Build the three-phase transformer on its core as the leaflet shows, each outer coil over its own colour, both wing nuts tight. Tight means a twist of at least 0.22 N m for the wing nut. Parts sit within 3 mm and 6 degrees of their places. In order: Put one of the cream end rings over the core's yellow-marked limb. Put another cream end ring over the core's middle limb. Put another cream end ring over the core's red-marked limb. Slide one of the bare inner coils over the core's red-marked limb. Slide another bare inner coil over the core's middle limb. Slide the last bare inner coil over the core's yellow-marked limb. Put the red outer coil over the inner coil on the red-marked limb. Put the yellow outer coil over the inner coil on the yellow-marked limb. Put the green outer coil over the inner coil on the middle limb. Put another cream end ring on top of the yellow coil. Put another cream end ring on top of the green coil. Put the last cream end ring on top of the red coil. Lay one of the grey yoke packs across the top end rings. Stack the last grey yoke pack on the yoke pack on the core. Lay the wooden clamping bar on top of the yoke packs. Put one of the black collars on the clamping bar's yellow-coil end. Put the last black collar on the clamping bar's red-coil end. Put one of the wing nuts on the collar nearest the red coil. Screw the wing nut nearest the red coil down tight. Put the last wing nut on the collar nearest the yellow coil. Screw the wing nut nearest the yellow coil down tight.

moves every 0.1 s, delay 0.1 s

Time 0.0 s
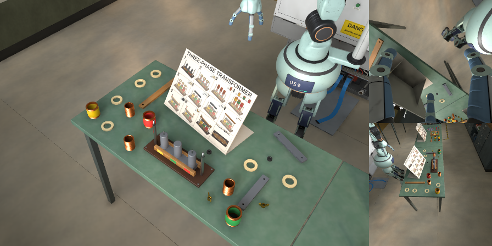C548 R573712586500600500587500450142t500418647i571541647m429541647e656624586

hold
R500497500
R499489499e500490501
R499481499e499480502
R499479498499500500500e499474502
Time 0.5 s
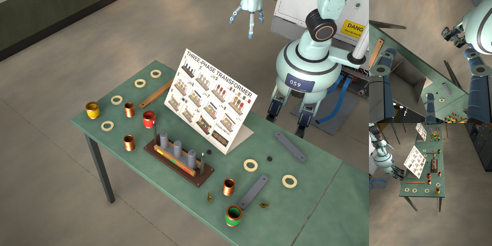C548 R573709586500600499587500450142t500418647i571541647m429541647e656623586

R499485498500500500500e498477502
R500494501e498487502
R502499503
hold
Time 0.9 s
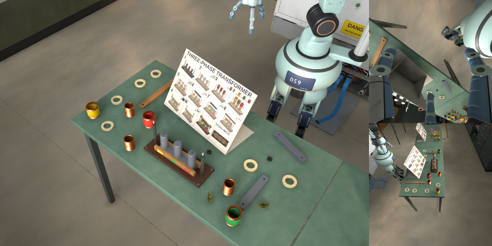C548 R572703585500600499587500451142t500418647i571541647m429541647e656613587

R501499502500500500500
hold
hold
B501499500
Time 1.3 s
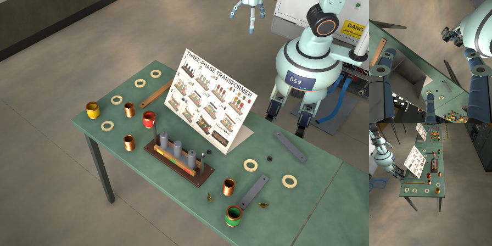C548 R573704586500600499587499450142t500418647i571541647m429541647e656614587

B503496499
B506492497
B510488495
B513484494
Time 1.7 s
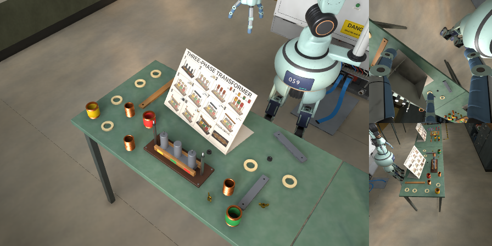C548 R571703586500600499587500450142t500418647i571541647m429541647e654614587

B515480494
B517476493
B520474491
B522471490
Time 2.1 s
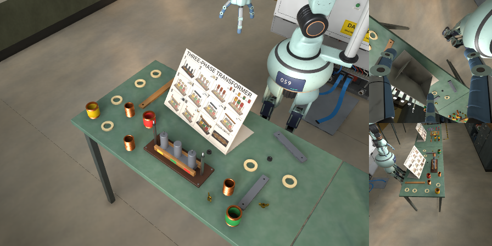C548 R561703586500600499586500449142t500418647i571541647m429541647e643614586

B524468489
B526466488
B527465488
B528462488
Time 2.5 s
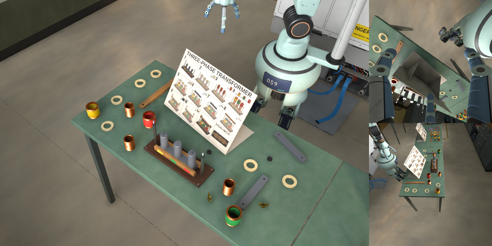C548 R543703588500600499584500446142t500418647i571541647m429541647e626614584

B528462487
B528462487
B529461487
B528462487
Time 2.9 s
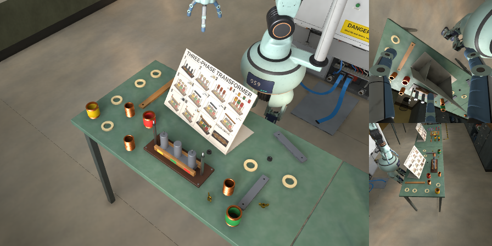C548 R523703590500600499582499442142t500418647i571541647m429541647e605614583

B528463487
B527464488
B525466489
B524468489
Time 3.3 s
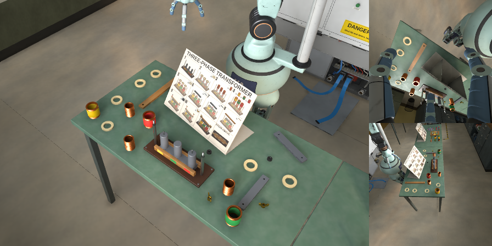C548 R500704593500600499579499439142t500418647i571541647m429541647e585614583

B523471490
B521473491
B518476492
B516479493
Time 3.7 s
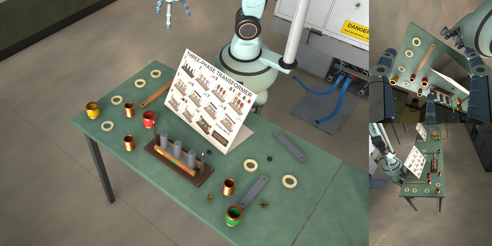C548 R484704596500600499577499437142t500418647i571541647m429541647e568614583

B513482494
B510487495
B507491497
B504495498
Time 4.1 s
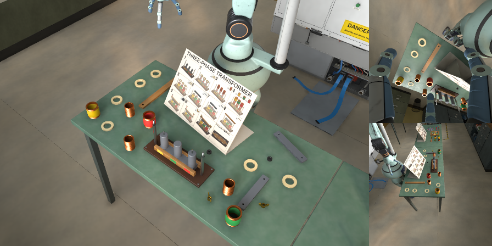C548 R476704598500600499576499436142t500418647i571541647m429541647e558614584

hold
hold
hold
hold
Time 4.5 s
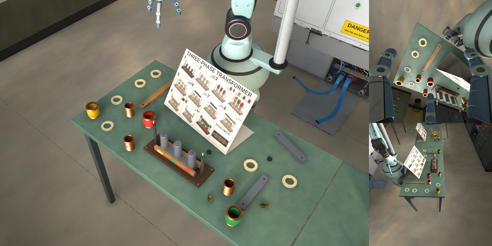C548 R475703598500600499576499435142t500418647i571541647m429541647e556614584

hold
R492508494500502500500t500509500i492495500m508495500
R485517488500504500500t500512500i490494500m510494500
R480523484500505500500t500511500i491495500m509495500
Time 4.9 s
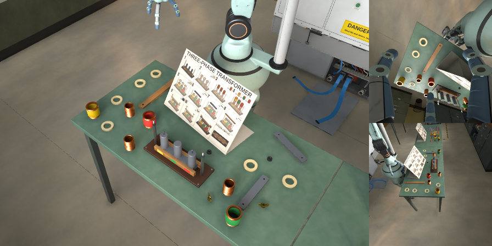C548 R474705597500600499575499434142t500421647i569540647m431540647e555614584

R477525482500505500500t500508499i491495499m509495499
R477525482500505500500t500506500i491495500m509495500
R477526481500506501500t500505500i491495500m509495500
R477526481499506501500t500506500i490494500m510494500
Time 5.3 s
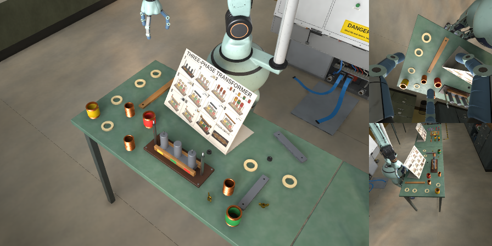C548 R463717589501600500569499428111t500435647i554531647m446531647e543616585

R477526481499506501500t500507500i490494500m510494500
R477525482500506501500t500508500i490494500m510494500
R477525482500506501500t500508500i490495500m510495500
R477525482499505501500t500508500i496498500m504498500
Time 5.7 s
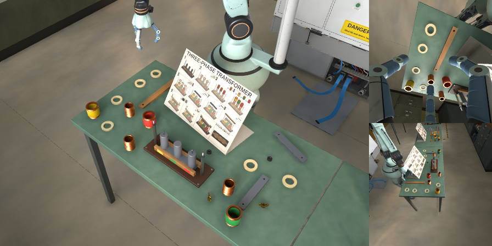C548 R453728581501600500562500422087t500443647i543524647m457524647e529620583

R477525482499505501500t500508500i496498500m504498500
R477526481500506500500t500508500
R477526481500506500500t500503500i494496499m506496499
R477526481500506501500t500512498i482489495m518489495
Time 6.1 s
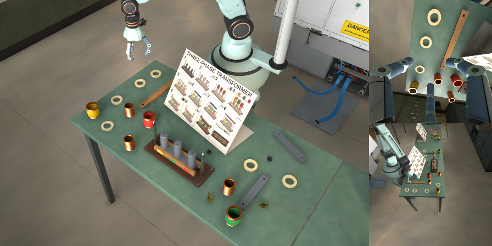C548 R443739573501600500556500417073t500453647i538522647m462522647e516627580

R477526482500506501500t500504499i496497499m505497499
R477525482499506501500t500501500i505503501m495503501
R476526481499506501500
R476526481500506501500m493504501
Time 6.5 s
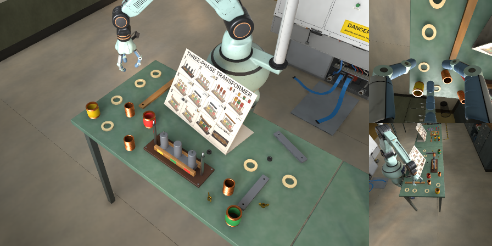C548 R433751565501600500548500412062t500458646i533519646m467519646e503636576

R477526481500506501500
R478526481500506500500
R478526482500505500500
R478528483499505501500
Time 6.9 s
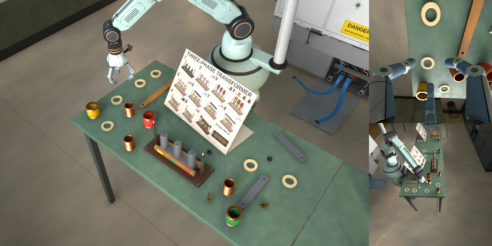C548 R423762557501600501540500408069t500457646i536521647m463521646e493647571

R480530485499505501500
R487530490500503501500
R493529494500502501500
R497517498
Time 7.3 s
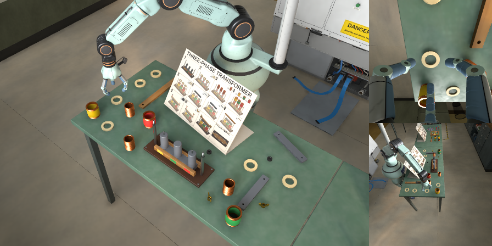C548 R415775551501600500534500406069t500457646i537521647m463521646e484660567

hold
hold
hold
hold
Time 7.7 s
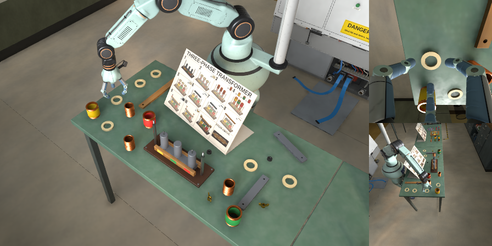C548 R415778551500600500534500406069t500457646i537521647m463521646e483663567

R500513500
R500525500
R500526500
R499519500
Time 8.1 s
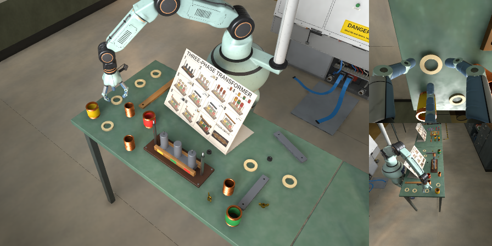C548 R415785551500600500534500406069t500457646i537521647m463521646e481666566

R500512500
R501505500
R501502500
hold
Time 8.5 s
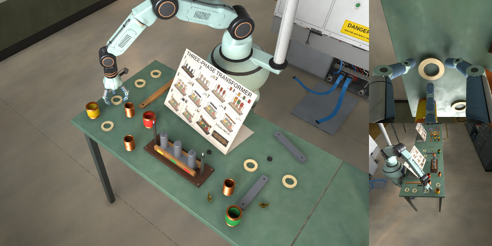C548 R415789551500600500534500406069t500457646i537521647m463521646e480670566

hold
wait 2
R500503500t500502500i497499500m503499500
R501507500t500505499i494496499m506497499
Rt500505500i496498500m504498500
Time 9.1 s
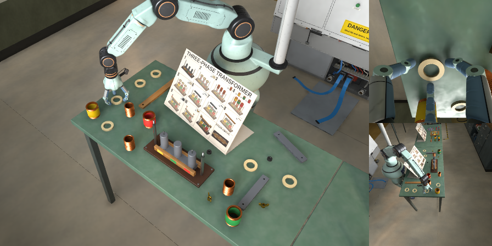C548 R415790551500600500534500406067t500458646i535521646m464521646e479670566

R500503500t500504500i496498500m504498500
Rt500504501m503498501
Rt500504501i496498501m503498501
R500503500t500504500m504498500
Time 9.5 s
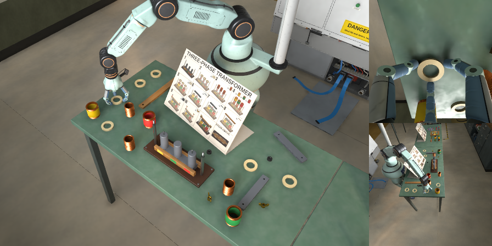C548 R415790551500600500534500406058t500464647i533519646m468519646e479671566

Rt500505500i496498500m504497500
Rt500506500i496498500m504497500
Rt500502500i498499500m502499500
Rt500504498i494496498m506496498
Rt500505498i492495498m507495498
Rt500507498m508495498
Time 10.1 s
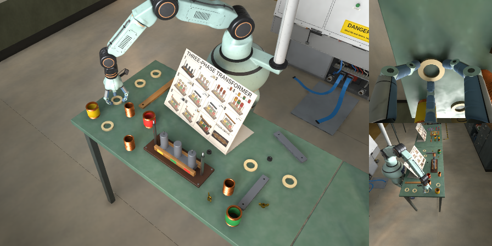C548 R415790551500600500534500406052t500467647i531518646m470518646e479671566

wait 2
R500502500
R500493500
R501482499
R505468494
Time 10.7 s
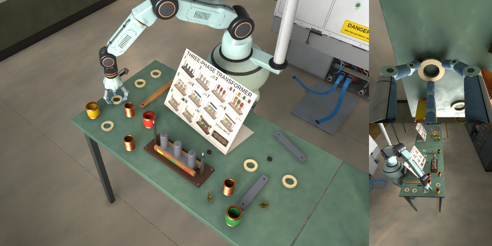C548 R415788551500600500534500406052t500468647i530518646m471518646e480670566

R511459487
R520464476
R527472467
R530478462
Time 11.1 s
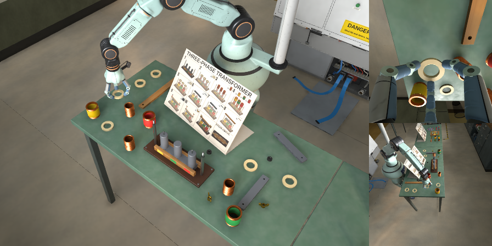C548 R422773543500600500534500406052t500468647i530518646m471518646e487658564

R531480460
R532481460
R533481460
R532481461
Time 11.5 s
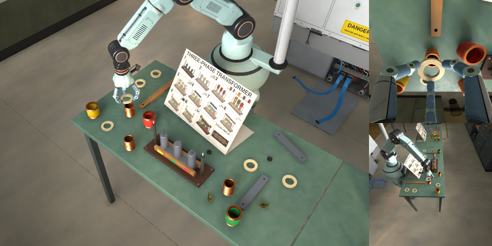C548 R435764526499600500534501406052t500468647i530518646m471518646e497649556

R533481460
R532481460
R531481461
R532481461
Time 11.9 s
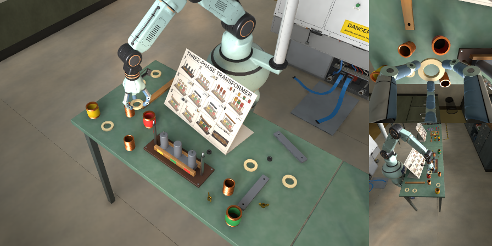C548 R447757510499600500534501406052t500468647i530518646m471518646e506643550

R532481460
R532481460
R531481460
R532483461
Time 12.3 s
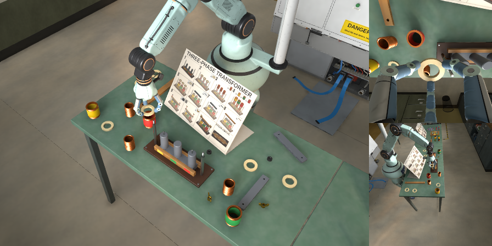C548 R463747491500600501534501406052t500468647i530518646m471518646e515640544

R533487460
R528504466
R522520472499500500500
R511525484
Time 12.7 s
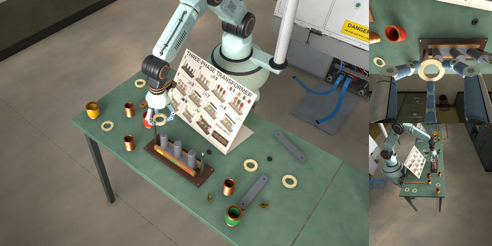C548 R475744476500600501534501406052t500468647i530518646m471518646e521641537

R504520494
R501512500
R500505501
R500501500
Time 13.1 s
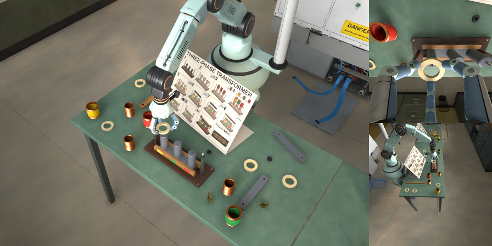C548 R478753472500600500534500406052t500468647i530518646m471518646e521645533

hold
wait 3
R500503500500500499500t500506499i492496498m507495498
R501506500
R500511499
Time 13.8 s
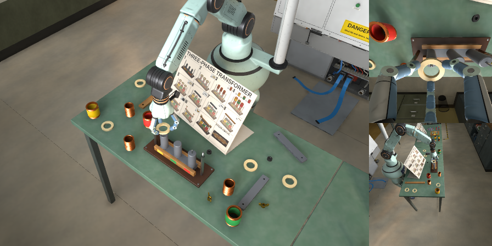C548 R478754472500600500534500406052t500468647i530518646m471518646e521645533

R500515499
R500516500
R500514500
R500513501
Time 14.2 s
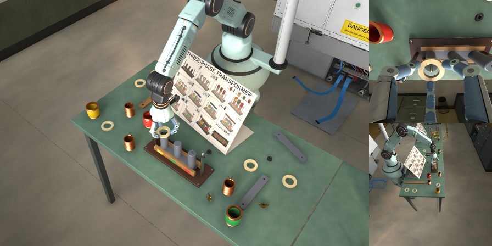C548 R478759472501600500534500406052t500468647i530518646m470518646e519648531

R500513500
R500519500
R500526500
R500530500
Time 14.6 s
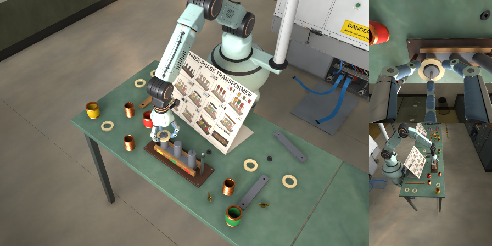C548 R478766472501600500534500406052t500468647i530518646m470518646e518651529

R500529500
R500524500
R500518500
R500510500
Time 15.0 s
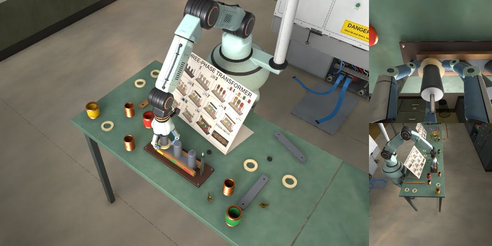C548 R478777472501600500534500406052t500468647i530518646m470518646e515658525

R500505500
hold
hold
hold
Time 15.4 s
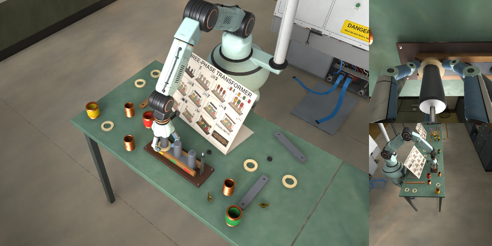C548 R478781472500600500534500406053t500467647i531518647m470518647e515659525

Rt500503499i496498499m504498499
Rt500501500i499500500m501500500
Rt500498500i502501500m498501500
Rt500496500i504502500m496502500
Rt500491500i506503500m494503500
Rt500491500i504502500m496502500
Rt500493499i501500500
Rt500499499
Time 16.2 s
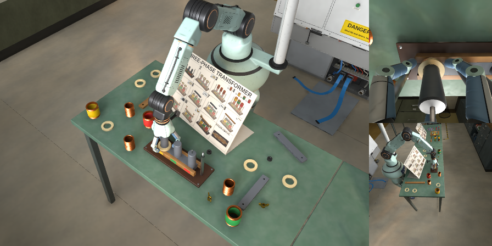C548 R478781472500600500534500406066t500458647i536521647m465521647e515659525

Rm500499500
Rt500502500
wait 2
R500488500
R500474500
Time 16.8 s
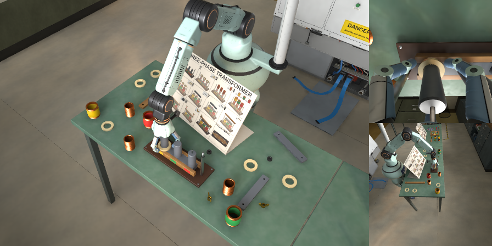C548 R478781472501600500534500406065t500459646i535520647m465520647e515659525

R500462500
R500455500
R500450500
R499450501t500498500i502501500m498501500
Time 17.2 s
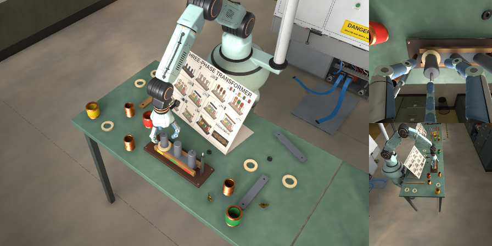C548 R478763472500600499534499406065t500459646i535520647m465520647e518651529

R491451505
R481459511
R468475516m499501500
R459495520
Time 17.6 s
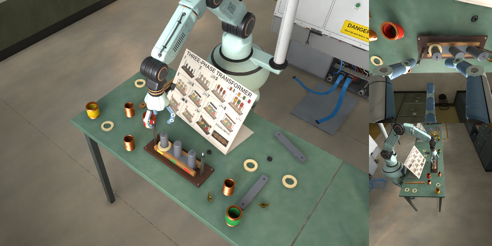C548 R472743475500600499534499406069t500458646i537521646m463521647e520642536

R455509522
R455514523
R455516524
R455517524
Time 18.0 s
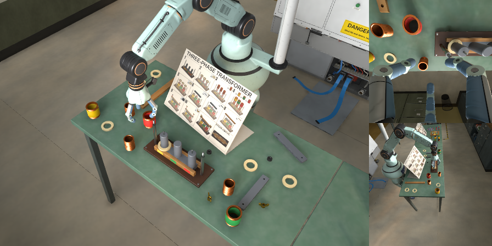C548 R456746483501600500534499406069t500457646i537521646m463521647e511647539

R455517523
R456516522500499501500
R456516523
R457517523
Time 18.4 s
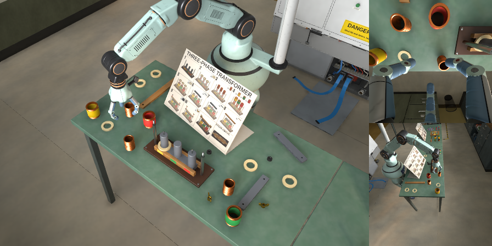C548 R434754495501600500535499406069t500457646i537521646m463521647e500656542

R457519522
R459522521
R465531518
R473538513
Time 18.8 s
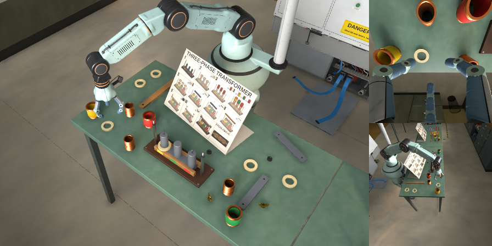C548 R416763505501600500535499406069t500457646i537521646m463521647e488671545

R484538508
R493531504
R499517500
R500506500
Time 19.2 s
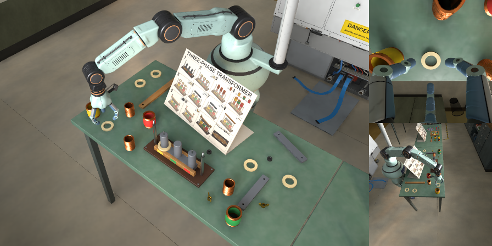C548 R410778508501600500535499406069t500457646i537521646m463521647e482685546

hold
hold
hold
R500512498
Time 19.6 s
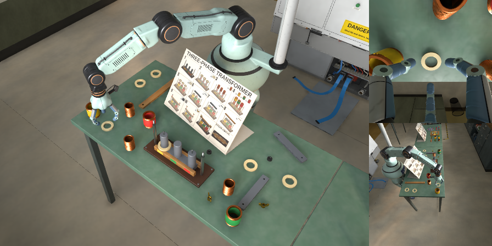C548 R410778508500600500534499406069t500457646i537521646m463521647e482686546

R500524498
R500526499500500501500
R500519499
R500512500
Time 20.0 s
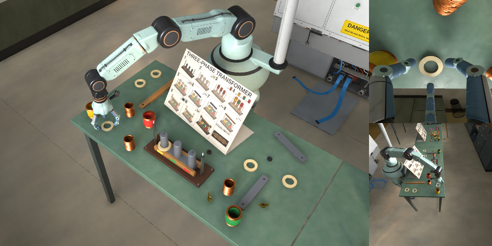C548 R410787507500600500534500406069t500457646i537521646m463521647e481691546

R500505500
R500501500
hold
hold
hold
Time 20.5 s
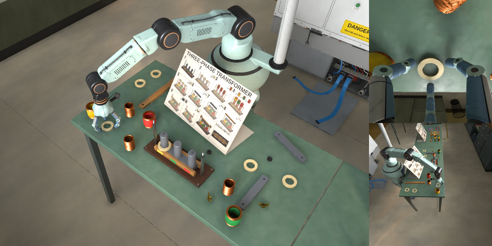C548 R410789507500600500534500406069t500457646i537521646m463521647e481693545

hold
R500504501501500500500t500502500i497499500m503498500
R500507501t500505500i494496499m506496499
R500506500i496498500m504498500
Rt500504500i496498500m504498500
Rt500504501m504498501
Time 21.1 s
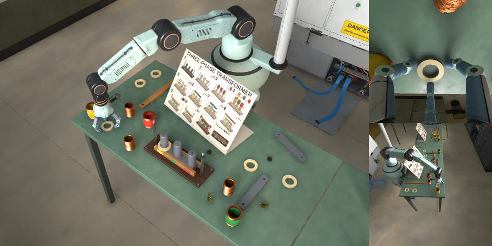C548 R410790507500600500535500406062t500461646i534520646m467519646e481694545

Rt500504500
Rt500505500i496498501m504498500
Rt500505500m504497500
R500504501501500499500t500501500i496498501m505497500
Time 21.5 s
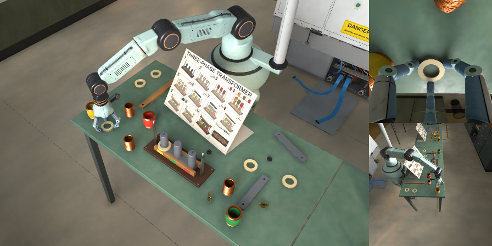C548 R410790507499600500535500406056t500466647i533519646m468519647e481694545

Rt500503499i497498499m504497499
Rt500506498i493496498m508495498
hold
Ri493496498m508495498
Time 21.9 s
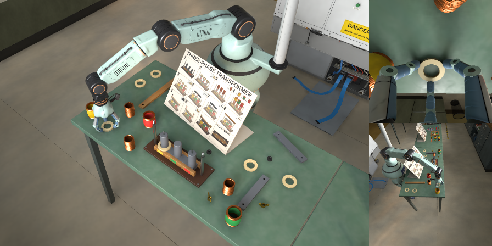C548 R410790507500600500535500406054t500467646i531518646m469518646e480695545

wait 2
R501502501
R501494501
R500482501
R499466500
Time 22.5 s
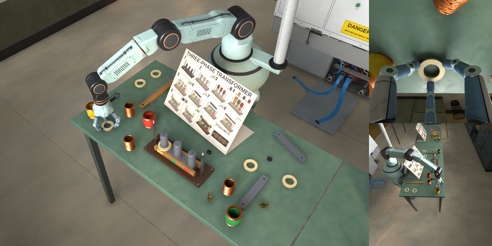C548 R410789508500600500535500406053t500467646i531518646m470518646e481693545

R500455500
R502449500
R504448499
R511451494
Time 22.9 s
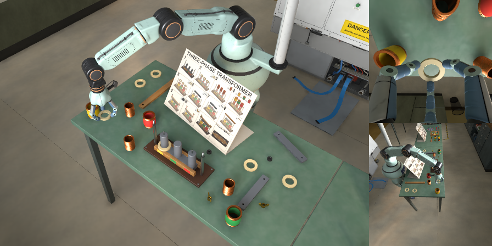C548 R410768507500600500534500406053t500467646i531518646m470518646e483682546

R520455488
R532467482
R541478477
R545488475
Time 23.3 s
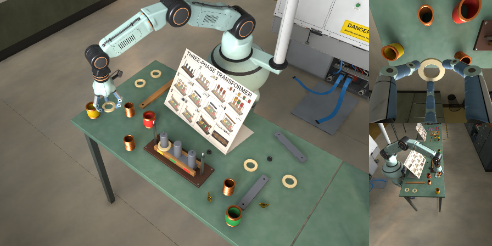C548 R418753502500600500535500406053t500467646i531518646m470518646e490666545

R546493474
R548496473
R548496473
R547496473
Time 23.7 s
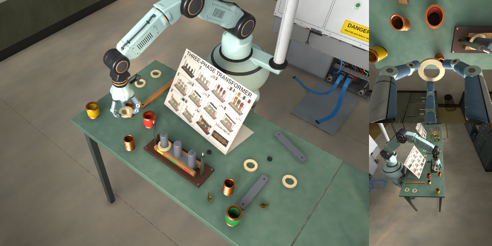C548 R438749491500600501535501406053t500467646i531518646m470518646e502654541

R547496473
R547496474
R546495473
R546495474
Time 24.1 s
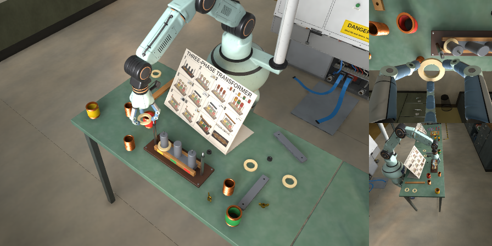C548 R461747478500600501534501406053t500467646i531518646m470518646e513648537

R546496474
R547497474
R545500474
R538512478
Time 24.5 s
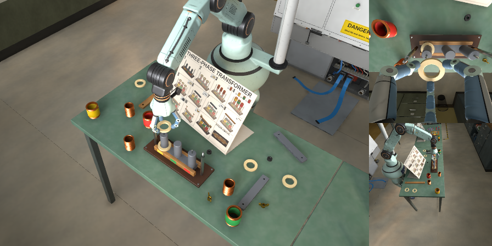C548 R482745466500600501535501406053t500467646i531518646m470518646e523644532

R530524482
R517525490
R506519497
R501511500
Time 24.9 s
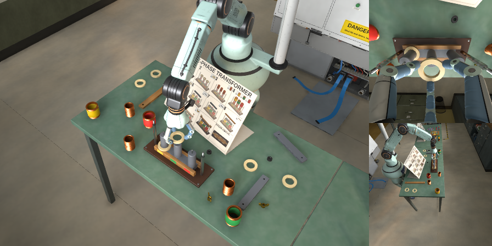C548 R492754460500600501534501406053t500467646i531518646m470518646e527647527

R500506500
hold
hold
R500499500499500500500
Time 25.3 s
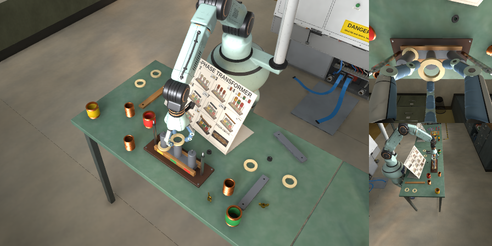C548 R493756460500600501534501406053t500467646i531518646m470518646e527649526

hold
R500500500
hold
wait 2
R500502500t500506498i493495498m508497498
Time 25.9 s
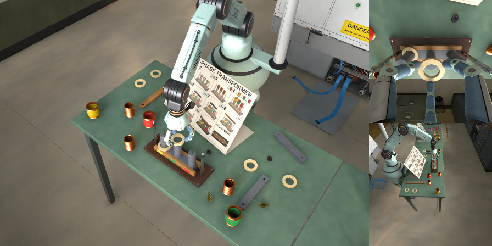C548 R493756460500600500534500406053t500467646i531518646m470518646e527648526

R500506501501500500500
R500512501
R500515500
R500515499
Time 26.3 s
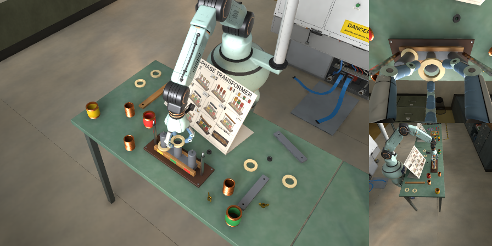C548 R493760460500600501535501406053t500468646i532517646m470519646e526650525

R500515500
R500520500i492497499m507495499
R500526500
R500529500
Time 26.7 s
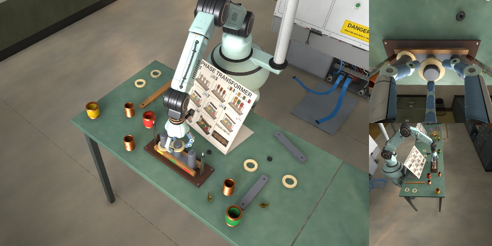C548 R493768460500600501534501406053t500468646i531518646m470518647e525653522

R500528500
R500524500
R500518500
R500510500
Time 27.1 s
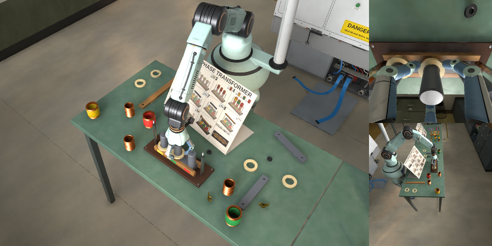C548 R493778460500600501534501406053t500468646i531518647m470518647e523660519

R500505500
hold
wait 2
Rt500503500i496498499m504498499
Rt500501500i499500500m501500500
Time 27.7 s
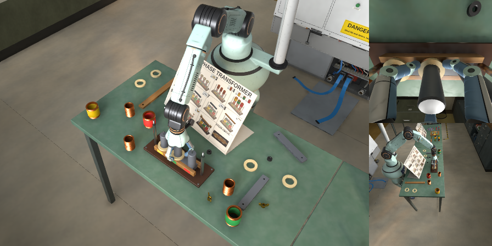C548 R493781460500600501534501406053t500468646i531518647m470518647e522661518

Rt500498500i502501500m498501500
Rt500496500i504502500m496502500
Rt500493500i505503500m495503500
Ri505503500m497502500
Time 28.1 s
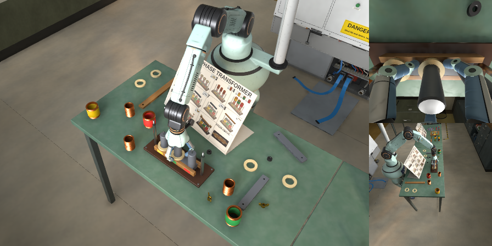C548 R492781460500600501534501406059t500464647i533519646m467519647e522661518

Ri505503500
Rm500500499
hold
hold
R500488500
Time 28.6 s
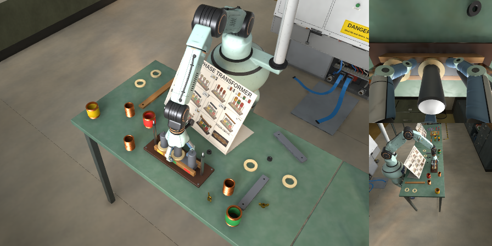C548 R492781460500600501534501406067t500460647i538522646m465521647e522662518

R500474500
R500461500i497498500
R500454500
R501448500
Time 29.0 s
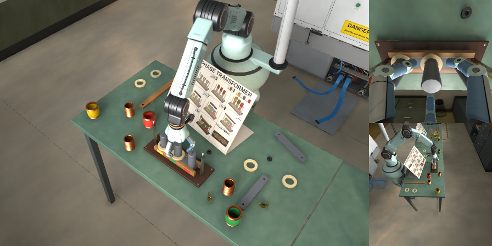C548 R492774460500600501534501406068t500460647i539522646m465521646e524656521

R503449500t500497500i501500500m498501500
R511452497i501501500
R522460495
R535475492
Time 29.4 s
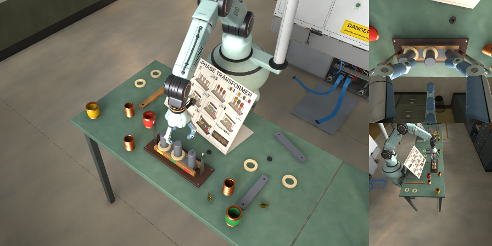C548 R493752460500600501534501406067t500458647i536521646m464521646e529645528

R545493489
R549505487
R550511487
R549513488
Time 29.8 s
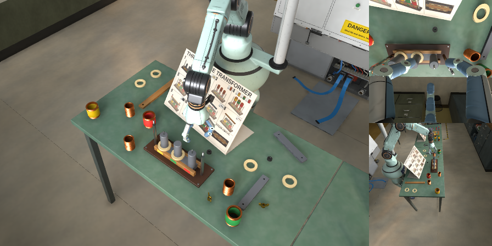C548 R513744455500600501534501406069t500457647i537521646m463521646e538641528

R549513488
R550513488
R551514488499500499500
R549513488
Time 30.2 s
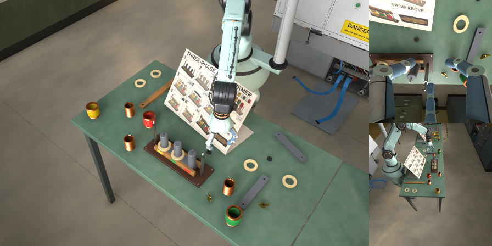C548 R534749449500600501535501406069t500457647i537521646m463521646e547643523

R548513489
R549513488
R549513488
R549513488
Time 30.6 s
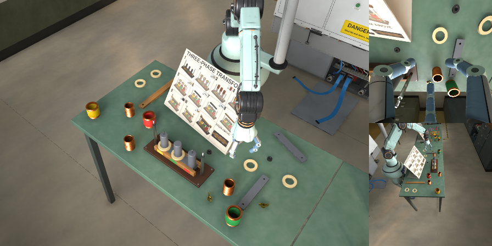C548 R553755445500600501534501406069t500457647i537521646m463521646e556647518

R549513488
R550513488
R550513488499500500500
R550513488
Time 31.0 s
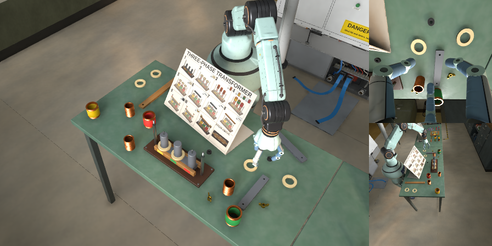C548 R577761439500600501534501406069t500457647i537522646m463521646e567654512

R549514488
R545520489
R540526491
R526529494
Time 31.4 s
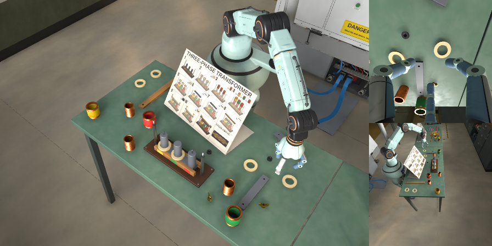C548 R596766434499600500534501406069t500457647i537522646m463521646e578665507

R512527497
R503517499
R500506499
R500501500
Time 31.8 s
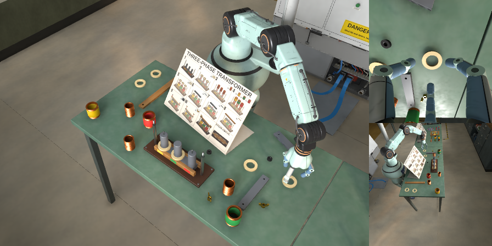C548 R606778431500600500534500406069t500457647i537522646m463521646e583674504

hold
hold
hold
R501512500
R503523500
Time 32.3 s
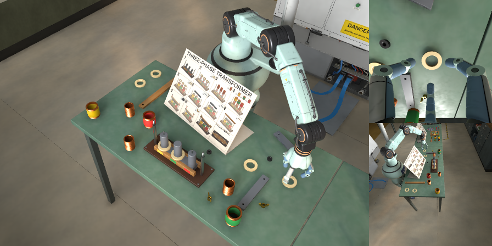C548 R606778431500600500534500406069t500457647i537522646m463521646e583674504

R503524500
R501519500
R500511500
R500506500
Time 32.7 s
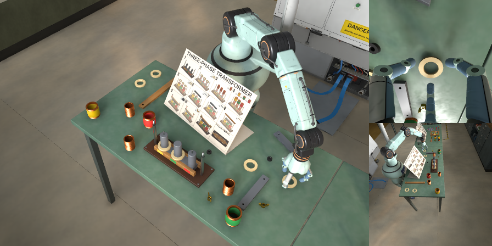C548 R607788431500600500534500406069t500457647i537522646m463521646e584680502

hold
hold
hold
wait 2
R500503500t500502500i498498500m502498500
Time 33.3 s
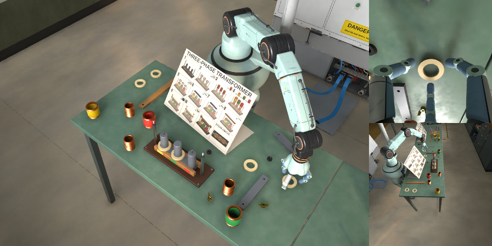C548 R606789431500600500534500406069t500457647i537522646m463521646e584681502

R500506500t500505499i494496499m506496499
R499505500t500505500i496498500m504498500
R499503500t500505500i496498500m504498500
Rt500504501i496498501m503498501
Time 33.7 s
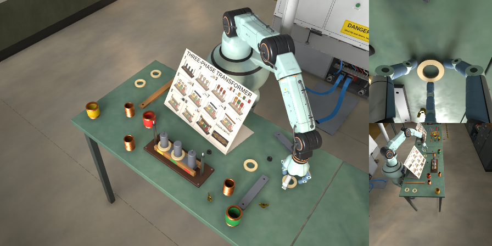C548 R607790431500600500534500406061t500461646i534519646m467519646e584682502

Rt500504501m503498501
Rt500505500i496498500m504498500
R500503500500500500500t500506500i496498500m504498500
Rt500503500i499500500m501500500
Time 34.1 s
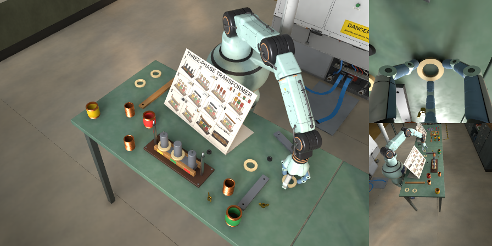C548 R606790431500600500534500406055t500464647i531518647m470517647e584682502

Rt500504499i496497499m505497499
Rt500506498i492495498m508495498
hold
Rt500507498
Rm508496498
hold
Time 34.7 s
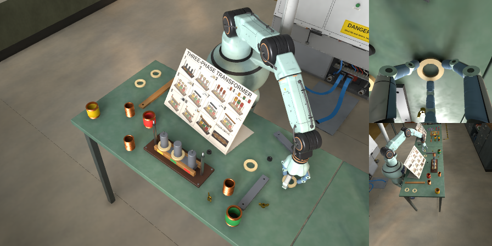C548 R606790431500600500534500406053t500466647i530517646m471517647e584682502

R500501500
R500493500
R499481501
R492467502
R483461503
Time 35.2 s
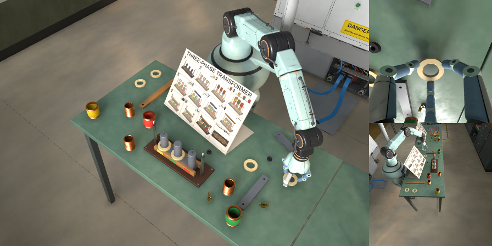C548 R606785432500600500534500406052t500466647i530517647m471517647e583679503

R469464504
R457472506
R452479507
R450481508
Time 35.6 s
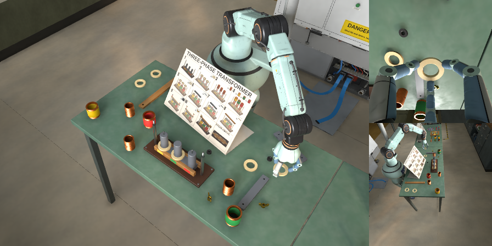C548 R591770434500600500534499406052t500466647i530517647m471517647e576665507

R450481508
R450481508
R449481508
R449481508
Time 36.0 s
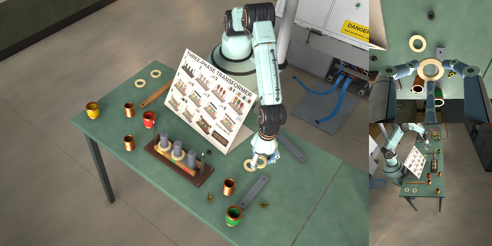C548 R569762438501600500534499406052t500466647i530517647m471517647e564655512

R450481508
R449481508
R449481508
R449481508
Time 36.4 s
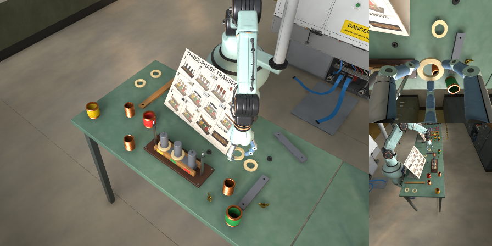C548 R547754441501600500534499406052t500466647i530517647m471517647e553649517

R451481507
R450482507i492496498
R449483508
R450488508
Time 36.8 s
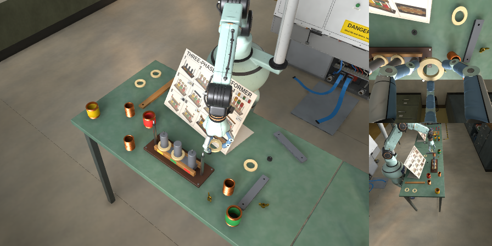C548 R525745445501600500534499406052t500466647i530518647m471517647e544646521

R457505507
R467521504
R481524502
R493520501
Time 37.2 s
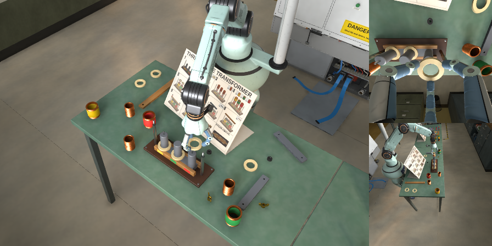C548 R509748447501600500534500406052t500466647i530518647m471517647e535649522

R499512501
R500505501
R500502500
hold
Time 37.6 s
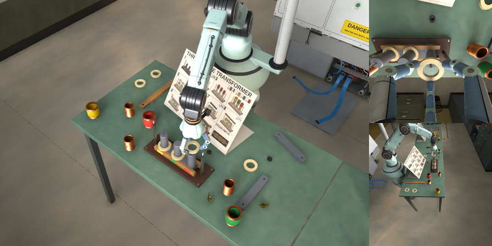C548 R507754448500600500534500406052t500466647i530518647m471517647e533651520

hold
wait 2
R500502499
R500505499
R500511499
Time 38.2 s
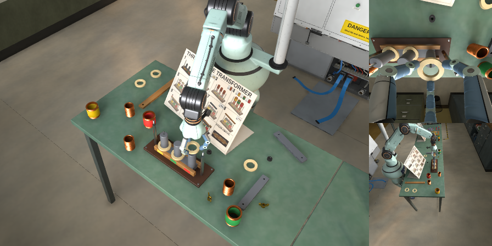C548 R507754447500600500534500406052t500466647i530518647m471517647e533651520

R500515500
R500516500
R500514500
R500512500
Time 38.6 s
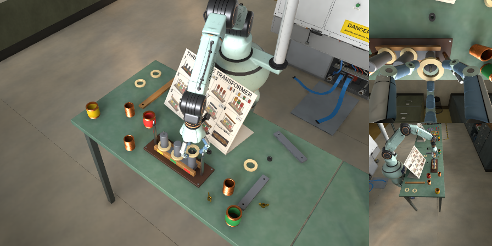C548 R507760447500600500534500406052t500466647i530518647m471517647e533654518

R500514500
R500520500
R500526500
R500529500
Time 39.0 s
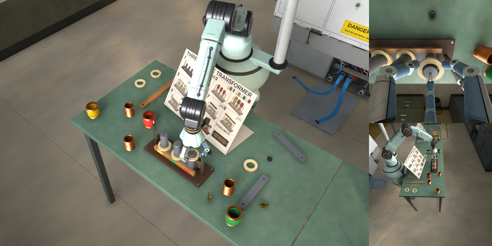C548 R507767447500600500534500406052t500466647i530518647m471517647e532657516

R500528500
R500522500t500505499m509496498
R500517500
R500510500
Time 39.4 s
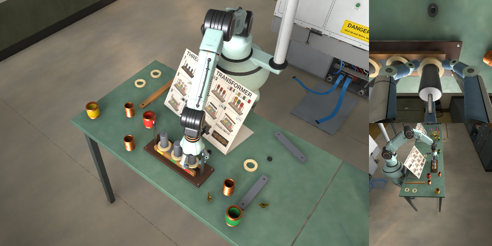C548 R507778447500600500534500406052t500466647i530518647m471517647e531663513

R500504500
hold
R500500500
hold
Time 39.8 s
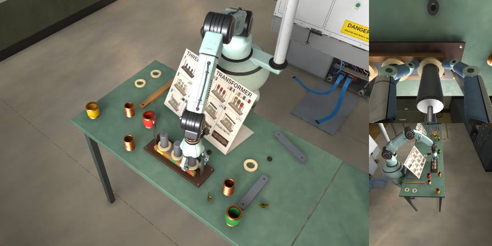C548 R507781447500600500534500406052t500466647i530518646m471517647e530665512

hold
Rt500503500i496498499m504498499
Rt500501500i499500500m500500501
Rt500498500i502501500m498501500
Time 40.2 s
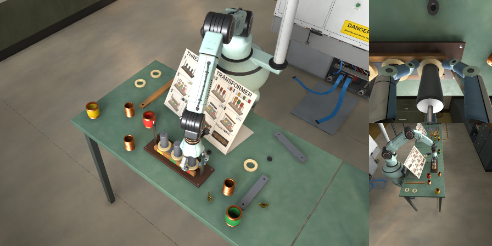C548 R507781447500600500534500406053t500465647i530518647m471517647e530665512

Rt500496500i504502500m497502500
Rt500494499i505503500m494503499
Ri503502500
Rt500498500m497501500
hold
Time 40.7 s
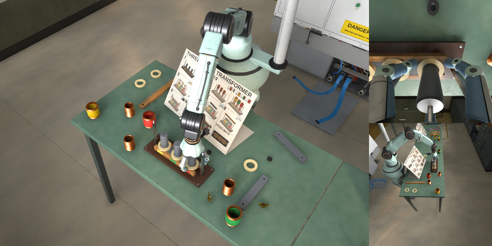C548 R507781447500600500534500406063t500460647i535520647m467520647e530665512

hold
hold
R500488500
R500473500
R500460500
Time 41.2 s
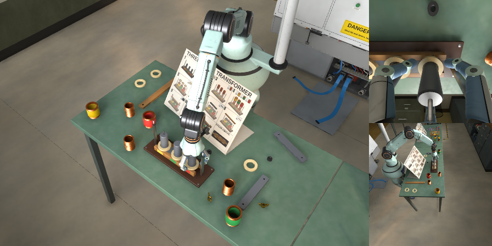C548 R507777447500600500534500406065t500459647i535520647m465520647e531664513

R500452500
R501449500
R504450498t500501500i499499500m502499500
R516464489t500506498i493496498m508496498
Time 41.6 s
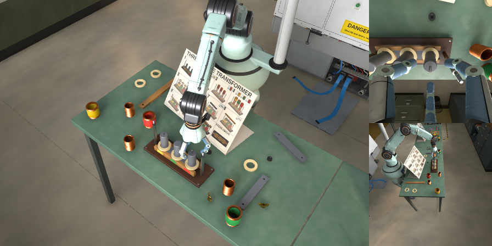C548 R507759447500600499534499406065t500459647i535521647m465520647e533653519

R529480479t500501500i499499500m502499500
R536503473t500508498i491495498m509495497
R538518472t500499501i502501501m498501501
R539525472i502501501
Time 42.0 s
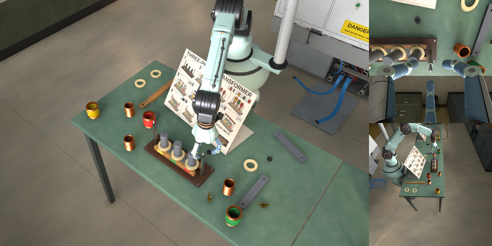C548 R520751438500600500534500406052t500465646i529517646m472516645e539653517

R539525472
R539526472t500499500
R536525475
R526526482
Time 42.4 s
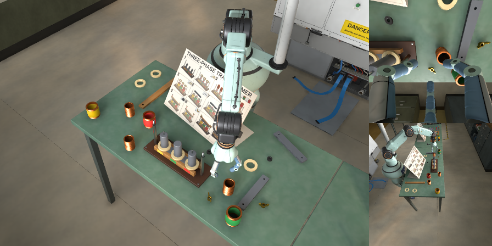C548 R537762426500600501534501406059t500462647i532519647m468519647e546666507

R515526489
R505516495
hold
hold
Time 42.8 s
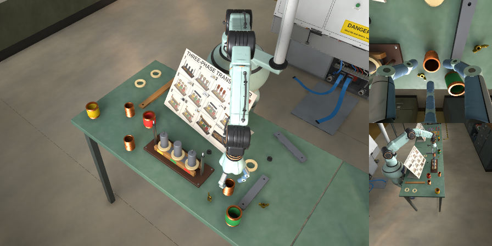C548 R542771421500600500534500406059t500462647i533519647m468519647e550676502

R500500501
hold
hold
hold
R501511499
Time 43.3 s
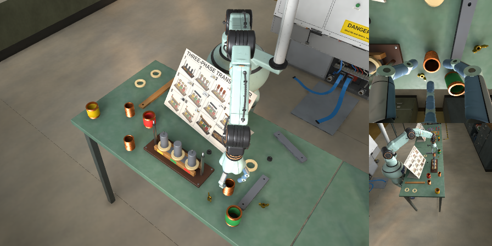C548 R542771422500600500534500406059t500462647i533519647m468519647e550676502

R501520498
R501522498
R500516500
R500510501
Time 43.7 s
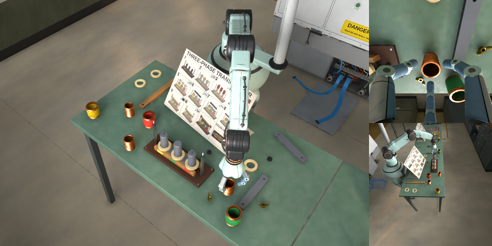C548 R543777421500600500534500406059t500462647i533519647m468519647e550680501

R500505500
hold
hold
R500500500
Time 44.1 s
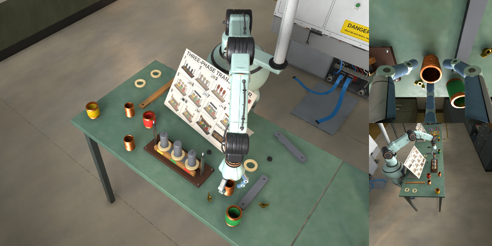C548 R543780421500600500534500406059t500462647i533519647m468519647e550682500

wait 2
Rt500503500i496498499m504498499
R500499500t500508498i490494497m511494497
Rt500505500i496497500m505497500
Rt500504501i497498501m503498501
Rt500503501i498499501m498501501
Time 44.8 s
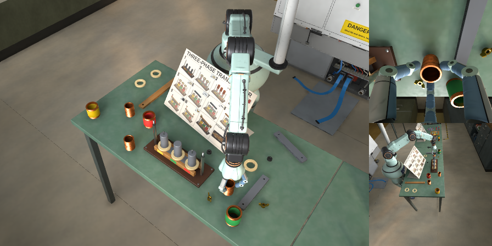C548 R543780421500600500534500406046t500468646i527515646m474515646e550681500

Rt500504500i496498500
Rt500505500i496498500
Rt500505500i501500500
Rt500504498i494497498m506496498
Rt500512495i483490492m518490493
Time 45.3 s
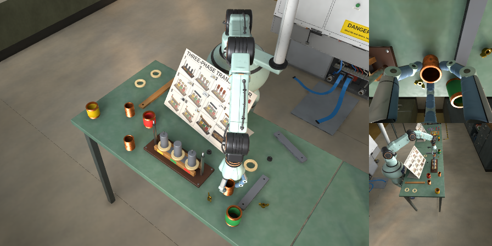C548 R543780421500600500534500406043t500473647i526515647m472516647e550681500

Rt500520490i472484484m527484486
Rt500522490i471483483m529484485
Rm528485485
hold
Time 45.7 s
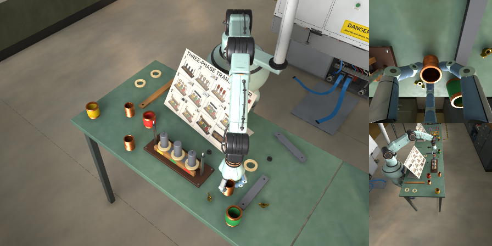C548 R543780421500600500534500406038t500474646i524513646m475514646e550682500

hold
R500498500
R500490500
R500480500
R500468501
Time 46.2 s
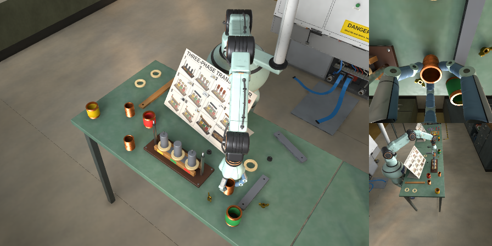C548 R543778421500600500534500406038t500475646i524513646m475514646e550681500

R500457501
R500453501
R498451501
R493451505
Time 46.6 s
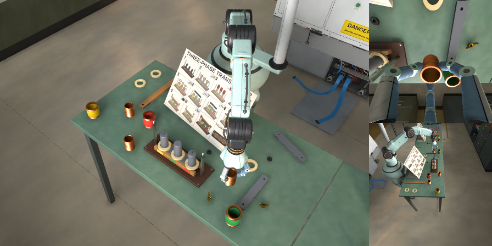C548 R543762421500600500534500406038t500475646i524513646m475514646e550671504

R486455511
R476463518m528486485
R467471524
R461481528
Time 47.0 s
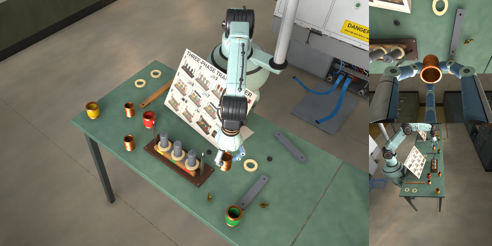C548 R535741427500600499534499406038t500475646i524513646m475514646e548660510

R460488529
R460491529
R460493529
R465503526
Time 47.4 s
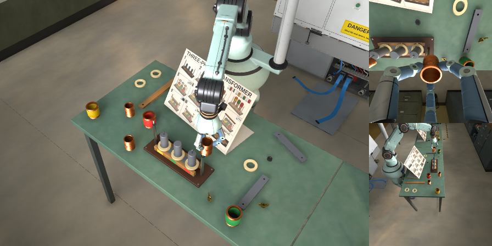C548 R517736440500600499534499406038t500475646i524513646m475514646e540649519

R472514521
R483518512i470485483m528486485
R493516504
R499510501
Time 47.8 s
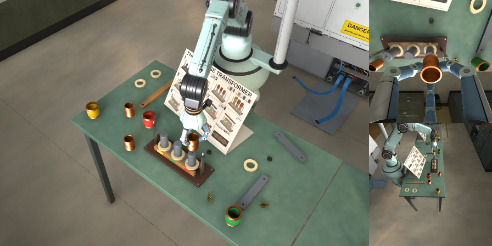C548 R507741447501600500534499406038t500475646i524513646m475514646e535646524

R500504500
hold
hold
hold
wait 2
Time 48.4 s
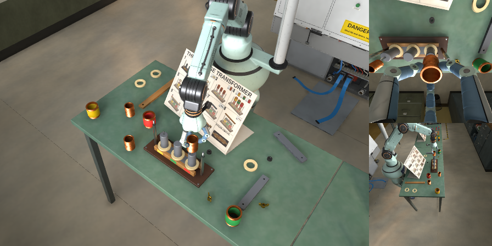C548 R507744447500600500534500406038t500475646i524513646m475514646e535647523

R500502501
R500506502
R500511501
R500514500
R500515500
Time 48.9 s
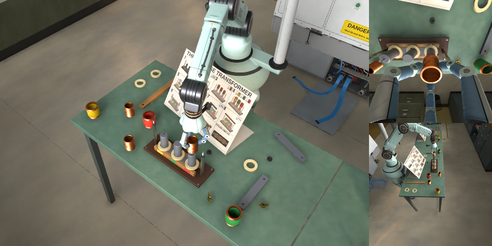C548 R507747448500600500534500406038t500475646i524513646m475514646e534648522

R500513500
R500512500
R500513500
R500519500
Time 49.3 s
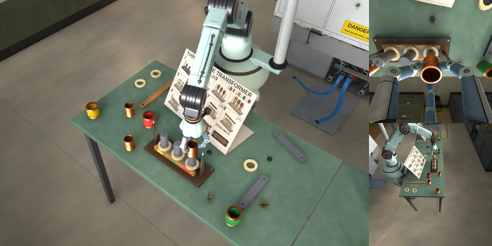C548 R507753448500600500534500406038t500475646i524513646m475514646e534650521

R500525500
R500527500
R500524500
R500518500
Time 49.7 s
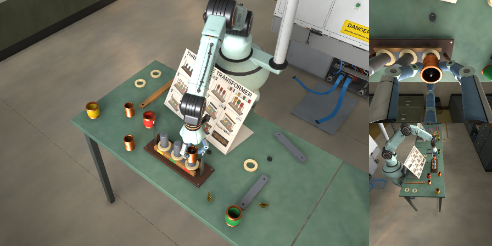C548 R507762448500600500534500406038t500475646i524513646m475514646e532655518

R500513501
R500506500
R500502500
hold
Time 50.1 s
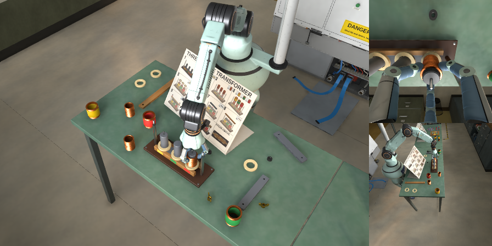C548 R507769448500600500534500406038t500475646i524513646m475514646e532658516

hold
Rt501515494i476489489m522490490
Rt500505498i491496497m508496497
Rt500499500i501500500m499500500
Rt500497500i502501500m497501500
Rt500496500i504502500m496502500
hold
Rt500497500m499501500
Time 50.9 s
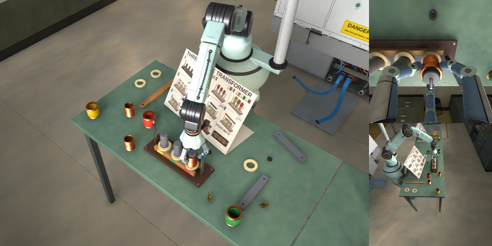C548 R507769448500600500534500406044t500472646i526514646m473516646e532658516

Rt500497500i501501500
Rt500497500i501501500
Rm499500500
hold
Rt500499501
hold
R500498500i500501500
R500489500
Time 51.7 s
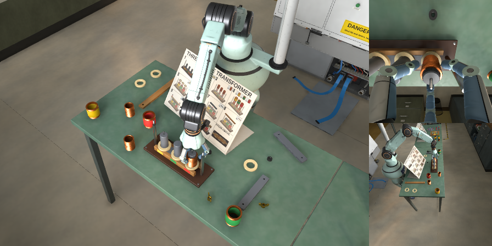C548 R507769448500600500534500406052t500466646i530517646m470517646e532658516

R500477500
R500464500
R497457502t500496500i504502501m497502501
R484463507
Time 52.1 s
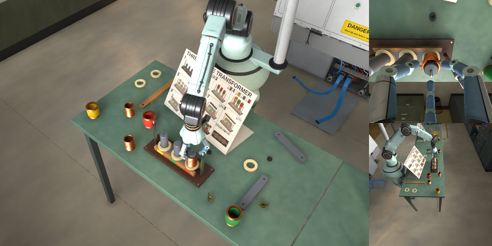C548 R507760448500600500534500406052t500466647i529517646m470517646e533653519

R470474513i503501500
R460491517m499501500
R456503519
R454510520
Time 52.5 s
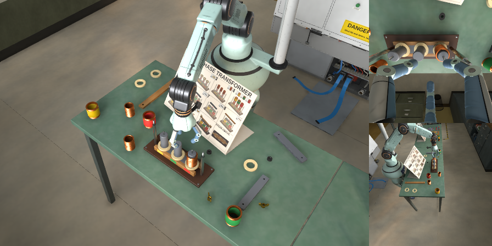C548 R496748453500600499534499406060t500462647i533519647m467519647e529649524

R453511520
R453511519
R454511519
R455510519
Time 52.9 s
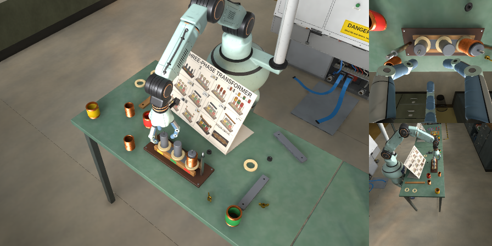C548 R476753462501600500534500406060t500462647i533519647m467519647e519653527

R455510520
R454510520
R455511520
R458518518
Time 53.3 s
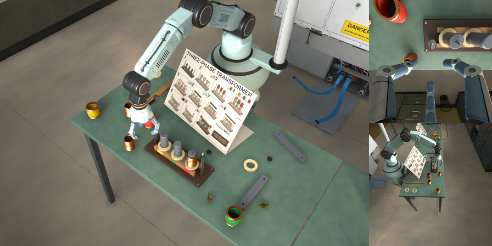C548 R456757470501600500534499406060t500462647i533519647m467519647e508659530

R464524515
R475528510
R489526505500499501500
R497517502
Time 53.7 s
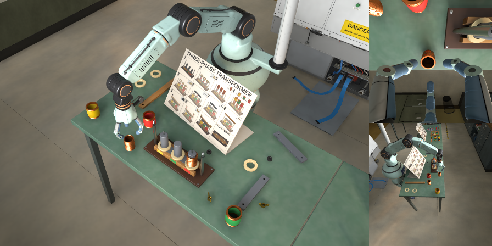C548 R441767477501600500534499406060t500462647i533519647m467519647e499670531

R500505500500500501500
hold
hold
R500500500
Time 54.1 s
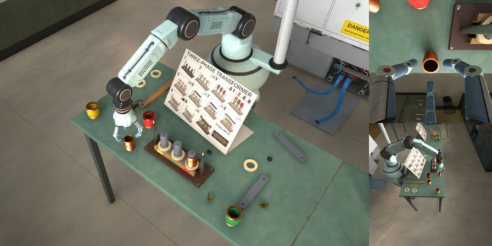C548 R440771477500600500535500406060t500462647i533519647m467519647e498672531

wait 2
R500510500
R499519499
R499520499
R500515500
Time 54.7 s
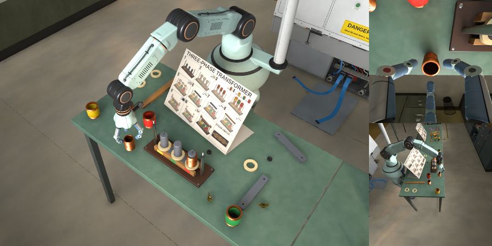C548 R440775477500600500535500406060t500462647i533519647m467519647e497675530

R500509500
R500505500
R500502500
hold
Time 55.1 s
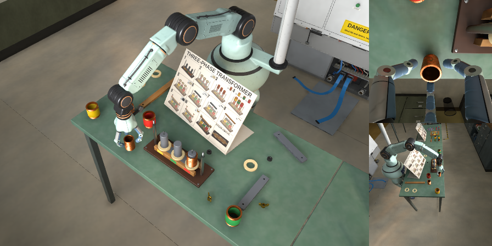C548 R439779477500600500535500406060t500462647i533519647m467519647e497677530

hold
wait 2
R500501500500501500500t500503499i496498499m504498499
Rt500509498i490494497m511494497
Rt500505500i496498500m504497500
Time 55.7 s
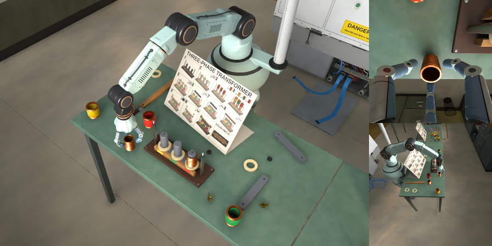C548 R439780477500600500534500406059t500462647i532518646m468519647e497677530

Rt500504501i498499501m503498501
Rt500503501i499499502m497501501
Rt500505500i497498500
Rt500505500i496498500m498501500
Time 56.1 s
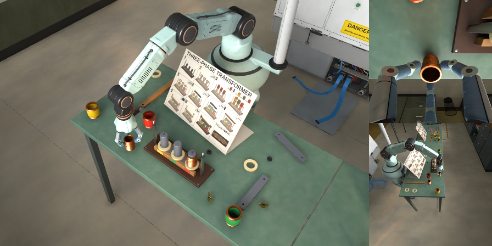C548 R439780477500600500534500406046t500469647i527515646m473516647e497677530

Rt500505500i496498500
Rt500504498i494497498m506497498
Rt500513494i484490492m517490493
Rt500520490i474484485m527485487
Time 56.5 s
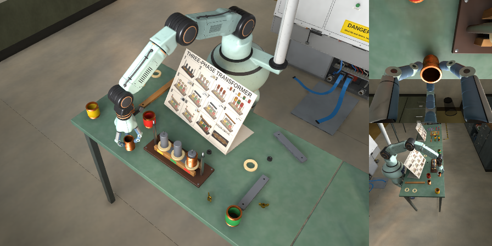C548 R439780477500600500534500406042t500474647i525515647m472516646e497677530

Rt500522490i472483484m528485486
Rm527485486
hold
hold
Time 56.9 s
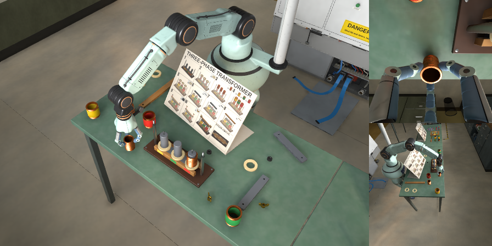C548 R439780477500600500534500406038t500475646i524513646m475514645e497677530

R500498500
R500489500
R501477500
R504463499
R509453497501500500500
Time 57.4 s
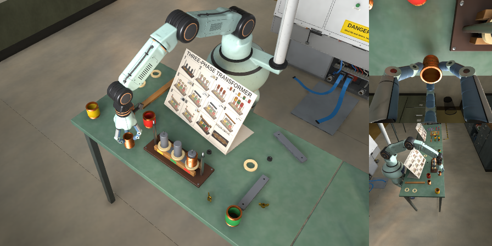C548 R439775477500600500534500406038t500475646i524513646m475514645e497675530

R519452494
R530457491
R540467488
R547474485
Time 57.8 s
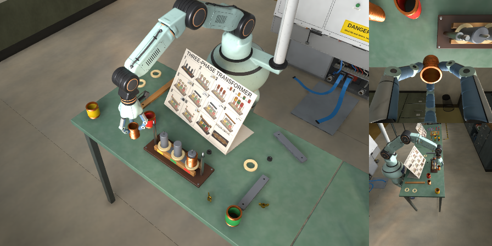C548 R447756475500600500534501406038t500475646i524513646m475514645e505661532

R550480483
R550483483
R551483484i473483484m526486487
R552483484
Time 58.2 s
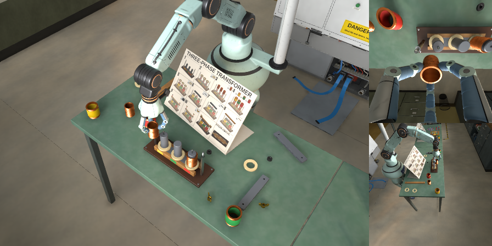C548 R471746467499600501534501406038t500475646i524513646m475514645e517650531

R548488485
R543495486
R528505490
R512513496
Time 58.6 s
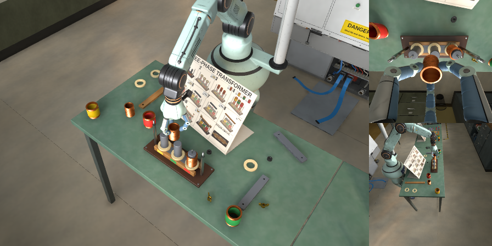C548 R491742460499600501534501406038t500475646i524513646m475515645e528643530

R504512499
R501505500
hold
hold
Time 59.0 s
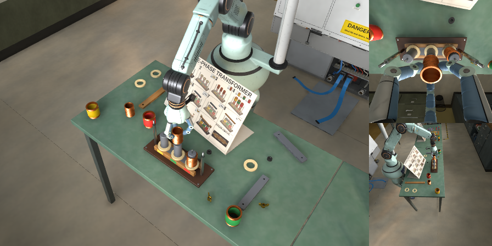C548 R493746460500600501534501406038t500475646i524513646m475515645e528645529

hold
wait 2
R500502500
R500506500499500500500
R500511500
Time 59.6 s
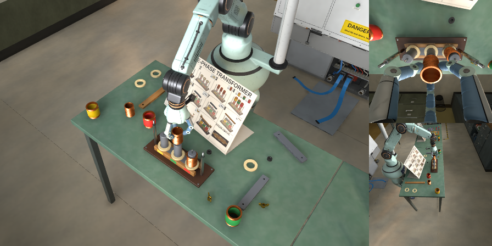C548 R493747460500600501534501406038t500475646i524513646m475515645e528645529

R500514501
R500515500
R500515500
R500520500
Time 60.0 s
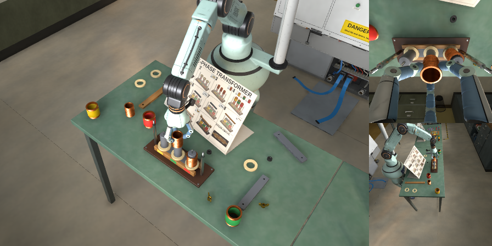C548 R493753460500600500534500406038t500475646i524513646m475515645e527647527

R500525500
R500527500
R500525500
R500519500
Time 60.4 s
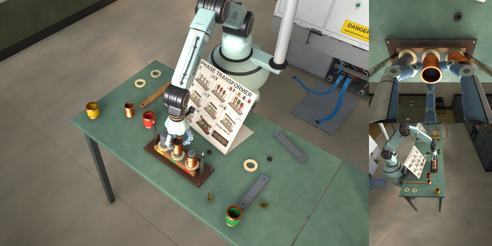C548 R493763460500600500534500406038t500475646i524513646m475515645e526651524

R500513500
R500507500
R500502500
hold
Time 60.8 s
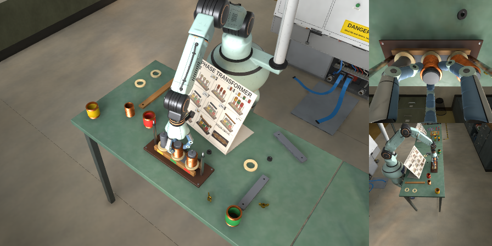C548 R493769460500600500534500406038t500475646i524512646m475515645e525654522

hold
R500500500t500511496i485491494m513492495
Rt500499500i499500500m501500500
Rt500498500i502501500m498501500
Rt500496500i503502500m497502500
Ri503502500m497502500
hold
Rt500497500m499500500
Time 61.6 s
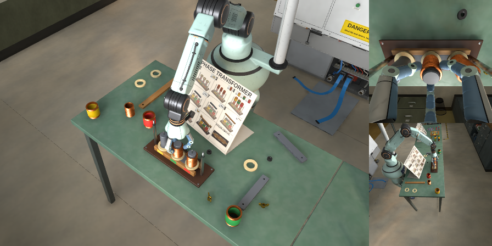C548 R493769460500600500534500406047t500470646i528515646m472517646e525654522

Rt500496500i501502500
Rm500500501
Rm499500501
Ri501501500
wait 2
R500487500t500499501
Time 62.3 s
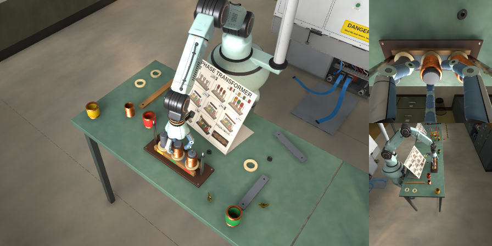C548 R493769460500600500534500406052t500466646i530517646m470517647e525654522

R500472500
R499459502
R496454505t500497500i503502500m497502500
R487457514
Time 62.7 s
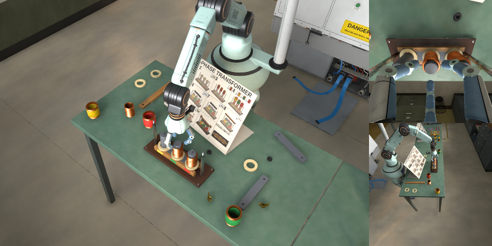C548 R492758460500600500534500406053t500465647i530517646m470517647e526649526

R478466525
R470482535
R466497539
R464505541501500500500
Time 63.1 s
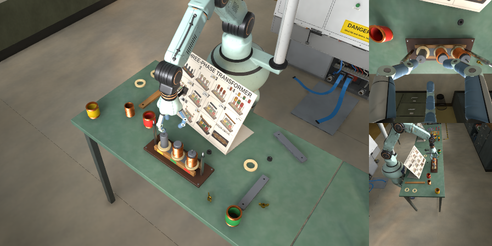C548 R484744470500600499534500406059t500463647i533519646m467519647e525640535

R464508540
R465509540
R465509541
R465509541
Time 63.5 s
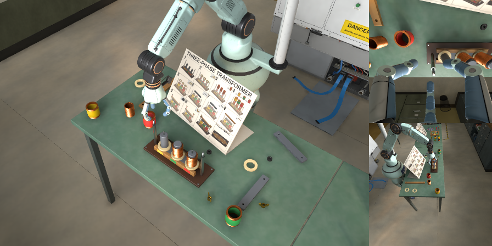C548 R470747486500600500534500406059t500462647i533519646m467519647e519639543

R465509541
R464509540
R464510540
R465511540
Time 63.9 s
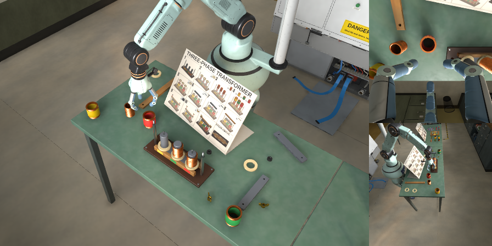C548 R455750504500600500534500406059t500462647i533519646m467519647e511640550

R466513539
R470524535
R476533527
R485536517
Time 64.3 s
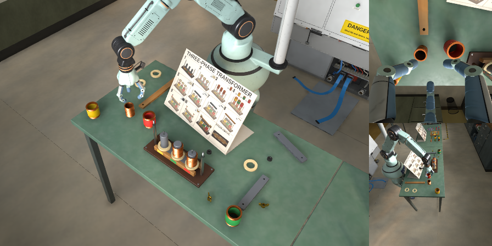C548 R439758523500600500534500406059t500462647i533519646m467519647e502645555

R494531507
R499519502
hold
R500500500
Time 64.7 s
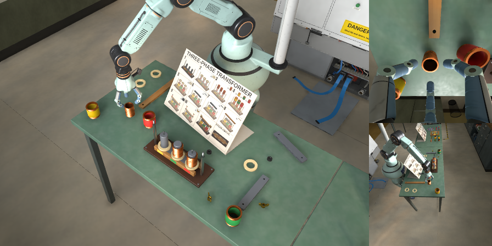C548 R435770527500600500534500406059t500462647i533519646m467519647e495652555

hold
hold
R500510500500499500500
R499519501
R499520501
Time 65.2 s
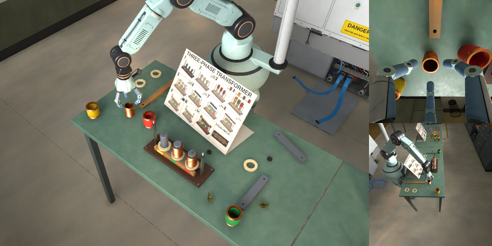C548 R435772527500600500535500406059t500462647i533519646m467519647e494652555

R499515500
R500510500
R500504500
R500501500
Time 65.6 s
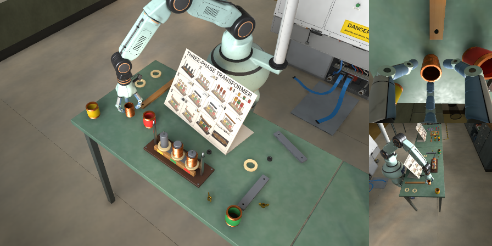C548 R434779528500600500535500406059t500462647i533519646m467519647e492657554

hold
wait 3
R500501500t500503499i497498499m503498499
R500502499t500508498i491494498m510494498
Rt500505500i496498500m504498500
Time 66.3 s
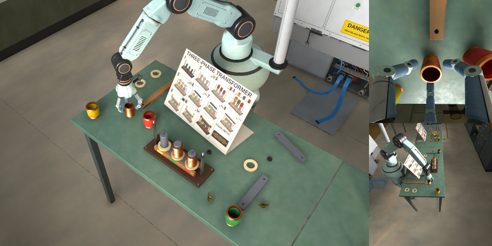C548 R434780528500600500535500406058t500463647i532519646m468518646e492657554

Rt500503501i497498501m503499501
Rt500503501i498499501m503499501
Rt500504500
Rt500505500i496498500m504497500
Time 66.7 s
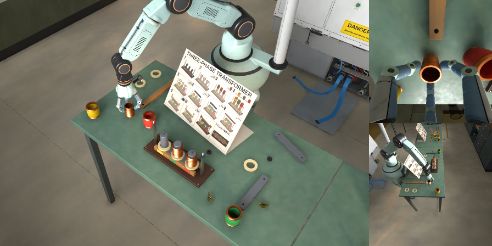C548 R434780527500600500535500406046t500469647i527516646m473516647e492657554

Rt500502500i496498500m500499500
Rt500506498i493496498m508495497
Rt500515494i482490492m519489491
Rt500523489i473484484m529483483
Rt500523489i472484483m529483482
Ri473484484m529483483
hold
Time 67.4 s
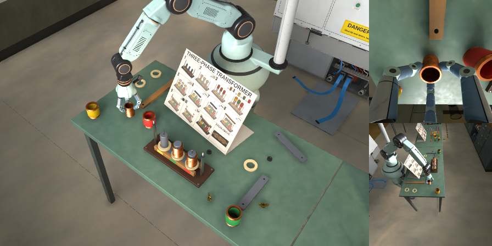C548 R434780527500600500535500406038t500473646i524514646m476514646e492657554

hold
R500498500
R501490500
R501479500
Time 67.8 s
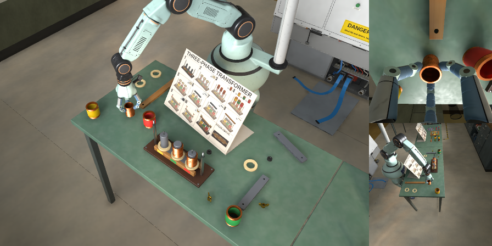C548 R435780527500600500535500406038t500473646i524513646m477514646e492657554

R503465497
R507457492
R513455484
R519459477
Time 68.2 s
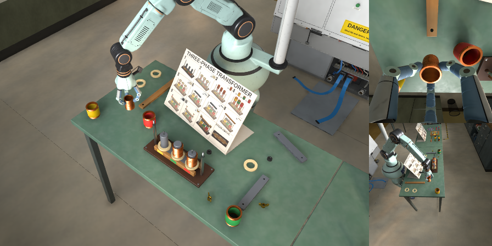C548 R437764525500600500535500406038t500473646i524513646m477514646e497649555

R524465470
R527473465
R530477462i472485485m527482484
R531479462
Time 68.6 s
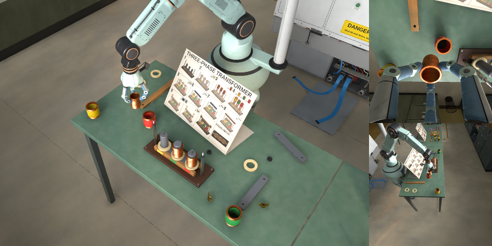C548 R446751513499600500535500406038t500473646i524513646m477514646e508641552

R531478461
R530479462
R531479461
R531480462
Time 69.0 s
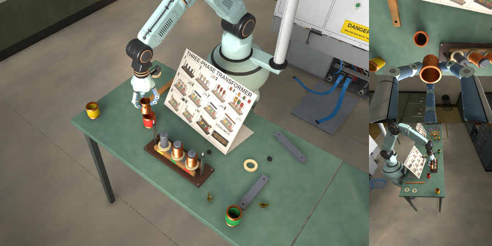C548 R461741494499600501535501406038t500473646i523514646m476514646e516637547

R531480460
R531485461
R526503467
R520519474
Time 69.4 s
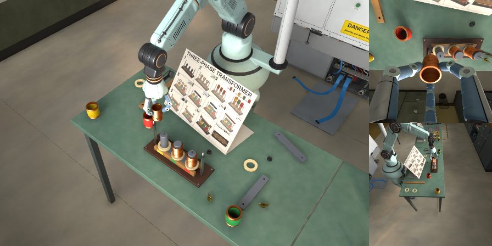C548 R473734479500600501535501406038t500473646i523514646m476514646e523637541

R511524485
R504518495
R501510500
R500505500
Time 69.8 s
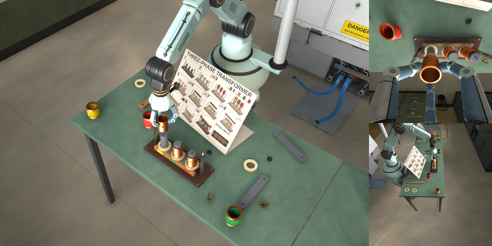C548 R478743472500600501535501406038t500473646i523514646m476514646e523641536

hold
hold
hold
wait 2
R501502500
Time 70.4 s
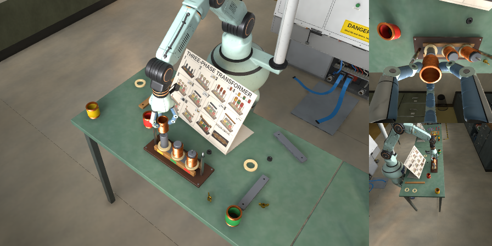C548 R478744472500600500535500406038t500473646i523514646m476514646e523642535

R501505500
R500511500
R500515500
R500515500
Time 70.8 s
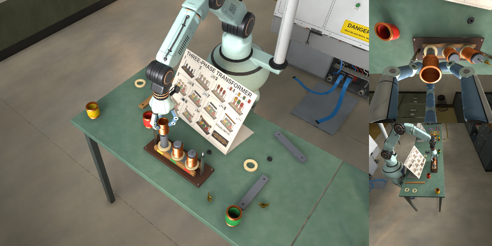C548 R478747471500600500535500406038t500473646i523514646m476514646e522643534

R500512500
R500512500
R500513500
R500519500
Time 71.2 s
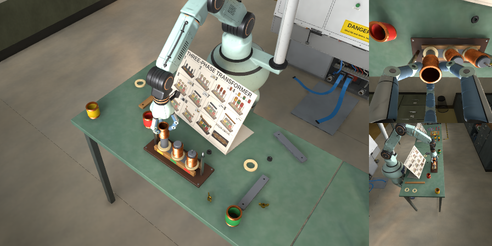C548 R478754472500600500535500406038t500473646i523514646m476514646e521645533

R500525500i474484485m528483484
R500527500
R500525500
R500518500
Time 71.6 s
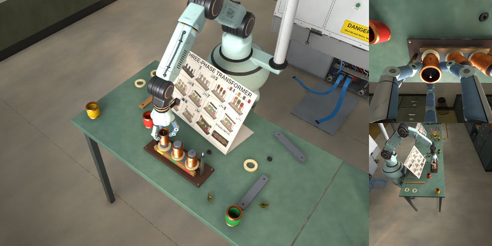C548 R478764471500600500535500406038t500473646i523514646m476514646e519650530

R500513501
R500506500
R500502500
hold
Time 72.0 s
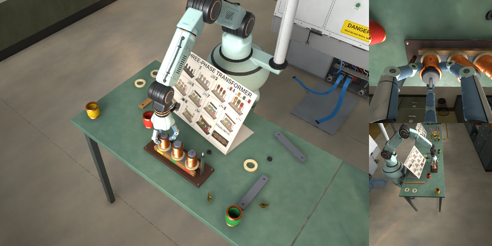C548 R478769471500600500535500406038t500473646i523514646m476514646e517653528

hold
Rt500517493i479488490m522487489
Rt500506498i493496497m508495497
Rt500499500i501500500m499500500
Rt500497500i502501500m497501500
Rt500495500i504502500m496502500
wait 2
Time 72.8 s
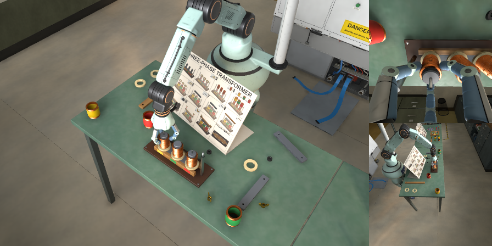C548 R478769471500600500535500406045t500470646i526515646m473516646e517653528

Rt500499500m498501500
Rt500499500i501501500
hold
Rt500499500
hold
Ri501500500
R500499500
R500489500
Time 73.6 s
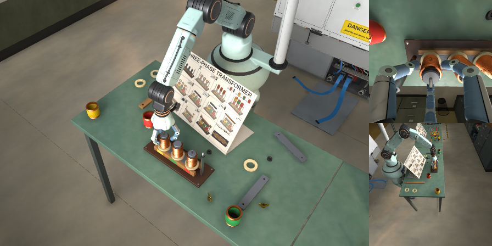C548 R478769471500600500535500406052t500466646i529517646m470517646e517653528

R500476500
R500462501
R499455503t500493500i506504500m494503500
R495457511t500490500i508505500m492505500
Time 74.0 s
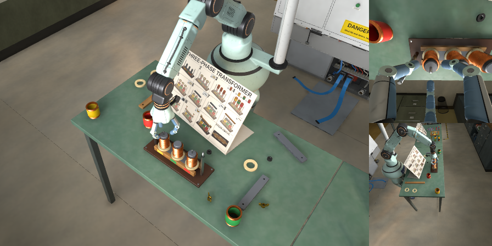C548 R478759472500600500535500406052t500466646i530517646m470517646e520648531

R490464522
R484483534
R479501541m498501500
R478513544
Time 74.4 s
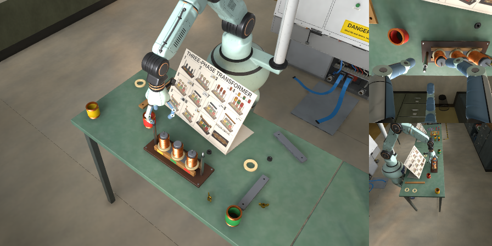C548 R473745483500600500535500406070t500456646i537521646m463522646e521639540

R478516544
R479519542500501500500
R480523541
R483531534
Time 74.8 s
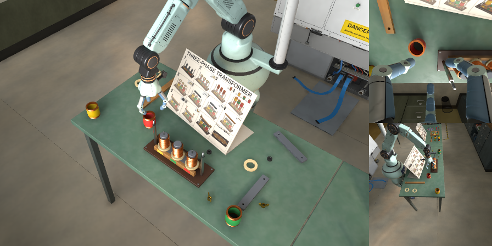C548 R464753502500600499534499406071t500456646i538522646m462522646e517637547

R488538525
R493536514
R497530507
R499517503
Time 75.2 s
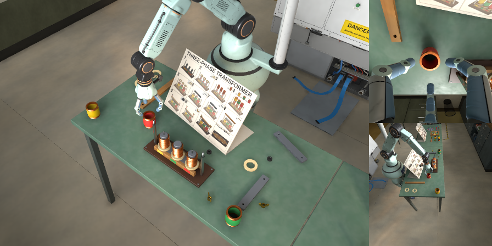C548 R459768512501600500534499406071t500456646i538522646m462522646e509642548

R500505500
hold
hold
R500500500
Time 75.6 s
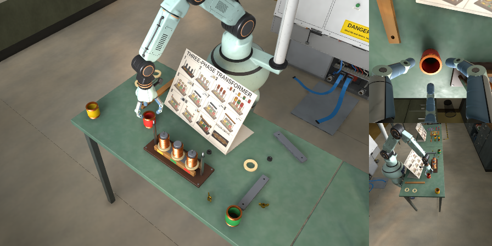C548 R459771512500600500534500406071t500456646i538522646m462522646e507644547

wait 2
R500510500
R499520499500499500500
R499522499
R500516499
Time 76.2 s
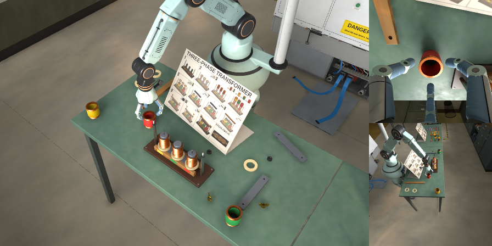C548 R459775512500600500535500406071t500456646i538522646m462522646e505647546

R500510500
R500505500
hold
hold
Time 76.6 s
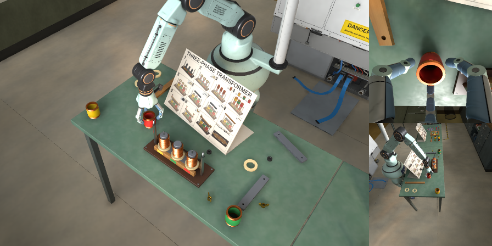C548 R459780512500600500535500406071t500456646i538522646m462522646e503650544

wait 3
Rt500502500i497498500m503498500
R500500501t500509499i489494498m511493498
Rt500504500i496498500m504497500
Rt500504501i497498501m504498501
Rt500503501i502501501m499501501
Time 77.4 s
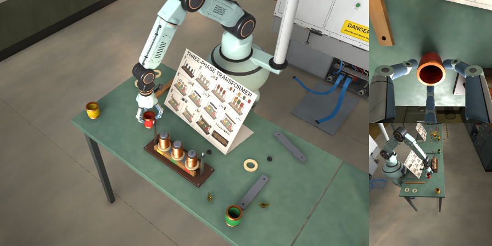C548 R459780512500600500535500406059t500461646i532519645m468518646e503650544

Rt500504500
Rt500505500
Rt500505500
Rt500506498i492495498m508495498
Rt500514495i480489493m520489493
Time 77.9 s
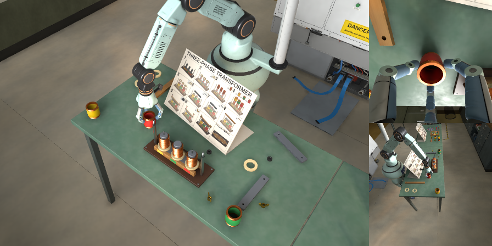C548 R459780512500600500535500406057t500466647i534519647m468519647e503650544

Rt500521491i471483487m529483486
Rt500522491i471483487m529483486
Ri471484487
hold
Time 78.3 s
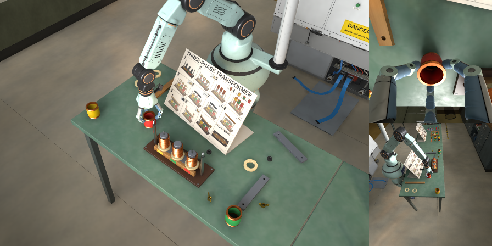C548 R459780512500600500535500406052t500469646i531517646m470517646e503650544

hold
R500498500
R500490500
R500480500
R501468500
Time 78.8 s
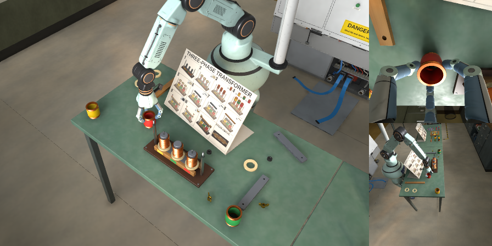C548 R459780512500600500535500406052t500469646i531517646m470517646e504649545

R502458499
R506453494
R510453487
R517460477
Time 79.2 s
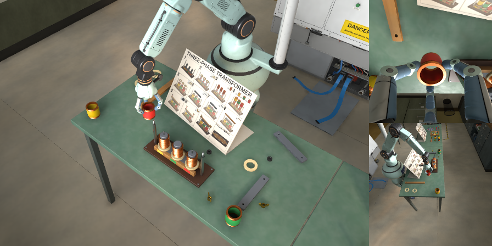C548 R460762511500600500535500406051t500469646i531517646m469516646e511640549

R524471468
R528480462
R530487460
R530491461
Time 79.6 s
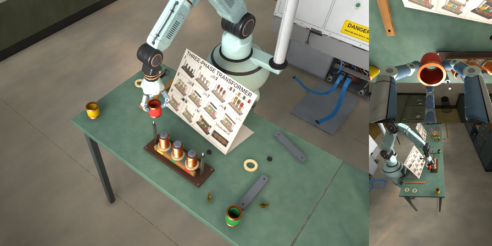C548 R468749500500600500535500406051t500469646i531517646m469516646e520635547

R531492460
R531492460
R531491460
R531491460i473483487m530485486
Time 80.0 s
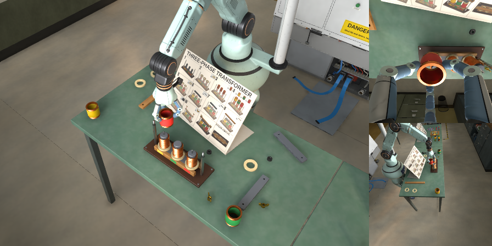C548 R483745480500600500535500406051t500469646i531518646m469516646e526636540

R530491460
R531492459
R530492460
R529494462
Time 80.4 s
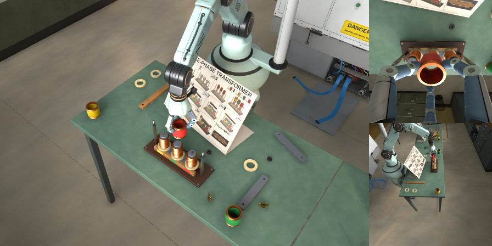C548 R496742462500600500535500406051t500469646i531517646m470517646e531640532

R526497467
R517504478
R508510490
R502509497
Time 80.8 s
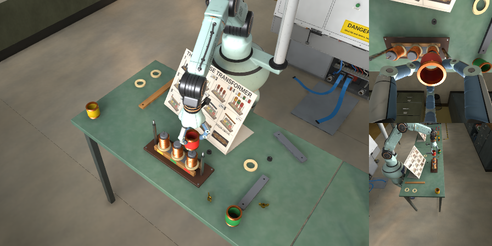C548 R506741448500600500535501406051t500469646i531517646m470517646e535646524

hold
R500500500
hold
Ri471485487m528484486
hold
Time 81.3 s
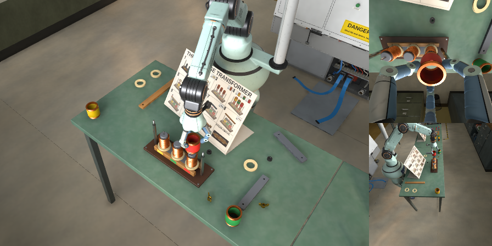C548 R507744448500600500535500406051t500469646i531517646m470517646e535647523

hold
R500502501
R500505501
R499510501
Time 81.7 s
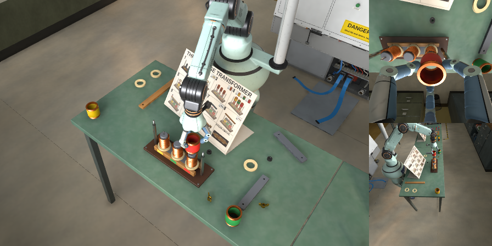C548 R507744448500600500535500406051t500469646i531517646m470517646e535647523

R499515500
R500518500
R500517500
R500514500
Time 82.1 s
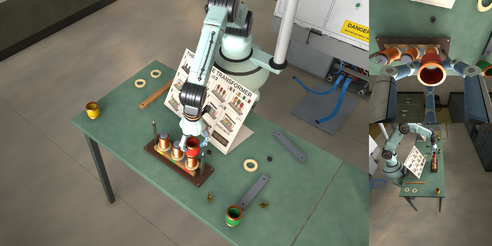C548 R507751448500600500535500406051t500469646i531517646m470516646e534650521

R500514501
R500519500
R500524500
R500526500
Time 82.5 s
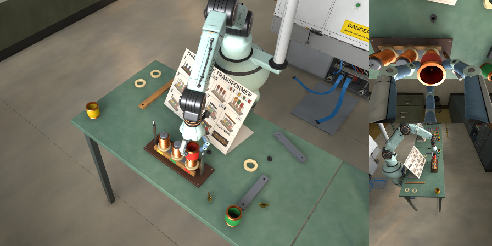C548 R507758448500600500535500406051t500469646i531517646m470516646e533653519

R500522500
R500516500
R500510500i472483487m529484486
hold
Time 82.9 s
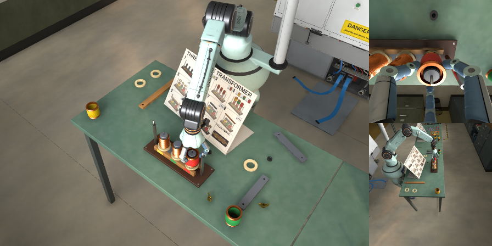C548 R507768448500600500535500406051t500469646i531517646m470516646e532657516

R500501501
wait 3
Rt500511497i485491495m515492495
Rt500501500i499500500m501500500
Rt500498500i502501500m498501500
R500500500t500496500i503502500m497502500
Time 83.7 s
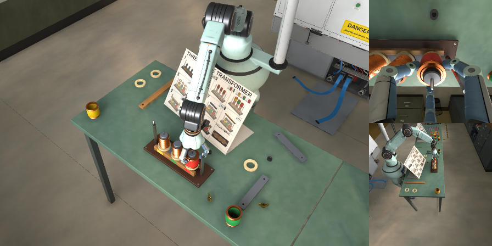C548 R507769448500600500535500406053t500468646i532517646m469517646e532658516

Rt500496500i503502500m497502500
Ri502501500m498501500
Rt500497500i501500500m499501500
Rt500497500
Rt500497500i500501500
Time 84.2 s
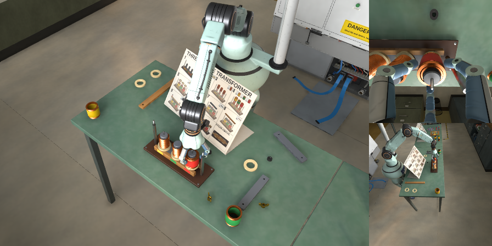C548 R507769448500600500535500406063t500462646i535519646m466519646e532658516

hold
Rm499501500
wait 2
R500490500
R500478500t500496500i503502500m497502500
R501467500
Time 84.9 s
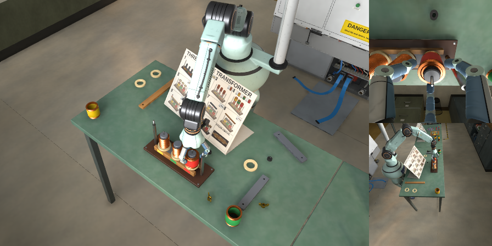C548 R507768448500600500535500406065t500460646i535520646m465520646e532657516

R501461500
R500462500
R500470500
R500483499
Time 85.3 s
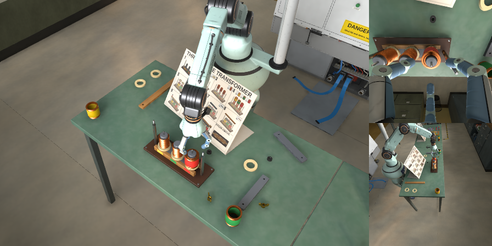C548 R507751448500600500535500406071t500456646i538522646m462522646e534650521

R500494500
R500500500
hold
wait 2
B500498500
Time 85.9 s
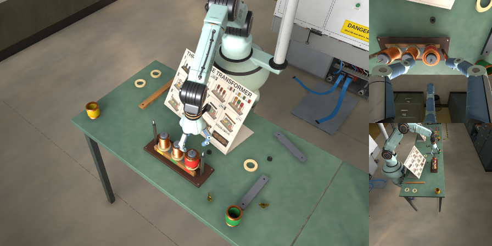C548 R507748448500600500535500406071t500456646i538522646m462522646e534648522

B499492501
B499483502
B499476503
B499473503
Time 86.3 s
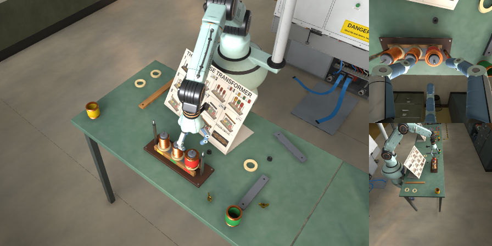C548 R505748450500600500535500406071t500456646i538522646m462522646e532649524

B499474503
B499478502
B499486502
hold
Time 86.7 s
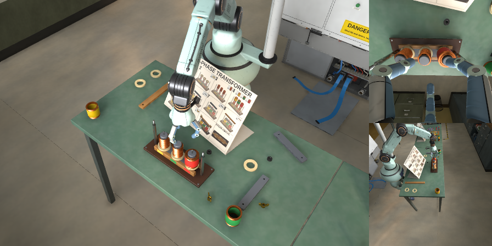C548 R497748458500600500536500407071t500456646i538522646m462522646e524648532

hold
hold
hold
hold
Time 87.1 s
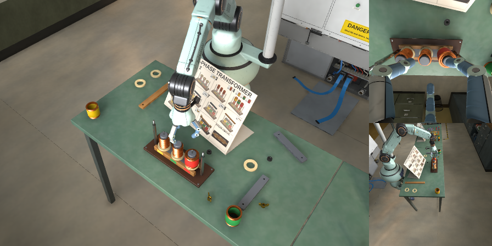C548 R498748458500600500536500407071t500456646i538522646m462522646e524648533

hold
hold
R498488501
R494476504
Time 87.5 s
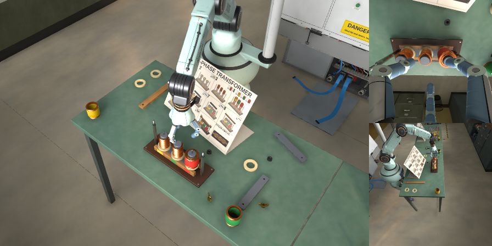C548 R497747458500600500536500407071t500456646i538522646m462522646e524648533

R481476512
R468483521
R460495526
R457505527
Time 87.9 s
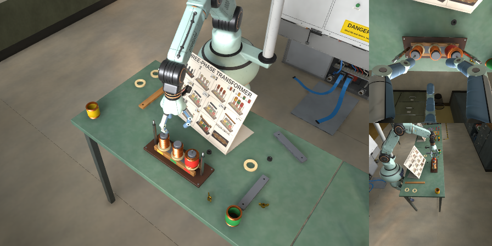C548 R487738465500600499536499407071t500456646i538522646m462522646e521644538

R455511528
R455512528
R456512528
R456512528
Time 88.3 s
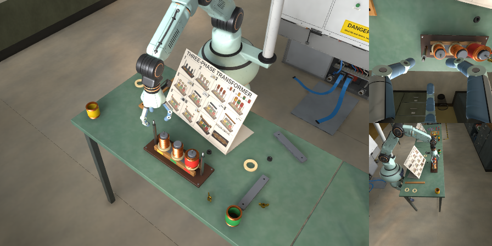C548 R471742475501600500536499407071t500456646i538522646m462522646e513644543

R457511528500501501500
R457511528
R456511528
R455512528
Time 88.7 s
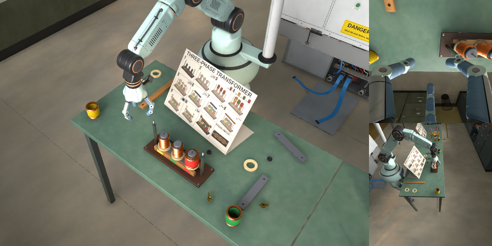C548 R449748489500600499536499407071t500456646i538522646m462522646e503647547

R456512528
R456512528
R455511529
R456511528501501500500
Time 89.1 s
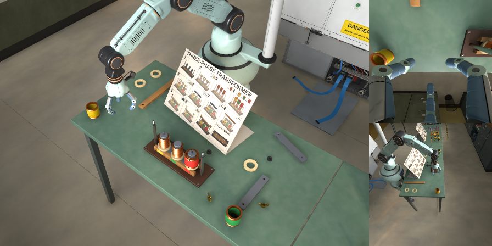C548 R430753502500600499536499407071t500456646i538522646m462522646e493653551

R456512528
R457512528
R456511528
R457512528
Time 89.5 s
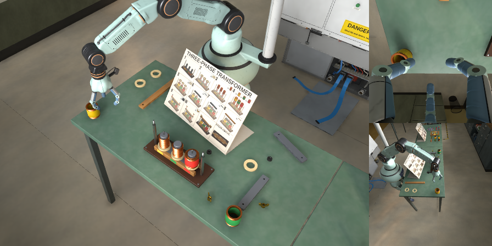C548 R411758514501600500535500406071t500456646i538522646m462522646e481663556

R457515528
R461517525
R473523517
R486526509
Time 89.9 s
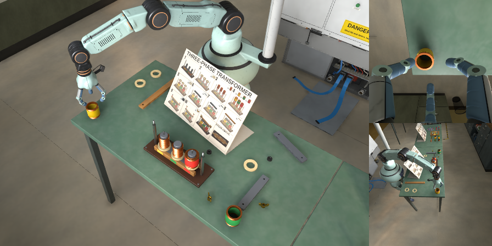C548 R395764525501600500535500406071t500456646i538522646m462522646e470679561

R495517502
R498505500
hold
hold
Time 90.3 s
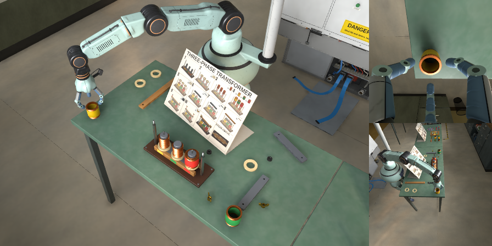C548 R391771527500600500535500406071t500456646i538522646m462522646e468687562

hold
R499511499
R498521499500501501500
R499522500
R499515500
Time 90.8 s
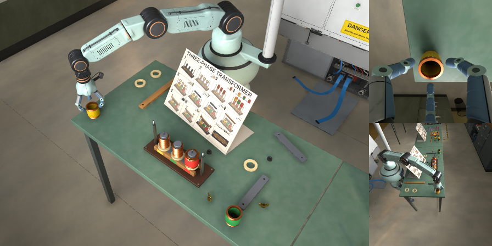C548 R390777527500600500534500406071t500456646i538522646m462522646e467690562

R500510500
R500505499
hold
R500501500
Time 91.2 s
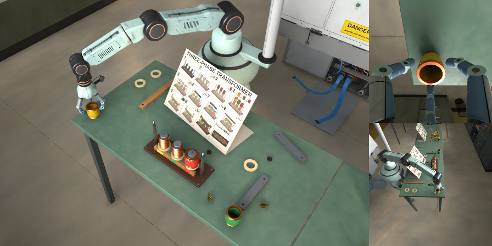C548 R391780527500600500534500406071t500456646i538522646m462522646e467693561

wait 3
Rt500503500i497498500m503498500
R500500500499499499500t500509499i489493498m511494498
Rt500504500i496498500m504498500
R500500501t500504501i497498501m503498501
Rt500503501i502501501m503499501
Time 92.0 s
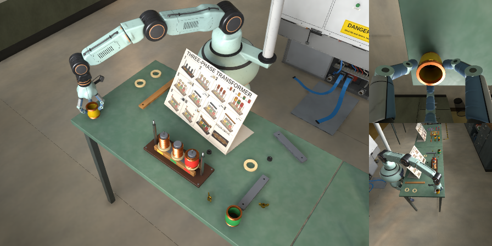C548 R391780527500600499535499406058t500462646i532518645m469518645e466693562

Rt500504501
Rt500505500m499500500
R500500500t500501500i499500500m501499500
Rt500510497i487493497m513492496
Rt500519493i476486491m525486490
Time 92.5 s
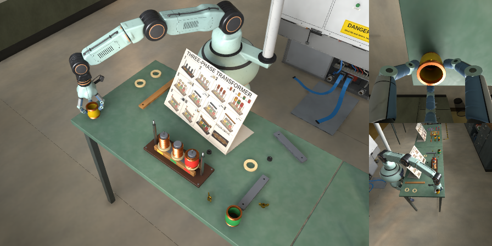C548 R391780527500600499535499406057t500466647i533519646m468519647e466693562

Rt500525490i470483486m531482485
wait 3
Rt500523491
R500498500
R500489500
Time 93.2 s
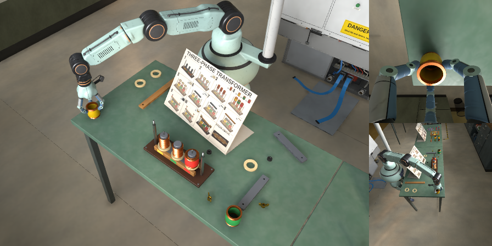C548 R391780527500600499535499406052t500468646i531517646m471517646e466693562

R502478499
R508466495
R517460490
R530463482
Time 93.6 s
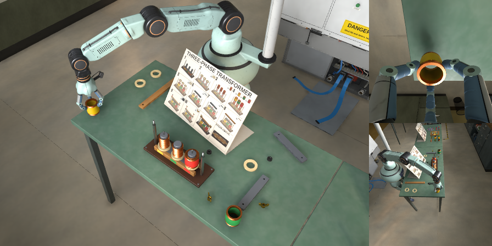C548 R392772526500600499535499406052t500468646i531517646m471517646e468686562

R540472476
R544478473
R544480472
R544480473
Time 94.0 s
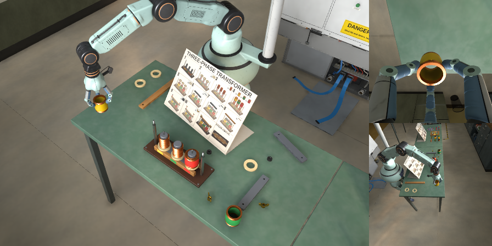C548 R407759516500600499535499406052t500468646i531517646m471517646e478666557

R544480473i470485487
R544480473
R544480473
R544480472
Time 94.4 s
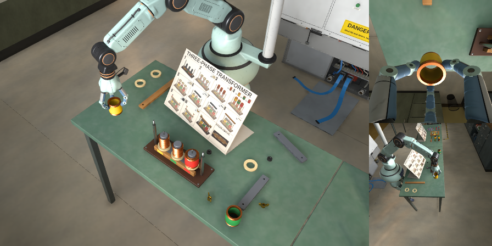C548 R424752506500600499535500406051t500468646i531518646m471517646e490654553

R544480472
R543481473
R544481473
R545480473
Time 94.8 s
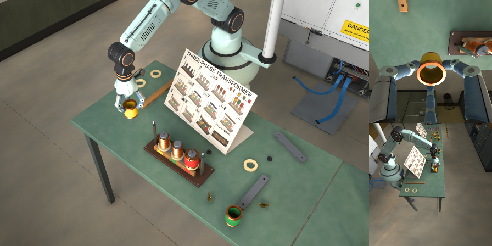C548 R445743492500600500535500406051t500468646i530518646m471517646e501646550

R544480473
R545482472
R544487473
R537503477
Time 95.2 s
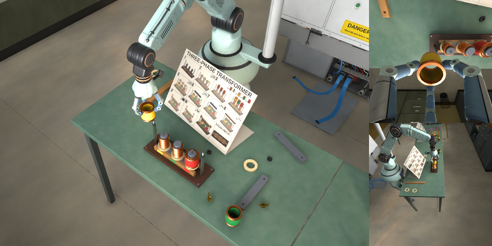C548 R465735480500600500535500406051t500468646i530518646m471517646e512641547

R529519481
R517524489
R506519496i470486486m530484485
R501511500
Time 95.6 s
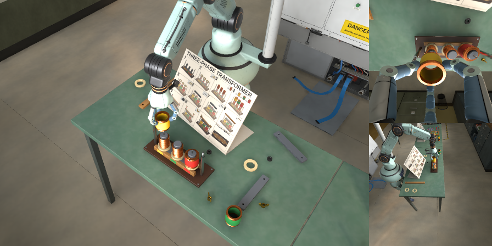C548 R478740472500600500535500406051t500468646i530518646m471517646e516643542

R500505500
R500501500
hold
hold
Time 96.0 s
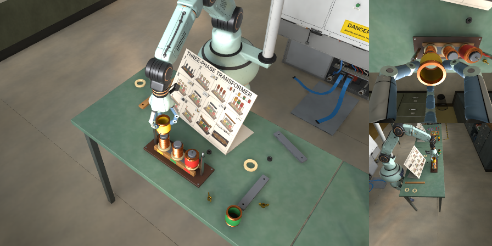C548 R478744471500600500535500406051t500468646i530518646m471517646e516644541

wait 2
R500502501
R500505501
R499510501
R499515500
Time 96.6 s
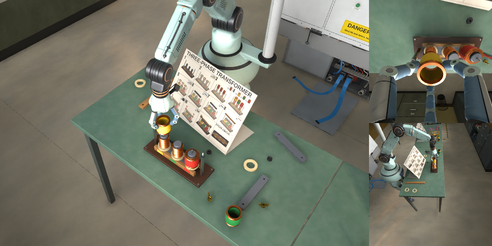C548 R478745472500600500535500406051t500468646i530518646m471517646e516644541

R500517500
R500517500
R501515500
R500514500
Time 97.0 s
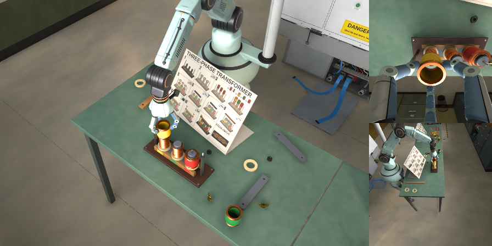C548 R478751472500600500535500406051t500468646i530518646m471517646e514647539

R500519500t500522491m531485485
R500525500
R500525500
R500521500
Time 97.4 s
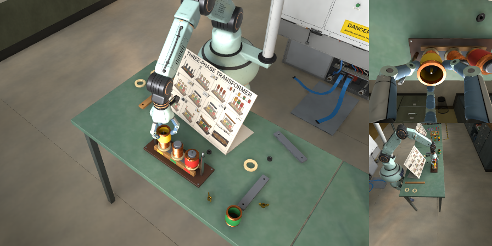C548 R478761472500600500535500406051t500468646i530518646m471518646e513651536

R500515501
R500510501
R500504500
hold
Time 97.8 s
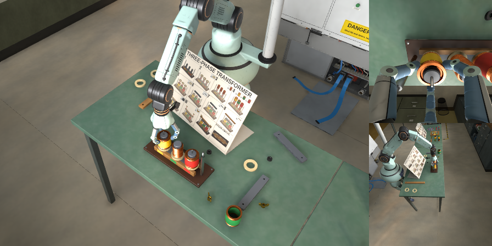C548 R478768472500600500535500406051t500468646i530518646m471518646e512654534

R500499500
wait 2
R500500500t500511497i484492495m516492495
Rt500499500i499500500m501500500
Rt500498500i502501500m498501500
Rt500496500i503502500m497502500
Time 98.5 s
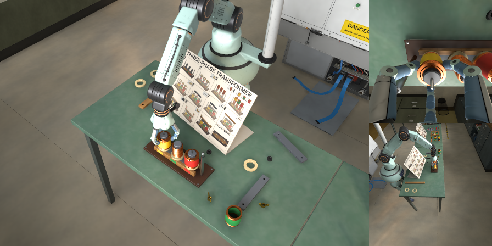C548 R478769472500600500535500406052t500468646i531518646m470518646e511655534

Rt500497500i503502500m497502500
hold
Rt500497500i501500500
Rm499500500
Rt500498500
Rm499500500
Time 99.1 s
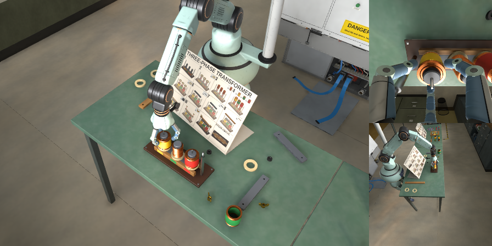C548 R478769472500600500535500406063t500461646i535520646m466520647e511655534

Rt500499500
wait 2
R500488500
R500476500501500501500t500496500i503502500m496502500
R500463500
R501458500500500500500
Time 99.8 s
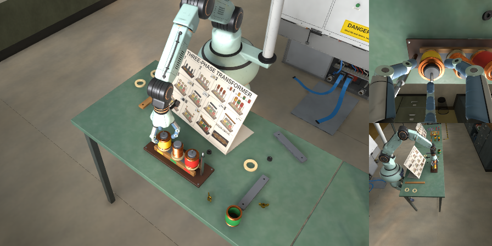C548 R478764472500600500535500406065t500459646i535520646m465520647e512652535

R501460500
R500467500
R500481500
hold
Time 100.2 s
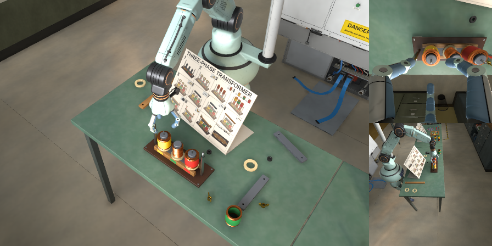C548 R478749472499600500535500406071t500457646i537522646m462522647e515645540

hold
hold
hold
B500502500
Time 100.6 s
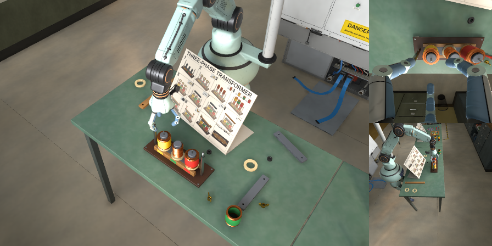C548 R478746472500600500535500406071t500456646i538522646m462522647e516644540

B500506500
B500511500
R501500499 B500516500
B500519500
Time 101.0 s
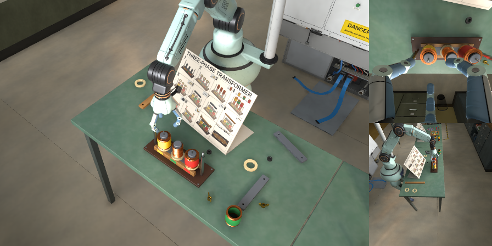C548 R480746470500600500535500406071t500456646i538522646m462522647e518644539

B500523500
B500526500
B500530500
B500532500
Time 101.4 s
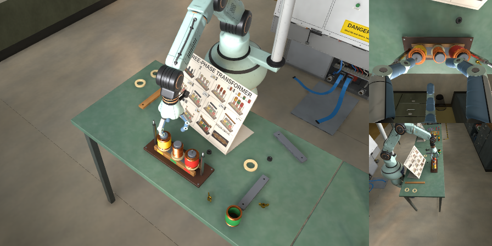C548 R488746463500600500535500406071t500456646i538522646m462522647e525644533

B499534500
B499536500
B500537500
B500537500
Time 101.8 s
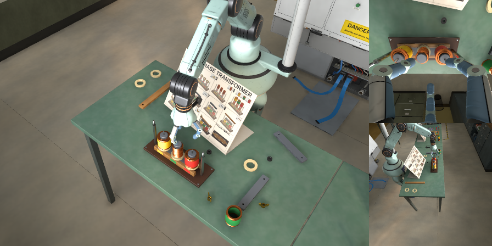C548 R500746454500600500535500406071t500456646i538522646m462522647e536644523

B500538500
B500538500
B500537500
B500536500
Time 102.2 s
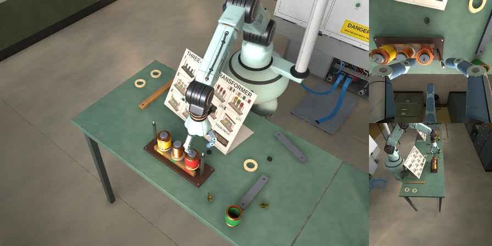C548 R513746443500600500535500406071t500456646i538522646m462522647e549644513

B500534500
B500531500
B499527500
B499524500
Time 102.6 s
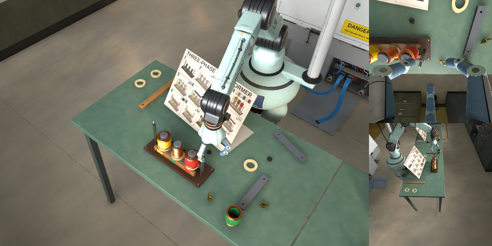C548 R524746434500600500535500406071t500456646i538522646m462522647e560644503

B500520500
B500517500
B500513500
B500509500
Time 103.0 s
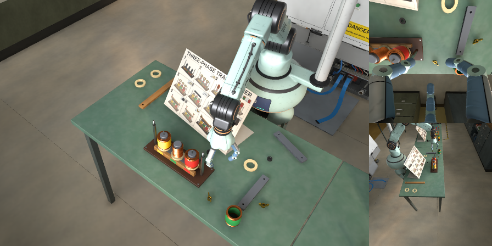C548 R530746429500600500535500406071t500456646i538522646m462522647e568644498

B500505500
hold
hold
hold
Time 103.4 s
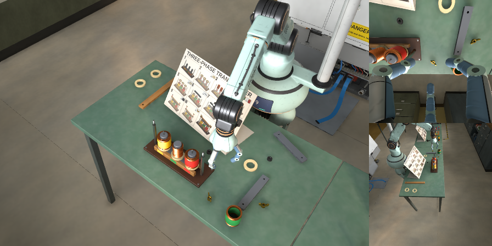C548 R532746427500600500535500406071t500456646i538522646m462522647e570644496

hold
hold
R503506490
R507513479
R510520468
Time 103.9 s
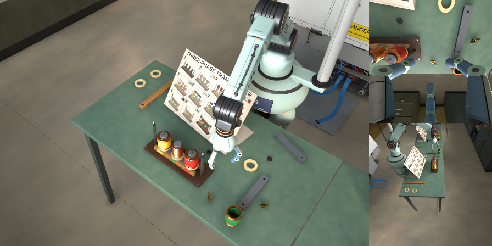C548 R532747426500600500535500406071t500456646i538522646m462522647e570646495

R512524462
R514527458
R514527457
R514526458
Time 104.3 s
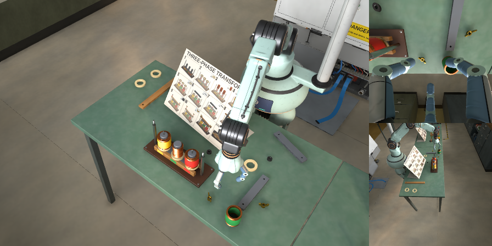C548 R537757410500600501535501406071t500456646i538522646m462522647e570660483

R514526460
R510525469
R507522479
R503513489
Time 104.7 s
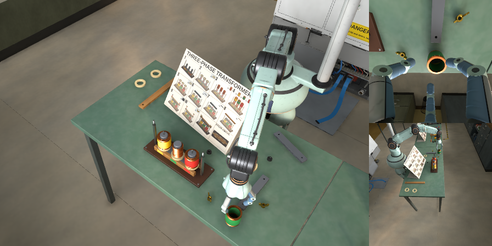C548 R542766395500600501535501406071t500456646i538522646m462522647e572681472

hold
hold
hold
hold
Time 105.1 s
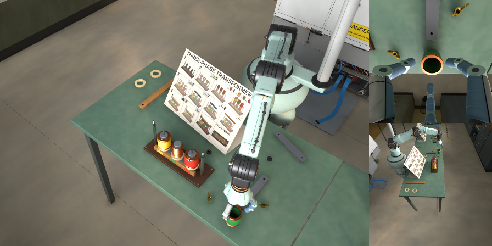C548 R544771391500600500535500406071t500456646i538522646m462522647e572687470

R500511498
R501520497
R501522498500500499500
R500516499
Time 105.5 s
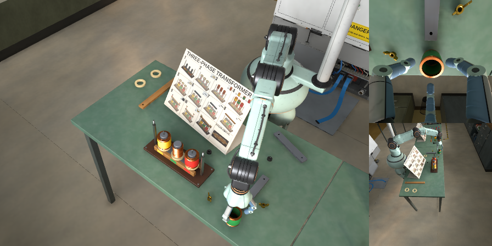C548 R544775391500600500535500406071t500456646i538522646m462522647e572690470

R500510500
R500505500
hold
R500501500
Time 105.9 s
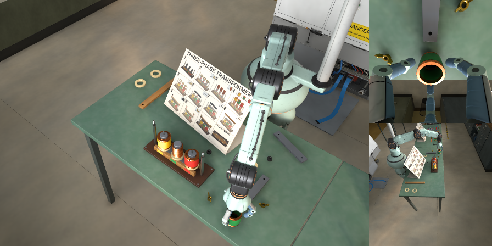C548 R544780390501600500535500406071t500456646i538522646m462522647e572694469

hold
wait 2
R500499500500501500500t500503500i497498500m504498500
R500499500500501501500t500509499i489493498m511493498
Rt500505500i496498500m504497500
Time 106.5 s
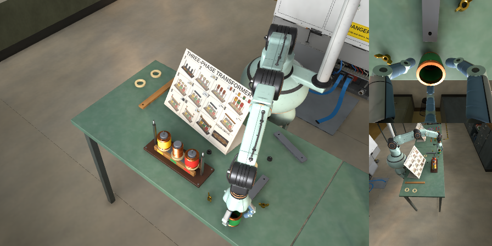C548 R544780390500600500534500406070t500457646i537522646m462522647e572694469

Rt500504500i496498500m504498500
Rt500504501i502501501m499501501
hold
Rt500501500
Rt500508498i488493497m512493497
Rt500517494i476486491m523487491
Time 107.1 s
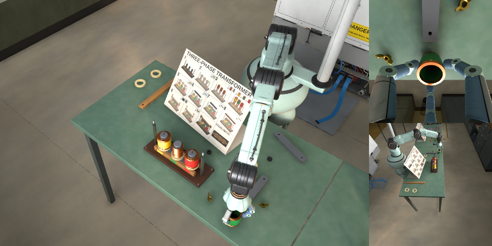C548 R544780390500600500534500406058t500465647i533519647m468519647e572693469

Rt500524490i470483486m530483485
Rm529484486
Rt500522491m528484486
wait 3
R500498500
R500490500
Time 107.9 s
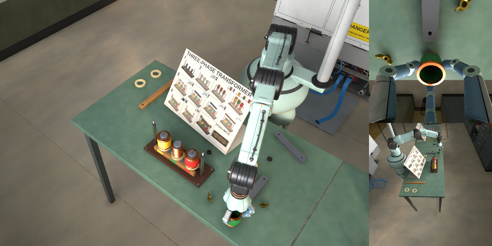C548 R544780390500600500534500406052t500468646i531517646m471517646e572694469

R500479500
R500465500
R500454501
R497449506
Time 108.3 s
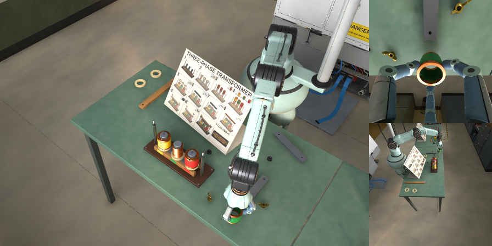C548 R544774390500600500534500406052t500468646i530517646m471517646e572689470

R492450512
R484456521
R477465530
R472474537
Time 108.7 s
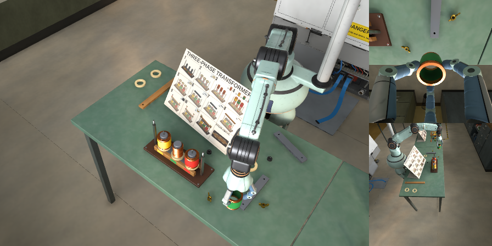C548 R541753394499600499534500406052t500468646i530518646m471517646e571673475

R470481540
R469485541
R469486542
R469487542
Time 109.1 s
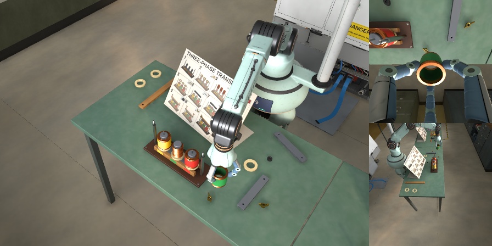C548 R528743412500600499534499406052t500468646i530518646m470517646e567656487

R468487542
R469487542
R469486541
R469486541
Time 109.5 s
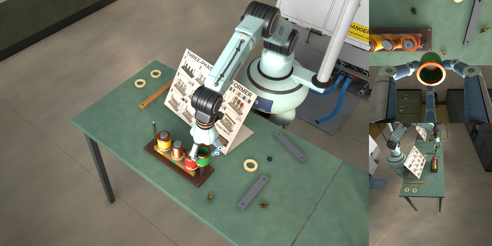C548 R516738428500600499534499406052t500468646i530518646m470517646e562647498

R469488542
R469493542
R470501541
R476517532
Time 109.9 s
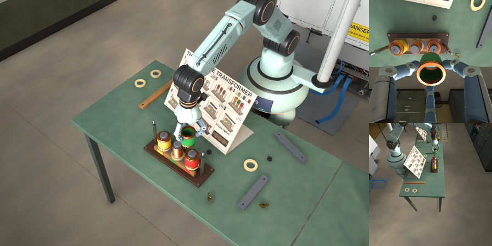C548 R502733447500600499534499406052t500468646i530518646m470517646e558641508

R482529522
R491529511
R497520504
R500511502
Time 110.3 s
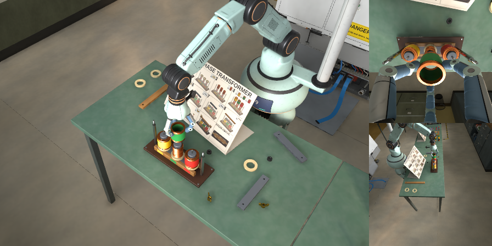C548 R493741459500600500534500406052t500468646i530518646m470517646e553643511

R500505500
hold
hold
hold
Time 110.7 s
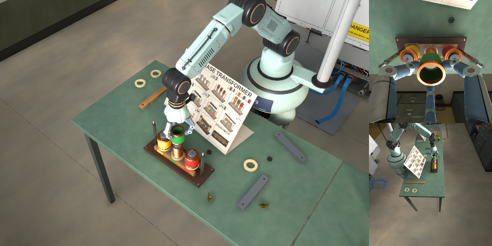C548 R492746460500600500534500406052t500468646i530518646m470517646e552645510

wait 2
R500501500t500521492i472483486
R500505499
R500511499
R500515500
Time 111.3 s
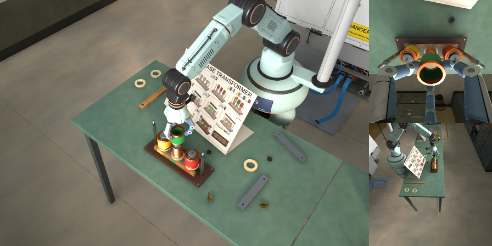C548 R493747459500600500534500406051t500468646i531517646m471517646e552645510

R500515500
R500513500
R500511500
R501512500
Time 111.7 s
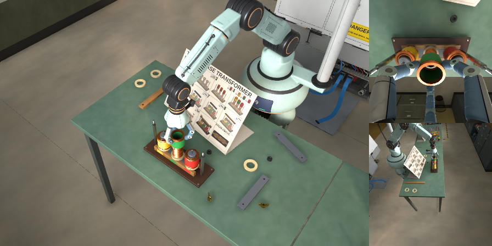C548 R492754459500600500534500406051t500468646i531517646m471517646e550648508

R501519500
R500525500
R500524500
R500519500
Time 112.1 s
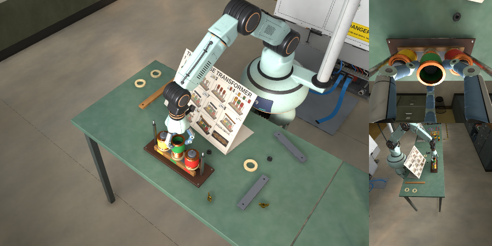C548 R493762459500600500534500406051t500468646i531517646m471517646e548651507

R500512500
R500508501
hold
R500500500
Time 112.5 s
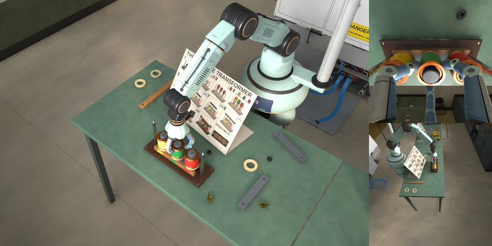C548 R493769459500600500534500406051t500468646i531517646m471517646e546655505

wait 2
Rt500511497i485491495m515491495
Rt500499500i499500500m501500500
Rt500498500i502501500m498501500
Rt500497500i503502500m497502500
Rt500497500i503502500m497502500
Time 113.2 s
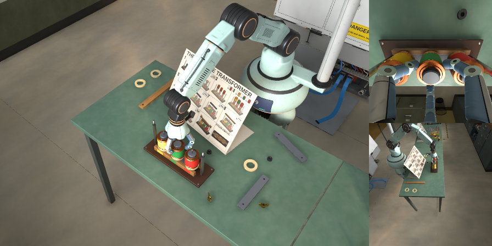C548 R493769459500600500534500406057t500465646i533518646m468518646e546655505

hold
R500501500t500497500
Rm499501500
Rt500498500m499501500
Rm499501500
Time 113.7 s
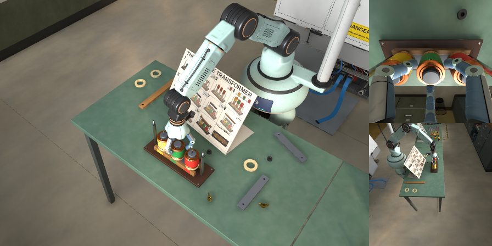C548 R493769459500600500534500406063t500460646i535520646m466520646e546655505

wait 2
R500486500
R500471501
R500458503
R498453507t500497500i502502500m497502500
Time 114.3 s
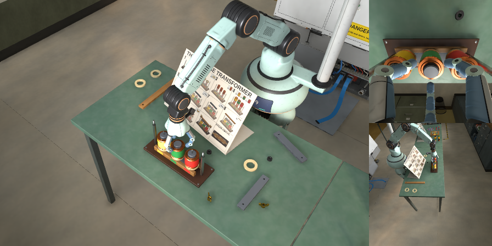C548 R492763459500600500534500406064t500460646i535520646m465520646e548651507

R491457520
R485470534m498501500
R481486544
R480502549
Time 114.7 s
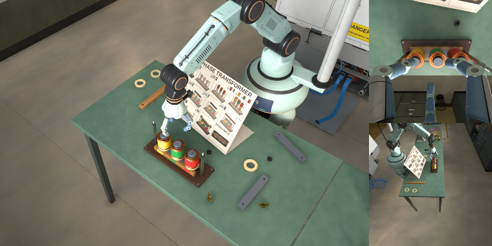C548 R489745468499600499534500406069t500458646i536521646m463521646e551642514

R478511551
R478512550
R479513551
R479513550
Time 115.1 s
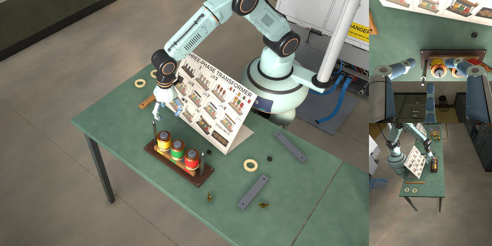C548 R480748490500600499534499406069t500457646i537522646m463521646e547641524

R479513550
R479513551501500500500
R479512551
R479512551
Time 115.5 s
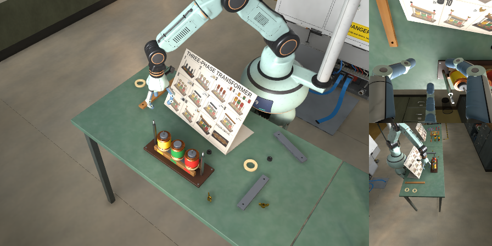C548 R472753509500600499534499406069t500457646i537522646m463521646e541643533

R479512549
R478513550
R479513550
R479513551
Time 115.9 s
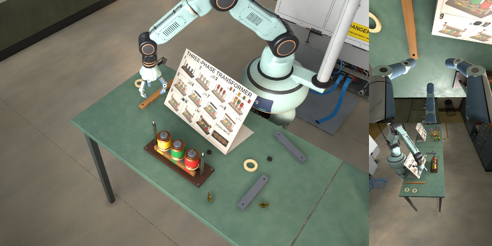C548 R462759534500600499534499406069t500457646i537522646m463521646e533648542

R478513551
R478512551
R479512550
R479513550
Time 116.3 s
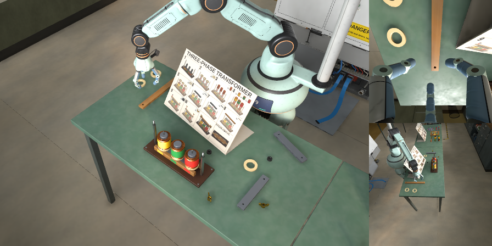C548 R454764553500600499534499406069t500457646i537522646m463521646e526656553

R479515549
R481518546
R487524533
R493526516
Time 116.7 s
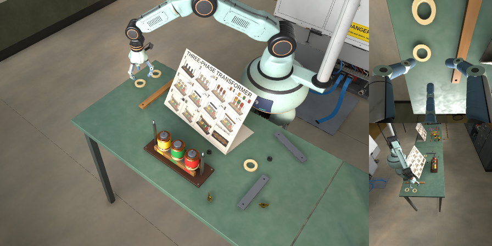C548 R445770575500600499534499406069t500457646i537522646m463521646e520668565

R497518506
hold
hold
R500500499500499500500
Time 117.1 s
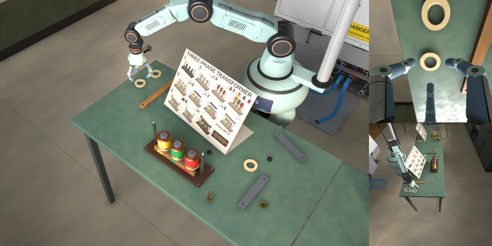C548 R442779582500600500534500406069t500457646i537522646m463521646e517675568

hold
R500500500
hold
hold
R499511500
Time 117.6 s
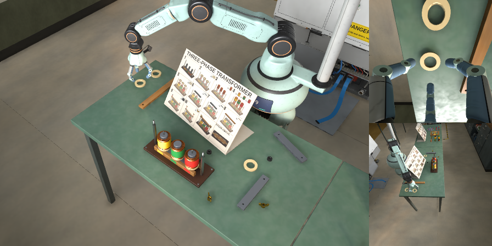C548 R442779582500600500535500406069t500457646i537522646m463521646e517675568

R498522500
R499524500501501500500
R499519501
R500511501
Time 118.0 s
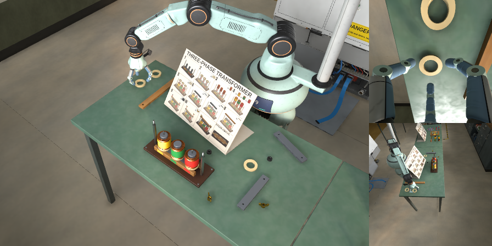C548 R442785582500600500535500406069t500457646i537522646m463521646e516680568

R500505500
hold
hold
hold
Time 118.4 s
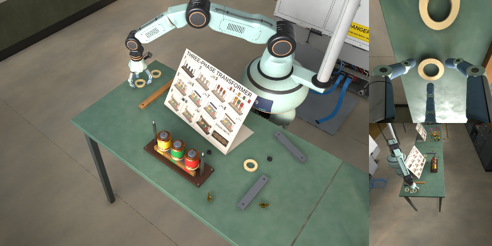C548 R442789582500600500534500406069t500457646i537522646m463521646e515682568

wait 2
R500504501t500501500i498498500m503499500
R501506501499499500500t500504500i494496499m506497499
R501505500i496497500m504498500
R500503500t500504501i496498501m504498501
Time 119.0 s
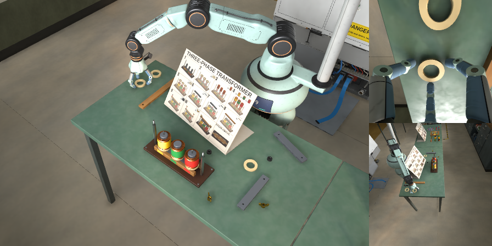C548 R442790582500600500534500406066t500459646i535520646m465520646e515682568

Rt500504501i497498501m503498501
Rt500504500m504498500
Rt500506500i496498500m504497500
Rt500506500i496498500m504497500
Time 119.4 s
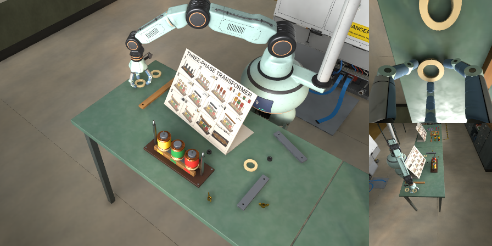C548 R442790582500600499535499406058t500464647i533519647m468519647e515683569

Rt500505500m504498500
Rt500500499i499499500m500499500
Rt500504499i496497499m504497499
Rt500507498i492495498m508495498
Ri493496498
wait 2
R500501500
R500493500
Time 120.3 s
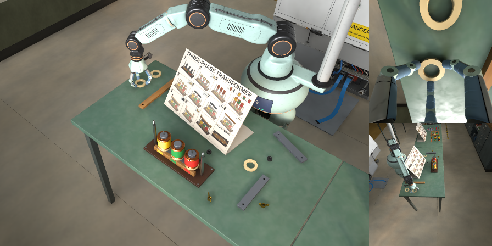C548 R442790582500600500535500406052t500468647i531518646m471517646e515683569

R501481498
R503467491
R506460482
R511466469
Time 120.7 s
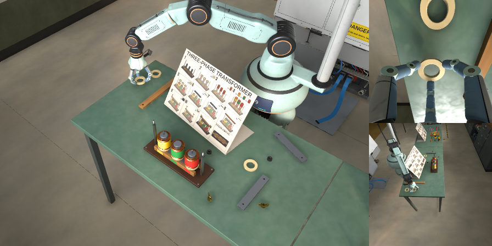C548 R442785582500600500535500406052t500468647i531518646m471517647e517676567

R514475458
R516481451
R517483450
R517484449
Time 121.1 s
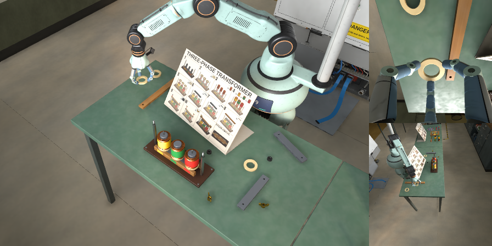C548 R447771567500600500535500406052t500468647i531518646m471517647e522663558

R517484450
R517485450
R517484450
R517484450
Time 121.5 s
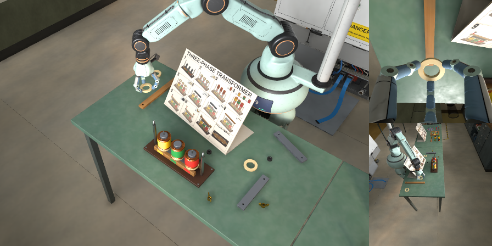C548 R455763542500600500535500406052t500468647i531518646m471517647e528654546

R516484450
R516485451
R517485451
R517484451
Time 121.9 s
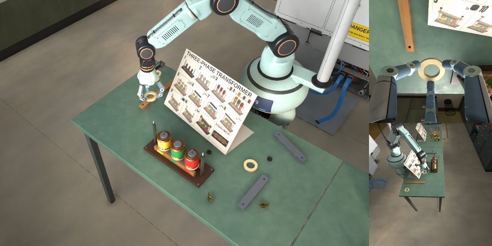C548 R462757520500600500535500406052t500468647i531518646m471517647e535648536

R517484451
R517484451
R516485451
R516485450
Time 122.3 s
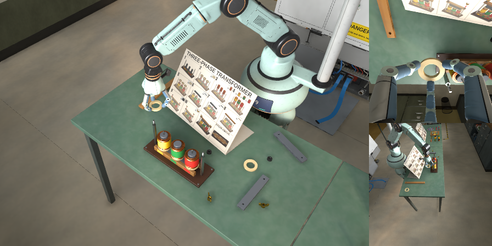C548 R469750501500600500535500406052t500468647i531518646m471517647e541645527

R516488450
R515501456
R513515464
R507521478
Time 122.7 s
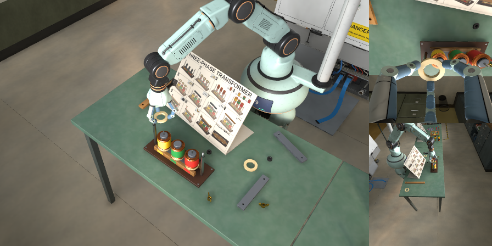C548 R475745480500600500535500406052t500468647i531518646m471517647e544647518

R502519492
R500512499
R501505500
Ri493497499
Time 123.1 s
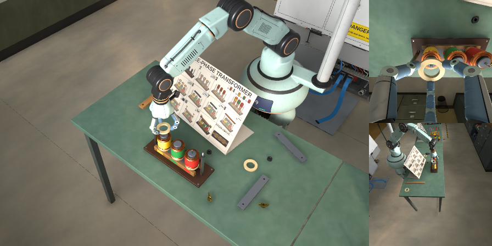C548 R478753472500600500535500406052t500468647i531518646m471517647e543651514

hold
hold
hold
hold
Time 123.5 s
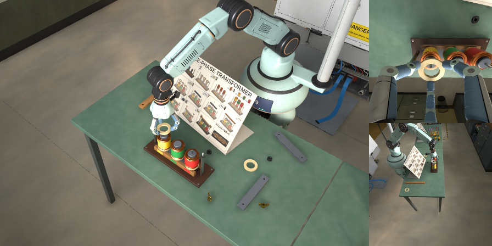C548 R478754472500600500535500406052t500468647i530518647m471517647e543651514

R499503499
R498506499
R498511499
R499515500
R500513500
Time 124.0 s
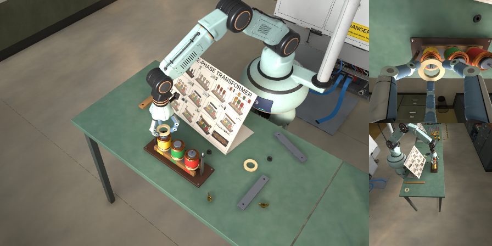C548 R478755471500600500535500406052t500468647i530518647m471517647e542652513

R500508500
R500506500
R500506500
R500505500
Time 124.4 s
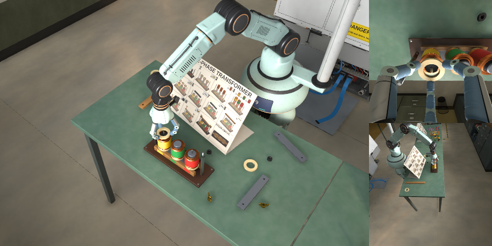C548 R478760471500600500535500406052t500468647i530518647m471517647e541654512

R500505500
R500506500
R500506500
R500504500
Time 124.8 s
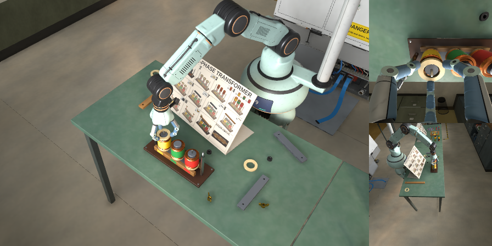C548 R478763471500600500535500406052t500468647i531518646m471517647e540655512

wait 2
Rt500502499i497498499m504498499
Rt500499500i500499500m501500500
Rt500498500i502501500m498501500
Rt500496500i503502500m496502500
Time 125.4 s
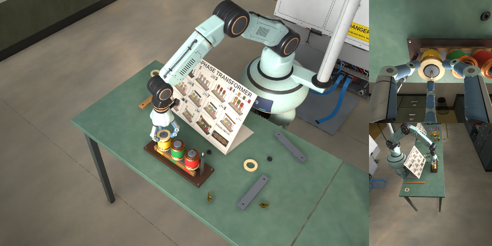C548 R478764471500600500535500406052t500468647i531518647m471517647e540656512

Rt500493500i505504500m494503500
Ri504502500m496502500
Ri501500500
hold
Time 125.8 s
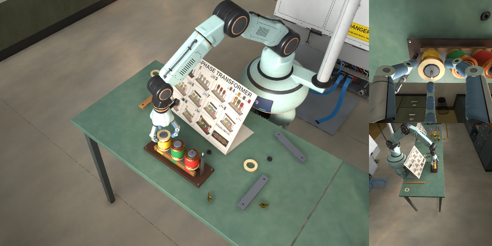C548 R478764471500600500535500406063t500462647i535521647m466520647e540656512

hold
hold
R500488500
R500474501
R500461505
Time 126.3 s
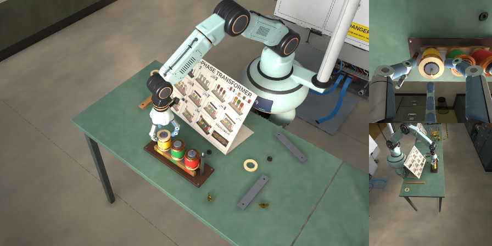C548 R477760471500600500535500406065t500460647i535520647m465520647e540655512

R499456511t500497500i502501500m498501500
R496466526
R494484541t500498500m498501500
R493499549
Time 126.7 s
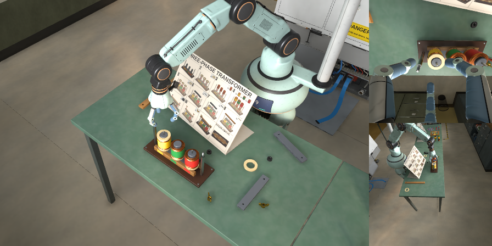C548 R477745479500600500535500406068t500457647i536521647m464521647e545646518

R493509552
R494514552
R493514551
R493514552
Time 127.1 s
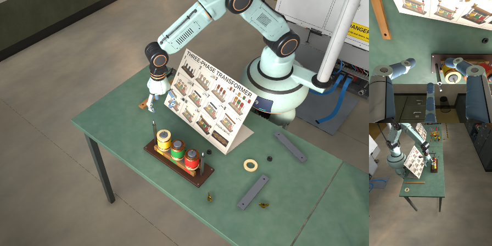C548 R474748499500600499535499406069t500457647i537521647m463521647e544642528

R493514551
R493514550
R494514550
R493514551
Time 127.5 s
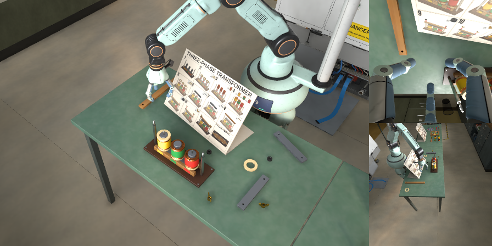C548 R471755524500600499535499406069t500457647i537521647m463521647e541641537

R493514550
R493515552
R494514551
R493514551
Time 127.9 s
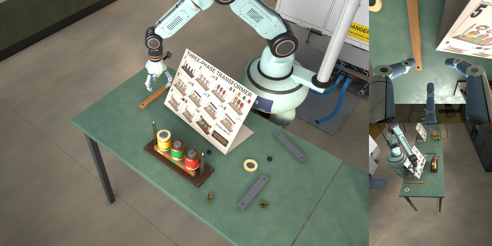C548 R469761544500600499535499406069t500457647i537521647m463521647e536644547

R493514551
R493514550
R494514551
R494514551
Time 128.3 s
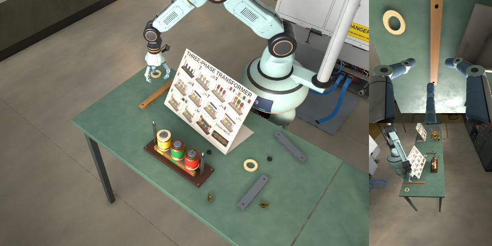C548 R466768569500600499535499406069t500457647i537521647m463521647e532648558

R494514551
R493514550
R493514549
R495516539
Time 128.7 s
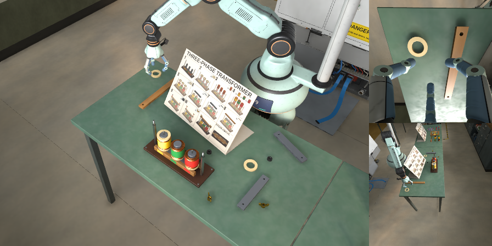C548 R463773588500600499535499406069t500457647i537521647m463521647e528655570

R497516527
R499510513
hold
hold
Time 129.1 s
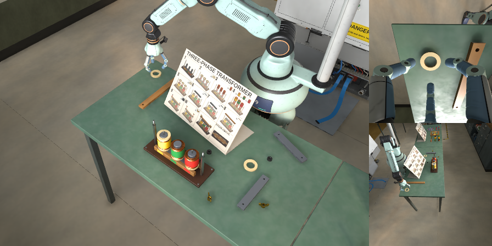C548 R462779601500600499535499406069t500457647i537521647m463521647e525662578

hold
hold
R499511500
R499522501
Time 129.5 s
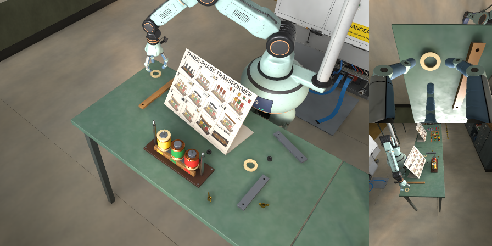C548 R462779601500600500535500406069t500457647i537521647m463521647e526662577

R499523501501501501500
R500519500
R500511499
R500505500
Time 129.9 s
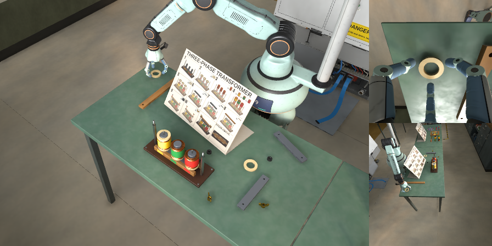C548 R462788601499600500534501406069t500457647i537521647m463521647e523667578

hold
hold
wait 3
R501504500499499499500t500503500i497498500m503498500
R501506500t500505499i494496499m506496499
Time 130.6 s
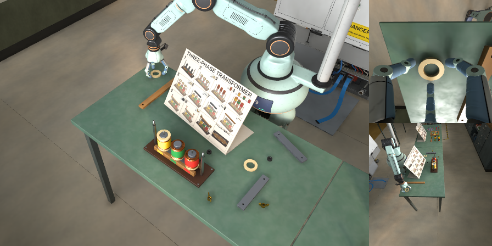C548 R462789601499600501534501406069t500457647i537521647m463521647e522668578

R500505500t500505500i496498500m504497500
Rt500505500i496498500m504498500
Rt500504501i496498501m504498501
Rt500504500m504498500
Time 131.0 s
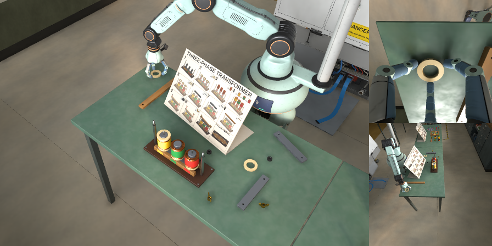C548 R462790601500600499535499406060t500463646i534519646m467519646e522669579

Rt500505500i496498500m504498500
Rt500505500i495498500m505497500
Rt500501500m501500500
Rt500502499i498499499m502498499
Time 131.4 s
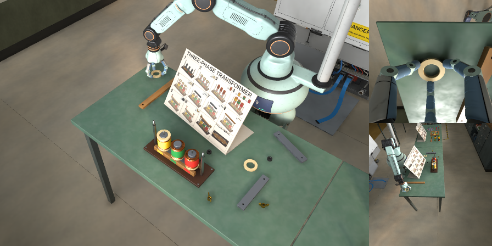C548 R462790601500600499535499406054t500467647i532518646m469518646e522669579

Rt500505498i494496498m507496498
Rt500506498i493496498m508495498
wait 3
R500501500
R500493500
R500482500
R500466499
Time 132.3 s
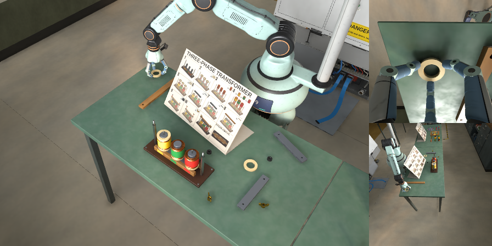C548 R462789601500600499535499406052t500468646i531518646m470517646e522668579

R501456496
R503453487
R506458477
R508468464
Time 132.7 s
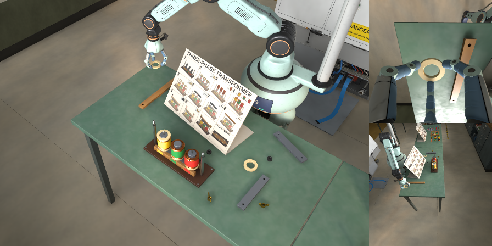C548 R463770597499600500535500406052t500468646i531518646m470517646e528657575

R510479455
R511488450
R511493449
R512496447
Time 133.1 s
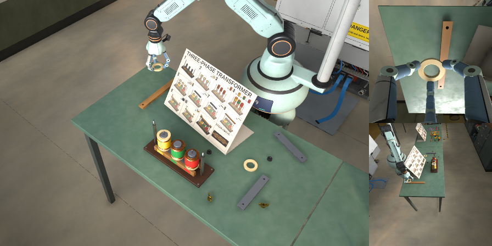C548 R467761578500600500535500406052t500468646i531518646m470517646e534646565

R512496448
R512495448
R511495448
R511496448
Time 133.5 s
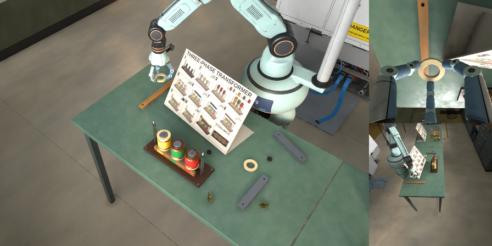C548 R472759555500600500535500406052t500468646i531518646m470517646e538641553

R511496449
R511495449
R512495449
R512496450
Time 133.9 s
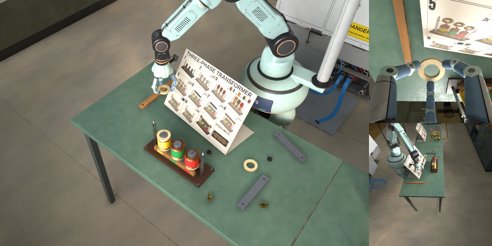C548 R477757532500600500535500406052t500468646i531518646m470517646e542639542

R512496449
R511495448
R511495448
R511495449
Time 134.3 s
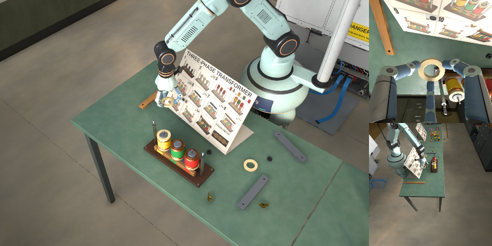C548 R482755510500600500535500406052t500468646i531518646m470517646e546638533

R512496448
R512496449
R512496448
R512495448
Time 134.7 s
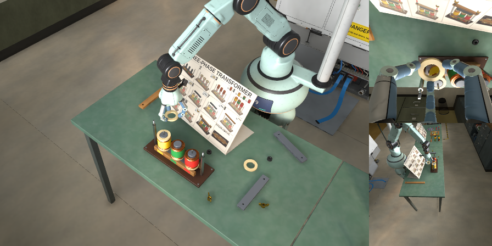C548 R487753487500600501535501406052t500468646i531518646m470517646e548640523

R511495450
R511498452
R510500456i494495499
R506507472
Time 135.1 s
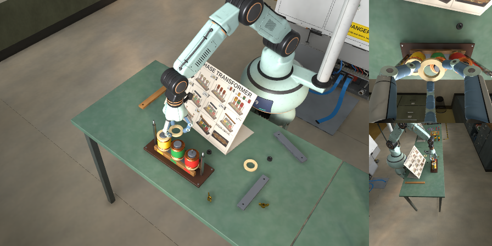C548 R491752465500600501535501406052t500468646i531518646m470517646e550645513

R503512487
R501510496
R500505499
hold
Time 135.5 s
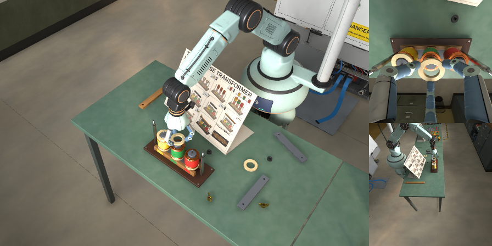C548 R493756459500600500535500406052t500468646i531517646m470517646e550649508

hold
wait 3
R499502500
R499505501
R499511501500500499500
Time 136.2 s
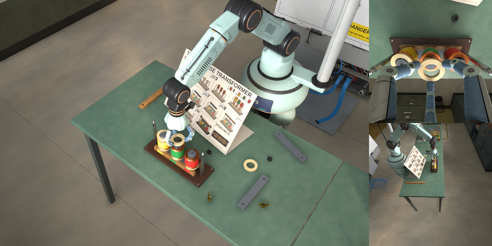C548 R492756459500600500535500406052t500468646i531517646m470517646e549649508

R499515500
R500513499
R500508500
R500506500
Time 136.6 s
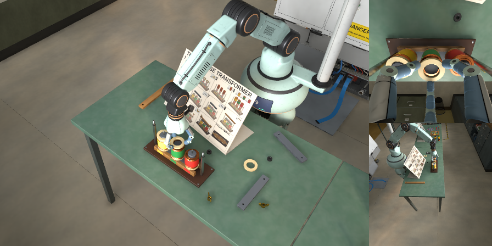C548 R492762459501600500535500406052t500468646i531517646m470517646e547652507

R500505500i493497498m506495498
R500503500
hold
hold
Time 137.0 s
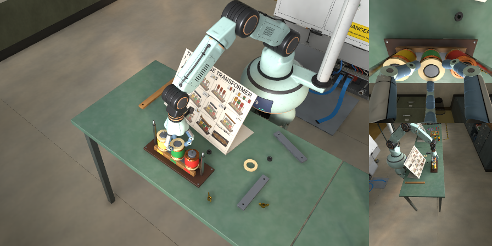C548 R492764459501600500535500406052t500468646i531518646m470517646e547653506

hold
Rt500503499i497498499m503498499
Rt500501500i500499500m501500500
Rt500498500i502501500m498501500
Rt500496500i504502500m497502500
Rt500493500i505503500m495503500
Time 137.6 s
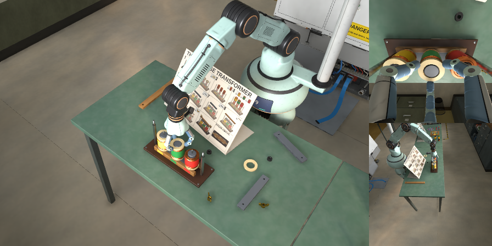C548 R492764459501600500535500406054t500467646i532518646m469518646e547653506

Rt500494500i503501500m497502500
hold
hold
hold
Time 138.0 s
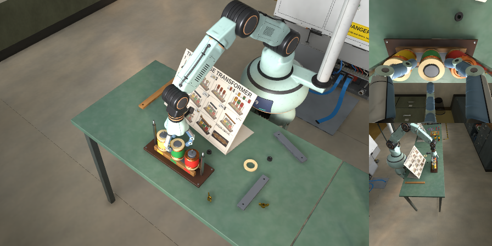C548 R492764459501600500535500406064t500460646i535520646m465520646e547653506

hold
R500489500
R502476500t500497500i502502500m498502500
R512467499
R524469498
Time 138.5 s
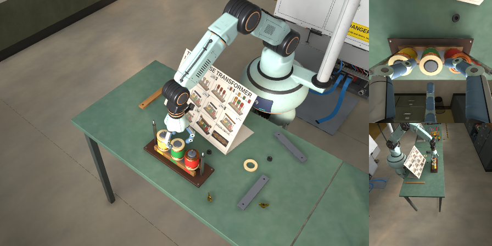C548 R493757459501600500535500406067t500458646i536521646m464521646e549650507

R537481496500500500500
R546496495
R550505495500500500500
R550508495
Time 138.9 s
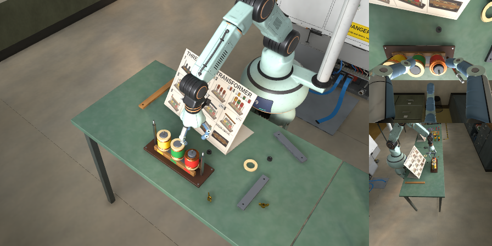C548 R510751457500600500535500406070t500457646i537522646m463522646e559640510

R549509495
R551509494
R550509495
R550509495
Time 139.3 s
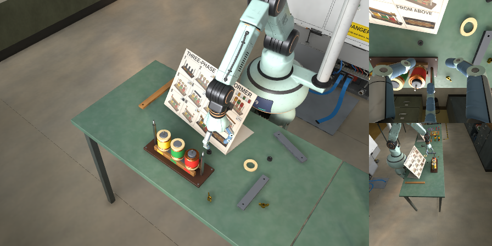C548 R529754455500600500535500406070t500457646i537522646m463522646e569635509

R550509495
R549510495500500500500
R548514495
R546520495
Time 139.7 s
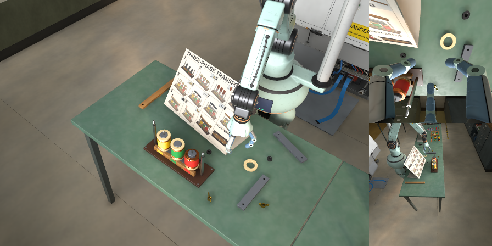C548 R551758453499600500535500406070t500457646i537522646m463522646e577632507

R537530496
R527537497
R516537499
R507531500
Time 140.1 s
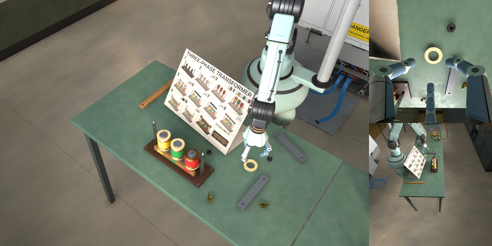C548 R567770451499600500534500406070t500457646i537522646m463522646e582636499

R501516500
R500505500
hold
hold
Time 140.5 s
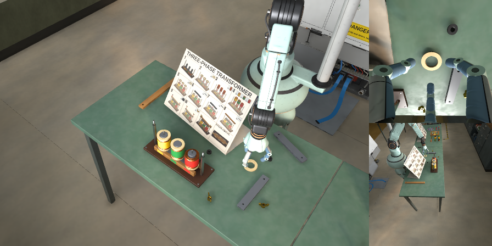C548 R569779451500600500535500406070t500457646i537522646m463522646e581641494

hold
R501511500
R502522499
R501524499
R500518500
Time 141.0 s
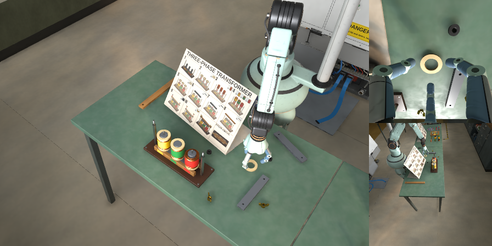C548 R569782451500600500535500406070t500457646i537522646m463522646e580644491

R500511501
R500505500
hold
hold
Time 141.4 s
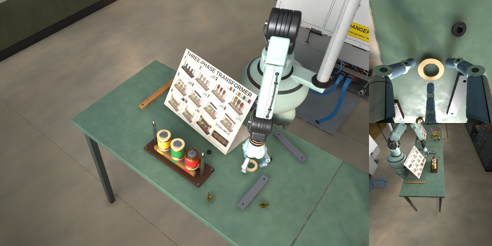C548 R569789451500600500535500406070t500457646i537522646m463522646e579648488

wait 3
R501503500t500502500i498498500m502498500
R501506501500501499500t500505499i494496499m506496499
R500505501t500505500i496498500m504497500
R499503501500500500500t500504501i496498501m504498501
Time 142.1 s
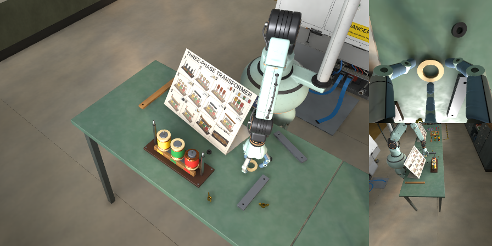C548 R570790451500600500534500406068t500458646i536521646m464521646e579649488

Rt500504501i497498501m503498501
R500503500t500504500i496498500m504498500
Rt500505500i496497500m504497500
Rt500505500i496497500m504497500
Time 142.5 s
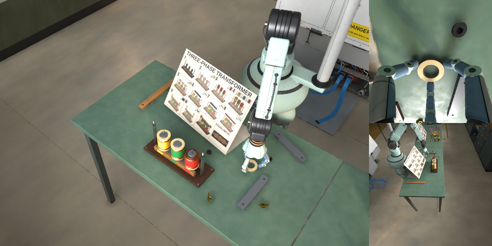C548 R570790451500600500534500406058t500464647i532519646m468519646e579648488

Rt500505500i496498500m504498500
Rt500505500i496498500m504497500
Rt500502499i498499499m502499499
Rt500505498i494496498m507496498
Rt500506498i493496498m508496498
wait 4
R500501500
R500494500
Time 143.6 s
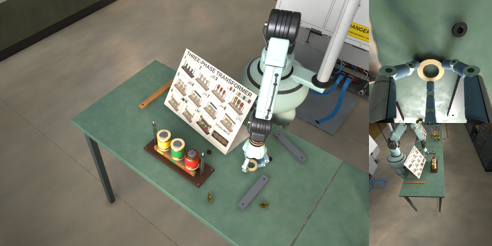C548 R570790451500600500534500406052t500466646i530517646m471517646e579649488

R500483500
R499469500
R497459500
R491455500
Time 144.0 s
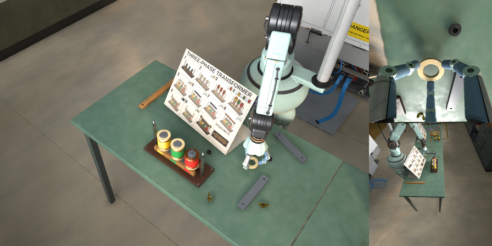C548 R569783451500600500534500406052t500467646i530517646m471517646e580643492

R483455499
R473459497
R464466497
R458475497
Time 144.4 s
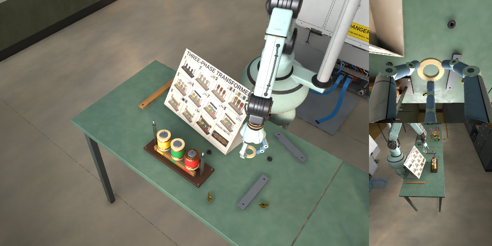C548 R562763451500600499534499406052t500467646i530517646m471517646e581633503

R453480496
R452483497
R452484497
R452483497
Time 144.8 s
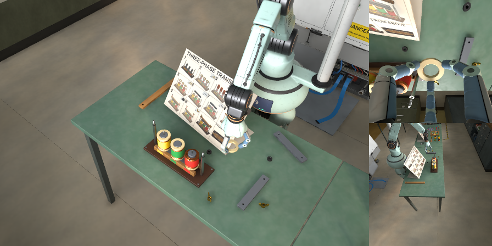C548 R545755450501600499534499406052t500467646i530517646m471517646e574633507

R453484497
R453485496
R452488496
R459502497
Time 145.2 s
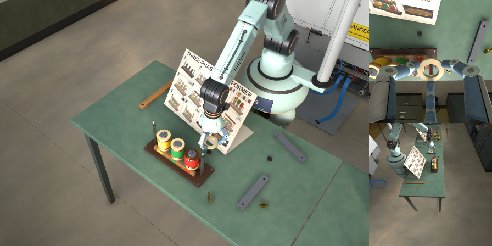C548 R522746448501600500534499406052t500467646i530517646m471517646e566637507

R468516498
R481520499
R493517499i492497498m506495498
R499510500
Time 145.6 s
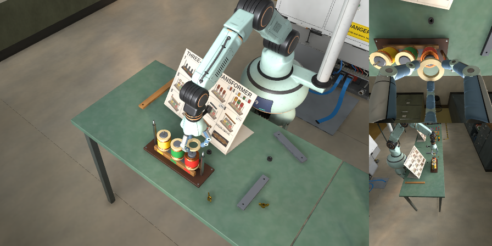C548 R507751447501600500534499406052t500467646i530517646m471517646e557645504

R500505500
hold
hold
hold
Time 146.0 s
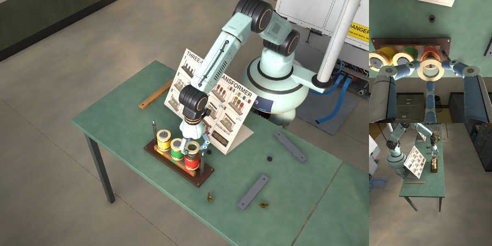C548 R507754447501600500534499406052t500467646i529518646m470517646e557647503

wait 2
R500503500
R500506500i494496498m508497498
R500511500
R500515500
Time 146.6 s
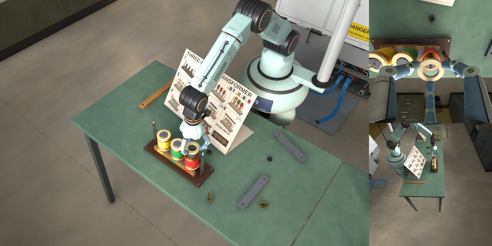C548 R507754447501600500534499406052t500467646i529518646m470517646e556647503

R500513500
R500508500
R500506500
R500506500
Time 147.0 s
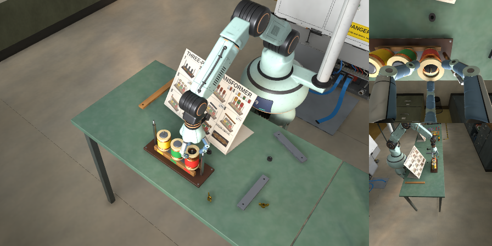C548 R507760447501600500534499406052t500467646i530517646m471517646e555649502

R500505500
R500505500
R500506500
R500506500
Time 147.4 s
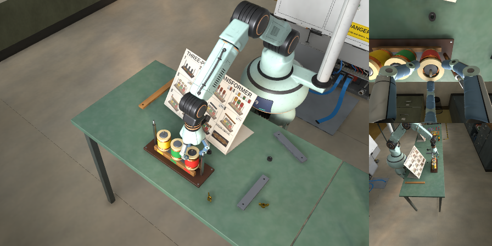C548 R507762447501600500534499406052t500467646i530517646m471517646e555650501

hold
hold
hold
Rt500502499i496498499m503498499
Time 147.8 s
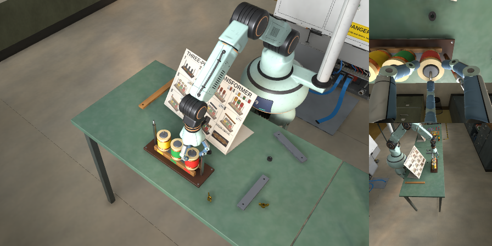C548 R507764447501600500534499406052t500466646i530517646m470517646e554651500

Rt500499500i500499500m501500500
Rt500498500i502501500m498501500
Rt500496500i504502500m496502500
Rt500495500i505503500m495503500
Ri503502500m496502500
hold
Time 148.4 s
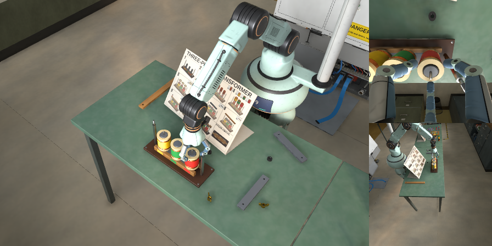C548 R507764447501600500534499406062t500461646i534519646m466520647e554651501

Rt500499500
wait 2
R500493500
R500485500501500501500
R500480500
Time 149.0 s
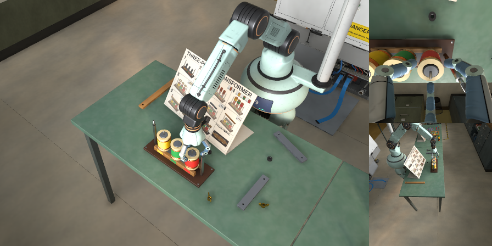C548 R507764447501600500534499406064t500460646i535520646m465520647e555650501

R501480499
R500488500
hold
R500500500
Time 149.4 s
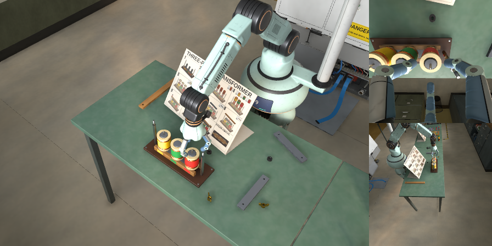C548 R507755447499600500534500406064t500460646i535520646m465520647e557647502

hold
Rt500499500
Rt500493502i506504502m495503502
Rt500484504i517510504m483510504
Rt500468502i527516502m472516502
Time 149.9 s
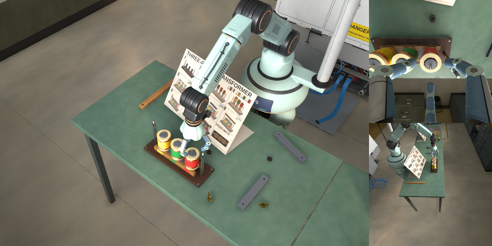C548 R507755447500600500534501406067t500458647i536521647m464521647e557647502

Rt500469499i529517498m471517498
Rt500479497i520512496m480511496
Rt500487497
hold
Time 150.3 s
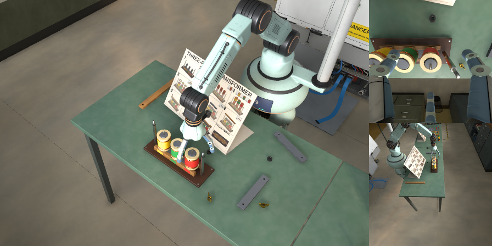C548 R507755447500600500534501406141t500422648i569540647m431540648e557647502

hold
Rt500501500
R500498500t500507500i494497500m505497500
R502488499500503500500t500513500i489494500m510494500
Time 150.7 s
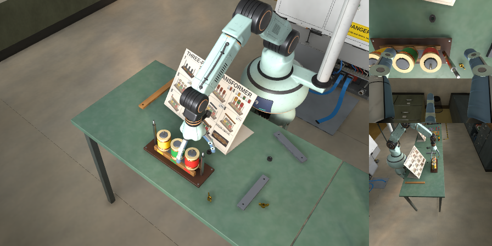C548 R507755447500600500534501406142t500418647i570541646m430540647e557647502

R506478497500508500500t500512500i490494500m510495500
R515477493500519500500t500509500i490494500m509495500
R523482490500529500500t500506500i490494500m509495500
R526491489500532499500t500505500i490494500m509495500
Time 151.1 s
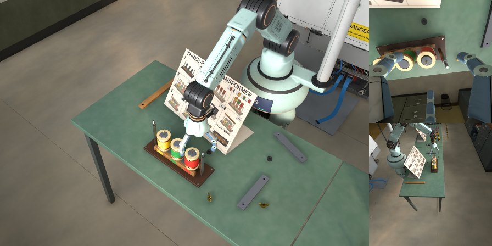C548 R510748446499600500519500402120t500431647i558534647m441534647e560644504

R526497488500533499500t500505500i490494500m509495500
R525500489500533500500t500507500i490494500m509495500
R525500489500533500500t500508500i490494500m509494500
R526500489499534500500t500509500i490494497m510494500
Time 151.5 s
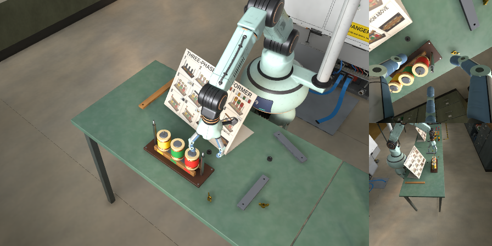C548 R521746441500600501471501404097t500439647i546527647m452528647e566641503

R526500488499534500500t500509500i490494493m510494496
R526500488499534499500t500508500i495497496m510495493
R526501488500533499500t500508500i497498496m505497495
R526501489500534500500t500511494m503499496
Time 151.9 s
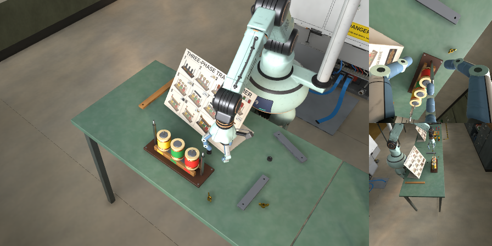C548 R533746436500600500428500431071t500450647i534519641m465520643e571640501

R525500489500533500500t500503499i496498498m503498499
R526500489499533500500t500512499i486492495m514492494
R526501489499533500500t500504497i499500500m500499500
R526501489500533499500t500510496i493496497m507496497
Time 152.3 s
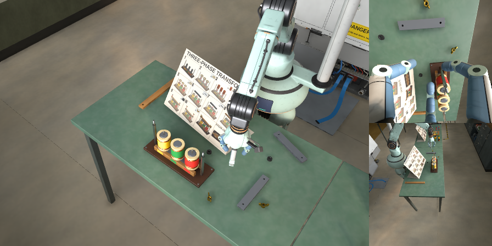C548 R546746430499600500402499481049t500462645i526515638m474515638e576639499

R525501488500533499500t500497498i508504502m493504502
R526504488499534500500t500497498
R526509489499534500500i507504502
R525518489500533500500
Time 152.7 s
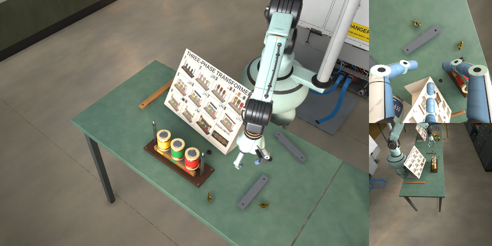C548 R557747425500600500405500531056t500463641i531518639m469518639e580639496

R523527489500530500500
R517535492500521500500t500501499
R509541496499512500500
R504545498499506499500
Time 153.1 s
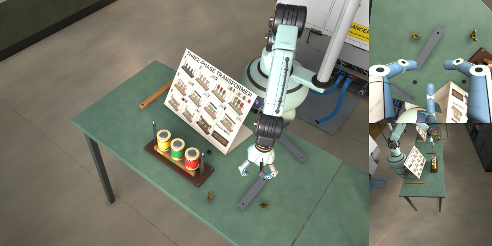C548 R565760421499600501423499564059t500463639i533519640m468519640e583645490

R501545499t500499500
R500540500
R500531500
R500517500
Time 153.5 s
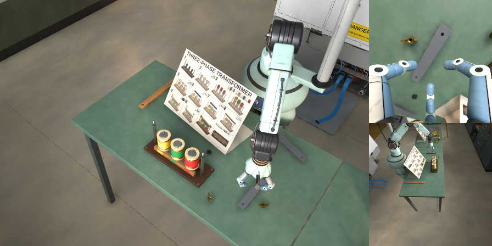C548 R566777420500600500426500567059t500462639i533519640m468519640e581654482

hold
hold
hold
hold
R500510499
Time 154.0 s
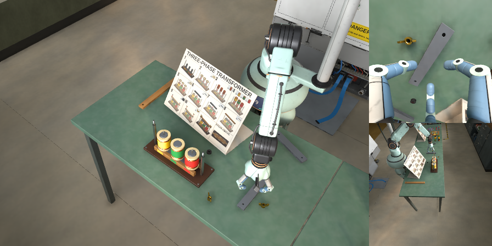C548 R566781421500600500425500567059t500462639i533519640m468519640e581657481

R501520499
R501522499
R500517499500500501500
R500510500
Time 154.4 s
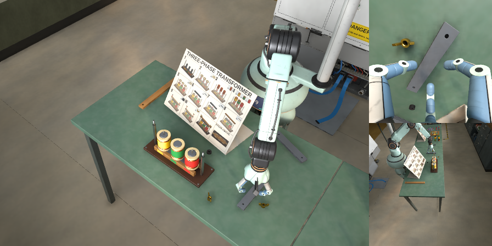C548 R566788420500600500425500567059t500462639i533519640m468519640e580661478

R500505500
hold
hold
hold
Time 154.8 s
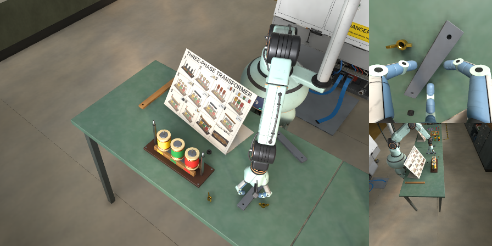C548 R566791420499600500425499567059t500462639i533519640m468519640e580663477

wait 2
R501504500500500499500t500502498i499500500
R501508499t500506498i494496498m506497498
R501509498t500502499i496498494m503498494
R502509499t500509495i492495494m508495494
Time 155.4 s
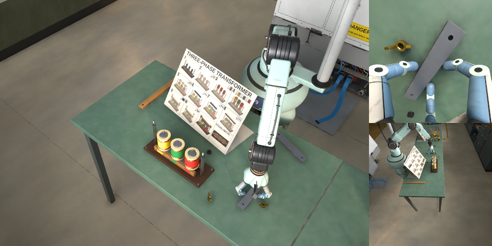C548 R566792420500600500425500567053t500466638i530517638m470517638e580664476

Rt500508496i492495496m508495496
R500506501i492495498m497501502
Rt500502501i498498498m503498498
Rt500507499i489492493m512492493
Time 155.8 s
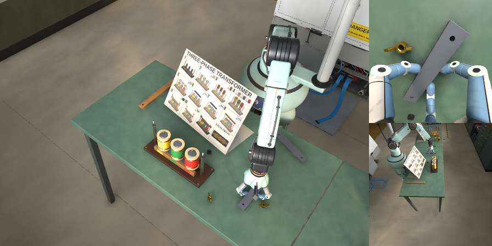C548 R567793419500600500425501567042t500471634i523515634m475515634e580665476

Rt500515495i481487486m521487486
Rt500517494i481487486m520487486
Rt500519492i482485486m518485487
Rt500522487i489485491m510485492
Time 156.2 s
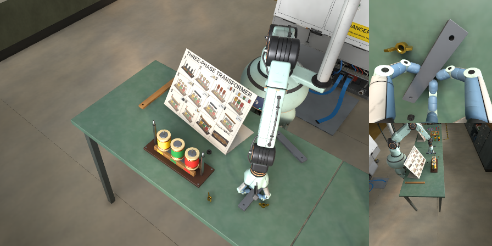C548 R567794419501600499425501567027t500470634i511513628m489513628e580666476

Ri489486490m511486490
R500502501
R500494501
R500482501
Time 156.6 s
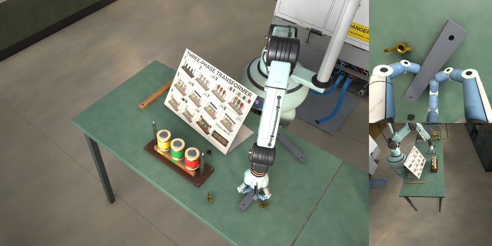C548 R567793420500600500425500567024t500470634i508513628m492513628e580665476

R500465500
R499452500t500522486i491485488m510485488
R496446501500498500500
R492446503500495500500
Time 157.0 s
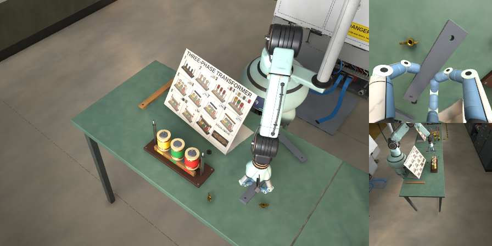C548 R566778420500600500425500566024t500470634i507513628m493513628e581657480

R482452508501489500500
R471459512501483500500
R463471514500480499500
R459481516500477499500
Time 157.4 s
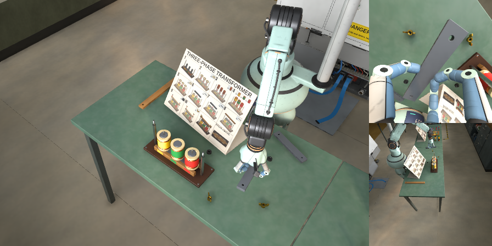C548 R557759423500600500414500551023t500470635i507513627m493513628e580646490

R457488517500476500500i493485489m508485488
R457490516500476501500
R457490517501475501500
R457490517501475500500
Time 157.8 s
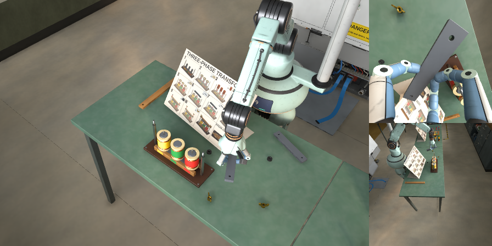C548 R538754431500600500401500517023t500470635i507513627m493513628e572643495

R458491516500476500500
R458491517500476500500
R459491517500477500500i492486490m509486489
R458491517501476500500
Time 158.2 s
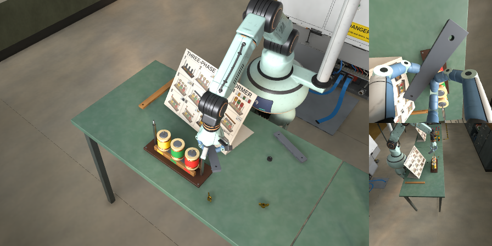C548 R520750438501600500402501480023t500470635i507513627m493513628e565644499

R459490516500476501500
R459490516500476501500
R459492517501476500500
R459496516500477500500
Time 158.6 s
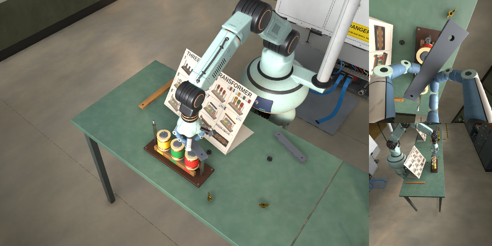C548 R502747445500600500416500446023t500470635i507513627m493513628e556647503

R463507514500479500500
R470519512500482501500
R482522507500489501500
R494517503
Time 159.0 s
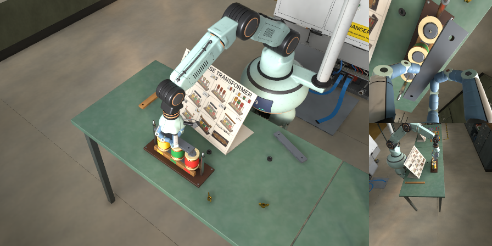C548 R487752451500600500435500424024t500470635i507513627m493513628e547654504

R499510501500499501500
R500504500
hold
hold
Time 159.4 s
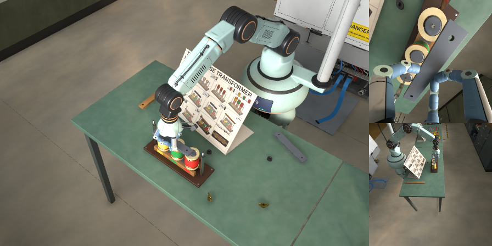C548 R486756452500600500436500423023t500470635i507513627m493513628e546657504

hold
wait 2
R505499505502500499500
R510499510503500499500
R511498512
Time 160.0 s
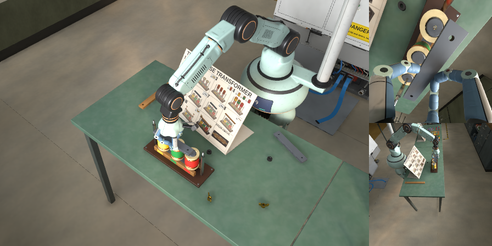C548 R487757452500600501436501423023t500470635i507513627m493513628e546656504

R510499511501500500500
R507500508
R504502504
R502502502
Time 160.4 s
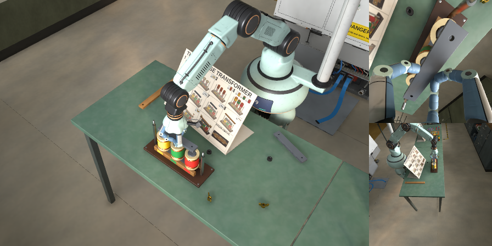C548 R491757457500600503436502423023t500470635i507513627m493513628e548652506

R501502501
R500503500
R500504500
R500504500
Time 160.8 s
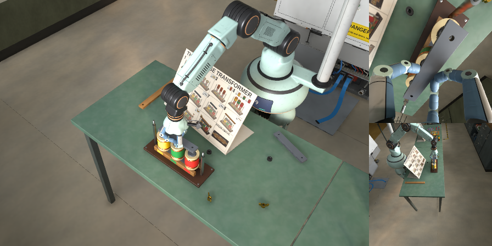C548 R491759457500600503436502423023t500470635i507513627m493513628e548652505

R500504500
R500506500
R501507500
R501507500
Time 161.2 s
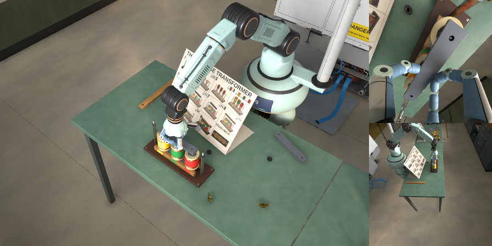C548 R491762457500600503436502423023t500470635i507513627m493513628e547654505

R500505500
R500503501
hold
hold
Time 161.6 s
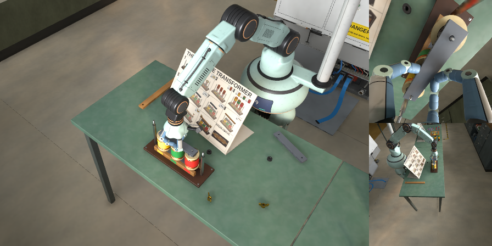C548 R491765457500600503436502423023t500470635i507513627m493513628e546655504

hold
R500500500t500512494i495493495m505493495
Rt500499500i499500500m501500500
Rt500498503i502501500m498501500
Rt500496505i504502500m496502500
Rt500497506i504502500m496502500
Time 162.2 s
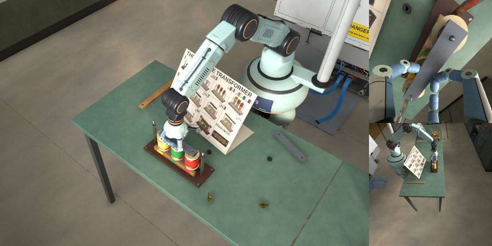C548 R491765457500600503436502423026t500468636i507514627m493514628e546655504

Rt500496505
Rt500497502
hold
Rt500498499
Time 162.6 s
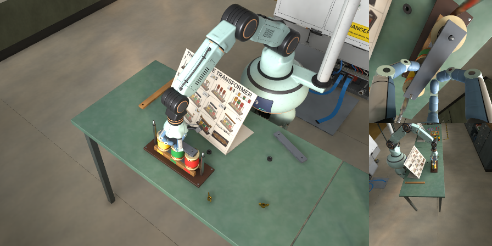C548 R491764457500600503436502423031t500467640i511516627m489516628e546655504

R501502500t500497499
Rt500499498
Rt500497499
Rt500499499
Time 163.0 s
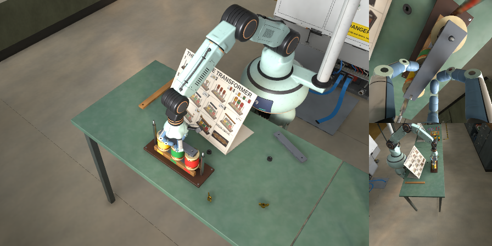C548 R491764457500600503436503423032t500466638i511516628m489516628e547655504

Rt500501502
hold
Rt500501502i505501501m495501501
Rt500499501
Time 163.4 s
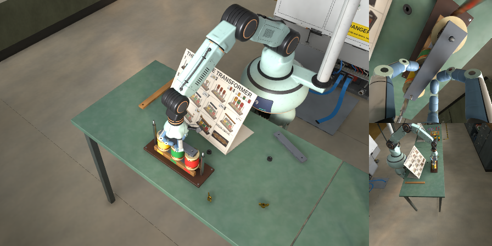C548 R492764457500600503436503423032t500465639i511516628m489516628e547655504

Rt500499500
Rt500502497
Rt500502497
Rt500500499i502501500m498501500
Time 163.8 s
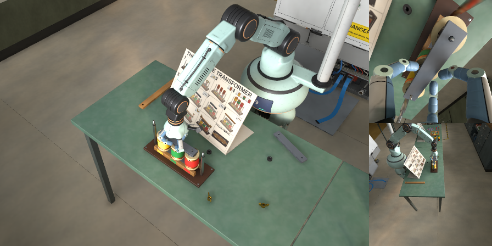C548 R492764457500600503436503423037t500466638i515517629m484517629e547655504

Rt500500499i508501502m492501502
Rt500502496i509500503m491500502
Ri508499503m492499503
Ri505499502m495499502
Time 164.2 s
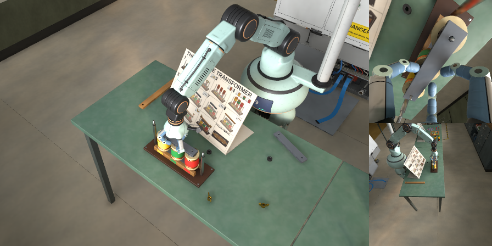C548 R492765457500600503436502423042t500467635i522517630m478517631e547655504

hold
hold
R500487500
R501473500
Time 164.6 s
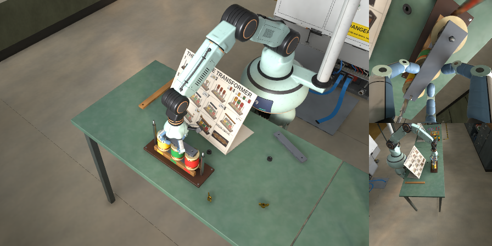C548 R492764457500600503436503423046t500468633i526516632m474516632e547655504

R506462501500501500500
R514460502500502500500t500498502i506503507m494503507
R530472505500503500500t500494506
R544490507500503500500
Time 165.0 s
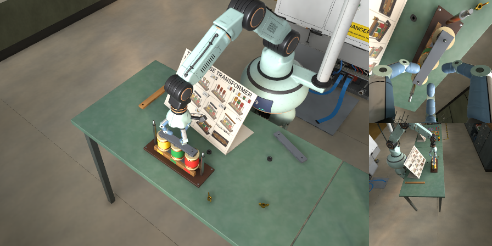C548 R494750458500600502435502424048t500468633i528517634m472517634e552647508

R552500507500504500500i502501502
R552505507500504499500t500498502i501500501
R552506507500505499500t500500501
R551506508500505499500t500500499
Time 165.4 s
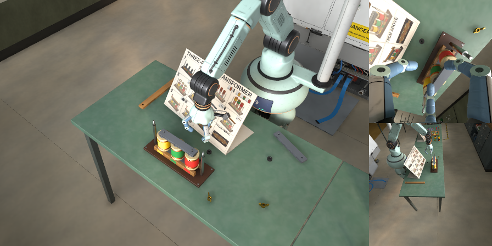C548 R518749461500600502430501429059t500463639i533519640m467519639e564636512

R553507508500504499500t500500499
R554507507499504499500t500499500
R553507507499504499500t500499501
R553507508500505499500
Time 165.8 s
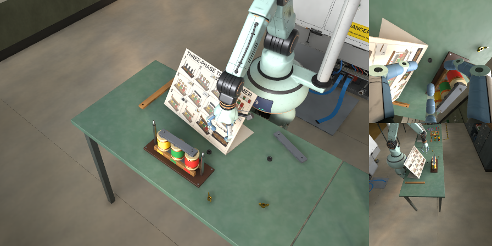C548 R541752464500600501425501434060t500462639i533519640m467519639e575629515

R551506508500505499500
R552506507500504499500
R553507507500504500500
R552507507499504500500
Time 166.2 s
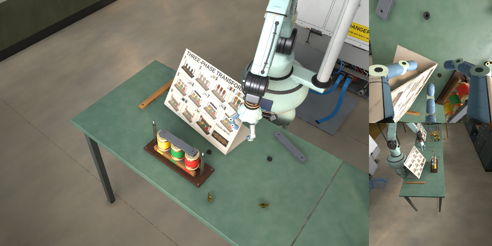C548 R564755467500600501421501439060t500462640i533519640m467519639e584625517

R552506508499504499500
R552506508500504499500
R553507507500505499500
R552508507499505499500
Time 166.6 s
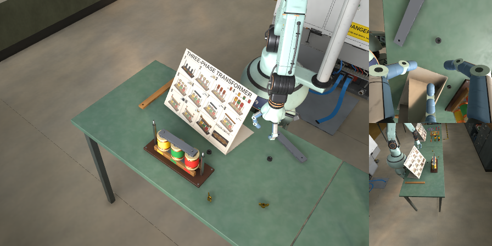C548 R587757471499600501417500444060t500462640i533519640m467519639e593622518

R552514507499504499500
R548521507500504499500
R537532504
R526541503500502498500
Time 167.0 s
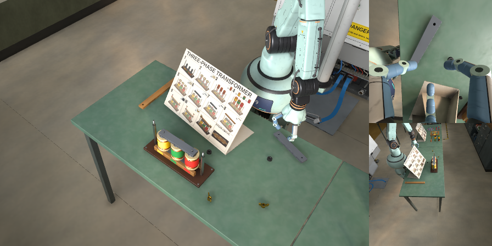C548 R609765474499600500414499450060t500462640i533519640m467519639e601624514

R513540501
R505533500
R501520500
hold
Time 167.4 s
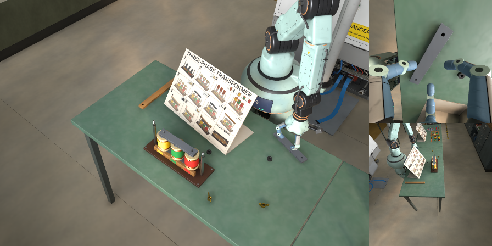C548 R614780474500600501413500451060t500462640i533519640m467519639e606633499

hold
hold
hold
R500511500500500501500
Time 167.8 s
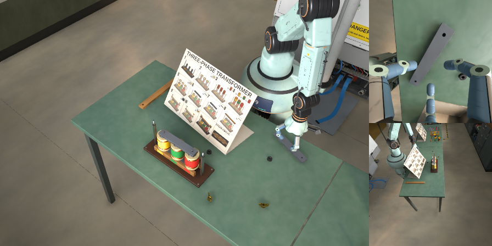C548 R614781474500600500413500451060t500462640i533519640m467519639e606634497

R501521501
R502522501
R501517500
R500510500
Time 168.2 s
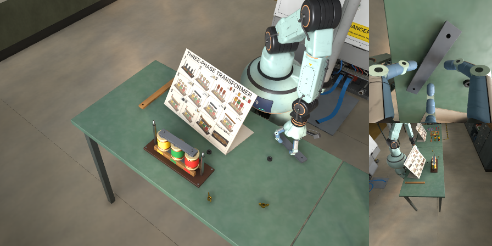C548 R614788474499600500413500451060t500462640i533519640m467519639e607640491

R500504500499500500500
R500501499
hold
hold
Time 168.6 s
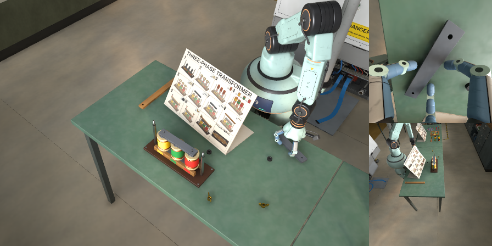C548 R614791474499600500413499451060t500462640i533519640m467519639e608642489

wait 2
R500504500t500503498i499499500
R500508501500500499500t500506498i493496498m506496498
R501509500t500502499i496498495m504498495
R502509500t500508495i491495494m509495494
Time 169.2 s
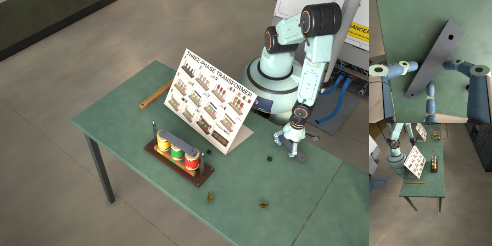C548 R614792475500600500413500451056t500465638i532518639m468519638e608643488

R501508499t500508496i492495496m509495496
Ri503501501m508494498
R500504497500499501500t500496504m510493500
Rt500494505i500500501
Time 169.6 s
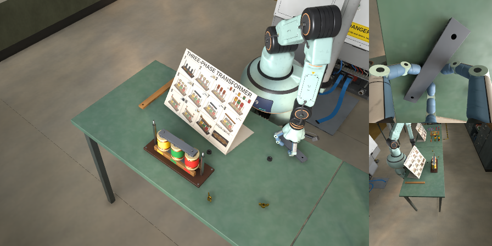C548 R615793475501600500413501451041t500471633i525515633m477515633e608645486

Rt500504500i489493494m509493494
Rt500513496i480488487m515489487
R500503497t500518493i477486482m519486482
Rt500517495i484486488m515486486
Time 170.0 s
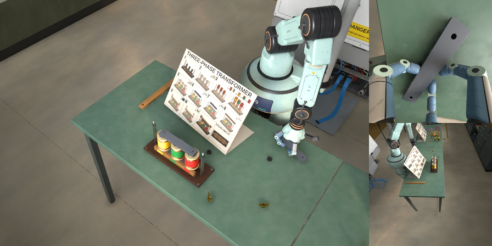C548 R615794475501600500413501450033t500470632i518514630m485513630e608645486

Rt500519491i489484492m512483489
Rt500519490i494484495m508483492
Ri490486491m510485490
hold
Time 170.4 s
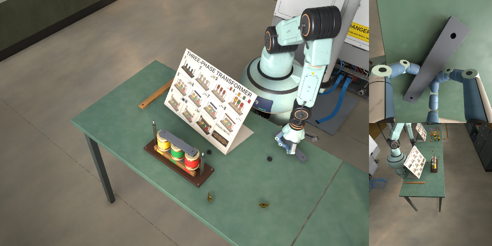C548 R615794475501600500413501450024t500470631i508513627m493513627e608645486

hold
hold
R500500497
R500493497
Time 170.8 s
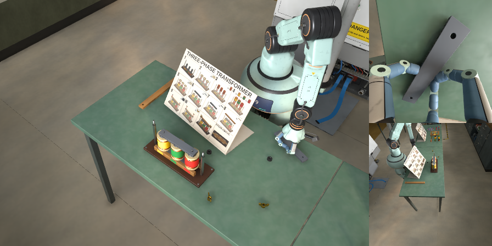C548 R615794475501600500413501450024t500470631i507513627m493513628e608645486

R499484497
R500470499
R500460501
R501450501
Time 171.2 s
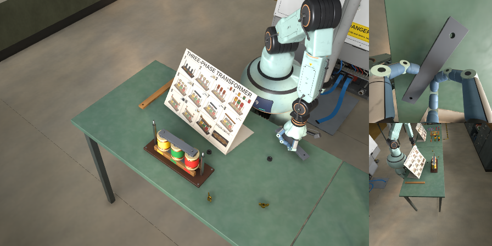C548 R614787474500600500413500450023t500470632i507513628m493513628e607639491

R501446501
R501444501
R500445501
R500443500t500520489i491486489m510485487
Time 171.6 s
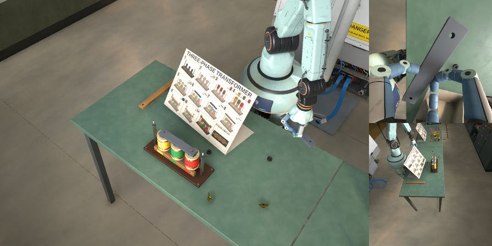C548 R615765475500600500413500450023t500470632i507513628m493512628e605624512

R500444500
R500444500
R499444499
R494445499
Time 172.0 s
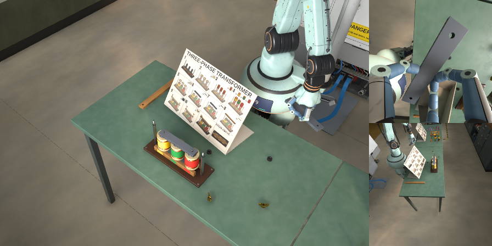C548 R615738475500600500413500450023t500470632i507512628m493512628e602616535

R486447497
R473460495501499500500
R459480492501497501500
R450497490500496501500
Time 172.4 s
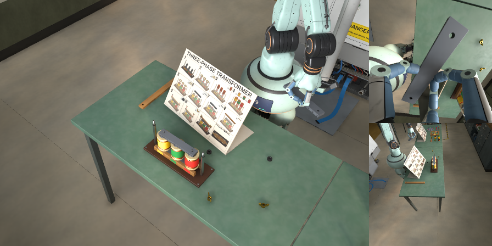C548 R609720474501600500414501449023t500469632i507512628m493512628e600614549

R447507489500496501500
R446512490500496501500
R446514490500496501500
R446515490500496502500
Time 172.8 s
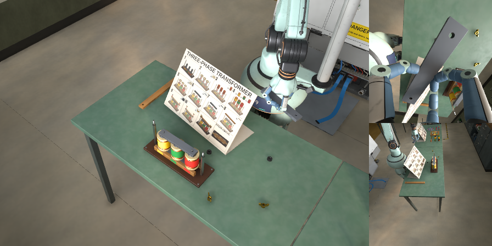C548 R584723469501600500418501443023t500469632i507512628m493512628e599615543

R446514490500496502500
R447514490500496501500
R447514490500496501500i492485489m509485487
R448514491500496502500
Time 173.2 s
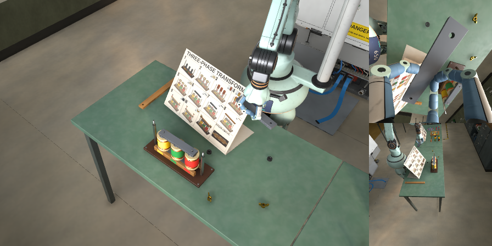C548 R562730465502600500422501438023t500469632i507512628m493512628e592618532

R447514491500496502500
R446514491500496501500
R446514490500496501500
R446514490500496501500
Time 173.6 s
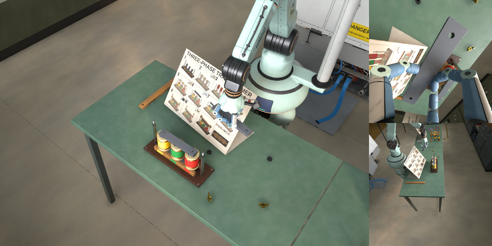C548 R539736461501600500426501433023t500469633i507512628m493512628e581623522

R448514491500496501500
R447514491500496502500
R447514491500496502500
R447514491500496501500
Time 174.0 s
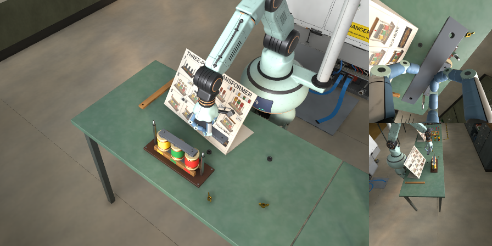C548 R519742457501600500429501429023t500469633i507512628m493512628e567633513

R447514491500496501500
R449515491500496501500
R452516492500497501500
R462516494500498501500
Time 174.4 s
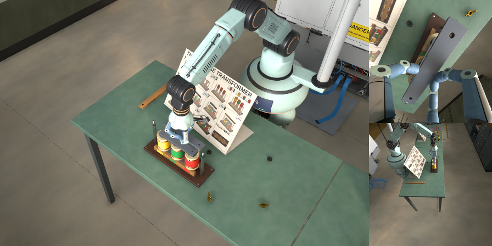C548 R497748453501600500434501425023t500469633i507512628m493512628e553647507

R480516497
R492513499
R498507500
R499501500
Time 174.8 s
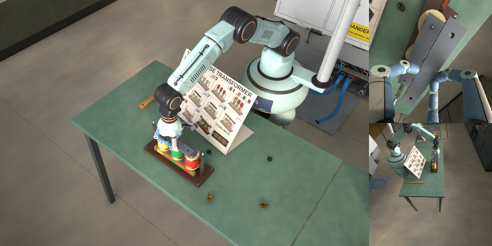C548 R486756452501600500436501423023t500469633i507512628m493512628e545657504

R499499501500499501500
hold
R501498500500500500500
hold
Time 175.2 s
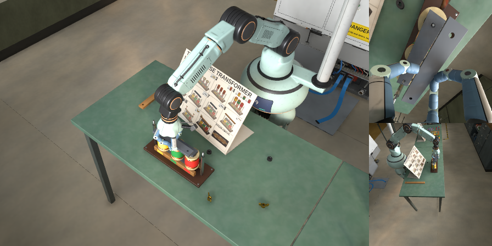C548 R486756452500600500436500423023t500469633i507512628m493512628e545657504

hold
hold
R504498505500501496500
R507498510499501493500
R509499513499501494500i493484489m509484487
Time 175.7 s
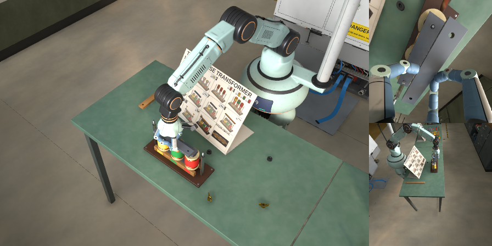C548 R487756452502600500436501423023t500469633i507512628m493512628e545657504

R509500513
R507502509
R504503504
R502504501
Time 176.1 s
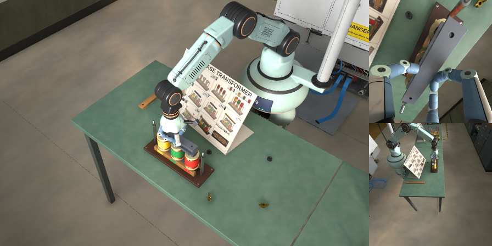C548 R490757457507600499435504424023t500469633i507512628m494512628e546654507

R500503500
R500503500
R500503500
R501504500
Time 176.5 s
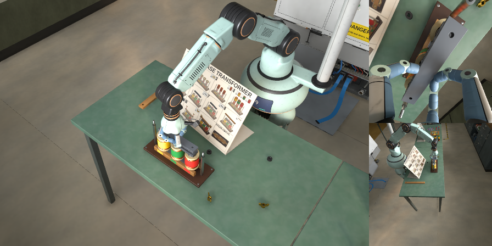C548 R491759457507600499435504424023t500469633i507512628m494512628e545655506

R500504501
R500503501
R501503500
hold
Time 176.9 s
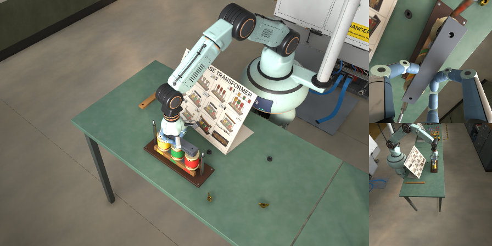C548 R491761457507600499435504424023t500469633i507512628m494512628e545656506

hold
hold
R500500500t500511495i495494495m506493494
Rt500501500i499500500m501500500
Rt500498503i502501500m498501500
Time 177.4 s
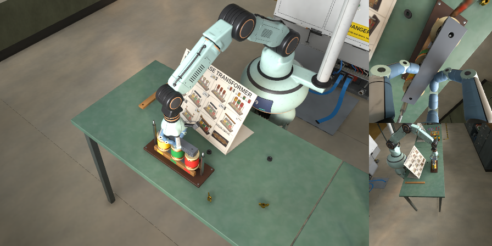C548 R491762457507600499435504424023t500469633i507512628m493512628e544656506

Rt500496505i504502500m496502500
Rt500496506i504502500m496502500
Rt500498504
Rt500500499i512503502m487504502
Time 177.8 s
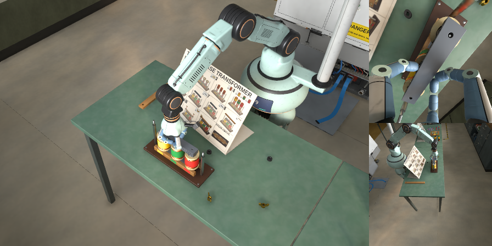C548 R491762457507600499435504424030t500464638i510514628m490514628e545656506

Rt500503495i514502504m486502503
Rt500505493i513501504m488501503
Rm493500502
hold
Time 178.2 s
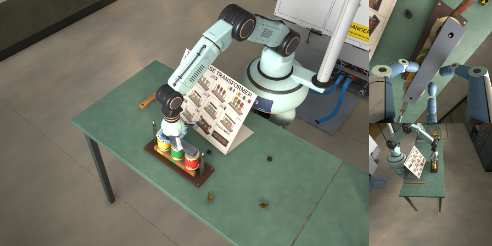C548 R491762457507600499435504424043t500467635i523516631m477516631e544656506

hold
R500488500t500502499i501500500
R500476502500499500500t500503499
R497475516500493501500
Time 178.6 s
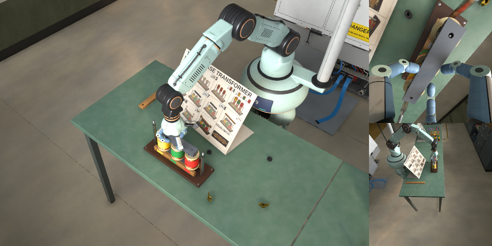C548 R491760457507600499435504424046t500468633i526516632m474516632e545655506

R494481532500486501500t500498503i505503506m494502506
R492489543500482500500t500495505
R490496549501479500500t500495504i504502504
R490499551501478501500
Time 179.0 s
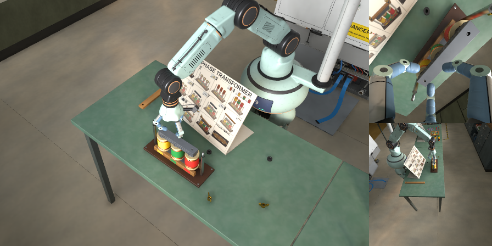C548 R489752469506600499450503414052t500467635i530518637m470518637e547647514

R491499551500478501500
R491499552500478501500
R490499552501478501500
R490500552501477501500t500499501
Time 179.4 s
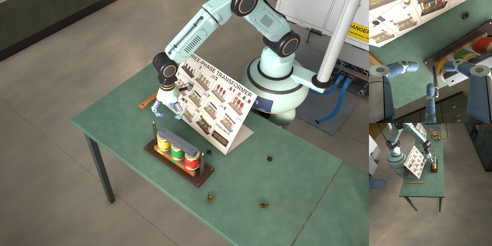C548 R485752492504600501481502402056t500465637i531518638m468518638e547641524

R490499553500477501500
R490499553500477501500
R490499551500478501500
R490499552500478501500
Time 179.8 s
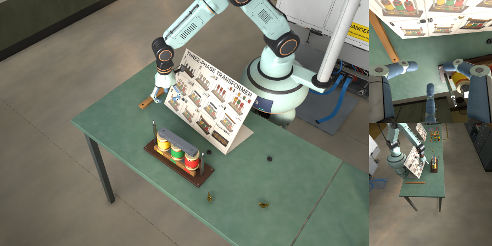C548 R481751512503600501511501401056t500464638i531518638m468518638e546637534

R490499551500478501500
R490500552500478501500
R490500552500477501500
R490504552500477500500
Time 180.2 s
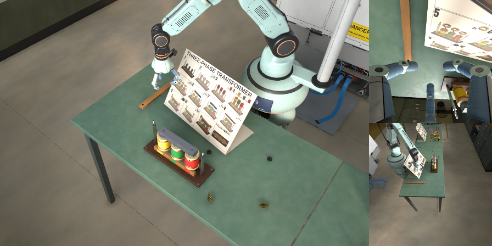C548 R477751535501600501543500410056t500464638i531518638m468518638e545636544

R490510550500479500500
R492524542500482501500
R494537531500486501500
R496546517501492500500
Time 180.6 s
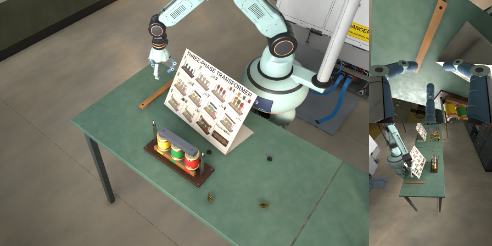C548 R472756559500600499572499431056t500464638i531518638m468518638e540639554

R498549507
R500543501
R500533500500500501500
R500518500
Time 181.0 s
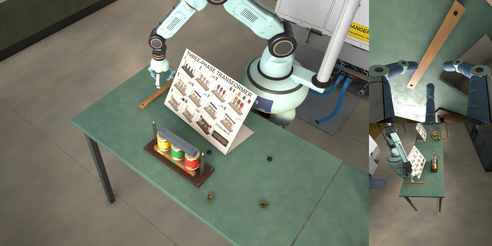C548 R471776563501600500577499436057t500464638i531518638m468518638e530650557

R500506500
hold
hold
hold
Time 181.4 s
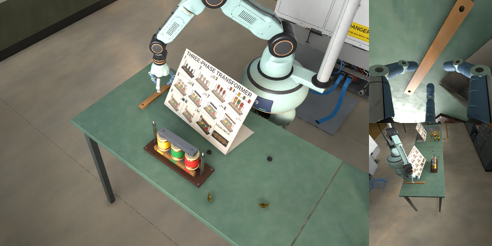C548 R471781563500600500577500436057t500464638i531518638m468518638e528653557

R500511500
R499522500
R499523500
R500518500
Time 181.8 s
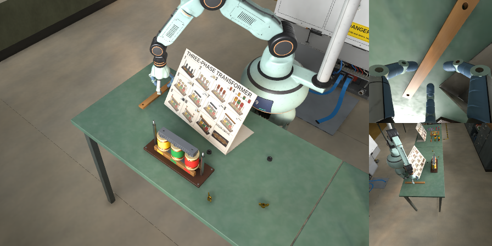C548 R472784563500600500577500436057t500464638i531518638m468518638e526656557

R500511500
R500505500
hold
hold
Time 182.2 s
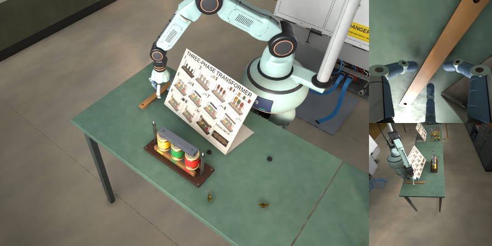C548 R471791563500600500577500436057t500464638i531518638m468518638e524659557

hold
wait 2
R499504500t500502498m501500500
R498508500t500505498i494496498m506497498
R497508501t500501499i496498495m504498495
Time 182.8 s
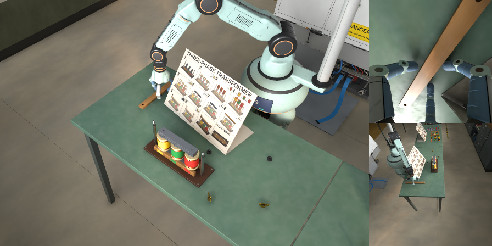C548 R471792563500600500577500436055t500465637i531518638m469518638e524660557

R498507501t500503496i497498495m503498495
R500506501
Rt500504500i493495497m508495497
R501503500500501500500t500512495i483490490m517490490
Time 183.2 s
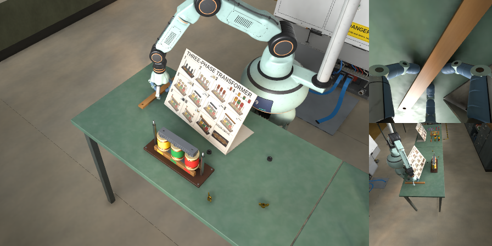C548 R470794564500600500577500436046t500469632i526516632m473516632e523662557

Rt500517492i478487485m522487485
Rt500517491
Rt500522489i487486491m513486491
Ri493486496m507486496
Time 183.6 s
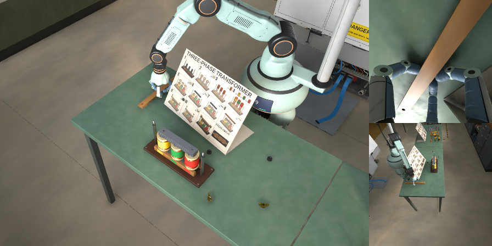C548 R470794564499600500576501435025t500471632i510513625m490513625e523662557

Rt500521490i491488494m509488494
Rt500521489i491487491m509487491
hold
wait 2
R501500499
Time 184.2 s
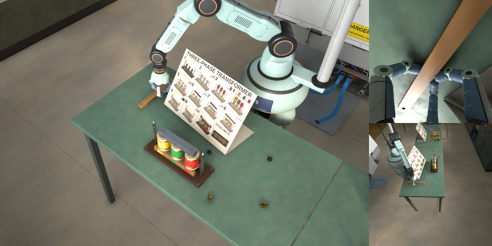C548 R470794564499600500576501435023t500472632i508513627m492513627e523662557

R501492499
R500480500
R500466500
R500456500
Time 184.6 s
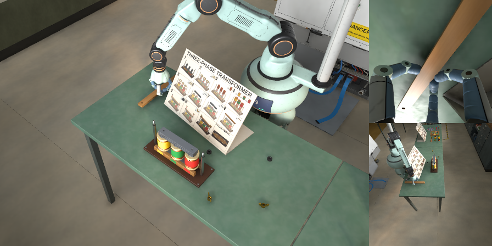C548 R470791564500600500576500435023t500472633i508513627m492513627e524659557

R500450500
R500446501
R501446501
R500446500
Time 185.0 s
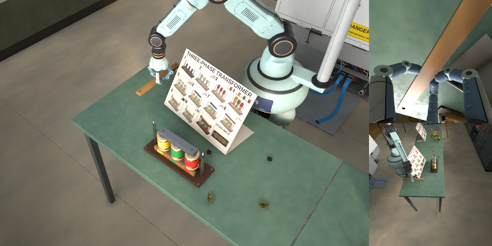C548 R470769564499600500576501435023t500472633i508513627m492513627e534646557

R500447499
R500447499
R500446499
R501447496500501499500
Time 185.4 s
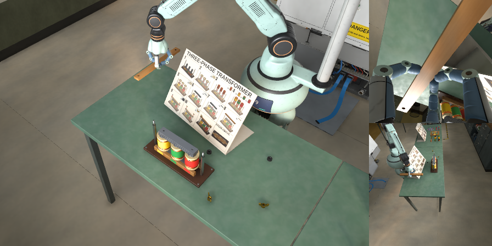C548 R470745564499600500576501435023t500472633i508513627m492513627e544636556

R502453485500506499500
R504463471500512499500
R506482459500516500500
R507498451500519500500
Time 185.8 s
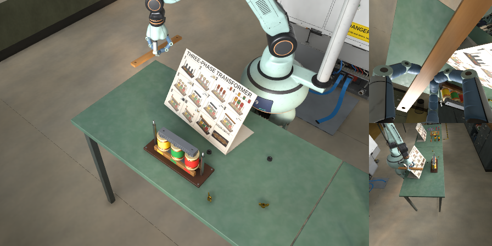C548 R471725557500600500570500429022t500472633i507513627m493513627e552630553

R507508448500521499500
R507512447500521500500
R508514448499521500500t500521487i494486491m507486490
R508514449499521500500
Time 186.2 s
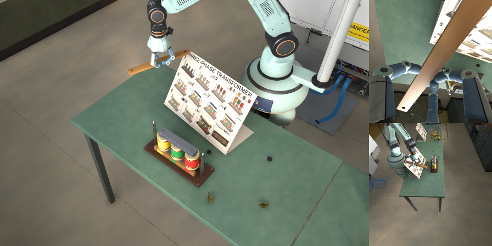C548 R474727535500600501545501411022t500472633i507513627m493513627e554630544

R508514449499521500500
R508513449499520500500
R508513449499520500500
R507513449499521500500
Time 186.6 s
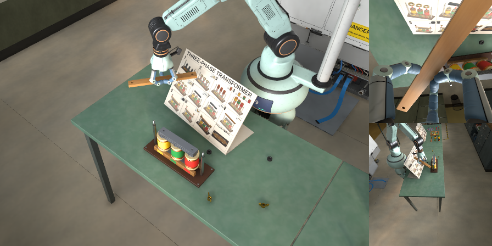C548 R477732515500600501519501402022t500472633i507513627m493513627e552632535

R507513449499521500500
R507513449499521500500
R508514449499521500500
R508514449499521500500
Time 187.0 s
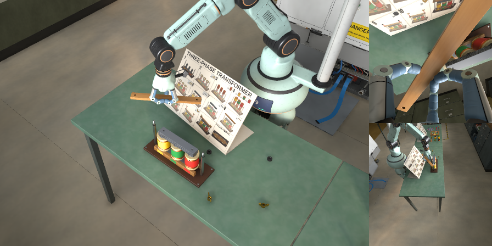C548 R481739490500600501484501401022t500472633i507513627m493513627e550638525

R508513448499521500500
R508513450499520500500i495485492
R508513451500519501500
R507512455500518501500
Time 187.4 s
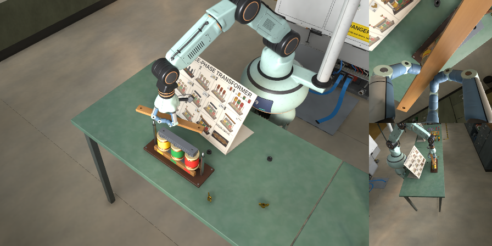C548 R484745468501600501454501411022t500472633i507513627m493513627e548646514

R505508467499514500500
R503505479499510500500
R501503490
R501502496499501500500
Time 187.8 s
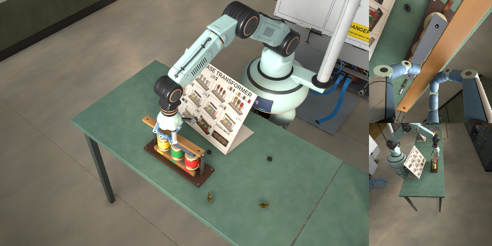C548 R486749453500600501436501423022t500472633i507513627m493513627e547654505

R500500498
hold
hold
hold
R500499500m506485490
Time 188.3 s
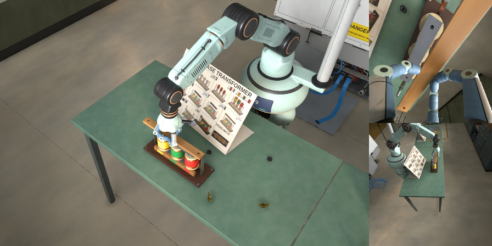C548 R486749451500600500435500424022t500472633i507513627m493513627e547654505

hold
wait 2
R504500506502499499500
R508500511503499498500t500521486i496485492
R509500513502499498500
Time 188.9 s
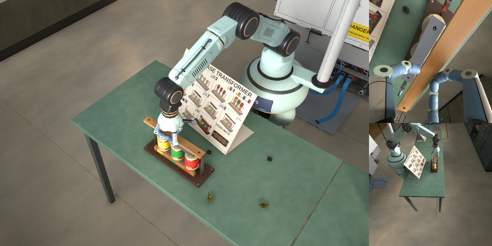C548 R487749453501600502436502423022t500472633i507513627m493513627e547654505

R509501512
R507503508
R503505505
R501505502
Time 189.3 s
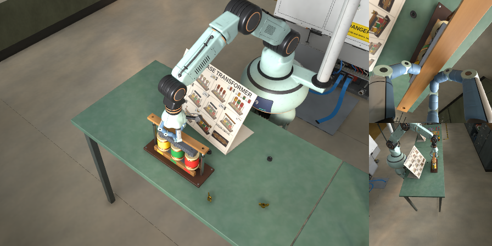C548 R491750457502600503437504423022t500472633i507513627m493513627e549650507

R500504500i496484493
R500505500
R500506500
R500506500
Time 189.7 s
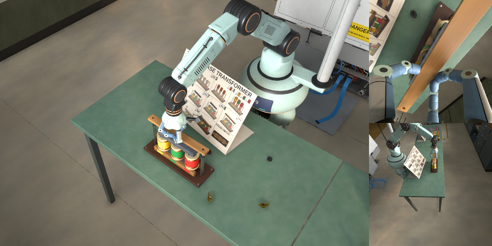C548 R491752458503600503437504423022t500472633i507513627m493513627e548651507

R500506500
R500507500
R500508500
R500508500
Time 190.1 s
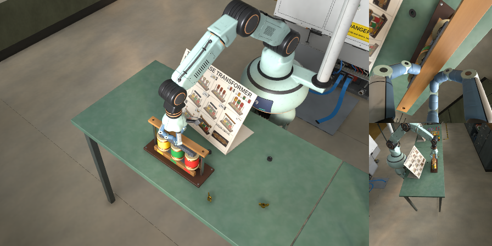C548 R491755458503600503437504423022t500472633i507513627m493513627e548652506

R500508500
R500507500
R500505500
R500503500i497484493
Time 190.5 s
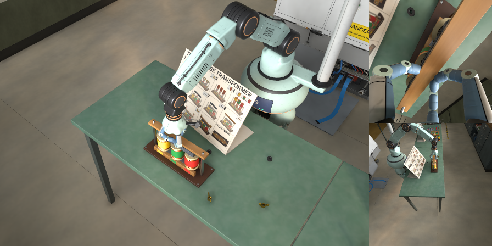C548 R491759458503600503437504423022t500472633i507513627m493513627e547653505

hold
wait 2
Rt500512494i497493497m504494496
Rt500501500i499500500m501500500
Rt500498503i502501500m498501500
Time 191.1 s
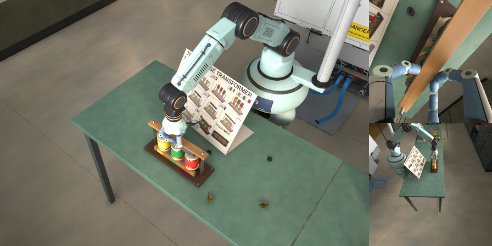C548 R491759458503600503437504423022t500472633i507513627m493513627e547654505

Rt500496506i504502500m496502500
Rt500496506i504502500m496502500
Ri503501500
Rt500500499i512503503m488503503
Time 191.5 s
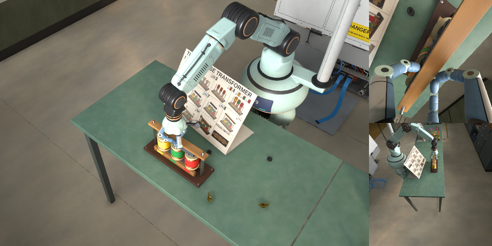C548 R491759458503600503437504423029t500468639i509515627m490515628e547654505

Rt500502494i514502504m487502503
Rt500502494i513501504m488501503
Ri508500503m492500502
Rt500500498m495499502
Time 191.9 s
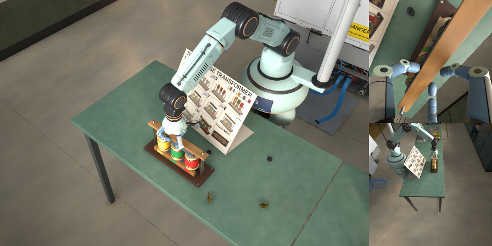C548 R491759458503600503437504423042t500469635i522517631m478517631e547654505

Ri503500501
hold
hold
R500486500
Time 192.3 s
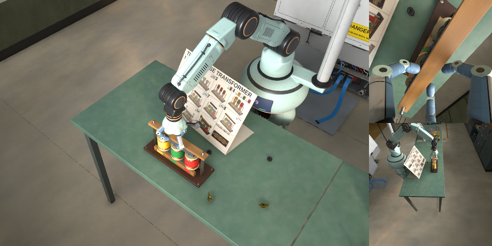C548 R491759458503600503437504423046t500469633i527516632m473516632e547654505

R502473501500502500500
R511472504500510500500
R523479508500519500500
R535494511500529501500
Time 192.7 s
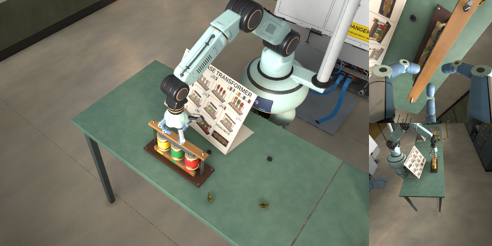C548 R494749459503600502429504430047t500469633i527516632m473516632e550649508

R544509514499537501500
R548517516499540501500
R547521515500539501500
R541531514500536500500
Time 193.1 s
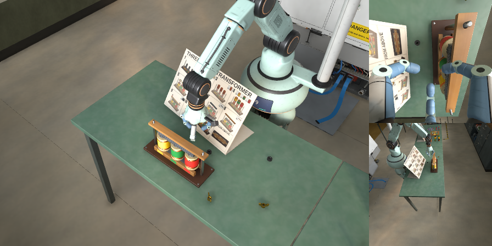C548 R513753465501600500403501477047t500469633i527516632m473516632e560637512

R534541511500530500500
R521548507500518500500
R511550503500509500500t500504500i496497500m504498500
R504546501500504500500
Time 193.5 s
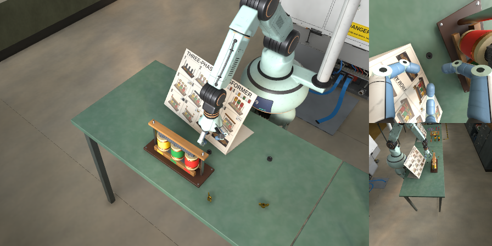C548 R526772469501600500401500514047t500469633i527516633m473516633e562639509

R501535500i496497500m504498500
R500519500t500503499i498499499m502499499
Rt500508496i491495495m509495495
R500500500t500503499i496498498m504498498
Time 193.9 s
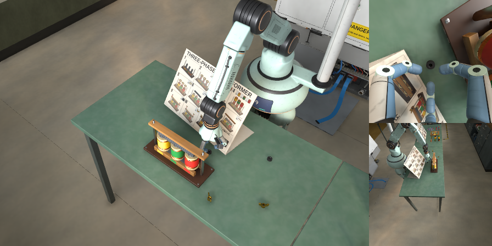C548 R526785469501600501401500516036t500474632i523513632m477513632e556647502

Rt500506498i491495496m509495496
Rt500497502i503502503m497502503
Rt500497502
hold
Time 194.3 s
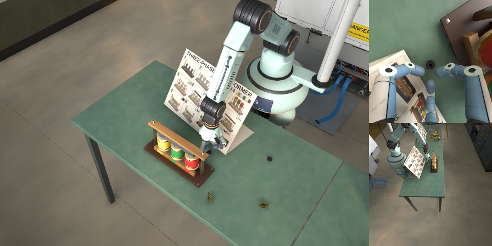C548 R527784469500600500401500516026t500477631i518510630m482511630e556647502

Rm497501501
R500502500
R500509499
R500516499
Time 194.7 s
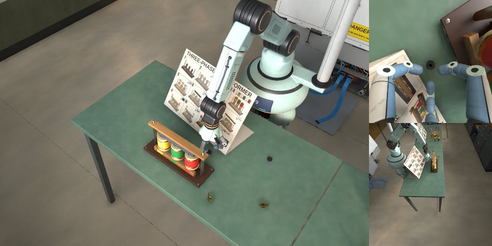C548 R526785469500600500401500516034t500475632i521512632m478512632e556647502

R500518499499500500500
R500514499
R500508500
R500504500
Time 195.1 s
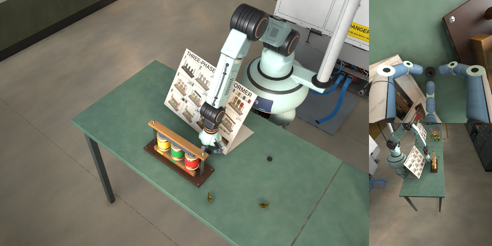C548 R527792469501600500401501516034t500475633i521513632m478512632e554652500

R500502500
hold
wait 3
R500502500t500502499i499499499m502499499
R500504500501500501500t500505499i496497498m504498498
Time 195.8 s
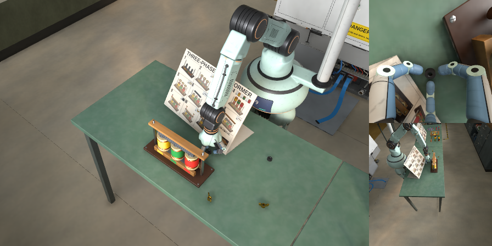C548 R527793468500600499401500516034t500475633i521513632m478512632e554653499

Rt500505500i496498500m504498500
R500501500t500504501i497498501m503498501
Rt500503501i497498501m503498501
Rt500503501i496498501m504498501
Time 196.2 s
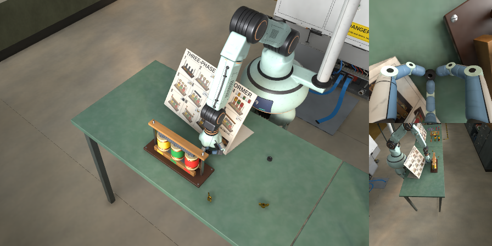C548 R526794468499600500401499516025t500480632i518510632m482510632e553654499

Rt500503500i496498500m504498500
Rt500504500i496498500m504498500
Rt500500499i499499499m501499499
Rt500501498i496498497m504498497
Rt500503497i493496495m507496495
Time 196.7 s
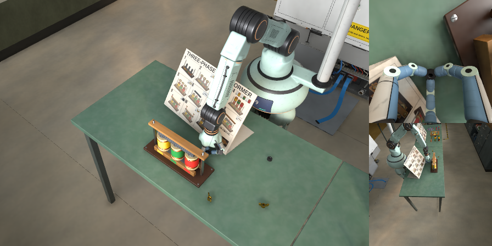C548 R526794469499600500401499516018t500483633i515508633m485509633e554654499

Rt500505497i493496495
hold
hold
hold
R500498500
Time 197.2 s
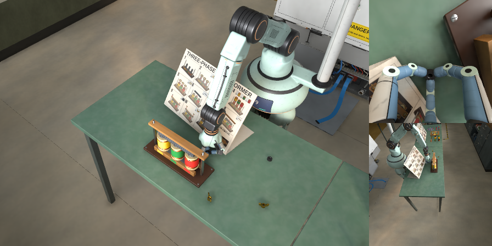C548 R526794469499600500401499516016t500483632i514508632m486508632e553654499

R500490500
R500480500500499500500
R499468500
R497458501500497500500
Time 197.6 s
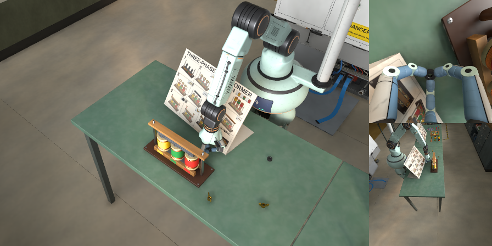C548 R526787468499600500401499515016t500483632i514508632m486508632e555650500

R489454503500489499500
R481455504500480499500
R475464505501475500500
R471473505501471500500
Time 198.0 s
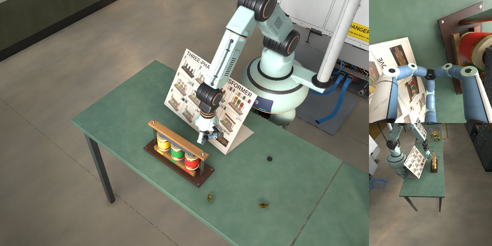C548 R521768470500600499400500494016t500483632i514508632m486508632e560639509

R470481505501470500500
R471486505500471500500
R471489505500470500500
R471489505500470500500
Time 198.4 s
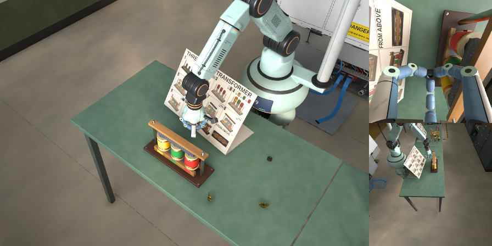C548 R508760472500600499413500451016t500483632i514508632m486508632e557638514

R470489505501470501500
R470489505501470501500
R471489506500469500500
R471489506500470500500
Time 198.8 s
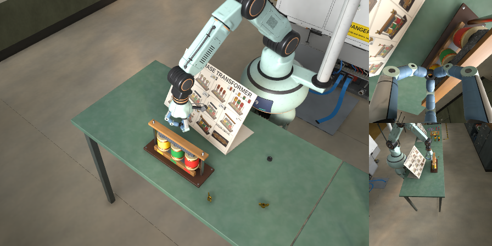C548 R496755474500600500439500421016t500483632i514508632m486508632e552641516

R470489506500470500500
R470489505500470500500
R471489505500470501500
R471489505500469501500i495496497
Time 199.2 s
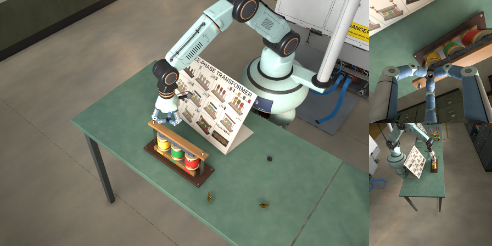C548 R482750477501600499486500401016t500483632i514508632m486508632e547644517

R472489505500470500500
R474491505501473500500
R482498503501480501500
R490503502500488501500
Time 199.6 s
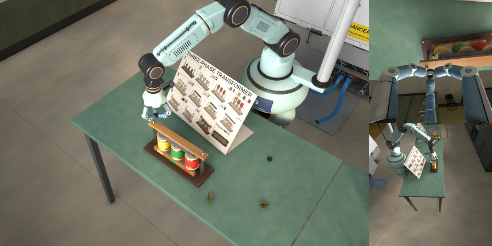C548 R471746479501600500524500403016t500483632i514507632m486508632e541650518

R495504501
R497502500m505496496
R499501500
hold
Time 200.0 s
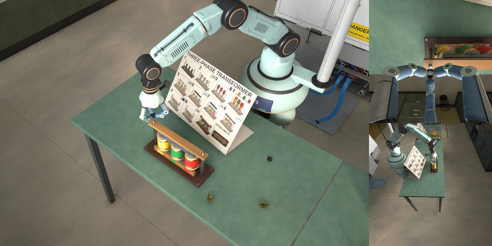C548 R468747480500600500534500406016t500483632i514507632m486508632e539652518

hold
hold
hold
R500503499501500499500
R500506499502500499500
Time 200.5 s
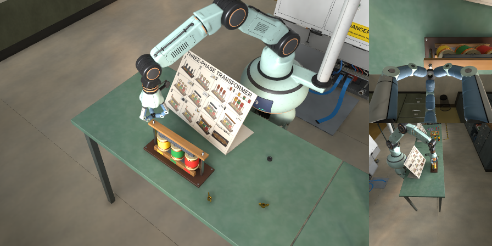C548 R468747480500600500534500406016t500483632i514507632m486507631e539652518

R500511499
R501515500
R501513501
R500508500
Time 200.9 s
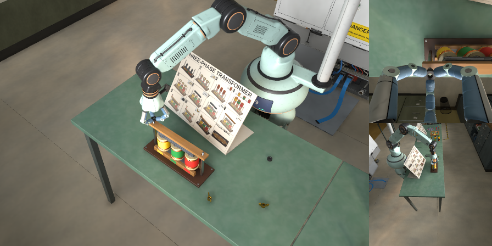C548 R468752479501600502534501406016t500483632i514507632m486507631e538655517

R500507500
R500508500
R500507500
R500503500
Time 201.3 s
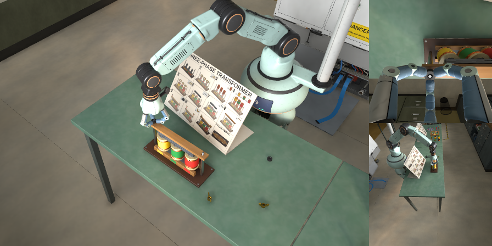C548 R468756479501600502534501406016t500483632i514507632m486507631e537656517

hold
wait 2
Rt500502499i497498498m503498499
Rt500501500i499500500m501500500
Rt500498500i502501500m498501500
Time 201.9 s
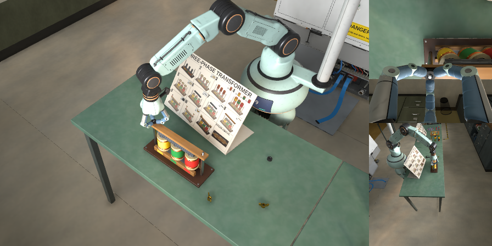C548 R468756479501600502534501406017t500483632i514508632m485508632e537656516

Rt500496500i504502500m496502500
Rt500495500
Rt500497500i504502500
Rm498501500
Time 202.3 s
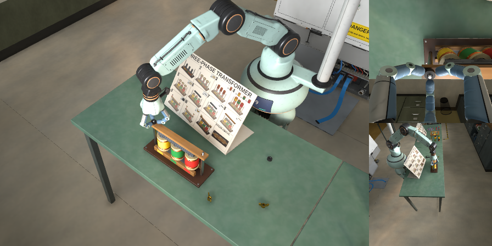C548 R468756479501600502534501406025t500478632i517509632m482509632e537656516

Rt500499500m499502500
Ri501501500
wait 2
R500488500
R503477500
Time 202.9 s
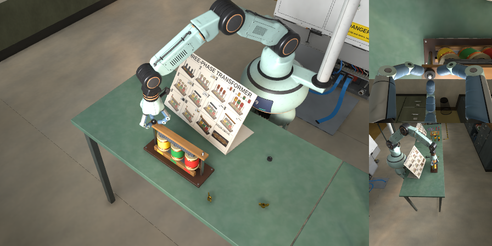C548 R468756479501600502534501406029t500477632i520511632m481511632e537656516

R520480497
R539491494
R548498492500499499500
R552501492
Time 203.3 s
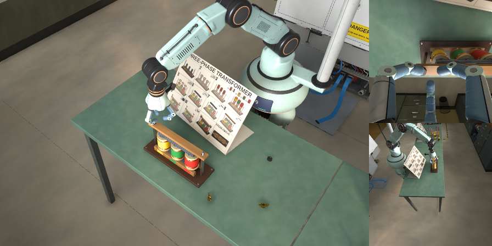C548 R477749478500600501534501406029t500477632i520511632m481511632e543648517

R553503492
R554503491
R554503491
R554503491
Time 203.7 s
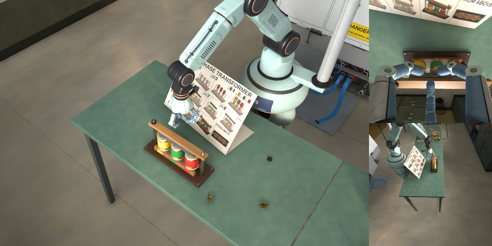C548 R500750474501600501535501406029t500477632i520511632m481511632e556637517

R554503491499500500500
R554503492
R554503492
R552502491
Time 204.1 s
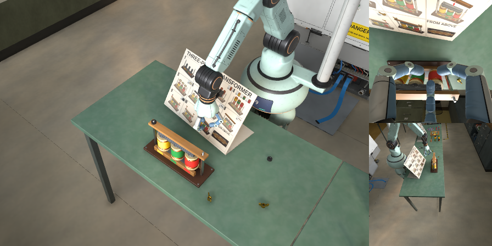C548 R524751470500600501535501406029t500477632i520511632m481511632e568630517

R553502491
R555503491
R554503492
R554503492
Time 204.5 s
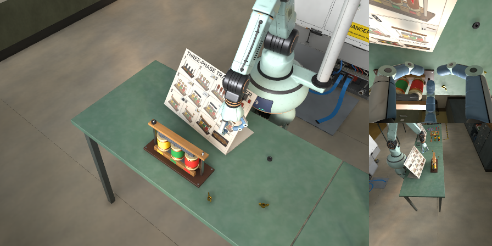C548 R547752466500600501535501406029t500477632i520511632m481511632e578626517

R553503491
R553504491
R553507491499500499500
R551512491
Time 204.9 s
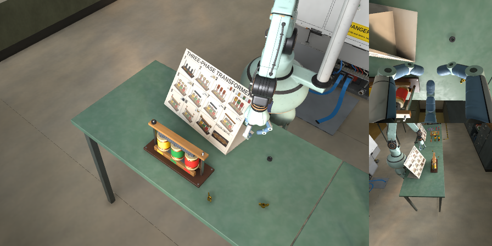C548 R567753463500600501535501406029t500477632i520511632m481511632e587625516

R543526493
R533539494
R519548496
R508550498t500498500i502501500m497501500
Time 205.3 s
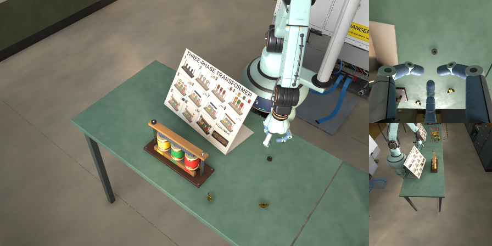C548 R589764460500600500535501406029t500477632i520511632m481511632e593629506

R502545500
R500535500
R499519500
hold
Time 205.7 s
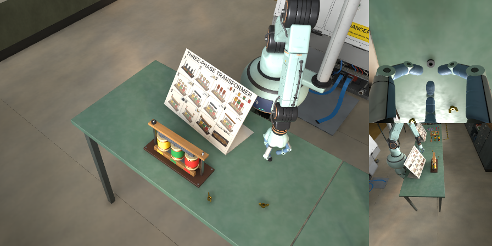C548 R591782459500600501535501406033t500476632i521512632m479512632e592640492

R500500500
hold
hold
R500509500
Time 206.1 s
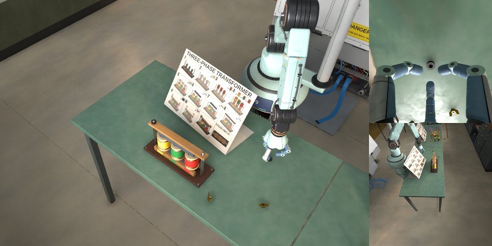C548 R591785459500600500535500406034t500475632i522512632m478512632e592641491

R501517501
R501518500
R500513500
R500508500
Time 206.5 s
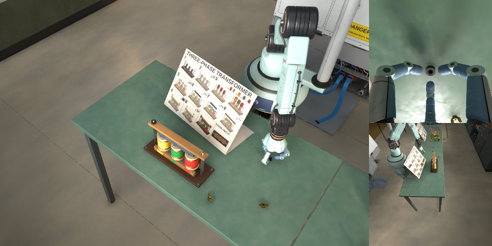C548 R591791459500600500535500406034t500475632i522512632m478512632e591645487

R500504501
R500502500
hold
hold
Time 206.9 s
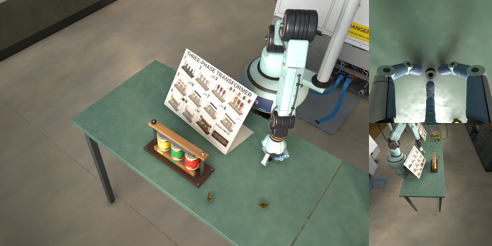C548 R591793459500600500535500406034t500475632i522512632m478512632e591647486

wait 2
R500502500500501501500t500502500i498499500m501499500
R500503500t500504499i496498498m504498498
R500503500t500505500i496498500m504498500
Ri496498501m504498501
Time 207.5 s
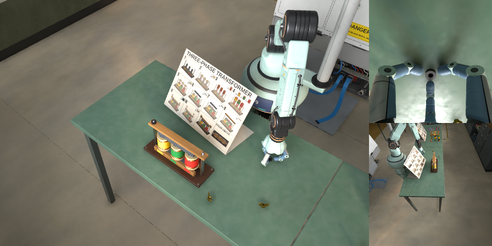C548 R591793459499600500534500406031t500477632i520511632m479512632e591647485

Rt500503501
Rt500503500i496498500m504498500
Rt500503500i496498500m504498500
Rt500504500i496498500m504498500
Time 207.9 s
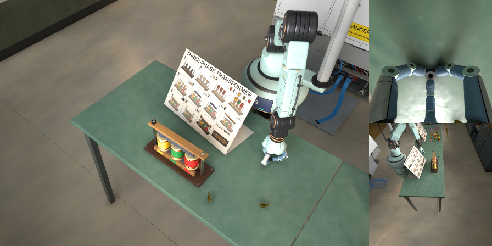C548 R591794459500600500534500406021t500482633i516509633m483510633e591648485

Rt500499500i499500500m501500500
Rt500501499i497498498m503498498
Rt500503497i494497496m506497496
Rt500505497i493496495m507496495
hold
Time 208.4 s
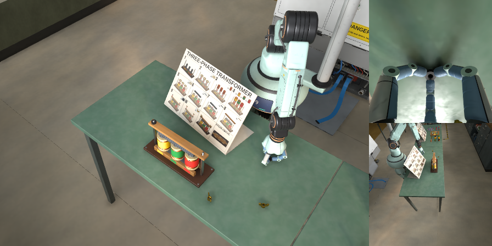C548 R591794459500600500534500406017t500483632i514508632m485508632e591648485

hold
hold
R500498500
R500490500
R499481500
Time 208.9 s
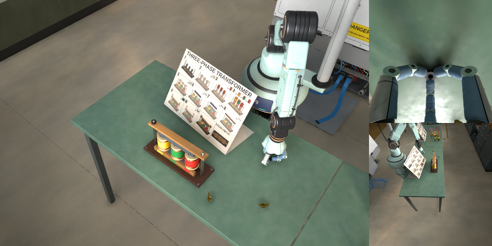C548 R591794459499600500534500406016t500483632i514508632m486508632e591647485

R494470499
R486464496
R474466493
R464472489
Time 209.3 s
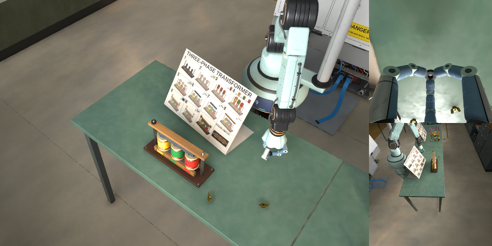C548 R588781458499600500534500406016t500483632i514508632m486508632e591639493

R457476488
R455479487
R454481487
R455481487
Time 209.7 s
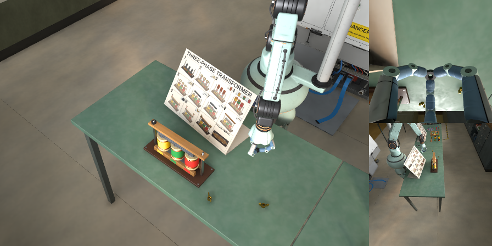C548 R571770453500600500534500406016t500484632i514508632m486508632e583635500

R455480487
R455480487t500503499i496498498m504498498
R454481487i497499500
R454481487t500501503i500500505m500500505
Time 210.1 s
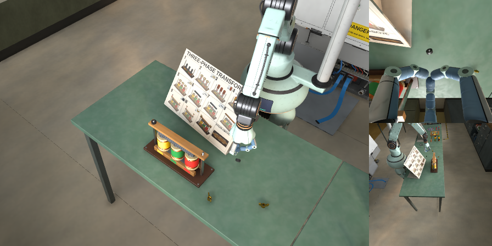C548 R551762448500600500534500406005t500488630i508504628m492505628e576636502

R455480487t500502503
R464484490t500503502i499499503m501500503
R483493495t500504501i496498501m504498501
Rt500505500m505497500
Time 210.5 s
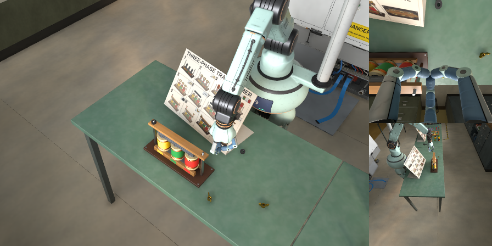C548 R533754443500600500534500406003t500490632i508504633m492505633e569639502

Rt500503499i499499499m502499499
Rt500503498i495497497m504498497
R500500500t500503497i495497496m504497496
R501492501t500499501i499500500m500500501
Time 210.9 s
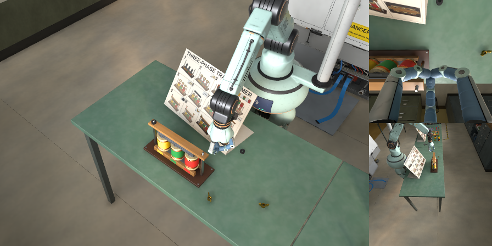C548 R532753443500600500534500406000t500492633i507504634m493504634e569639502

R503480502500502500500t500483510i514508509m486508509
R510473507500505500500t500471513i528517512m471517513
R517473512500507500500t500467510i531518510m470517510
R523478516500510500500i521512505
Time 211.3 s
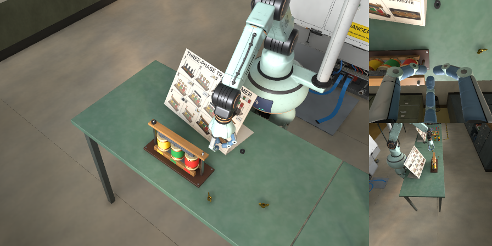C548 R533746444500600500531500405028t500477642i518511642m481511642e572635506

R527484519500512499500
R529487521501513499500
R530488521501513499500t500498500
R531489521500514500500t500499500
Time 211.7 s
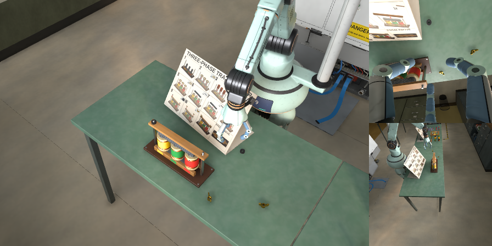C548 R545738452500600500514500401073t500455647i539522647m461522646e580627515

R530489521500513500500
R530489521501513499500
R530490520501513499500
R530495521500514499500
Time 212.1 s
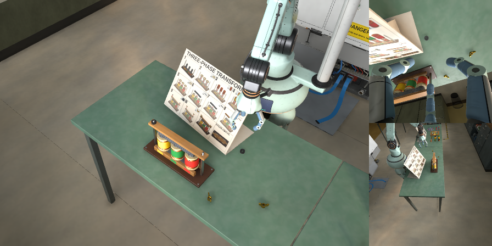C548 R558734461499600500494500400074t500455647i539522647m461522646e588620525

R530502521500514499500
R525513517500511499500
R519524513501508499500
R512533508501505499500
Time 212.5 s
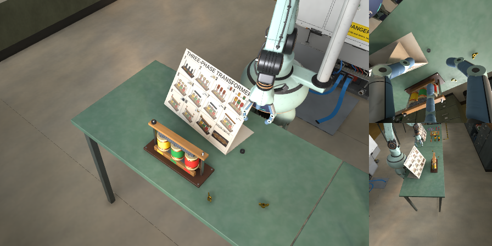C548 R571734469500600500474499403074t500455647i539522647m461522646e593617533

R505537503500502500500
R501538501
R500538501
R500537500
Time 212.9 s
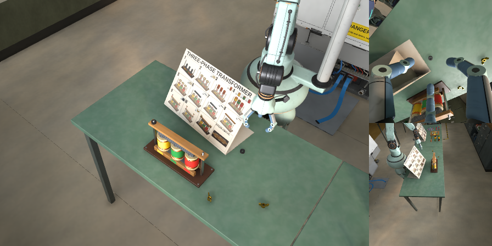C548 R574750472500600500470500405074t500455647i539522647m461522646e591620524

R500537500
R500537500
R500538500
R500536500
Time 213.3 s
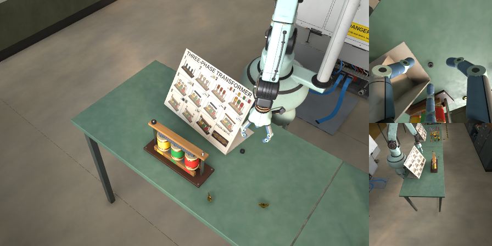C548 R574766472500600500470500405074t500455647i539522647m461522646e586627511

R500532500
R500520500
R501508500
hold
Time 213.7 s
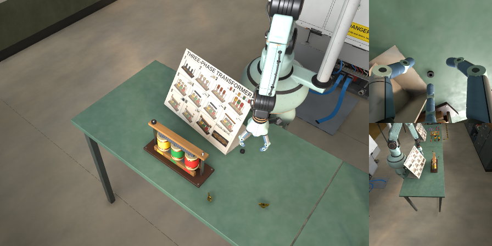C548 R574780472500600500470500405074t500455647i539522647m461522646e582635501

hold
hold
R500510501
R501520501500500499500
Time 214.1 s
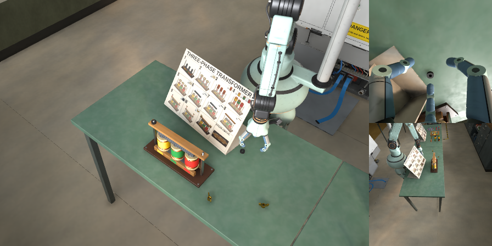C548 R574780472500600500470500405074t500455647i539522647m461522646e582635500

R501521500
R500515499
R502509497
R504502494
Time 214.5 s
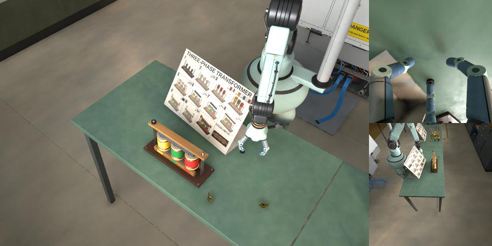C548 R574788472501600500470501405074t500455647i539522647m461522646e580641494

R507501490
R508501487m501502501
R507501488
R506501490
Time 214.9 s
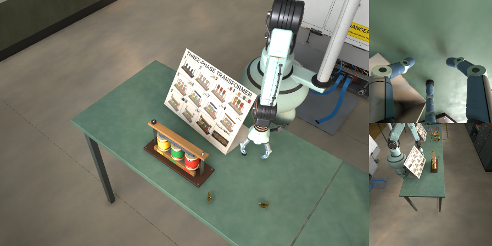C548 R577788468500600500470500405075t500455647i539522647m460522646e582642493

Rm502502501
hold
R501502499m502502501
hold
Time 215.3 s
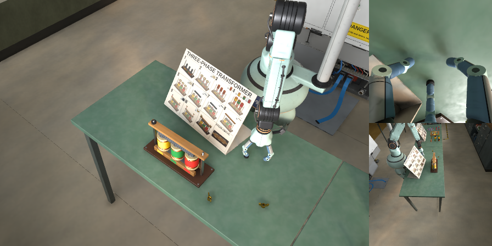C548 R578788465500600500470500405075t500455647i539522647m461523647e583643492

hold
hold
R500493500
R499486500
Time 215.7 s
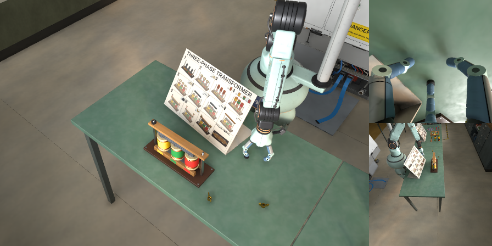C548 R578788465500600500470500405074t500455647i539522647m461523647e583643492

R494488499500498500500
R487495498500495500500
R483499496500494500500m499499500
R483501496500493500500t500506496i495497494m505496494
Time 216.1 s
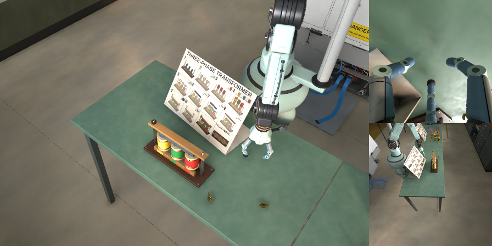C548 R575784465500600500473500404074t500455647i539522647m462524647e582640495

R483502497500493500500t500510492i490494487m510492487
R484501497500493500500t500512487i490494487m510493486
R490501498t500512490i491495492m509494491
Rm504497497
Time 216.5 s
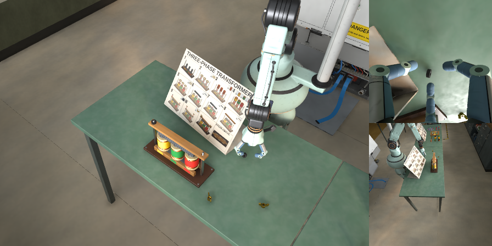C548 R568785463501600500483500401052t500465638i529517636m471517636e578641495

Rm504498499
Rt500502500i496498500m504498500
Rt500498502i496498498m504498498
Rt500502500i488493494m511493494
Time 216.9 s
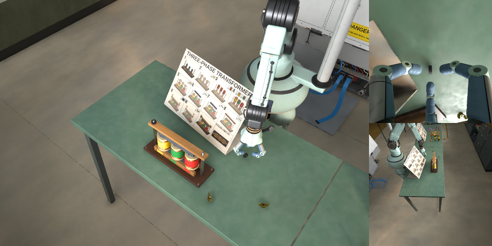C548 R567785463500600500484500401038t500473633i524514633m477513633e578642495

Ri499499500m501500500
Rm498501502
Rm495503503
hold
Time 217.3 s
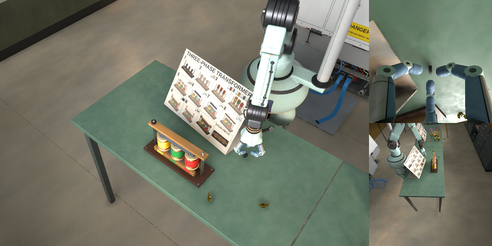C548 R567785463500600500484500401029t500474633i518510631m482510630e578642495

hold
hold
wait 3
R492503495
R486508491
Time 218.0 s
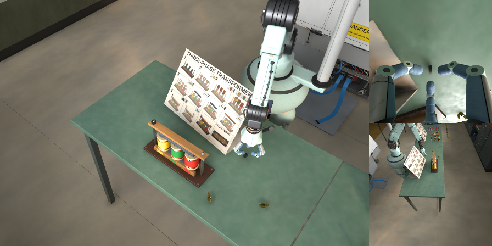C548 R567785463500600500484500401034t500475633i521512633m478512632e578642495

R488513493
R495514496
R500509496
R502503495
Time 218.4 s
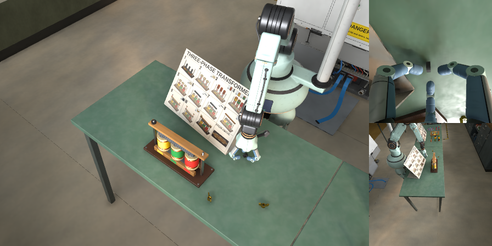C548 R563790460501600500484500401034t500475633i521512633m478512632e574646492

R502500495
R502500495
R503500495
R503500495
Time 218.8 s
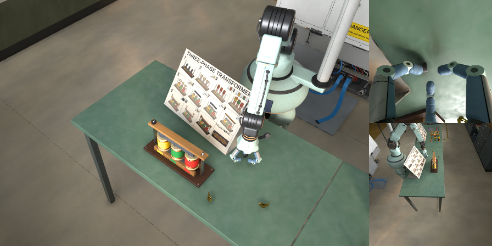C548 R564790458500600500484500401034t500475633i521512633m478512632e575647490

hold
R500499499
R500492500
R501486501
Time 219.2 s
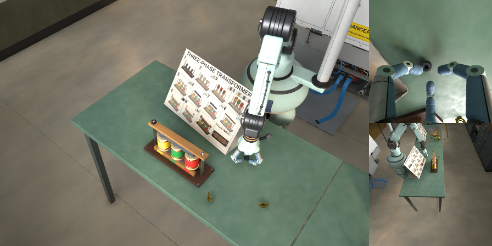C548 R564790457500600500484500401034t500475633i521512633m478512632e575648490

R505486504
R508491506501500500500
R506495505
R503498502
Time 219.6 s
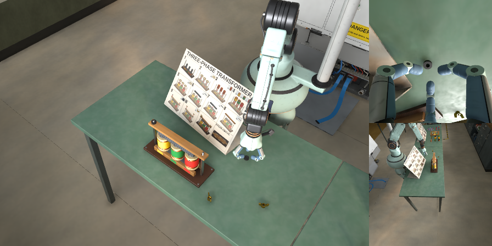C548 R567785459500600500484500401034t500475633i521512633m478512632e578643493

hold
R501499500
hold
R500500500
hold
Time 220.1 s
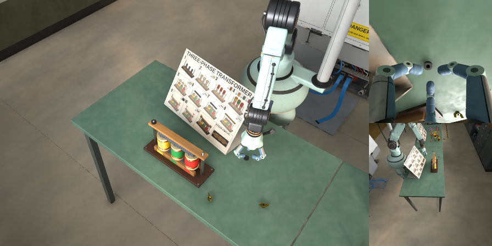C548 R567784459500600501484501401034t500475633i521512633m478512632e578643494

hold
R498509503
R497517505
R498518504499500500500
R500514502
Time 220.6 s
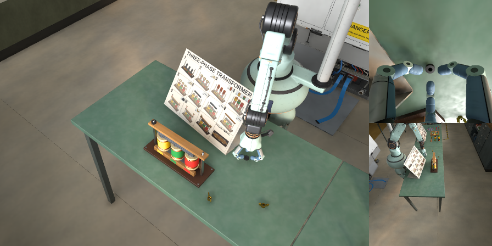C548 R566789460500600501484501401034t500475633i521512633m478512632e577645492

R500509501
R500504500
R500502500
hold
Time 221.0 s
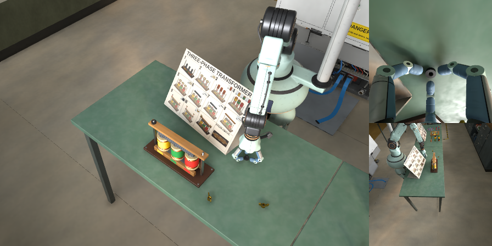C548 R566792460500600500484500401034t500475633i521512633m478512632e575648490

hold
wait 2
R500502500t500503499i498499499m501499499
R500504500t500505498i495497498m504498498
Rt500506500i496498500m504498500
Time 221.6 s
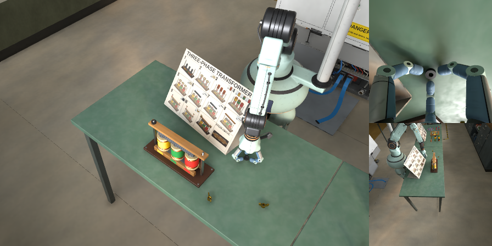C548 R566793460500600500484500401033t500475633i521512632m478512632e575648489

R500501500500500501500i497498501
Ri497498501m503498501
Rt500503500i496498500m503498500
R500500500t500503500i496498500m504498500
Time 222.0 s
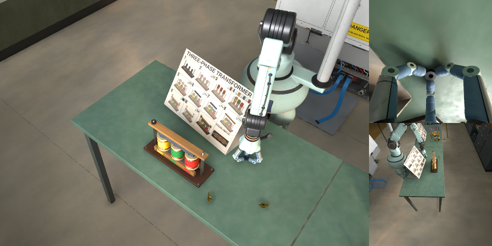C548 R566794461499600500484500401022t500481633i516509632m483510632e575649489

Rt500504500i496498500m504498500
Rt500500499i499499499m501499499
Rt500501498i496498497m503498497
Rt500503497i494496495m506496495
hold
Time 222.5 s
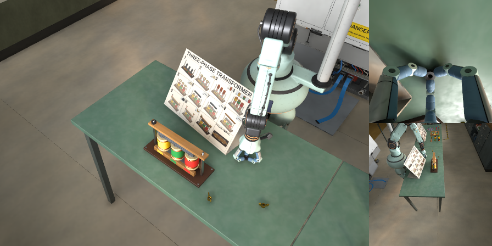C548 R566794461499600500484500401018t500483632i514508632m484509632e575649489

Rt500504498
hold
Ri494498497
R500498500
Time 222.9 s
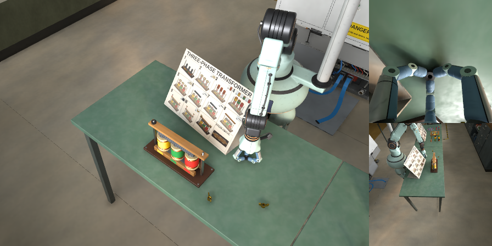C548 R566794461499600500484500401016t500483632i513507631m485508631e575649489

R500490500
R499479500
R496466498501499500500
R490457496501497500500
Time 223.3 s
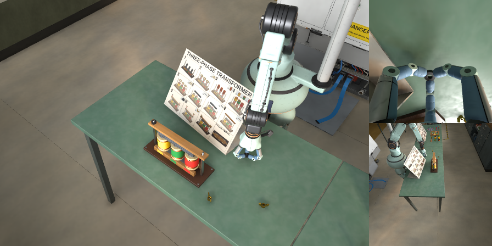C548 R566789460499600500484500401016t500483632i513507631m485508631e577645492

R481456492500494500500
R471459487500491500500
R463465483501489500500
R459471481501488500500
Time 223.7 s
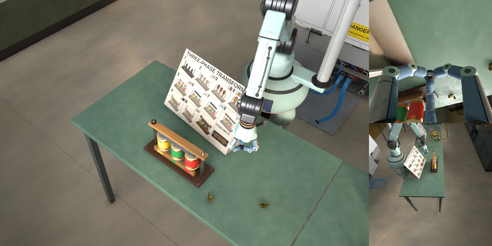C548 R558770457499600500493500400016t500483632i513507631m485508631e578636502

R456473480500487500500
R456475481500487500500
R457475481500487500500
R458475481500488501500
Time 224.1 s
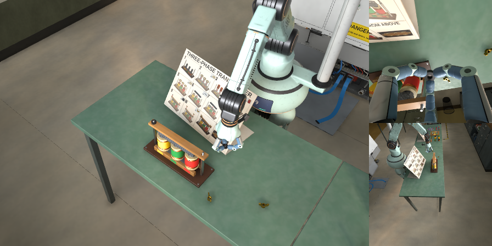C548 R540758449500600500512500401016t500483632i513507631m485508631e572636504

R459475481500488501500
R463479483500489501500
R473488488500492500500
R484498493500495500500
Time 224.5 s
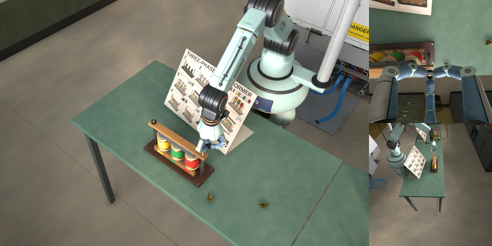C548 R522748441500600500530500405016t500483632i513507631m485508631e565641502

R493502496
R497501498
hold
hold
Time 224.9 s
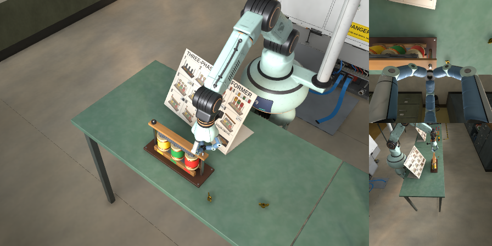C548 R517747439500600500534500406016t500483632i513507631m485508631e563644501

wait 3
R500503500501500500500
R501506500
R501511500501500500500
R501515500
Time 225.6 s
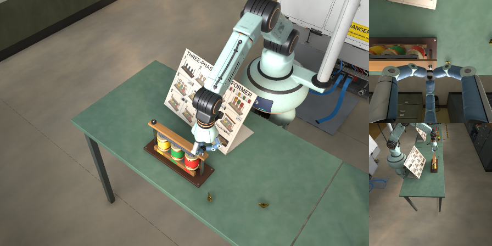C548 R517748439500600501534501406016t500483632i513507631m485508631e563645500

R500512500
R500508500
R500507500
R500508500
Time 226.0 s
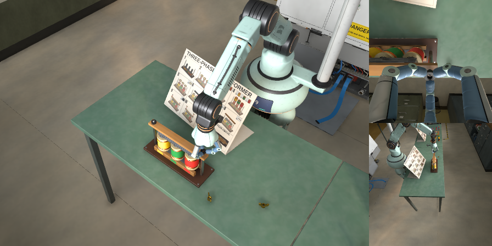C548 R518753439500600502534501406016t500483632i513507631m485508631e562647499

R500506500i495497497
R500503500
hold
R500501500
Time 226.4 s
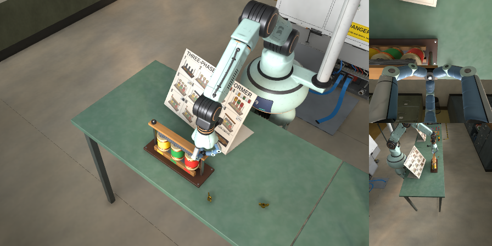C548 R518756439500600502534501406016t500483632i513507631m485508631e561648498

hold
hold
hold
Rt500502499i498499499m503499499
Rt500500499i499500500m501500500
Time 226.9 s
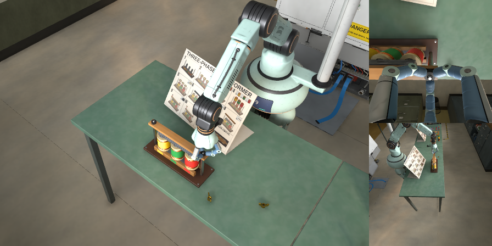C548 R518756439500600501534501406016t500483632i513507631m485508631e561648498

Rt500498500i502501500m498501500
Rt500496500i503502500m496502500
Rt500495500i504502499
Ri504503500
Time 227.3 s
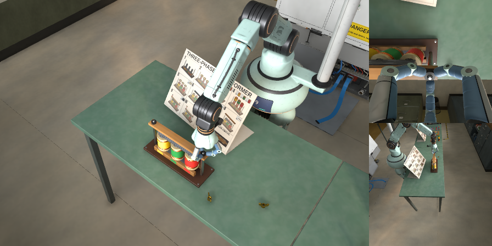C548 R518756439500600501534501406020t500482632i514508632m484509632e561648498

Ri504502500
Rt500499501i503502501
Rm499501501
hold
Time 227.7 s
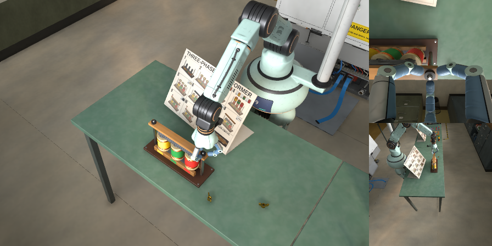C548 R518756439500600501534501406028t500477632i519511632m481511632e561648498

hold
R500487500
R503477498
R516486491500503500500
R530504483500507500500
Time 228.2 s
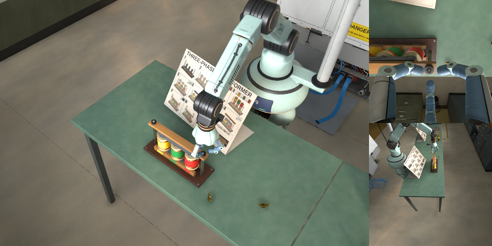C548 R518751438500600501534501406030t500477633i520511632m480511633e562646499

R539515477500510500500
R542519475499510500500
R544522474499510500500
R544522474499511500500
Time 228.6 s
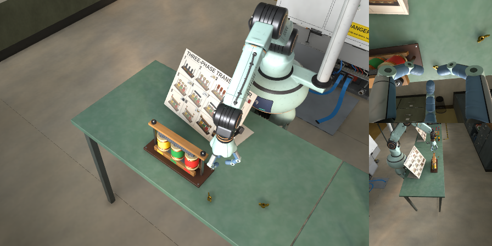C548 R536757428500600501520501402030t500477633i520511632m480511633e569647494

R542521475499510499500
R542521475499510499500
R543521475500510500500
R544522474499510500500
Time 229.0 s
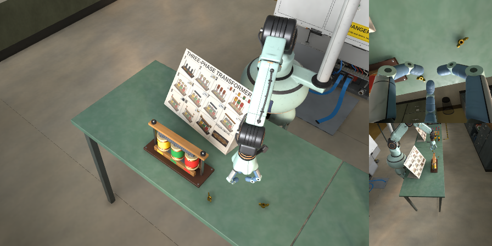C548 R554766417500600501504501400030t500477633i520511632m480511633e576653485

R542521475499510500500
R540522476499510500500t500496500i503502500m497502500
R529524483499507500500
R517525490499504499500i503502500m497502500
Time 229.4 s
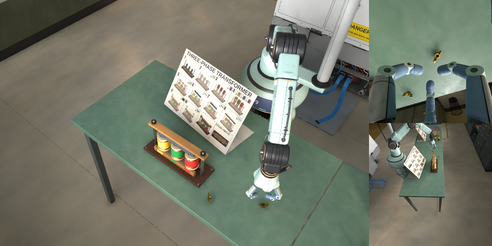C548 R572776406499600501489501401033t500475633i521512632m479512633e585662476

R507516496
R502505499
R500500500
hold
hold
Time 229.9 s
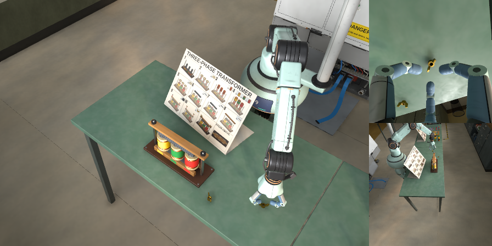C548 R575782404500600500487500401038t500473633i523513632m477513633e586667473

R500512500
R501523499500501500500
R501525499
R501519499
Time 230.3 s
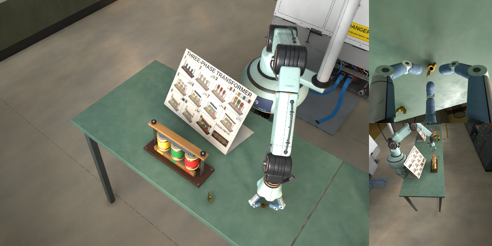C548 R575787404500600500487500401038t500473633i524513632m477514633e586670472

R500511500
R500505500
R500502500
hold
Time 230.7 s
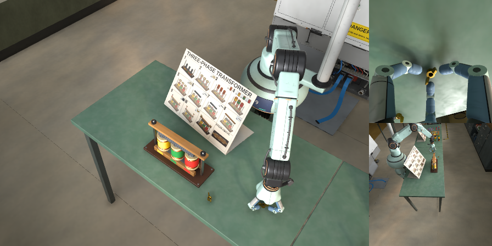C548 R575792404500600500486500401038t500473633i524513632m477514633e586674470

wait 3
R500501500t500503499i498499499m502499499
R500502500t500506498i495497498m506497497
Rt500506500i496498500m504497500
Ri497498501m503498501
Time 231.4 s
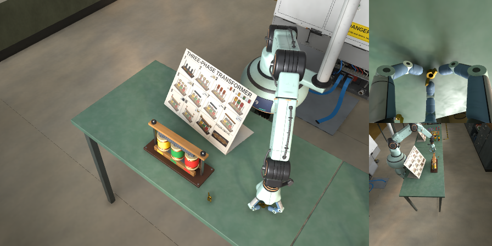C548 R575793404500600500486500401036t500475632i523513632m477513632e586674470

Rt500502501i497498501m503498501
Rt500502500i496498500m504498500
Rt500503500i496498500m504498500
Rt500504500i496498500m504498500
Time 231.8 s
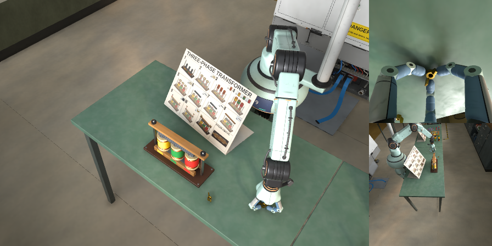C548 R575793404500600500486500401025t500480632i518510632m482510632e586675470

Rt500504500i496498500m504498500
Rt500504500i496498500m504498500
Rt500499500i496497500m504497500
Ri496497500m499500500
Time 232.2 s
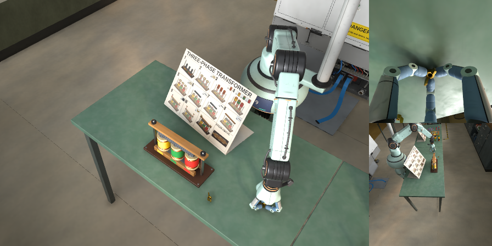C548 R575793404500600500486500401016t500484633i514508633m487508633e586675470

Rt500501499i499499499m501499499
Rt500506497i495497496m506496496
Rt500510495i491495492m511493492
Rt500508496i492495494m510494493
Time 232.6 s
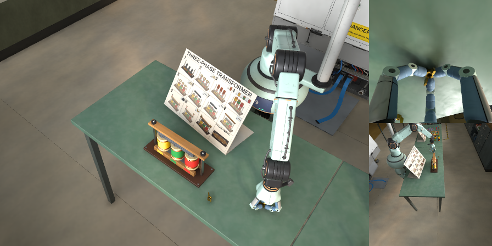C548 R575793404500600500486500401013t500484632i511507632m488507633e586675470

hold
hold
Rt500507496
R500499500i492494494m509493493
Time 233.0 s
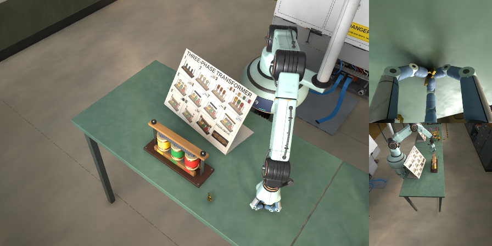C548 R575793404500600500486500401011t500485632i511507632m489507632e586675470

R500491500
R498480501500499500500t500508495
R493468504500496500500i491494493m509492492
R486460508500492500500
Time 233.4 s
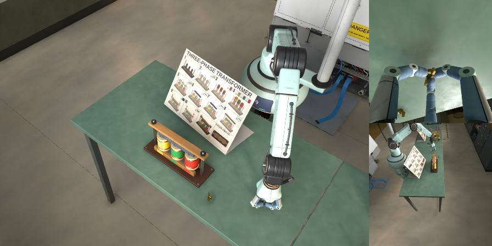C548 R575787404500600500488500401011t500485632i511507632m489507632e586672471

R475463515500486500500
R465469521501481500500t500509494i490493492m510491491
R460473523501478500500t500510494m511491491
R458475524501476500500
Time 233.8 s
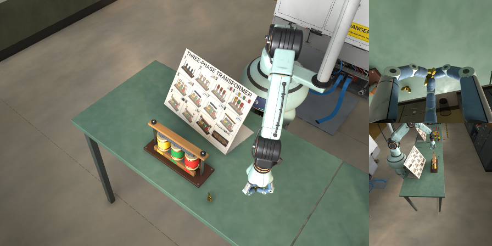C548 R563772412500600500511500401011t500485632i511507632m489507632e581659479

R459476524501477501500
R460476524500477501500
R459475524500477500500
R459475524501477500500
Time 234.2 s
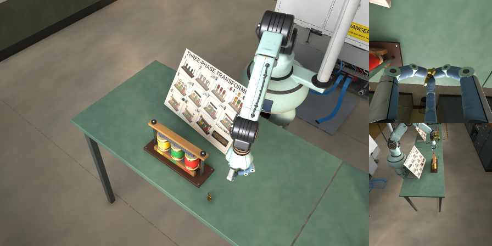C548 R545761422500600499545499411011t500485632i511507632m489507632e574651488

R459476524501477501500
R458476524501476501500
R461476523501477500500m510490491
R465480520500480500500
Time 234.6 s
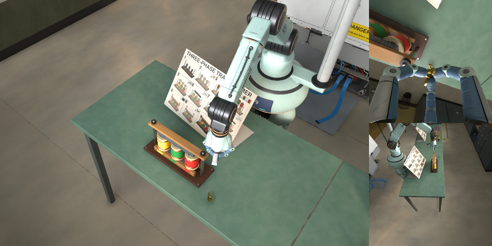C548 R529752432500600500570500429011t500485632i511507632m489507632e567645497

R475489515500485501500
R486499509501491501500
R493502504
R496501501
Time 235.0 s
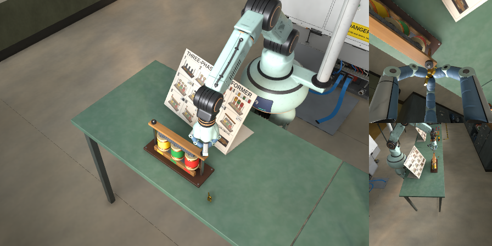C548 R518747439500600500585500447011t500485632i511507632m489507632e563644501

R498500500500500500500
hold
hold
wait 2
R502503499501500501500
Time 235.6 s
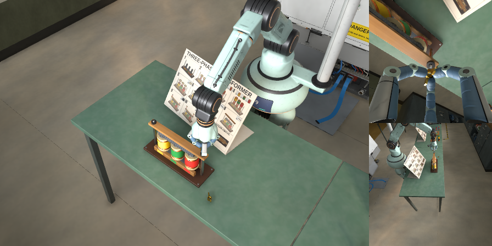C548 R517747439500600500585500447011t500485632i511507632m489507632e563644501

R503506498501500502500i490492492m510489491
R502509498
R500510499
R500509500
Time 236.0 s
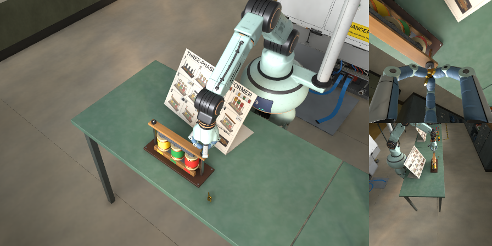C548 R518749438498600501585502447011t500485632i511507632m489507632e563645500

R500507500
R500505500
R500505500500504500500
R499504499500522500500
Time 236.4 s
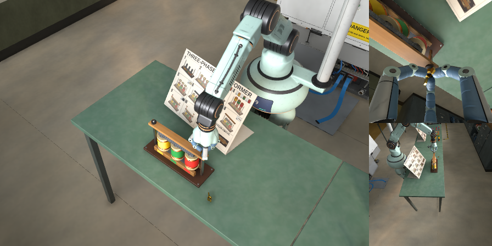C548 R518752438498600501585502447011t500484633i511506632m489507632e563646499

R499504499500542500500
R499504499500552500500
R498504499500554499500
R498504500500554499500
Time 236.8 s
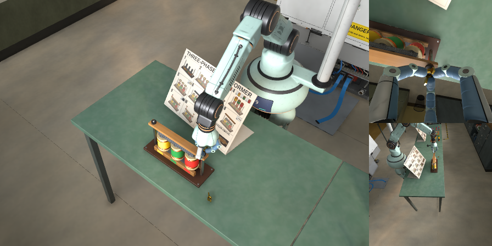C548 R517752438498600502547502412011t500484633i511506632m490507632e562647499

R498504500500555500500t500511493i490493493m508489491
R498504500500554500500
R498504501500553500500
R499504501500553500500
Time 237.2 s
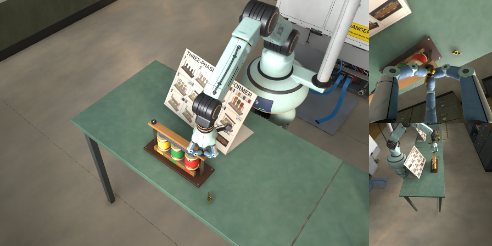C548 R517752438500600502469502405011t500484632i511506632m490506632e561647498

R499504502500554500500
R499504502499554500500
R499504502499553500500
R500504502500553499500
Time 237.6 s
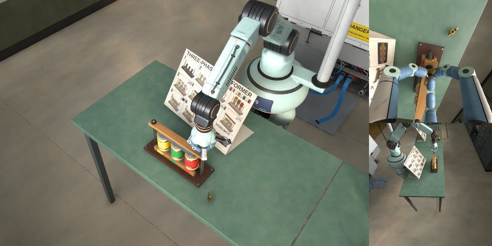C548 R517752438501600501410501456011t500484632i511506632m489507632e561647499

R500504502500554499500
R500504502500554500500
R501504502500550500500
R501504501500531500500
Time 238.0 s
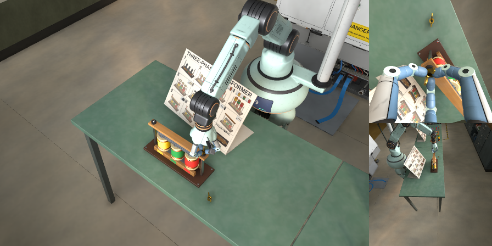C548 R516752439502600499406502534011t500484632i511506632m489507632e561647500

R501504501500512500500
Ri491493494m508488492
hold
hold
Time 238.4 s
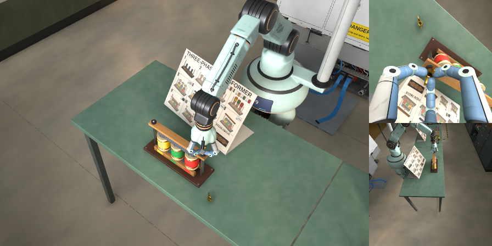C548 R517752439501600498419502558011t500484632i511506632m489507632e561646500

R500503501501500499500t500506496i496496497m504494496
R500502501t500500499i499500500m501500500
R501497501501500501500t500498500i502501500m498501500
R501491500501500502500t500496500i504502500m496502500
R501487499t500490501i510506500m489506500
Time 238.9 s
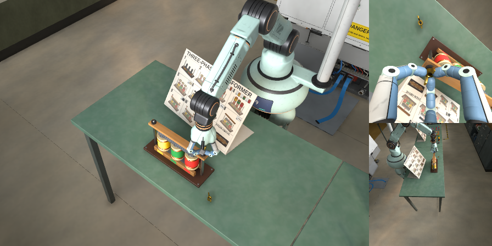C548 R517752439502600499419502558012t500483632i511506632m489507632e561646500

R502486498500497501500t500484503i520512506m477513506
R501490499501479500500t500481511i524514515m475514515
R500496500501461500500t500482513m483510513
R500500500500452500500m492504507
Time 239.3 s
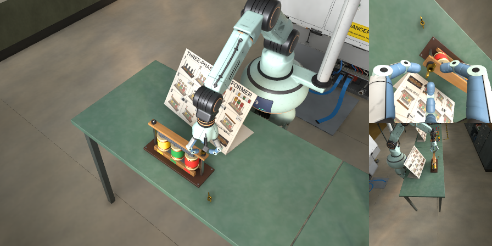C548 R517747439500600500412500547053t500467637i530517639m469518639e563644501

R500501500500451500500
R500500500500450500500
R500500500500451500500
R500500500501450500500
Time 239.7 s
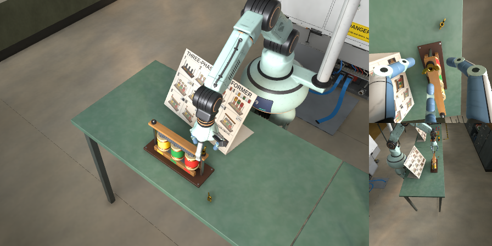C548 R517747438500600500403500476074t500455647i539523647m461522646e563644501

R500501500501450500500
R500501500500451500500
R501501499500454500500
R507502494500471500500
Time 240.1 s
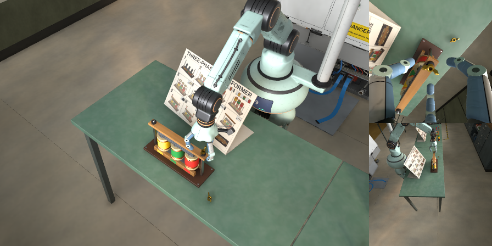C548 R517747438500600500437500422074t500455647i539523647m461522646e563644501

R513504486
R511505479500499500500
R503506476
R494505477
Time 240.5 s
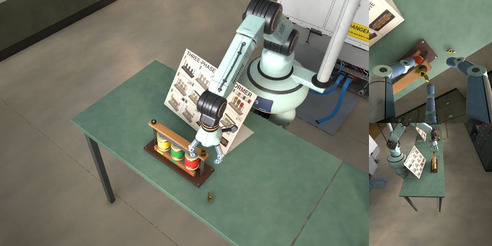C548 R521748433500600500468500405074t500455647i539523647m461522646e564646498

R487504481
R483502486
R482501490
R488500495
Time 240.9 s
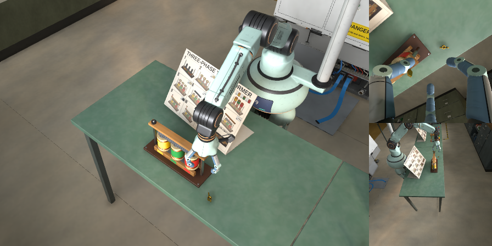C548 R516750425500600500468500405074t500455647i539523647m461522646e561655492

hold
hold
hold
R491500505
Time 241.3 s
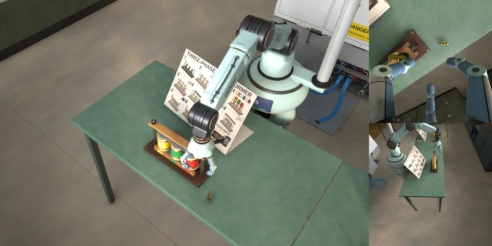C548 R513750423500600500468500405074t500455647i539523647m461522646e559657491

R485500511
R489500518
R498501521t500498500
R509501519t500496500
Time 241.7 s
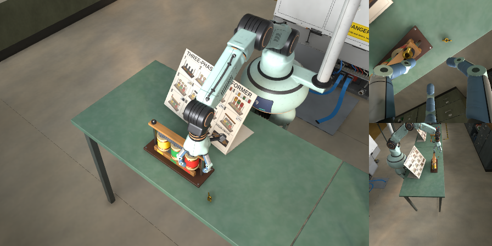C548 R510750427500600500468500405072t500458646i539523647m461522646e558656493

R518501511t500495500
R521500500t500495500
R518500490
R509501483
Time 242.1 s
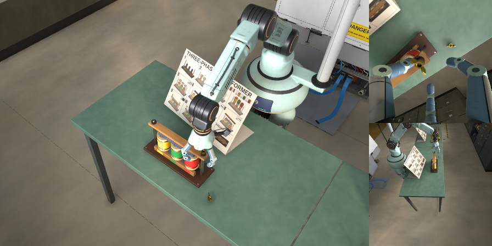C548 R515750432500600499468499405075t500454646i539523647m461522646e561650496

R500501480
R490501484t500502500
R483500491t500505500
R479500501t500507500
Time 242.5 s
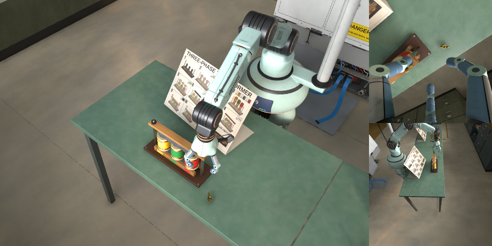C548 R517750425500600500468500405078t500449646i539523647m461522646e561655492

R478500513t500507500
R485501521
R499501522
R513501517t500497501
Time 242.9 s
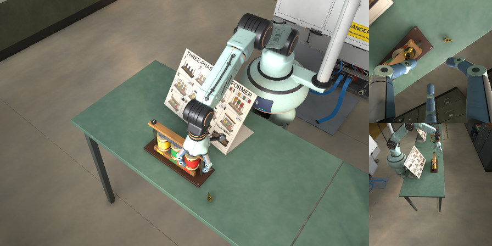C548 R510750427500600500467500406072t500459646i539523647m461522646e557656493

R520500508t500495501
R520500497t500495501
R517500487t500496500
R507501481
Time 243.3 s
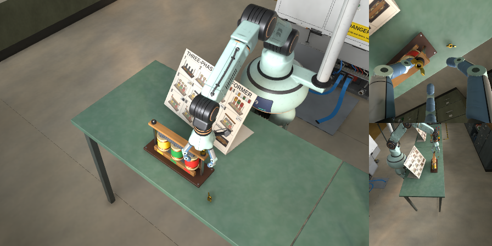C548 R516750431500600500468500405074t500455647i539523647m461522646e561650496

R497501480
R487501486t500503500
R481500494t500505499
R479500505t500506499
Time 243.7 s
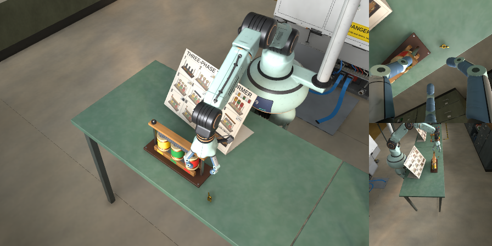C548 R516750424500600500468500405077t500450647i539523647m461522646e560656492

R480500516t500505499
R491501522t500501500
R504501521t500498501
R515501514t500496501
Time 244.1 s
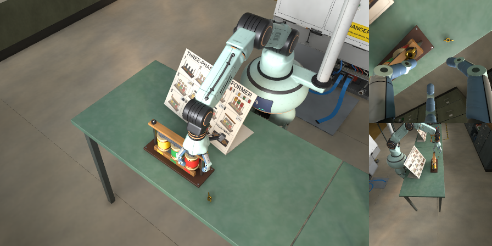C548 R509750429500600500467500406071t500460646i539523647m461522646e558655494

R520500505t500494501
R520500494t500495501
R515500485
R504500481t500499500
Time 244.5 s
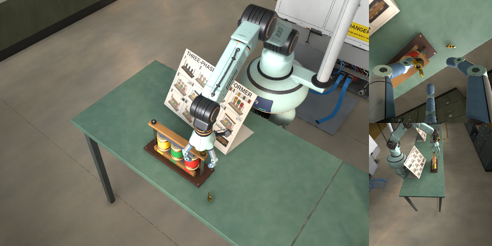C548 R516750431500600500468500405075t500454647i539523647m461522646e561650496

R494501481
R485501488t500503499
R480500497t500506499
R479500509t500506499
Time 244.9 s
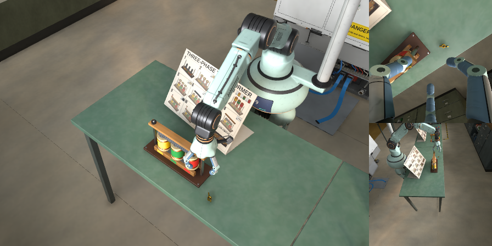C548 R515751424501600500468500405077t500450647i539523647m461522646e560656491

R481500518t500504500
R494501522
R508501520t500497501
R517501512t500495501
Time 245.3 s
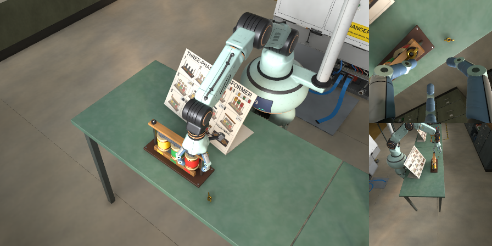C548 R509751428500600500467500406071t500460646i539523647m461522646e558655494

R521500506t500500496i495497494m505497494
R516499513t500499500i489494487m510494488
R509499522i489494487m511494488
R503499518t500504498i498499500m502499500
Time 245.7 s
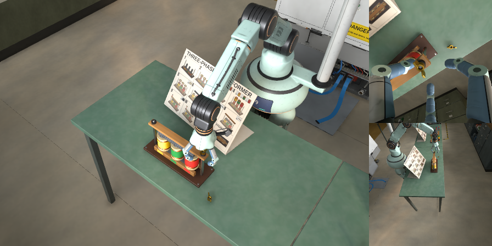C548 R516751434500600500468500405063t500458644i533519641m467519641e561648497

Rt500516492i492495501m509495500
R500500500t500502496i498498497m503499497
Rt500501495i500500494m500500494
Rt500499494i502502496m498501496
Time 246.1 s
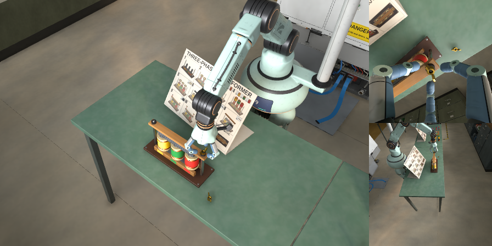C548 R517751439500600500468500405043t500467640i525514637m476514636e562645500

Rt500504493i501501499
hold
Rt500503498
Rt500505499i491495496m508495496
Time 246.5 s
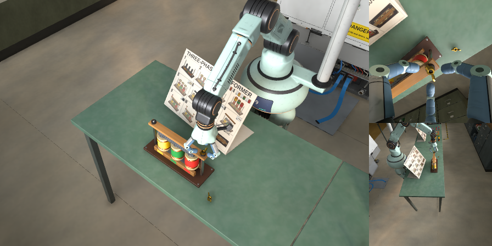C548 R517750439500600500468500405047t500467634i527516633m474515632e562645500

R499502501500505500500t500504500i498498500m502499500
R499505502501510500500t500503499i494497498m506497498
R499508501501508500500t500503500i500500502m501500502
R500508500500503500500t500506498i495497498m505497498
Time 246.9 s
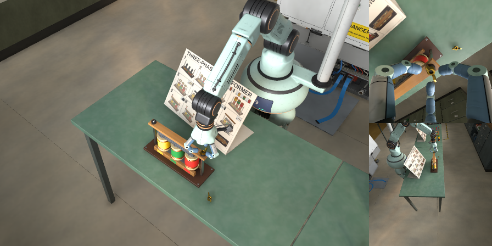C548 R517751439500600500461500408037t500472633i522513631m478513631e562646500

R500506500t500504500i498498501m502499501
Rt500504500i497498501m503498501
Rt500503501i497499502
Rt500503501m502499501
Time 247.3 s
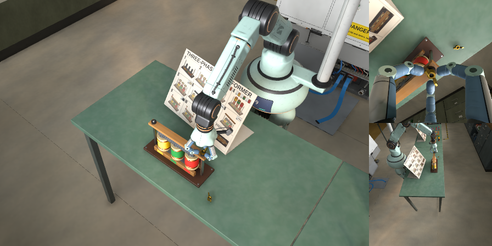C548 R517754439500600500458500409028t500477632i519511632m481511632e561647499

Rt500503498i494497496m506497497
Rt500510494i486492490m514492491
Rt500502499i497498498m503498498
R500500501500503500500t500505498i492495495m506496496
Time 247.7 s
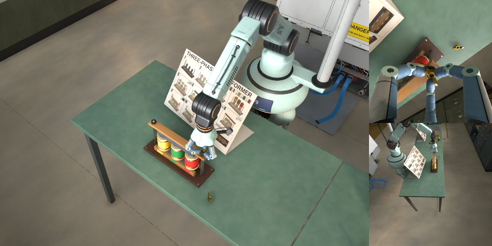C548 R517754439500600500459500409015t500483630i513508630m488507629e561647499

R500500501500519500500t500509495i486492490m511494492
R500500501500537500500i485491489m512493491
R501500501500546500500t500510493i483490486m514493489
R501500501500546500500t500511492i480489484m515492487
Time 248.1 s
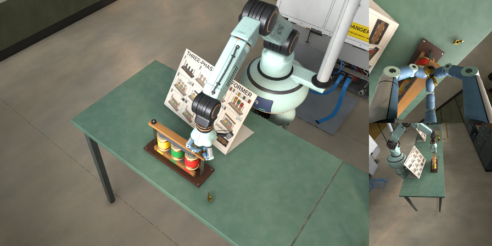C548 R517754439500600500435500424012t500486630i514508630m489506629e561647499

R501500500500547500500i479489483m516492486
R501500500500547500500
R501500500500547500500t500510493i481490485m514493488
R501500500500546500500t500506495i485492489m510495492
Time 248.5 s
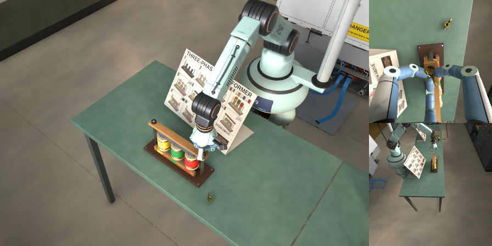C548 R517754439500600500401500484012t500486630i514507631m489505629e561647499

R501500499500546500500t500507495i483492488m510494492
R500500498500546500500t500509493i480492485m511493490
R500501497500546500500t500511492i478491484m513491488
R499501497500544501500t500512491i476491482m513491487
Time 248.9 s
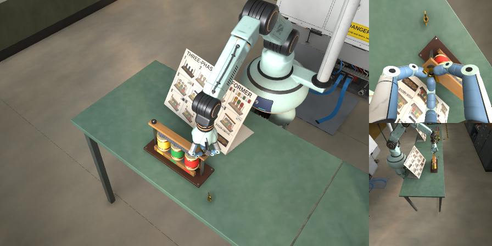C548 R518754440501600500414501551012t500485630i517505631m492506628e561647499

R498501497500527500500
R498501497500510500500
hold
hold
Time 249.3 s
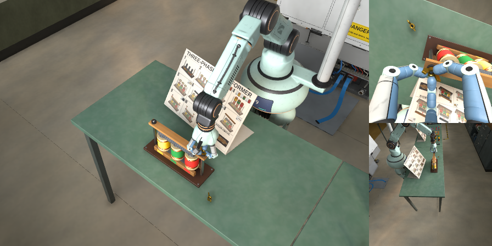C548 R518754440500600500441500581012t500485630i518504631m494507628e562646499

R497500496500510500500
R497500496500519499500
R497500497500515499500
R496500497
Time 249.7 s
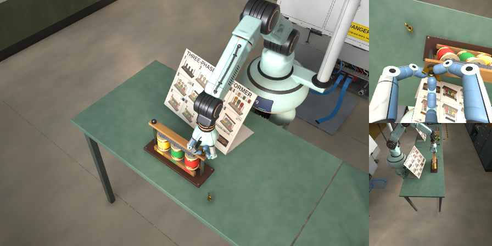C548 R518754440500600500452500588012t500486630i519503631m494507628e562646499

hold
hold
R496500497500488500500t500506495i486495492m506495494
R496500497500476500500t500501500i499500500m501500500
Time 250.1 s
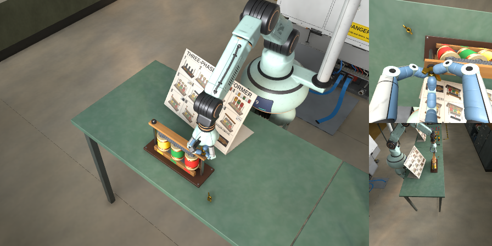C548 R518754440500600500456500590012t500486630i519503631m494507628e562646499

R496500497500482499500t500498500i502500500m499501500
R497501497t500495500i505501500m498503500
hold
hold
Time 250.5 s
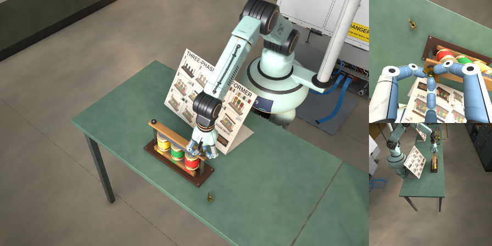C548 R518754439500600500437500578015t500484630i520504631m492507628e562646499

Rt500497501i499499500
Rt500497501
R498498498
R498489498t500497501
R499479496
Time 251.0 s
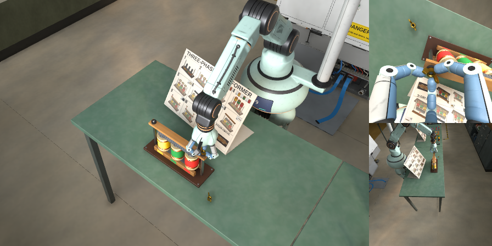C548 R518754439501600500437500578019t500481630i521504631m491509628e562646499

R502476487500499500500
R504481476t500495500i504504500m492504501
R508496465500499500500i504507501m489505503
R509511458500499501500t500496501i503507501m489504503
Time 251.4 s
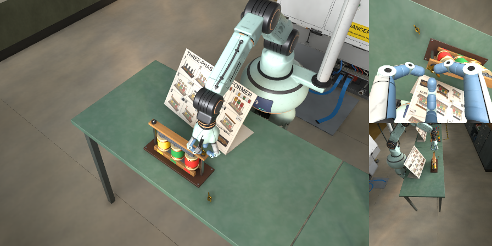C548 R518746436501600500437500577021t500479631i521504631m490509629e563646498

R509523458t500498501i501506501m493502503
R508531463499499500500t500499501m496501501
R506538473499499500500m497500501
R504544482
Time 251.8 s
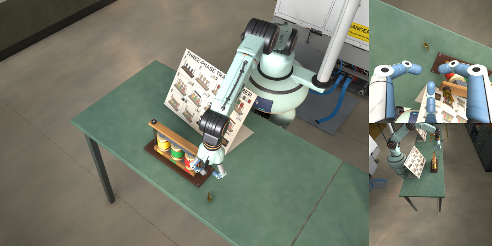C548 R522754417500600501436500577037t500473632i524512632m478513632e563660487

R502548490
R501546497
R500539500
R500530500
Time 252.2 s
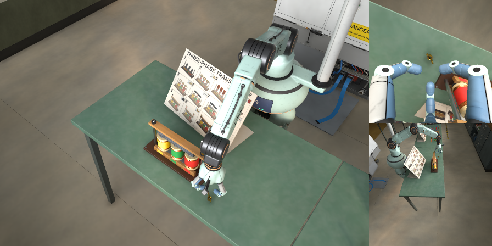C548 R523773412500600501435500576038t500473632i524513632m477513632e561673480

R500517500
R500506500
hold
hold
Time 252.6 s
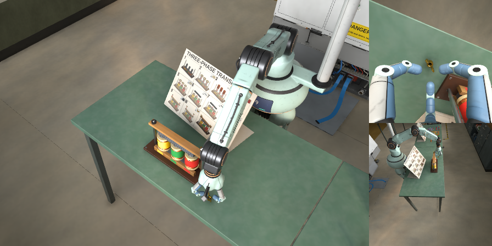C548 R523782412500600500435500576038t500473632i524513632m477513632e560678479

hold
R500512500500499500500
R500523499500498500500
R500525499
R500519499499499500500
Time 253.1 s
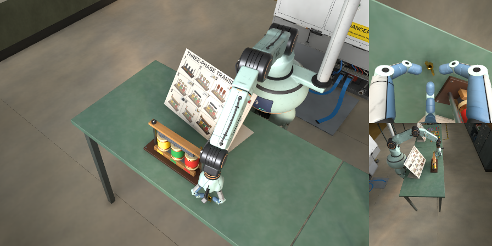C548 R523787412500600500434500575038t500473632i524513632m477513632e560681478

R500511500
R500505501
hold
R500501500
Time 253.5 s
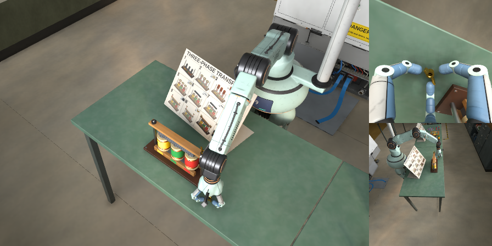C548 R523792411500600499433500575038t500473632i524513632m477513632e559685477

hold
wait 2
R500501500t500502499i498500499m502499499
R500503500501500500500t500505498i494497497m506497497
Rt500505500i496498500m504498500
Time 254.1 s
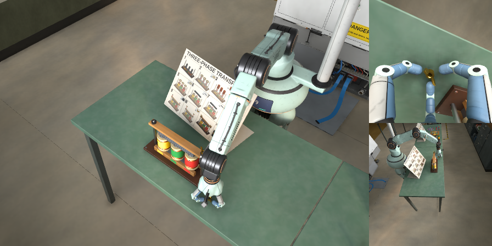C548 R523793411500600500434500575036t500474632i523513632m477513632e559685477

Ri497498501m503498501
Rt500502502i498499502m502499502
Rt500502501i497498501m504498501
Rt500503500i496498500m504498500
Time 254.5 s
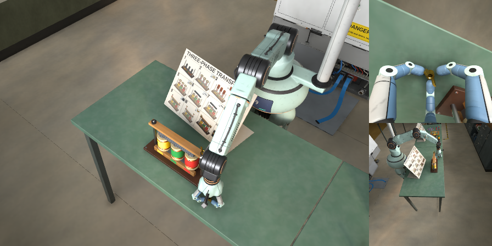C548 R523793411500600500434500575027t500479633i519511633m482510633e559686477

Rt500504500i495497500m505498500
Rt500504500i495497500m505497500
Rt500504500i496498500m504497500
Rt500504500i500500499m500500499
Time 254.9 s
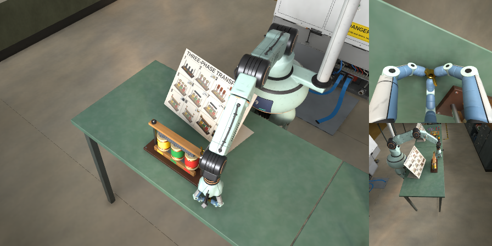C548 R523793411500600500434500575017t500483633i514508633m486508633e559686477

Rt500505499i500500499m500501499
Rt500501499i496498498m504498498
Rt500503496i490494494m510495494
Rt500506494i486492490m514492490
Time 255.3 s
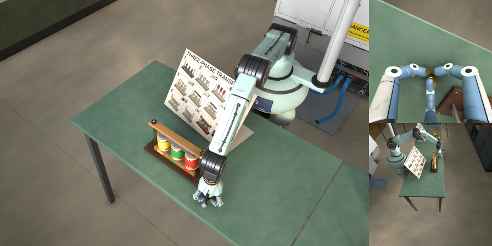C548 R523793411500600500434500575014t500486633i514508633m487507632e559686477

Rt500508494i485492489m514493490
Ri486493491
Rt500508495m514496492
hold
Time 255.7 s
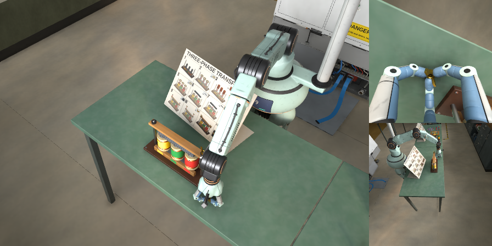C548 R523793411500600500434500575012t500486631i513507632m488504631e559686477

R500498500
R500490500
R500479500
R501466501
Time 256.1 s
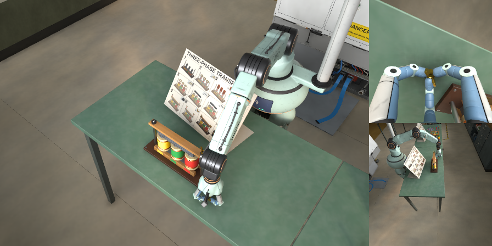C548 R523790411500600500434500575012t500486632i513507632m488504632e559685477

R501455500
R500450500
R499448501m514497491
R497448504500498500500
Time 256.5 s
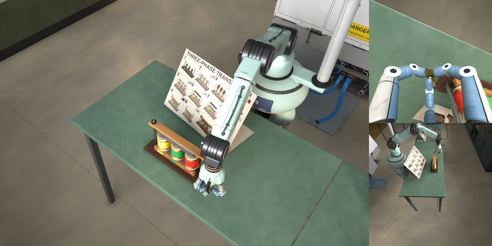C548 R523771411500600500433500575012t500486632i513507632m488504632e561673480

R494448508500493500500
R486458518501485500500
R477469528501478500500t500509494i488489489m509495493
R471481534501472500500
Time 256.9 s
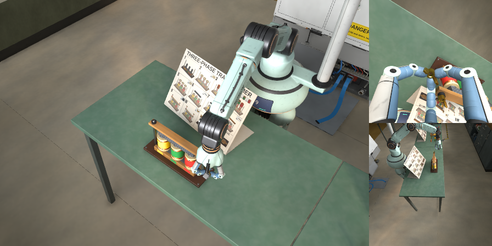C548 R519751417499600500422500563010t500485632i511511633m494505629e562661487

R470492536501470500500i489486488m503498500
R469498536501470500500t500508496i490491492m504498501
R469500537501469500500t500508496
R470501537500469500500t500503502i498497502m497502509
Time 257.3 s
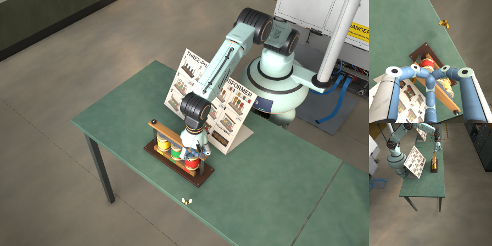C548 R506747433500600500403500523000t500488631i508507631m499500624e557653496

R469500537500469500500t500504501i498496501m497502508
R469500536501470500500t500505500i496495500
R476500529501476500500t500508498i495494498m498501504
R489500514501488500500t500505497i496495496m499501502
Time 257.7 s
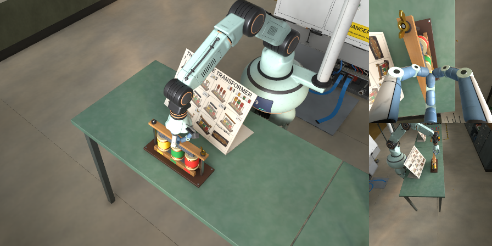C548 R493747449500600500402500478001t500488635i509507636m498501630e552650504

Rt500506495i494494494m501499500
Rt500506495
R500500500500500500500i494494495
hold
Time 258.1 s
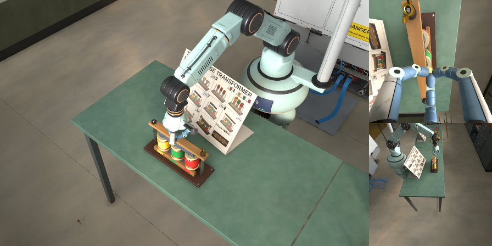C548 R491747451500600500404500472000t500489635i508507635m498501630e550650505

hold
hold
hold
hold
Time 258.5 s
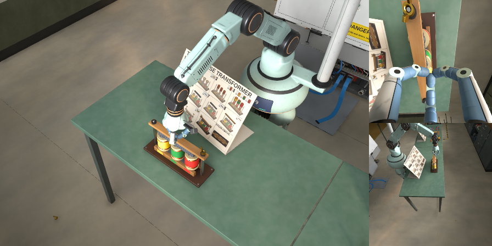C548 R491747451500600500404500472000t500489635i508507635m498501630e550650505

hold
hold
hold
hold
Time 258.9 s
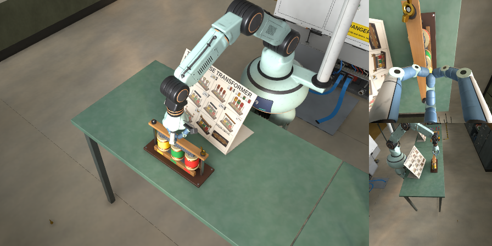C548 R491747451500600500404500472000t500489635i508507635m498501630e550650505

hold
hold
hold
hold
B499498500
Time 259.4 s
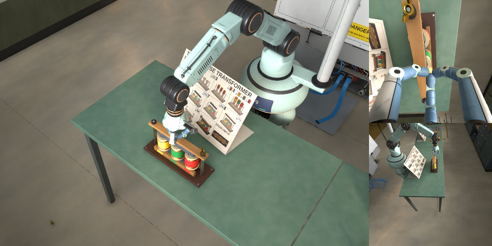C548 R491747451500600500404500472000t500489635i508507635m498501630e550650505

B498496500
B497493500
B496491500
B495488500
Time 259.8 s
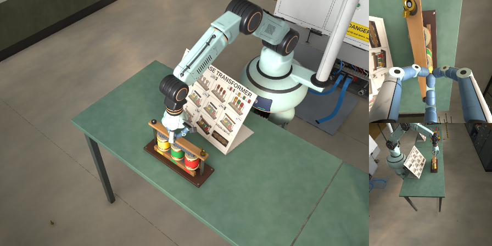C548 R490747453500600500404500472000t500489635i508507635m498501630e549650507

B494486500
B493484500
B492483500
B491481500
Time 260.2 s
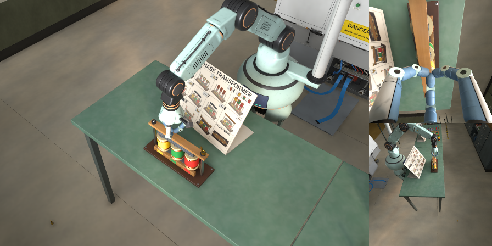C548 R487747459500600500404500472000t500489635i508507635m498501630e547650513

B490478500
B489476500
B488474500
B487473500
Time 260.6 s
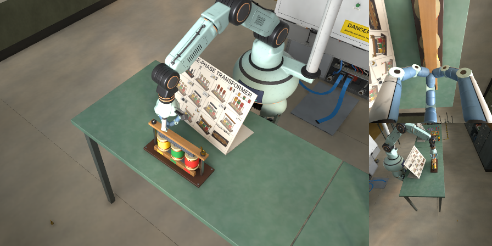C548 R483747469500600500404500472000t500489635i508507635m498501630e542650522

B486471500
B486469500
B485467500
B485466500
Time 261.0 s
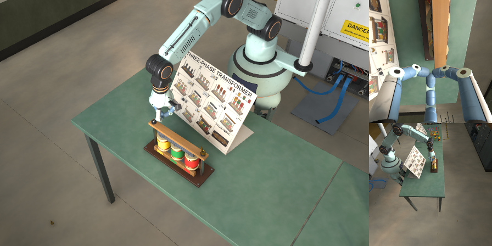C548 R477747482500600500404500472000t500489635i508507635m498501630e536650534

B484465500
B483464500
B483464500
B483462500
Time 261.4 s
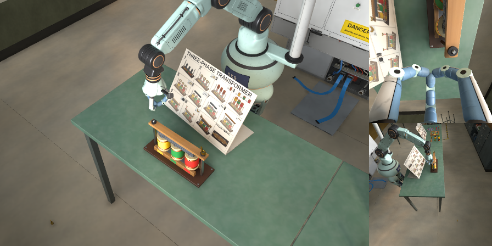C548 R470747495500600500404500472000t500489635i508507635m498501630e529650550

B482461500
B482461500
B482460500
B482460500
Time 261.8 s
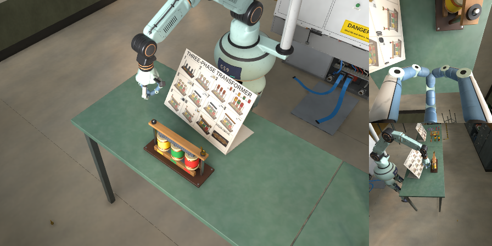C548 R461747514500600500404500472000t500489635i508507635m498501630e521650566

B481460500
B481460501
B482460501
B482460500
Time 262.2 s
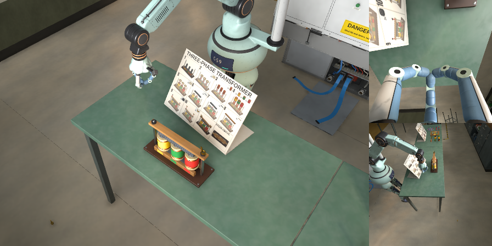C548 R453747531500600500404500472000t500489635i508507635m498501630e513650584

B482460499
B482461500
B482461500
B483462500
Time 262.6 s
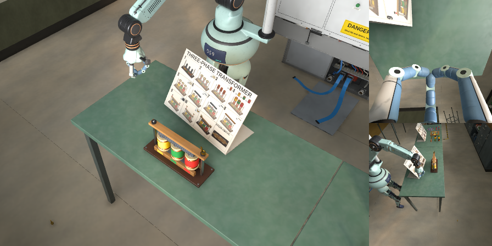C548 R445747549500600500404500472000t500489635i508507635m498501630e504650601

B483463500
B483464500
B484465500
B485467500
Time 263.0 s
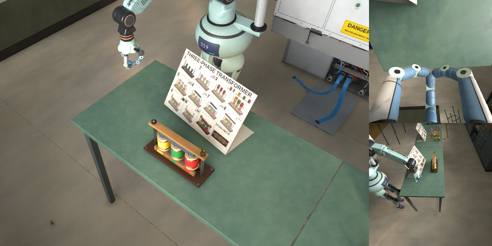C548 R438747563500600500404500472000t500489635i508507635m498501630e497650617

B485468500
B486470500
B487471500
B487472500
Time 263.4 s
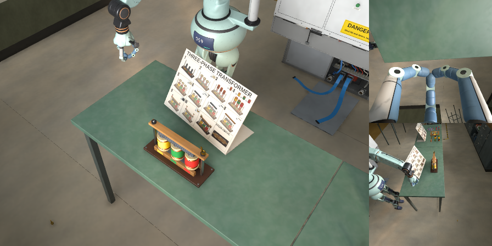C548 R431747578500600500404500472000t500489635i508507635m498501630e490650631

B488474500
B489476500
B490478500
B491480500
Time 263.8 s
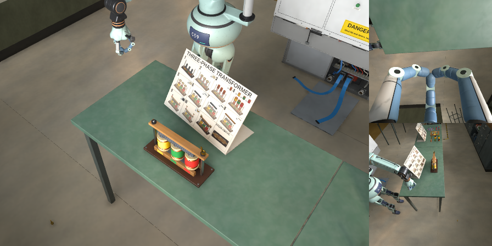C548 R426747588500600500404500472000t500489635i508507635m498501630e485650643

B492482500
B493484500
B494487500
B495489500
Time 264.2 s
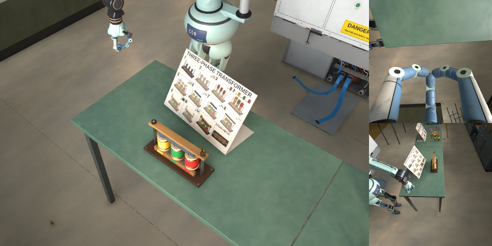C548 R422747596500600500404500472000t500489635i508507635m498501630e481650651

B496491500
B497493501
B498495500
hold
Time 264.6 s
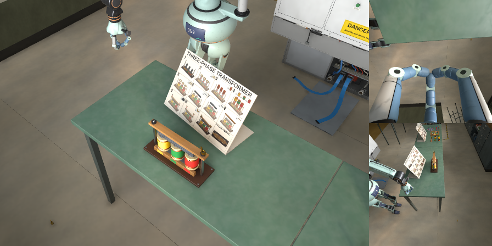C548 R420747600500600500404500472000t500489635i508507635m498501630e479650655

B500499500
B500498502
B501496503
B502494504
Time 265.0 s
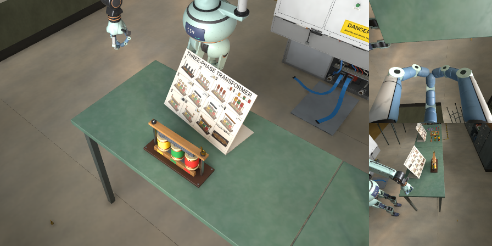C548 R420747600500600500404500472000t500489635i508507635m498501630e478650655

B503492505
B504490506
B505489507
B505486509
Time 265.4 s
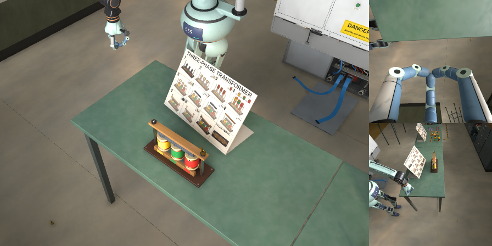C548 R418747600500600500405500470000t500489635i508507635m498501630e476650656

B506484510
B506483511
B507482512
B508480513
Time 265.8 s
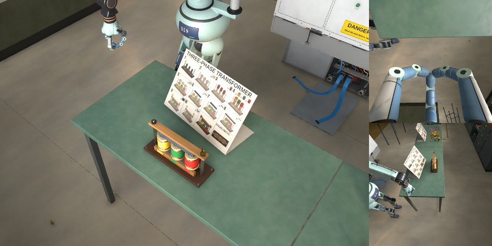C548 R414747599500600500406500467000t500489635i508507635m498501630e470650656

B509478514
B509476516
B510474517
B510473517
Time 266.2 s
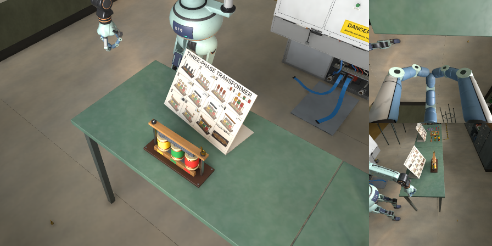C548 R409747597500600500407500463000t500489635i508507635m498501630e463650657

B511472518
B511471519
B512469520
B513468520
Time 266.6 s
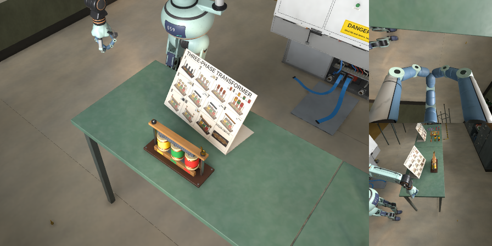C548 R402747594500600500409500458000t500489635i508507635m498501630e453650657

B513467522
B513466522
B514465522
B514465523
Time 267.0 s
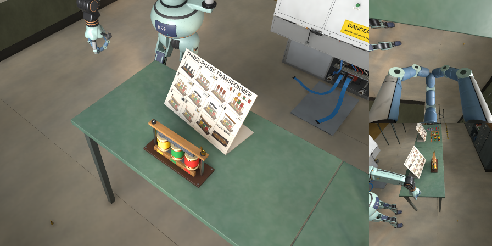C548 R395747591500600500412500452000t500489635i508507635m498501630e442650657

B514463524
B515462525
B515462525
B515461525
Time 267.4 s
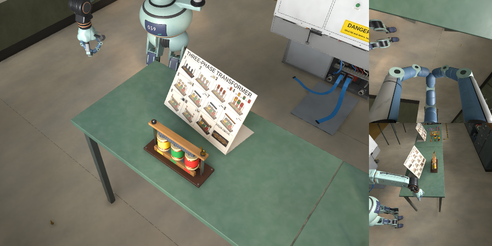C548 R387747586500600500416500446000t500489635i508507635m498501630e429650656

B516461525
B516461525
B516460526
B516459526
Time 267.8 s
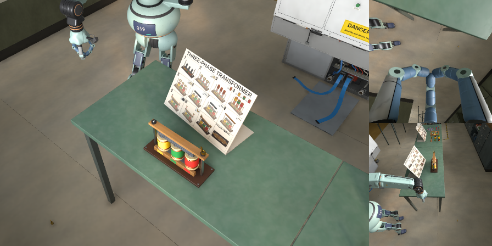C548 R380747582500600500420500440000t500489635i508507635m498501630e415650653

B516460526
B516460526
B516460526
B516459526
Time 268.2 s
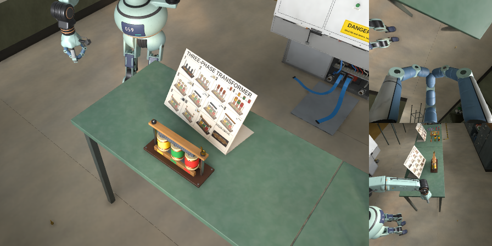C548 R371747575500600500426500433000t500489635i508507635m498501630e402650650

B515461526
B515461526
B516460526
B516461525
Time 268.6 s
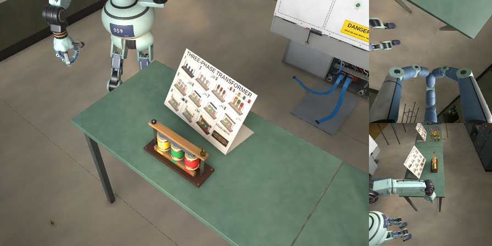C548 R364747568500600500431500427000t500489635i508507635m498501630e389650645

B515462524
B515463524
B514463524
B514465523
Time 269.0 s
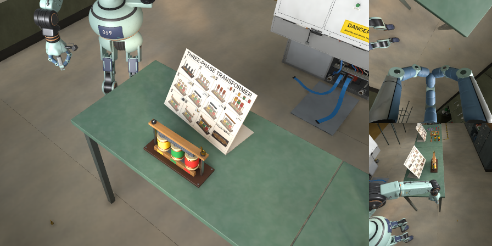C548 R357747561500600500437500423000t500489635i508507635m498501630e376650640

B514465523
B513466522
B513467521
B512469520
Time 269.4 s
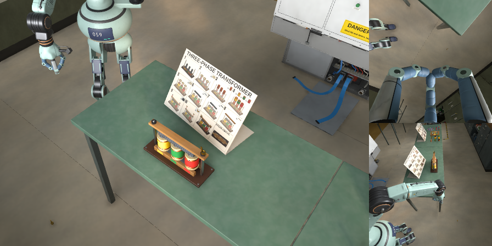C548 R352747554500600500442500418000t500489635i508507635m498501630e365650634

B512470520
B511471518
B511472518
B510474517
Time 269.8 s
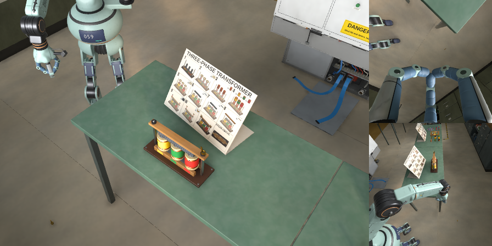C548 R348747549500600500447500415000t500489635i508507635m498501630e356650629

B510475516
B509476515
B508478514
B508480513
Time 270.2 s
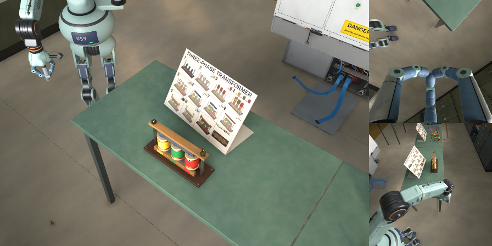C548 R344747543500600500451500413000t500489635i508507635m498501630e349650624

B507482512
B506483511
B505485510
B505487508
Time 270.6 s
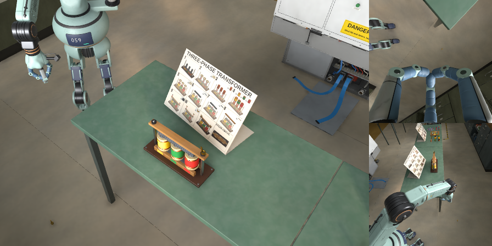C548 R342747539500600500454500411000t500489635i508507635m498501630e343650620

B505489507
B504491506
B503492505
B502494504
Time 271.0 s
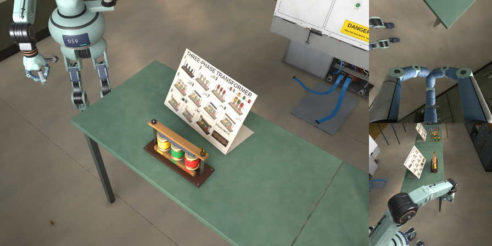C548 R341747537500600500456500410000t500489635i508507635m498501630e340650617

B501496503
hold
B500499500
B501498501
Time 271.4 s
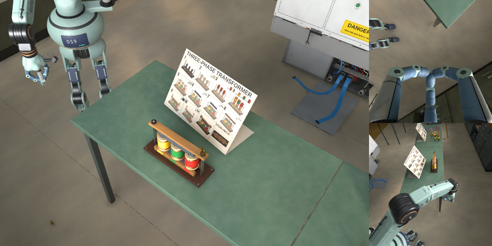C548 R341747536500600500457500410000t500489635i508507635m498501630e339650616

B502496502
B502494504
B503492505
B504491506
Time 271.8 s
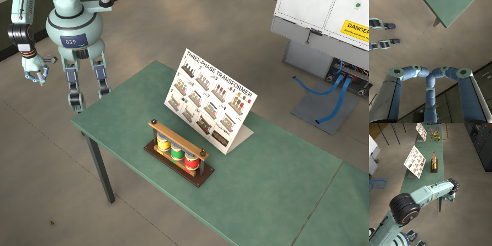C548 R340747535500600500458500409000t500489635i508507635m498501630e338650616

B504489507
B505487509
B506485510
B506483510
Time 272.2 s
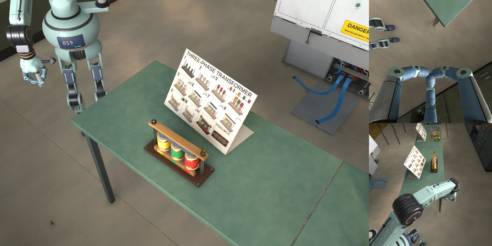C548 R339747533500600500460500408000t500489635i508507635m498501630e335650613

B507482511
B508480513
B508478514
B509477515
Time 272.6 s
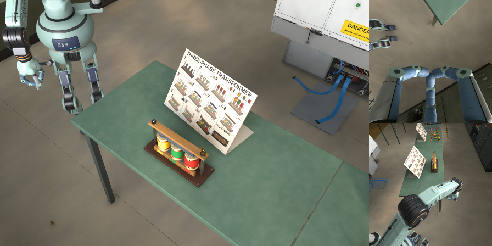C548 R337747529500600500463500407000t500489635i508507635m498501630e331650609

B510475516
B510473517
B511473518
B512471519
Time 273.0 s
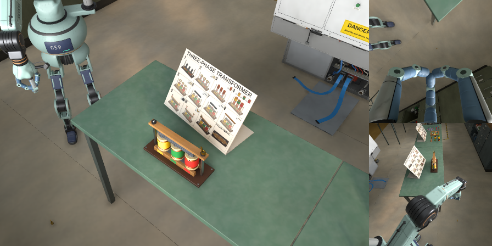C548 R335747523500600500467500406000t500489635i508507635m498501630e324650603

B512470520
B512469520
B513467521
B513466522
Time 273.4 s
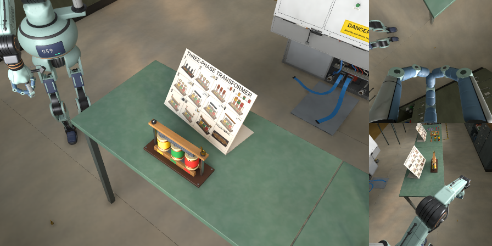C548 R333747516500600500473500404000t500489635i508507635m498501630e317650595

B514465523
B514464523
B514463523
B515462524
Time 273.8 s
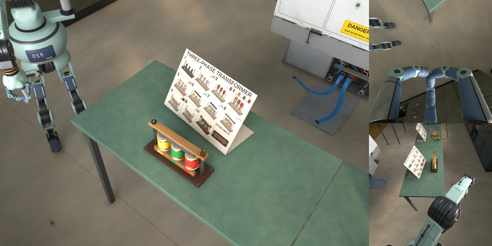C548 R330747507500600500480500402000t500489635i508507635m498501630e310650585

B515462525
B516462525
B516461525
B516460525
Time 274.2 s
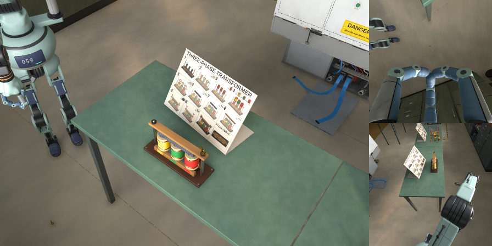C548 R328747497500600500488500401000t500489635i508507635m498501630e302650574

B516459526
B516460526
B516460527
B516461526
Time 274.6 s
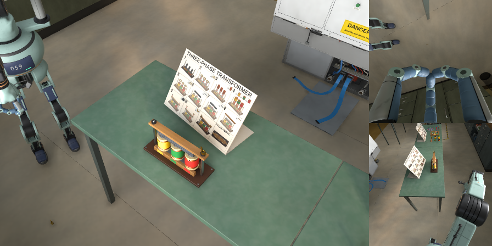C548 R327747487500600500496500400000t500489635i508507635m498501630e295650562

B516460526
B516460526
B516460526
B516460526
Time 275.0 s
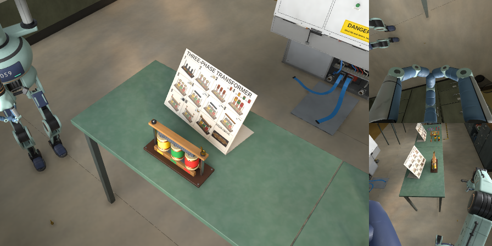C548 R327747479500600500503500400000t500489635i508507635m498501630e289650549

B516461525
B515461525
B515462525
B515463524
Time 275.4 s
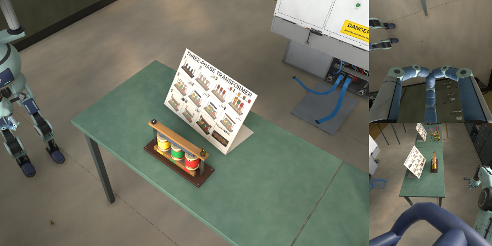C548 R328747469500600500511500401000t500489635i508507635m498501630e284650536

B515463523
B514463523
B514464523
B514465523
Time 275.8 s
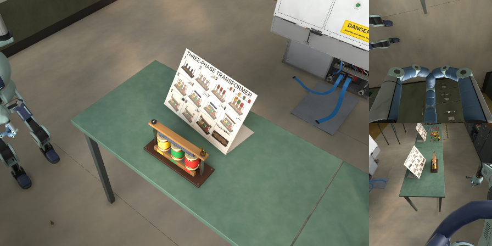C548 R329747458500600500519500402000t500489635i508507635m498501630e281650524

B514466522
B513467521
B512469520
B511471519
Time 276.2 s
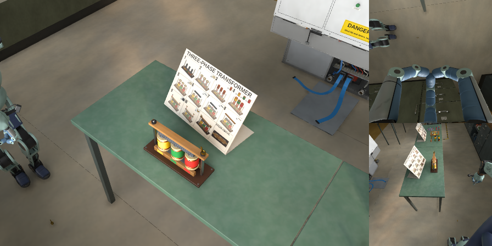C548 R330747450500600500525500403000t500489635i508507635m498501630e278650512

B511471519
B511473518
B511474517
B510475516
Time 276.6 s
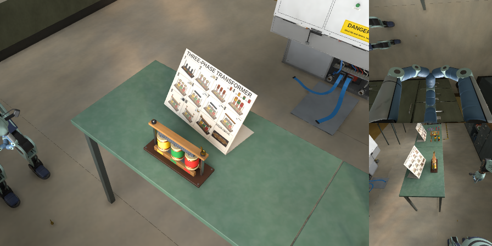C548 R332747443500600500530500405000t500489635i508507635m498501630e276650502

B509477515
B508478514
B507480513
B507482512
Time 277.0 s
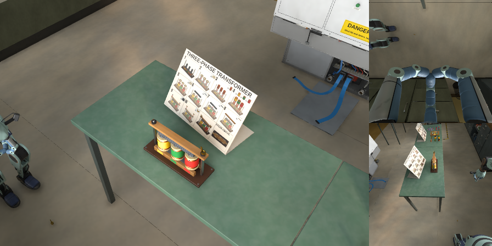C548 R334747438500600500535500406000t500489635i508507635m498501630e276650494

B507483510
B506485509
B505487508
B504489507
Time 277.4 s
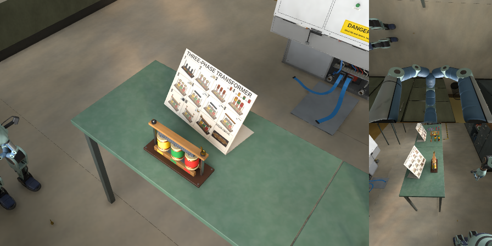C548 R335747435500600500537500407000t500489635i508507635m498501630e275650488

B503491506
B503493505
B502494504
hold
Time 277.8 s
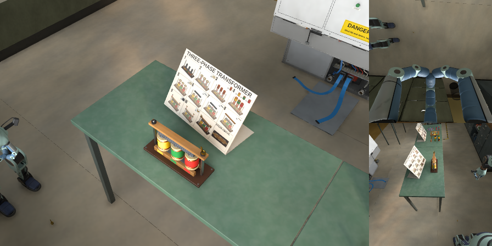C548 R336747432500600500539500408000t500489635i508507635m498501630e275650485

B501498501
hold
hold
hold
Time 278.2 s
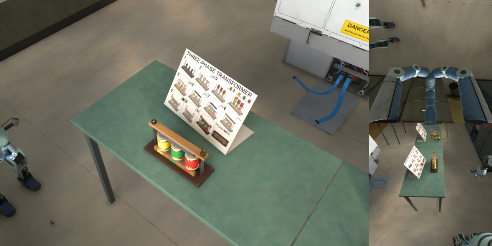C548 R336747432500600500539500408000t500489635i508507635m498501630e275650484

hold
hold
R499504500
R499509501e499510501
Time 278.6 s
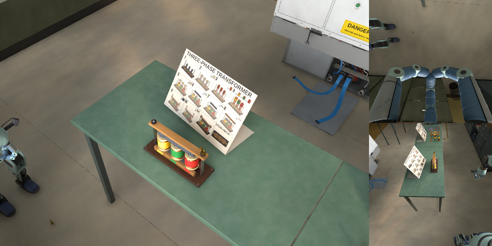C548 R336747432500600500539500408000t500489635i508507635m498501630e275650484

R499514501e498518502
R497518502e498526502
R499515500500500500500e497527502
R501521499e498529501
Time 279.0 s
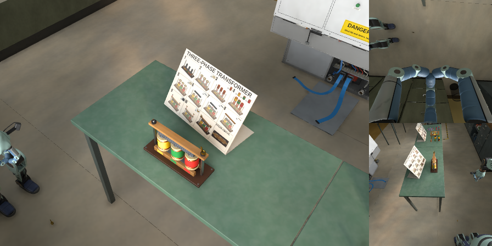C548 R335753432500600500539500408000t500489635i508507635m498501630e274657484

R502525499e499528501
R501523500e499526501
R501519500e498524501
R501516499e498522502
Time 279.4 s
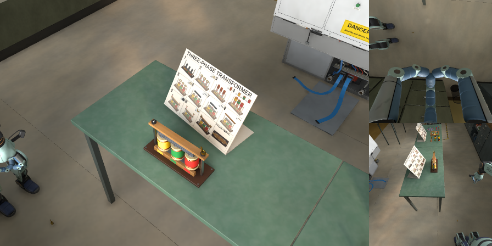C548 R336764432499600501539501408000t500489635i508507635m498501630e274669485

R501517499e498521501
R500517500e498520501
R500519500e499521501
R501519500e499521501
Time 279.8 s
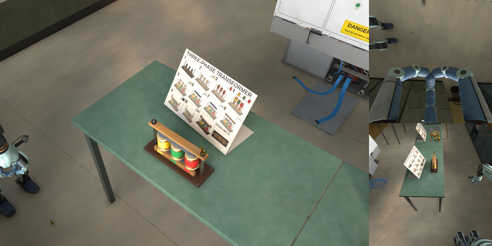C548 R336771432499600501539501408000t500489635i508507635m498501630e274679485

R501518499e499520501
R500518500e499519501
R500519500e499518501
R501519500e500518500
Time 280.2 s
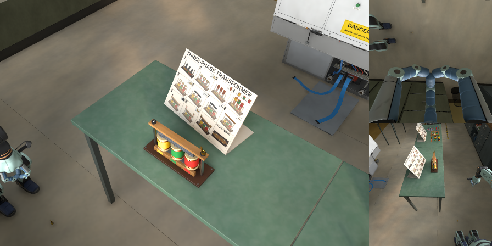C548 R336780432499600501539501408000t500489635i508507635m498501630e274688485

R501517499e500517500
R500516499e499516501
R500517500e499516501
R500519500e500517500
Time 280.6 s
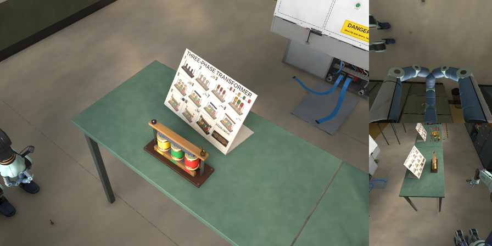C548 R336788432500600501539501408000t500489635i508507635m498501630e274696485

R501519500e501517500
R501518500e500517500
R500519500e500517500
R500520500e500517500
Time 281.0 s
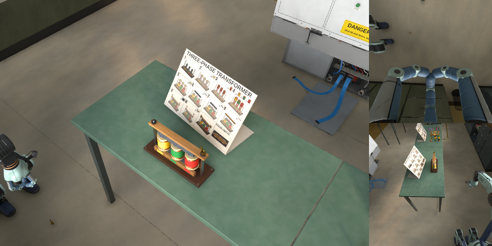C548 R336795432500600501539501408000t500489635i508507635m498501630e274703485

R500519499e501517500
R501517500e500516500
R500518500e501516500
R500517500e501515500
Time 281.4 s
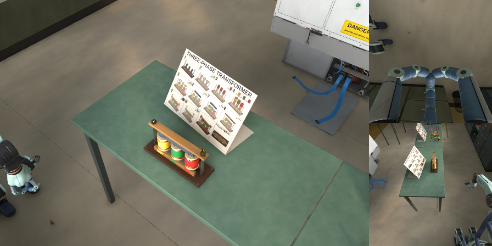C548 R337804432500600501539501408000t500489635i508507635m498501630e274711485

R500517500e501515500
R500518500e501515500
R500517500e500514500
R500517500e501514500
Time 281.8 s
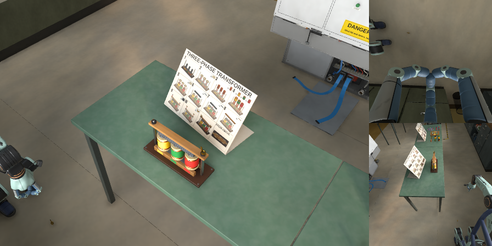C548 R336812432500600501539501408000t500489635i508507635m498501630e275717485

R500515500e500513501
R500515500499500499500e500513501
R500515500e500513501
R500510500500500500500e500511500
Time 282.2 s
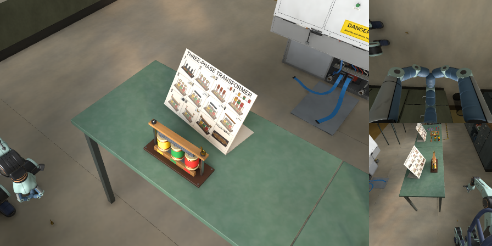C548 R336818432500600500539500408000t500489635i508507635m498501630e275723485

R499507500e500506501
R499504500
hold
hold
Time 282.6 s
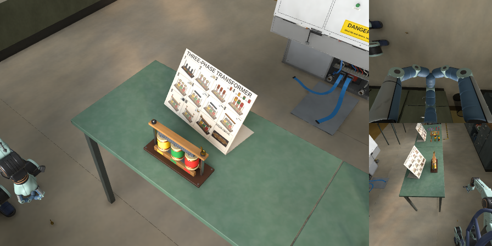C548 R336821432500600500539500408000t500489635i508507635m498501630e275726485

hold
R500515503500502500500t500505496i495495496m500500501
R500530506500503500500t500498498i502499497m493504503
R499543508500505500500t500489499i511504498m483510503
R499549509500506500500t500485498i514506498m479512503
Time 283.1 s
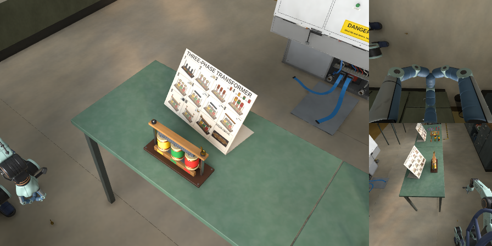C548 R336825433500600500538500407001t500488635i509507635m498501630e276728484

R499553510500506500500
R499553510500506500500i507504500m492505500
R498554510500506500500
R498553510500506499500
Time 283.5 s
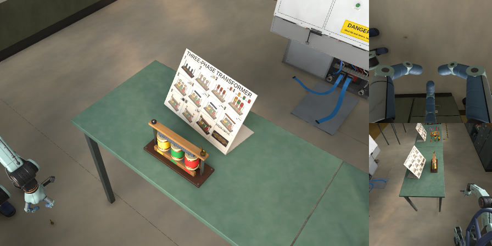C548 R336850437499600500528501404036t500474633i522513633m478513633e281736482

R499553510499506499500
R499552510499506499500
R498553510500507500500
R497554510500507500500
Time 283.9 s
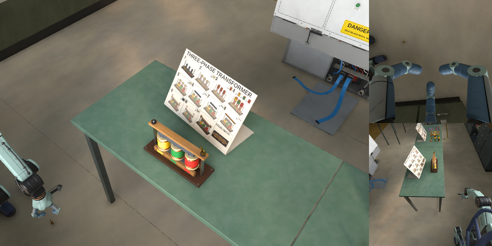C548 R335873442500600500519500402038t500473633i523514633m477514633e287748480

R497553511500507499500
R495553512500507499500
R494552512500508499500
R492552513499509500500
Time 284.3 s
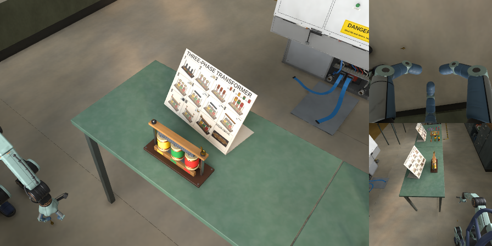C548 R333896447500600500508500400038t500473633i523514633m477514633e292764478

R490551513499510500500
R489551513500511499500
R487550514500512499500
R485550515500513499500
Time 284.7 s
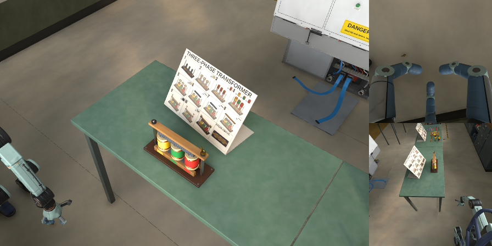C548 R330916452499600500495500400038t500473633i523514633m477514633e294781478

R483550516500514500500
R482549517500515500500
R481547517499516499500
R479547517499517499500
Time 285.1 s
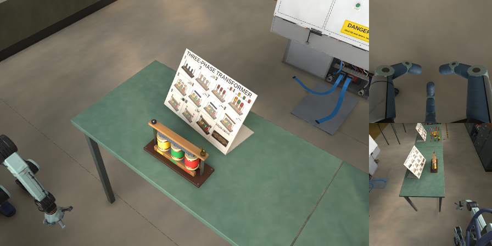C548 R322940459499600501472500404038t500473633i523514633m477514633e294798479

R478544517500517499500
R476544518500518500500
R475543518500519500500
R476541517499518499500
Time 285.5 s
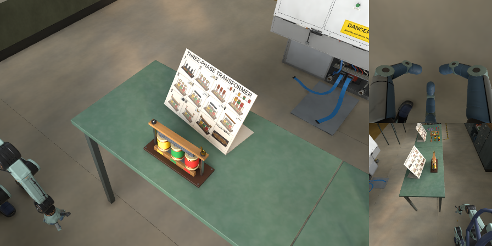C548 R314958466500600500451500413038t500473633i523514633m477514633e290815482

R476539517499518499500
R478534516500517500500
R482527512500513500500
R488519508500509499500
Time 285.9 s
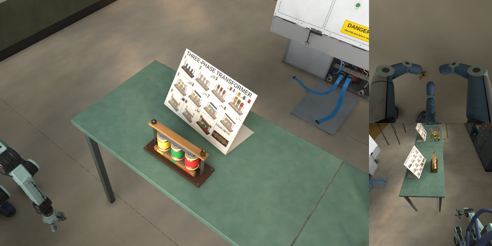C548 R304976474500600500429500430038t500473633i523514633m477514633e285830486

R494510504500505499500
R497505502
hold
hold
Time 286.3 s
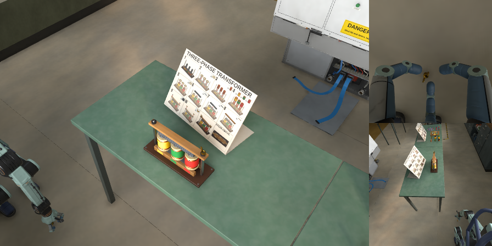C548 R299983477500600500421500439038t500473633i523514633m477514633e282835488

hold
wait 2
B497500500
B491500500
B487500500
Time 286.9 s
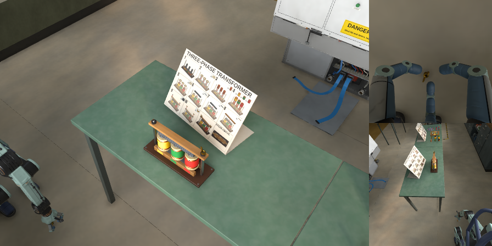C548 R298983477500600500421500439038t500473633i523514633m477514633e282835488

B491500500
hold
hold
hold
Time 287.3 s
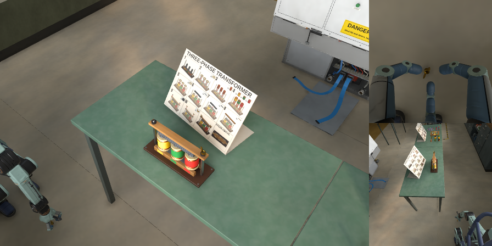C548 R296983479500600500421500439038t500473633i523514633m477514633e279835490

hold
hold
R496506503
R492512507
R489514510
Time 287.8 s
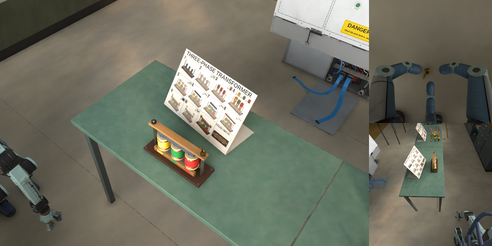C548 R296983479500600500421500439038t500473633i523514633m477514633e278836490

R488514510
R490513508
R492513507
R495512505
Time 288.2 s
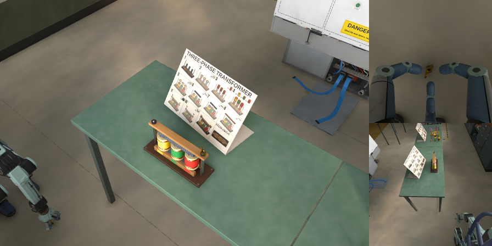C548 R290990483500600500421500439038t500473633i523514633m477514633e275842493

R497512503
R498510501
R499508500
R500506500
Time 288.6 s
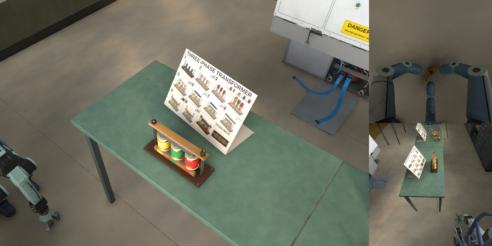C548 R289995485500600500421500439038t500473633i523514633m477514633e271848496

R500504500
R500503500
hold
hold
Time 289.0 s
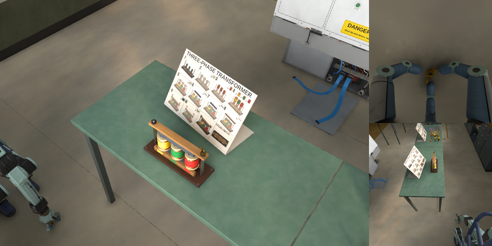C548 R289997485500600500421500439038t500473633i523514633m477514633e269850498

hold
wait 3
R500502500t500503499i498498499m502498499
R500503501t500506498i494496497m505497497
R499502501t500506500i495497500m504497500
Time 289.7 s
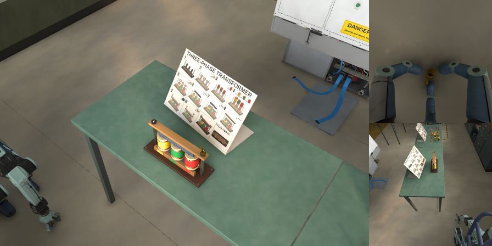C548 R289997485500600500421500439037t500474633i523514633m477513633e268851498

Rm503498501
Rt500502501i497498501m503498501
Rt500502500i496498500m504498500
Rt500503500i496498500m504498500
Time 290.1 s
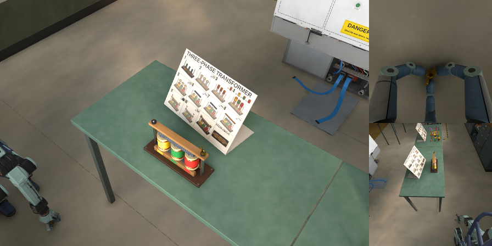C548 R289998485500600500421500439024t500480633i517510633m482510632e268852498

Rt500504500i496498500m504498500
Rt500504500i496497500m504498500
Rt500504500i496497500m504498500
Rt500499500i500500499m504497500
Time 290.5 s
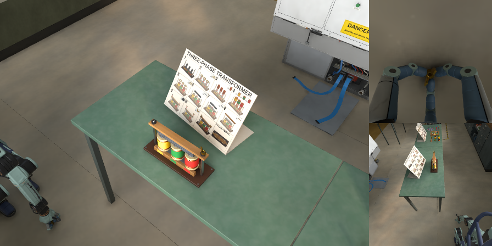C548 R289998485500600500421500439015t500484633i513508633m487508633e268852498

Ri501500500m504497500
Rt500502498i497498498m502498498
Rt500507496i492495495m505497495
Rt500508496i491495495m506497495
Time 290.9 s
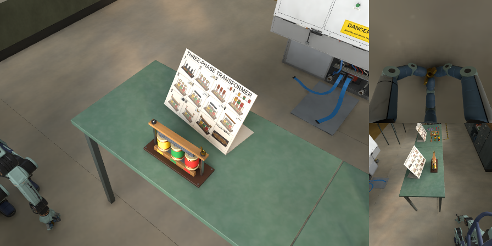C548 R289998485500600500421500439014t500483633i513508633m489506633e268852498

Rt500508496i491494494m507496495
Ri491493494m507496495
hold
hold
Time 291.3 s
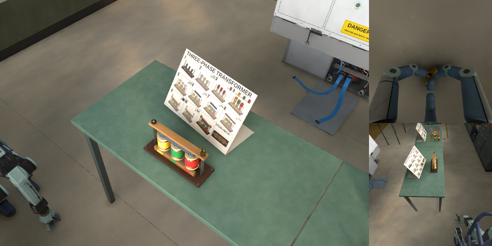C548 R289998485500600500421500439012t500485632i511508632m489506632e268852498

hold
R500497500
R500493500
R502490499
R504488497i492492493
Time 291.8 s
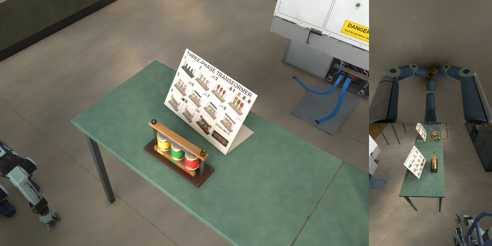C548 R289996485500600500421500439012t500485632i511508633m489506632e270849497

R507484496
R510481494500500501500
R514478491
R516478490
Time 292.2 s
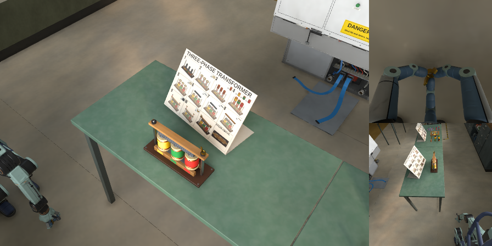C548 R291991484500600500421500439012t500485632i511508633m489506632e275842493

R515482491
R511486493
R506492496
Ri492491493
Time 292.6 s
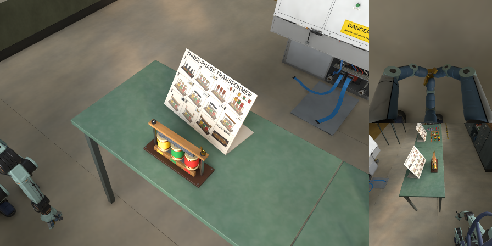C548 R298982479500600500421500439011t500485632i511508633m489506632e280834491

R501499499
hold
hold
Rt500508495i492490492m508496495
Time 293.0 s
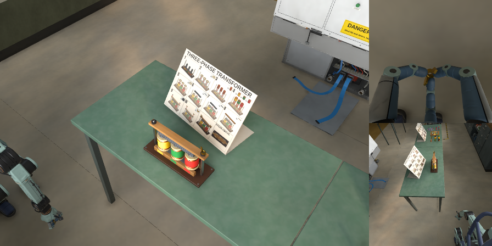C548 R298981479500600500421500439011t500485632i512507633m489506632e280834490

hold
Ri491490492
R501499500500499500500
R503496499500492499500t500509495i490489491m508495494
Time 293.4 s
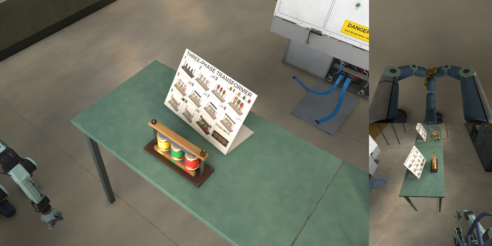C548 R298981479500600500421500439011t500485632i512507633m490506632e280834490

R506491497500485499500
R509486494500478500500
R511483493500473500500t500510494i489489490m509495494
R512482493500470500500t500511493i488488489m510494493
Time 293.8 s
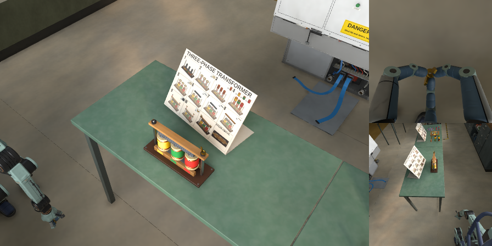C548 R300978478501600500432500427011t500485633i512507633m490506632e282830489

R512481493500469501500
R513480493500469501500
R513481493500469500500t500510493
R513481492500468500500
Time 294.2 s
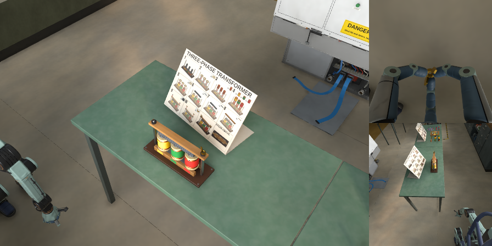C548 R305970475500600500471500404011t500485633i512507633m490506632e285822487

R512480493500469500500
R513479493500469500500
R513478492500468500500
R513478492500470501500
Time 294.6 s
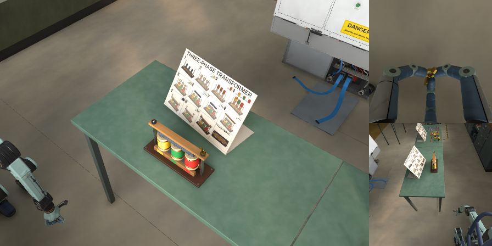C548 R312960471501600500524500403011t500484633i512507633m490506632e288815485

R513477493500470501500
R512477493500469500500
R512475493500469500500
R512474493500469501500
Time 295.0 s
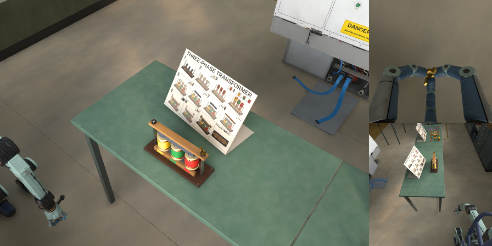C548 R316951468500600500560500420011t500484633i512507633m490506632e290806484

R513473493500469501500
R513472493500469500500
R513470492500469500500m508494493
R512468492500470501500
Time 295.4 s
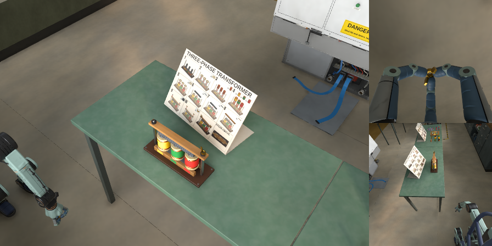C548 R322940465500600500590500457011t500484633i512507633m490506632e292796483

R512466493500470501500
R513463493500470500500
R513459493500469500500
R512455493500469501500
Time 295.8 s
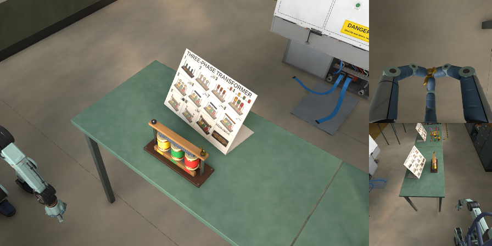C548 R328923461500600500600500508011t500484633i512507633m490506632e293783483

R511452493500471501500
R511448493500473501500
R510447494501476501500
R508447496501480500500
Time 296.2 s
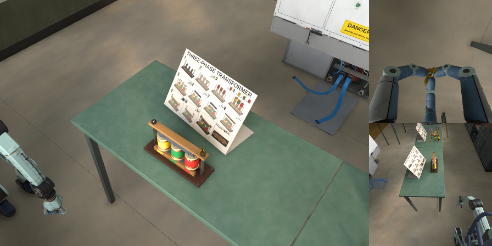C548 R333902458500600500587500550011t500484633i512507633m490506632e292767484

R507447496500484500500
R505447497500488501500i488487488m507495494
R504446498500490501500
R503445498500492501500
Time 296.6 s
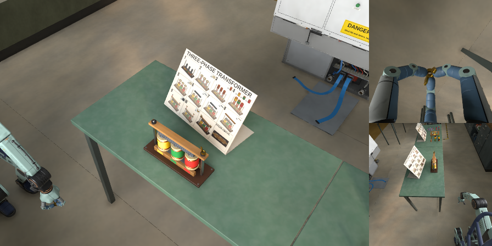C548 R336879456500600500571500570011t500484633i512507633m490506632e288750486

R503446498500492501500
R503447498501492500500
R503447498501493500500
R503446498500493501500
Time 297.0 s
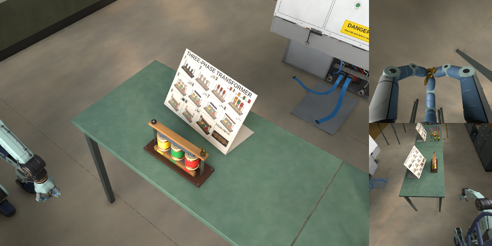C548 R337855455500600500562500579011t500484633i512507633m490506632e282735490

R504447498500492501500
R504448498500492500500
R503448498500493500500
R502459499500494501500
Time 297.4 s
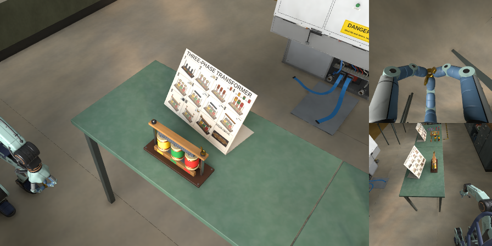C548 R339832454500600500552500585011t500484633i512507633m490506632e276724495

R502471499501495501500
R501484499m506495495
R500493499
R500499500500500500500
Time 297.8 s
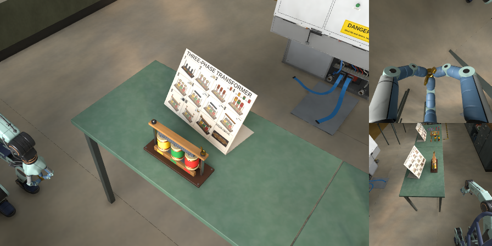C548 R340818454499600500546500589011t500484633i512507633m490506632e273720496

hold
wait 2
R500498500
R500495500e499495501
R500490500e499491501
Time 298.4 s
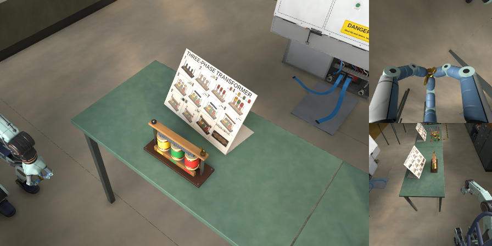C548 R340817454499600500546500589011t500484633i512507633m490506632e272720497

R500486500e498488501
R499482501e498485502
R500477500e497482502
R500473500t501511492i489487488m505495496e497479502
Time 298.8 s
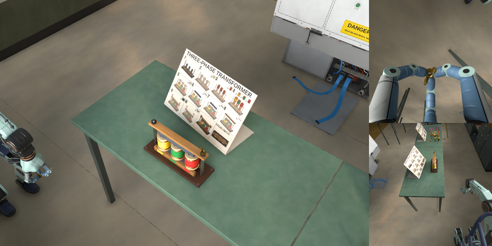C548 R339813454499600500546500589011t500484633i512507633m490506632e272715497

R500472500e497478502
R500475500e498479502
R500477500e498480501
R500478500e498480501
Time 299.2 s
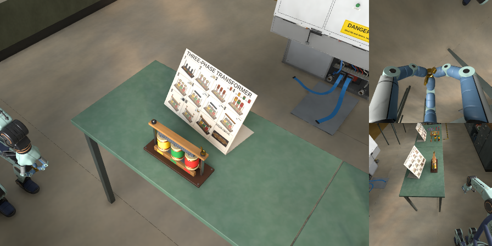C548 R339801454500600500546500589011t500484632i512506632m490506632e271706498

R500479500499500499500e499481501
R501482500e499482501
R501483500500500500500e501484500
R500481499e500482499
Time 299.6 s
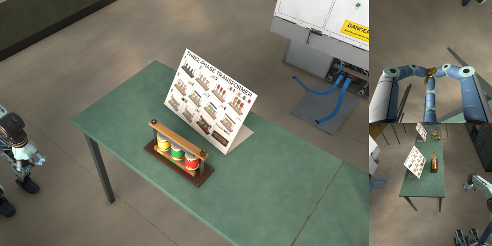C548 R339790454500600500546500589011t500484632i512506632m490506632e270697498

R500480499e500481500
R500481500e500482500
R501483500e500483500
R501480500e500481500
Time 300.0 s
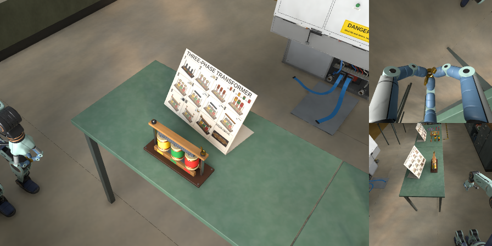C548 R339782454500600500546500589011t500484632i512506632m490506632e270690498

R500480500e500481500
R500480500e500481500
R500482500e500482500
R500481500e501481500
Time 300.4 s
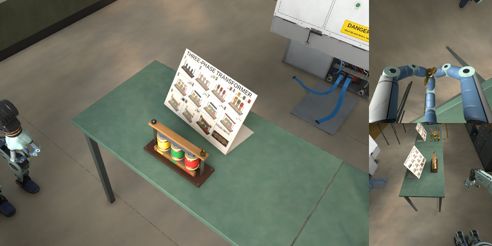C548 R340773454500600500546500589011t500484632i512506632m490506632e270682498

R500480500e501480499
R501479499e501479499
R501479499e501478499
R500478500e501477500
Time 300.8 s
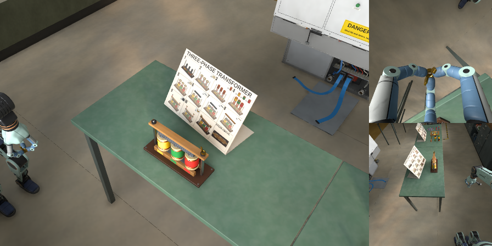C548 R340766454500600500546500589011t500484632i512506632m490506632e271673498

R500479500e501477500
R501479500m504494496e501476499
R501478500e502474499
R501479499e502473499
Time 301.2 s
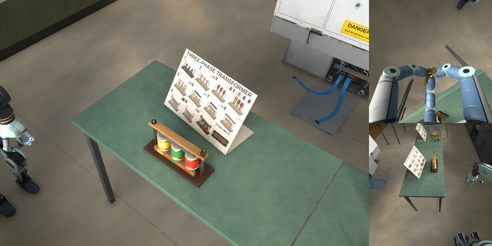C548 R340756454500600500546500589011t500484632i512506632m490506632e271662498

R500480499e502472498
R500480500e503471498
R500485501e504472498
R500490500e504478498
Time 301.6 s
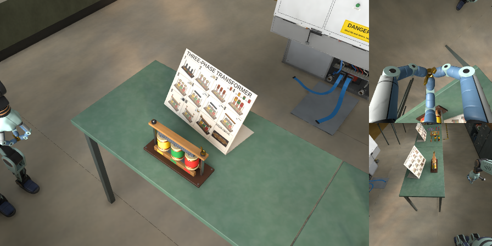C548 R340747454500600500546500589011t500484632i512506632m490506632e272650497

R499495500e502487498
R497500501
R497499502
R499498501500500500500
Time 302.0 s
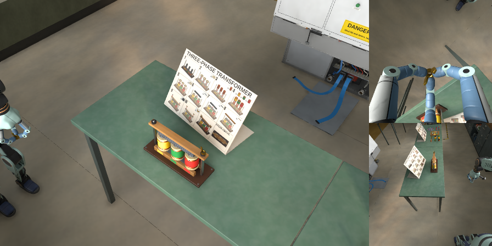C548 R340744454500600500546500589011t500484632i512506632m490506632e273644496

hold
hold
hold
B502499502
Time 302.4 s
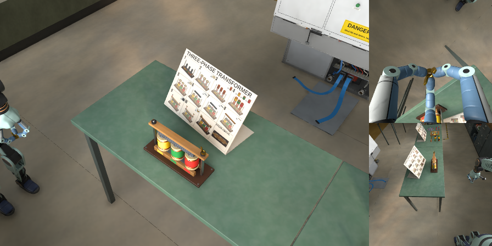C548 R340744454500600500546500589011t500484632i512506632m490506632e273644496

B506496506
B512492511
B517488516
B522485522
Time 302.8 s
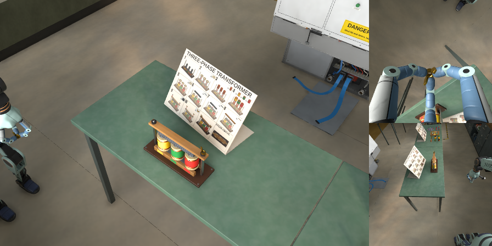C548 R342744454500600500545500589011t500484632i512506632m490506632e275644494

B527482527
B532480531
B536477535
R501500499 B540474538
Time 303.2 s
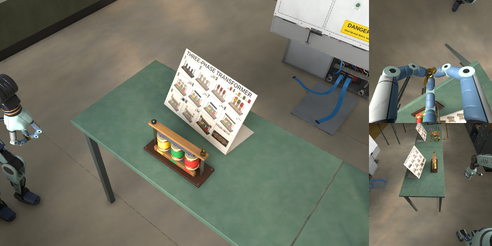C548 R353744451500600500537500593011t500484632i512506632m490506632e283644487

B543472542
B547470546
B549469548
B553467551
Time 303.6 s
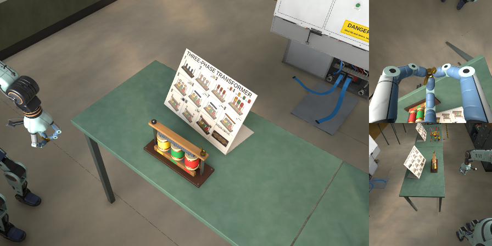C548 R372744449500600500525500597011t500484632i512506632m490506632e298644475

B555466553
B557465555
B558464556
B558464556
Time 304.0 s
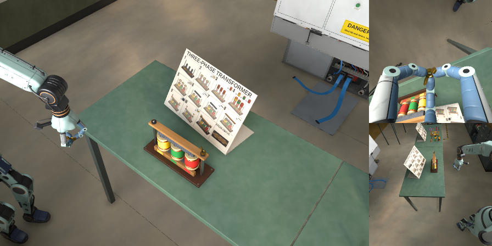C548 R393744450500600500512500599011t500484632i512506632m490506632e319644464

B558464556
B557465555
B555466553
B554466553
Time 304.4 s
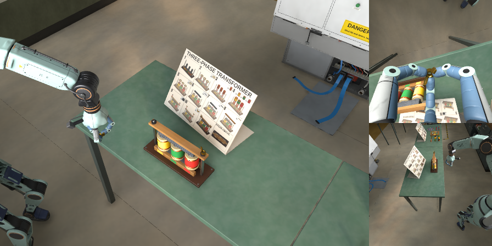C548 R422744455500600500493500600011t500484632i512506632m490506632e343644456

B552467551
B549469548
B547470545
B544472543
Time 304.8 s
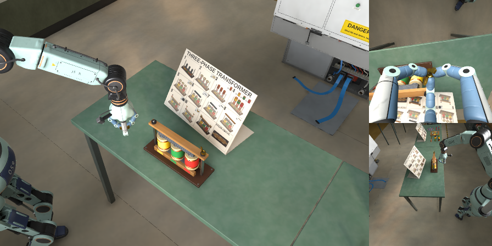C548 R441744462500600500479500598011t500484632i512506632m490506632e365644452

B540475538
B536477535
B531479531
B527482527
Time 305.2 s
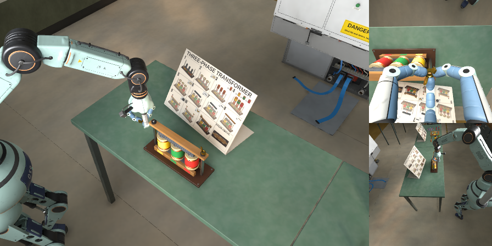C548 R459744472500600500466500594011t500484632i512506632m490506632e383644452

B522486521
B517489516
B511492512
B506495507
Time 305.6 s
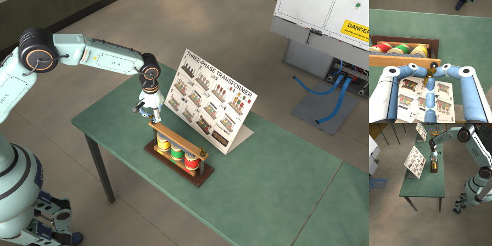C548 R467744478500600500460500592011t500484632i512506632m490506632e393644453

hold
hold
hold
hold
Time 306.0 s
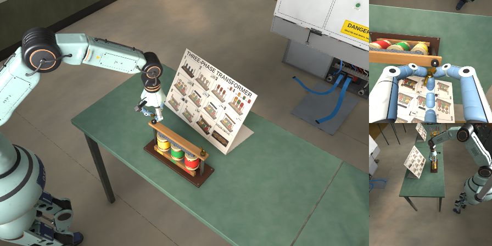C548 R469744479500600500458500591011t500484632i512506632m490506632e395644453

hold
R497504502
R494508504500499500500
R494508504
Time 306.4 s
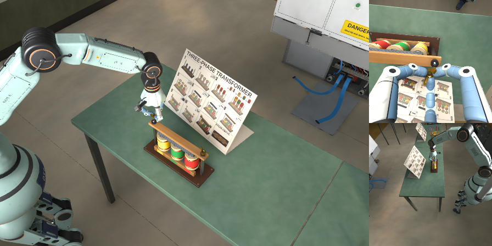C548 R468744479500600500458500591011t500484632i512506632m490506632e395644453

R496505503
R497503501
R498502501
hold
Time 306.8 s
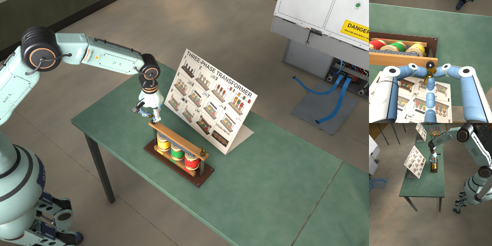C548 R466747481500600500458500591011t500484632i512506632m490506632e394644454

hold
hold
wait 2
R502503501500500501500
R503506503499500503500
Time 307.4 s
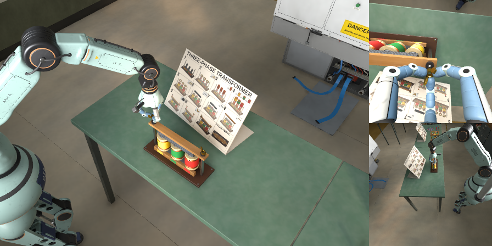C548 R466747481500600500458500591011t500484632i512506632m490506632e394644454

R502509503
R501510501
R500508500
R500506500
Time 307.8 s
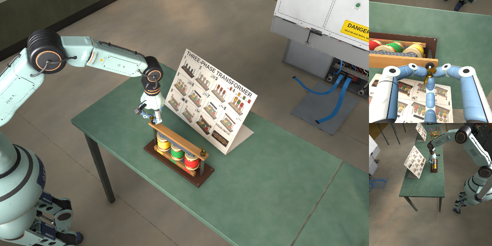C548 R467751482497600499458500591011t500484632i512506632m490506632e397647455

R500506500
R500505500500503500500
R502504500500522500500t501512492i489488489m503495497
R502504500500542500500
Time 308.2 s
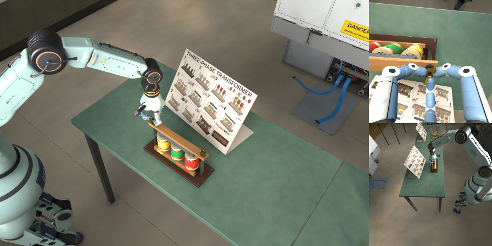C548 R467753482497600499459500591011t500484632i512506632m490505632e398648455

R502504499500552500500
R502503499501553500500
R502503499501554500500
R501503499500554500500
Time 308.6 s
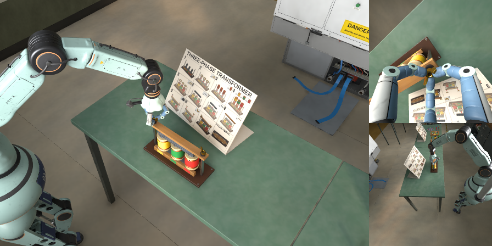C548 R467753481497600501537500593011t500484632i512506632m490505631e398648454

R501503498500555500500
R500503498501553500500
R500503499501554500500
R500503499501554500500
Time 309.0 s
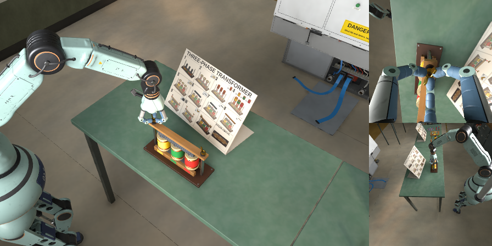C548 R467753481499600503593499538011t500484632i512506632m490505632e397647453

R499503499500553500500
R499503499500554500500
R498503500500554500500
R498503500500554500500
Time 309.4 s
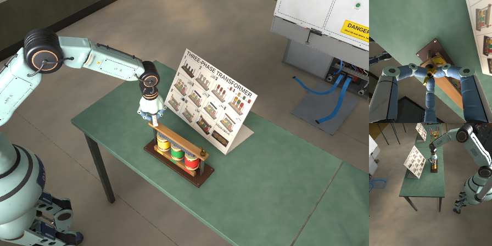C548 R467753480502600503592499460011t500484632i512506632m490505631e396646453

R498503500501554500500
R498503500501551500500
R499503501500532500500
hold
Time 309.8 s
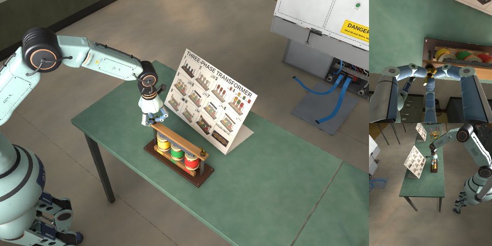C548 R467753480503600502541500409011t500484632i512507632m490506631e395645453

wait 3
Rt500506497i494494496m502497499
R500501501t500499500i499500500m501500500
R500496501499500502500t500498500i502501500m498501500
R500490501499500504500t500495500i504502500m496502500
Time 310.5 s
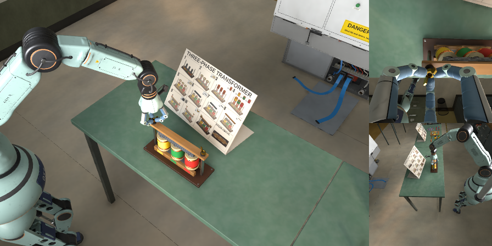C548 R467753480503600501537500407012t500484632i512507632m489506632e395645454

R500486502t500490501i510505500m489506500
R501486502499496501500t500485504i523512507m476514507
R501491502499480500500t500482512i524513513m478513513
R500497501500463500500t500483513i514508511m486508511
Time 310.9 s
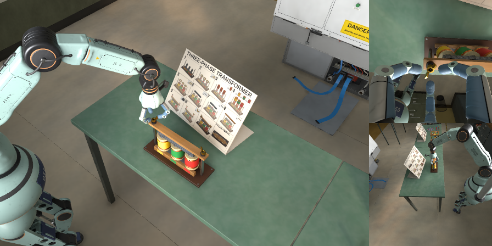C548 R467748481500600500539500408036t500473634i522513634m478512634e395644454

R500499500500455500500i507505507m492505507
R500500499500454500500i502501503
R500500500500453500500t500499500
R500500500500453500500
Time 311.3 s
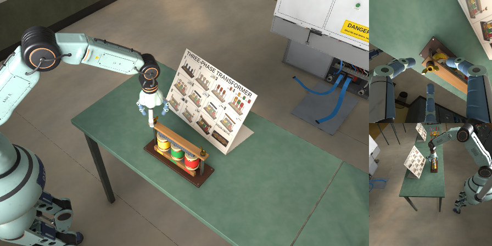C548 R467747481500600500590500456073t500457647i539523646m461522646e394644454

R500500500499453500500t500499500
R500501500499453500500
R500501500500453500500
R500501502500456501500
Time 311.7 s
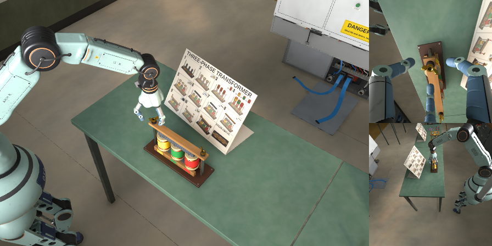C548 R467747481501600500599499517074t500456647i539522647m461523646e394644454

R498502510500473500500
R498504519500490500500
R504505523
R513506521
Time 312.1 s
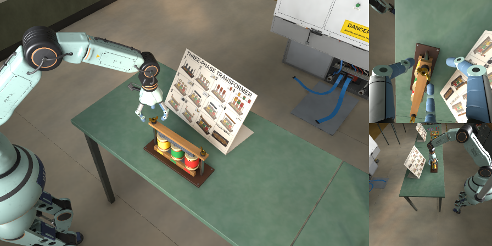C548 R466748486500600500583500556074t500455647i539522647m461523646e395645456

R519506514
R522504507
R522502500
R520500496
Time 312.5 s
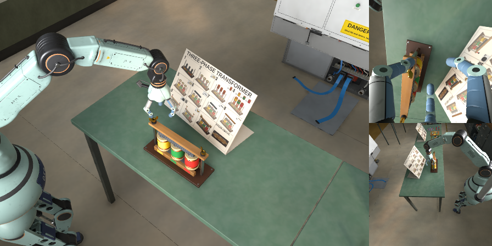C548 R475750492500600500583500556074t500455647i539522647m461523646e400653460

R513500497
hold
Rt500499500
R500500499
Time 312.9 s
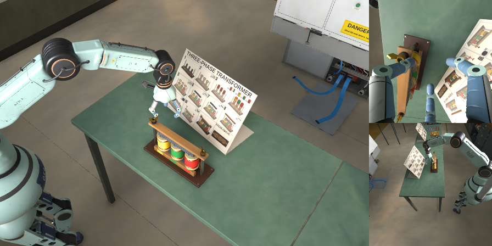C548 R479750491500600500583500555074t500456647i539522647m461523646e403658459

hold
hold
R503500491
R504500482
R497500479
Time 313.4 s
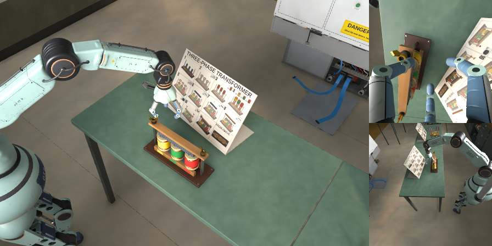C548 R480750489500600500583500555074t500456647i539522647m461523646e404658459

R489501482
R482501492t500496500
R479500503
R484500513t500496500
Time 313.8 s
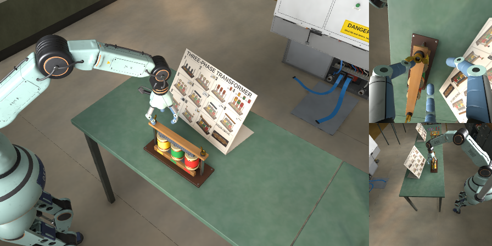C548 R475750483500600500583500555073t500456646i539522647m461523646e401652455

R493500519t500497500
R504500520t500498500
R512500517
R518500507t500503500
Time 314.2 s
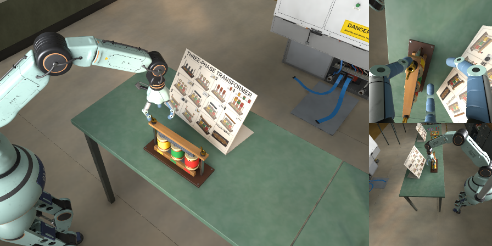C548 R474750490500600500583500556077t500450647i539522647m461523646e400652458

R520500497t500505500
R516500486t500507500
R509501477t500506499
R497501477t500502500
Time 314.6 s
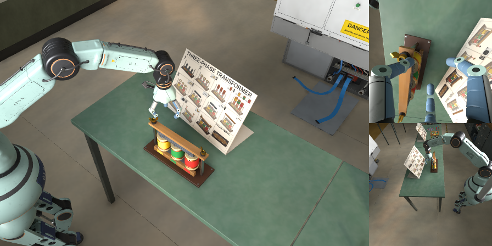C548 R480750489500600500584500555073t500456646i539522647m461523646e404658459

R487501483
R480500495t500497501
R480500506t500495501
R486500515
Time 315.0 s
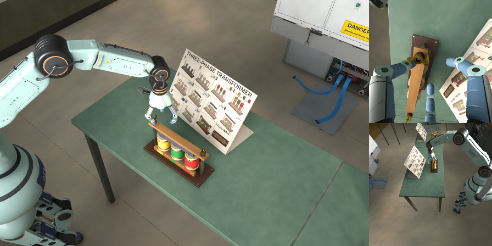C548 R474750483500600500583500555072t500458647i539522647m461523646e401652455

R495500520t500497500
R506501520
R515501514
R519500504t500503500
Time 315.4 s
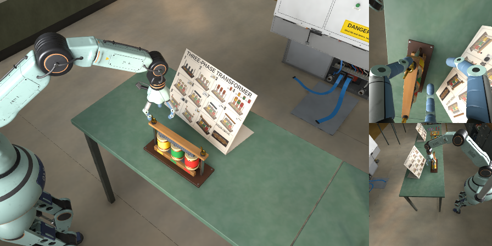C548 R474751491500600500583500556077t500451647i539522647m461523646e400653459

R519500494t500505500
R513501483t500506499
R506501475t500505499
R494500479
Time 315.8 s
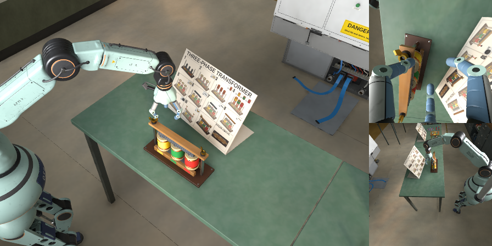C548 R480751488500600500584500555073t500457646i539522647m461523646e404658458

R484500487
R480501498t500496501
R481500508t500495501
R487500517t500494501
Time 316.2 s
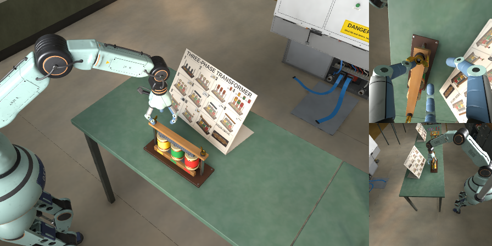C548 R474751483500600500583500556072t500457646i539522647m461523646e401652455

R497500522
R508501519
R517501511
R520500500t500503500
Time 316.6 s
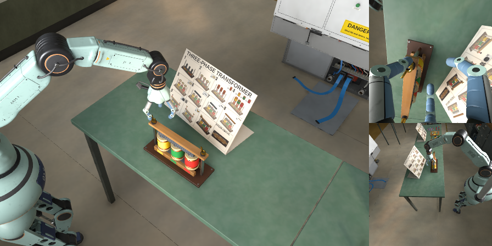C548 R473751490500600500583500556077t500451647i539522647m461523646e400653459

R518500491t500505500
R512500480t500506500
R503501475t500503500
R490501481
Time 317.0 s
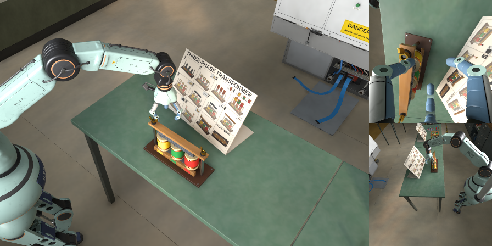C548 R480751487500600500584500555072t500458647i539522647m461523646e404658458

R481501489t500496500
R479501500t500492501
R478501506t500494497i495497494m506496493
R473501501t500498493i489494487m512493486
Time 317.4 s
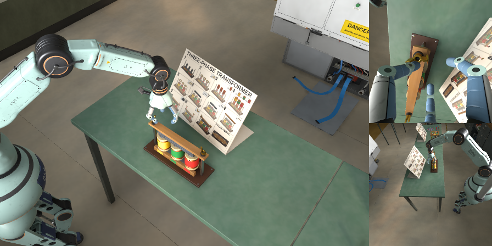C548 R476751483501600500583499556066t500468645i539522647m461523646e401652455

R470500494t500500489i489494487m511494488
R477497496t500499496i497499500m502499500
R490498498t500498500i496498501m503498501
R500500499t500500501i496498500m504497499
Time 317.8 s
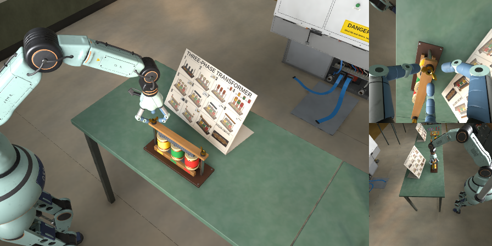C548 R466751481501600500583499556048t500470635i529517637m471517637e396646454

Rt500501500i494497497m506496497
Rt500499498i501500496m500500497
Rt500500497i502501497
Ri502501498
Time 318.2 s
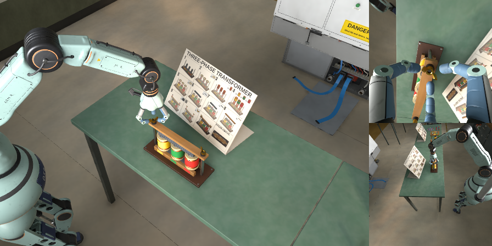C548 R467751481500600500583500556041t500470635i524514635m476513634e396645454

hold
R500501500500498500500t500502500i498499500m501499500
R499502499500485500500t500502499i494497497m506497497
R498504498500474500500t500502500i496498500m504498500
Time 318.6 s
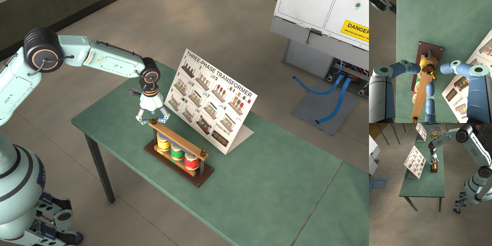C548 R467751481500600500583500556044t500470633i526515633m474515633e396645454

R499507498500481500500t500504498i496498498m504498498
R500509499t500509496i491495495m509495495
R500506500t500504501i497498501m504498501
Rt500502502i498499502
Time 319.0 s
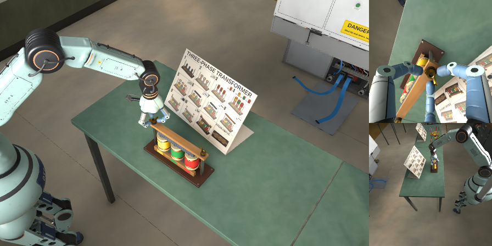C548 R466754480500600500566500575026t500477630i518510629m483510629e396646454

Rt500501502i500500503m500500503
Rt500503500i499499501
Rt500504498i495497497m506497497
Rt500509495i487493492m513492492
Rt500502499i497498498m503498498
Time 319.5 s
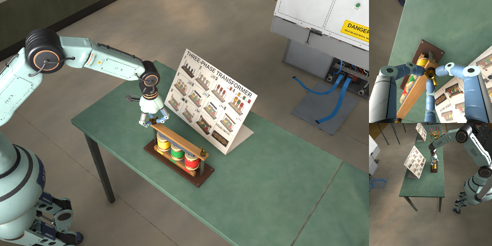C548 R466754480500600500566500575024t500479632i517510632m483510632e396646454

R500500500500503500500t500505497i493496496m507496495
R499500500500520500500t500511494i486492490m514492489
R499500500500538500500t500513492i484491487m516491487
R499500500500546500500i482491486m516490486
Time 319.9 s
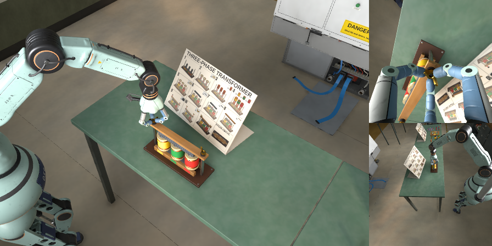C548 R466754480500600500570500571015t500483631i513507630m488507630e396646454

R499500501500548500500t500514490i480490484m518489484
R498500501500548500500
R498500501500548500500
R499500501500548500500
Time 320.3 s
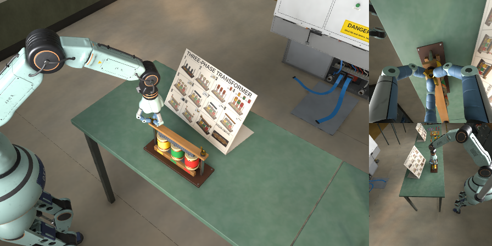C548 R466754480500600500600500503014t500484631i515506630m489508630e396646454

R499500501500545500500
R500500503500529500500
Rm511490487
hold
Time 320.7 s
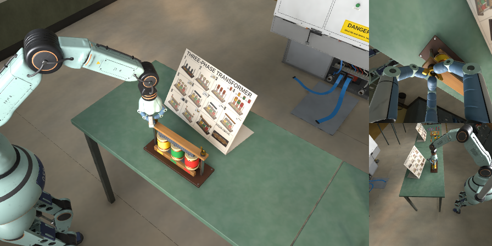C548 R466754479501600500585500448013t500486630i522503631m496506628e396646454

R502501506499502501500
hold
hold
R502501506499488501500t500509492i475492484m508492490
R502501506499477501500t500503497i483496492m500497497
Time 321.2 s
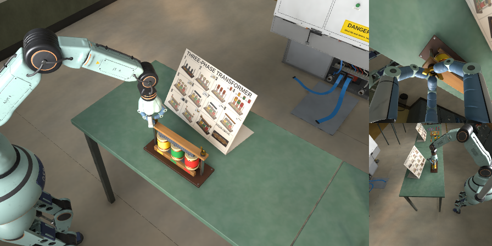C548 R465754479501600501585499447013t500487630i522503631m496507627e396645454

R501501506499483502500t500494502i495501499m491502503
Rt500492503i501503502m489505505
Rt500491503i501505502m488506505
Rt500491504i501505502m494503503
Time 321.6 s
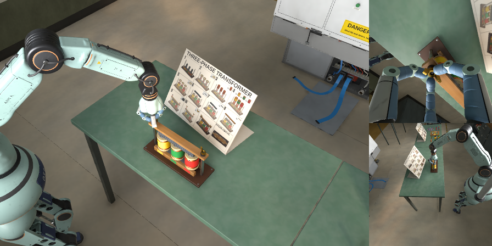C548 R466754480500600500594500467017t500485630i519505631m488507630e396646454

Rt500492504i499506501
Rt500492503i498503500
R501498503t500495502
R501488500t500501500
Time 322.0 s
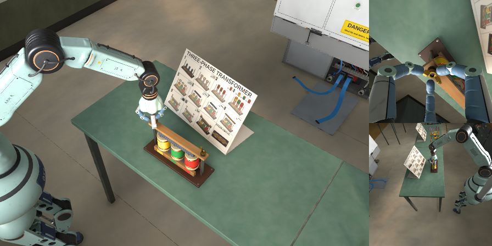C548 R466754481500600500594500467029t500476634i519511633m482511633e396646454

R500475499t500497499i505503500m494503500
R498465499t500491502i516509509m484509509
R497460500t500482511i524513514m477514514
R494459499t500469513i527515511m473516511
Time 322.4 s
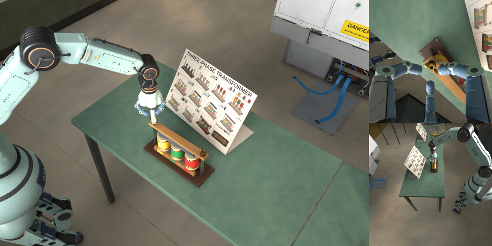C548 R466747481500600500594500467034t500473634i521513633m479512633e393642453

R491459496t500466508i531517505m470518505
R486460494t500467503i530517501m470517501
R483463493499500500500t500478501
R484469495t500489500
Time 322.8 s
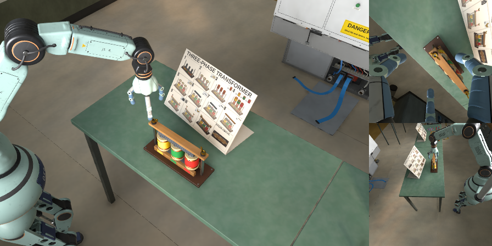C548 R462727479500600500594500467123t500432648i561535647m439535647e385635450

R488477496t500493499
R494488498
Rt500498499
R500500500
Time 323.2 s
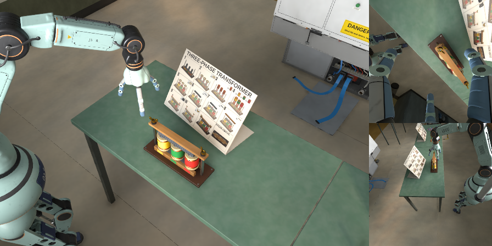C548 R457716477500600499594499467142t500418647i571541646m429541646e378629448

hold
hold
hold
hold
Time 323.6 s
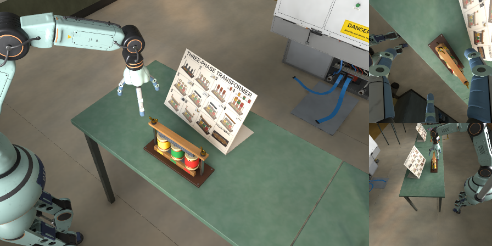C548 R457716477500600499594500467142t500418647i571541646m429541647e378629448

hold
hold
hold
hold
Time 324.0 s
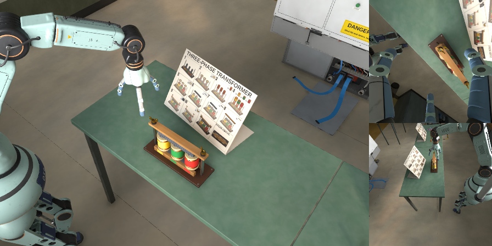C548 R457716477500600499594500467142t500418647i571541646m429541647e378629448

done
